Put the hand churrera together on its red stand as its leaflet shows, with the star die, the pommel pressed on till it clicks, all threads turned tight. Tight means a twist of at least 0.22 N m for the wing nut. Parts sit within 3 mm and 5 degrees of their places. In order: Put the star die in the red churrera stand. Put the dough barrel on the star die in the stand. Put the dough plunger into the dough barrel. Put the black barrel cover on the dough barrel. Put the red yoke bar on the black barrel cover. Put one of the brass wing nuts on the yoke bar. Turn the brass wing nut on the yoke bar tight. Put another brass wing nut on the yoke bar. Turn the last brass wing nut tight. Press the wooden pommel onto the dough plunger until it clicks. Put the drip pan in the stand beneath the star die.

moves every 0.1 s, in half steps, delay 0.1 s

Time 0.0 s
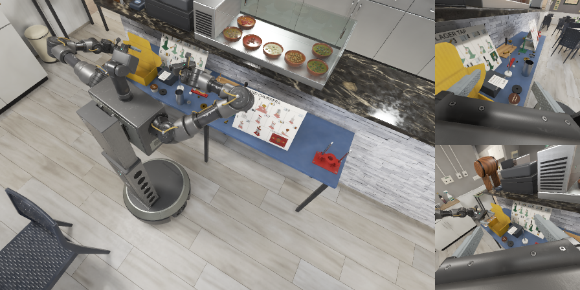C559 R460725527465525590594505535110e538696432 L379790606594533491486514402110e281737558

hold
E490499
E464497
E433495
E410493
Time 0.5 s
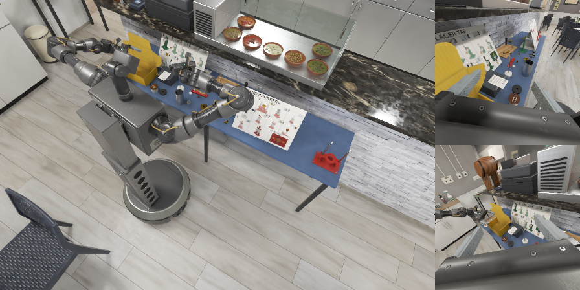C559 R460725527465525590594505535110e538696432 L379790606594533491486514402110e281737558

E407492
E428494
hold
hold
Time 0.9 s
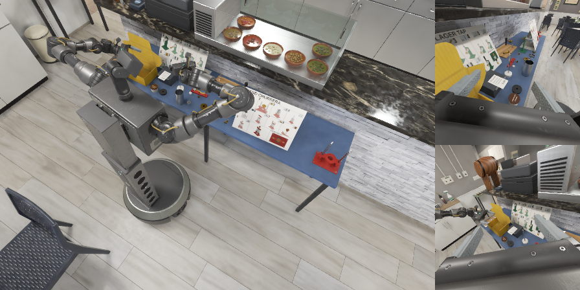C559 R460725527465525590594505535110e538696432 L379790606594533491486514402110e281737558

hold
hold
hold
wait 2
R513500506 L513504493500498500464
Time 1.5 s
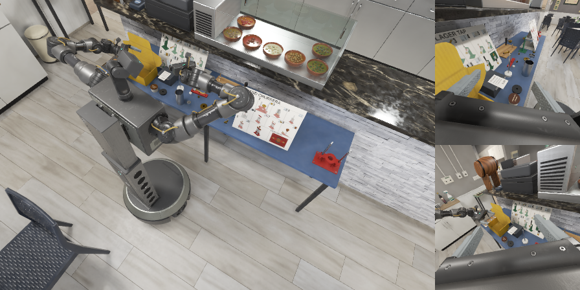C559 R460725527465525590594505535110e538696432 L379790606594533491486514402110e281737558

R530500516498500499500 L530510485500496500500
R557504527494500498500 L555520472497494500500
R581510533491500498500 L577526464496490502500
R608522534490504497500 L601532453496486502500
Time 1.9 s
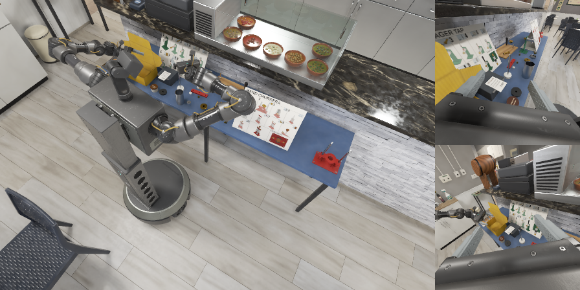C559 R470726532466528589594505534110e543703429 L389794601594533495490513401078e283741560

R623534528488506496500e528550455 L615534445496484502500
R625554507488510496500e524550447 L624534440493482502500
R616570482488514496500e520550439 L624530440495480503500
R609586462488518496500e516554434 L627526440495478503500
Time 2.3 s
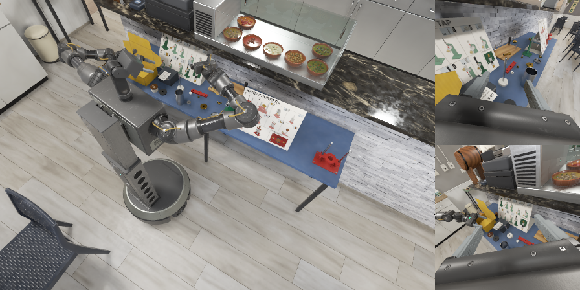C559 R494736533472537589596505528110e548714419 L413801589594535505502509400074e290757567

R605588451487520494500e511548427 L626524441495478506500
R606588444484522495500e507542424 L625524438495478506500
R610584442482524494500 L624528437494478508500
R612580446482524494500 L621532437494476508500
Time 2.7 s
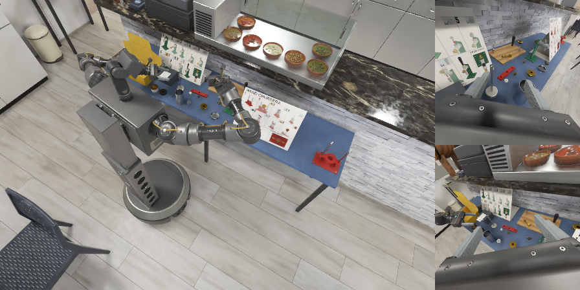C559 R516754523487546588599504513110e549723404 L438806577590539517517505402074e311781575

R610578452482524494500 L618536435494476508500e660600517
R599574461484520495500 L616540431493478509500
R582564470488516496500 L611542430491478511500
R560548479492510497500 L606542421491476511500
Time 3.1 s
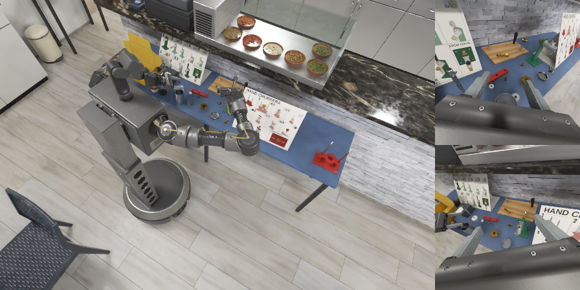C559 R536768514500556583600501499110e549730396 L461814563584546529531502405074e344800576

R538532487494506498500 L596540418492476514500
R518514494 L579536420492478514500
R504504498 L563534430493480512500
L553548453495484509500
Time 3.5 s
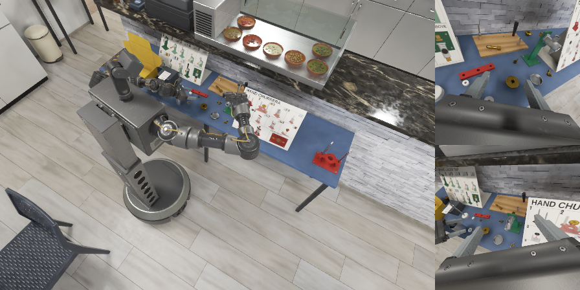C559 R541773512503558582600500497110e549732394 L477820549576553537544500410074e368809568

L550562476495490506500e575458511
L538556500e542470508
L523544506499498502500e522486502
L509520507e511488506
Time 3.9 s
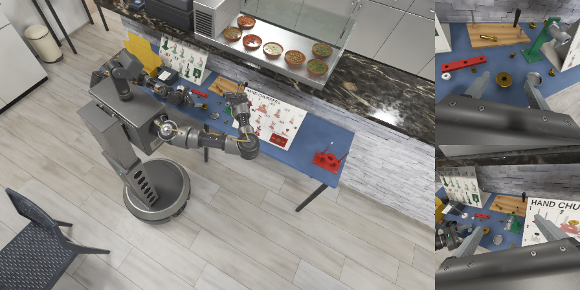C559 R541773512503558582600500497110e549732394 L486831545571557541550500413074e386800570

L502508501e502498501
R500500500 Le498502499
Le498502499
Le499500502
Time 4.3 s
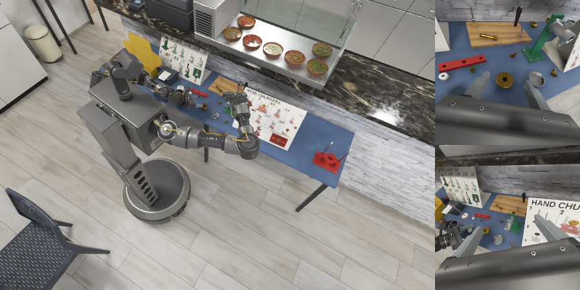C559 R541773513503558582600500497110e549732394 L487832545571557541550500413074e386800570

Le499500502
Le500500500
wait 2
L505512504e504496501
L514526508e510490503
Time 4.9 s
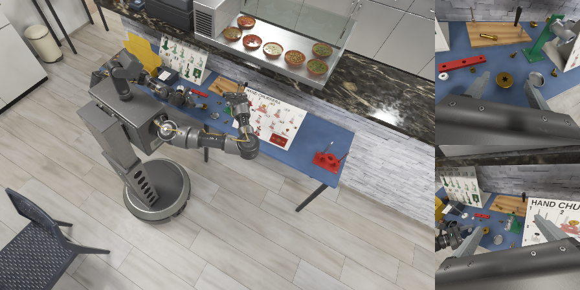C559 R541773513503558582600500497110e549732394 L487832545571557541550500413074e386799570

L522544515499502502500e518486504
L529552515e521490499
L528552517
L524546514
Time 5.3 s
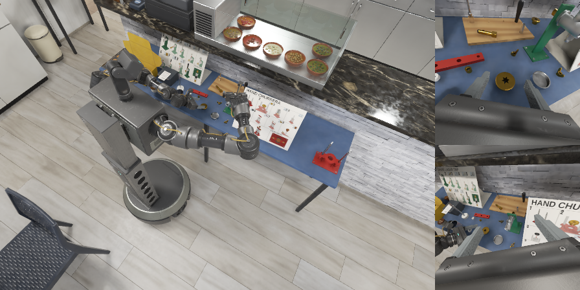C559 R541773513503558582600500497110e549732394 L492841548571558540549500413074e390797570

L518536512
L514526508
L506514505
hold
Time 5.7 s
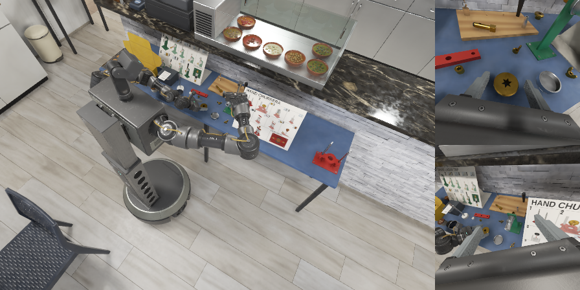C559 R541773513503558582600500497110e549732394 L495848550571558540549500413074e392798569

hold
hold
L500500500500500500474
hold
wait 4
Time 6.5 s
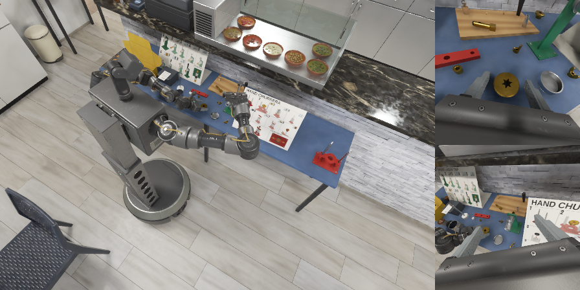C559 R541773513503558582600500497110e549732394 L495848550571558540549500413074e392798569

hold
hold
hold
hold
L500500500500500500493
L500500500500500500504
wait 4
L491484495
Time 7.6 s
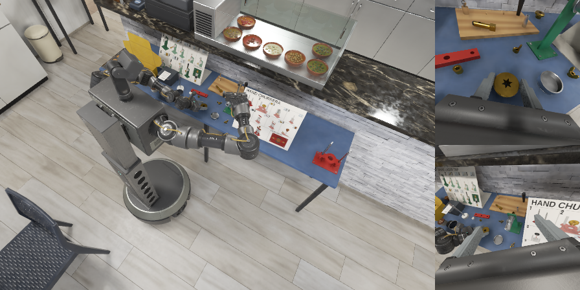C559 R541773513503558582600500497110e549732394 L495848550571558540549500413053e393798569

L482466491
L469436488
L460418489501502498500
L462410500502504497500
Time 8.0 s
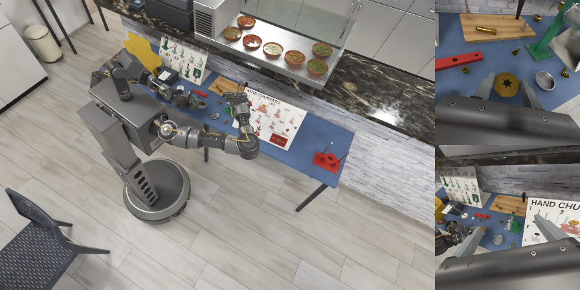C559 R541773513503558582600500497110e549732394 L490838548571558540549500413053e388798571

L471420520502504494500
L482436552503506492500
L486448578503506492500e444496519
L472446603504504495500e433486526
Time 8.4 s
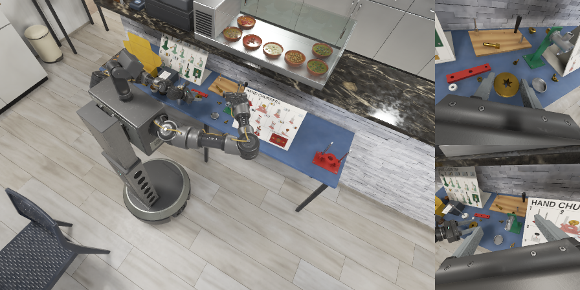C559 R541773512503558582600500497110e549732394 L485824557575554538545500411053e377799574

L451440614
L431432619501498498500
L421436616500496500500
L416434612500494500500
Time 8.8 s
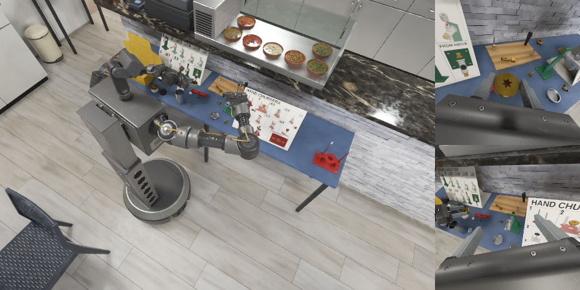C559 R541773513503558582600500497110e549732394 L473812580576553539546500411053e362791582

L415432611500492500500
L414430605501492498500
L409426602501492498500
L403428597500490500500
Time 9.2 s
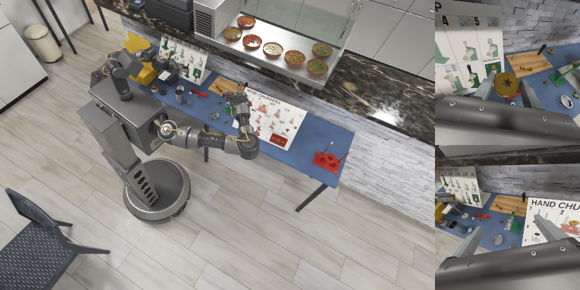C559 R541773513503558582600500497110e549732394 L458800599574552542549500413053e349781586

L400432594498488503500
L407444585495488506500
L416454574497490508500
L437468554497492508500
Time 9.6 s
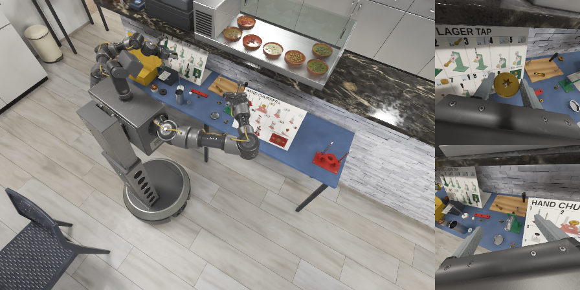C559 R541773513503558582600500497110e549732394 L437787619569556547556500417053e330765588

L459480536e476470499
L479490519
L492496507500498500500
hold
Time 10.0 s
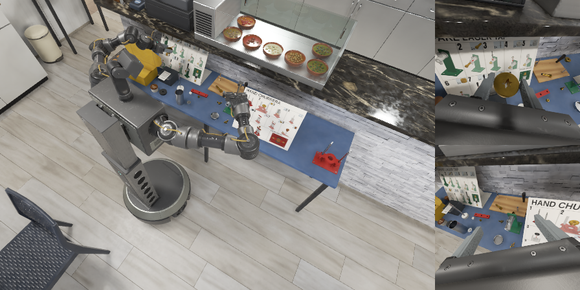C559 R541773513503558582600500497110e549732394 L432784625566558547558500419053e326762588

hold
hold
R497500500
R492504507
R484514518497500498500
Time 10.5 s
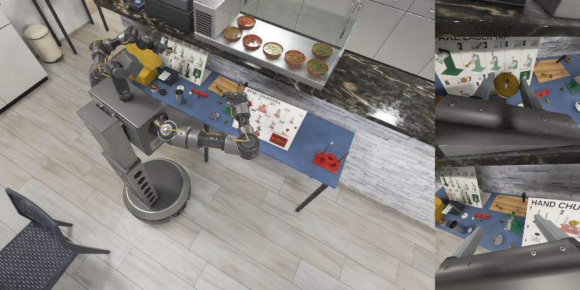C559 R541773513503558582600500497110e549732395 L432784624566558548559500419053e327762588

R471524530495500496500
R457534542495498493500
R439542554493498492500
R422550560493496492500
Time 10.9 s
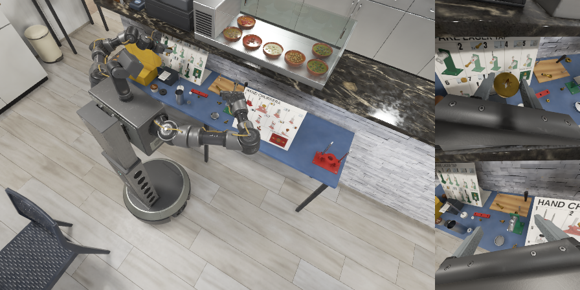C559 R534778520504560580600497497110e551731408 L432784624566558548559500419053e327762588

R405556565495494493500
R389558563498492493500
R372560559499492494500e487530645
R359556552502490497500e479544646
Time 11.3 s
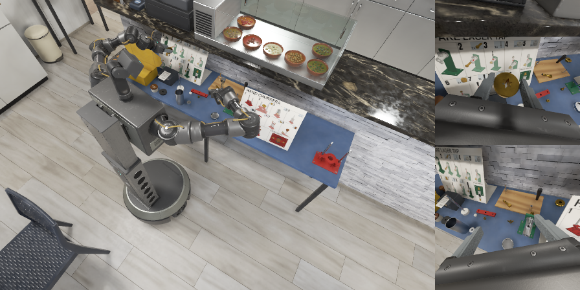C559 R515789533504562578600492502110e551733434 L432784624566558548559500419053e327762588

R353550544507488501500
R347540535510488503500
R345534522511488506500
R355524513511488509500e444556603
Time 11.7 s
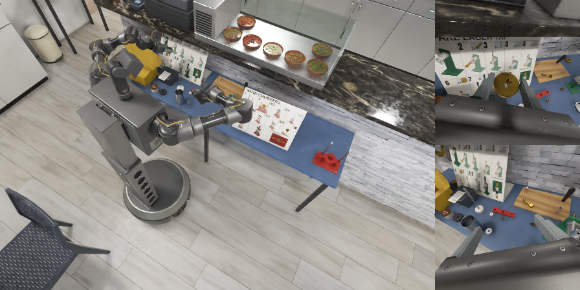C559 R485799541497559581599492509110e543743461 L432785624566558548559500419053e326761588

R367516504510490510500e445560592
R389508499510492510500e450552573
R408500496510492510500
R435500495507494508500
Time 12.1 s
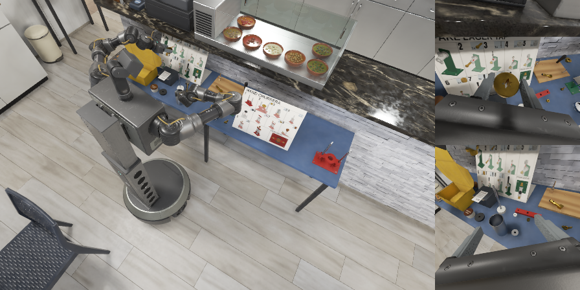C559 R460802543488553584599498515110e532753477 L432785624566558548559500419053e327761588

R462498496
R484498498502498501500
hold
hold
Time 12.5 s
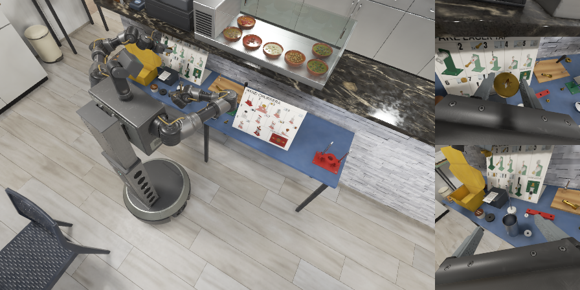C559 R453802542485550585598500517110e530755480 L432785624566558548559500419053e327761588

hold
hold
R498512506500500500470
R496524515
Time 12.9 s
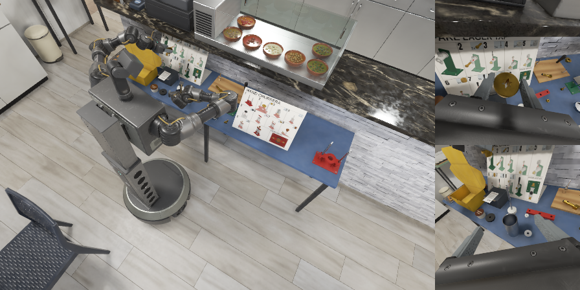C559 R453802542485550585598500518110e530757479 L432784624566558548559500419053e327761588

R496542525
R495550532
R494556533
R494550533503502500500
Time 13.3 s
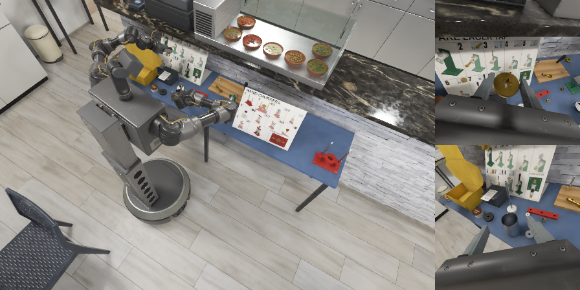C559 R452811548485551585598500517080e529777472 L432784624566558548559500419053e326761588

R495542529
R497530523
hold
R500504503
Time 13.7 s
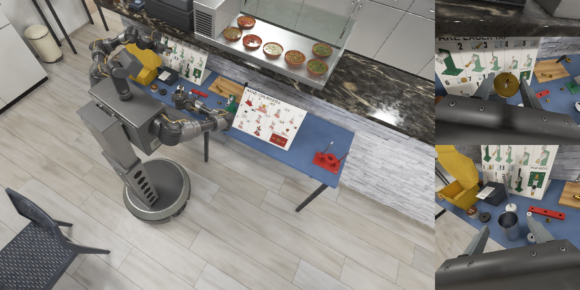C559 R451819554486550585599500516080e526787469 L432784624566558548559500419053e327761588

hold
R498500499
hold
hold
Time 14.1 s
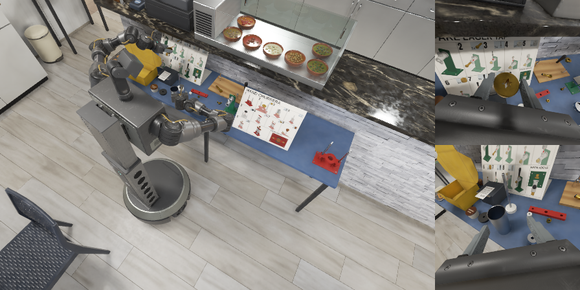C559 R451819554486550586599500517080e526787469 L432784624566558548559500419053e327761588

hold
hold
R488488503502496501500
R475476506502494501500
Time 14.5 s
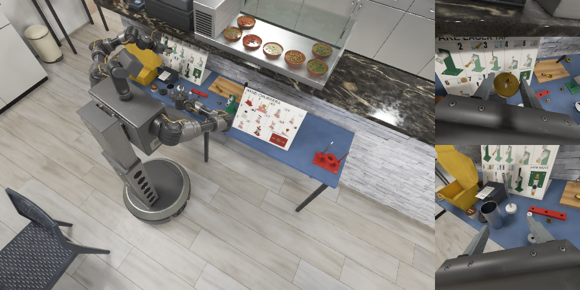C559 R450819554485550586599500517080e526787469 L432784624566558548559500419053e327761588

R470468509500494500500
R470470509500496500500
R473472505500500500500
R476480501
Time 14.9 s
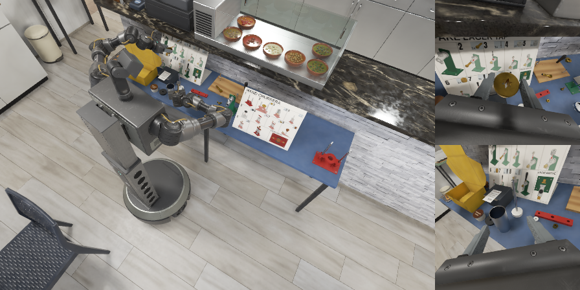C559 R444813555483549585598500520080e523783476 L432785624566558548559500419053e327761588

R479502514498504499500
R483528528498504499500
R487540533 L500498500
R495536526
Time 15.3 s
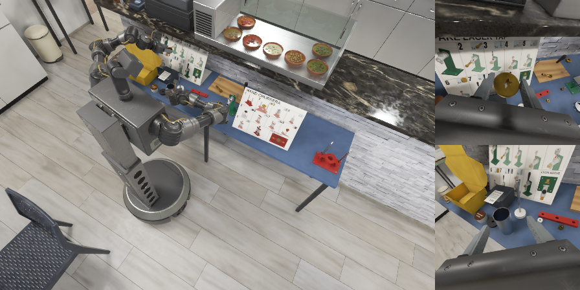C559 R441816560485550585598500518080e518784480 L432785624566558548559500419053e327761588

R497522513
hold
R500500500
hold
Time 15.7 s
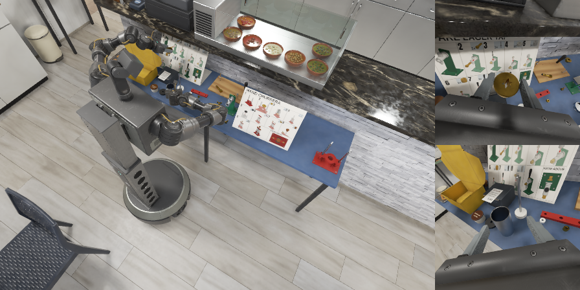C559 R440819562484550585598500518080e518785480 L432784624566558548559500419053e327761588

hold
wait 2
R491486498500498500500 L484490498
R482476496502496501500 L465480496
R481466498502498501500 L437466493500498500500
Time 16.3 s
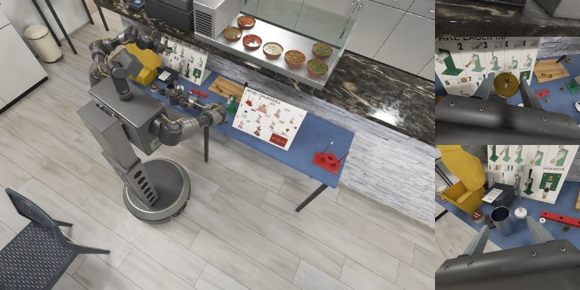C559 R439818562484550585598500519080e517785481 L430784624566558548559500419053e324760587

R483466499 L412454489
R484470500500502500500 L386442486500496500500
R486484499498504499500 L375436488500496500500
R487508510498504499500 L377438487500496500500
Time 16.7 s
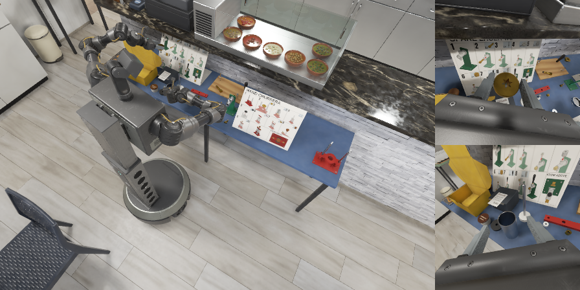C559 R436812562484549585598500519080e514784485 L411774622565558549560500420053e306752580

R486530524 L392446488
R492540529500502500500 L422460492500498500500
R496534525 L450472496
R499520514 L477486497
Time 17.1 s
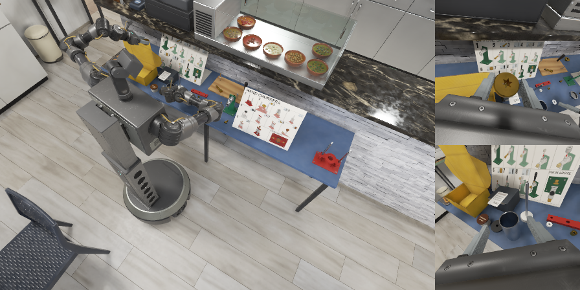C559 R434817566485550585599500517080e511784487 L392765621564558550562500421053e292745569

hold
hold
L500498500
hold
hold
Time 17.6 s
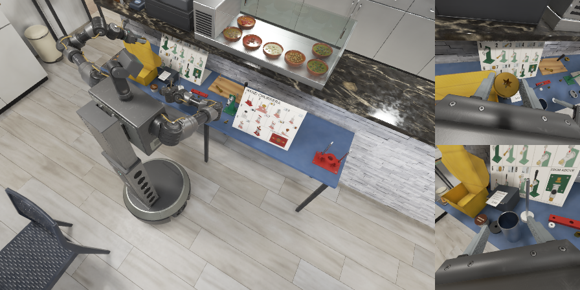C559 R434819567485550585599500517080e511784487 L390764621564558550562500421053e291744569

hold
R499510507
R498524516
R495540526
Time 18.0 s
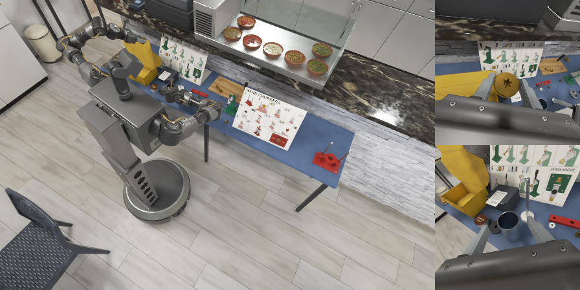C559 R433821569485550585599500517080e510785487 L390764621564558550562500421053e291744568

R494550533500498500500
R493550535
R494544531
R495534522
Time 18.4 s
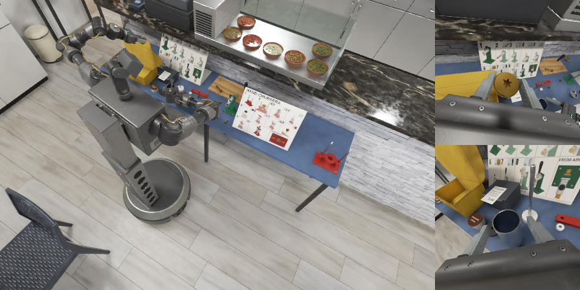C559 R432831576485550585598500518080e505786489 L390764621564558550562500421053e291744569

R498526516
R498514509
hold
hold
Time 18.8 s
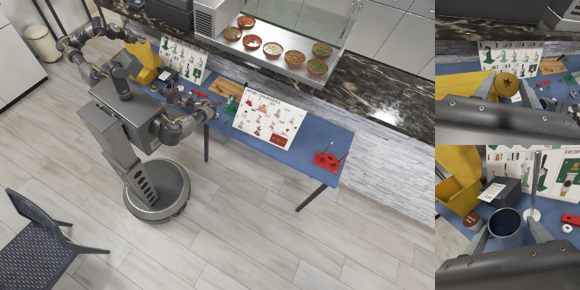C559 R432834578485550585598500518080e503787490 L390764621564558550562500421053e291744569

hold
R501498498
hold
R501498498
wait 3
R500498497500500500474
hold
hold
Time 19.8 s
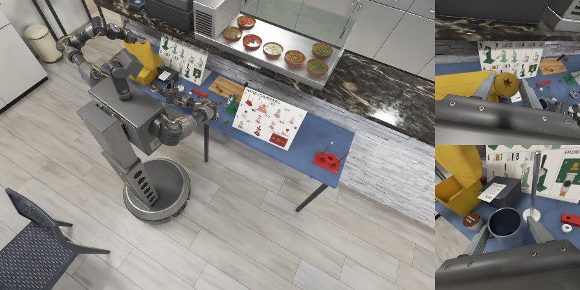C559 R432834578485550585598500518076e504787490 L390764621564558550562500421053e291744569

R500500500
hold
hold
hold
R500500500500500500493
R500500500500500500504
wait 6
R500502503
hold
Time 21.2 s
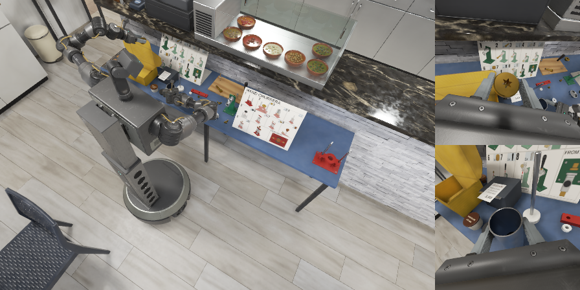C559 R432834578485550585598500518059e503787490 L390764621564558550562500421053e291744569

hold
hold
R503488490
R507472478
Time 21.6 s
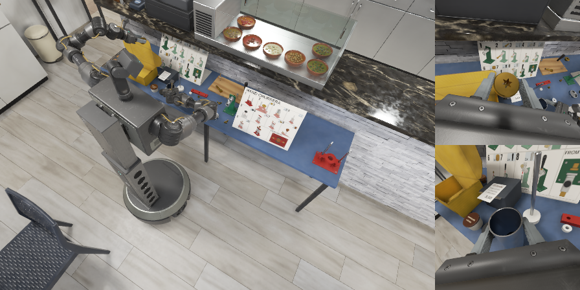C559 R432834578485550585598500518059e504787490 L390764621564558550562500421053e291744568

R515442461
R528424448502502501500
R552414441
R577418444503504500500
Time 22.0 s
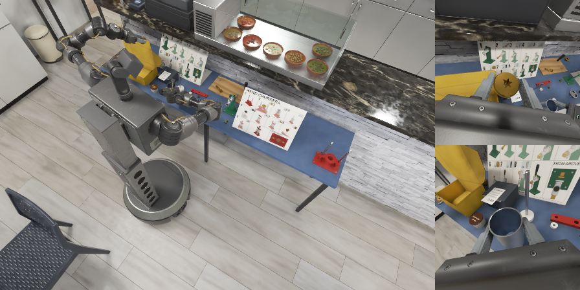C559 R437821568485550585599500517059e513784485 L390764621564558550562500421053e291744568

R609432456501506498500
R627448468500506500500
R639448472502508501500e590442421
R639442470503510500500e587434419
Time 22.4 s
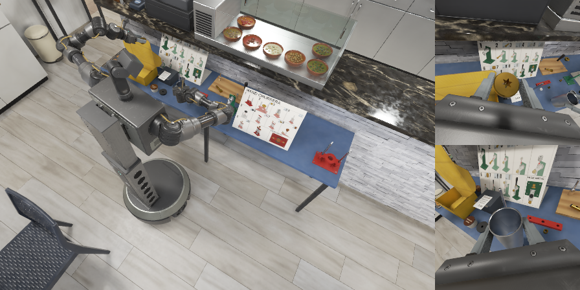C559 R461810561489550586599500513059e530775472 L390764621564558550562500421053e291744568

R636430467503510500500e576428417 L500498497
R631428463503512500500e568428414
R632430462502514501500
R635434461500514500500
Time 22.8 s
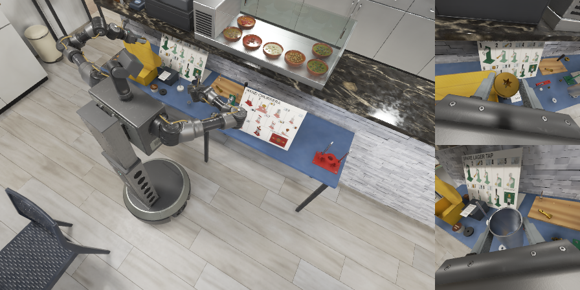C559 R487797553496549587600500505059e544761455 L390764621564558550562500421053e291744568

R638436461500512500500
R633436460501512498500
R615440461500510500500
R595440463500508500500
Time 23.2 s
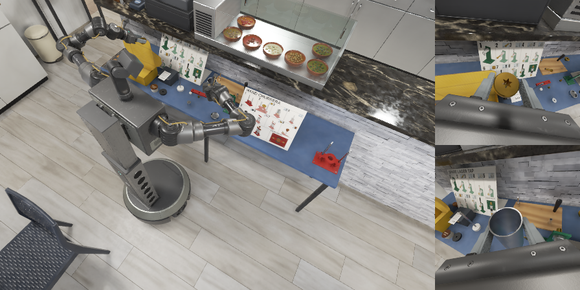C559 R513785545502549587600500497059e551751435 L390764621564558550562500421053e291744568

R565454472500506500500e508464448
R541468481
R520482491498502499500
hold
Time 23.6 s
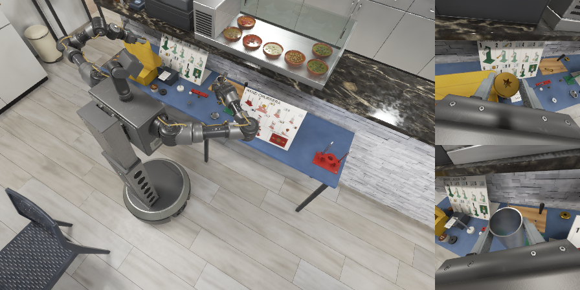C559 R523778541505550586600500495059e552746427 L390764621564558550562500421053e291745569

hold
hold
R498492499e500498500 L500494497e501492498
R500480497e500484497 L500482497e500480500
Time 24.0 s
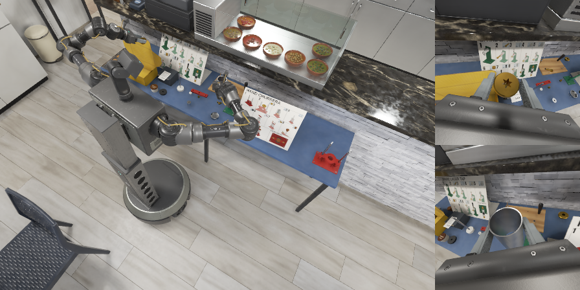C559 R523778541505550586600500494059e552745427 L390764621564558550562500421053e291744569

R500464497e500466497 L498464499e500464500
R500450497e500452497 L498450499e502452501
R498440499e500446500 L498440499e503448502
R498438499e500444500 L500438497e505448504
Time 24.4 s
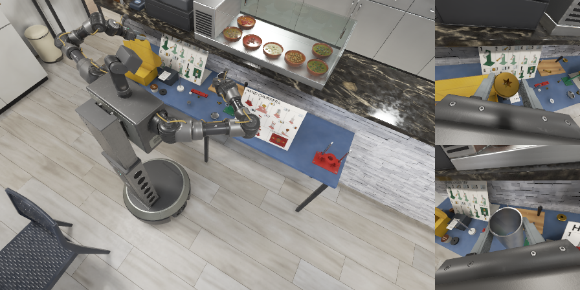C559 R523769541505550586600500494059e552737427 L390755621564558550562500421053e291736569

R500442500e500446500 L498442499e503450502
R500450497e500450497 L498448499e500450500
R500458497e500456497 L498458499e497450498
R500474497e500472497 L500474497e495462496
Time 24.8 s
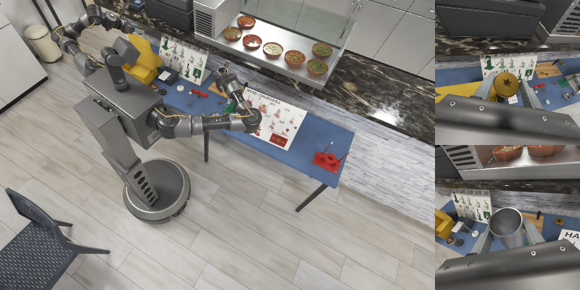C559 R523758541505550586600500494059e552726427 L390744621564558550562500421053e292726569

Re501490498 Le497482498
hold
hold
R500496500503500500500
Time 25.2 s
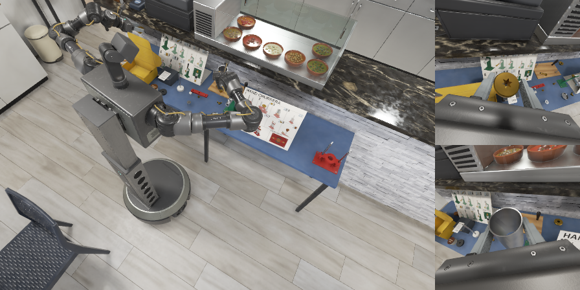C559 R523758541505550586600500494059e552725427 L390744621564558550562500421053e291724569

R498496499
hold
B500500496
B500500490
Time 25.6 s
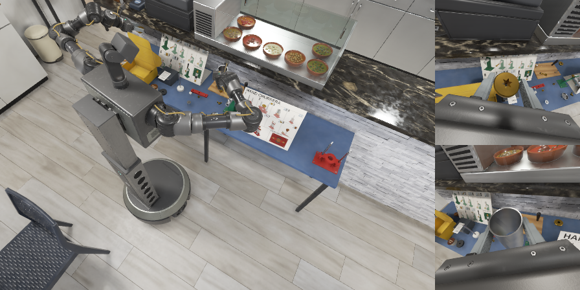C559 R523757541505550587600500494059e552726427 L391743621564558550562500421053e291724569

B500500482
B500500475
R502496494 L502498497 B500500468
B500500461
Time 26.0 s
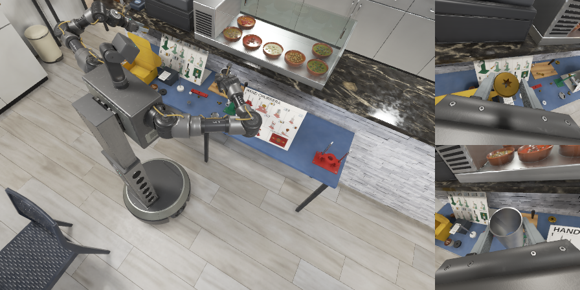C559 R529757532511550586599500487059e551725416 L402743621568558546556500417053e300724576

L501498498 B500500454
L501496498 B500500448
R501498498 B500500442
L501496498 B500500436
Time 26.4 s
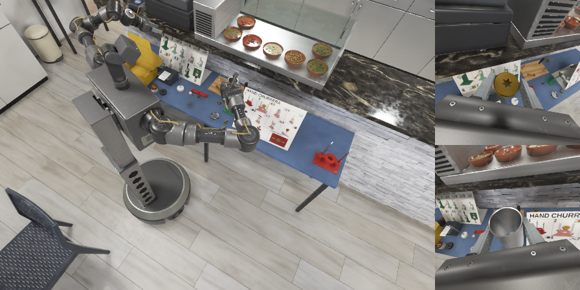C559 R541757511524550583596500473059e545725393 L429743618574558535543500410053e321724589

R500498496 B500500432
L501498498 B500500427
R500498496500502500500 B500500423
B500500420
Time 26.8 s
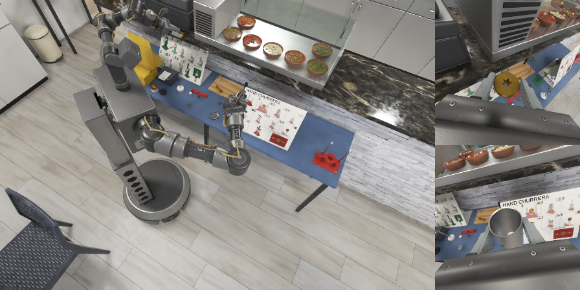C559 R552757479541550576588500453059e530725363 L465744607579558519523500403053e353724601

B500500419
L498496498 B500500415
B500500414
B500500413
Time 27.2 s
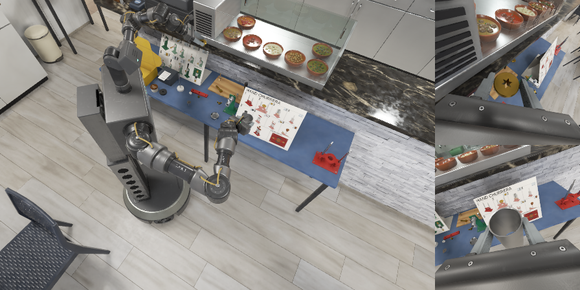C559 R555758440559550564574500432059e507725333 L502743585582558499499500400053e393724607

B500500413
B500500413
B500500415
B500500416
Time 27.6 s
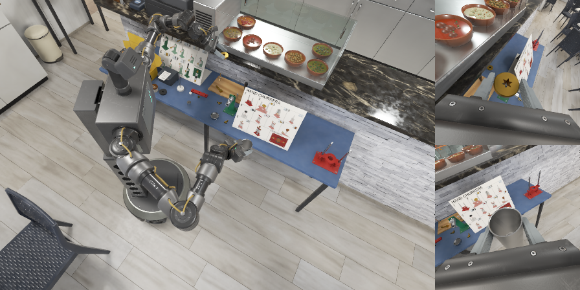C559 R549758400573550547554500416059e475725309 L534743554579558479474500403053e433724603

B500500418
B500500421
B500500425
L496498502 B500500429
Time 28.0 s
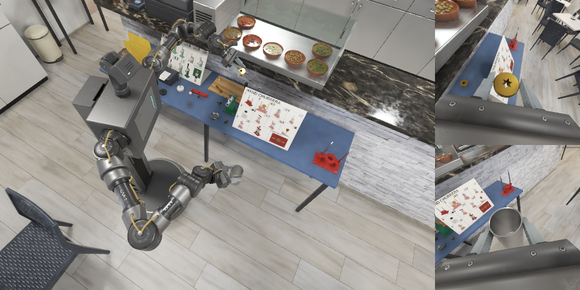C559 R534758366582550529534500406059e441725294 L555743519572558461452500412053e469724590

B500500435
B500500439
R499496503 B500500444
B500500450
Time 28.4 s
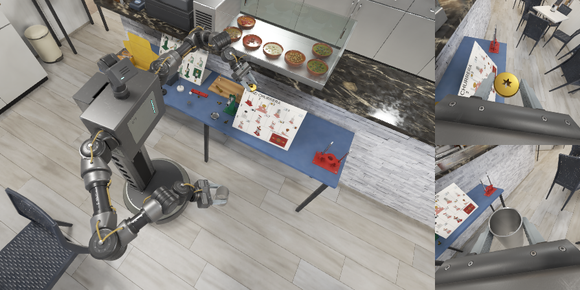C559 R518758342586550514516500401059e413725288 L566743489563558449437500422053e493724574

L497498503 B500500457
L498498504 B500500464
B500500471
L499498504 B500500478
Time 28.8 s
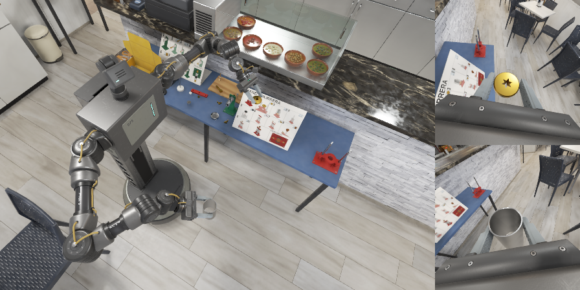C559 R507757330587550505506500400059e399725287 L570743472558558443430500429053e505724565

R500498503 B500500485
R501498504500498500500 L499498504
B503500499
B508500500
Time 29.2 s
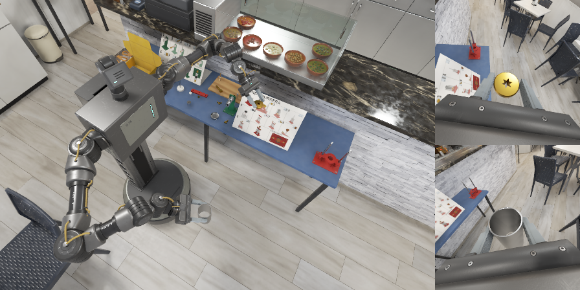C559 R503757327587550503503500400059e392725287 L570743466556558440427500432053e510724560

B515500500
B523500500
B530500500
B538500500
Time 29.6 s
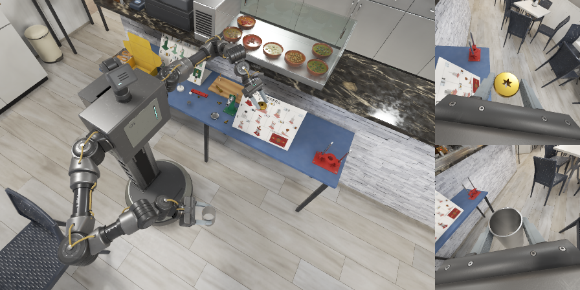C559 R509757323587550503503500400059e397725284 L576743462556558440427500432053e514724557

B544500500
B550500500
B555500499
B560500499
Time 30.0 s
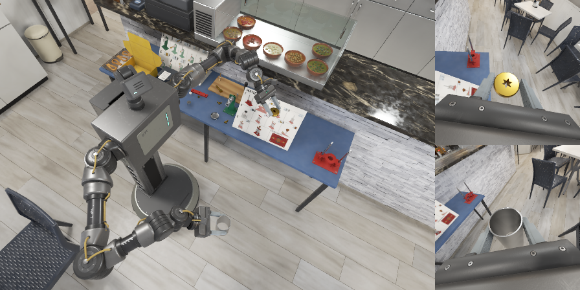C559 R527757311587550503503500400059e417725271 L595743450556558440427500432053e535724544

B565500499
B569500499
B572500499
B573500499
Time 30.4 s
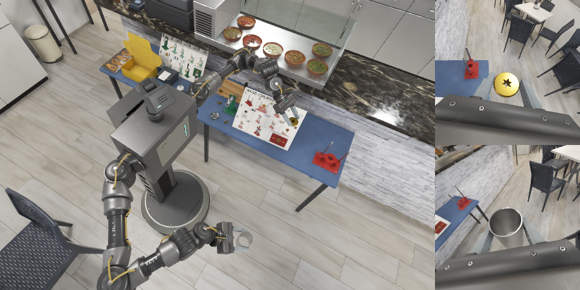C559 R551757295587550502503500400059e440725256 L619743434556558440427500432053e559724528

B573500500
R496496502 L496496502 B575500500
B575500499
B573500499
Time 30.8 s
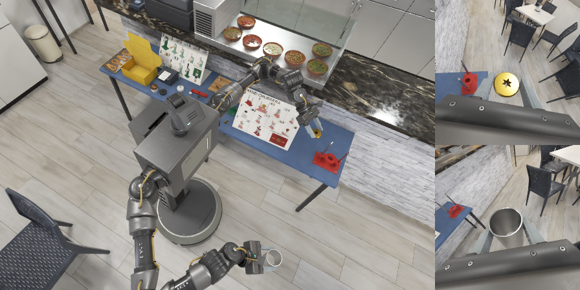C559 R577757277587550502503500400059e466725239 L645743416555558440427500432053e585724511

B571500499
B570500499
B566500499
B561500500
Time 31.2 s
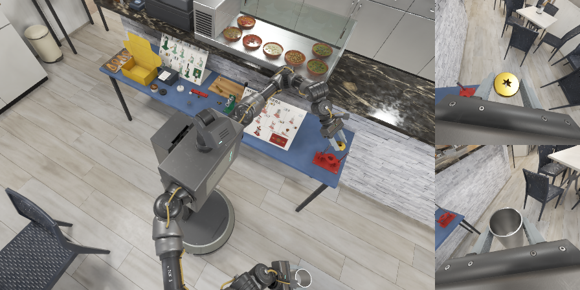C559 R598757263586550502502500400059e484725226 L667743402555558440427500432053e604724498

B556500500
B551500499
B545500499
B539500500
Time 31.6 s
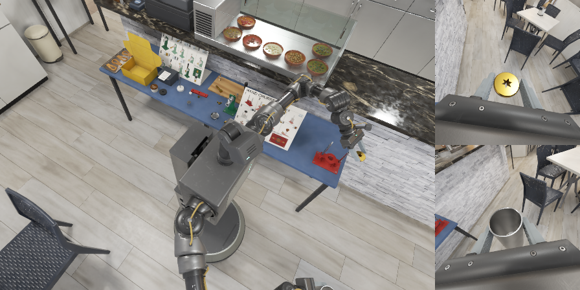C559 R619758249586550502502500400059e508725211 L688744387555558440426500432053e628724482

B532500500
B524500500
B517500500
B510500500
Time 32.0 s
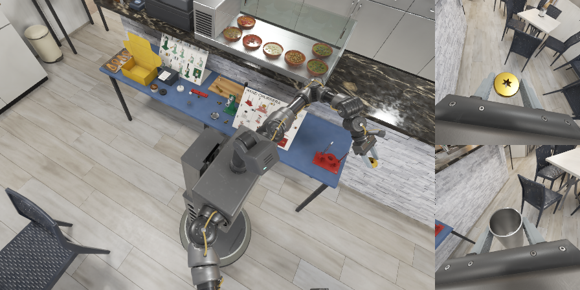C559 R629758242586550502502500400059e517725204 L698744381555558440426500432053e637724476

B503500502
B500500511
B499500524
L497498506 B500500537
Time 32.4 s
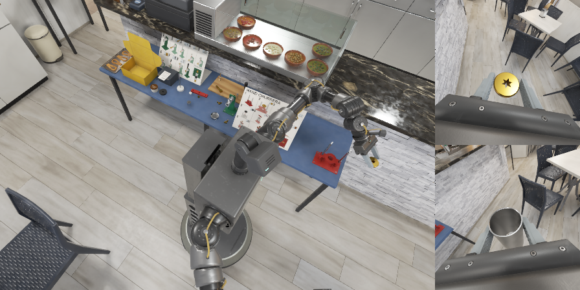C559 R631757244587550504504500400059e519725204 L697743384556558441428500431053e637724477

R503498506 B500500549
L500500506 B500500559
B500500567
R498496501 B500500573
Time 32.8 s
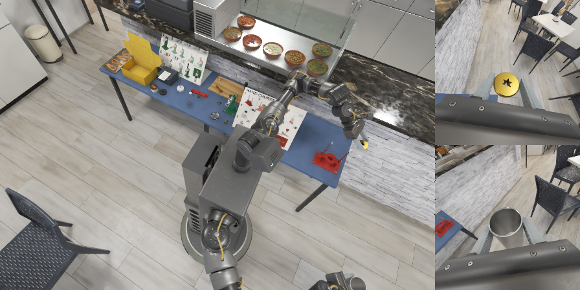C559 R651758265584550519522500402059e549725206 L691744415566558452441500419053e613724496

L497496502 B500500577
R498496501 B500500579
L498498501500498500500 B500500578
B500500574
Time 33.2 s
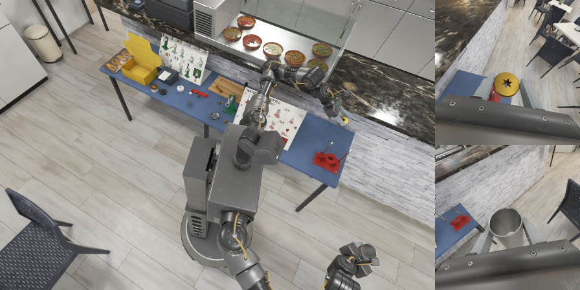C559 R669757297578550537543500410059e583725216 L674743451575558468461500408053e580724513

B500500569
B500500560
B500500551
R497498497 B500500538
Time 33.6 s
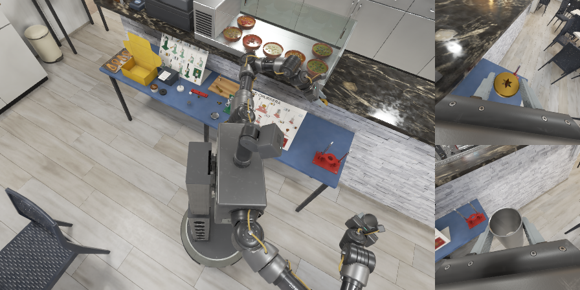C559 R678757324570550551559500419059e609725229 L655743477580558482479500402053e552724521

L499498496 B500500526
R499498494 L501498496 B500500513
R499498492 L503496493
L501496496
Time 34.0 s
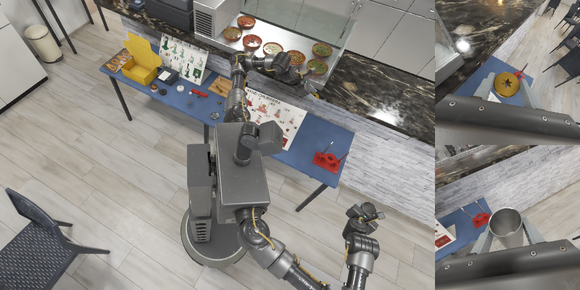C559 R680757332567550554563500422059e615725233 L650743483580558487484500401053e545724522

hold
hold
L498500500500502500500
L498498500
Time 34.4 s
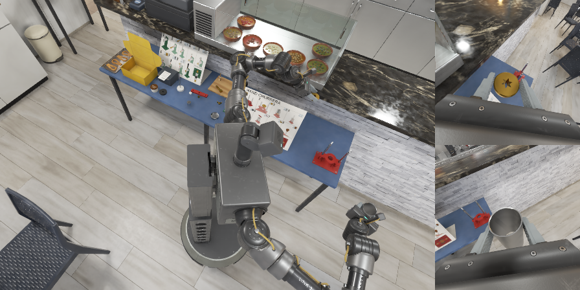C559 R680757331567550554563500422059e615725233 L650743483580558486483500401053e545724522

hold
hold
hold
hold
L504506487500502500500
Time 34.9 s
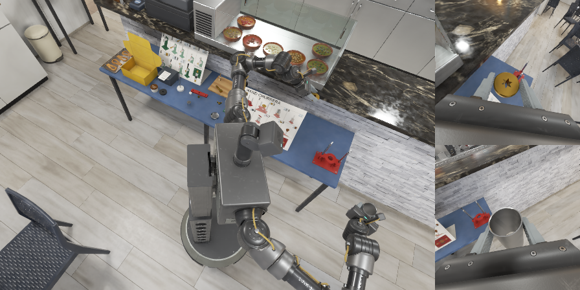C559 R680757331567550554563500422059e615725233 L650743483580558486483500401053e545724522

L511516470500504500500
L523536447500504500500
L535554431500504500500
L541580418500500500500
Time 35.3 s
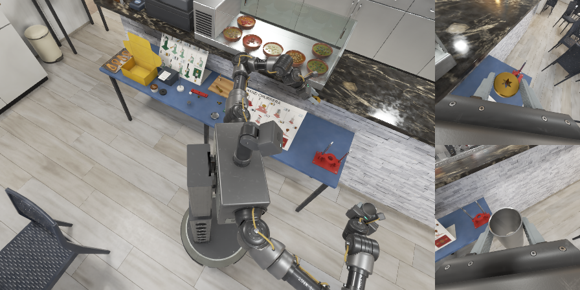C559 R680757331568550554563500422059e615725233 L653748476580558484481500402053e554728521

L544596415500494500500
L544610415500490500500
L543614420500484498500
L541616420500480498500
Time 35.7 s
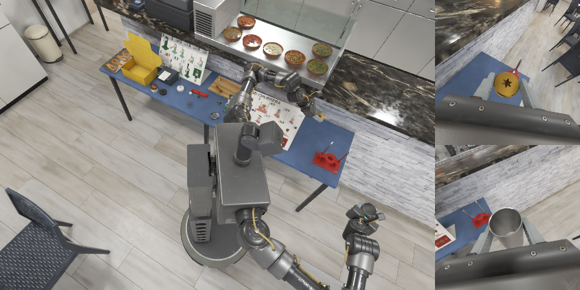C559 R680757331568550554563500422059e615725233 L663768459580559488485500401053e571742514

L539614418499476496500
L538608414501474496500
L538606412501470496500
L542602414501460496500
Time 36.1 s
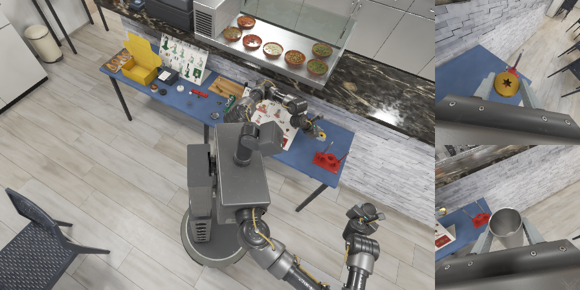C559 R680757331568550554563500422059e615725233 L670788445582557499499500400053e583757503

L547604419499448496500
L551592432500434498500
L553578452500426500500
L550570469498426502500
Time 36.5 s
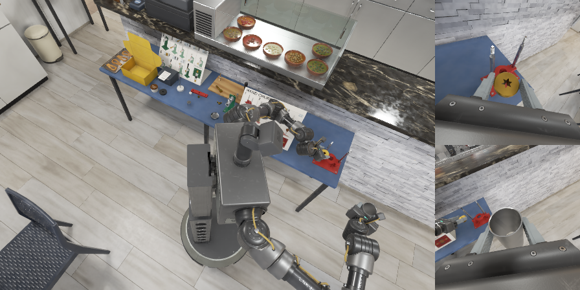C559 R680757331568550554563500422059e615725233 L681810428577556532539500408053e602778469

L549560490498428502500
L551554514498442502500
L552548532498458502500
L543534539500476500500
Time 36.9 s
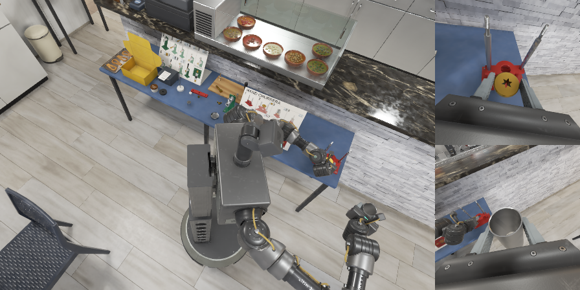C559 R680757331568550554563500422059e615725233 L691823427554557562575500434053e612778446

L530520535
L514508522500496498500
hold
hold
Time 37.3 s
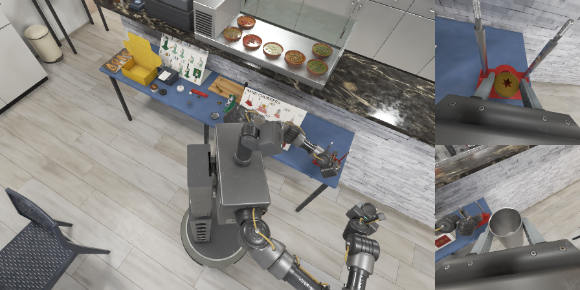C559 R680757331567550554563500422059e615725233 L697828432549558565580500440053e615775444

hold
L500498502
hold
hold
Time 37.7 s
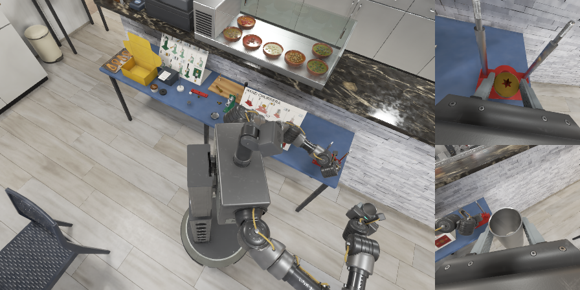C559 R680757331567550554563500422059e615725233 L697828432549558565580500440053e615775444

hold
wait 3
L498496498
hold
hold
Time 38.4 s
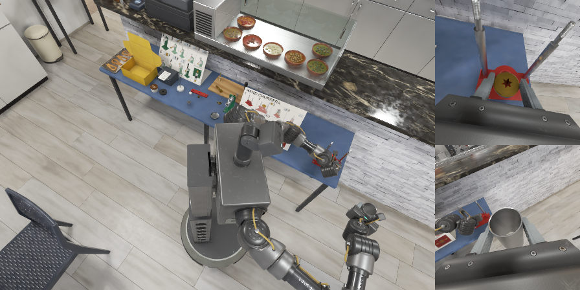C559 R680757331567550554563500422059e615725233 L697827432549557565580500440053e615775444

hold
L508500513
L517502528
L525502538500500500500
L525506538
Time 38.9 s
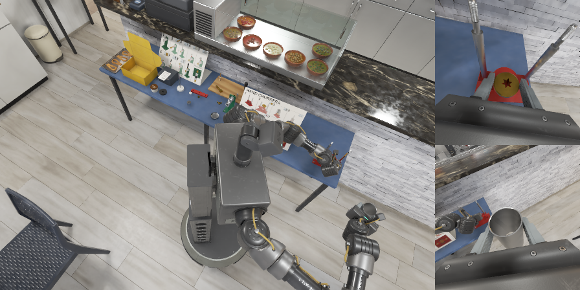C559 R680757331568550554563500422059e615725233 L699828436549558566580500440053e616773444

L517510528
L506516513
L500518502
L500514500
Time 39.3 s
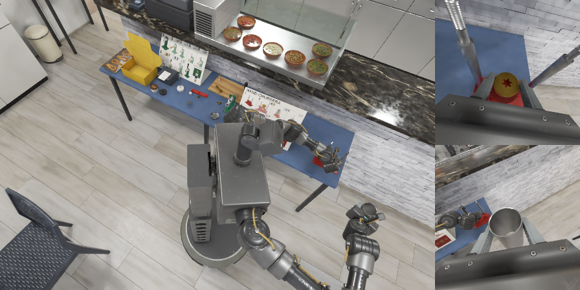C559 R680757331567550554563500422059e615725233 L703831440549558565580500440053e617772444

L498514498
L498514498
L498516498
L498514500
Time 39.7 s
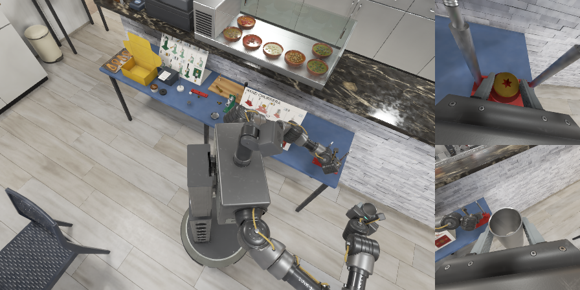C559 R680757331567550554563500422059e615725233 L703834440549558565580500440053e617772442

hold
hold
hold
L498500500500500500510
L500500500500500500508
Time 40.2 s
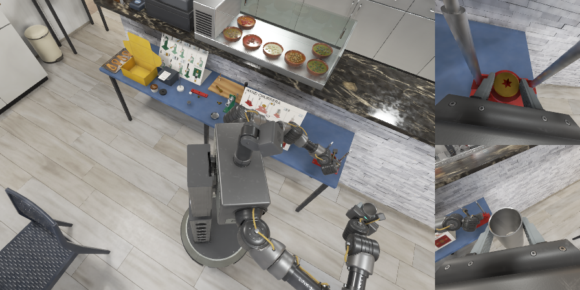C559 R680757331567550554563500422059e615725233 L703836440549558565580500440053e617773441

hold
hold
L495496495
L488488488
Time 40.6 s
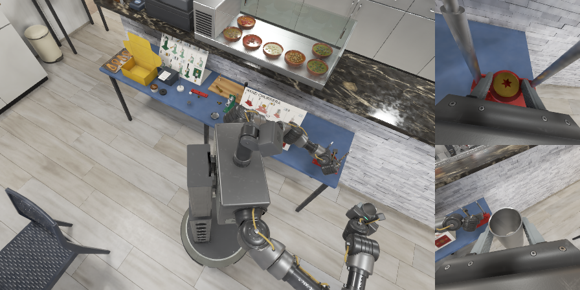C559 R680757331568550554563500422059e615725233 L703836440549558565580500440061e617773441

L480476475
L469464461
L468462457
L474468466
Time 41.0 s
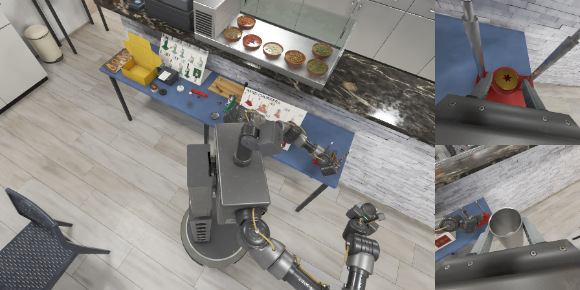C559 R680757331567550554563500422059e615725233 L698831434549558565580500440061e615775444

L482480479
hold
hold
hold
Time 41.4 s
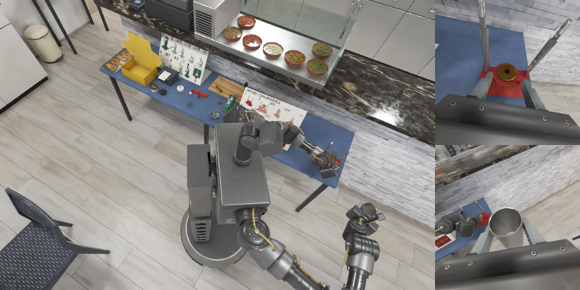C559 R680757331567550554563500422059e615725233 L695827431549558565580500440061e614776444

hold
L489492496500506500500
L478484490500512500500
L459474485498520500500
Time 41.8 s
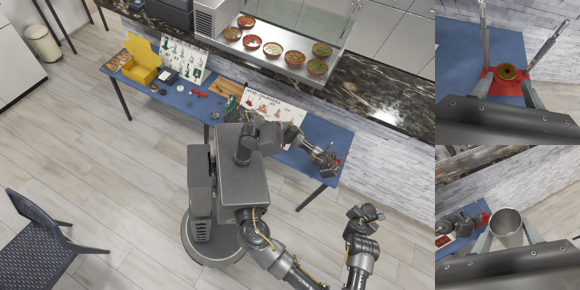C559 R680757331567550554563500422059e615725233 L693826429552558563578500437061e613777446

L442464481498530502500
L422450483498540502500
L408440483500546500500e418550581
L399436491502546498500
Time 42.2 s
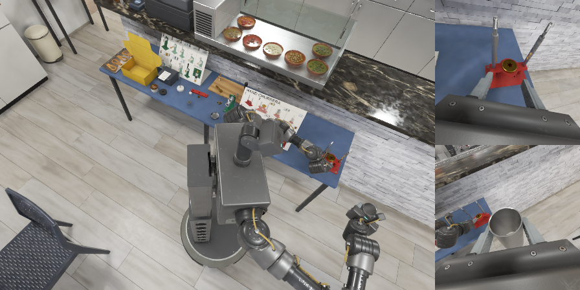C559 R680757331567550554563500422059e614725233 L679817426565559547559500419061e600786460

L396440495502544498500
L405448500502538498500
L423460499502530498500
L443470500502520498500
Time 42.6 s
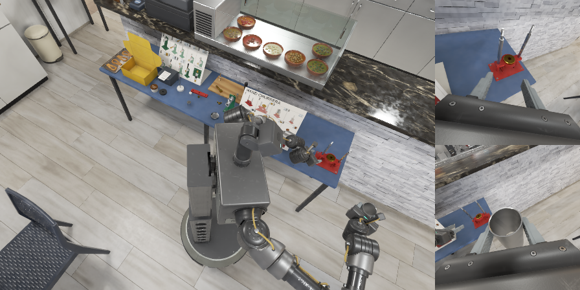C559 R680757331567550554563500422059e615725233 L660806425576558529535500406061e582795471

L461482499502512500500
L480492499500506500500
hold
hold
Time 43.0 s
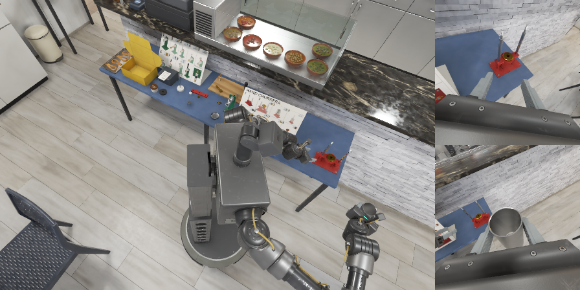C559 R680757331568550554563500422059e615725233 L655804425578557524529500404061e577797472

hold
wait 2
B500500507
B500500518
B500500532
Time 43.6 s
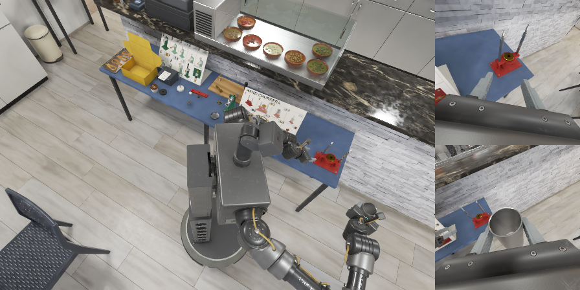C559 R680757332567550555564500423059e615725233 L654804426578557525531500405061e577797473

R499498506 L499500504 B500500544
B500500556
B500500565
R498498502 L498498502 B500500571
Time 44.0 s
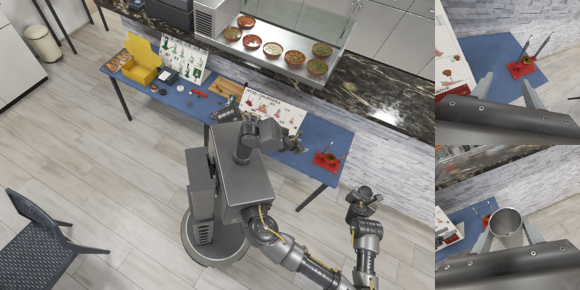C559 R683757359557550565575500434059e636725251 L642804447573557538546500411061e557797480

L498498502 B500500575
R498498502 B500500579
L498500502 B500500580
R498496502 B500500576
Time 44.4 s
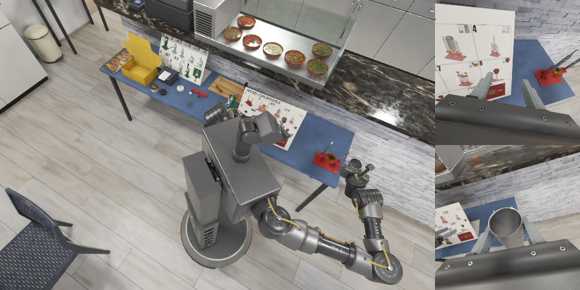C559 R679758395541550576588500453059e658725280 L619804472562558553565500424061e529797485

B500500571
L499498498 B500500565
B500500556
R500498496 B500500545
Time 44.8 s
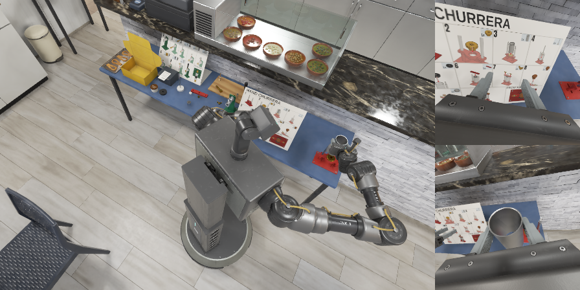C559 R671757422527550582595500469059e669725301 L598804487552557563577500436061e510797484

L501498498 B500500533
B500500520
R502498496 L502498496
R503498495 L504498497
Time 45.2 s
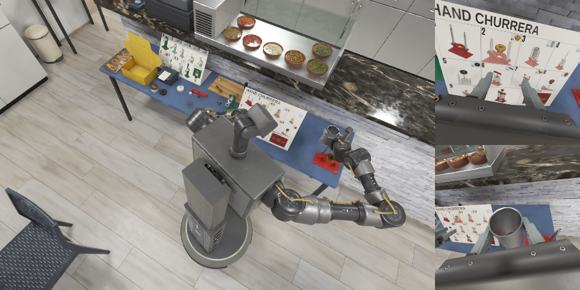C559 R665758434520550584597500477059e674725317 L587804493547557567582500443061e497797482

hold
R499496497
hold
hold
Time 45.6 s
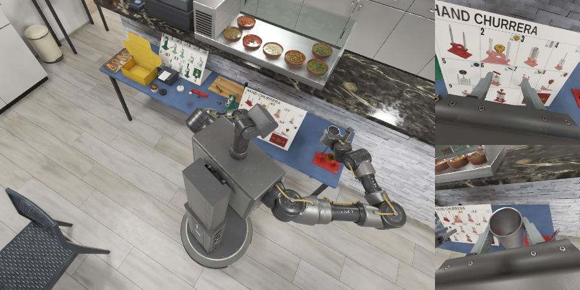C559 R665757434520550584597500477059e674725316 L588804493547557567582500443061e498797482

L498500499
hold
hold
hold
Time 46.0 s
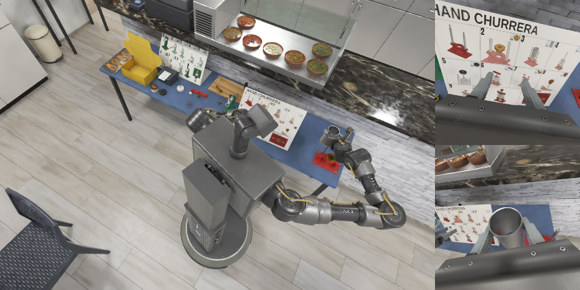C559 R665757433520550584597500477059e674725316 L588804493547557567582500443061e498797482

R506510497500502500500
R518526492500504500500
R534550487500508500500
R548572483500512500500
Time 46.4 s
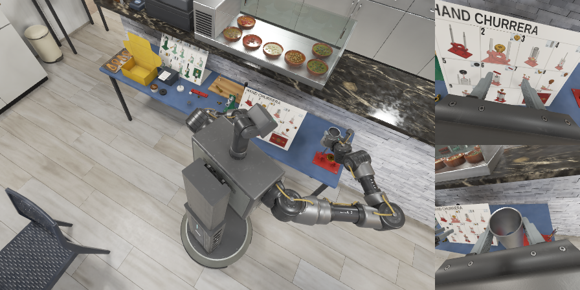C559 R669762432522550584597500474059e674729314 L588804493547557567582500443061e498797482

R561596483500516500500
R569610482500520500500
R567622477500522500500e486566483
R561622471500522500500
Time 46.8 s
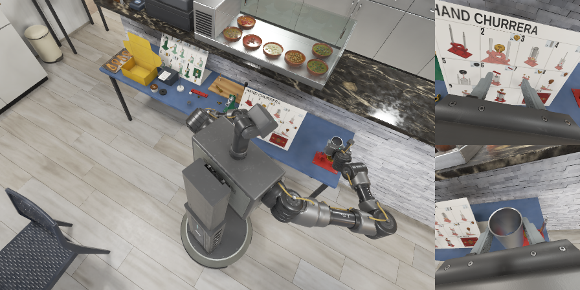C559 R682784429533551580593500462059e672742310 L588804493547557567582500443061e498797482

R552612471501520498500
R547600480501516498500
R543580505503512499500
R541564529502508501500
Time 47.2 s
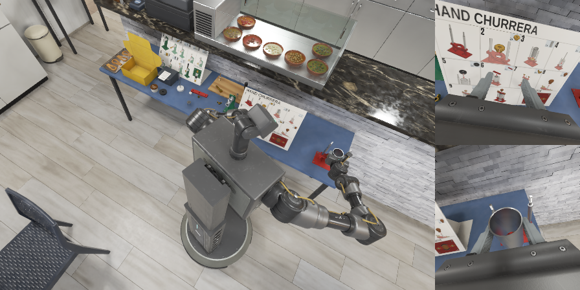C559 R692805425542550576588500452059e669753310 L588804492547557567582500443061e498797482

R533542540
R523522537500502500500
R509508521
hold
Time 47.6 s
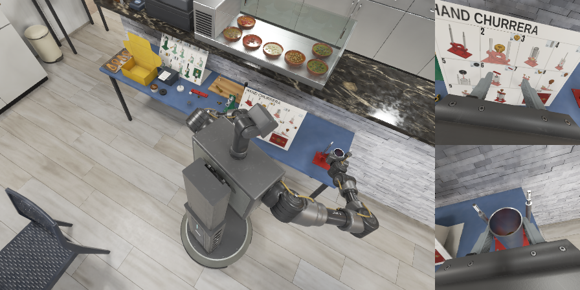C559 R698812432543551575587500450059e668757318 L588804493547558567582500443061e498797482

hold
hold
hold
hold
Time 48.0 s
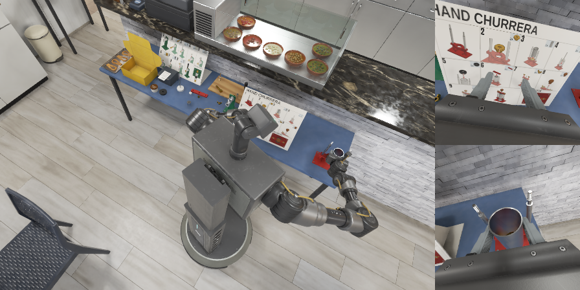C559 R697811432543550575587500450059e668757318 L588804493547557567582500443061e498797482

hold
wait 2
R507498513501500498500
R514498525
R520500538
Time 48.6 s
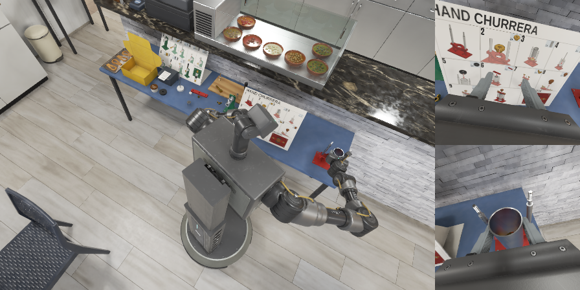C559 R698811433543550575587500450059e668758320 L588804493547557567582500443061e498797482

R524504540
R517508532
R510514515
R503516504
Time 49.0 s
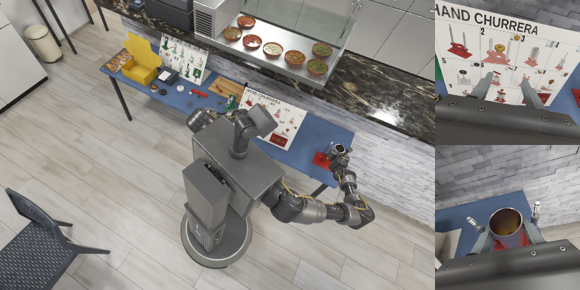C559 R702813440543550575587500450059e668759327 L588804493547558567582500443061e498797482

R498514499
R498512499
R498512499
R500510500
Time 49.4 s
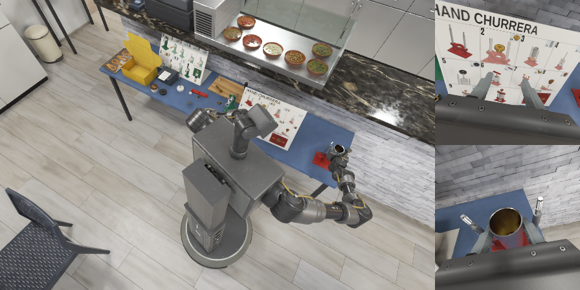C559 R702816441543550575587500450059e667761328 L588804493547557567582500443061e498797482

hold
hold
hold
R498498499500500500510
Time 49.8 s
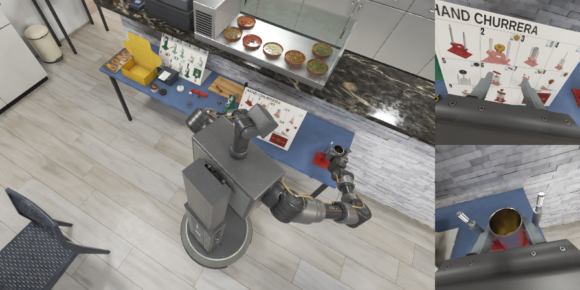C559 R703817441543550575587500450059e667761328 L588804493547557567582500443061e498797482

R498498499500500500507
hold
R501502498
R497498494
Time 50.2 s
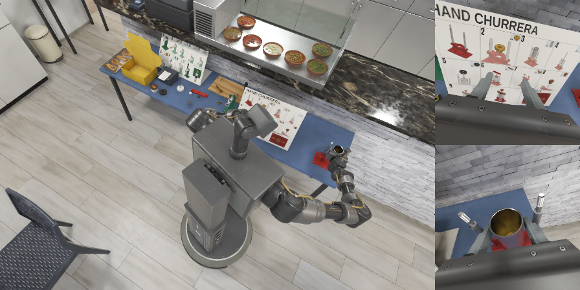C559 R702817441543550575587500450066e667761328 L588804493547557567582500443061e498797482

R491490484
R483480468e507482465
R474470455
R474468452
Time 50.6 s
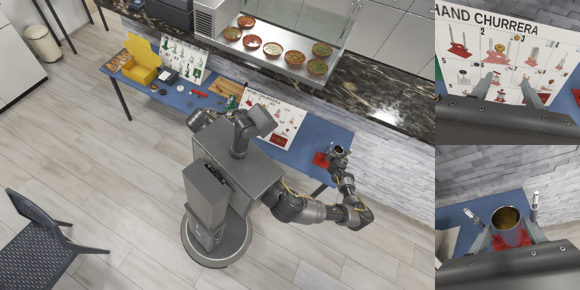C559 R699814435544550575587500450066e668758322 L588804493547557567582500443061e498797482

R476474460
R485484476
R494492490
hold
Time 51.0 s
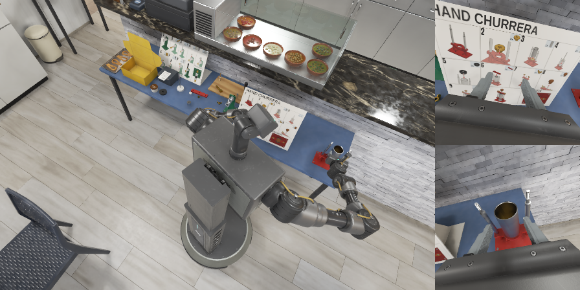C559 R696810429543550575587500450066e668756315 L588804493547557567582500443061e497797482

hold
hold
E502500
E519500
E548501
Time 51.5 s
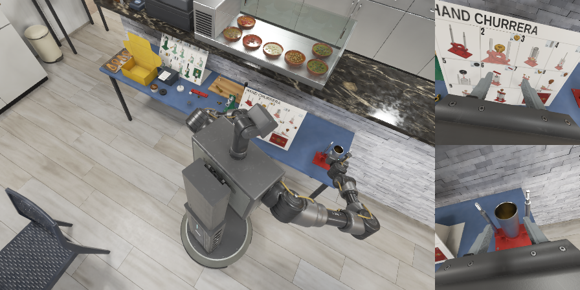C559 R696810429543550575587500450066e668756315 L588804493547557567582500443061e498797482

E579503
E598503
E597503
E575502
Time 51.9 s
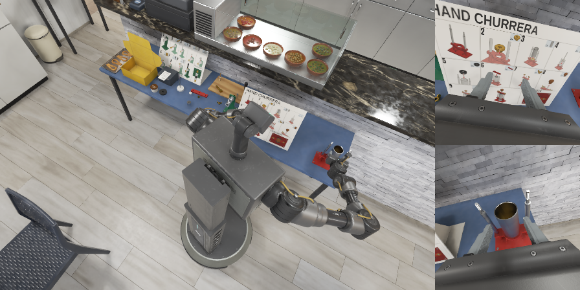C559 R696810429543550575587500450066e668756315 L588804493547557567582500443061e498797482

hold
hold
hold
hold
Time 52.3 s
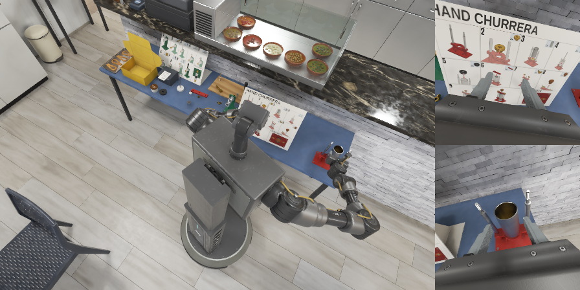C559 R696810429543550575587500450066e668756315 L588804493547557567582500443061e498797482

hold
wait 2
L486498511500496500500
L469496526500492500500
L443496549500486500500
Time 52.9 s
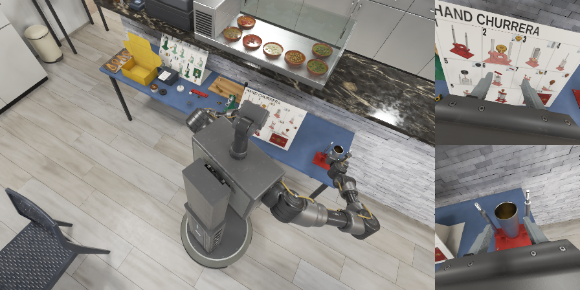C559 R696810429543550575587500450066e668756315 L585803495545558568584500445061e495797482

L421494566500480500500
L396492583501474502500
L381490593503468501500
L374490597503464501500
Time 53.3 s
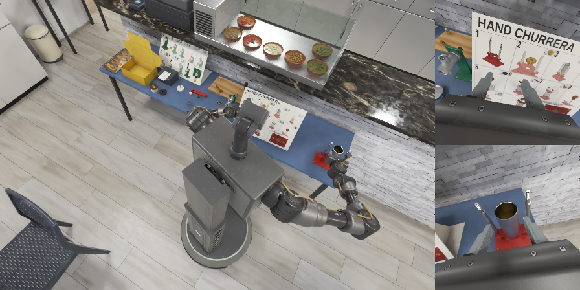C559 R696810429543550575587500450066e668756315 L566802511533557575592500460061e478794483

L371490596504464500500
L369492593504462500500
L368492591504460500500
L368494591503460501500
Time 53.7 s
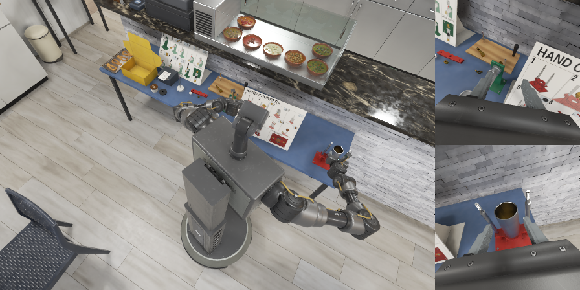C559 R696810429543550575587500450066e668756315 L544801527516556582598500481061e463788485

L367494592504462502500
L368496591504464502500
L368500591504464500500
L371504592504466500500
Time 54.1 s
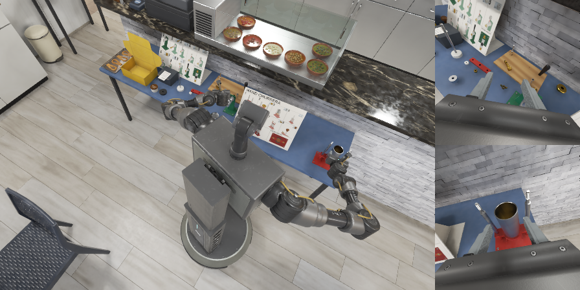C559 R696810429543550575587500450066e668756315 L515800548492554584600501509061e445779482

L372506593503468501500
L374506592503470501500
L371506592503472501500
L368498587503472501500
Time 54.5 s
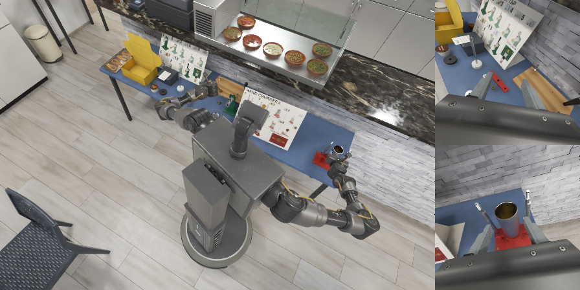C559 R696810429543550575587500450066e668756315 L489801567475552582596501529061e438775480

L366490576503474501500
L368480561503476501500e485496491
L376478546503480501500e485494491
L396500541503484501500
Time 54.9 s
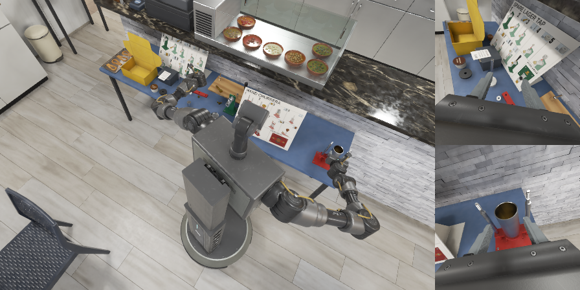C559 R696810429543550575587500450066e668756315 L463797581462551577590500545061e435774478

L417522544501488502500
L446538538
L470536528
L489526512
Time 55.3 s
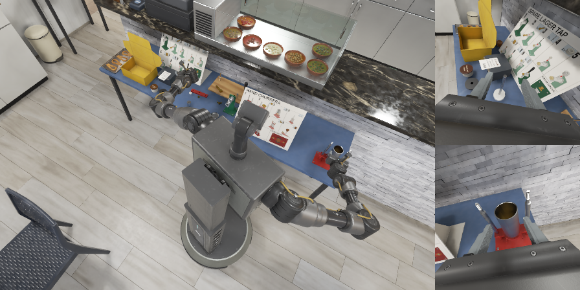C559 R696810429543550575587500450066e668756315 L451803588457550575587501549061e434770481

R499500498
L501502497
hold
hold
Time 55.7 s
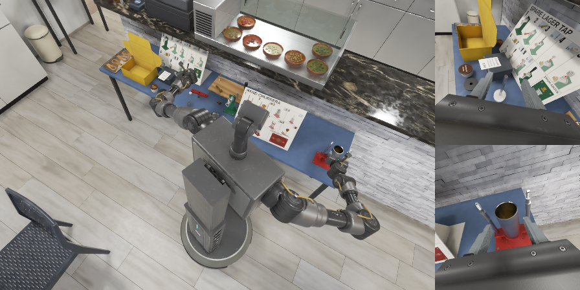C559 R696810429543550575587500450066e668756315 L451804589457550575587500549061e434769481

hold
hold
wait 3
L501502502
hold
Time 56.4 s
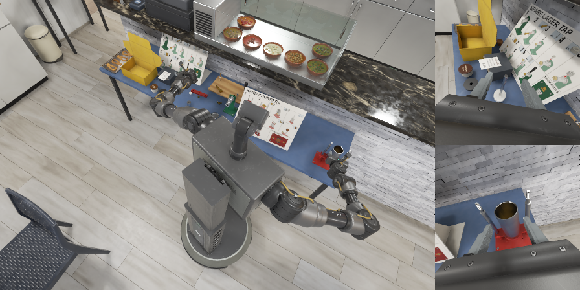C559 R696810429543550575587500450066e668756315 L451804589457550575587500549061e434769481

hold
hold
L496510505502500499469
L490522514
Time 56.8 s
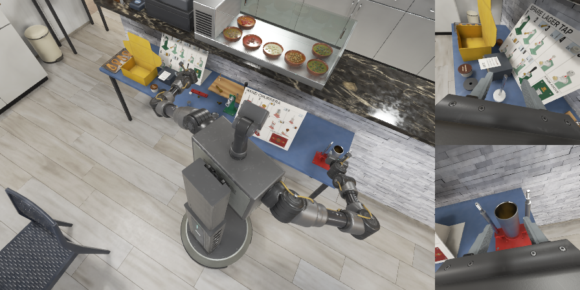C559 R696810429543550575587500450066e668756315 L451805589457550575587500549061e435769481

L485540526
L481550533500498500500
L480550532
L484544527
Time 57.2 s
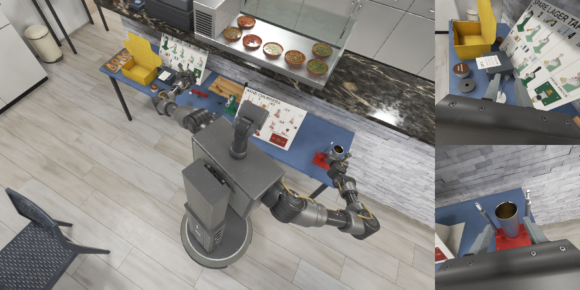C559 R696810429543550575587500450066e668756315 L447813595457550575587500550030e439769485

L488534519
L492526514
L495514508
hold
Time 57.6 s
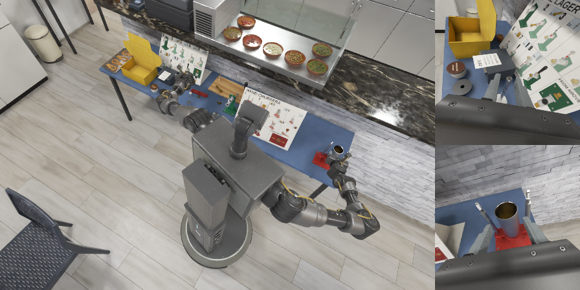C559 R696810429543550575587500450066e668756315 L445819598457550575587500550030e442771487

hold
hold
L500498500500500500476
hold
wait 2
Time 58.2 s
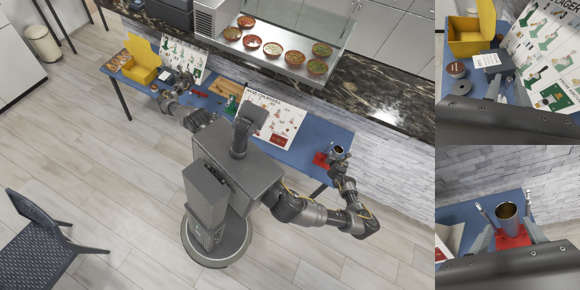C559 R696810429543550575587500450066e668756315 L445819598457550575587500550013e442771487

hold
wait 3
L506488491
L514470482
L527444467500502500500e470494478
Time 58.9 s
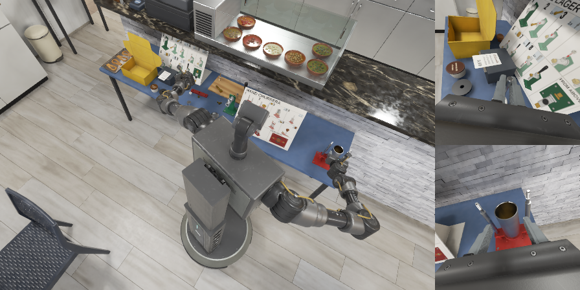C559 R696810429543550575587500450066e668756315 L446818598457550575587500550009e440770486

L543424455502504499500
L565412446503508501500
L587404443503512501500
L608406450504518502500
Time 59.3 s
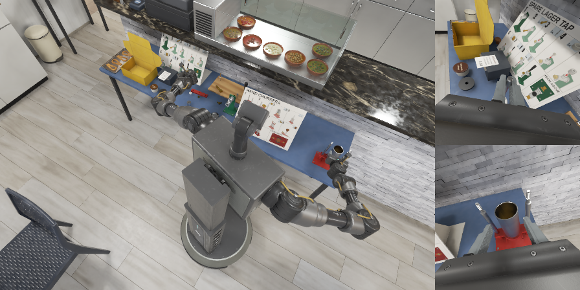C559 R696810429543550575587500450066e668756315 L456803588460549577589500546009e435770481

L618416455504522502500
L627426454503526501492
L629432450503528501500
L630436440502530499500
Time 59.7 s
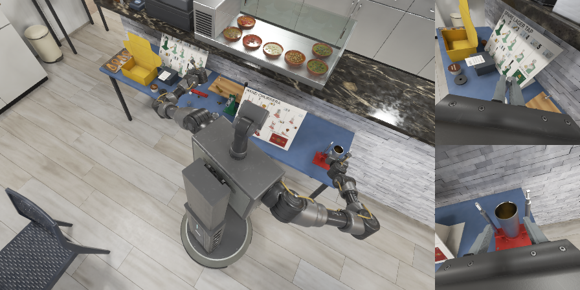C559 R696810429543550575587500450066e668756315 L479787578472548583595500532009e441777481

L628438430500530500500
L626444422497530499500e650612476
L623446417497532499500e666594472
L619450412497532499500e671574469
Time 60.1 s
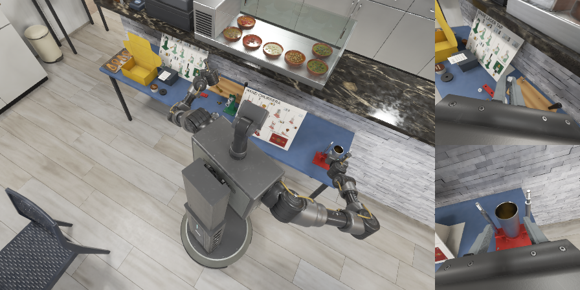C559 R696810429543550575587500450066e668756315 L501777566487549586599501514009e461793478

L619450407497532499500
L621454406497532499500
L625460406497534499500
L626466410497534499500
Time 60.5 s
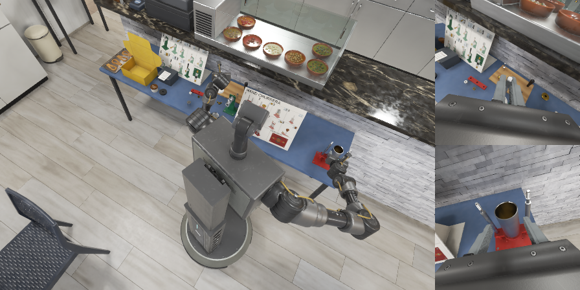C559 R696810429543550575587500450066e668756315 L528766546509551585599500490009e499805471

L631472412497536499500e606498474
L635476414499538498500e599496469
L636482416502538499500e587496465
L638490419502538499500
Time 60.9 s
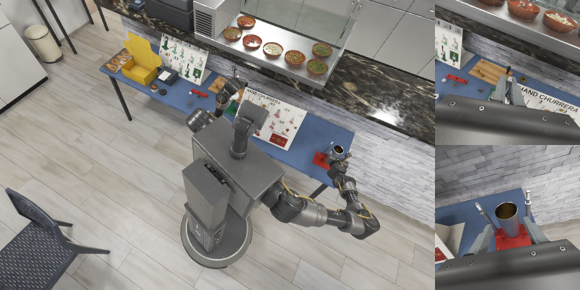C559 R696810429543550575587500450066e668756315 L553761528529552580594500466009e518804466

L641496420501540497500
L643502419501540497500
L640506415503538498500
L637510410503536498500e544498461
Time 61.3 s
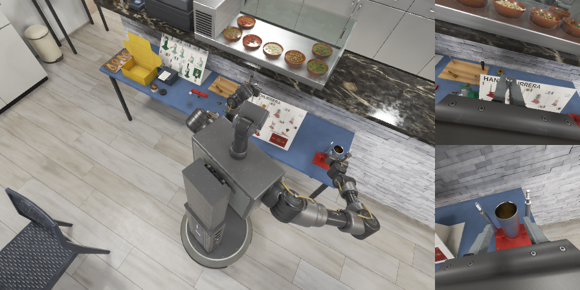C559 R696810429543550575587500450066e668756315 L580761512549551571583500444009e529804459

L632514406502536499500
L628518402500534500500
L621522399500532500500
L608526405500528500500
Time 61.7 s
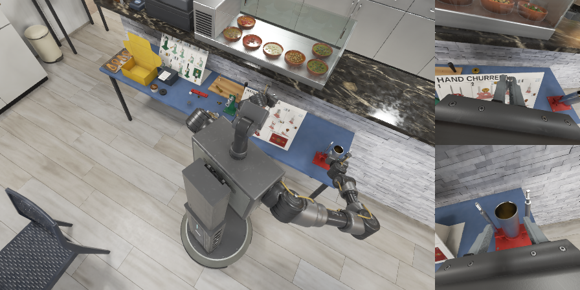C559 R696810429543550575587500450066e668756315 L606764494563550559568500427009e535802455

L590524418500524500500
L565518438500518500500
L542512458500512500500
L523506476
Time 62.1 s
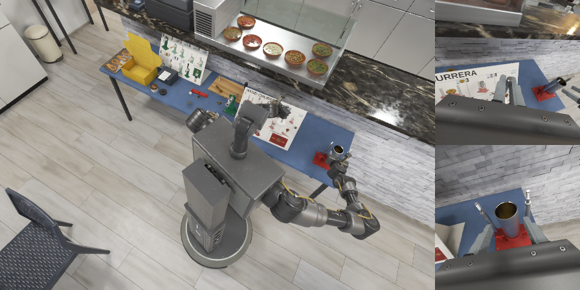C559 R696810429543550575587500450066e668756315 L622769479571550550557500418009e537800456

L508502490
hold
hold
hold
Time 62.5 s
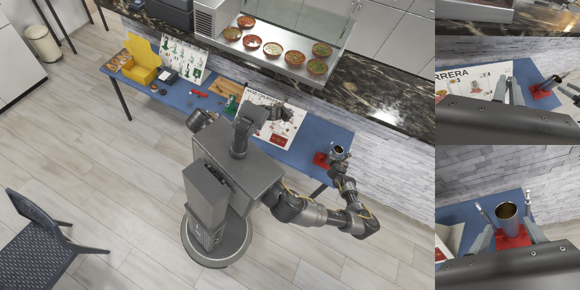C559 R696810429543550575587500450066e668756315 L623769478572550549556500417009e538800457

B500500495
B500500482
R501500497 B500500463
L502498496 B500500448
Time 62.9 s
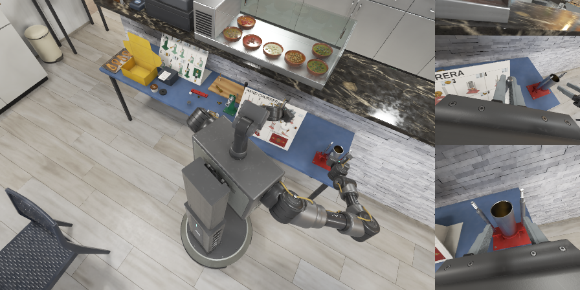C559 R699810421547550573584500446066e666756308 L629770473574550545551500414009e542800456

R503500493 L504498492 B500500440
B500500441
R499498498 B500500451
B500500468
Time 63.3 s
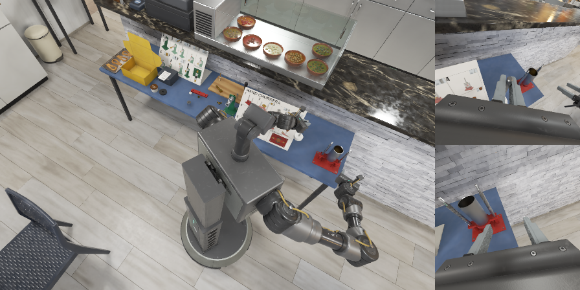C559 R707810390558550564574500433066e655756284 L646769452580550532537501407009e558800452

R499498504 L496498504 B500500487
R499500507 L496500507
L497500506
hold
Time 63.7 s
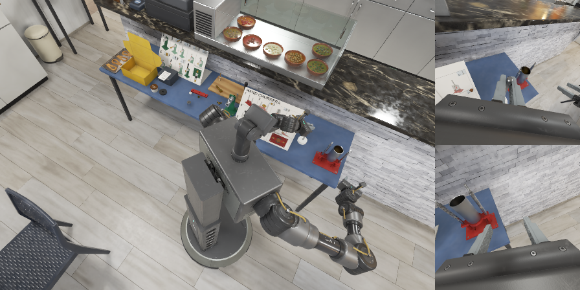C559 R707810387560550563572500431066e653756282 L648769451581550530535500406009e560800451

hold
hold
R500504500 L500504500
R499516501e500516500 L499516501e500516500
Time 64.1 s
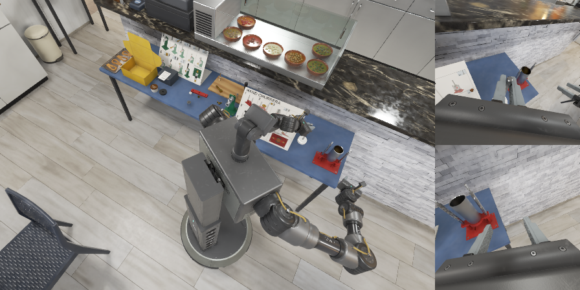C559 R707810386560550563572500431066e653756282 L648770450581550530535500406009e560800451

R499532501e500534500 L499532501e500534497
R500548500e500548500 L500548500e499546499
R501554499e499550501 L501552499e494544511
R500552500e499548501 L500550500e496544510
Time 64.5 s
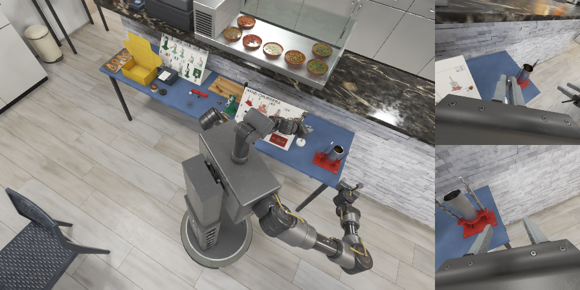C559 R707819386560550563572500431066e653765282 L648778451581550530535500406009e559808452

R499544501e500544500 L499544501e499544501
R499542501e500544500 L497544500e499546499
R499542499e500544500 L499544499e500544500
R500542500e500544500 L500542500e501544499
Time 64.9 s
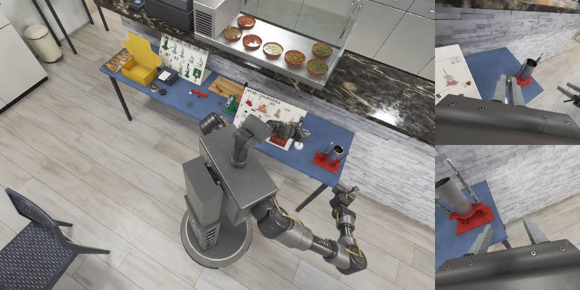C559 R707828387560550563572500431066e653774282 L648788451581550530535500406009e559817453

R500540500e501542499 L500540500e503544497
R500532500e501538499 L500532500e508544486
R500518500e503524497 L500518500e508530486
hold
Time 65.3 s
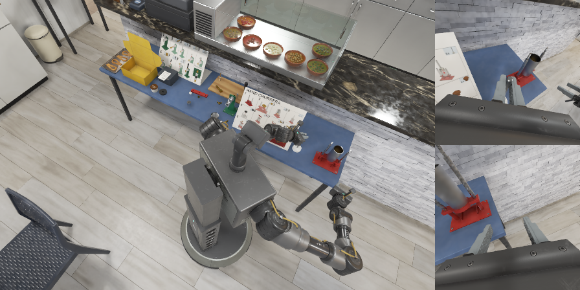C559 R707835387560550563572500431066e653781282 L648794451581550530535500406009e560825451

hold
hold
hold
hold
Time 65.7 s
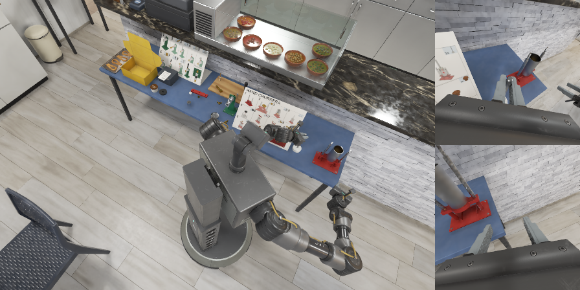C559 R707835387560550563572500431066e653781282 L648794451581550530535500406009e560825451

L511496489501500499500
L525490477501502496500
L549478461501506493500
L572468447503508491500
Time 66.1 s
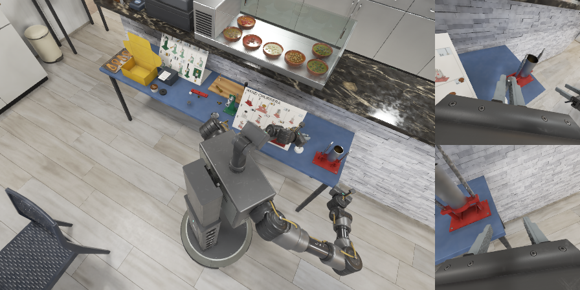C559 R707835387560550563572500431066e653781282 L653792447583547529533500406009e564820456

L593454434503512491500
L607440431503516491500
R499500499 L614428438501524493500
L611418452501528496500
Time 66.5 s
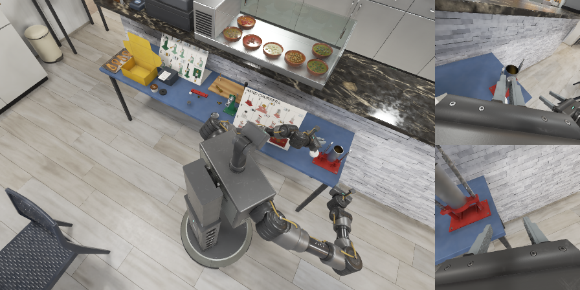C559 R707835387560550563572500431066e653781282 L670783435587543524526500403009e575807461

L602426471500530500500
L588440488499530501500
L572464507499530507500
L558484521499528510500
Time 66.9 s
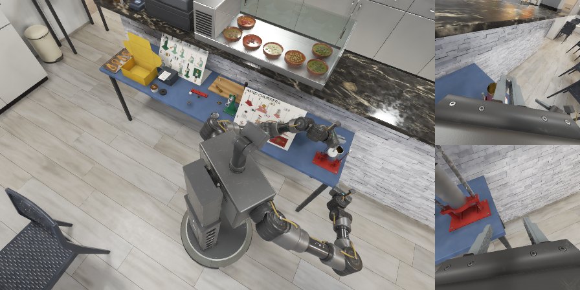C559 R707835386560550563572500431066e653781282 L692770431590544504504500400009e590788456

L541500524500524511500
L527508524500518508500e511470503
L513506515500510506500
hold
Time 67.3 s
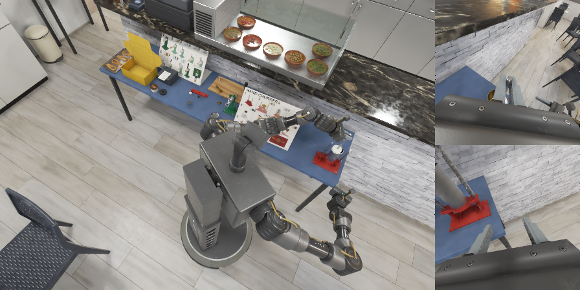C559 R707835387560550563572500431066e653781282 L698771435586550492491500400009e592781456

hold
hold
hold
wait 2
L513500507
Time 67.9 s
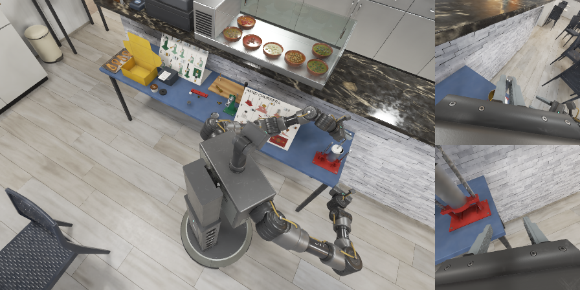C559 R707835386560550563572500431066e653781282 L698771435586550492491500400009e592781456

L527502515
L534508520
L531514517
L520516511499500499500
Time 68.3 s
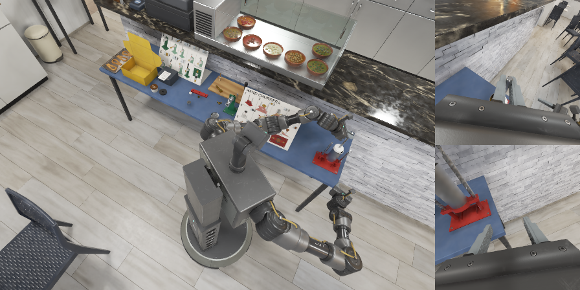C559 R707835386560550563572500431066e653781282 L704772438586550492491500400009e593777457

L507516504
L499520501
L497524500
L499538499
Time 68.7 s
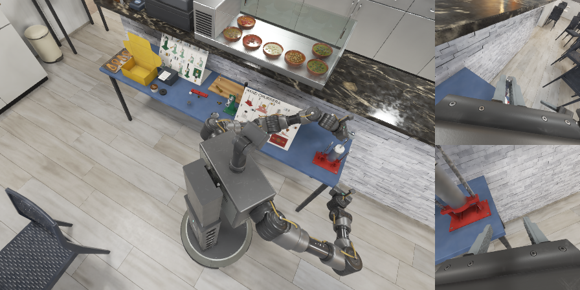C559 R707835386560550563572500431066e653781282 L705776439586550492491499400009e592779458

L499552499
L500562500
L499562501e484538499
L497562500e484538496
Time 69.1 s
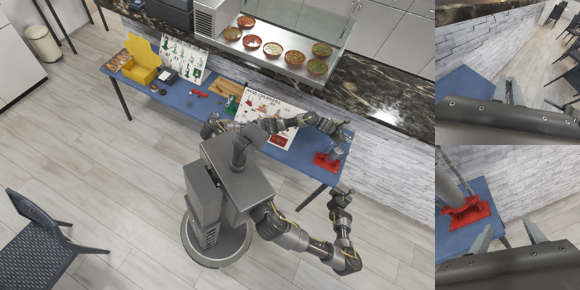C559 R707835386560550563572500431066e653781282 L706787439586550492491499400009e589786459

L499556499
L499544499
L499530501
L497518500
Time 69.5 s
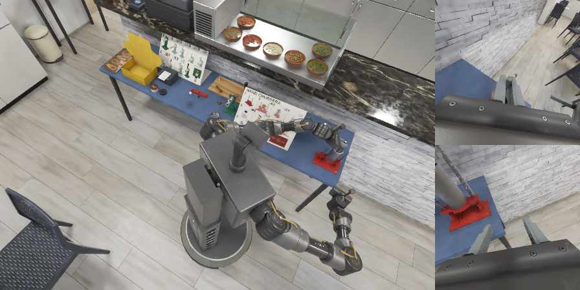C559 R707835386560550563572500431066e653781282 L705797439586550492491499400009e587791459

L497516500
L500508500
hold
hold
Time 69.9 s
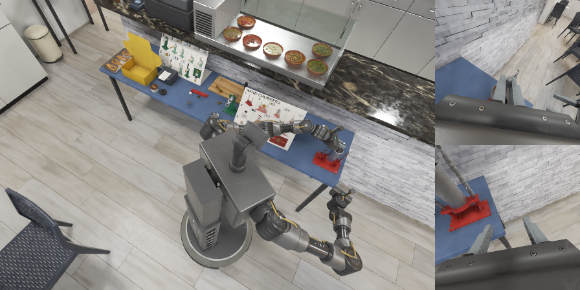C559 R707835386560550563572500431066e653781282 L705800439586550492491499400009e587792459

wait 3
L499498499
hold
L497498500
hold
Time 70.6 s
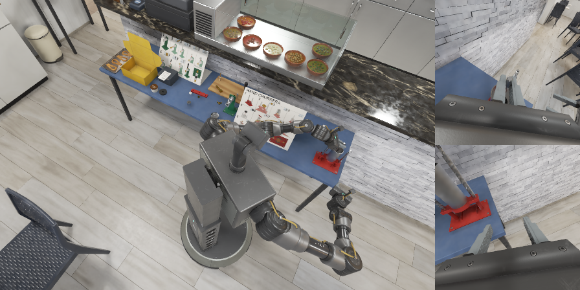C559 R707835386560550563572500431066e653781282 L705800439586550492491499400009e587792459

hold
L500498500
L500498500500500500513
hold
hold
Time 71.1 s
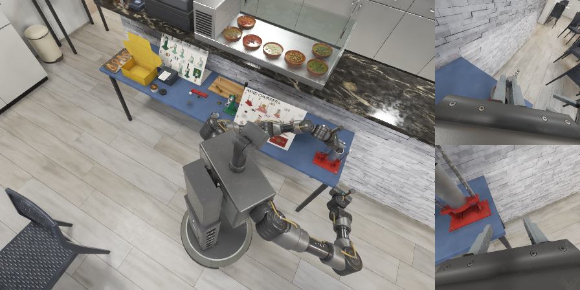C559 R707835386560550563572500431066e653781282 L705800439586550492491499400016e587792459

hold
L497500500
L490494501
L479486502
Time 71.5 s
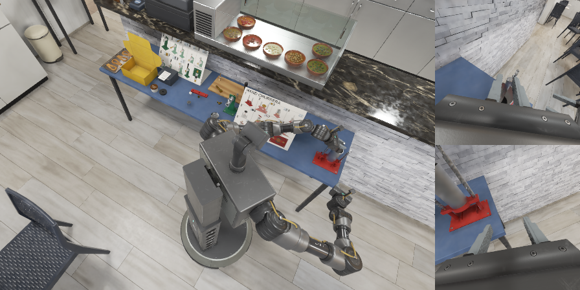C559 R707835386560550563572500431066e653781282 L705799439586550492491499400022e586792459

L465476505
L456470505
L460472503
L470478502e494512500
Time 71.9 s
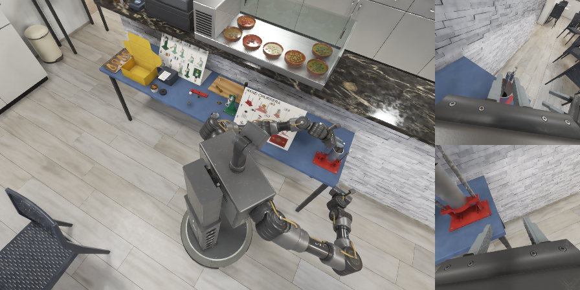C559 R707835387560550563572500431066e653781282 L697794439587549492491499400022e583795462

L484488502
hold
L500500500
hold
hold
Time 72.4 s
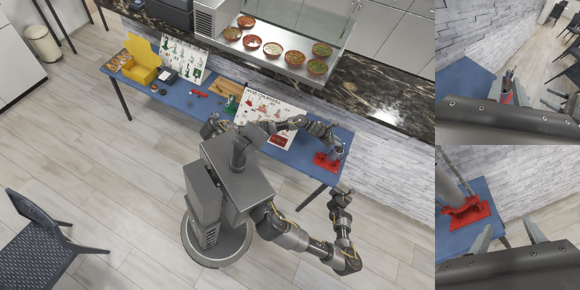C559 R707835386560550563572500431066e653781282 L695793440586550492491499400022e583796461

L486496511500494500540
L470490524500486497540
L444484546503474494540
L424478563501466493540
L404474583503458491534e446548526
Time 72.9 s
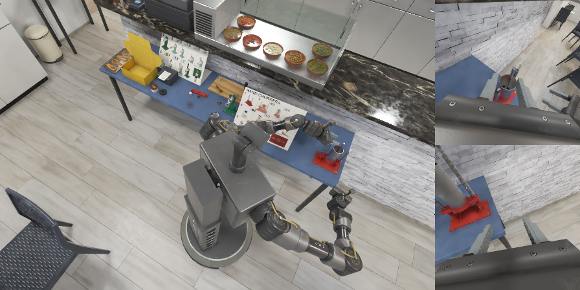C559 R707835386560550563572500431066e653781282 L690791444588548500500500400046e580799464

L392470596503454491500e444546526
L383470601503454491500
L381470607501454493500
L383472610503456494500
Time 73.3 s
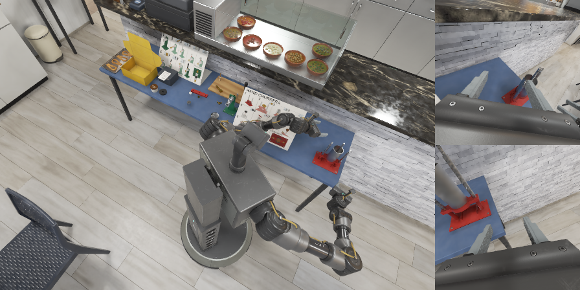C559 R707835386560550563572500431066e653781282 L666784465586542530532501405080e566811470

L383474610501458496500
L386474610503460497500
L385476611501460499500
L385476614501462499500e455514526
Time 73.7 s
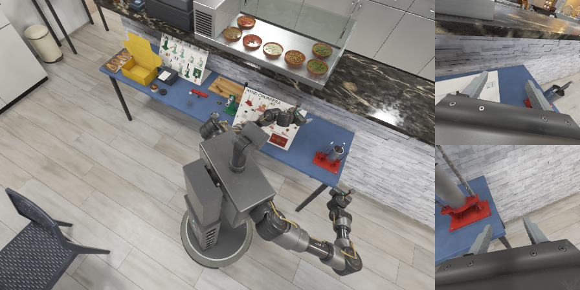C559 R707835386560550563572500431066e653781282 L643779486576539553557500418080e558817471

L386478613501464499500e454512530
L386480613501466499500
L385480614501466499500
L383484610500468500500
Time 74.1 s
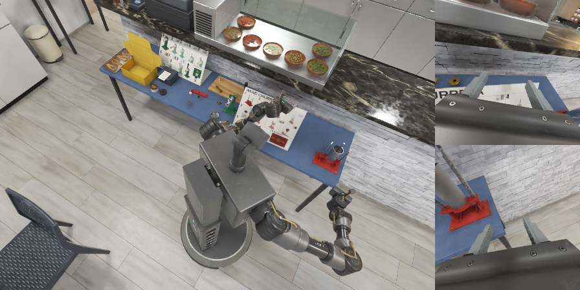C559 R707835387560550563572500431066e653781282 L621775509562538569575499434080e549819476

L379486606500468500500
L375494601500466500500
L372496596501464501500
L368502592499464501500
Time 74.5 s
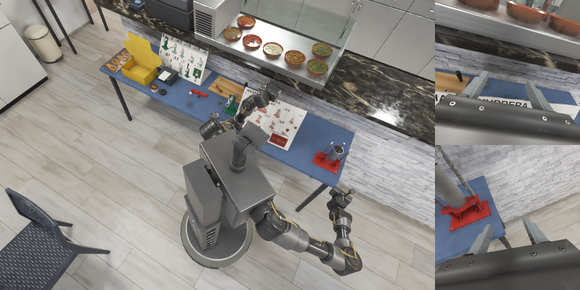C559 R707835386560550563572500431066e653781282 L600773527548538579586499449080e541820481

L362506586499464501500
L359512577500464500500e415504523
L356516572500462500500
L355522565497462500500
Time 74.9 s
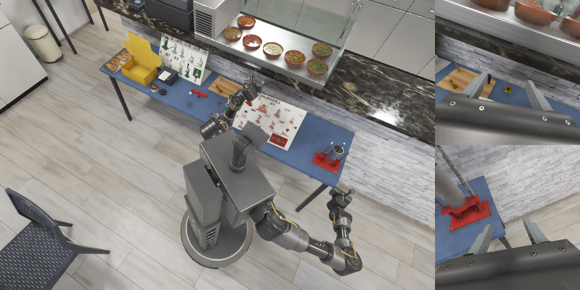C559 R707835387560550563572500431066e653781282 L570775546524538589597499474080e521821488

L353528558497462500500
L350534549497462500500
L349538542497462500500
L349542537497462500500
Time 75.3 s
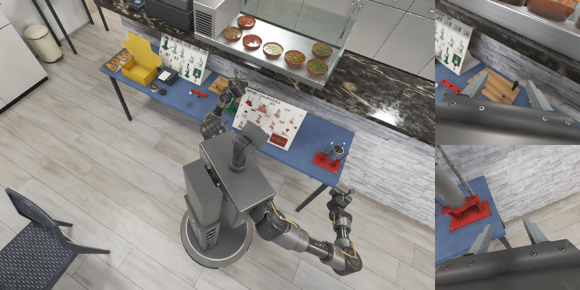C559 R707835387560550563572500431066e653781282 L541781557501540592600498499080e500821488

L350544529496462501500
L349548525496460501500
L349550525497460500500
L350550524496462499500
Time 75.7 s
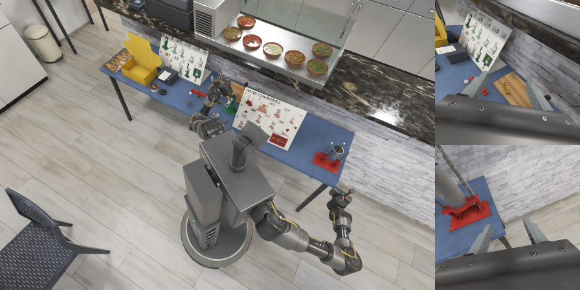C559 R707835387560550563572500431066e653781282 L511790564477542588597499526080e476818484

L352550522496462499500
L353554521494462500500
L354554520494462500500
L356556518496462499500
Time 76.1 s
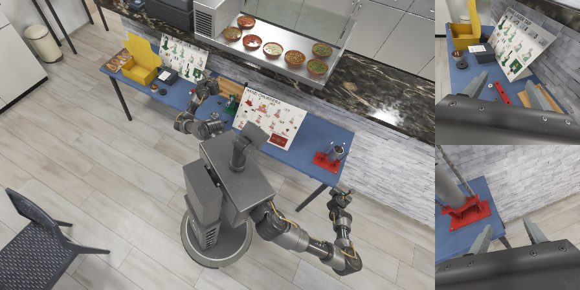C559 R707835387560550563572500431066e653781282 L481800569456544578587499550080e457810479

L357558520496460499500
L357564520497460497500
L360568520496460496500
L367576518496462496500
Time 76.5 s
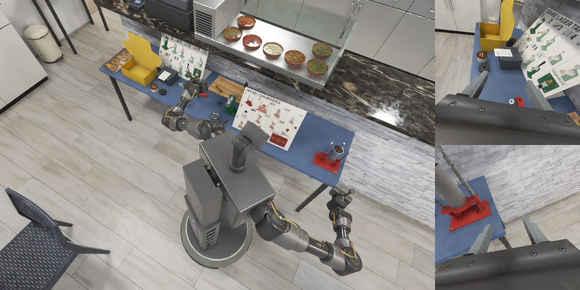C559 R707835386560550563572500431066e653781282 L452812573437547562570499571080e444797478

L374580519494464497500
L391580519496472499500
L414574519499482499500
L442560516499490499500
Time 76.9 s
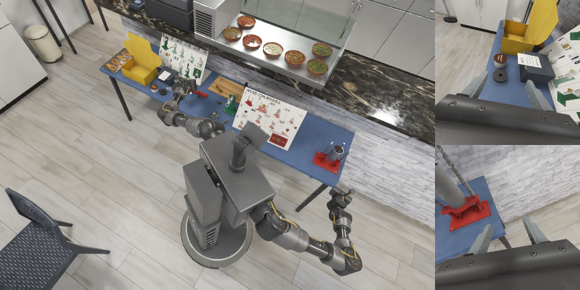C559 R707835387560550563572500431066e653781282 L429827577426549546553500585080e442789483

L465544513
L485524507
hold
hold
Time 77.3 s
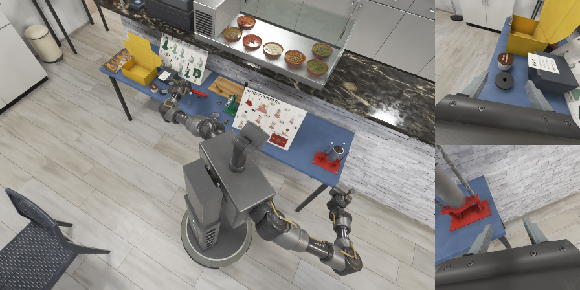C559 R707835387560550563572500431066e653781282 L422835580425550543550500586080e443787485

hold
hold
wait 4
L503502500
hold
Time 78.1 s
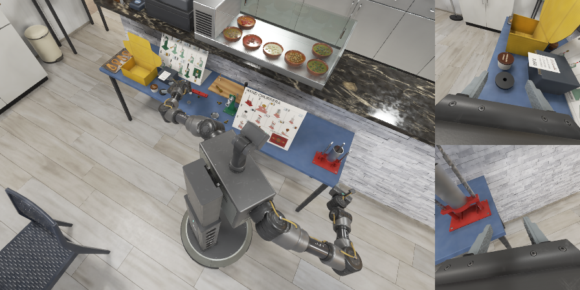C559 R707835387560550563572500431066e653781282 L422835580425550544551500586080e443787485

hold
hold
L493510504
L485524510
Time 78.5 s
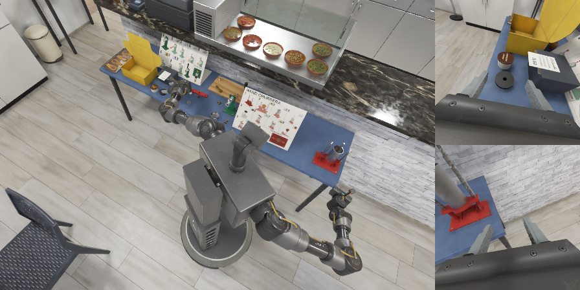C559 R707835386560550563572500431066e653781282 L422836580425550544551500586080e444787485

L475540514
L468552519501500499500
L468552519
L473544516
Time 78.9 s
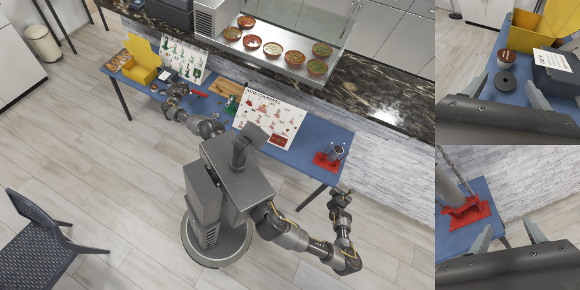C559 R707835387560550563572500431066e653781282 L416845583425550543550500587080e447787489

L479532513
L483524509
L490514504
hold
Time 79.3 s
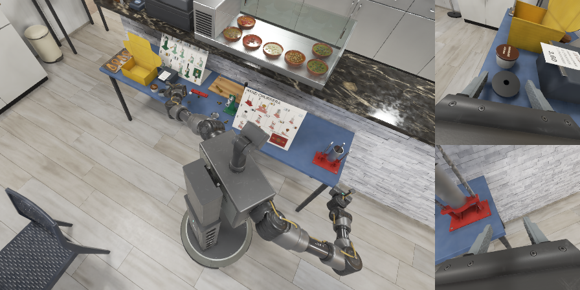C559 R707835387560550563572500431066e653781282 L413850585425550544550500586080e451789492

hold
hold
L501500499500500500475
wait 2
L500498500
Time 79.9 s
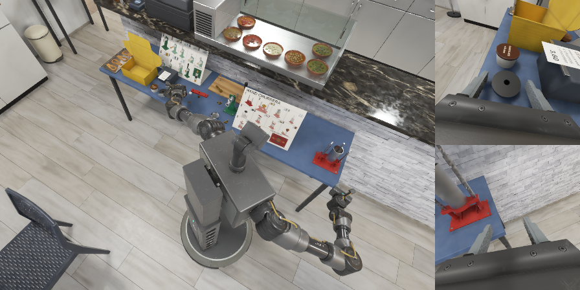C559 R707835387560550563572500431066e653781282 L413850585425550544550500586075e451789492

hold
hold
hold
L500500500500500500495
hold
hold
hold
L500498500
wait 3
L510486496
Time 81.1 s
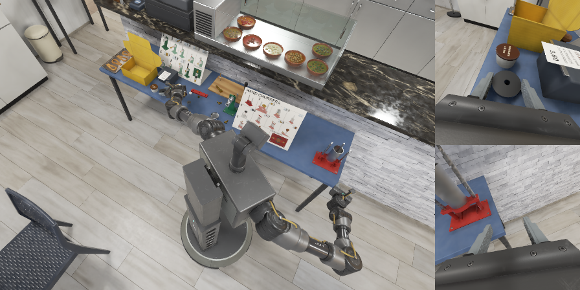C559 R707835387560550563572500431066e653781282 L413850585425550544550500586059e451789492

L521472490
L541448481500504500500
L558430476500506500500
L579410474501512501500
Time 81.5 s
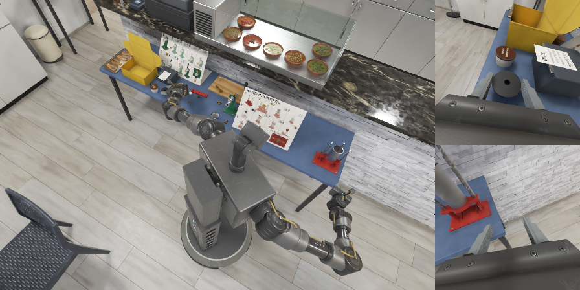C559 R707835387560550563572500431066e653781282 L420841582427551546553499585059e445787487

L596402477503516503500
L609402478503522503500
L617406481501526504500
L623410483501530504500
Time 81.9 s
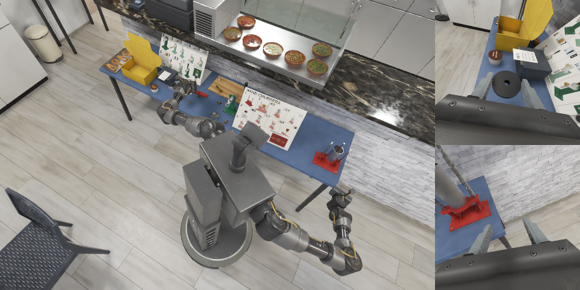C559 R707835386560550563572500431066e653781282 L441822578433549557565499576059e441790481

L627414488504532504500
L633420488506534503500
L633426485503536503500e564570507
L637428481503538503500
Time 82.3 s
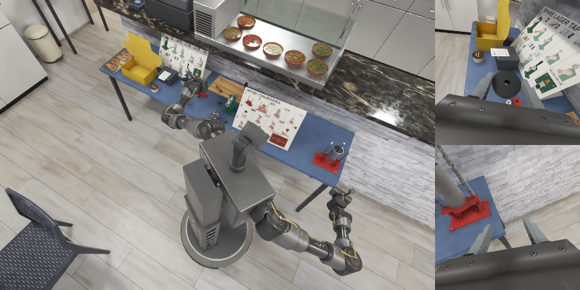C559 R707835387560550563572500431066e653781282 L467806574447545572580499560059e451802481

L641432479504538501500
L644436476504538501500
L645440472504538501500
L648442469504540501500
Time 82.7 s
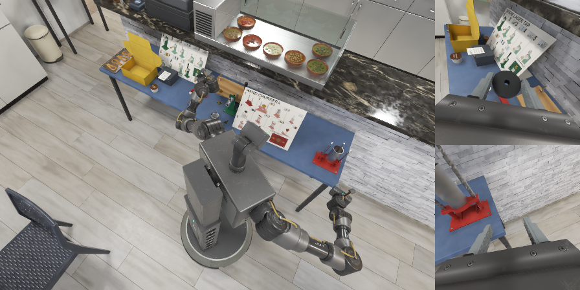C559 R707835387560550563572500431066e653781282 L491795570464544582592499540059e466813483

L647444468504540501500
L647448465503542500500
L648450463503542500500
L650452459504540499500
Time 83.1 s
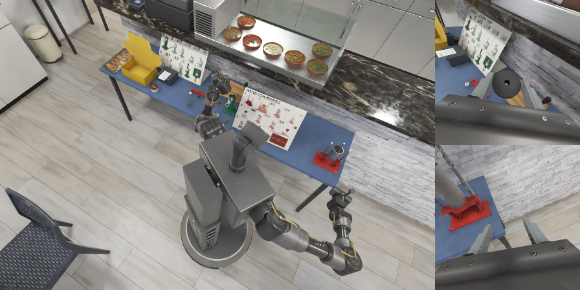C559 R707835387560550563572500431066e653781282 L524783562491542591600499510059e502824485

L647456456506540500500
L645460452503540500500
L644466448503538500500
L644470442503536500500
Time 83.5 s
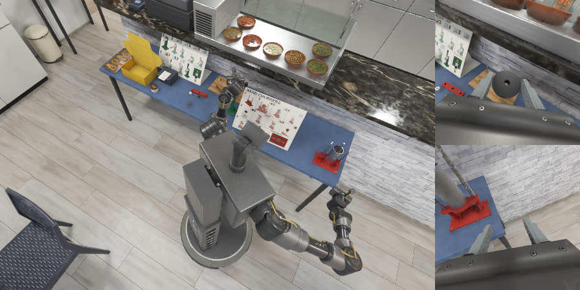C559 R707835387560550563572500431066e653781282 L553774552516539591599499483059e525823484

L644474437503536500500
L641478431501536499500
L638484425501534499500e583490467
L634490421501532499500
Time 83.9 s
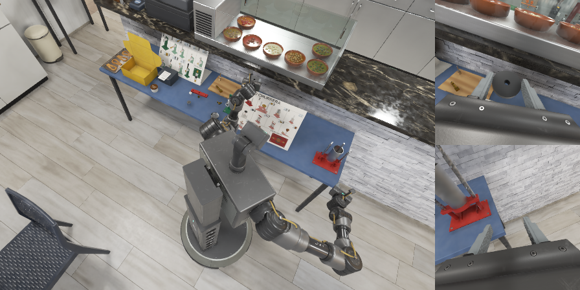C559 R707835387560550563572500431066e653781282 L581770539536538585592500461059e541821480

L634494415500530500500
L631500413500528500500
L625506410500528500500
L621510406499526499500
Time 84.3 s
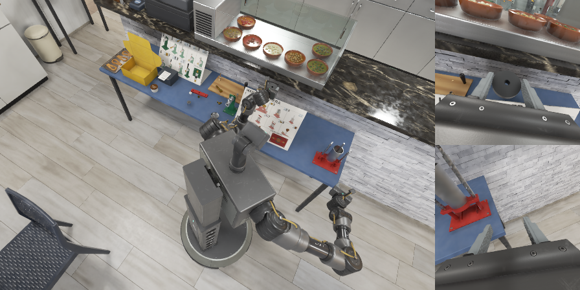C559 R707835386560550563572500431066e653781282 L607769521552537577583501444059e552818475

L618514403497526500500
L618518400499526501500
L615522397499526501500e539484480
L614522396499528501500
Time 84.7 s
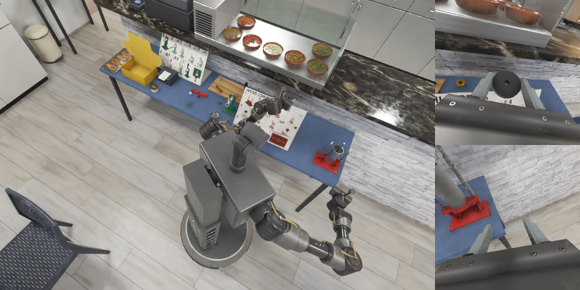C559 R707835386560550563572500431066e653781282 L631772501564538567572501430059e560815472

L614524396496532501500
L617524393496536504500
L614526393496542504500
L614526390497548506500
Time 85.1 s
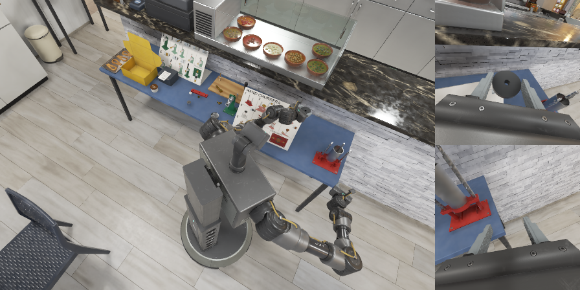C559 R707835386560550563572500431066e653781282 L654776479577541549553501415059e568810468

L612528389497552506500
L612528386496560507500
L607528389494564509500
L594528396496562510500
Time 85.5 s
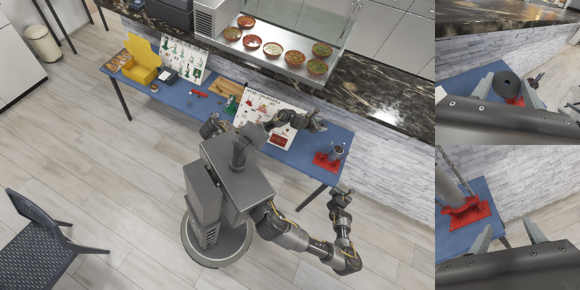C559 R707835387560550563572500431066e653781282 L676781457588546515516501401059e577806459

L577524410497556509500e546456470
L553518435496544507500
L532512459496532504500
L515508481497516503500
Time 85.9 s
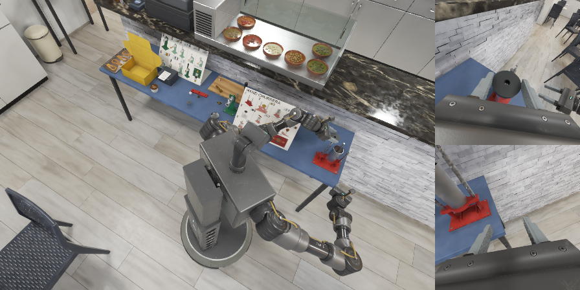C559 R707835386560550563572500431066e653781282 L688785442586550487485500401059e585798455

L504506496499506501500
hold
L499500501
hold
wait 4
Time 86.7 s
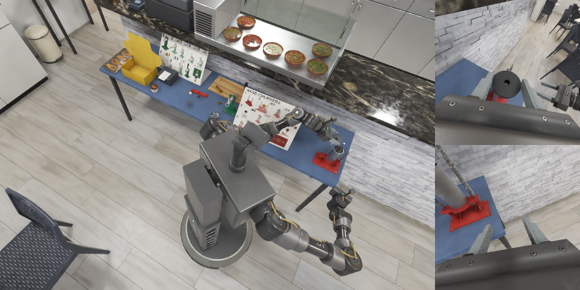C559 R707835386560550563572500431066e653781282 L689785441585550484482500402059e585797455

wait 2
L514500497
L534500494
L551500491
L555504490
L549506490
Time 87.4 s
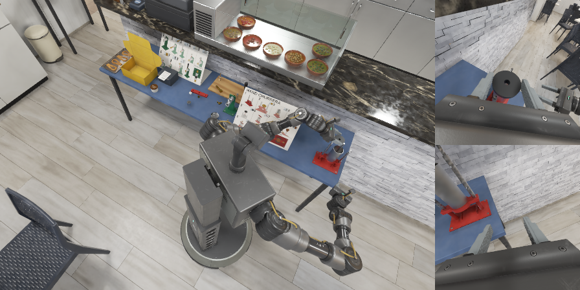C559 R707835386560550563572500431066e653781282 L696786440585551484482499402059e588792455

L540512491
L523514494
L508518497
L500522500
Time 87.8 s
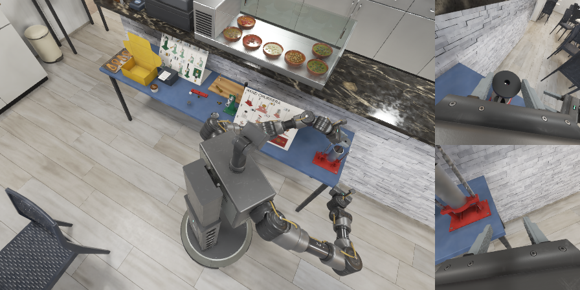C559 R707835386560550563572500431066e653781282 L703788438585550484482500402059e589790455

L499528501e491518494
L499540501
L500554500
L500562500
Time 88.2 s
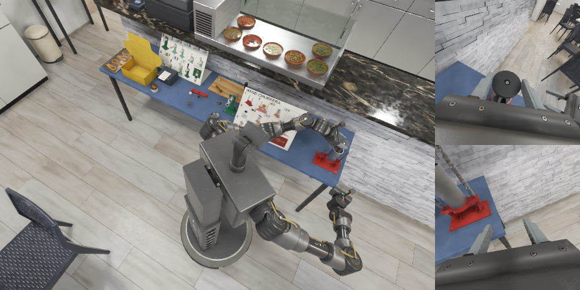C559 R707835386560550563572500431066e653781282 L703795438585550484482500402059e587794454

L500558500
L497544500
L499530499
L500520500
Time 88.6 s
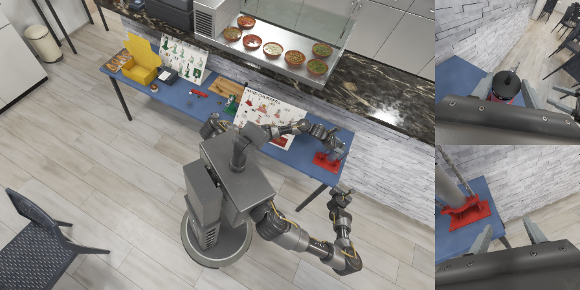C559 R707835387560550563572500431066e653781282 L703805439585550484482500402059e584798455

L500516500
L499510501
hold
hold
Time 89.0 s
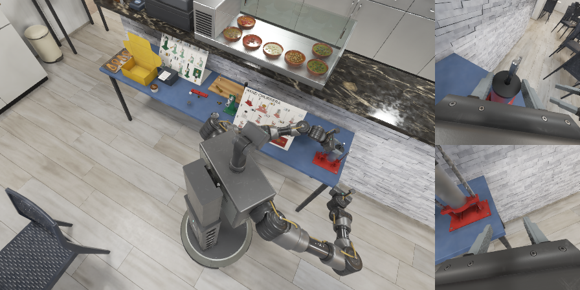C559 R707835386560550563572500431066e653781282 L703808439585550484482500402059e584799455

hold
L500500500499500501510
L500500500499500501508
hold
hold
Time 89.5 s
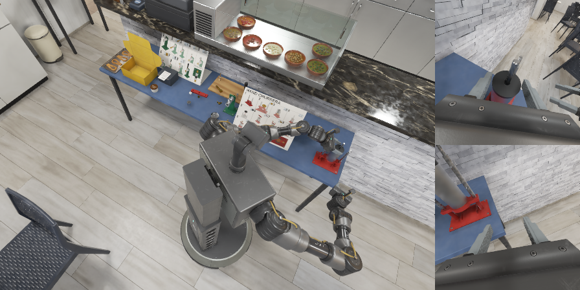C559 R707835386560550563572500431066e653781282 L703808439585551484482499402069e584798455

L494494500
L484484502e494510500
L472470506e490516501
L458456509
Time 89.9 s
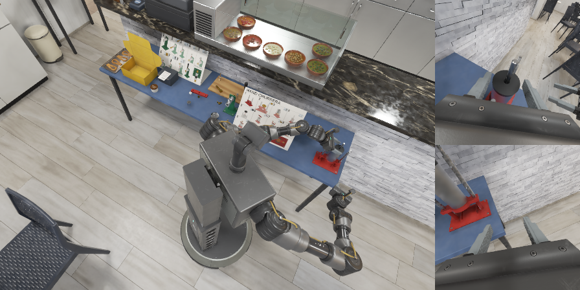C559 R707835386560550563572500431066e653781282 L700806439585551484482499402067e583800455

L455454509
L462462507
L476476504
hold
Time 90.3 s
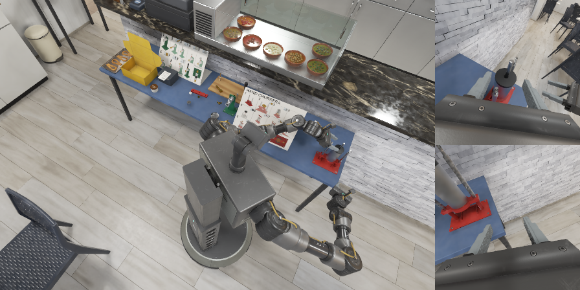C559 R707835387560550563572500431066e653781282 L693798440585550484482499402067e581802456

hold
hold
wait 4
L500498497
hold
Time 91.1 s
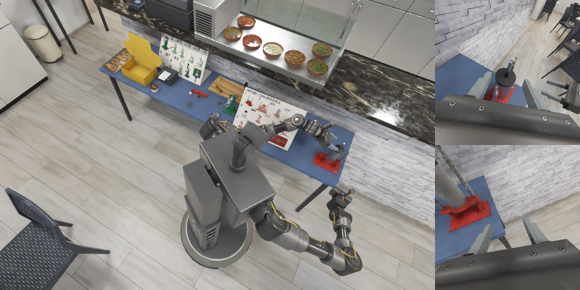C559 R707835386560550563572500431066e653781282 L693798440585551484482499402067e581802456

hold
hold
L489492509500490497481
L475480520499480496500
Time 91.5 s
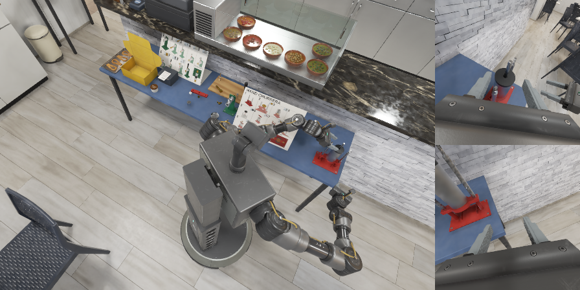C559 R707835386560550563572500431066e653781282 L693797440585551484482499402067e581802456

L451468541499466493500e468538505
L430458563499454490500e458542514
L407456586499448490500e448542527
L395456598500446492500e447532540
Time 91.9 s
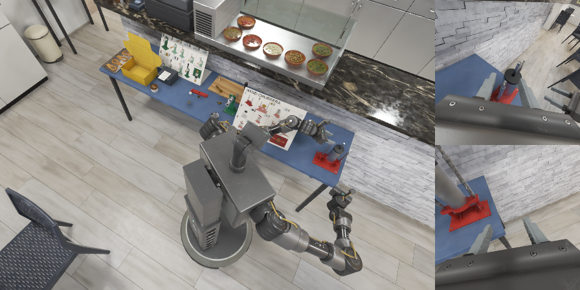C559 R707835386560550563572500431066e653781282 L684792448588547502503499400048e576808457

L388462608500450494500e449524540
L385466611499454496500e454522536
L388472614499458499500e459522522
L388476614499460501500e465522513
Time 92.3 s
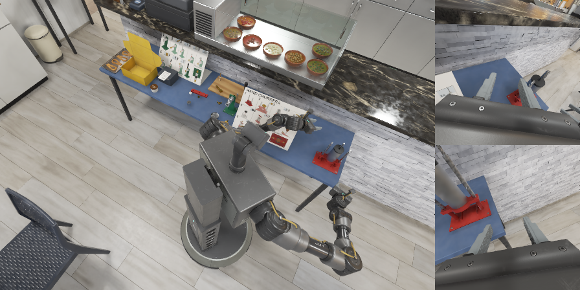C559 R707835387560550563572500431066e653781282 L662784468585542531536497407048e566815464

L388478614499462501500e469520509
L388480614499464501500
L386484615499466501500
L385486617500466503500
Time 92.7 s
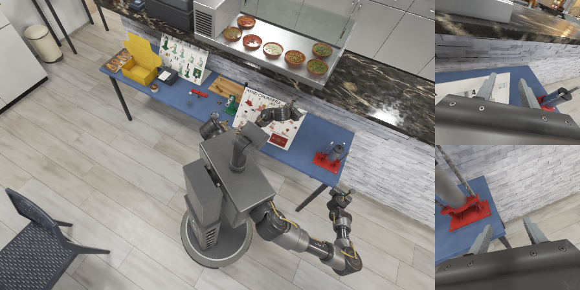C559 R707835386560550563572500431066e653781282 L637779494573543553561495421048e558820465

L385488614500466503500
L381490613500466503500
L376494611497468503500
L376498608497468503500
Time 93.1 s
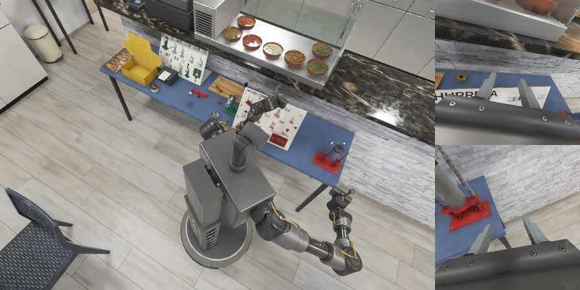C559 R707835387560550563572500431066e653781282 L615777516559545568577496436048e551821471

L378502604499468501500
L375506604499468501500
L372510601497470503500
L369514599497470503500
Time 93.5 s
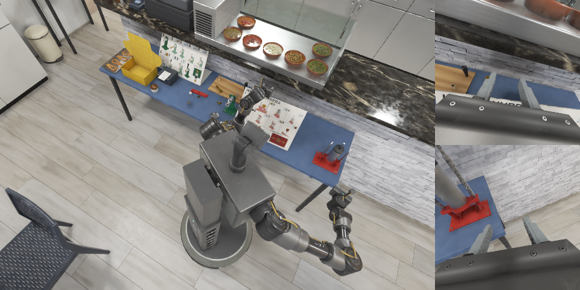C559 R707835386560550563572500431066e653781282 L590777537543546577588495453048e541822478

L369520593499470504500
L369524590500470503500
L366530587499472501500
L365534583497472503500
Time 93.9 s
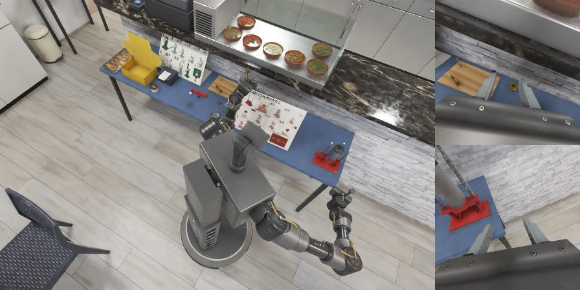C559 R707835386560550563572500431066e653781282 L565782555527548584596496472048e526824483

L365540580497468503500
L363542576497462503500
L362550572496456501500
L361558568496450501500
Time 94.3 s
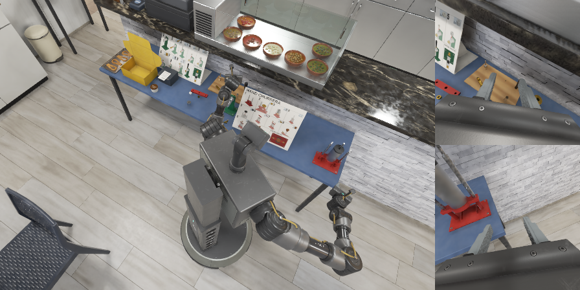C559 R707835386560550563572500431066e653781282 L538790571506550586600497494048e501822488

L369570556496440501500
L377576542494428500500
L396580523493422499500
L414584508494418497500
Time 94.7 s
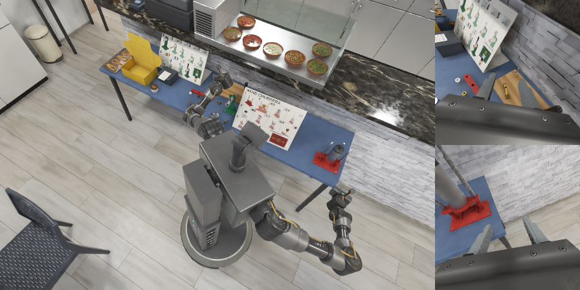C559 R707835387560550563572500431066e653781282 L512804582469553579593498537048e473804496

L424592498494416497500
L429594495494420497500
L432598498494434497500
L441592503496452499500
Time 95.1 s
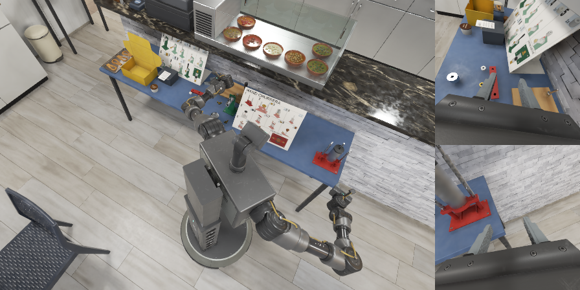C559 R707835386560550563572500431066e653781282 L497822582433557549558499581048e479799502

L455572503497474500500
L473546504499490499500
L487524504
L497508503500500500500
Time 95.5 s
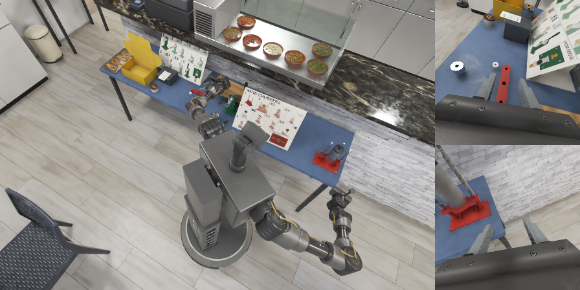C559 R707835387560550563572500431066e653781282 L488835583426557535543500590048e481800502

L501502501500500500500
hold
L501500499
hold
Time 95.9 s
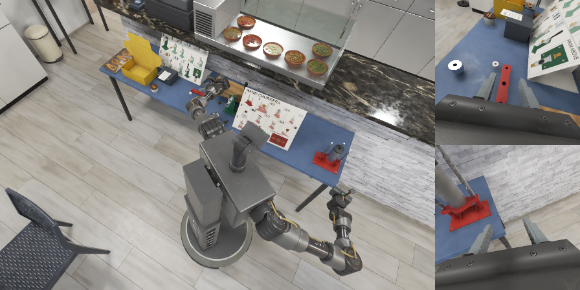C559 R707835387560550563572500431066e653781282 L488836584426557535543500590048e482800502

hold
hold
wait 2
L501500501
hold
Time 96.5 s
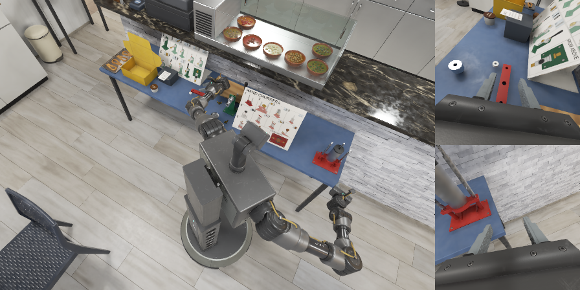C559 R707835387560550563572500431066e653781282 L488836583426557535543500590048e482800502

hold
hold
L492512503
L485524507
L475542512
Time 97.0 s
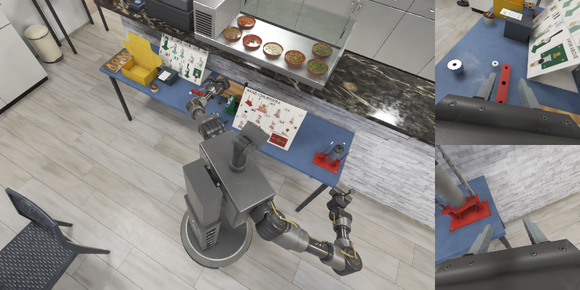C559 R707835386560550563572500431066e653781282 L487837584426557535543500590048e482801502

L469552514
L468554513
L473546510
L480534509
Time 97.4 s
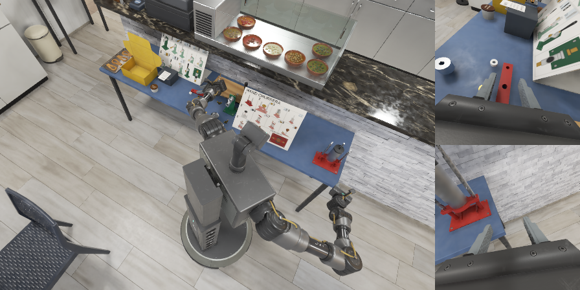C559 R707835387560550563572500431066e653781282 L481847587426557535543500590048e483802502

L485526507
L490514504
hold
hold
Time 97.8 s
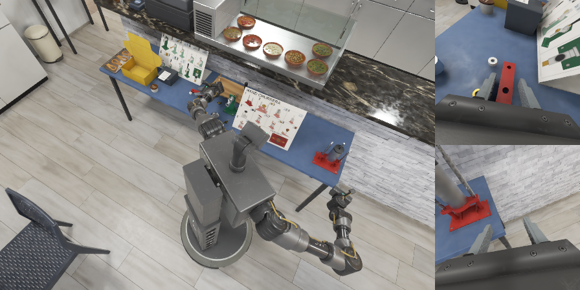C559 R707835386560550563572500431066e653781282 L479852588426557535543500590048e484802502

L500500500501500499473
hold
hold
L500500500
hold
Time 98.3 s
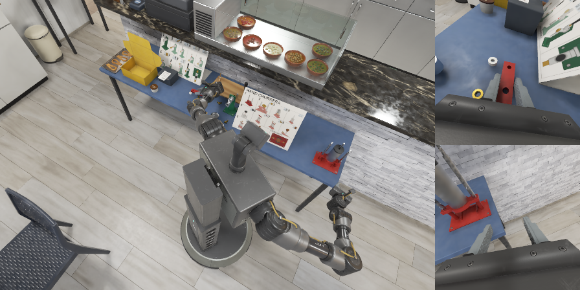C559 R707835387560550563572500431066e653781282 L479852588426558535543500590028e483802502

hold
hold
L500500500500500500490
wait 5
L508484497
L517466491500502500500
L530434487500506500500
L537406483500514500500
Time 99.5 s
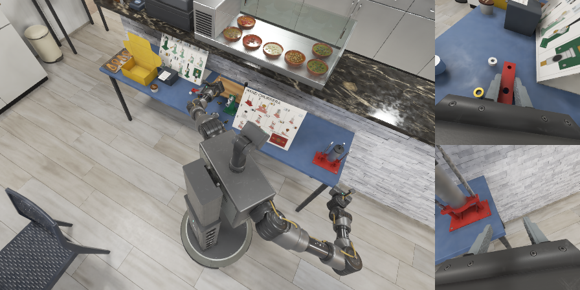C559 R707835387560550563572500431066e653781282 L481848587427558536544500590027e481802501

L538378487500528500500
L532360493500542500500
L523352500500558500500
L516354504501568501500
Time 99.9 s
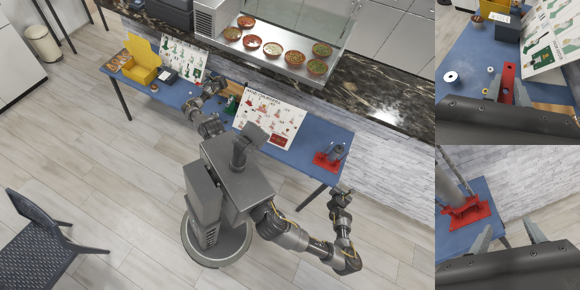C559 R707835387560550563572500431066e653781282 L488823585437558552563499577027e471801497

L525364497503572503500e495548459
L547380484504570501500e553574466
L580400464507566501500e614586472
L608412447510562501500
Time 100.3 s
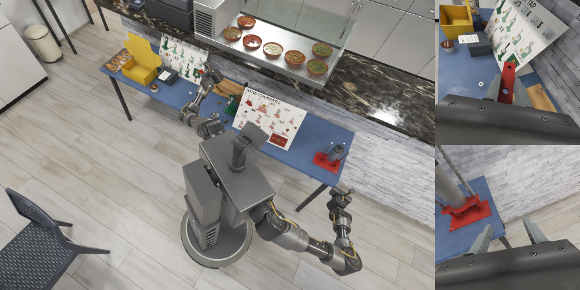C559 R707835386560550563572500431066e653781282 L495798583469558576592499539027e481814490

L628430435510554501500
L635446428510546501500
L641458425508540500500
L638466425508536500500
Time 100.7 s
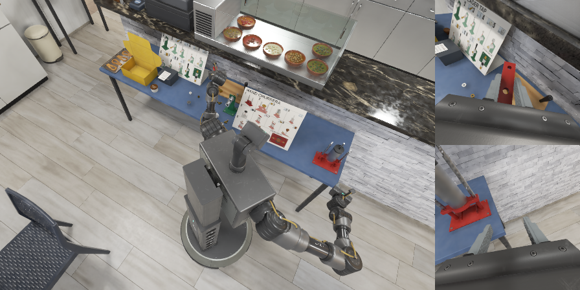C559 R707835387560550563572500431066e653781282 L520785569498552585600498504027e514823486

L641472425510532499500
L642478424510530499500
L645482421507530499500
L642482421506530497500
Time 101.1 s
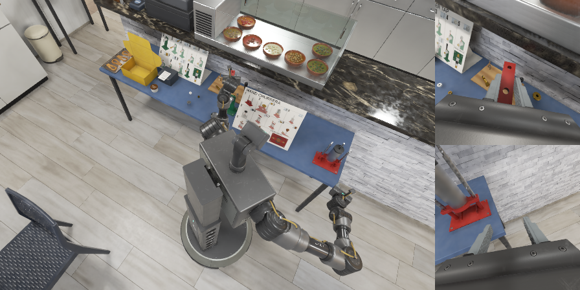C559 R707835387560550563572500431066e653781282 L547780554516547587599498483027e528825480

L645482418506530497500
L644484417507528499500
L644486417506530500500
L642486415504530499500e562490480
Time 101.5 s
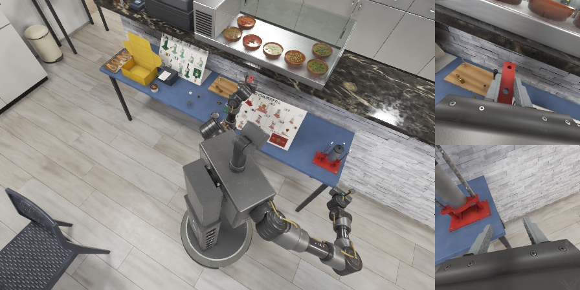C559 R707835386560550563572500431066e653781282 L575777538532543585594499465027e537824477

L641486414503530497500e568486477
L642488413504530499500e562484480
L644490411503532500500
L642490410503532500500
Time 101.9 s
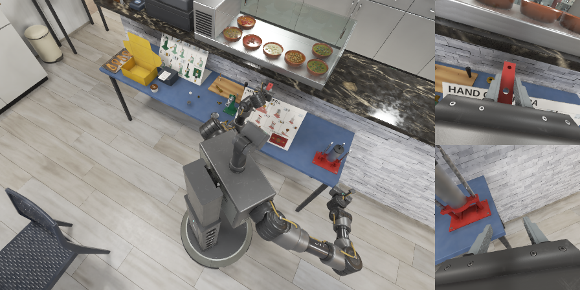C559 R707835386560550563572500431066e653781282 L602774521548540578585500447027e549821473

L639490407500532500500
L639492407500532500500
L638494406500532500500
L638494406500532500500
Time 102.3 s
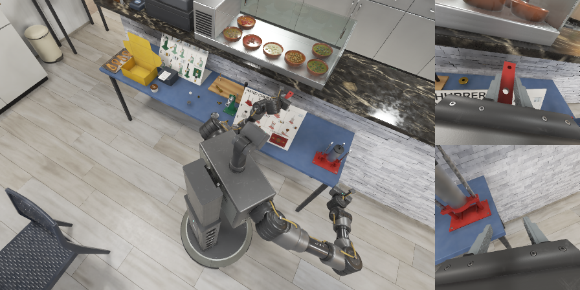C559 R707835386560550563572500431066e653781282 L629773503563540567573500431027e560815472

L635496403499532501500
L636496401497534503500
L635498397497536503500
L634500396497540503500
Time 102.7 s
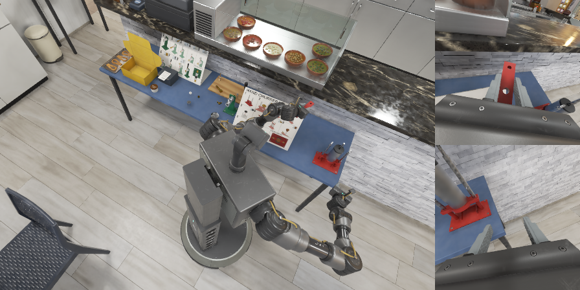C559 R707835387560550563572500431066e653781282 L656773485575542552557501418027e572804470

L626506394499544504500
L622510390497548506500
L618518380497558509500
L608524376499568510500
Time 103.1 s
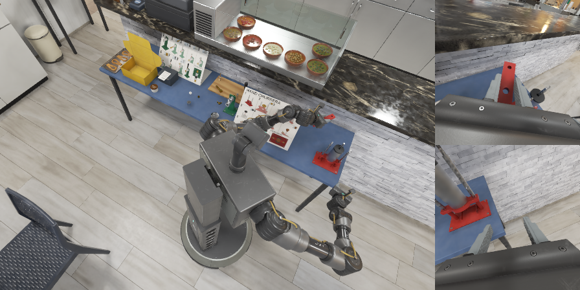C559 R707835387560550563572500431066e653781282 L681774464585545527530501405027e582794466

L590532375500576511500
L564538384500580514500
L532540402499574513500
L509536422499566513500e528442486
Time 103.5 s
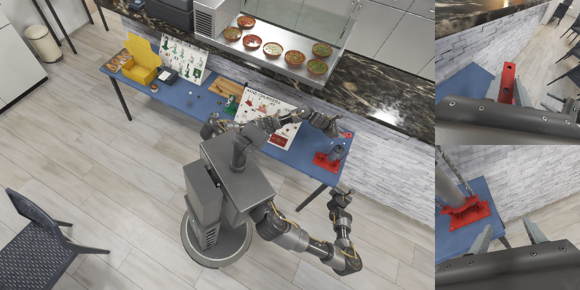C559 R707835386560550563572500431066e653781282 L696780443585552489486502401027e588786461

L497528446499550510500
L494518466499534507500
L494510483500518503500
hold
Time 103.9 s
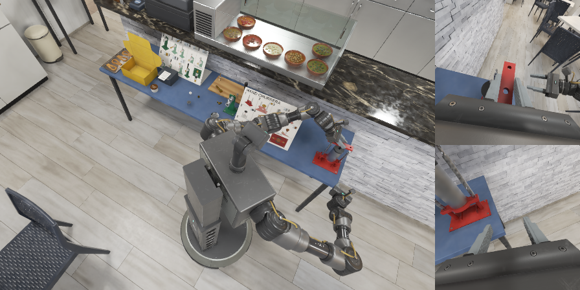C559 R707835386560550563572500431066e653781282 L697787430571557459451499413027e593775460

hold
hold
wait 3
L511498508501500501500
L527498515
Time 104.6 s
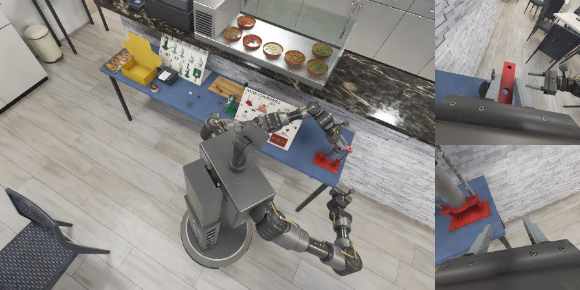C559 R707835386560550563572500431066e653781282 L697787430570557458449499414027e593774460

L541498524
L544502527501498501500
L536506524
L520514514
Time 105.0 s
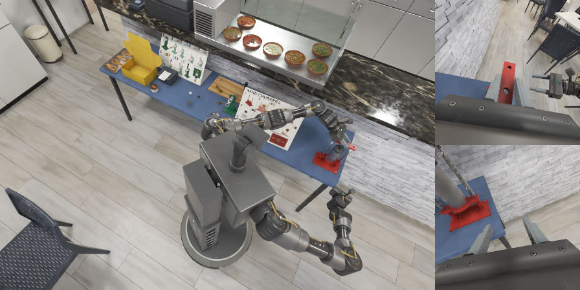C559 R707835386560550563572500431066e653781282 L705787435570558459449499414027e597760457

L507518507
L501518504
L500522503
L500526500
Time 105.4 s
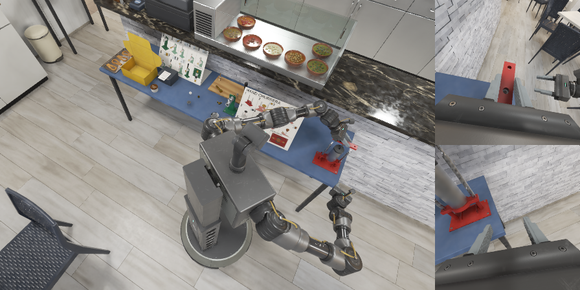C559 R707835386560550563572500431066e653781282 L707791436570559459450500413027e597760457

L500528500
L500528500
L499526501
L499520501
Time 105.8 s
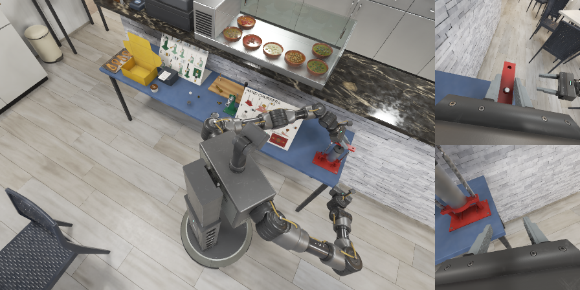C559 R707835386560550563572500431066e653781282 L707797436570559459450500413027e597763456

L500518500
L500520500
L499524499
L499524501
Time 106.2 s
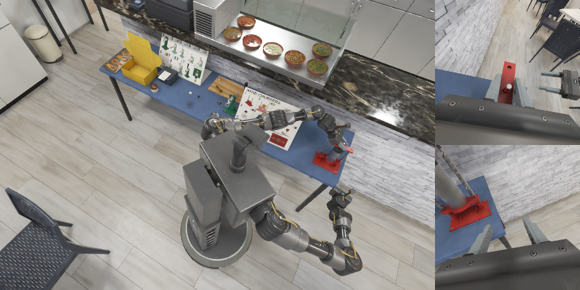C559 R707835386560550563572500431066e653781282 L707801436570559459450500413027e597765456

L499522501
L500516500
L500508500
L500502500
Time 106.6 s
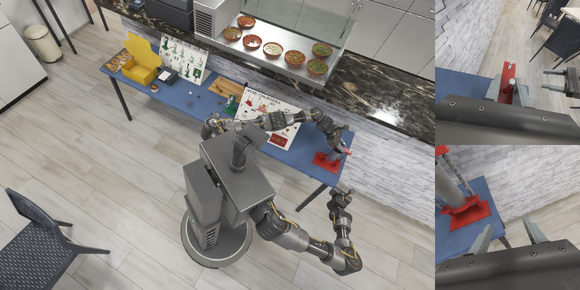C559 R707835386560550563572500431066e653781282 L707805436570559459450500413027e597766455

hold
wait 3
L499498499
hold
hold
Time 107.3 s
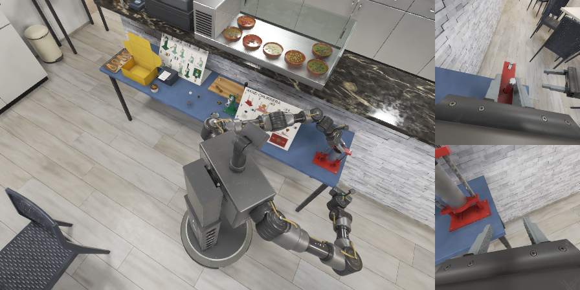C559 R707835386560550563572500431066e653781282 L707805436570559459450500413027e597766455

hold
L497498500500500500510
L497498500500500500509
hold
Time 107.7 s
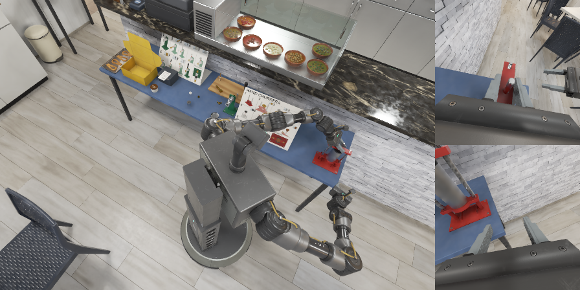C559 R707835386560550563572500431066e653781282 L706805436570559459450500413037e597767456

L500502500
L500500500
L499490501
L494476503
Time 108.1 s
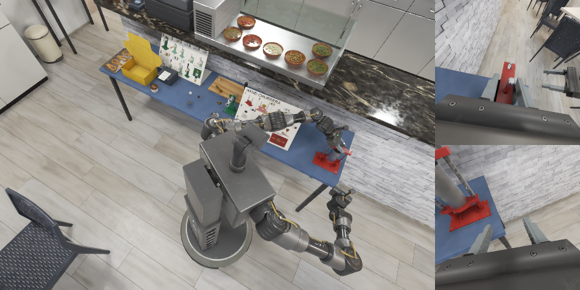C559 R707835386560550563572500431066e653781282 L706805436570559459450500413036e597767456

L490462507
L487450507
L486440509
L485436507
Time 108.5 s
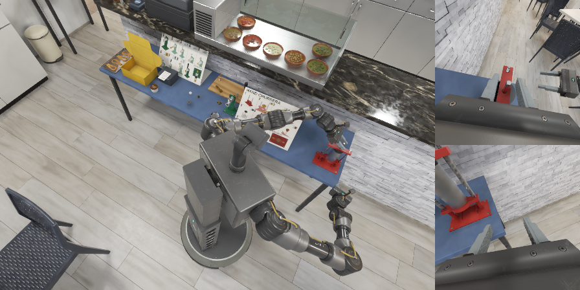C559 R707835387560550563572500431066e653781282 L705797437570559459450500413036e596767458

L486446506
L492462503
L496482501
L499494501
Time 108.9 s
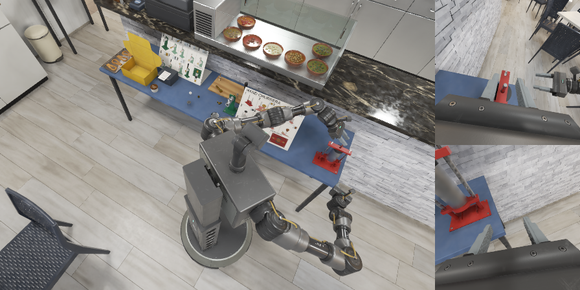C559 R707835386560550563572500431066e653781282 L702787438570559459450500413036e595764461

hold
hold
L487498510497498497521
L470498521496496493500
L441506537491492489500e452610540
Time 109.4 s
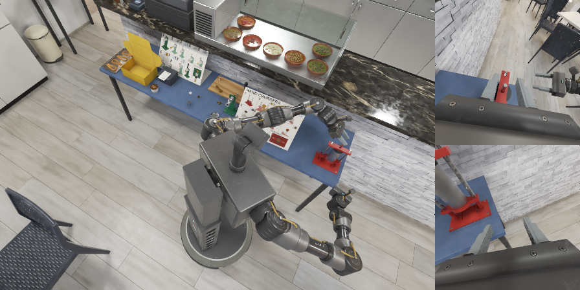C559 R707835386560550563572500431066e653781282 L701787439571558459451499413036e593769464

L418512546491488486500e434632539
L390528552491484486500
L376538549493484487500e392630553
L366554539493484490500e372614565
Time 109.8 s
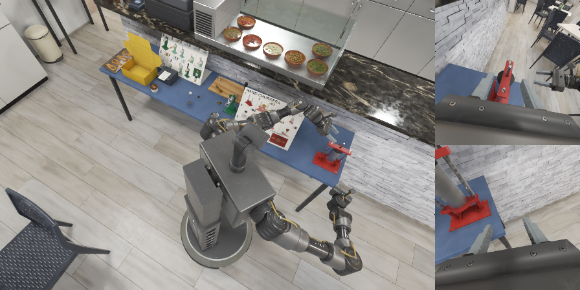C559 R707835387560550563572500431066e653781282 L683790449579549464459499409057e576796473

L366562531494486494500e365596558
L364568524496486499500e359580552
L366568522497488500500e357572539
L367568524497488500500
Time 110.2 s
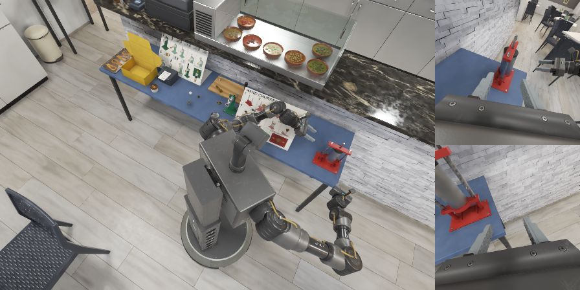C559 R707835387560550563572500431066e653781282 L657802455585545472470498405057e549813484

L364568529499490501500
L365562535500492503500
L363558539501494504500
L365552544501494507500
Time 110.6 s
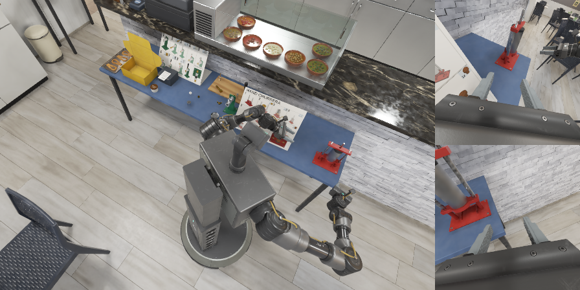C559 R707835387560550563572500431066e653781282 L629815462586546478476497403057e518822487

L362552549501496507500e339494504
L365546555501498507500e339480501
L365544558501500510500e342464498
L363538562503500511500e346448497
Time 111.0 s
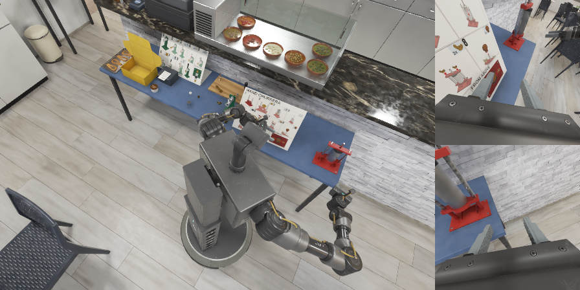C559 R707835386560550563572500431066e653781282 L602825472584550481479497402057e486818489

L363534565503500511500e354442486
L363530568503494511500e363440474
L363524568502488513500e375442461
L361514570502478516500e385446449
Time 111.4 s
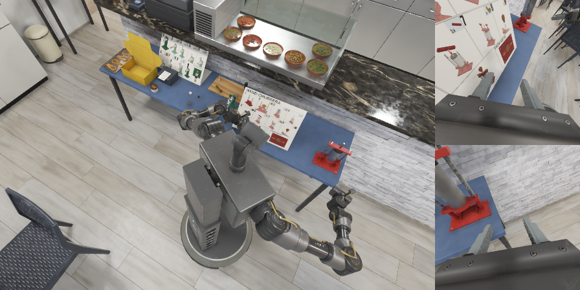C559 R707835387560550563572500431066e653781282 L578831483581556482480498402057e464809486

L359504572500468517500e396452437
L362490572500452517500e413468426
L368480572499438518500e424472426
L385478566499432518500
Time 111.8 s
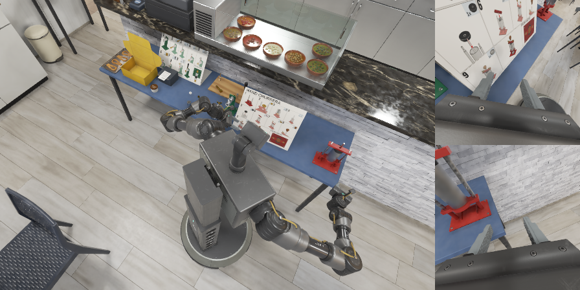C559 R707835387560550563572500431066e653781282 L547831498575566503506497400057e440799470

L401484560499432518500
L431502553500444514500
L457522547500456508500
L482536536500474506500
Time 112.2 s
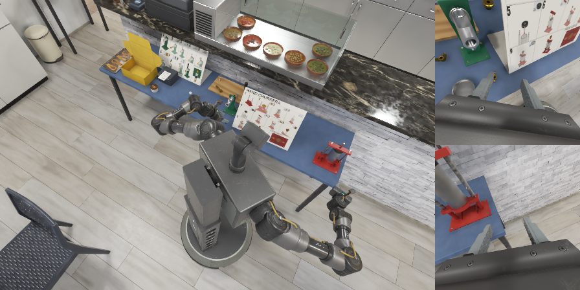C559 R707835386560550563572500431066e653781282 L530829509561573531546499411057e434795465

L497538523500486503500
L503524511
hold
hold
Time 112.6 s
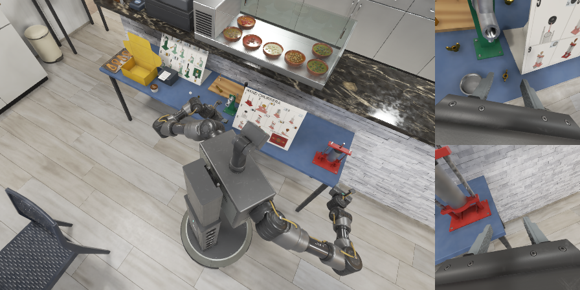C559 R707835387560550563572500431066e653781282 L529835513556574536554500416057e436799464

hold
hold
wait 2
L506512503500500500480
L510528507
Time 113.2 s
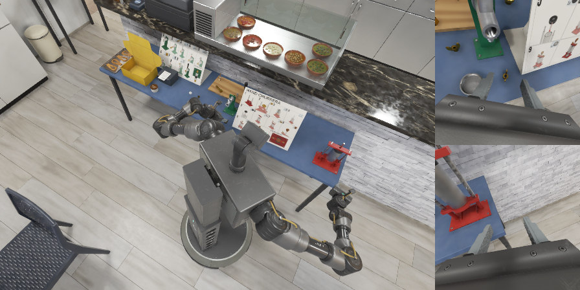C559 R707835386560550563572500431066e653781282 L529836513556574536554500416057e437800464

L518546513
L523556517
L523556514
L520550511
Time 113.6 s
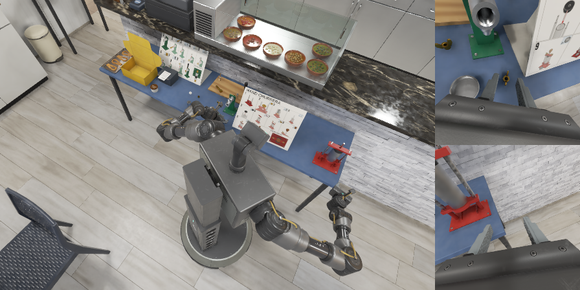C559 R707835387560550563572500431066e653781282 L534846516556574536554500416037e442808461

L514538508
L511528508
L507516504
hold
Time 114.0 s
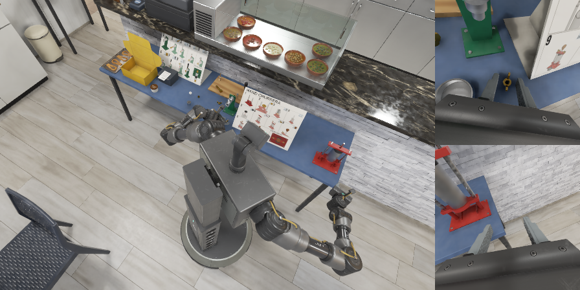C559 R707835386560550563572500431066e653781282 L536852518556574536554500416037e446813460

L499500499
hold
hold
L500500500499500501472
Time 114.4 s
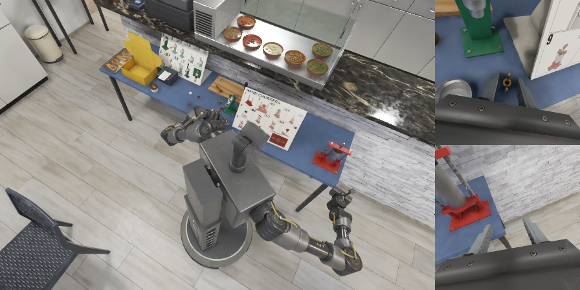C559 R707835386560550563572500431066e653781282 L536852518556574536554500416037e446814459

hold
hold
hold
hold
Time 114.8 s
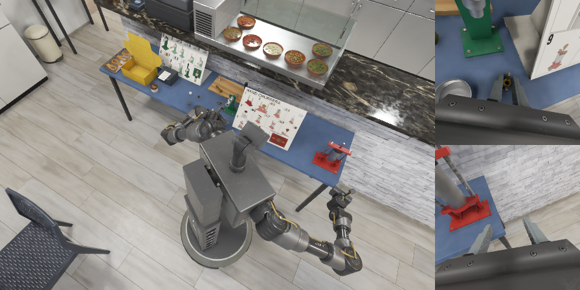C559 R707835386560550563572500431066e653781282 L536852518556575536554500416016e446813460

hold
hold
L500500500500500500493
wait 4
L494484497
L490468490500502500500
L487444479500506500500
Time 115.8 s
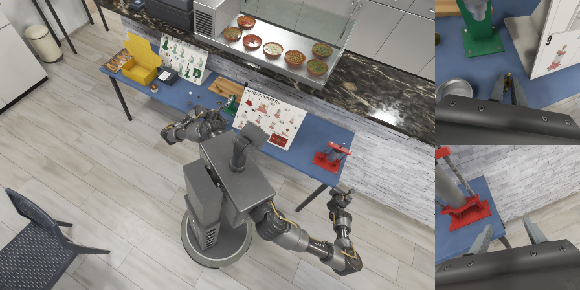C559 R707835387560550563572500431066e653781282 L535850517556575536554500416016e444811461

L493430468500514500500
L514436455500526500500
L539454443499538499500
L573484434500552497500
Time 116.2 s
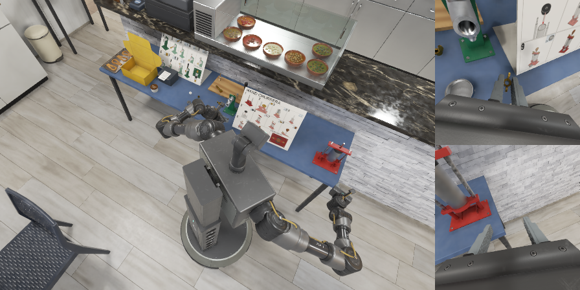C559 R707835386560550563572500431066e653781282 L537838508561575526540500408016e440801469

L600506430500562497500
L624508431500566497500
L632496437499560496500e604504605
L635468451500546494500
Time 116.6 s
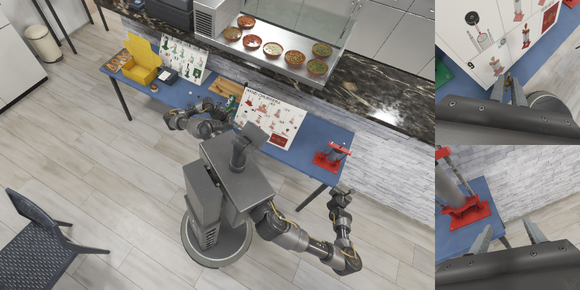C559 R707835386560550563572500431066e653781282 L556838496567574503504500400016e449801480

L628444466500530494500
L613426482e614450601
L600422489500506497500e610448585
L588426494500502497500e598454566
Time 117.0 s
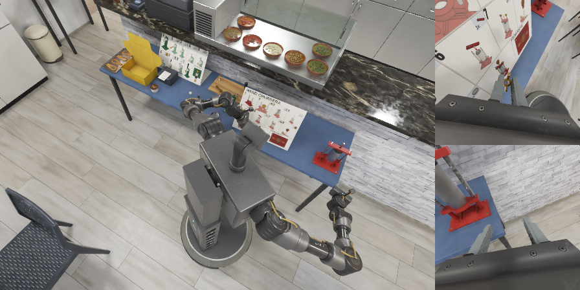C559 R707835386560550563572500431066e653781282 L583826490569572490486500401016e478794505

L578436492499500496500e587458549
L561454490e570464535
L544472484e552482521
L539484469500498500500e560494514
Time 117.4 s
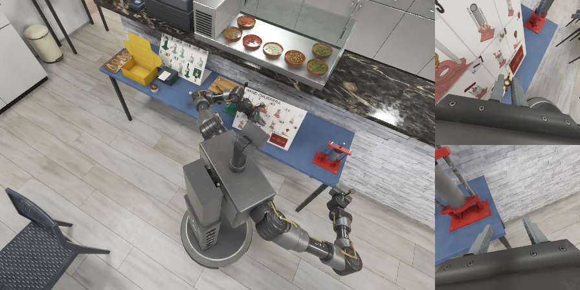C559 R707835387560550563572500431066e653781282 L596816488570571490486500401016e493788512

L546484450500494500500e582492514
L562480429500490503500e619478519
L574474413500488503500e656460513
L583470405501488504500e685436503
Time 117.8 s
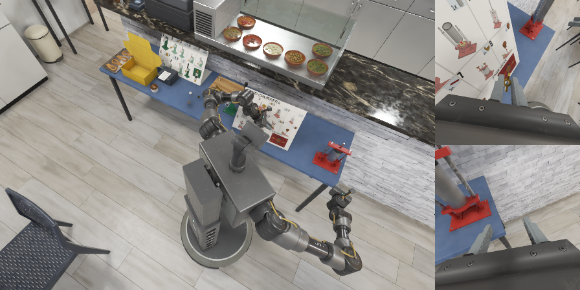C559 R707835387560550563572500431066e653781282 L607813475570571494492499400016e515784515

L584468403501486504500e698408487
L584466403500486506500e694376472
L585466402500484506500e690356443
L581468406501484504500e669356422
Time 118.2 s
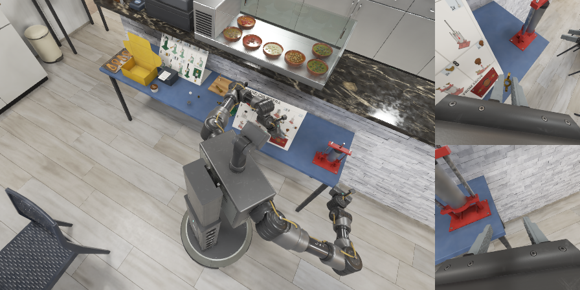C559 R707835387560550563572500431066e653781282 L624807455568573500501499400016e554762509

L574470413500486503500e636366413
L559476432500488503500e598390417
L542482452500492503500e562414434
L524488470e535444456
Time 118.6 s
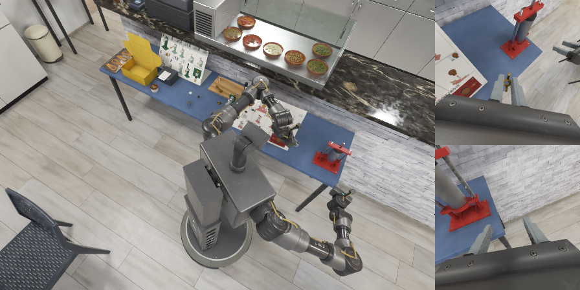C559 R707835386560550563572500431066e653781282 L637802440566575507510500401016e576739493

L510496487499498501500
hold
hold
hold
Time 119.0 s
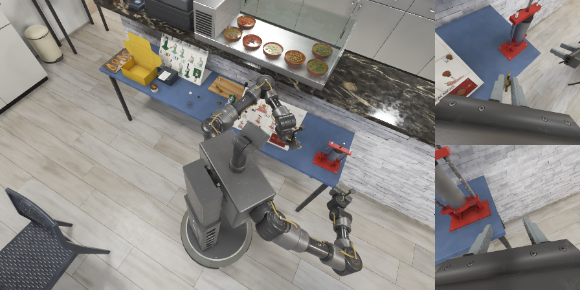C559 R707835387560550563572500431066e653781282 L638801439566575507511500401016e577736490

L497498500
R500492500e500492500 L499492499e500492500
R500478500e500478500 L500478500e500478500
R500460500e500462500 L500462500e500462500
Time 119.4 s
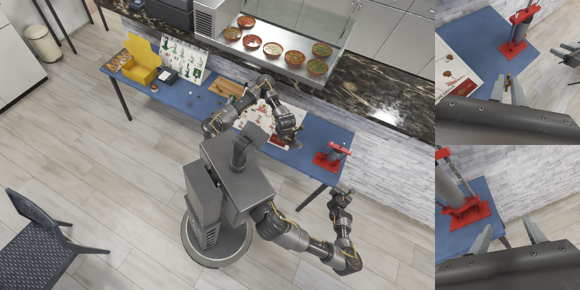C559 R707833387560550563572500431066e653779282 L638799439566575507511500401016e577734490

R500448500e501452499 L499448501e499452501
R500442500e501450499 L497442500e497446500
R500448500e501452499 L499448499e500450500
R500454500e500456500 L500456500e500456500
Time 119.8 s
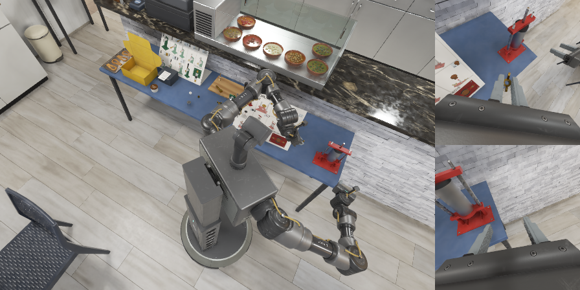C559 R707822386560550563572500431066e654770282 L638789439566575507511500401016e577724490

R500458500e500456500 L500458500e500458500
R499458501e500458500 L500458500e500458500
R499458501e500458500 L500458500e500458500
R499460499e500460500 L500460500e500460500
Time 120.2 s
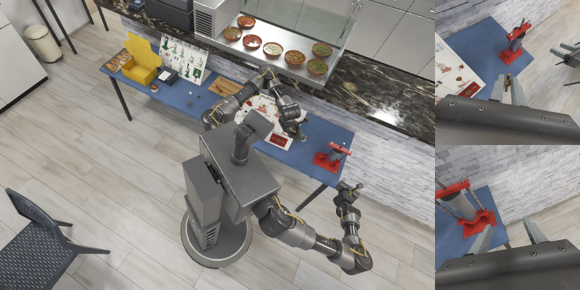C559 R707814387560550563572500431066e654761282 L638780439566575507511500401016e577715490

R500468500e499464501 L500468500e501468501
R500484500e497478503 L500484500e501482501
hold
hold
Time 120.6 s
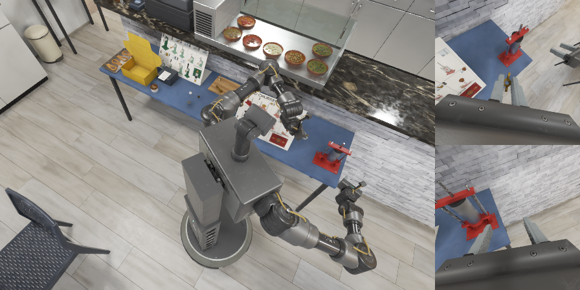C559 R707810387560550563572500431066e653756282 L638776439566575507511500401016e577711490

hold
hold
hold
B500500497
B500500488
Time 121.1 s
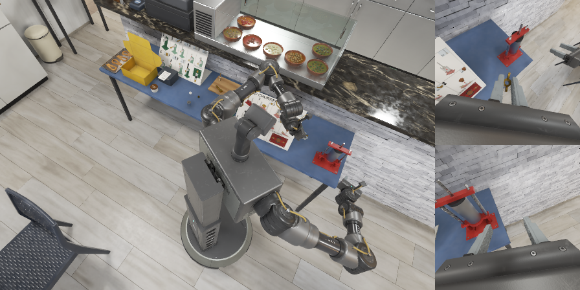C559 R707810386560550563572500431066e653756282 L638776439566575507511500401016e578711490

B500500475
R501500496 B500500460
R501500493 B500500448
L501498496 B500500437
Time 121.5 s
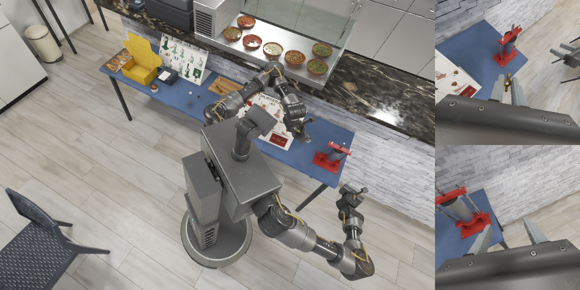C559 R709810371565550557566500425066e644756268 L644776429566575501502500400016e591711484

R498498496 L501498496 B500500431
B500500425
B500500422
B500500424
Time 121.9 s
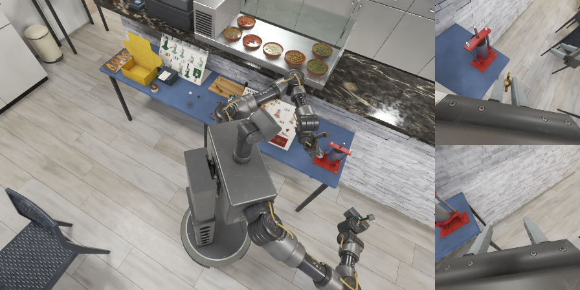C559 R707810332575550543549500413066e621756244 L656776402565575488482500402016e615711466

B500500427
B500500433
B500500441
B501500454
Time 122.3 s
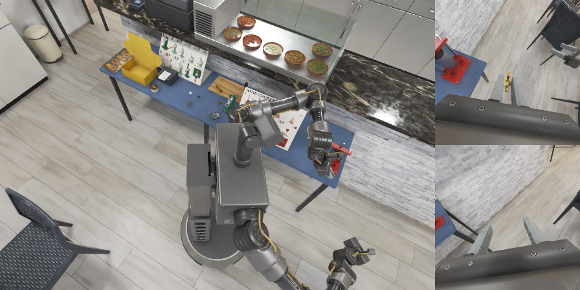C559 R696810294583550526530500405066e596756227 L661776373561575475462500408016e634711446

B501500466
R501500504 B500500480
R503500505 L499500504 B502500492
R501498506 L499500506 B511500500
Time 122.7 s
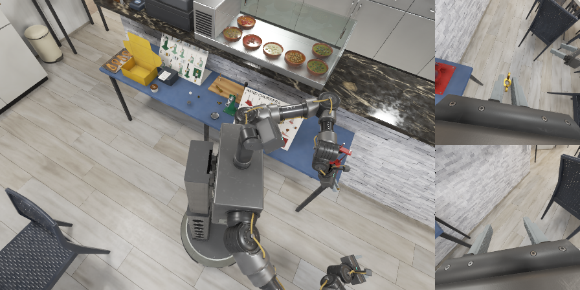C559 R690810279585550519522500402066e587756223 L662776361558575470454500411016e640711438

B525500501
B540500500
B551500499
B558500499
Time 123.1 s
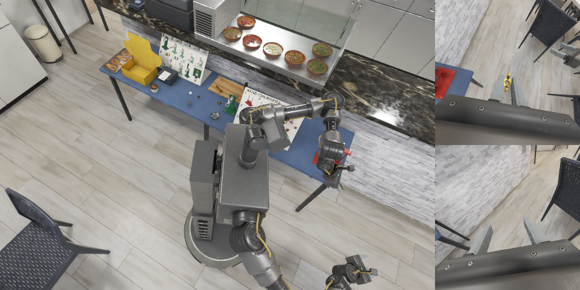C559 R702809280585550519522500402066e603756222 L673776361559575470454500411016e654711438

R502502498 B562500499
B559500499
B552500500
B543500500
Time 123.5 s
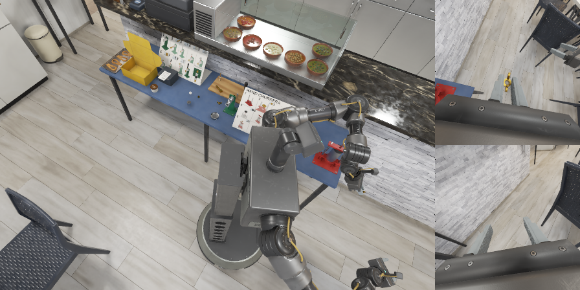C559 R728810277584550519522500402066e627756219 L699776359558575470454500411016e679711435

B530500500
B515500500
B504500506
B499500519
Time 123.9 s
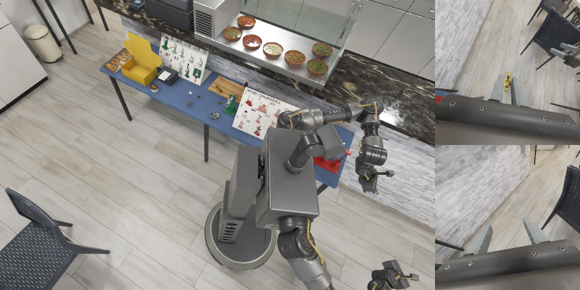C559 R739811275584550519522500402066e635756219 L710777357558575470454500411016e687711434

R495496503 L493496503 B499500536
R503500507 L501500506 B500500551
B500500561
R505500505 B500500570
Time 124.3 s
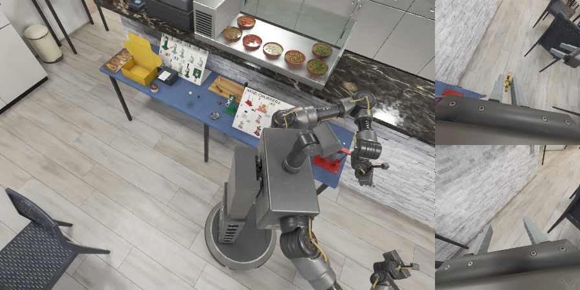C559 R746810295582550528533500405066e653756229 L708776373562575476464500407016e676711449

B500500574
R497496503 L495496502 B499500573
B499500571
L500500500 B500500565
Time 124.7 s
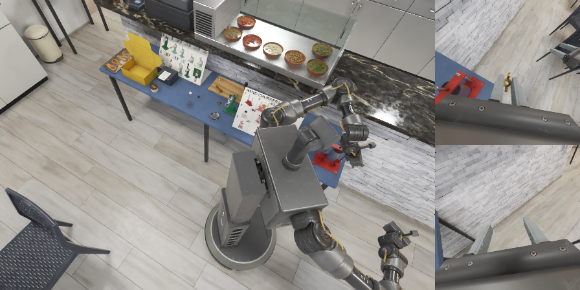C559 R755810334574550545552500415066e678756250 L701776402565575490485500401016e653711470

B500500554
R501500496 B500500542
L501498496 B500500527
R498498493
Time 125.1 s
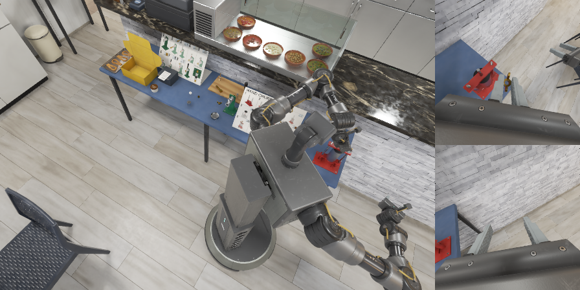C559 R756810361567550555564500423066e691756264 L693776421566575499499500400016e638711480

R499500494 L502500494
hold
hold
hold
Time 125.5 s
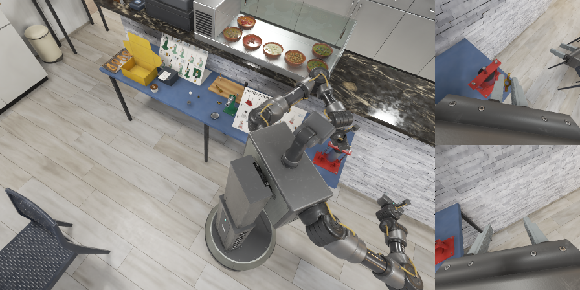C559 R756810362566550556565500424066e691756264 L693776421566575500500500400016e638711479

hold
hold
hold
hold
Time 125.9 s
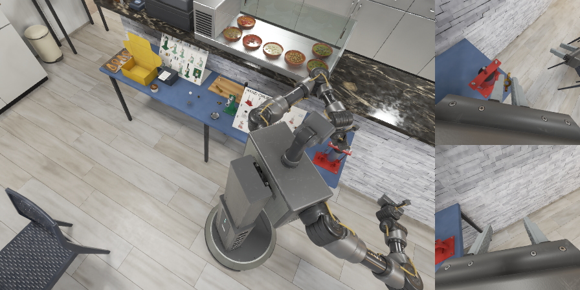C559 R756810362566550556565500424066e691756264 L693776421566575500500500400016e638711479

L502504501
L508512506500502503500e495488503
L518520512501504506500e488482511
L531522519498508506500e482472516
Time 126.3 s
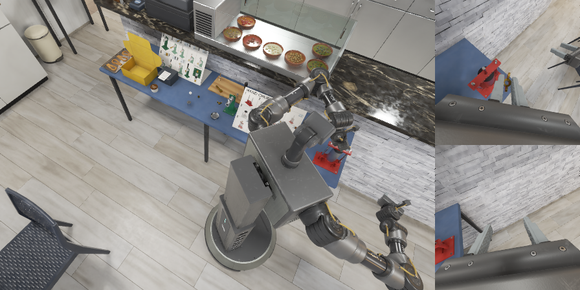C559 R756810362566550556565500424066e691756264 L694778422565576500500500400016e637709480

L540522530498508503500e478468518
L549514539498510499500e475464519
L549506541499510494500e478474518
L543498539501508493500e481482518
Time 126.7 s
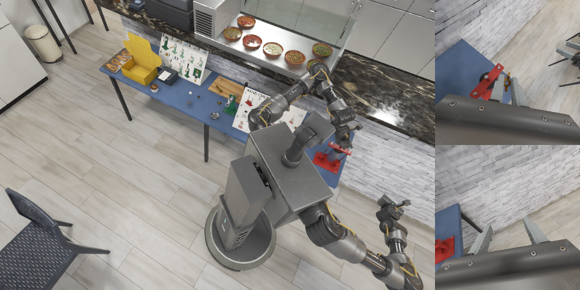C559 R756810362566550556565500424066e691756264 L703782428564577496494500400016e633703483

L527496527e487486510
L513496513500502497500e493494505
L502498501e498500503
Le499500502
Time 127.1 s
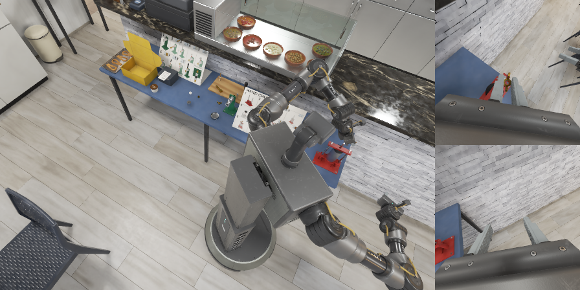C559 R756810362566550556565500424066e691756264 L707781433566575494491500400016e631702485

hold
hold
L500512500
L500526500
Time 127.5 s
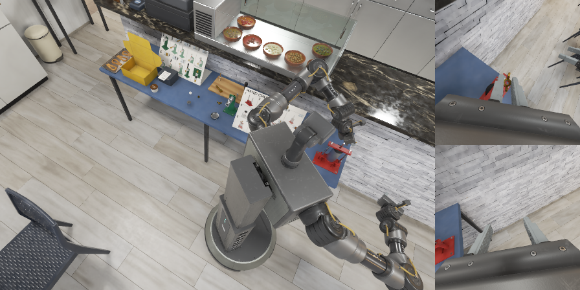C559 R756810362566550556565500424066e691756264 L707781432566575494491500400016e632702484

L500544500
L499554502
L499550502
L499538502
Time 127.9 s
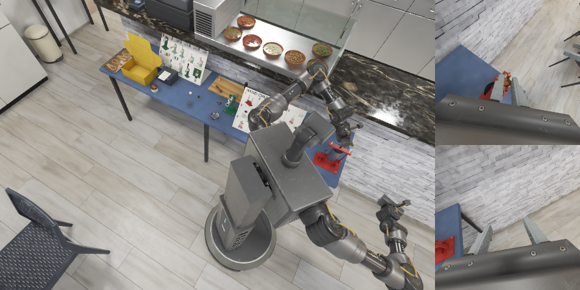C559 R756810362566550556565500424066e691756264 L707791432566575494491500400016e633710485

L500516500500500497500
L498506499
hold
hold
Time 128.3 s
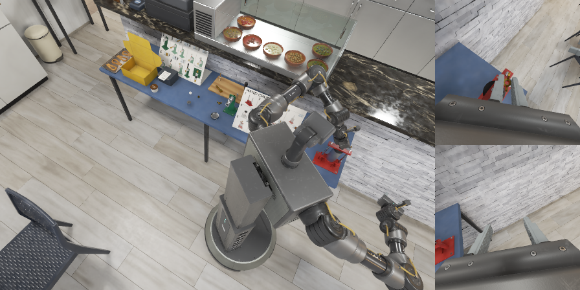C559 R756810362566550556565500424066e691756264 L707794433567574494491500400016e633712485

hold
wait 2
L516502500499500502500
L531506496
L539514495500500503500e521508476
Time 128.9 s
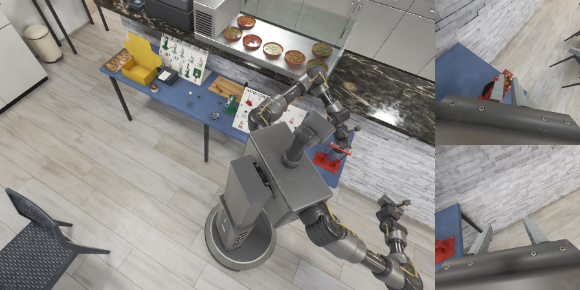C559 R756810362566550556565500424066e691756264 L710795432566575493491499400016e634713484

L537520496e521510476
L522520497
L507518501
L499516502
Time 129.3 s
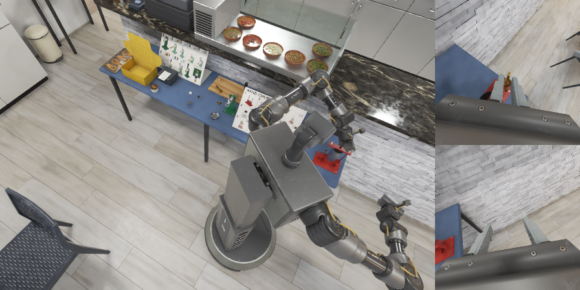C559 R756810362566550556565500424066e691756264 L715798432565576494491500400016e637715481

L499518502
L500518500
L501516498
hold
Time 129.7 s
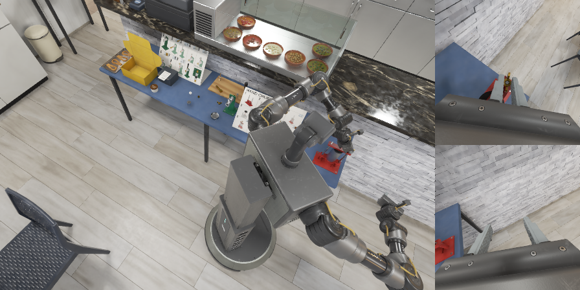C559 R756810362566550556565500424066e691756264 L715802432565576494491500400016e638718481

hold
hold
hold
L500500500
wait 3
L500500500500500500534
hold
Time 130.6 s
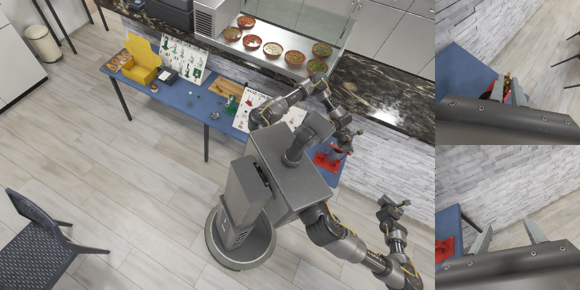C559 R756810362566550556565500424066e691756264 L715802432565575494491500400016e638718481

hold
hold
L500500500
hold
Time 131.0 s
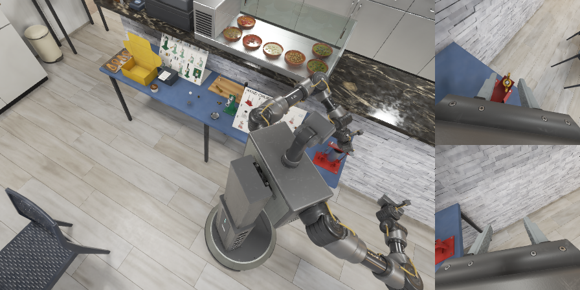C559 R756810362566550556565500424066e691756264 L715802432565575494491500400050e638718481

L500500500500500503500
L500500500500500510500
L500500500501500521500
L498502499503500535500
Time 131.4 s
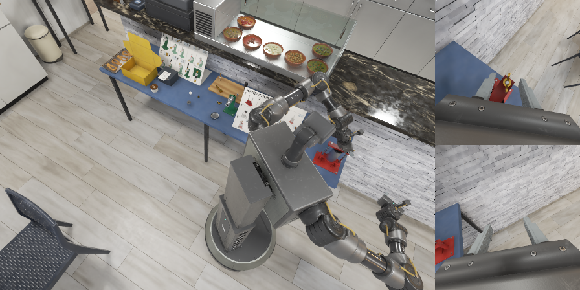C559 R756810362566550556565500424066e691756264 L715802432562578494491499400050e639716479

L498502499505500548500
L497502500506500556500
L496502502507500559500
L493504502505500558500
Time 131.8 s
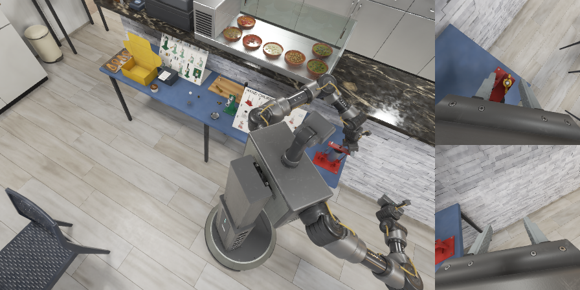C559 R756810362566550556565500424066e691756264 L715803432533594497491500400050e647712464

L493506499504500549500
L494504498501500537500
L497502498503500522500
hold
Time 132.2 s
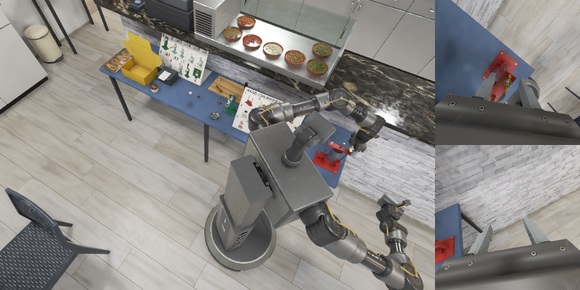C559 R756810362566550556565500424066e691756264 L714804432502600499491499400050e654714444

hold
hold
hold
hold
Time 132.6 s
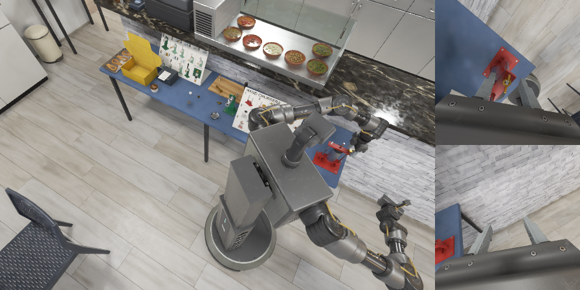C559 R756810362566550556565500424066e691756264 L714804432500600500491500400050e655715443

hold
L499498489
L501496480
L513496480502498501500
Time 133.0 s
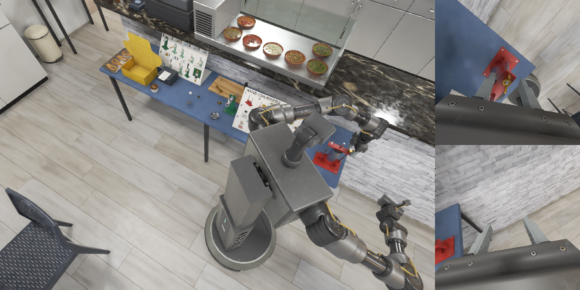C559 R756810362566550556565500424066e691756264 L714804431500600500491500400050e655715443

L527498486
L529500477500498500500
L522500466500498500500
L505500461500496500500
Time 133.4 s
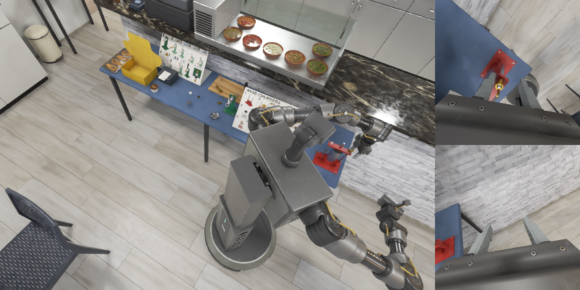C559 R756810362566550556565500424066e691756264 L718803426500600500492500400050e657718430

L491500463
L476500473
L466500485500498500500
L461500497500496500500
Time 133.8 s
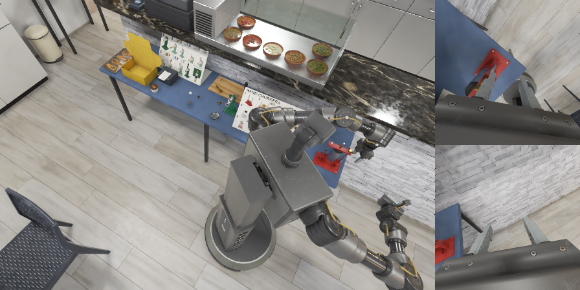C559 R756810362566550556565500424066e691756264 L716803420500600500494500400050e656716433

L460500502
L463498514
L470498528499496502500
L487498538
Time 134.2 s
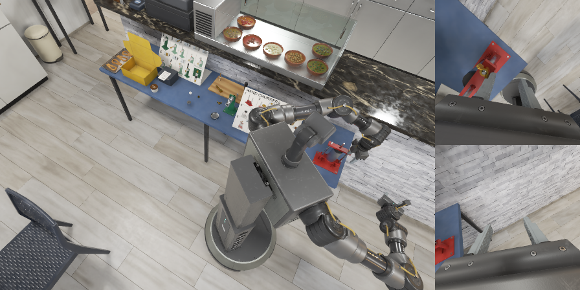C559 R756810362566550556565500424066e691756264 L709803421500600500495500400050e655714442

L503500541500496500500
L520500536500496500500
L531500525
L540502511500498500500
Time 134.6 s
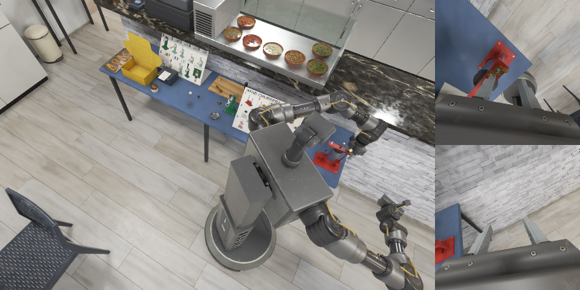C559 R756810362566550556565500424066e691756264 L710803428499600500498500400049e654715444

L542502502501498498500
L540502488500498500500
L533500478500498500500
L519498464501498498500
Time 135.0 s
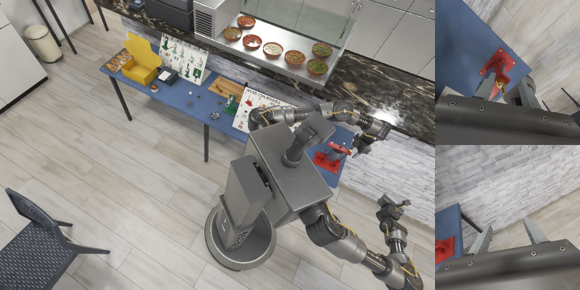C559 R756810362566550556565500424066e691756264 L718804428499600499500499400050e657720430

L504498460501496498500
L486500463
L471500472500498500500
L464500487500498500500
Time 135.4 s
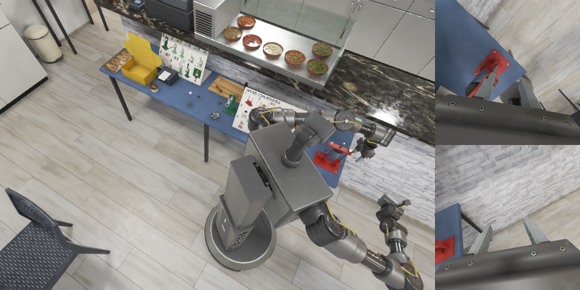C559 R756810362566550556565500424066e691756264 L718804421500600500502500400050e657719430

L463498496
L461498505499496502500
L462498516
L474498530500496500500
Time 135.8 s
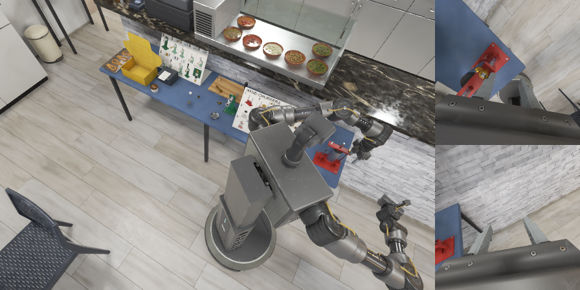C559 R756810362566550556565500424066e691756264 L711804420500600500503500400050e655716442

L489500540
L509500540499496502500
L523500536
L534502522502496501500
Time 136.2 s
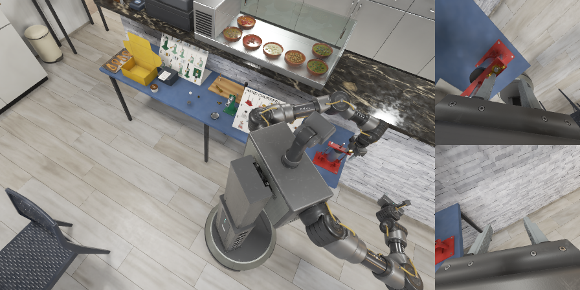C559 R756810362566550556565500424066e691756264 L710803427500600499505499400049e654716445

L538502510
L540502498501496498500
L540500488e510530416
L531500474e507522424
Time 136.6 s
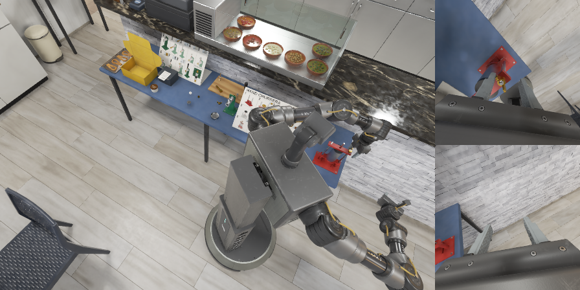C559 R756810362566550556565500424066e691756264 L717804429499600500508500400050e657721432

L517498462500498500500
L498500460
L483500464500498500500
L471500475500498500500
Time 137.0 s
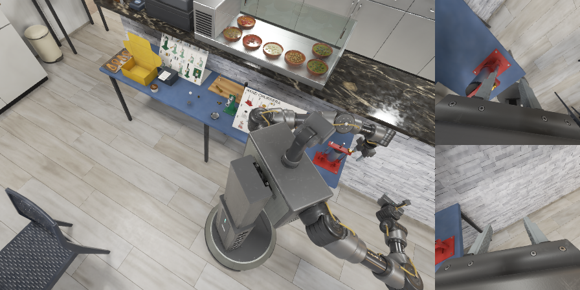C559 R756810362566550556565500424066e691756264 L719804422499600500509500400050e657721426

L466498488500496500500
L462498500
L458498505
L465498518500496500500
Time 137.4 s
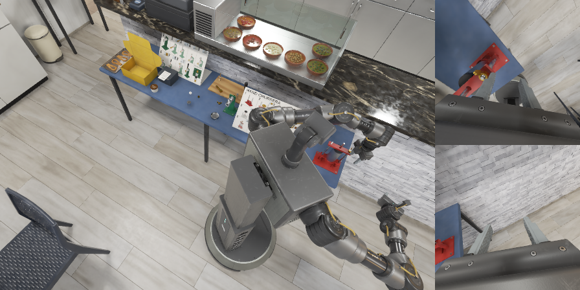C559 R756810362566550556565500424066e691756264 L713804420500600500511500401050e656717439

L480498532
L495500542500496500500e493488525
L510500541e498492509
L522500533500496500500e504502482
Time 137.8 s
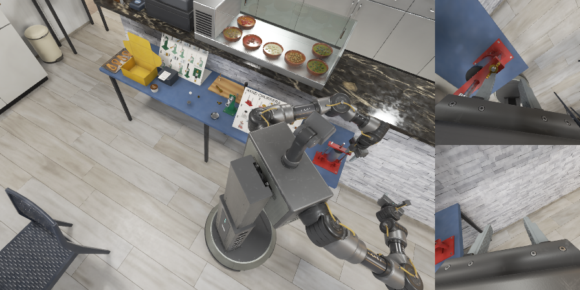C559 R756810362566550556565500424066e691756264 L710804425500600500513500401049e654715445

L535500520500496500500
L542502508
L543502501500498500500
L537502486
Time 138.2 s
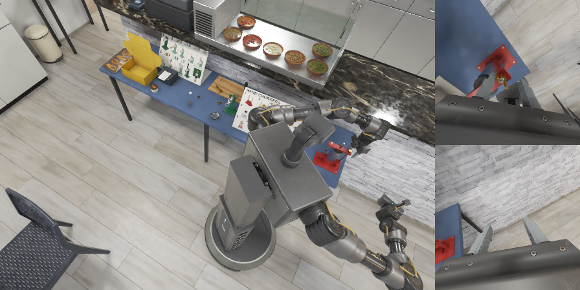C559 R756810362566550556565500424066e691756264 L716804429499600500515500401050e656720434

L526500470501498498500e505524430
L512498459501498498500e504502460
L497498459
L481500467500496500500
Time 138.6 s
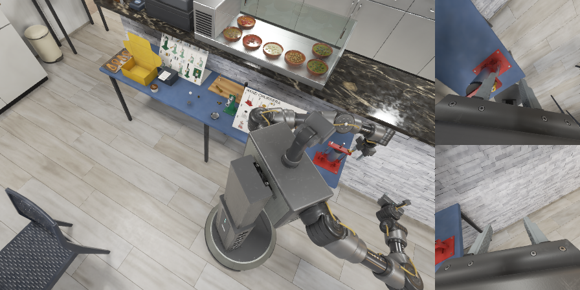C559 R756810362566550556565500424066e691756264 L720804424500600500517500401050e657722424

L471500479
L463500489
L460498496500498500500
L463498509499496502500
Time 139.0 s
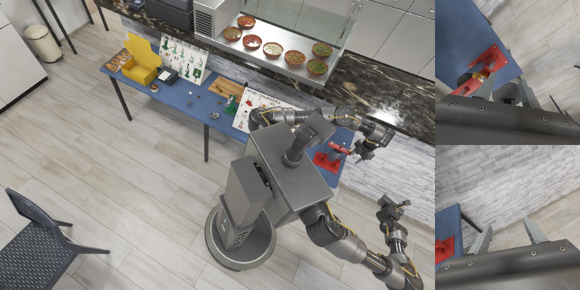C559 R756810362566550556565500424066e691756264 L716804420500600500518500402050e657718432

L469498524
L481500536500496500500
L495500542500496500500
L513500538
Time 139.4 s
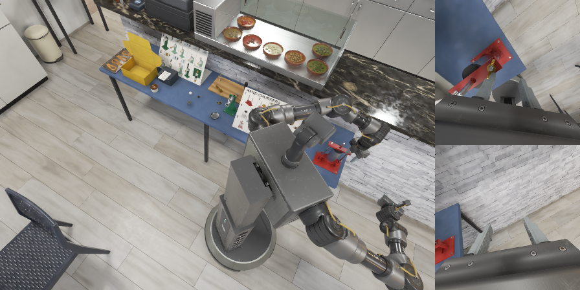C559 R756810362566550556565500424066e691756264 L710804424500600500520500402049e654715444

L528500530
L536502516500498500500
L537502511500496500500
L518502509
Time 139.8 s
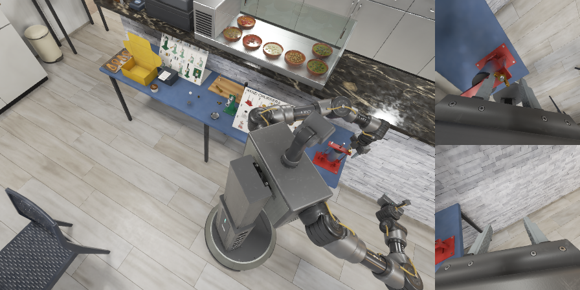C559 R756810362566550556565500424066e691756264 L715804429499600500522500403050e656719437

L497500510
L483498512
L481498511
L488500506
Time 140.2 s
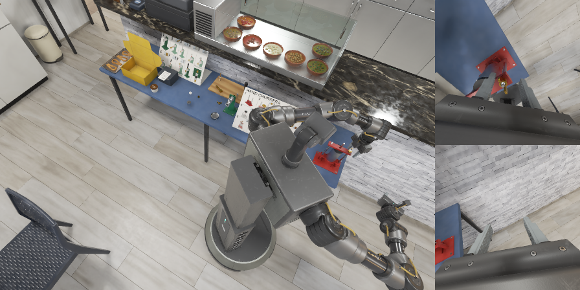C559 R756810362566550556565500424066e691756264 L715804431499600500523500403050e655718441

L496500502
hold
hold
hold
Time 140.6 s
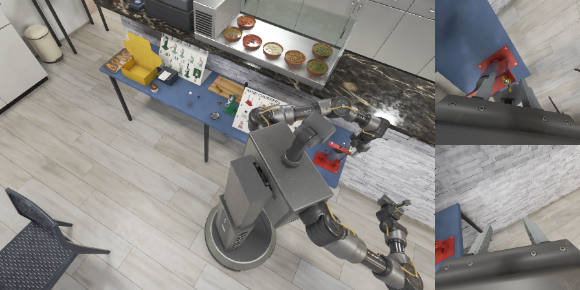C559 R756810362566550556565500424066e691756264 L714804432499600500523500403050e655717442

L499500502500500500460
L500500500500500500460
L500500500500500500460
L500500500500500500466
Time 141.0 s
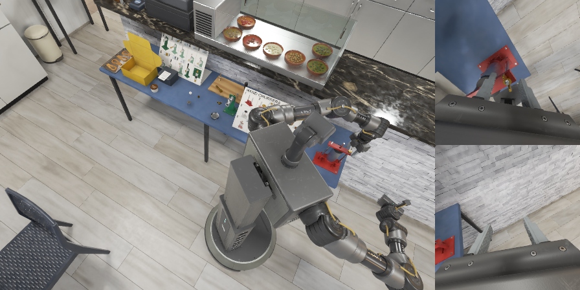C559 R756810362566550556565500424066e691756264 L714804432499600500523500403034e655717442

hold
hold
hold
hold
L498500499500516500500
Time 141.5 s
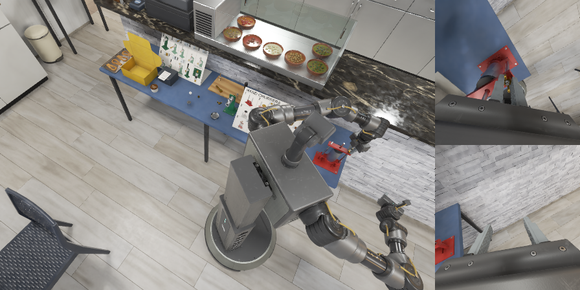C559 R756810362566550556565500424066e691756264 L714804432499600500523500403015e655718442

L498500499500540500500
L498500499500560500500
L498500499500570500500
L498500499500570500500
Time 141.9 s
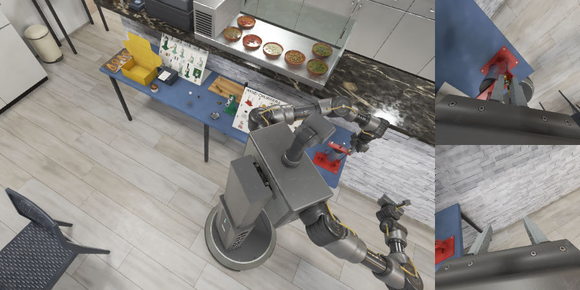C559 R756810362566550556565500424066e691756264 L714804432499600500500500400015e655716442

L500500500500572500500
L500500500500572500500e500494500
L500500500500570500500
L499500502500568500500e499502507
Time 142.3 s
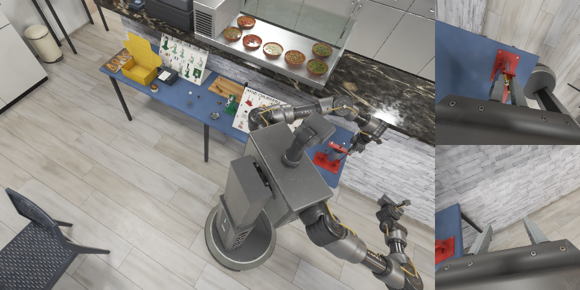C559 R756810362566550556565500424066e691756264 L714804432499600500447500415015e655713441

L499500502500570500500
L499498502500572500500e500504503
L499500502498572499500
L500498503498562499500e499502502
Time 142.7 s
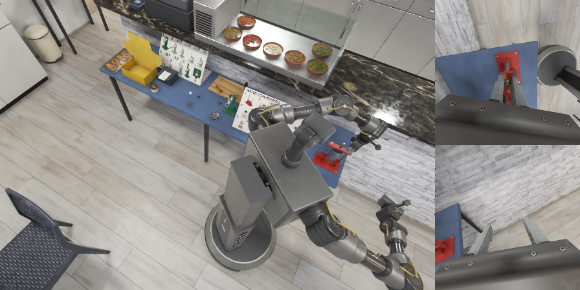C559 R756810362566550556565500424066e691756264 L714804432499600500414500449015e655714442

L499500502500498500500e500500500
R500498500
hold
L499500502
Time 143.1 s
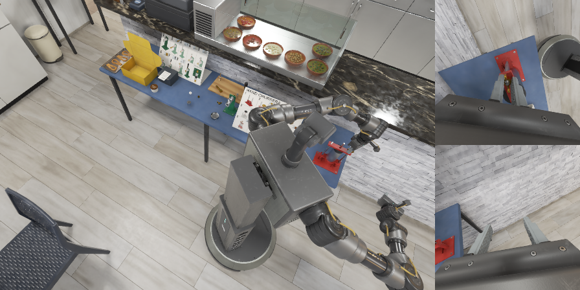C559 R756810362566550556565500424066e691756264 L714804431500600500411500454015e655714442

hold
L499500502500498500512
hold
hold
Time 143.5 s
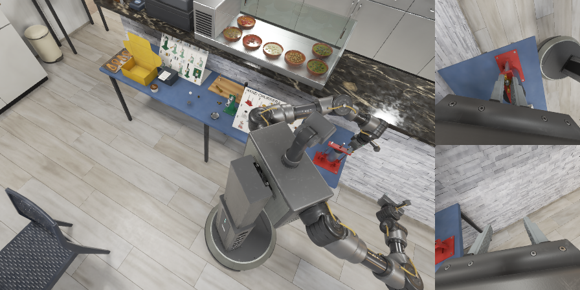C559 R756810362566550556565500424066e691756264 L713804432500600500412500453027e655714442

hold
hold
L500490500
L500476500
L500456500
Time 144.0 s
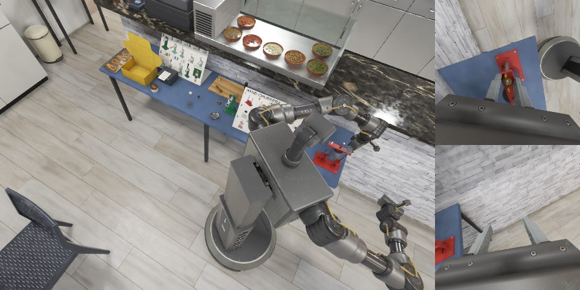C559 R756810362566550556565500424066e691756264 L713803432500600500412500452027e655712442

L498442499
L500442500
L498456499
L500474500
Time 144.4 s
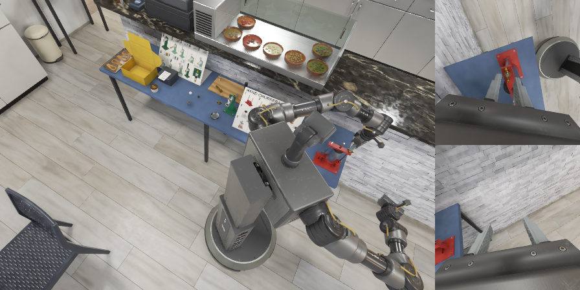C559 R756810362566550556565500424066e691756264 L714793432500600500412500452027e653705442

L499488502
hold
hold
L500500500
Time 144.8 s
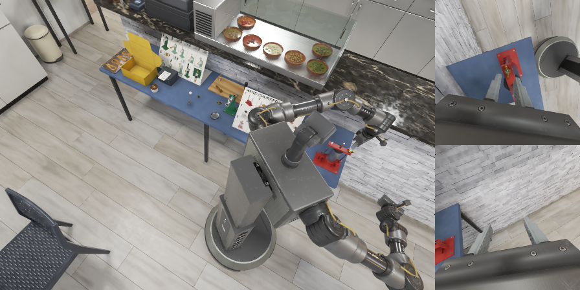C559 R756810362566550556565500424066e691756264 L713790432500600500412500452027e653704443

L496498499500498500533
L487490497500488500500
L470478496498476499500
L447466496498460499500
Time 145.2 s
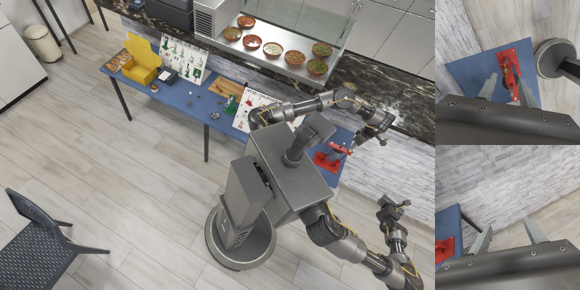C559 R756810362566550556565500424066e691756264 L711789431500600499416500445058e652702446

L426462503498446499500
L408466513497430500500e449464600
L398480526497422500500e442464599
L393496535496418502500e437474598
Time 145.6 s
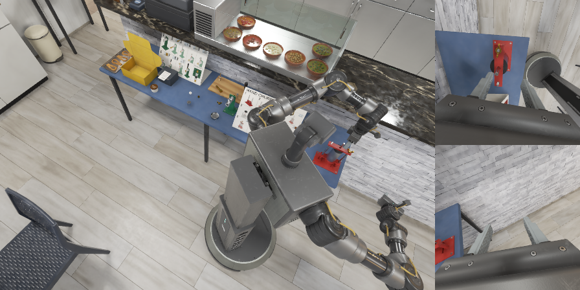C559 R756810362566550556565500424066e691756264 L694782434502600499448500415060e643695465

L392510542495418503500
L395524549495418506500
L395534555497418508500
L399542560497416508500
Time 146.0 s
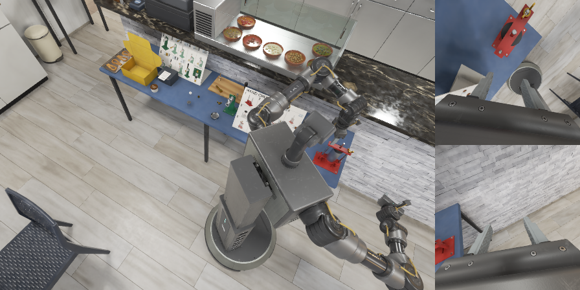C559 R756810362566550556565500424066e691756264 L673786443501600497503496400060e630698485

L401544564497418508500
L399548566497418508500e419540579
L397552569497418508500e410538574
L394548569497418508500
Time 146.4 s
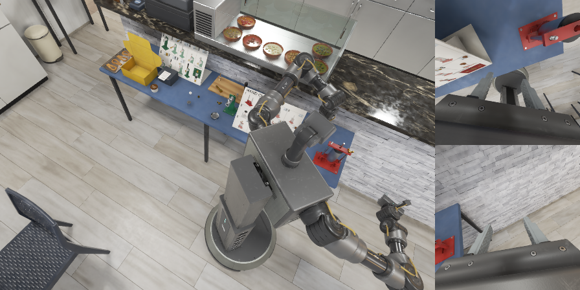C559 R756810362566550556565500424066e691756264 L653796456499600494557495418060e614706501

L390544571497418508500
L385536574497420508500
L375532577498420506500
L373524576499422504500
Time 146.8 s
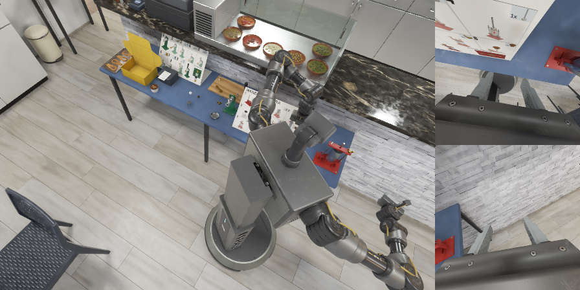C559 R756810362566550556565500424066e691756264 L630804471499600491592497461060e588714514

L369516575499422504500
L370506573499426504500
L369498572499430504500
L367492571500432503500
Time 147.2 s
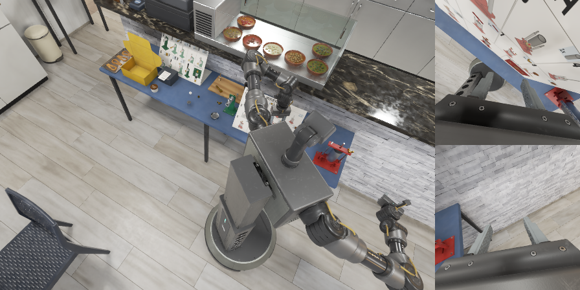C559 R756810362566550556565500424066e691756264 L604805487502599490599500513060e551721518

L376488563500438503500
Re500502500 L408488545500456503500e383520461
L444488529502474504500e436500475
L463490521502482504500e458490482
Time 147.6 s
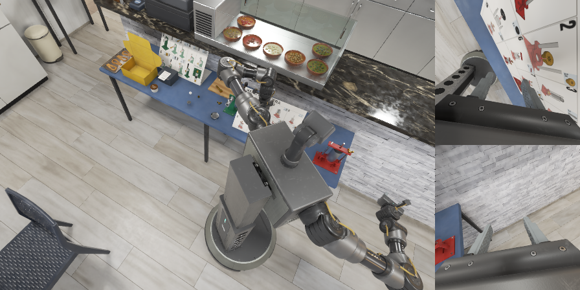C559 R756809362566550556565500424066e691756264 L584803496504600491590501544060e524725510

L468490521502482501500e458490482
L464492520502482501500e461490479
L459490519502482501500e461490479
L449488523502478501500e448486472
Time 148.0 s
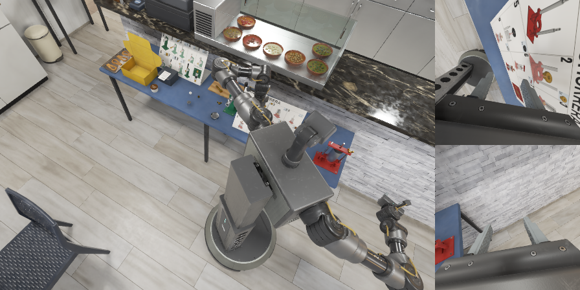C559 R756810362566550556565500424066e691756264 L577801500504600492583501556060e516723506

L418482539502462501500e421464448
L387474556502446501500e405436427
L370472568502440501500e417414421
L369476575503440502500e444400430
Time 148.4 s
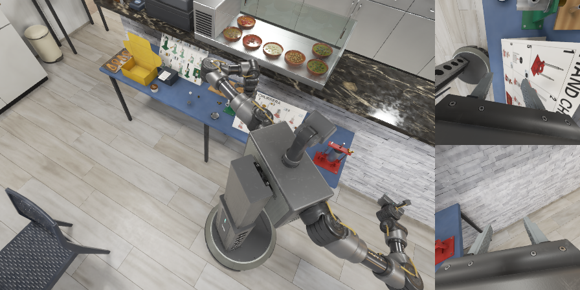C559 R756810362566550556565500424066e691756264 L557797511505600494561501579060e500712494

L372484584503444502500e461424443
L379494591503450502500
L390514599503456502500
L405538603503466505500
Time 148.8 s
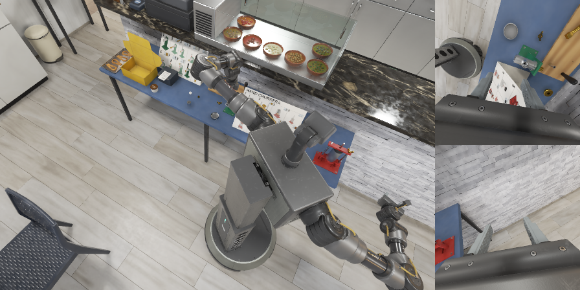C559 R756810362566550556565500424066e691756264 L533796529505600498529501596060e494702486

L434566609503478505500
L465588605503492505500
L487608600502502507500
L497616587
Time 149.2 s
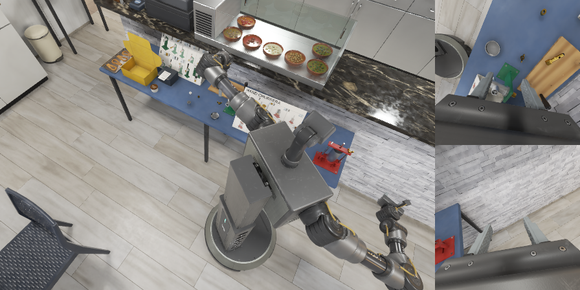C559 R756810362566550556565500424066e691756264 L523811550502600499520500598060e506711499

L499616568502506504500
L501602547
L503576525
L505550509502502501500
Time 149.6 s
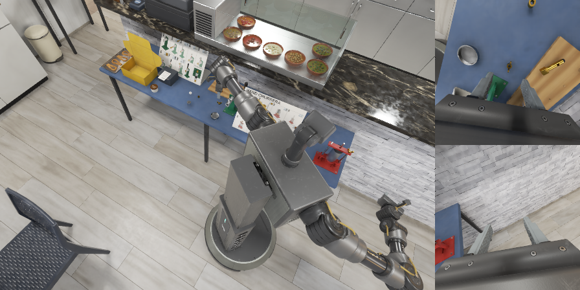C559 R756810362566550556565500424066e691756264 L522831561500600500522500598060e521723509

L504524501
hold
hold
hold
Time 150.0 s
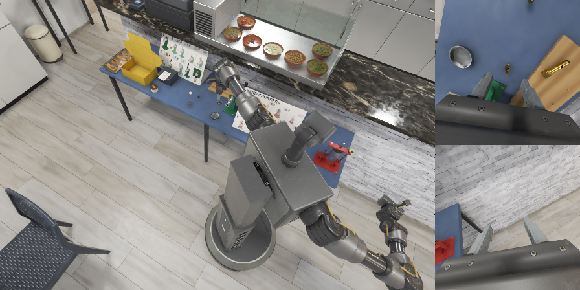C559 R756810362566550556565500424066e691756264 L523834561500600500523500597060e523725510

L501502498
hold
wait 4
L502500501
hold
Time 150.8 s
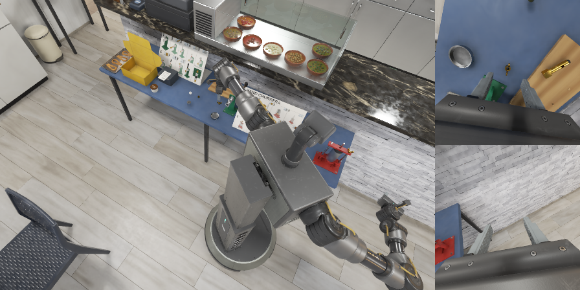C559 R756810362566550556565500424066e691756264 L523835561500600500523500597060e523725510

hold
hold
L500514500500500500477
L500530500
L502552501
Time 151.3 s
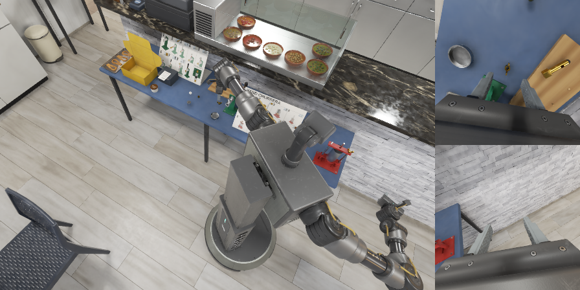C559 R756810362566550556565500424066e691756264 L523836561500600500523500597060e525727511

L500564503500502500500
L502566501
L500556500
L498542499
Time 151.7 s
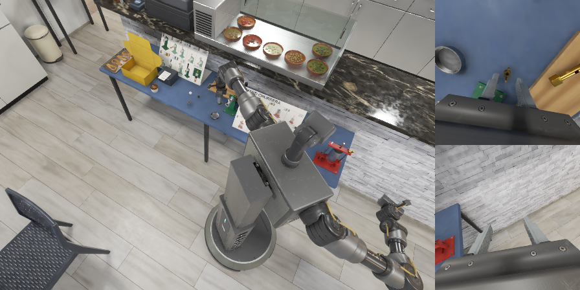C559 R756810362566550556565500424066e691756264 L523849561500600500524500597037e533735513

L498532499e510532497
L498518499
hold
hold
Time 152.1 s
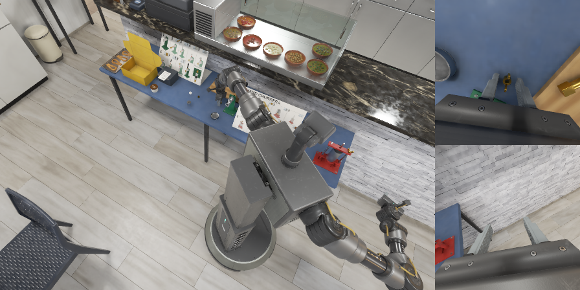C559 R756810362566550556565500424066e691756264 L523854561500600500524500597037e534740513

hold
L501500498500500500473
hold
hold
hold
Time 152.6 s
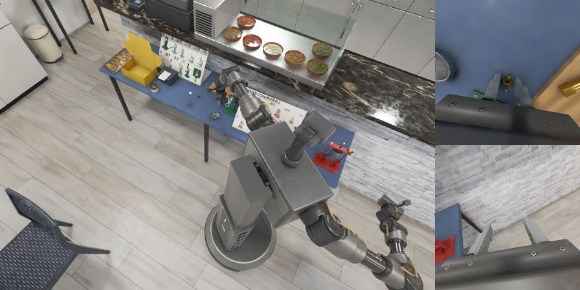C559 R756810362566550556565500424066e691756264 L523854561500600500523500597017e534739513

hold
hold
L500500500500500500493
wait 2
L500484500
L498464499
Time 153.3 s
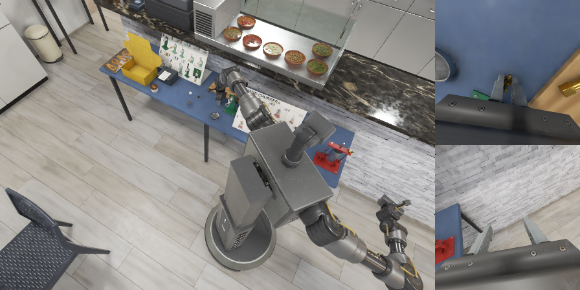C559 R756810362566550556565500424066e691756264 L523854561500600500523500597016e534739513

L495434491500498500500
L491414475500496500500
L483400454500494497500
L475400429498490496500
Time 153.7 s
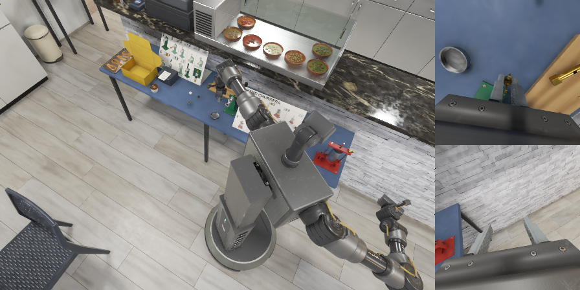C559 R756810362566550556565500424066e691756264 L521838557500600501521499598016e522724509

L465412403498486496500
L463430386498484496500
L471450375499484494500
L491470373499484494500
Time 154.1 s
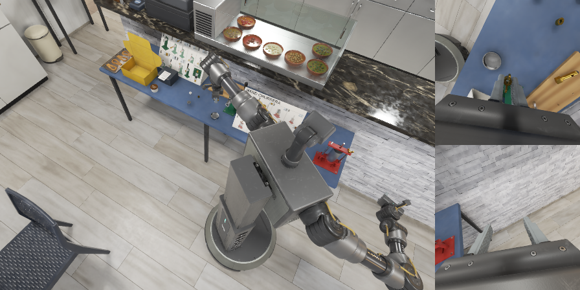C559 R756810362566550556565500424066e691756264 L515824536503600501511499599016e503706495

L527494373498484496500
L563514379497484498500
L592530394497488500500
L606540408497492500500
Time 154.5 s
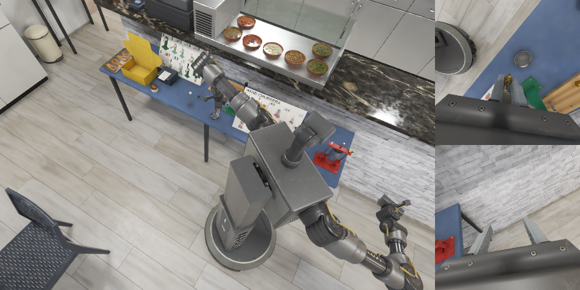C559 R756809362566550556565500424066e691756264 L525825512504600501501499600016e497702489

L615548423499494502500
L619550431
L624546437499496502500
L627540437
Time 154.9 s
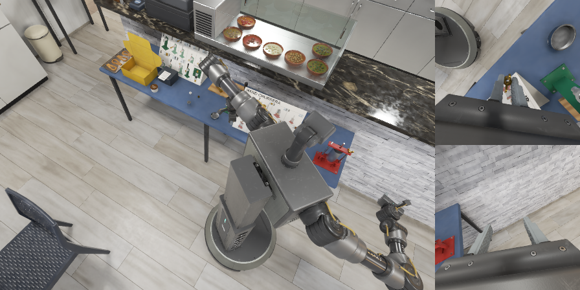C559 R756809362566550556565500424066e691756264 L548835497503600500497500600016e509714502

L628532438500500500500
L631522438500502500500
L634512438500504500500
L634502438499506502500e651576538
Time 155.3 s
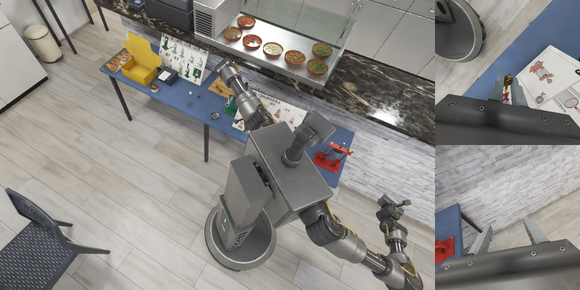C559 R756810362566550556565500424066e691756264 L574840485503600500498500600016e532730513

L631492438499508502500
L634482440500510500500
L633474439500510500500
L631464441501510498500
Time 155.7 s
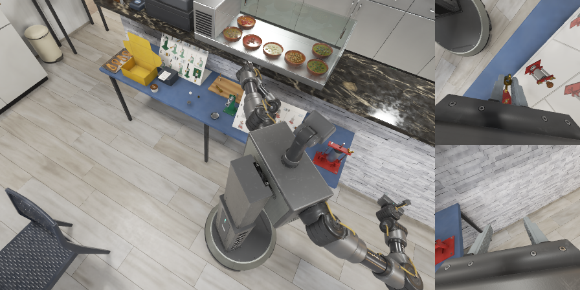C559 R756810362566550556565500424066e691756264 L601837472503600499505501600016e565741517

L630456442501512498500e667498477
L628452441501514498500e666470468
L628448445500512500500e659442458
L628446448500510500500e642434449
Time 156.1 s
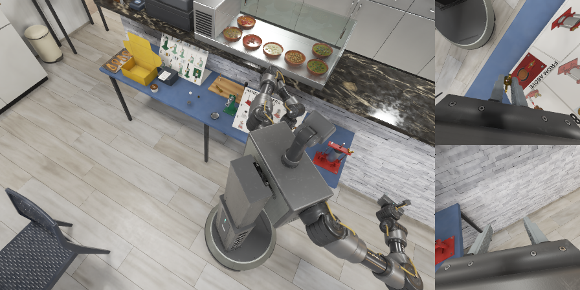C559 R756810362566550556565500424066e691756264 L627828461504600500513500599016e598736511

L627442453500510500500e619436446
L624440456498508499500e603428444
L626436460498506499500e591426440
L625434469
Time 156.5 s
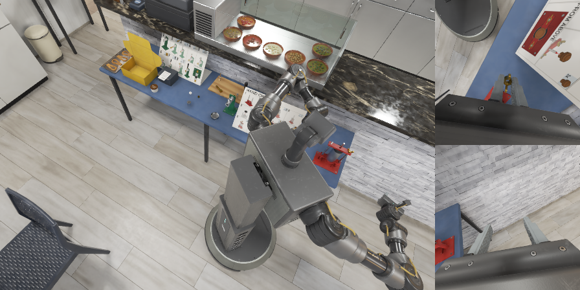C559 R756810362566550556565500424066e691756264 L652816452504600499518500598016e620722499

L624428473502500501500e571438434
L620424481500496503500e564430429
L618422486500494503500e557434428
L607430491502492501500e552448429
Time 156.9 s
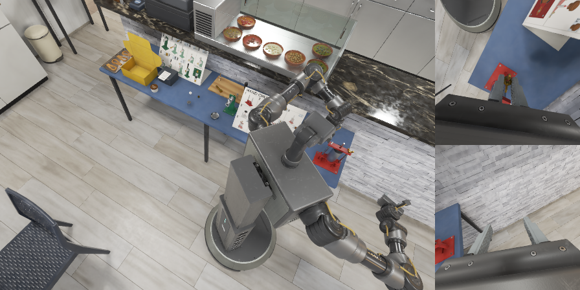C559 R756809362566550556565500424066e691756264 L677800447502600499517500599016e633709485

L587448493502494501500e544452428
L569466496502494501500e537466437
L548486497e526488457
L527502498e517502475
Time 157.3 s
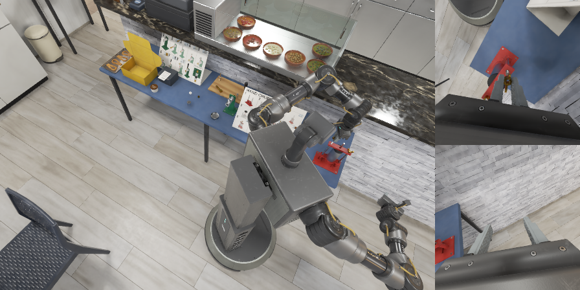C559 R756810362566550556565500424066e691756264 L692793446500600500513500599016e640702473

L510508500500500500500
hold
L499500502
hold
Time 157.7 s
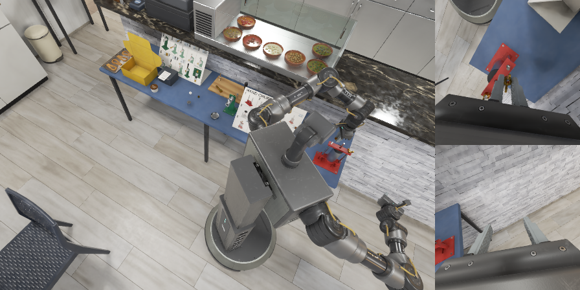C559 R756810362566550556565500424066e691756264 L693794446500600500513500599016e641703471

hold
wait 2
L490510500
L483522499
L484528500
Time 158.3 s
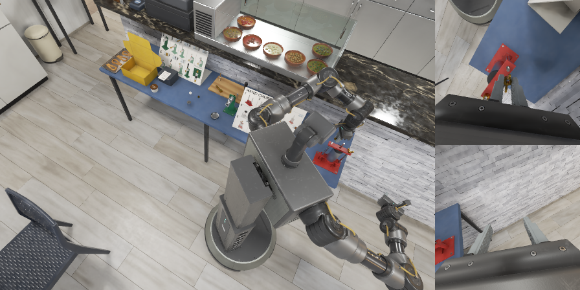C559 R756810362566550556565500424066e691756264 L691796446500600500513500599016e641704473

L489526501
L494522501
L498518499
L500514500
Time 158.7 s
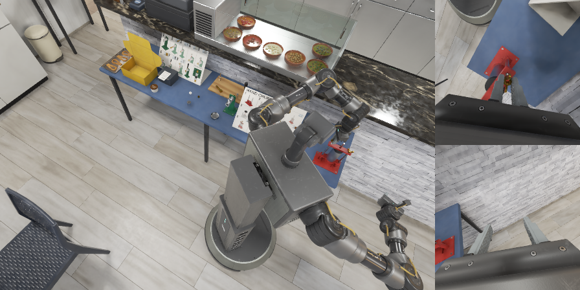C559 R756810362566550556565500424066e691756264 L690801446500600500513500599016e641707474

L500514500
L500514500
L500514500
L500508500
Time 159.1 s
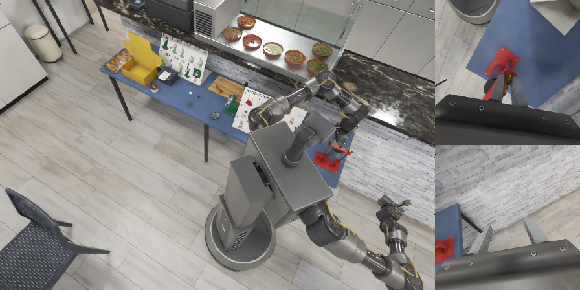C559 R756810362566550556565500424066e691756264 L690803446500600500513500599016e641709474

hold
L500502500
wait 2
L500502500500500500534
hold
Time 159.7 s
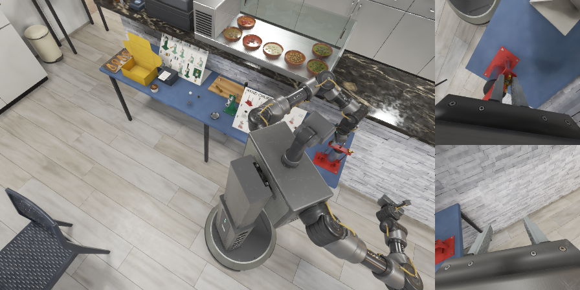C559 R756810362566550556565500424066e691756264 L690804446500600500513500599020e641709474

hold
hold
hold
hold
L501498506
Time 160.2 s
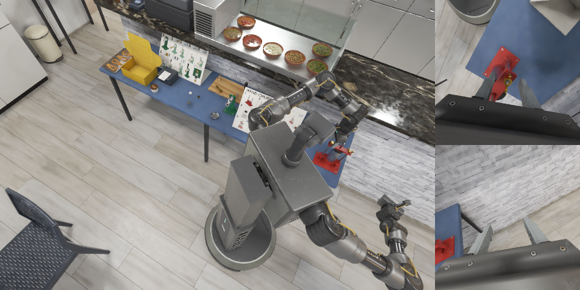C559 R756810362566550556565500424066e691756264 L690804446500600500513500599050e642709474

L500496516
L493496522
L476498517500498500500
L471500518
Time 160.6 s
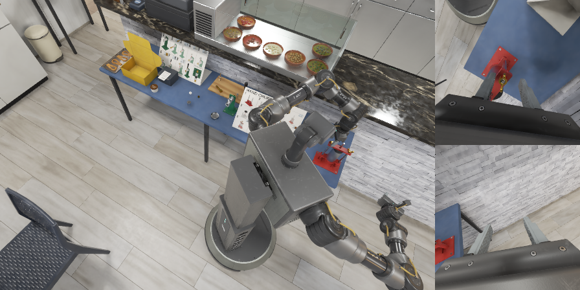C559 R756810362566550556565500424066e691756264 L689804449500600500513500599050e641709475

L473500527499496502500
L489500537
L502500540
L517500536502498501500e501498498
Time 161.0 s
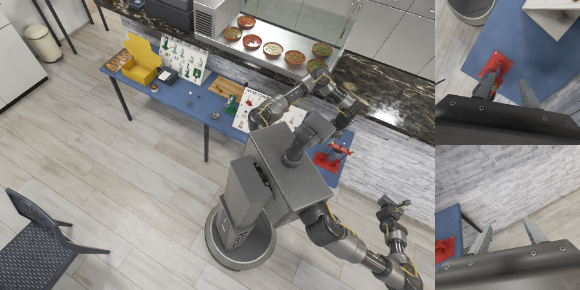C559 R756810362566550556565500424066e691756264 L686803455500600499511501599050e636709481

L530500524503496500500e512498484
L538500507501496498500e521502473
L540502498e522502469
L539502490500496500500e523506467
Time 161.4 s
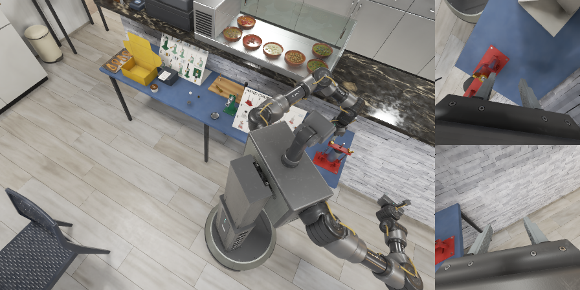C559 R756810362566550556565500424066e691756264 L692804458500600500509500600050e639709477

L531500476e522508469
L517500465500496500500e517506475
L502500458e510502485
L486498463e502494494
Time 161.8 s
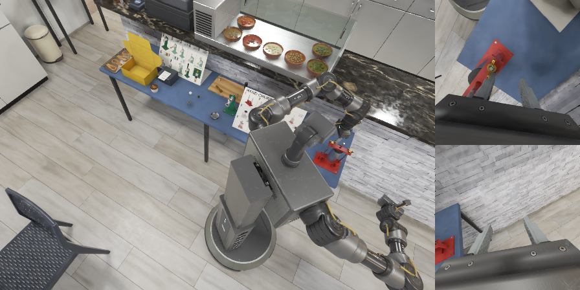C559 R756810362566550556565500424066e691756264 L696804452499600500506500600049e643710472

L471498472500498500500e491492511
L463498486500496500500e484494523
L458500495
L458500505497498500500
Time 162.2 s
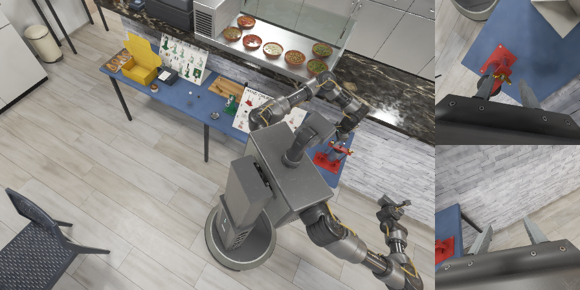C559 R756810362566550556565500424066e691756264 L691804448500600501504499600050e642709474

L461500517499498502500
L474500530500496500500
L489500540
L507500539500498500500
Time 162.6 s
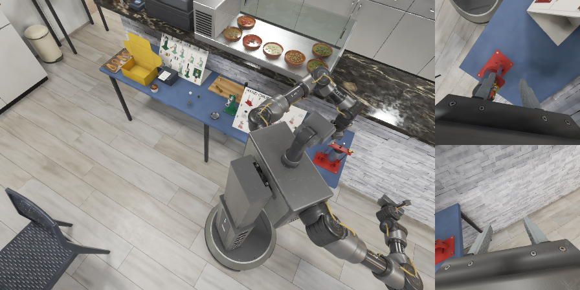C559 R756810362566550556565500424066e691756264 L684804453500600500502500600050e636709481

L522500533502496501500
L532500520
L537502509500496500500
L538500497
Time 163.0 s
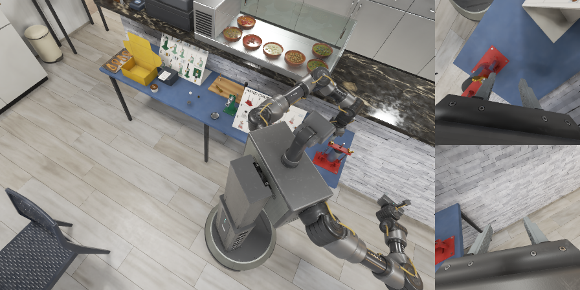C559 R756810362566550556565500424066e691756264 L689804458499600500500500600050e638710479

L538500487
L531500476500498500500
L517500465500496500500
L498500460
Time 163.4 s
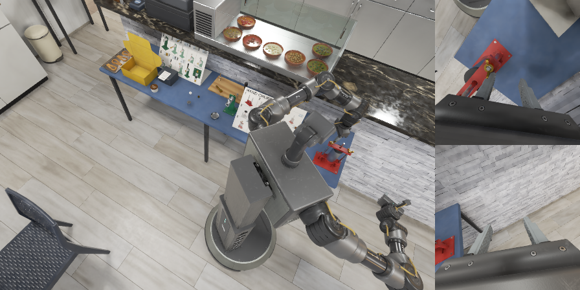C559 R756810362566550556565500424066e691756264 L695804454499600500498500600049e642711473

L481500462
L468500472500496500500e490490513
L462500487e483492525
L460498499500496500500e479494529
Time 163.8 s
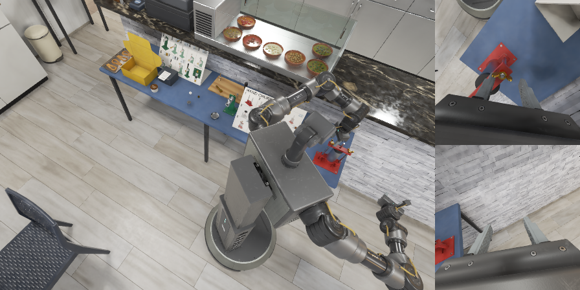C559 R756810362566550556565500424066e691756264 L691804449500600501496499600050e641710475

L457498506e477496533
L464500517500498500500
L477500533
L495500539499498502500
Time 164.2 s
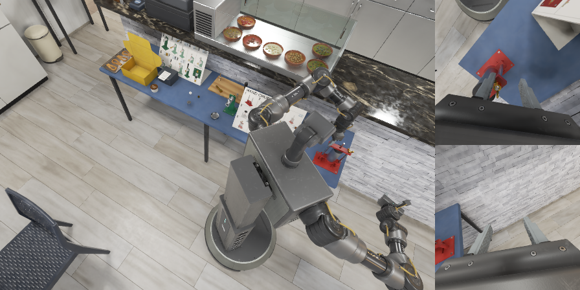C559 R756810362566550556565500424066e691756264 L684804451500600500495500600050e637710481

L510500542499496502500
L524500531500496500500
L534500519
L539500505500498500500
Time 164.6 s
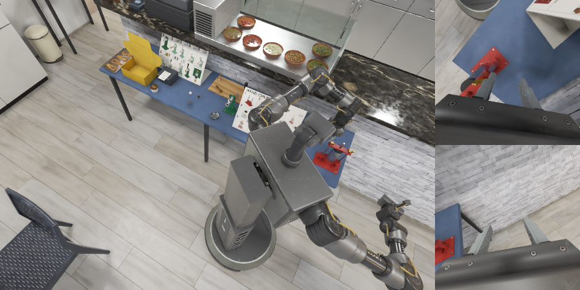C559 R756809362566550556565500424066e691756264 L687804458500600500493500600050e637711481

L541500497500496500500
L536500487
L525502471501496498500
L510500462
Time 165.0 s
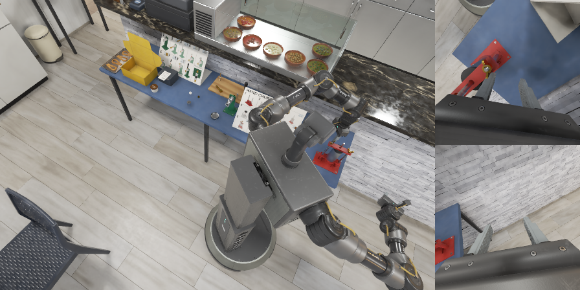C559 R756810362566550556565500424066e691756264 L694804455499600500491500600049e641712475

L495500458500496500500
L482500465
L470500476500498500500e491490511
L462500490500498500500e483492525
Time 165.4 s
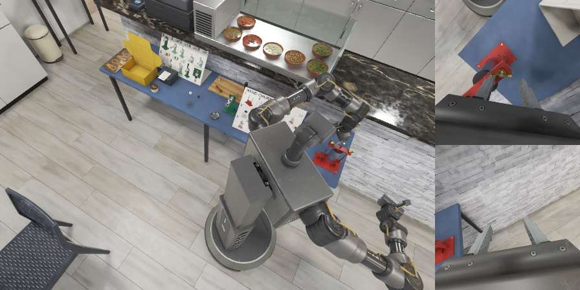C559 R756810362566550556565500424066e691756264 L692804449500600500489500599050e641712475

L455500495500496500500e479496529
L458500508e477500533
L467500522e478496528
L483498535499498502500
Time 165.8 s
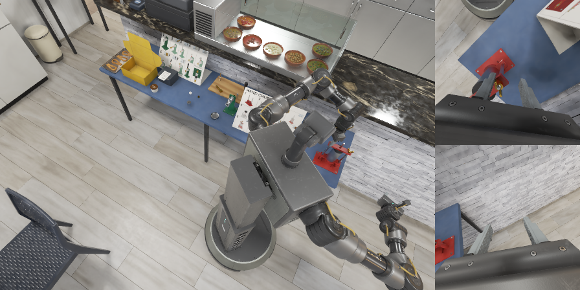C559 R756810362566550556565500424066e691756264 L684804450500600500487500599050e637711480

L495500542499496502500
L510500539
L525500530500496500500
L536500516
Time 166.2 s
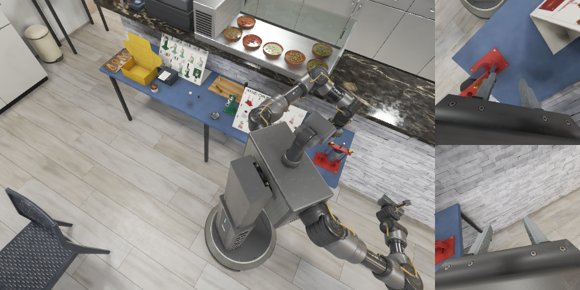C559 R756810362566550556565500424066e691756264 L685804456499600500485500599050e635711483

L539500508501496498500
L539500495
L535500482
L523500467500498500500
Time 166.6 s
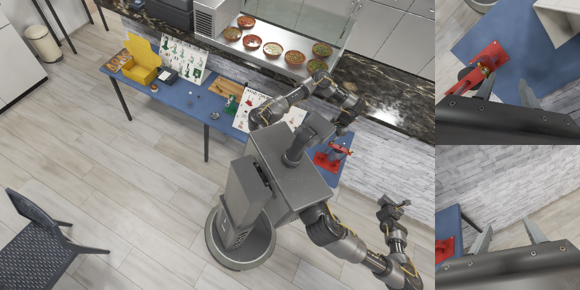C559 R756810362566550556565500424066e691756264 L693804457500600500483500599050e640712477

L508500461500496500500
L494500459500496500500
L478500467
L466500478500498500500
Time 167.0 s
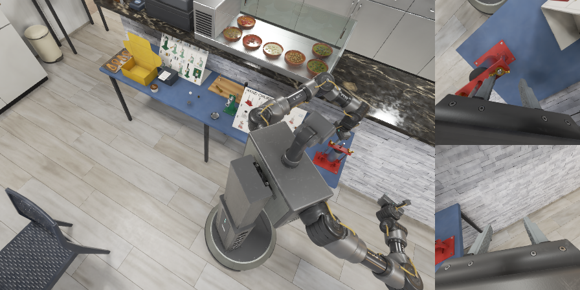C559 R756810362566550556565500424066e691756264 L692804450499600500481499598049e641713475

L460498486500496500500
L469498491e489492514
L490500490
L510500490
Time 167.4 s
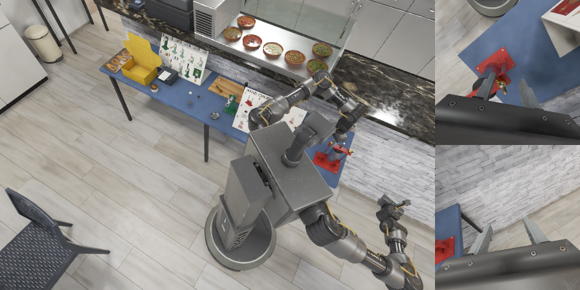C559 R756809362566550556565500424066e691756264 L687804447500600501479499598050e640712477

L520502488
L516502492
hold
L500500500
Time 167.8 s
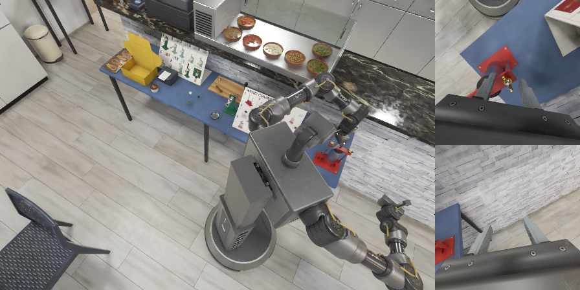C559 R756810362566550556565500424066e691756264 L690805446499600500479499598050e642712474

L498498499
hold
hold
hold
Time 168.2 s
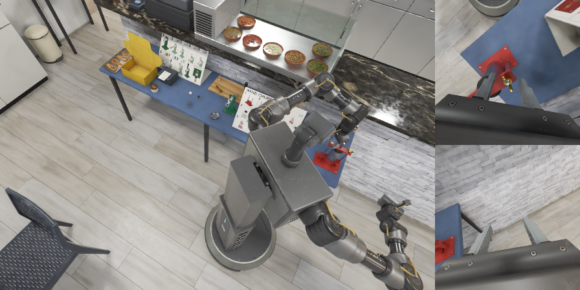C559 R756810362566550556565500424066e691756264 L690804446499600500479499598050e642712474

L500500500500500500460
L499500502500500500460
L500500500500500500460
L500500500500500500462
hold
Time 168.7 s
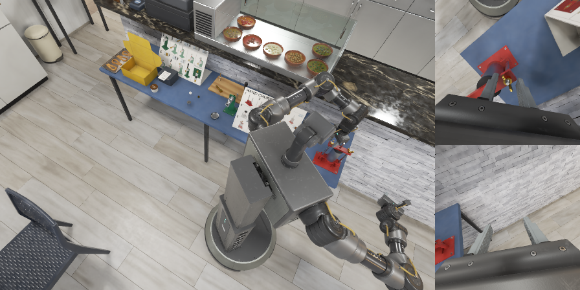C559 R756810362566550556565500424066e691756264 L690805446499600500479499598024e642712474

hold
hold
hold
L500500500500514500500
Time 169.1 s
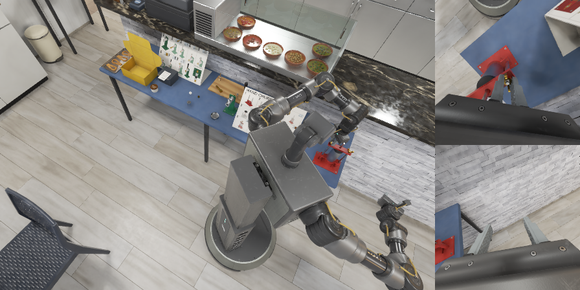C559 R756810362566550556565500424066e691756264 L690805446499600500479500598015e642712474

L500500500500540500500
L500500500500562500500
L500500500498570499500
L500500500498572499500e500482497
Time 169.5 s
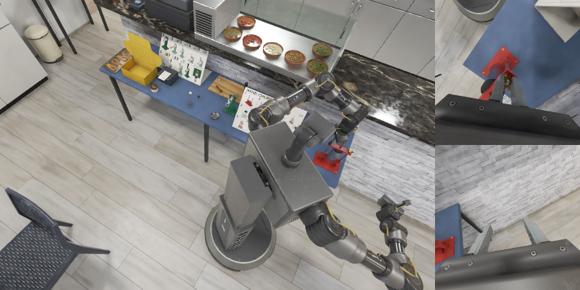C559 R756810362566550556565500424066e691756264 L690805446500600500515500599015e642711474

L500500500500570500500
L500500500500570500500
L500500500500570500500
L500500500500570500500e501482493
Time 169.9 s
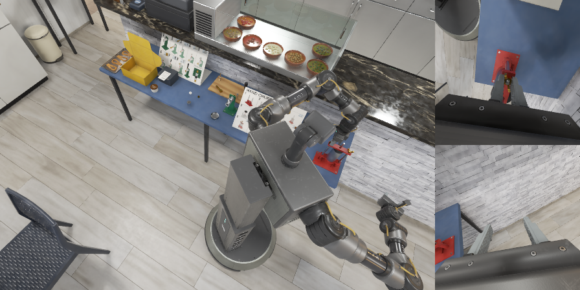C559 R756810362566550556565500424066e691756264 L690805446500600500559500580015e642708473

L500500500500570500500
L500500500500562500500
L499500502500544500500
L500500500500496500500
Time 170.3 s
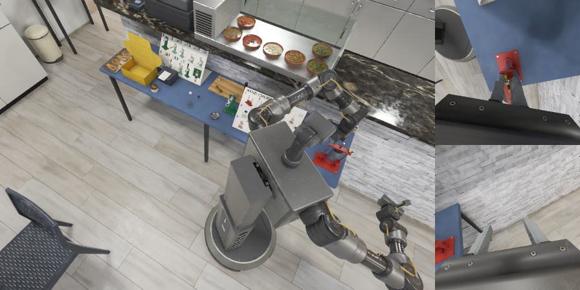C559 R756810362566550556565500424066e691756264 L690805446500600500586500551015e642705471

hold
hold
hold
hold
L500500500500498500512
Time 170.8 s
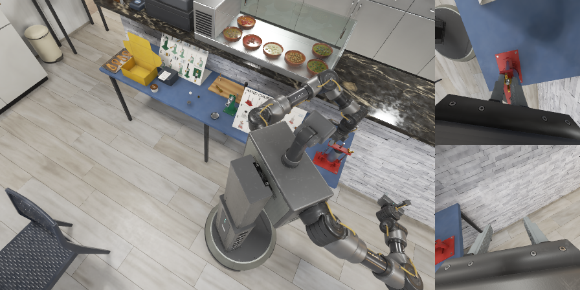C559 R756810362566550556565500424066e691756264 L690805445500600500582500557015e642706472

hold
hold
L500500500
hold
L500490500
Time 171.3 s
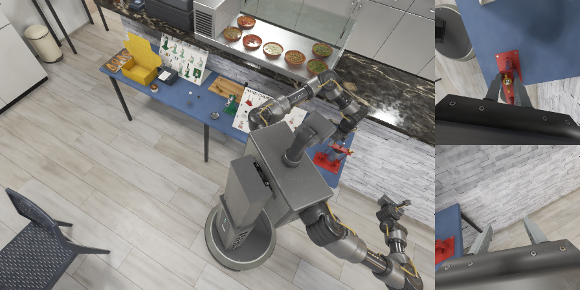C559 R756810362566550556565500424066e691756264 L690805446500600500582500558027e642706472

L500476500
L500456500
L499440502
L499442502
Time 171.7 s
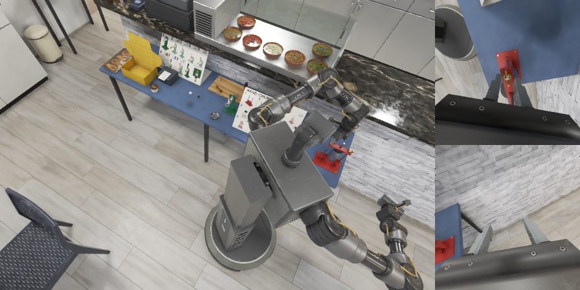C559 R756810362566550556565500424066e691756264 L690797446500600500582500558027e641701472

L500454500
L498476499e495478496
L500490500
hold
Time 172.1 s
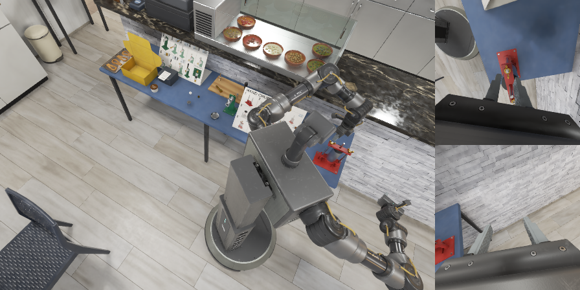C559 R756810362566550556565500424066e691756264 L690791446500600500582500558027e639696472

hold
hold
R486492499499500502500 L499492502504506498500
R470484496498498503500 L496482505510514497500
R446468491496496505500 L497468508518526496500
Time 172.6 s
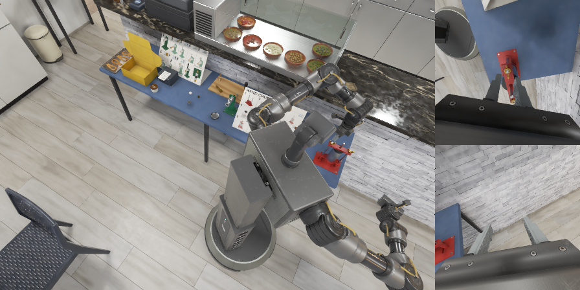C559 R755809362566551556565500424066e691755263 L690790446501600502583499555027e639694471

R429458487496496505500 L495456509527536496500
R416452487495496506500 L495440509535548495500
R417454488495496506500 L493432509539554493500
R435462492495496506500 L494426508542560492500e483422451
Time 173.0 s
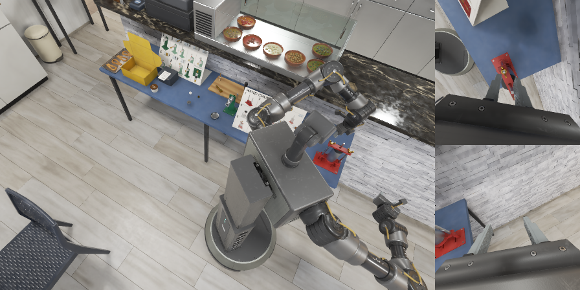C559 R740801360562555556567500425066e689749256 L689780448507598520595487529027e638683464

R455476495496496505500 L494426508542560492500e479426453
R478488498 L496424505542562492500e475428454
L497424500542562492500
L497422498542560492500
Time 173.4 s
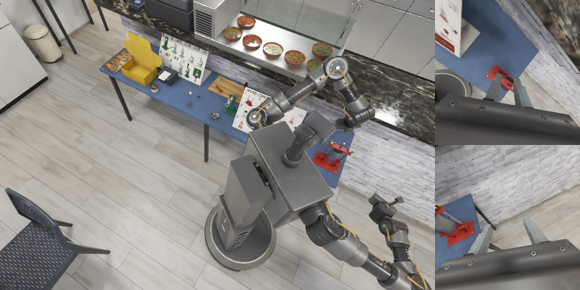C559 R732796359560557556568500427066e689747254 L688765449526588540596479483027e633668455

L497422498542558492500
L498420499545558492500
L500422497545556492500
L501430498539550493500e462456480
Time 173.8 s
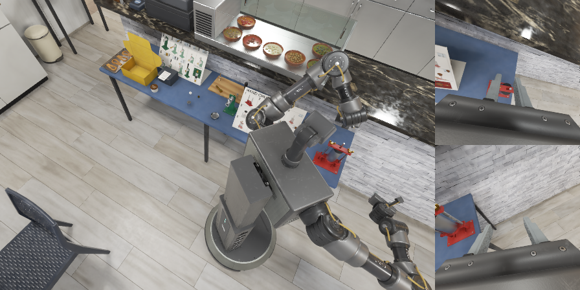C559 R732797359560557556568500427066e689747254 L688749448550572549579486440027e626658450

L501440498533540493500e464464487
L501456498525530494500
L501472498517520495500
L502486501508510499500
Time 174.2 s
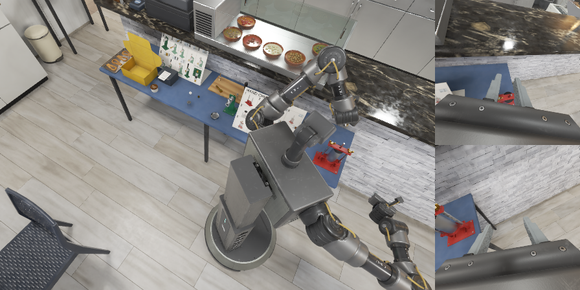C559 R732797359560557556568500427066e689747254 L688738448565559548560498420027e620652448

L502496501503502500500
hold
hold
hold
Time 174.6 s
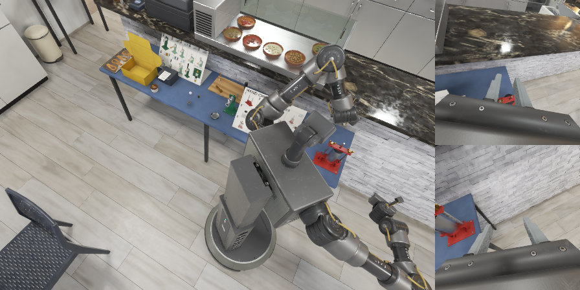C559 R732797359560557556568500427066e689747254 L688737448567557547558500418027e620652448

B499500498
B496500491
B492500481
B488500471
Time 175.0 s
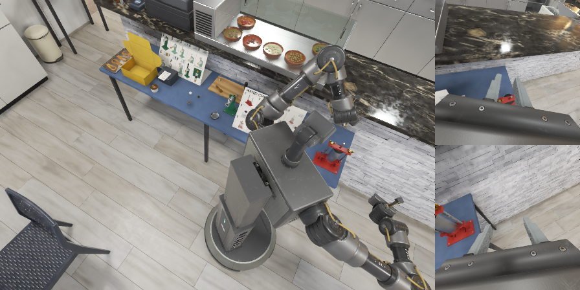C559 R732797356561557555567500426066e685747251 L689738446567558546557500418027e621652446

R496498495 L498496493 B483501461
R496498495 B479501452
R496498495 B476501444
B473501439
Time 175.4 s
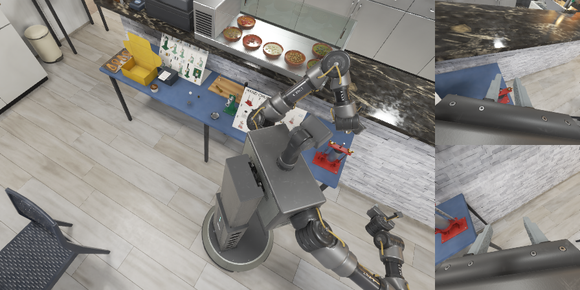C559 R723797334567557547558500418066e662747234 L692737428573557538546500411027e625652436

B470502431
R498498499 L498500499500502500500 B468502425
R499498497 B466503420
B464503419
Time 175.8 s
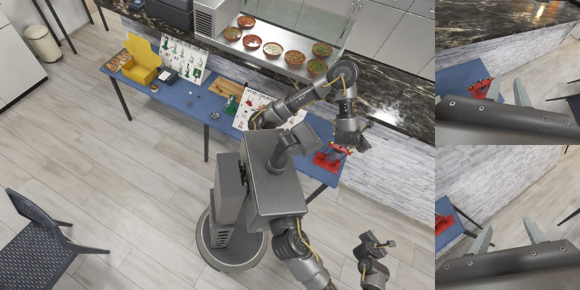C559 R703797299575557533540500408066e621747213 L692738398579558522527500404027e628652419

B463503417
R498498501 B463503417
B464503418
B465503420
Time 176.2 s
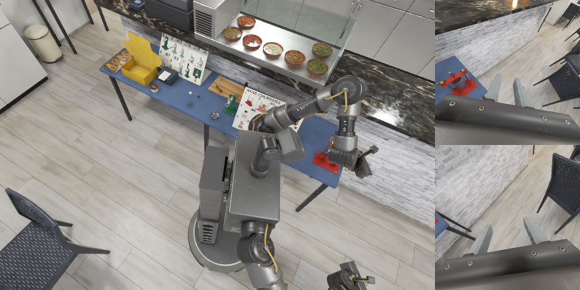C559 R670796264581557513516500401066e569747201 L683737363582557502502500400027e626652399

B466503423
B468502428
B470502434
B474502440
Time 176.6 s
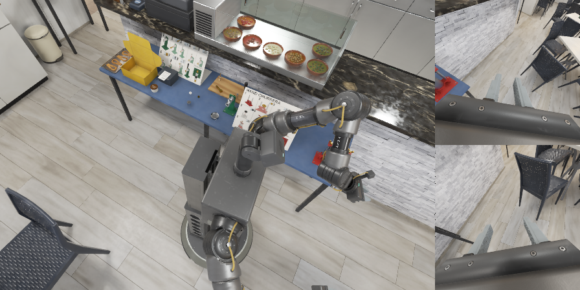C559 R633796241582557495494500400066e522747202 L668737334580557484480500402027e621652383

R503500504 L503500504 B477502447
B481501456
R504502501 B484501464
R504500501 B488501473
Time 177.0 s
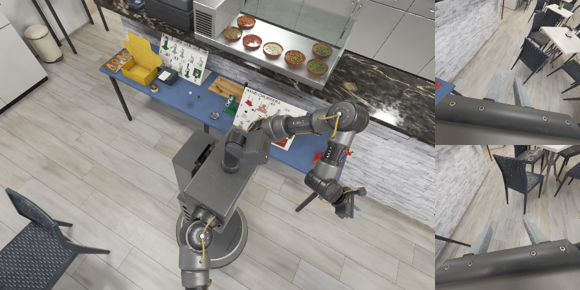C559 R607796230580557483479500402066e494747207 L654737317577557472466500406027e616652373

L503502503 B493501482
R505500503 L503502503500498500500
L505502502 B497501497
B494501499
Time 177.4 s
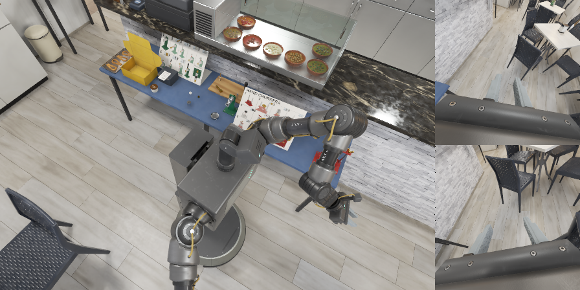C559 R599796228580557480475500403066e488747209 L650737313576557469462500407027e614652371

B489501500
B485501501
B479501502
B475500503
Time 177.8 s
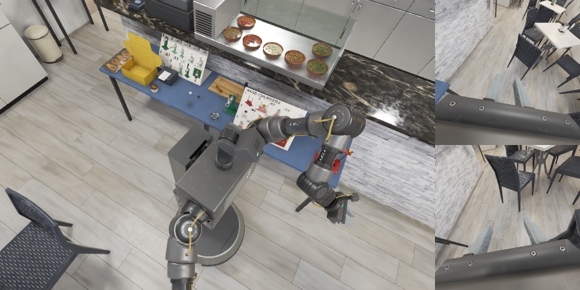C559 R594797230579557479474500403066e481747213 L646737315576557469462500408027e609652374

B470500505
L501500502 B466500505
B462500504
B458500504
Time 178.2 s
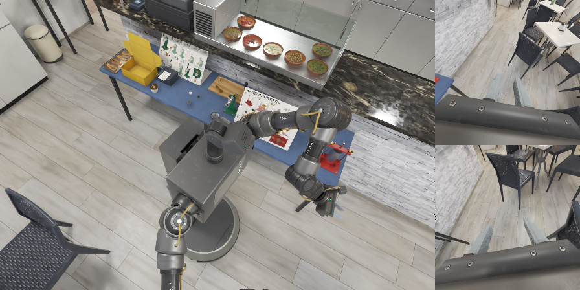C559 R584797238579557479474500403066e470747221 L636738323576558469462500408027e598652382

B454500504
B449500504
B446499504
B442499504
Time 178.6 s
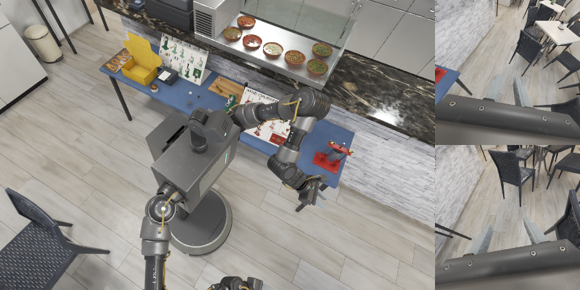C559 R568797250579557479474500403066e454747233 L620738335576557469462500408027e581652394

B440499503
B437499502
B434499501
B431499500
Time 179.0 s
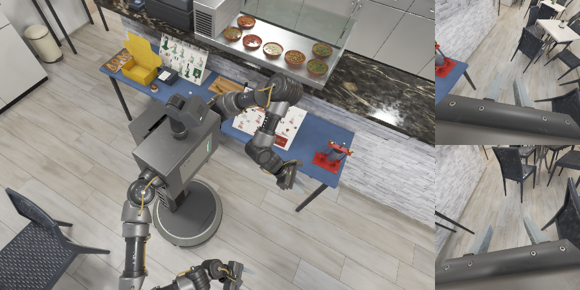C559 R548797266579557480475500403066e434747248 L599737351576557470463500407027e560652411

B430499500
B429500500
B426500499
B424500500
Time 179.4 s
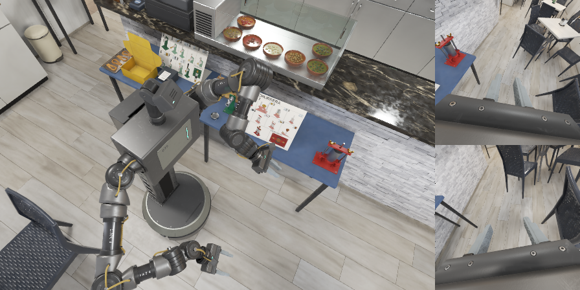C559 R524796283579557480475500403066e409747265 L575737368576557469463500407027e535652428

B422500501
B423500500
B422500500
B421500500
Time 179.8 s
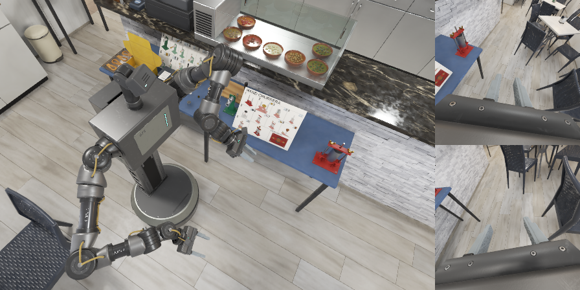C559 R497796302580557480475500403066e383747284 L548737387576557470463500407027e508652447

B421500500
B422500501
B424500501
B424500501
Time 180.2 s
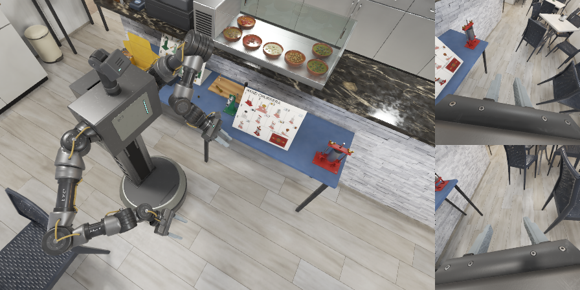C559 R470796321580557480476500403066e356747303 L521737407576557470463500407027e482652466

B425500500
B426500500
B428500500
B430500501
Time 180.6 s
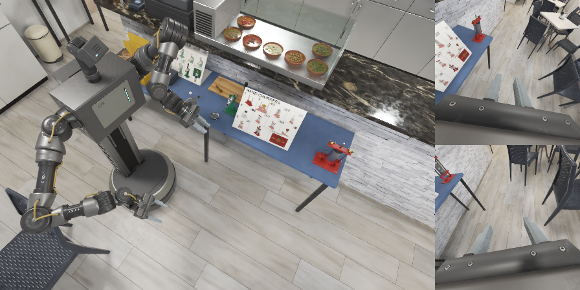C559 R445797339580557480476500403066e331747321 L496737425576557470463500407027e456652484

B432500501
B436500501
B439500500
B440500500
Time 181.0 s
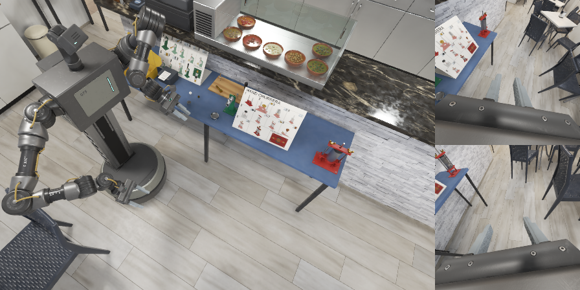C559 R422796356580557480476500403066e309747337 L473737441576557470463500407027e434652500

B444500500
B448500500
B452500500
B455500501
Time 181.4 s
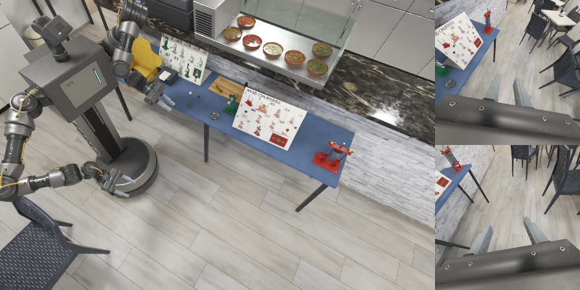C559 R403796369580557480476500403066e290747350 L454737455576557470463500407027e415652513

B459500501
B464500500
B468500500
B472500500
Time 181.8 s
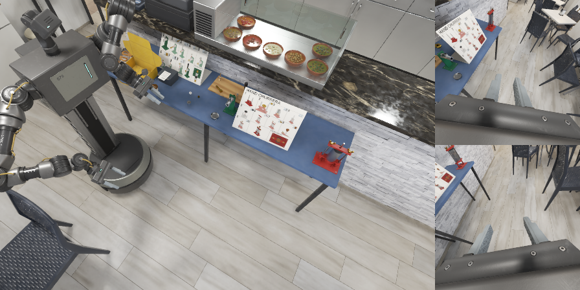C559 R390796379580557480476500403066e278747359 L440737464576557470463500407027e402652522

B477500500
B482500500
B486500500
B490500500
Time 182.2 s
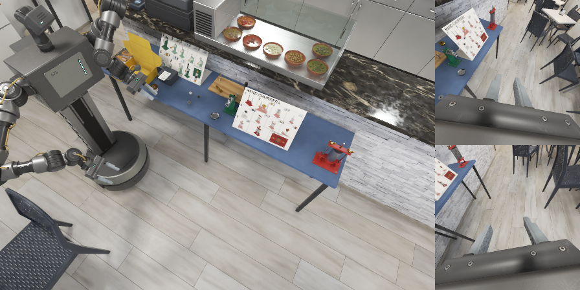C559 R382796384580557480476500403066e271747363 L433737470576557470464500407027e396652527

hold
B498500503
B498500510
B496500520
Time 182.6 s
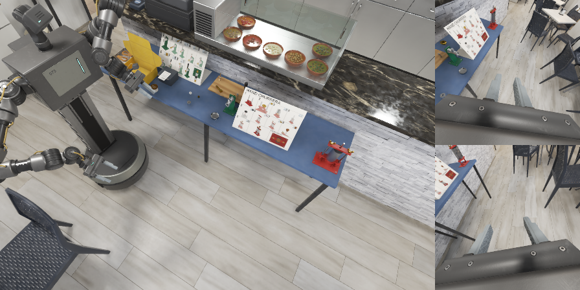C559 R382797386580557481477500403066e271747364 L431737471576557471464500407027e394652529

L499498504 B494499530
B491499540
R502498506 L500498506 B489499549
B487499557
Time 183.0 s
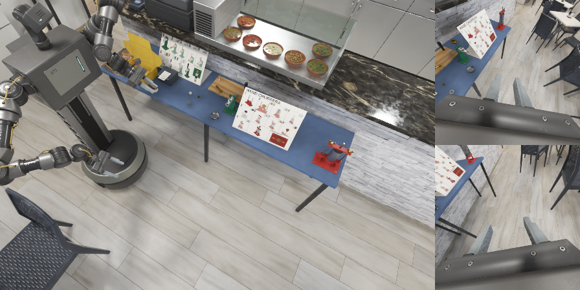C559 R392797396581557489486500401066e286747365 L433737487579557478473500404027e390652542

B486499563
L500500502 B485499570
R500498502 B484498574
B482498579
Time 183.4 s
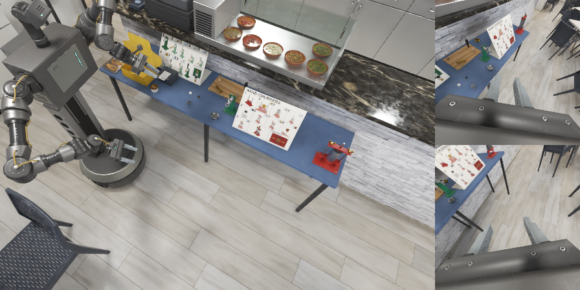C559 R408797421582557505505500400066e312747370 L431737518582557494492500400027e378652565

B482498580
B482498582
L498500500 B482498583
R500500500 B481498583
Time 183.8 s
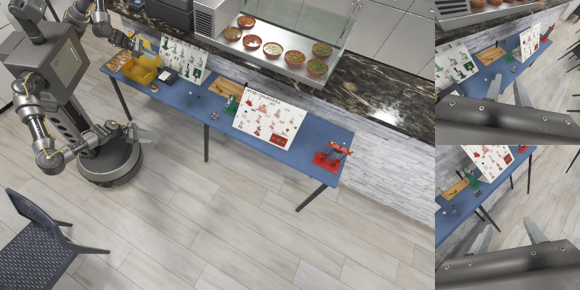C559 R422796456578557524529500404066e340747383 L421737555581557513516500401027e357652588

B482498581
B483498577
L498498499 B484498572
B485498567
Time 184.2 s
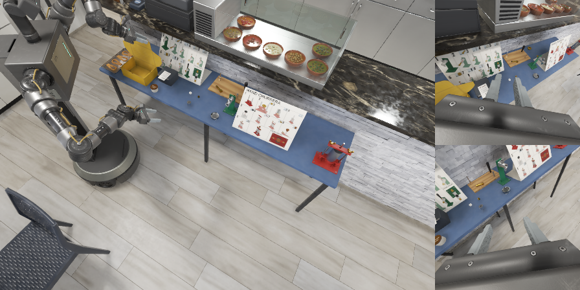C559 R426796492571557541550500414066e364747402 L402737589576557532539500408027e333652605

R499500497 B487499560
B489499553
L501500498 B490499547
B492499538
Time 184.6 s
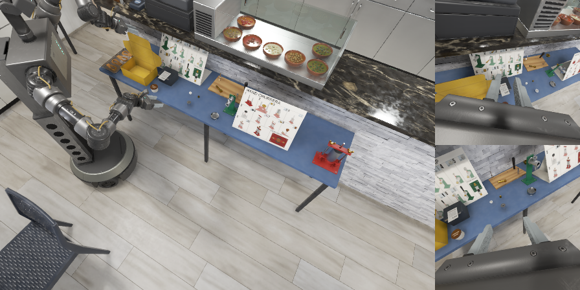C559 R424796518563557553564500424066e377747417 L384737609569557544554500416027e315652613

R500500497 L501500498 B494499528
L502500497 B497499518
hold
R503502497
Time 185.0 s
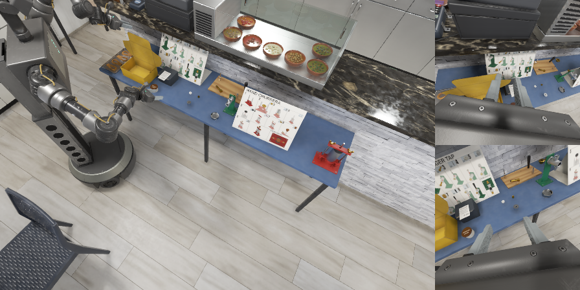C559 R422796529559557557570500428066e381747423 L375737616566557549560500420027e308652615

hold
L500500500
hold
hold
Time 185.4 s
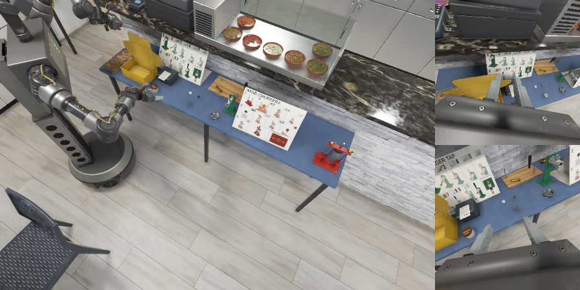C559 R422797528559557557570500428066e381747423 L376737616566557549560500420027e308652615

hold
hold
R500502500 L500502500 B500500500
R500510500e500510500 L500510500e500510500
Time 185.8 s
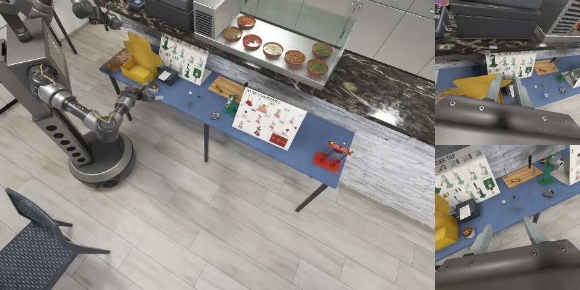C559 R422797529559557557570500428066e381747423 L376737616566557549560500420027e308652615

R500522500e500524500 L499522502e500524500
R500536500e500536500 L500536500e500536500
R500546500e500546500 L500546500e503544500
R500554500e497552500 L500554500e507550498
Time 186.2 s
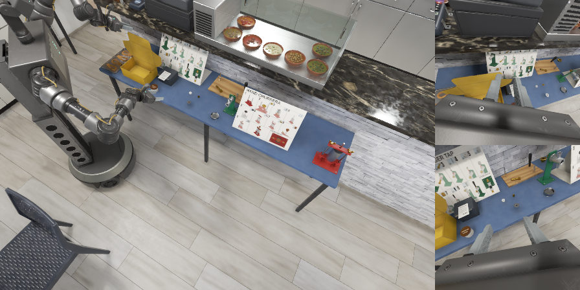C559 R422802529559557557570500428066e381753423 L376743616566557549560500420027e308659615

R500554500e497550500 L500554500e507550498
R499548502e500546500 L500548500e504548498
R499544502e500544500 L500544500e500546500
R500544500e500546500 L500544500e500544500
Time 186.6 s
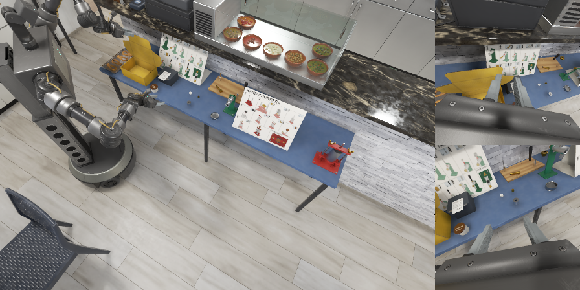C559 R422812529558557557570500429066e381763423 L376753616566557549560500420027e309668615

R500542500e500544500 L500542500e497544500
R500542500e500542500 L500542500e497542500
R500542500e500544500 L497542500e497544500
R498548499e498546499 L497546500e500546500
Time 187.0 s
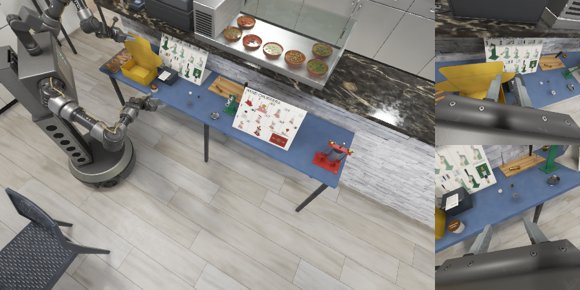C559 R422821529559557557570500428066e381772423 L376762616566557549560500420027e309677615

R498544499e500544500 L500544500e500546500
R500546500e500546500 L500546500e500546500
R500544500e500546500 L500546500e500546500
R499546502e500546500 L500546500e500546500
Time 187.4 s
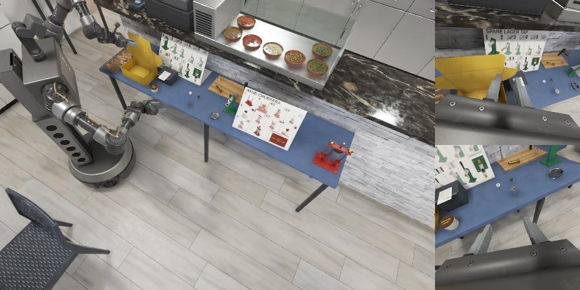C559 R422830529559557557570500428066e381781423 L376771616566557549560500420027e309687615

R500538500e502542501 L500538500e496542502
R500530500e503534500 L500528500e490536502
R500516500e503520500 L500516500e492520501
Le497508500
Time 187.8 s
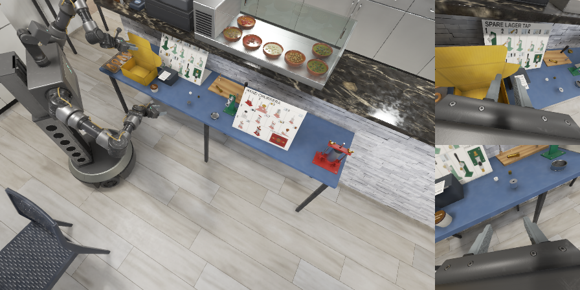C559 R422838529559557557570500428066e381788423 L376778616566557549560500420027e308694615

hold
hold
hold
hold
L494494513500506500539
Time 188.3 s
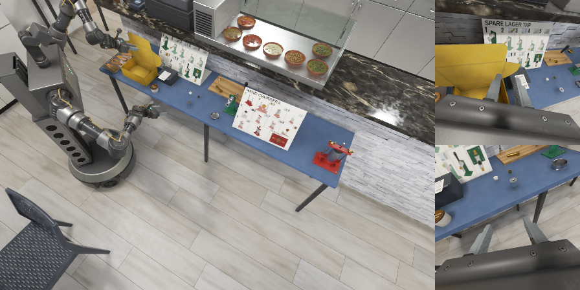C559 R422838529559557557570500428066e381788423 L376779616566557549560500420027e308694615

L487484528499514502500
L475472552497526503500
L464466569496534505500e377512658
L449460580497542503500e337532674
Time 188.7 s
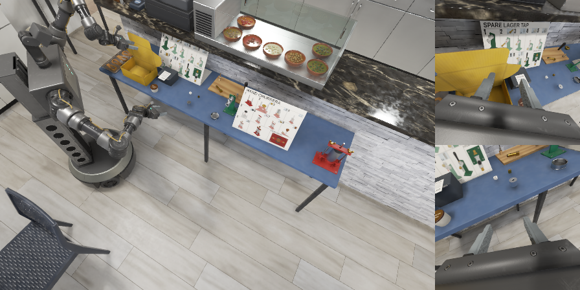C559 R422838528558557558570500428066e381788423 L373775623570559540550500413065e293694636

L438458581497544503500e313564672
L426460579499548502500e298602662
L414462582500550500500
L405468583501548496500
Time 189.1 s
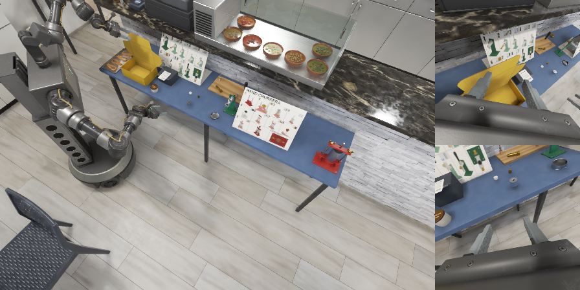C559 R422838529558557558570500429066e381788423 L360767639578561516521500402066e255712668

L401474584501548493500e334686575
L403480586501548493500e368690549
L400490592501544493500e400666521
L406494588499540494500
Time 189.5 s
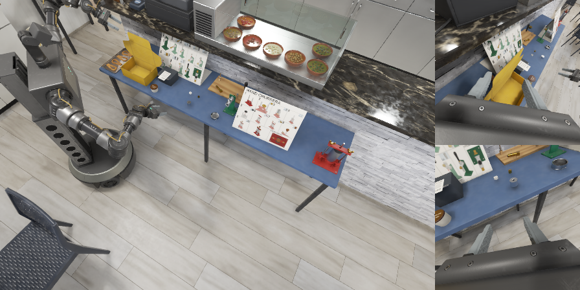C559 R422838529559557557570500428066e381788423 L340761657582557490487500401066e226748679

L416494576500534497500
L435500560501528498500
L454520545502520501500
L475550536500512503500
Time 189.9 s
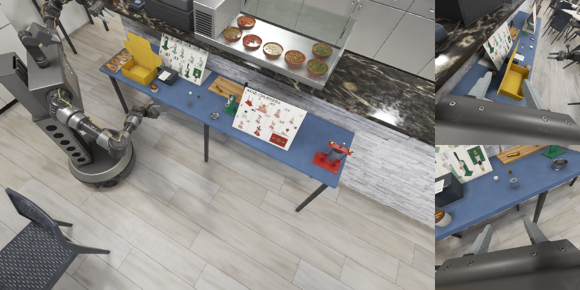C559 R422838529559557557570500429066e381788423 L325761671580554472465502406066e219759679

L491584529500508503500
L502608525
L508616522502504501500
L509610520
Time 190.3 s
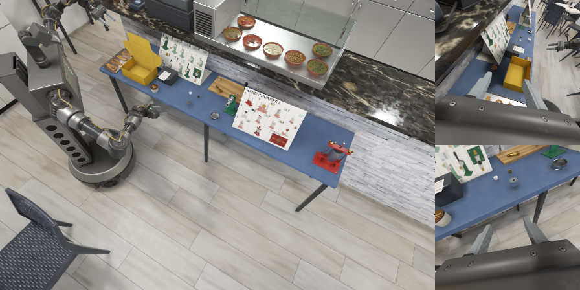C559 R422838529559557557570500428066e381788423 L323778677577555468460501408066e216767678

L510602519504502501500
L512598520503502500500
L516596521502504501500
L521596522500506500500
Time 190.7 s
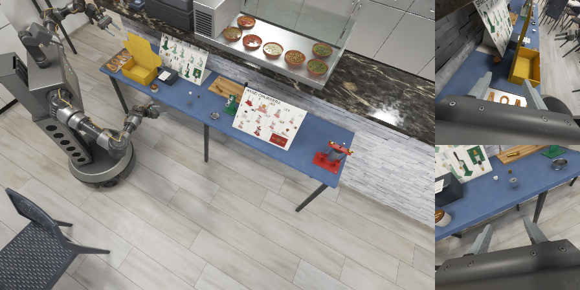C559 R422838529559557557570500428066e381788423 L326799681576555466458503409066e215768677

R500500500 L526592522501506498500
L532584518501504498500
L535570514498504499500
Re500498500 L541562513498506499500e561490517
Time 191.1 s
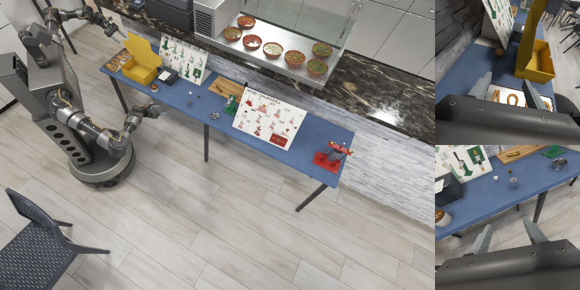C559 R422838529559557557570500428066e381788423 L331817685575555464454503411066e223764680

L545556511498506499500e567500517
L556556508498508499500e581508515
L571554505497510497500
L578548500496510499500
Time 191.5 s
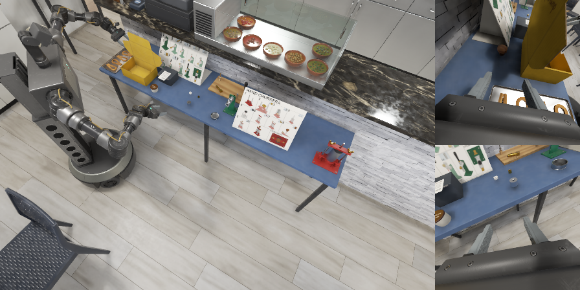C559 R422838529559557557570500428066e381788423 L341828687573554459449502414066e239765684

L583542494497510500500
L584534487497510500500
L586528478498510499500
L587524471498510499500
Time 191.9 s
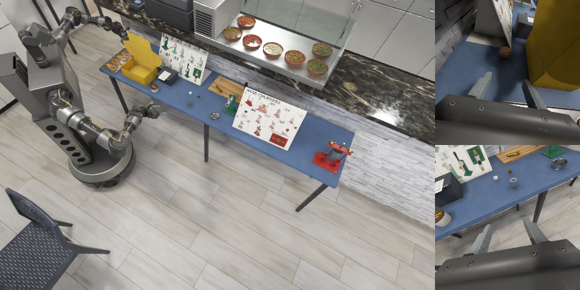C559 R422838529559557557570500428066e381788423 L357837685570553451443500418066e260769684

L586524462498508499500
L576522462498506499500
L556518471498504499500
L534510481
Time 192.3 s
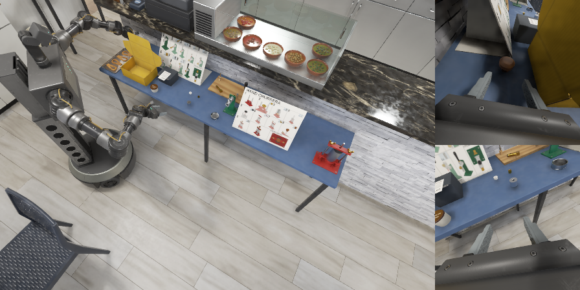C559 R422838529559557557570500428066e381788423 L373841678567552447438499421066e275775680

L515504492501502498500
hold
L498500499500500500500
hold
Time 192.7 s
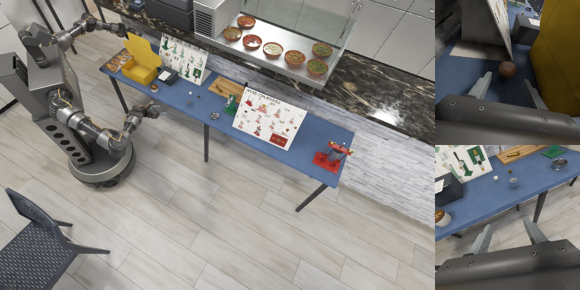C559 R422838529559557557570500428066e381788423 L376842676567551446437500422066e277776680

hold
L500498500
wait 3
L509502495
L521506487500502497500
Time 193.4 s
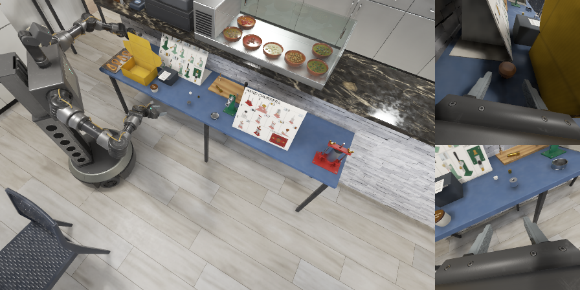C559 R422838529559557557570500428066e381788423 L376842676567551446437500422066e278776680

L533514476
L540520471500502497500
L540524471500502500500
L533522476
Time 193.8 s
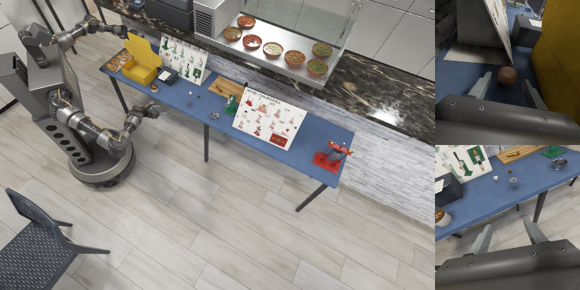C559 R422838529559557557570500428066e381788423 L383845671567550445436500423066e284780677

L525520479500500500500
L518516484
L509508492
hold
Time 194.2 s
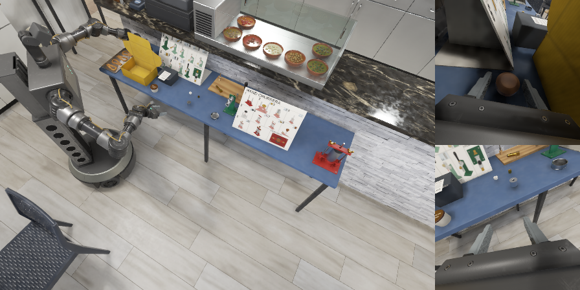C559 R422838529559557557570500428066e381788423 L388849668566550444436500423066e288782674

hold
hold
hold
L500500500500500500468
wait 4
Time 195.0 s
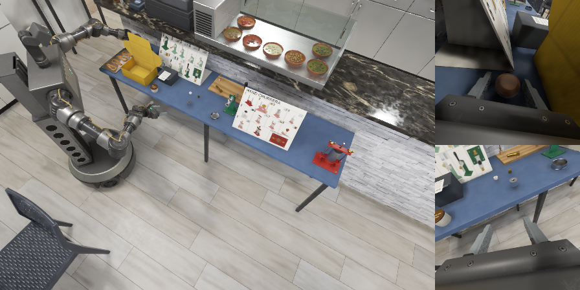C559 R422838529559557557570500428066e381788423 L388849667567550445436500423066e288782675

hold
hold
hold
hold
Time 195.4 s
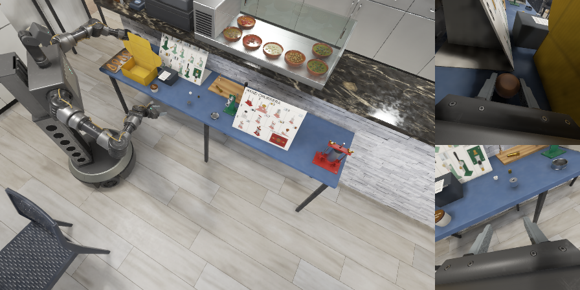C559 R422838529559557557570500428066e381788423 L388849667567550445436500423044e288782675

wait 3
L490490509
L476480519
L460470532
L447466539500498500500
L433466546500496503500
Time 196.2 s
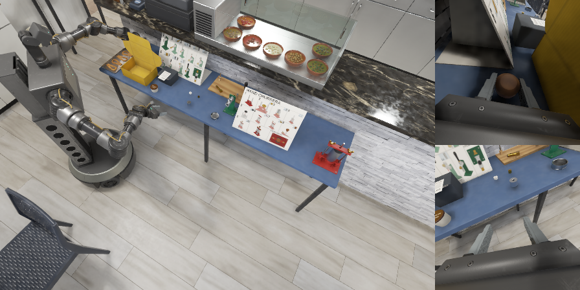C559 R422838529559557557570500428066e381788423 L382845672567550445436500423044e281778678

L423468548500494503500
L415470546502492501500
L410474542503492500500
L412472534503490500500
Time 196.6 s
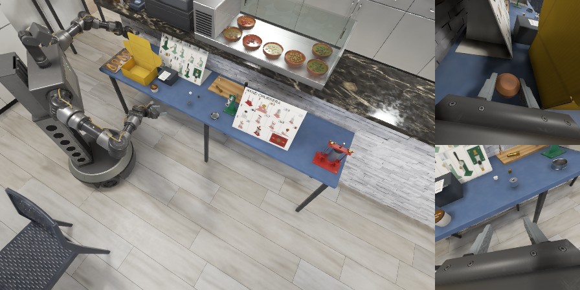C559 R422838529558557557570500429066e381788423 L367839681569551449440501420044e265771683

L413470526502490501500
L412464515502488501500
L410454508503488500500
L415446502503488500500
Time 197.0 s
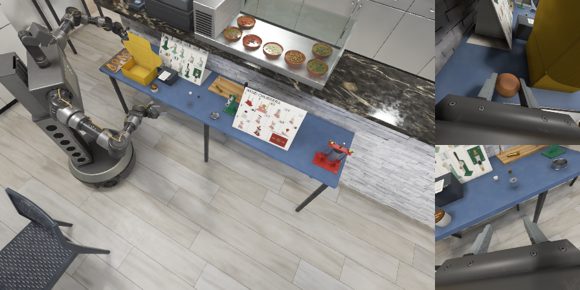C559 R422838529558557557570500428066e381788423 L349832686573552456447502415044e243766684

L424442497503490503500
L440440491503492503500
L449436489502494501500
L455428486500494503500
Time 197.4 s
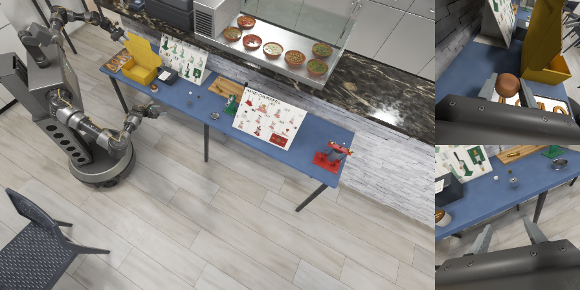C559 R422838529559557557570500428066e381788423 L335821686576554463454504411044e224765681

L460418482500494503500
L465406479500494503500
L474402478499496502500
L481398479499496502500
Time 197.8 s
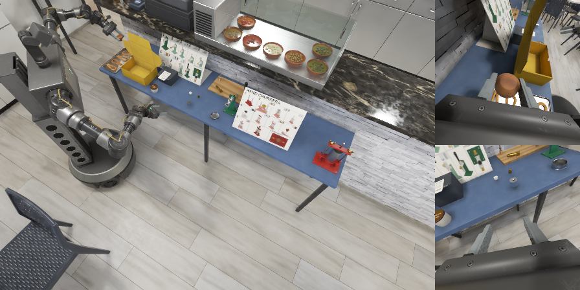C559 R422838529559557557570500428066e381788423 L327804682577555467458503409044e214766677

L484396479499496502500
L487386479497496500500
L488378477
L492382478497498500500
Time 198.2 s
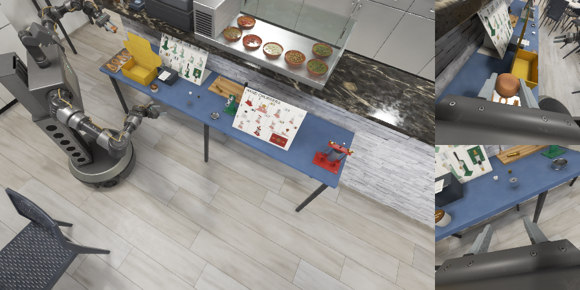C559 R422838529559557557570500428066e381788423 L323783678577555468461502408044e214764677

L498396480497496500500
L514428486497490500500
L532460490498484499500
L548492493500476497500
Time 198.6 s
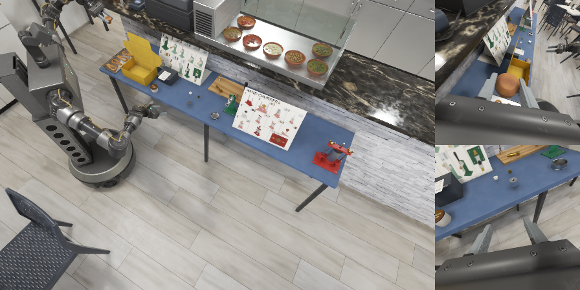C559 R422838529559557557570500428066e381788423 L324765675579555472465501406044e218760678

L558512493498470496500
L560516493497466495500
L556510492498468493500
L549506491498472493500
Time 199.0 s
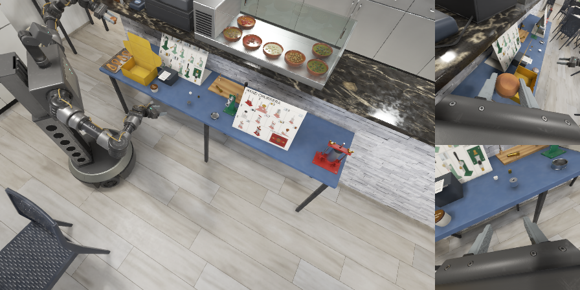C559 R422838529559557557570500428066e381788423 L335767673584552488485500401044e222759680

Re500502500 L540506492499476494500e522484505
L524506496500484497500
hold
hold
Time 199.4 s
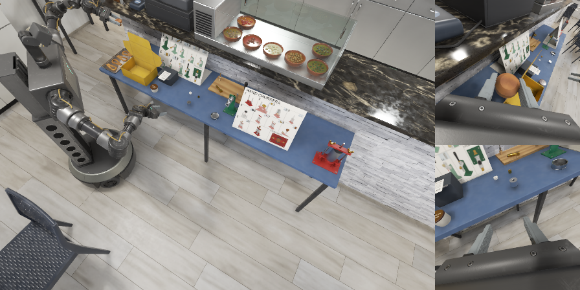C559 R422838529559557557570500428066e381788423 L342768672587550500499500400044e225757680

hold
hold
R500496500 L500496500
R500484500e500484500 L500484500e500482500
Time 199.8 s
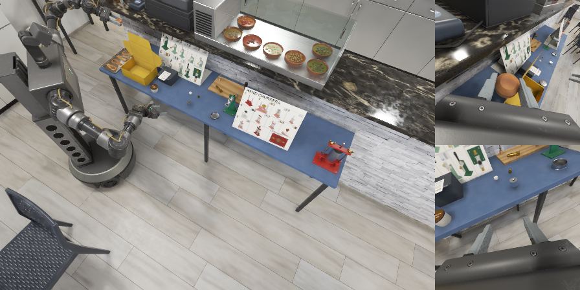C559 R422838529559557557570500428066e381788423 L341768672587550500499500400044e225757680

R500466500e500466500 L500466500e500464500
R500450500e500452500 L500450500e500452500
R498442499e503448500 L498440499e503450500
R498450499e501454498 L498450499e503456500
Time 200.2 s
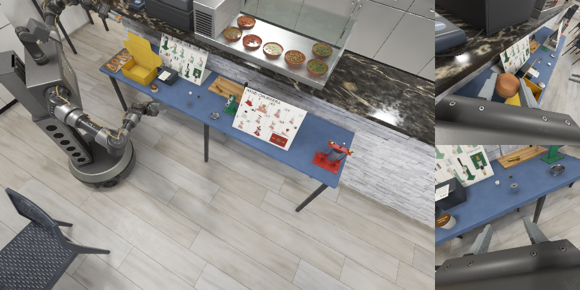C559 R422829529559557557570500429066e382780423 L341759672587550499499500400044e225748680

R500458500e500460500 L500458500e502460501
R500460500e500458500 L500460500e500458500
R500460500e500458500 L500458500e500458500
R500466500e498462499 L500466500e497462500
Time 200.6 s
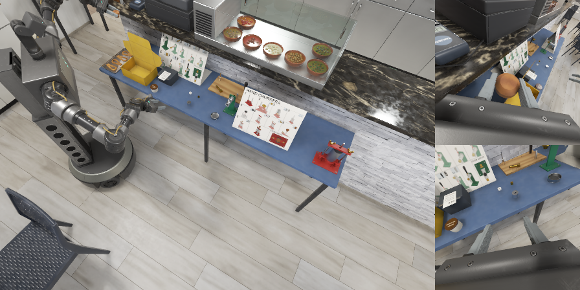C559 R422820529559557557570500428066e382771423 L341750672587550500499500400044e225740680

R501480498e497474500 L500480500e496472499
R500494500
hold
L500500500
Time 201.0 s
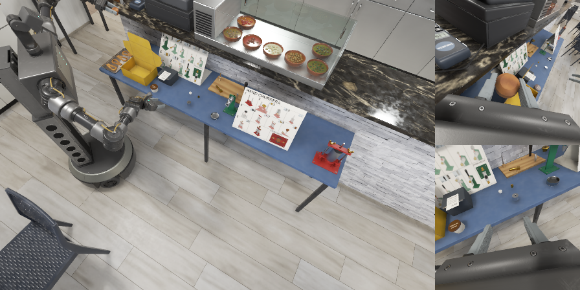C559 R422818529558557557570500428066e381768423 L341748672587550500499500400044e225736680

hold
hold
B500500499
B500500493
B500500484
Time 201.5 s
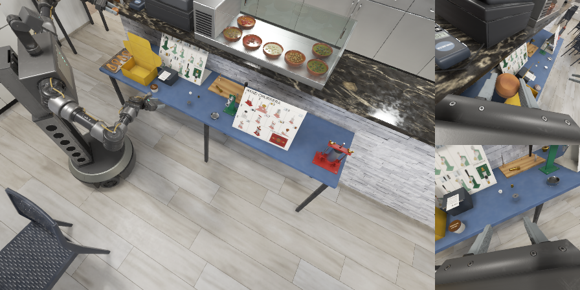C559 R422818528559557557570500428066e381768423 L342748672587550499499500400044e225736680

B500500472
R501500496 L502498497 B500500462
L504498495 B500500452
B500500444
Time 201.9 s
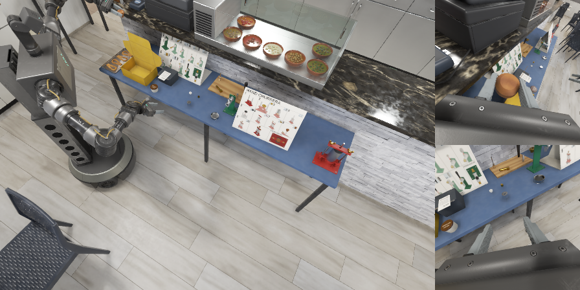C559 R422818511564557551562500421066e370768410 L357748662586550490488500401044e242736683

L501500498 B500500437
R499500497 L501500498 B500500430
B500500426
B500500421
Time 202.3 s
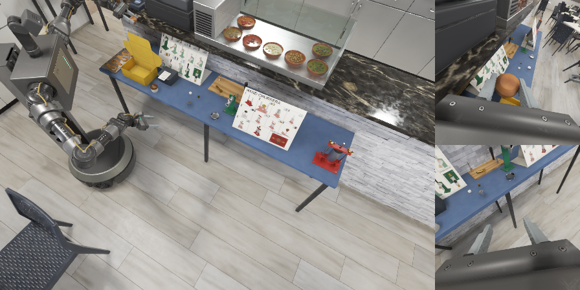C559 R416818479573557537545500411066e345768391 L383748640582550473469500405044e275736684

L501498498 B500500419
B500500416
B500500416
B500500418
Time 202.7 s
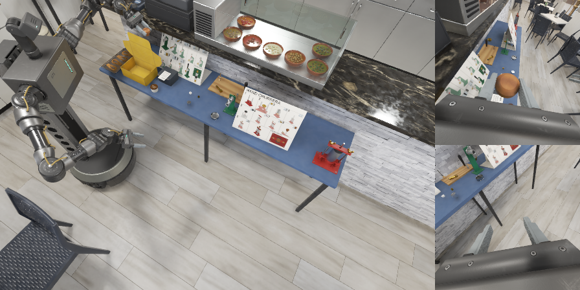C559 R401818443580557518522500403066e311768374 L408748607574550454447500415044e313736675

B500500421
B500500425
B500500432
B500500437
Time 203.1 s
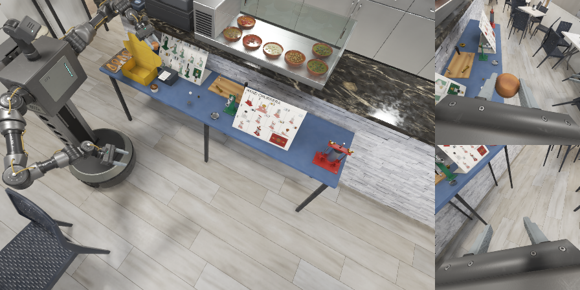C559 R380818414582557501500500400066e277768367 L423748573562550439430500429044e345736660

L498500502 B500500446
B500500455
R500498502 B500500464
B500500474
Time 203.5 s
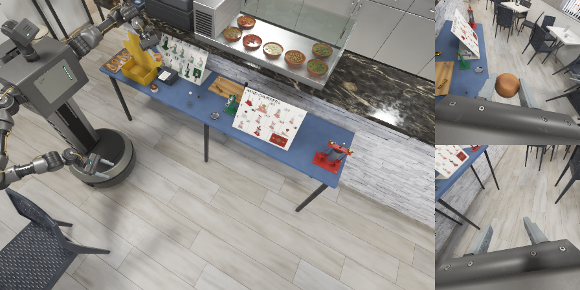C559 R364818398581557489487500401066e256768366 L428748550553550431421500439044e363736647

R502500502 L501500504 B500500484
R503500503 L499500506
B503500499
B507500501
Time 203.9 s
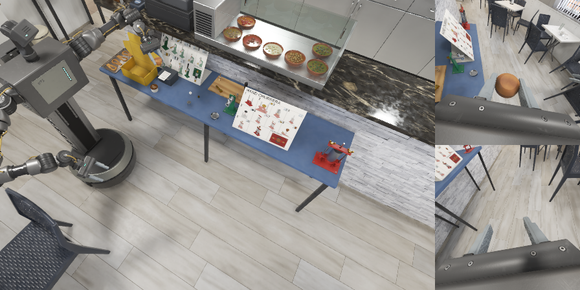C559 R361818396581557487484500401066e252768366 L429748546551550430419500441044e367736644

B513500501
B518500501
B523500501
B528500501
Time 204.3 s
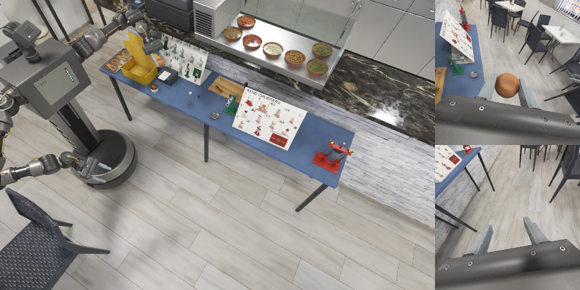C559 R366818393581557487484500401066e256768364 L434748543551550430419500441044e371736642

B533500501
B537500501
B542500502
L501500498 B546500502
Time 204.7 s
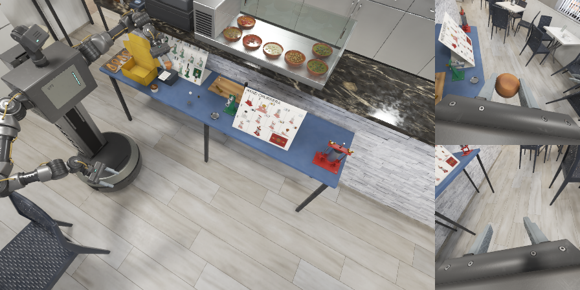C559 R381817385581557487484500401066e272768355 L448748535551550430419500441044e386736633

B549500501
B553500501
B558500501
B561500501
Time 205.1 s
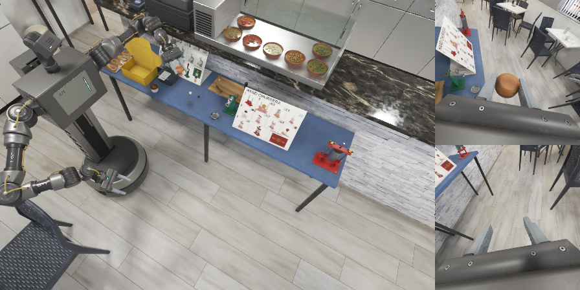C559 R400817374581557487484500401066e292768343 L467747524551550430419500441044e405736622

B563500501
B566500501
B570500501
B572500501
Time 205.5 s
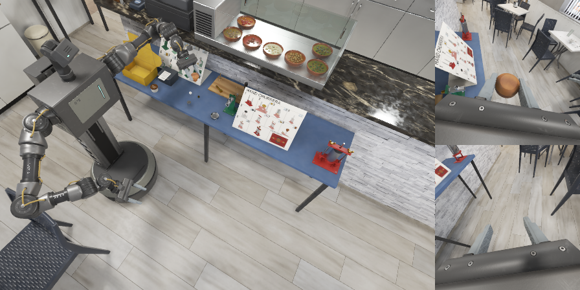C559 R425817360581557487485500401066e316768330 L491747511552550430420500441044e428736609

B573500501
B574500502
B576500502
B576500502
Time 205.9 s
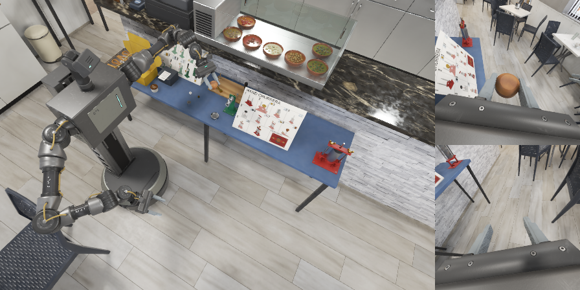C559 R452818345581557488485500401066e344768314 L518748496552550431420500440044e455736594

B578500501
B579500501
B577500501
B577500501
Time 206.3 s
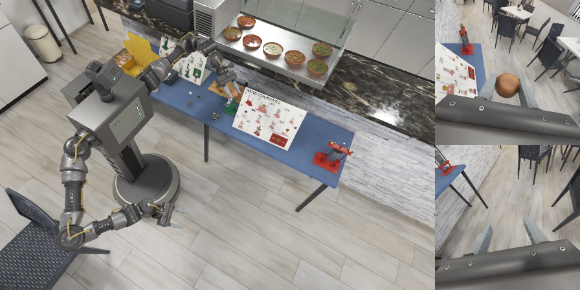C559 R482818329581557488485500401066e373768298 L547748480552550431420500440044e483736578

B575500502
B575500502
B574500502
B572500501
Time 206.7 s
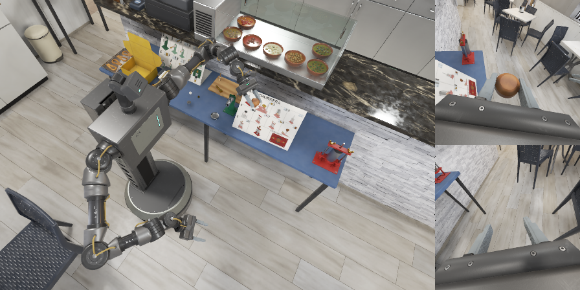C559 R510818314581557488486500401066e401768282 L575748465552550431420500440044e510736563

B569500501
B568500501
B565500501
B562500501
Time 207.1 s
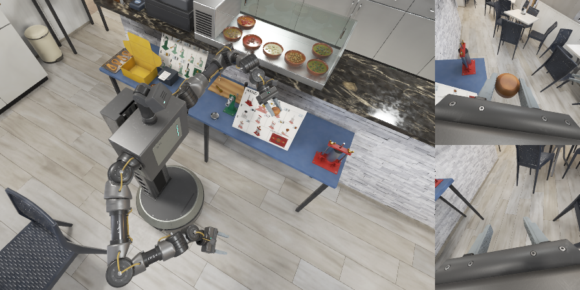C559 R535818300581557489486500401066e427768268 L600748452553550431420500440044e535736549

B559500501
R498498500 B556500501
B551500501
B548500501
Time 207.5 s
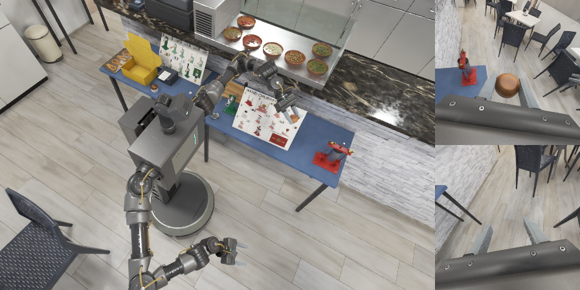C559 R556818289581557489486500401066e448768257 L620748440553550431421500439044e555736538

B544500501
B539500501
B534500501
B530500500
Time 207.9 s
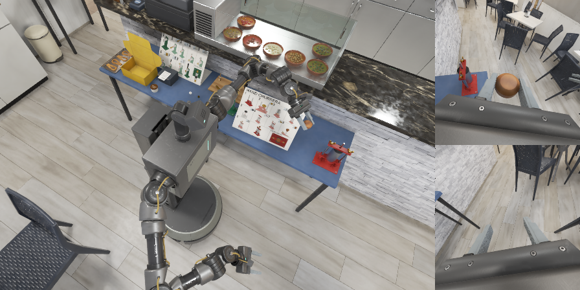C559 R572818281581557489487500401066e463768248 L635748433553550431421500439044e570736530

B526500500
B520500500
B515500500
B511500500
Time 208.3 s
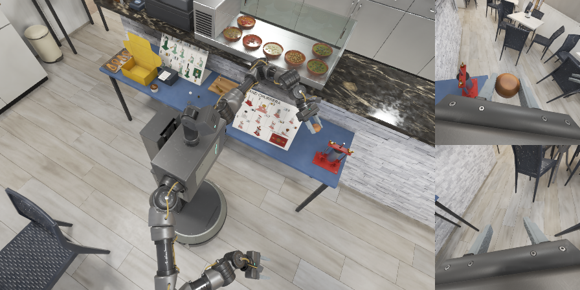C559 R580818276581557489487500401066e471768244 L643748428553550431421500439044e578736525

B506500500
hold
hold
L500500502
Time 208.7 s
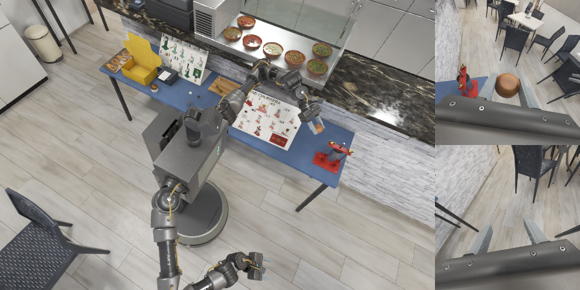C559 R581818276581557489487500401066e473768243 L644748428553550431421500439044e579736525

L513508503500494500500
L530522506500484502500
L554540511502472502500
L575556516502462500500
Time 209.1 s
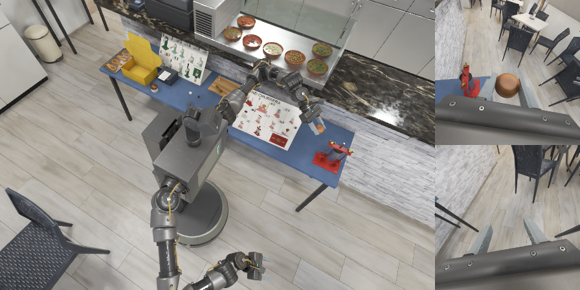C559 R581818276581557489487500401066e472768243 L650752429559551437427500431044e581736524

L595570522500452500500
L610582527500444500500
L615590530500442498500
R502500500 L612592533500440498500
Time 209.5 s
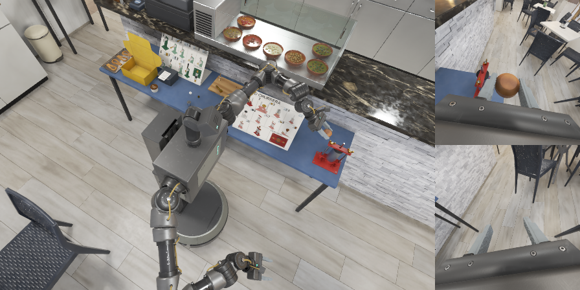C559 R581818276581557489487500401066e472768243 L671767434577551461455500411044e589735516

L597586532500446498500e562496435
L579572526502454498500
L557550518501466496500
L537534512500476498500
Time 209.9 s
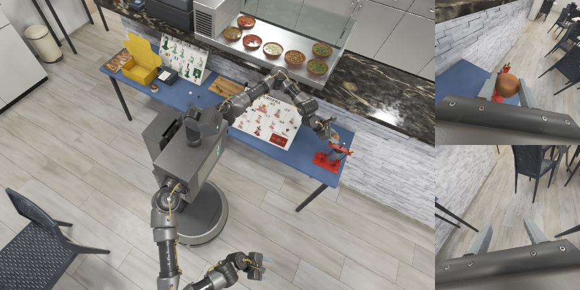C559 R581818276581557489487500401066e473768243 L687782439586550488486500401044e599735504

L518518508
hold
hold
hold
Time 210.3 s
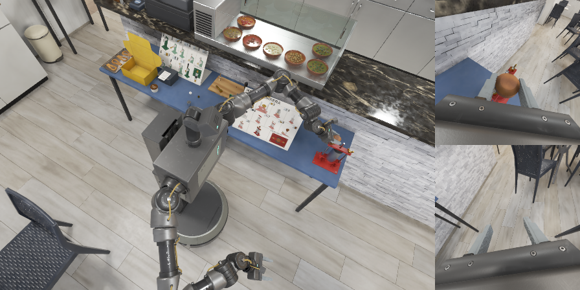C559 R581818276581557489487500401066e473768243 L690785440586550492491500400044e601736502

L500498498
hold
hold
hold
L516500499
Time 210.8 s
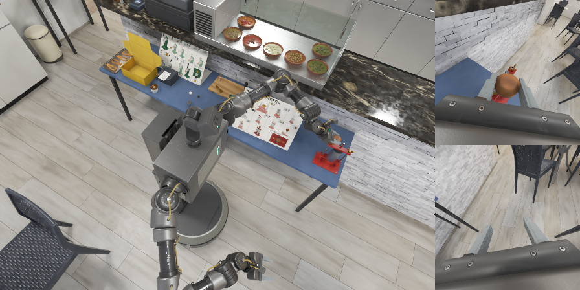C559 R581818276581557489487500401066e473768243 L690784440586550492491500400044e601736502

L534500497
L550500495500498500500
L556500496
L556502496
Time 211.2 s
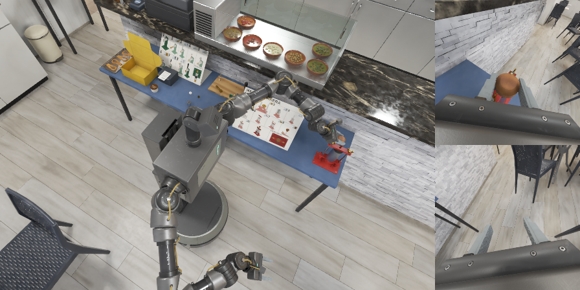C559 R581818276581557489487500401066e473768243 L699785439586550493491500400044e604736497

L549506498
L530512498
L512516499
L502518500
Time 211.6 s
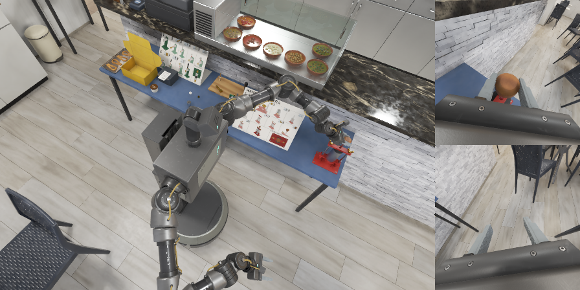C559 R581818276581557489487500401066e473768243 L706787438586550493492500400044e607737493

L498520500
L500520500
L500520500
L500520500
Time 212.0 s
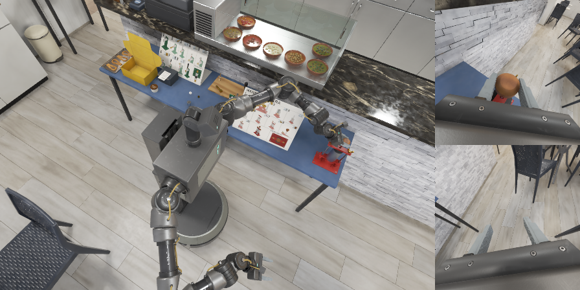C559 R581818276581557489487500401066e473768243 L706790438586550493492500400044e607738492

L500520500e501500496
Le501498496
R502502500 L502520498
hold
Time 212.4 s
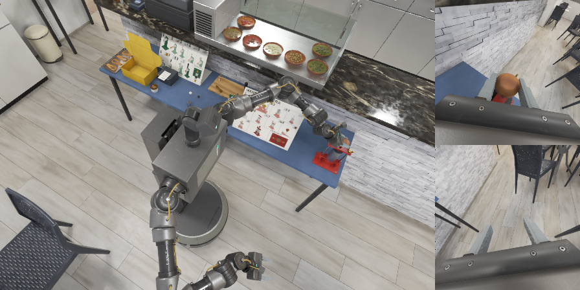C559 R580817276581557489487500401066e473768243 L705791438587549493492500400044e607738492

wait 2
L502522500503502503500
L502526500
hold
L502526500
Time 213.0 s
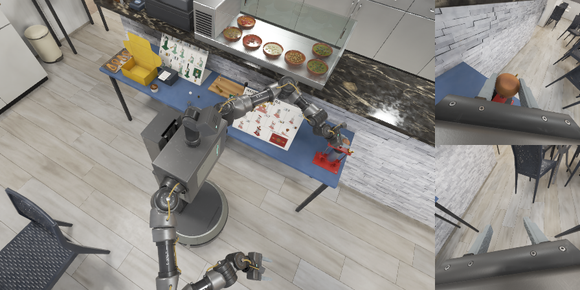C559 R580817276581557489487500401066e472768243 L705791438587548493492500400044e607739492

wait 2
L502516500
L502506500
L502496500
R502500502 L502488500
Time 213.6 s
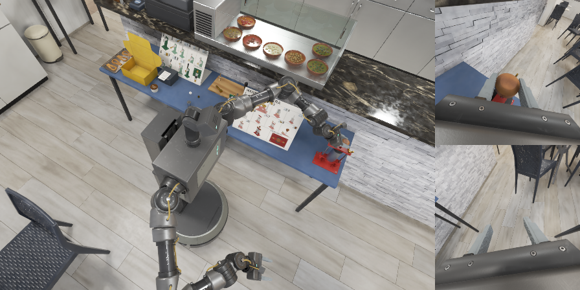C559 R581818276581557489487500401066e472768243 L706791438587549493491501400044e607738492

L500486500
hold
hold
hold
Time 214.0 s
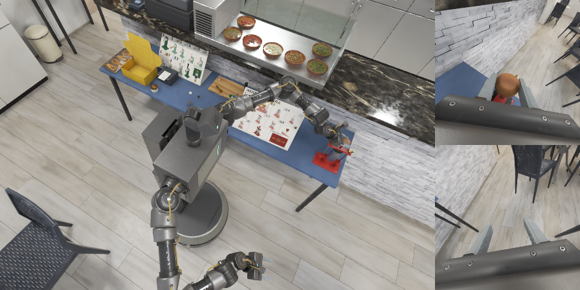C559 R581818276581557489487500401066e472768243 L706790438586550493491501400044e607737492

L500500502
hold
hold
hold
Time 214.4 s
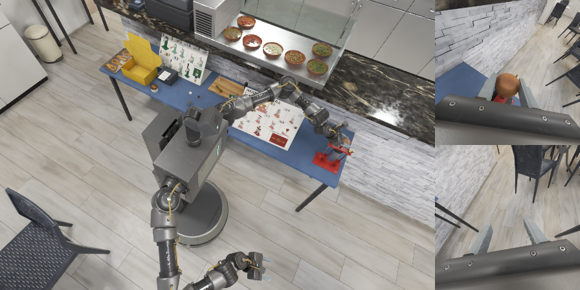C559 R581818276581557489487500401066e473768243 L706790439586550493491501400044e607737492

hold
L498504498498500500500
L495510497
L495510497
hold
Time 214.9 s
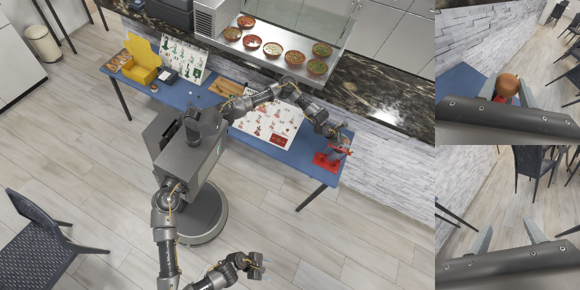C559 R581818276581557489487500401066e473768243 L706791438587549493491500400044e607738492

hold
hold
L497498497498500502512
hold
hold
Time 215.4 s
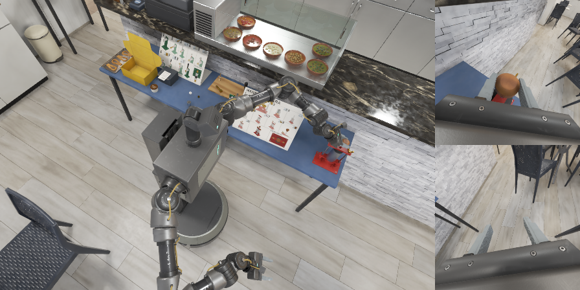C559 R581818276581557489487500401066e473768243 L705791438587550493491500400051e607738492

R498500498
L496496501
R500500500 L489486505
R502500502 L477472505
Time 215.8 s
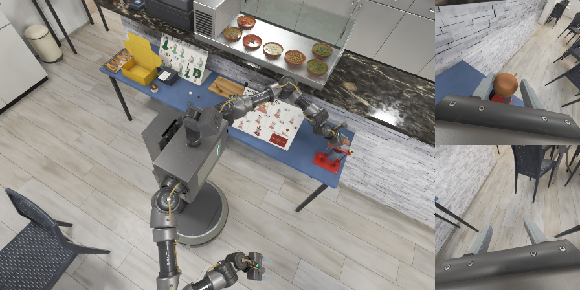C559 R581818276581557489487500401066e472768243 L704790438586550492491500400056e607738493

L464456506
L462454502
L468460503
L480478502
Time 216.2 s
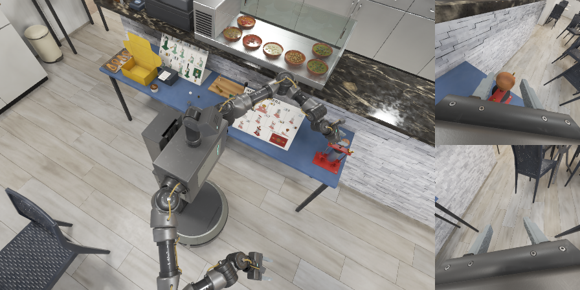C559 R581818276581557489487500401066e473768243 L697782439586550492491500400056e604735498

R500500500 L492490502
hold
hold
hold
L487492497500506502500
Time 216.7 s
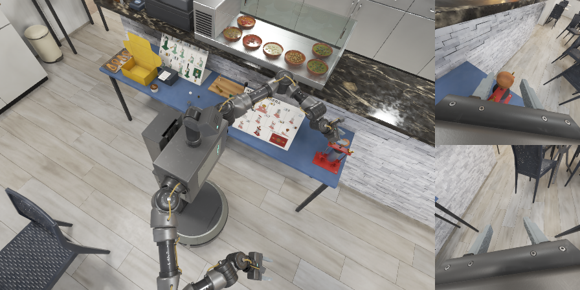C559 R581818276581557489487500401066e473768243 L696781439586550492491500400056e603734498

L472482494500512502500
L447466493501520504500
L424456490501530506500
L401442489501540506500
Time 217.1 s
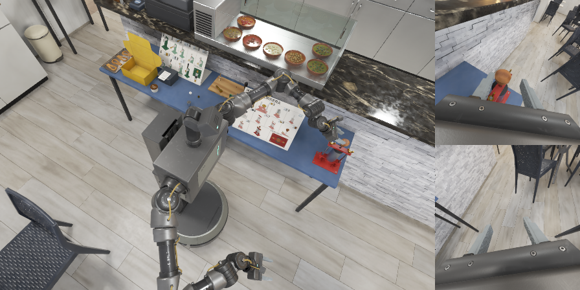C559 R581818276581557489487500401066e473768243 L689776438584552484481500402056e598733505

L385434490503548505500
L376430492503552505500
L376432494501552506500
L386438494501546506500
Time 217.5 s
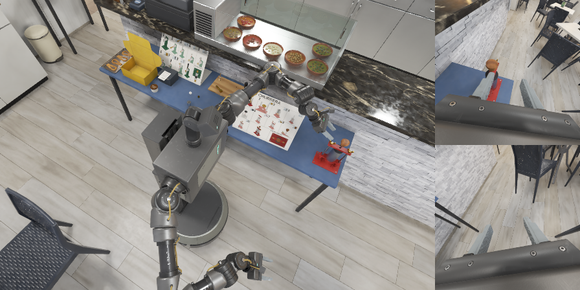C559 R581818276581557489487500401066e473768243 L666763436573555459451501413056e585735519

L405450494501538504500
L429464495501528504500
L452476496501518504500
L475488497
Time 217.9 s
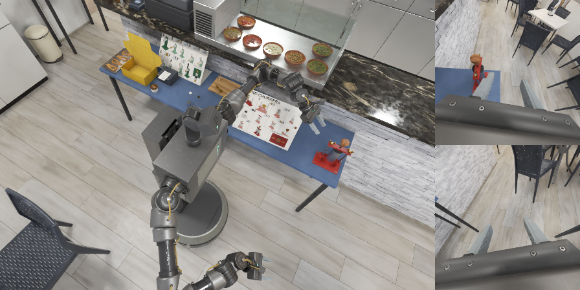C559 R581818276581557489487500401066e473768243 L649754435560557444432500427056e580736524

hold
hold
hold
L502498498500502500500 B500500502
B500500508
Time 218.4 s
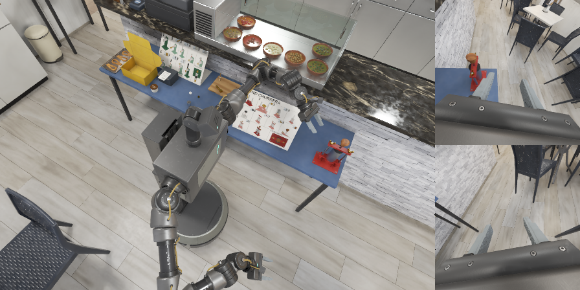C559 R581818276581557489487500401066e473768243 L647753435558557443430499428056e579736524

L500500500 B500500515
R498500500 B500500523
R500500502 L499500504 B500500531
B500500539
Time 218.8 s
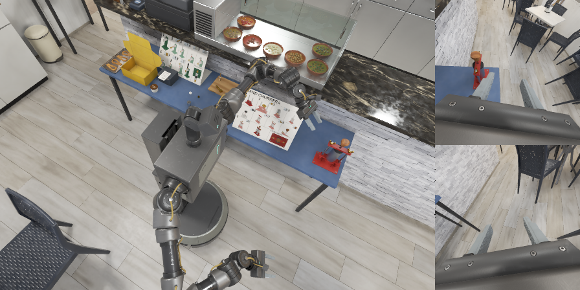C559 R587818281582557493492500400066e482768243 L645753443561558445433499425056e572736531

B500500546
L500500502 B500500552
R500498502 B500500558
L498500502500498500500 B500500563
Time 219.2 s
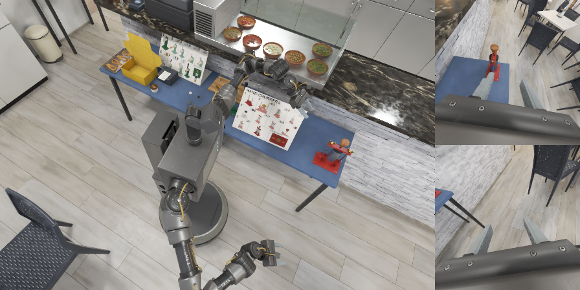C559 R600818295582557503503500400066e499768245 L638753463567557453443500418056e557736540

B500500569
B500500574
R500500502 B500500577
L500500502 B500500581
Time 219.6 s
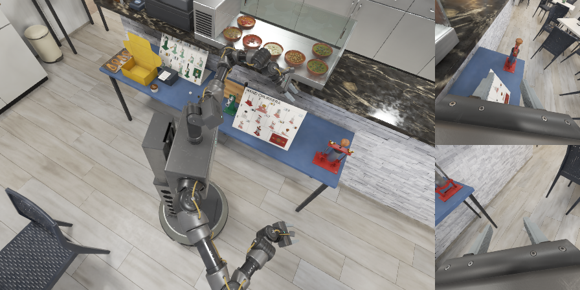C559 R621818326579557521526500403066e538768256 L620753498576558470463499407056e519736556

B500500584
R500500500 B500500586
B500500587
B500500586
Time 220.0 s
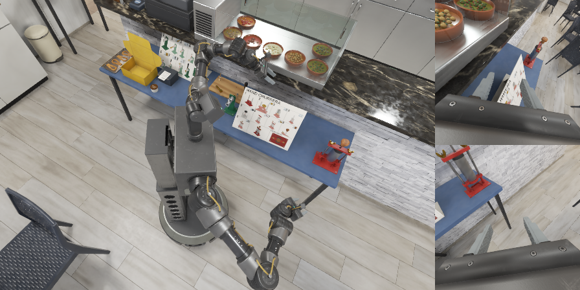C559 R634818364572557540549500413066e571768276 L591753530581558489487499401056e479736562

B500500586
B500500585
B500500582
B500500580
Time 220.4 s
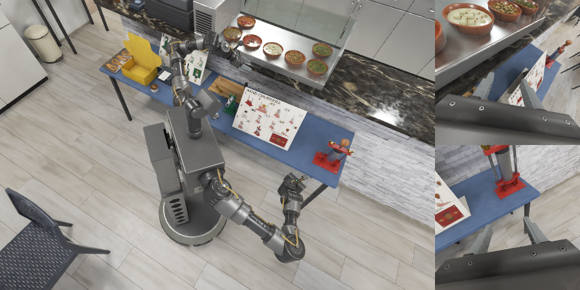C559 R638818404559557556569500427066e599768303 L555753555581558510512499401056e439736557

B500500577
B500500573
B500500567
B500500562
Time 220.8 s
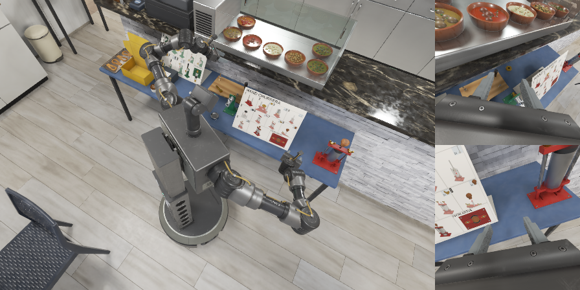C559 R634818436547557567582500442066e613768325 L524753567578557525531499405056e414736549

R500500497 B500500557
L502500499 B500500550
B500500544
R502500499 B500500536
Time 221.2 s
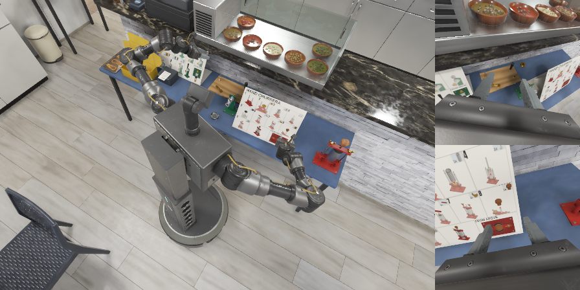C559 R625818464534557575591500458066e626768353 L492753573572557539548499412056e385736533

L504498498 B500500528
B500500520
R501500497 B500500512
L502500499
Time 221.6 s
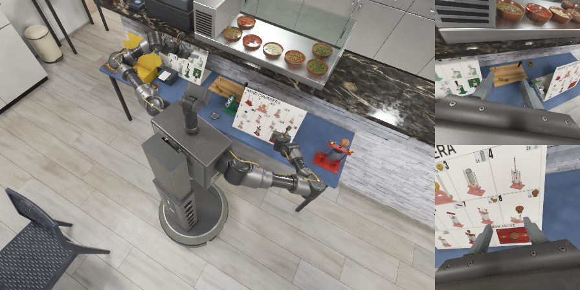C559 R620818475528557577594500465066e628768363 L479753574569557545555499416056e377736527

R501498497
L502500499500502500500
hold
R500500500
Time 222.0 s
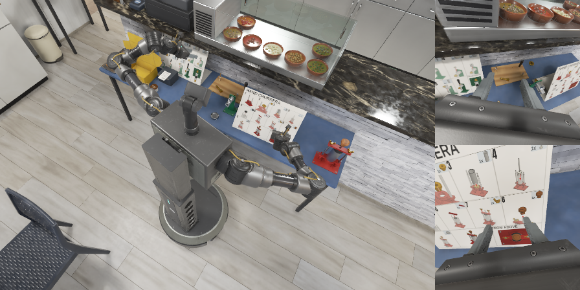C559 R620818475528557577594500466066e628768363 L479753574569557544555500416056e377736527

hold
hold
R485500505500498500514
R465502514502494499500
R433504526504488498500
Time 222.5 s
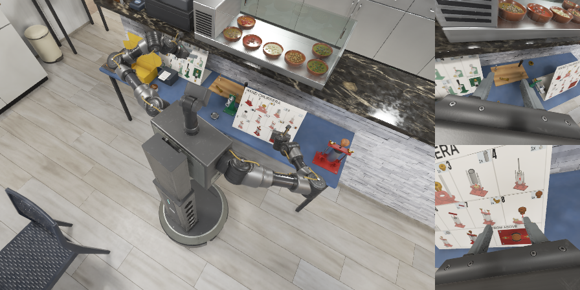C559 R618818476527557577594500467073e628769364 L479753574569557544554499416056e377736527

R408506536504486500500
R380508546504482500500
R368508552504478500500e481544579
R358512555504476500500e474548587
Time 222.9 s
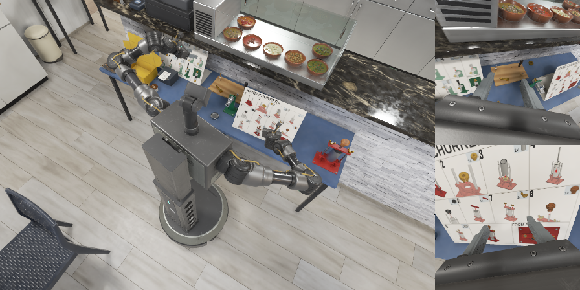C559 R599819484519555582597501477080e626777376 L479753574569557544554499416056e377736527

R356514555506476499500e466554588
R354516556506476499500
R355520554504476500500
R355522554504476500500
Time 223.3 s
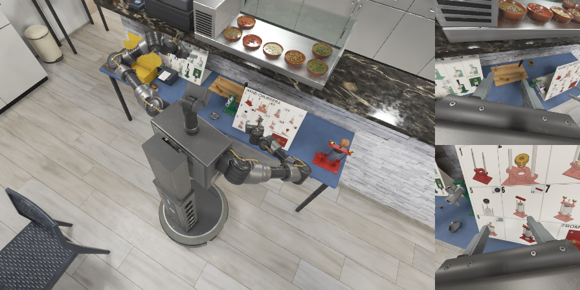C559 R570822495505552585600501493080e618788394 L479753574569557544554499416056e377736527

R357522553506476499500
R353520550506476499500
R358512546504480500500e425540581
R369504541504484500500e426528578
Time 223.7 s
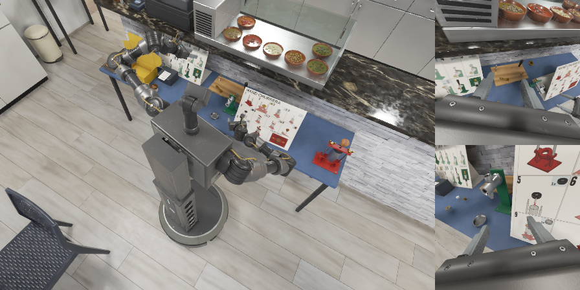C559 R541826506491549587600500510080e603799410 L479753574569557544554499416056e377736527

R387502537504488500500e430522568
R411520541e434522557
R436536547502496499500e441518545
R464544541
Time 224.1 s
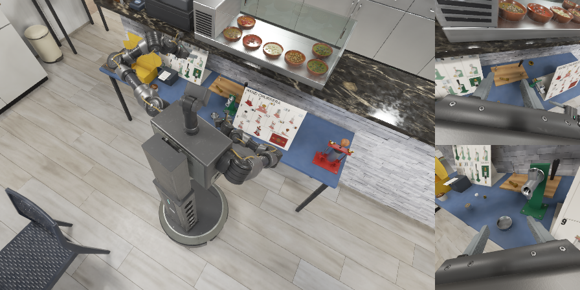C559 R520829514485547587599500517080e590803423 L479753574569557544554499416056e377736527

R485534529500498500500
R498520514
R500506504
hold
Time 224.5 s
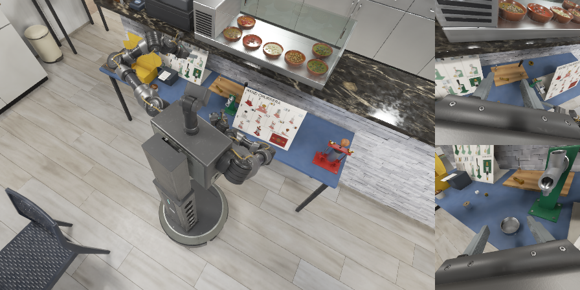C559 R516835520484547587598500518080e586805425 L479753574569557544554499416056e377736527

hold
hold
hold
R502500499
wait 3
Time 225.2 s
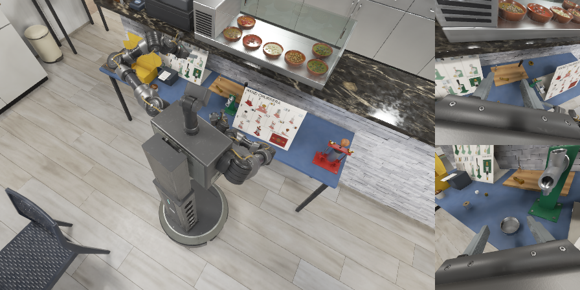C559 R516835520484547587598500518080e586805425 L479753574569557544554499416056e377736527

R499510507
R497524517501500502500
R494540529
R493550536
R493550536
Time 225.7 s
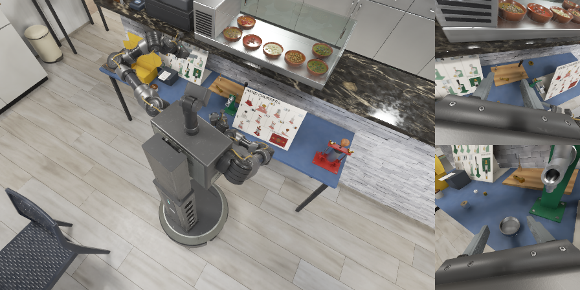C559 R515841524484547587598500518080e582806427 L479753574569557544554499416056e377736527

R494542529
R496532524
R497524517
R498514510
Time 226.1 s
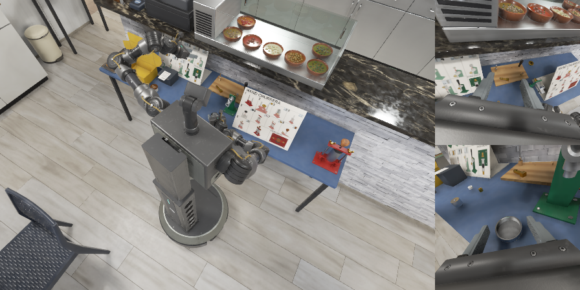C559 R514849530484547587598500518080e577808429 L479753574569557544554499416056e377736527

hold
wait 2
R502500499500500500475
hold
hold
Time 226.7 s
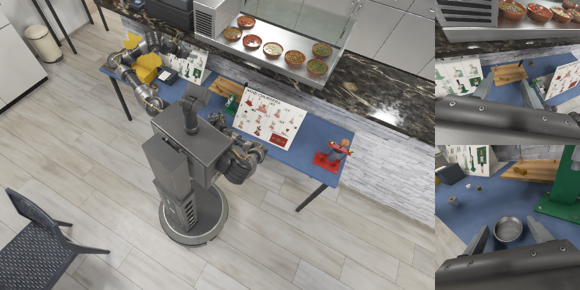C559 R514850531484547587598500518080e576808429 L479753574569557544554499416056e377736527

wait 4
R500498500500500500494
hold
hold
hold
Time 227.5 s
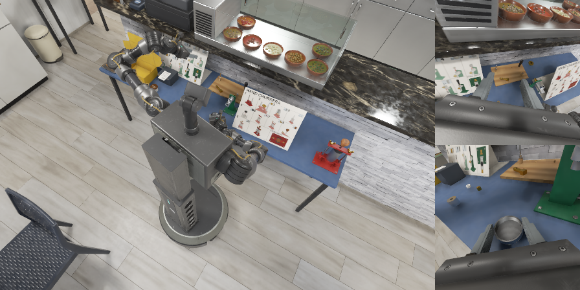C559 R514850531484547587598500518060e576808429 L479753574569557544554499416056e377736527

R501486488
R506472475
R518452457
R531438439
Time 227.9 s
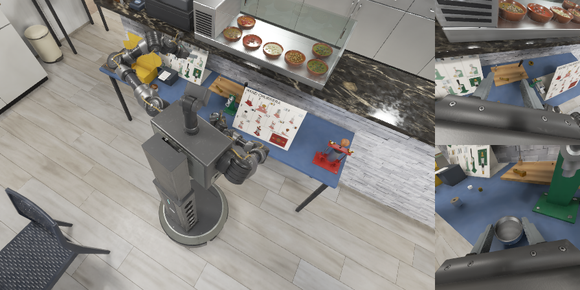C559 R515845526484547587598500518060e581807427 L479753574569557544554499416056e377736527

R556434421
R579444409500502500500
R601468407
R616488413500502500500
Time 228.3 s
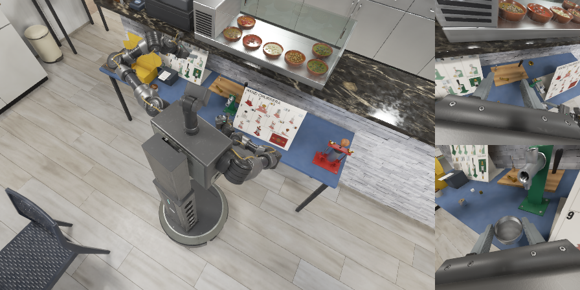C559 R530834509485547587599500517059e598802413 L479753574569557544554499416056e377736527

R626500420500504500500
R630502423501508502500
R632502424503510501500
R630498425502512499500e557456384
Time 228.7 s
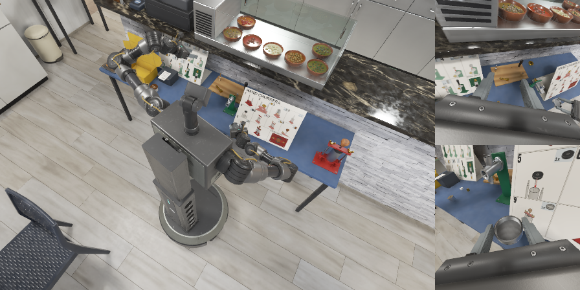C559 R555835493489547588599501512059e614796389 L479753574569557544554499416056e377736527

R631494426500514500500
R633490430500516500500
R635490429502516499500
R637488428502518499500
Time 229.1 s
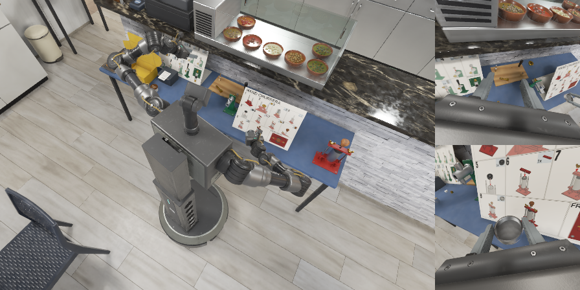C559 R582833479498546589600501502059e622786367 L479753574569557544554499416056e377736527

R634488427500518500500e517438402
R634488427500518500500e509438410
R632490428502518499500e502444413
R634494423502520499500e495450417
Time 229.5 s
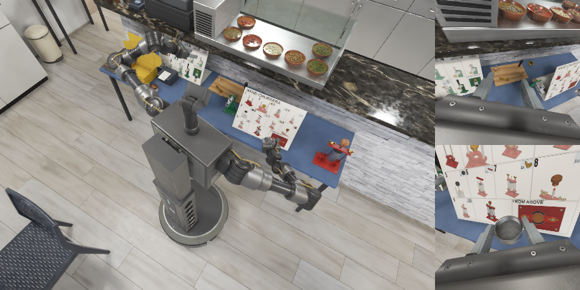C559 R608831464509546588599501490059e624774347 L479753574569557544554499416056e377736527

R632498417500522500500
R628500415500522500500
R625506412500522500500
R619510410500522500500
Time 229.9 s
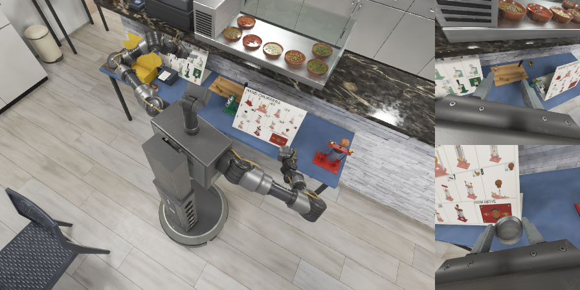C559 R634831447521546586597501476059e621766333 L479753574569557544554499416056e377736527

R620514407500522500500
R619516405499520498500
R619518405499520498500
R620518407500520500500
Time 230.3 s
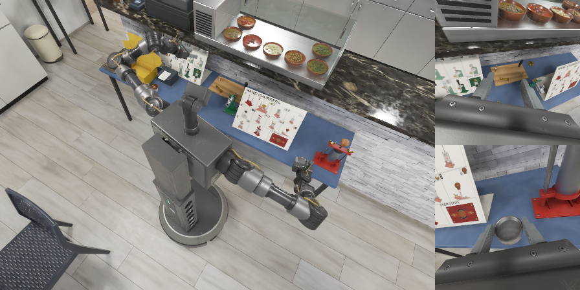C559 R658834428533546582593501462059e618762325 L479753574569557544554499416056e377736527

R619522419498518501500
R614526437498516501500e508508518
R602530468497512499500e515522537
R583528499499508498500
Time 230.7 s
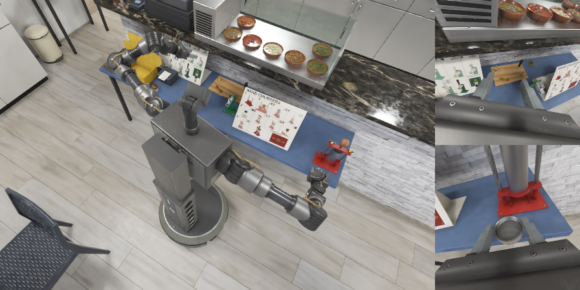C559 R681840414542547578588501453059e619763328 L479753574569557544554499416056e377736527

R556526521500506500500
R534518526
R514508520
hold
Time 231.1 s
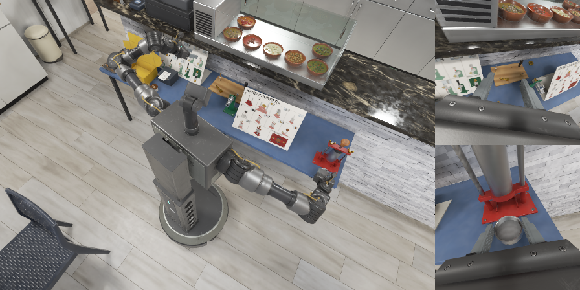C559 R690844418543547577587501450059e622769335 L479753574569557544554499416056e377736527

hold
hold
hold
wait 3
R505506511
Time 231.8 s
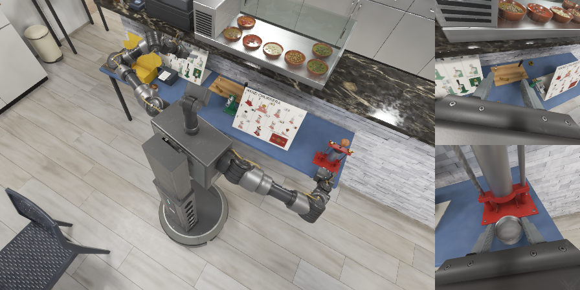C559 R689844418544547577587501450059e622769335 L479753574569557544554499416056e377736527

R512514521
R519520531
R520518533
R517512532
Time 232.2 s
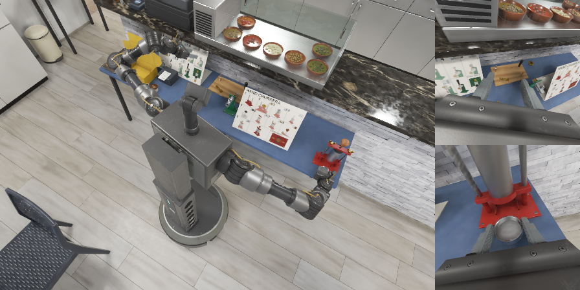C559 R693847424543547577587501451059e623773342 L479753574569558544554499416056e377736527

R515508528
R516502526
R514500525
R514498525
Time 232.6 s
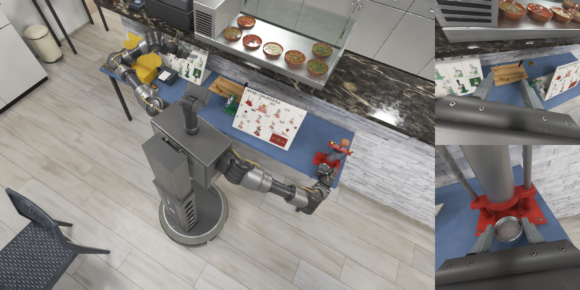C559 R696848429543547577587501450059e624776348 L479753574569557544554499416056e377736527

R513500523
R514500525
R514498525
R515498524
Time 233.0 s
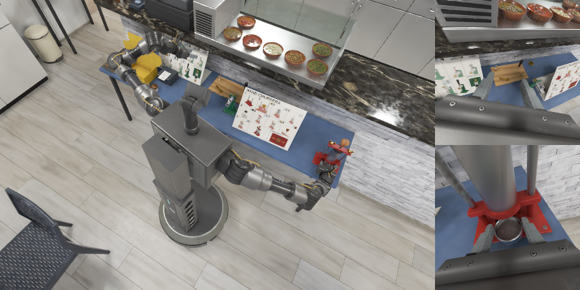C559 R699848434543547577587501450059e624778354 L479753574569557544554499416056e377736527

R514498525
R512500521
R510500517
R509500514
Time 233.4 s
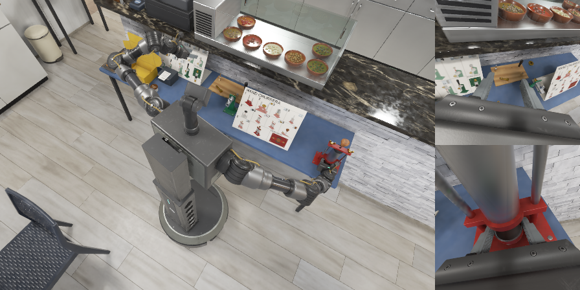C559 R701848438543547577587501450059e624779359 L479753574569557544554499416056e377736527

R507500515
hold
hold
hold
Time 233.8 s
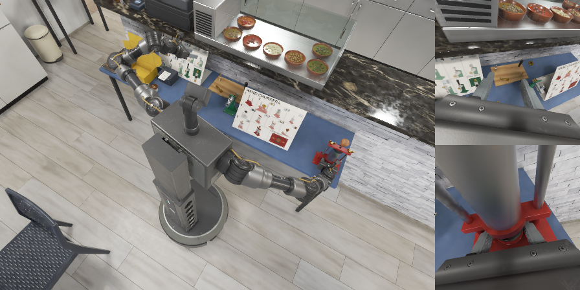C559 R702849440544547577587501450059e624780362 L479753574569557544554499416056e377736527

R500500500500500500510
R500500500500500500508
hold
hold
R498500496
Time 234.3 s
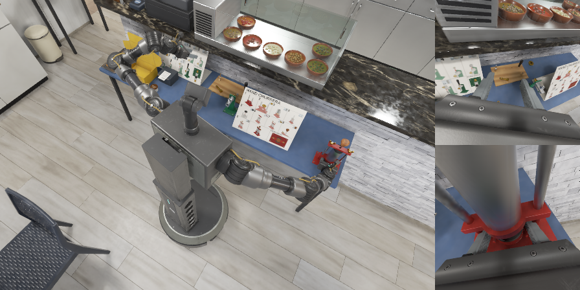C559 R702849440544547577587501450067e624780362 L479753574569557544554499416056e377736527

R493500485
R485498472
R473494451
R463490433
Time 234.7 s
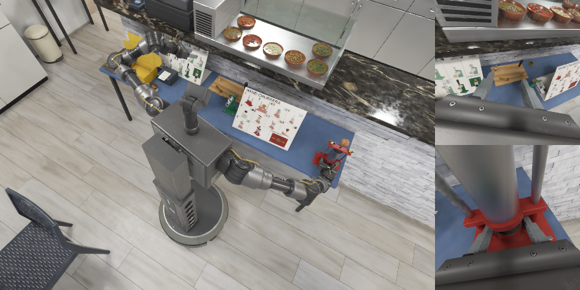C559 R699848435544547577587501450067e624778355 L479753574569557544554499416056e377736527

R454484420
R454474420
R454468420
R457466425
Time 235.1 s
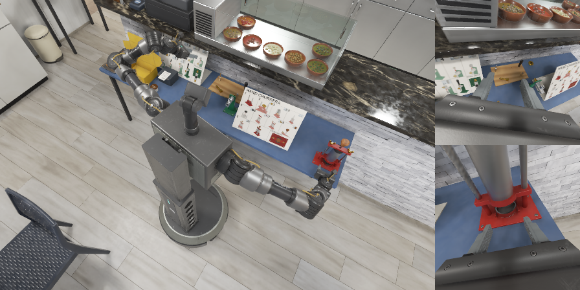C559 R692845421544547577587501450067e623772340 L479753574569557544554499416056e377736527

R465472439
R476480458
R488492479
hold
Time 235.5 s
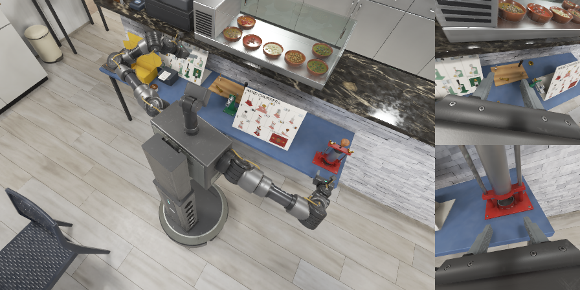C559 R685839410544547577587501450067e619764326 L479753574569557544554499416056e377736527

R500500500
hold
hold
hold
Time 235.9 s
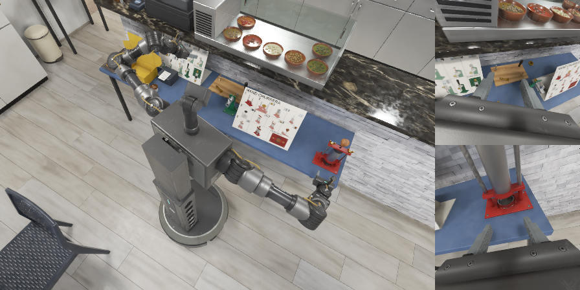C559 R685839410544547577587501450067e619764326 L479753574569557544554499416056e377736527

hold
hold
hold
hold
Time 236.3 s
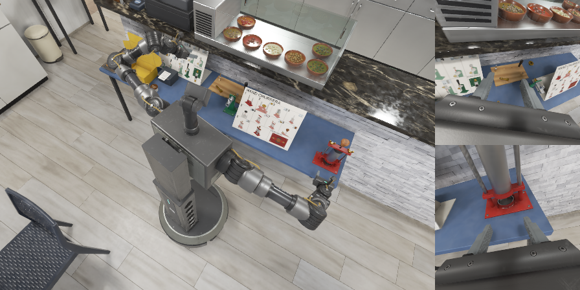C559 R685839410544547577587501450067e619764326 L479753574569557544554499416056e377736527

done
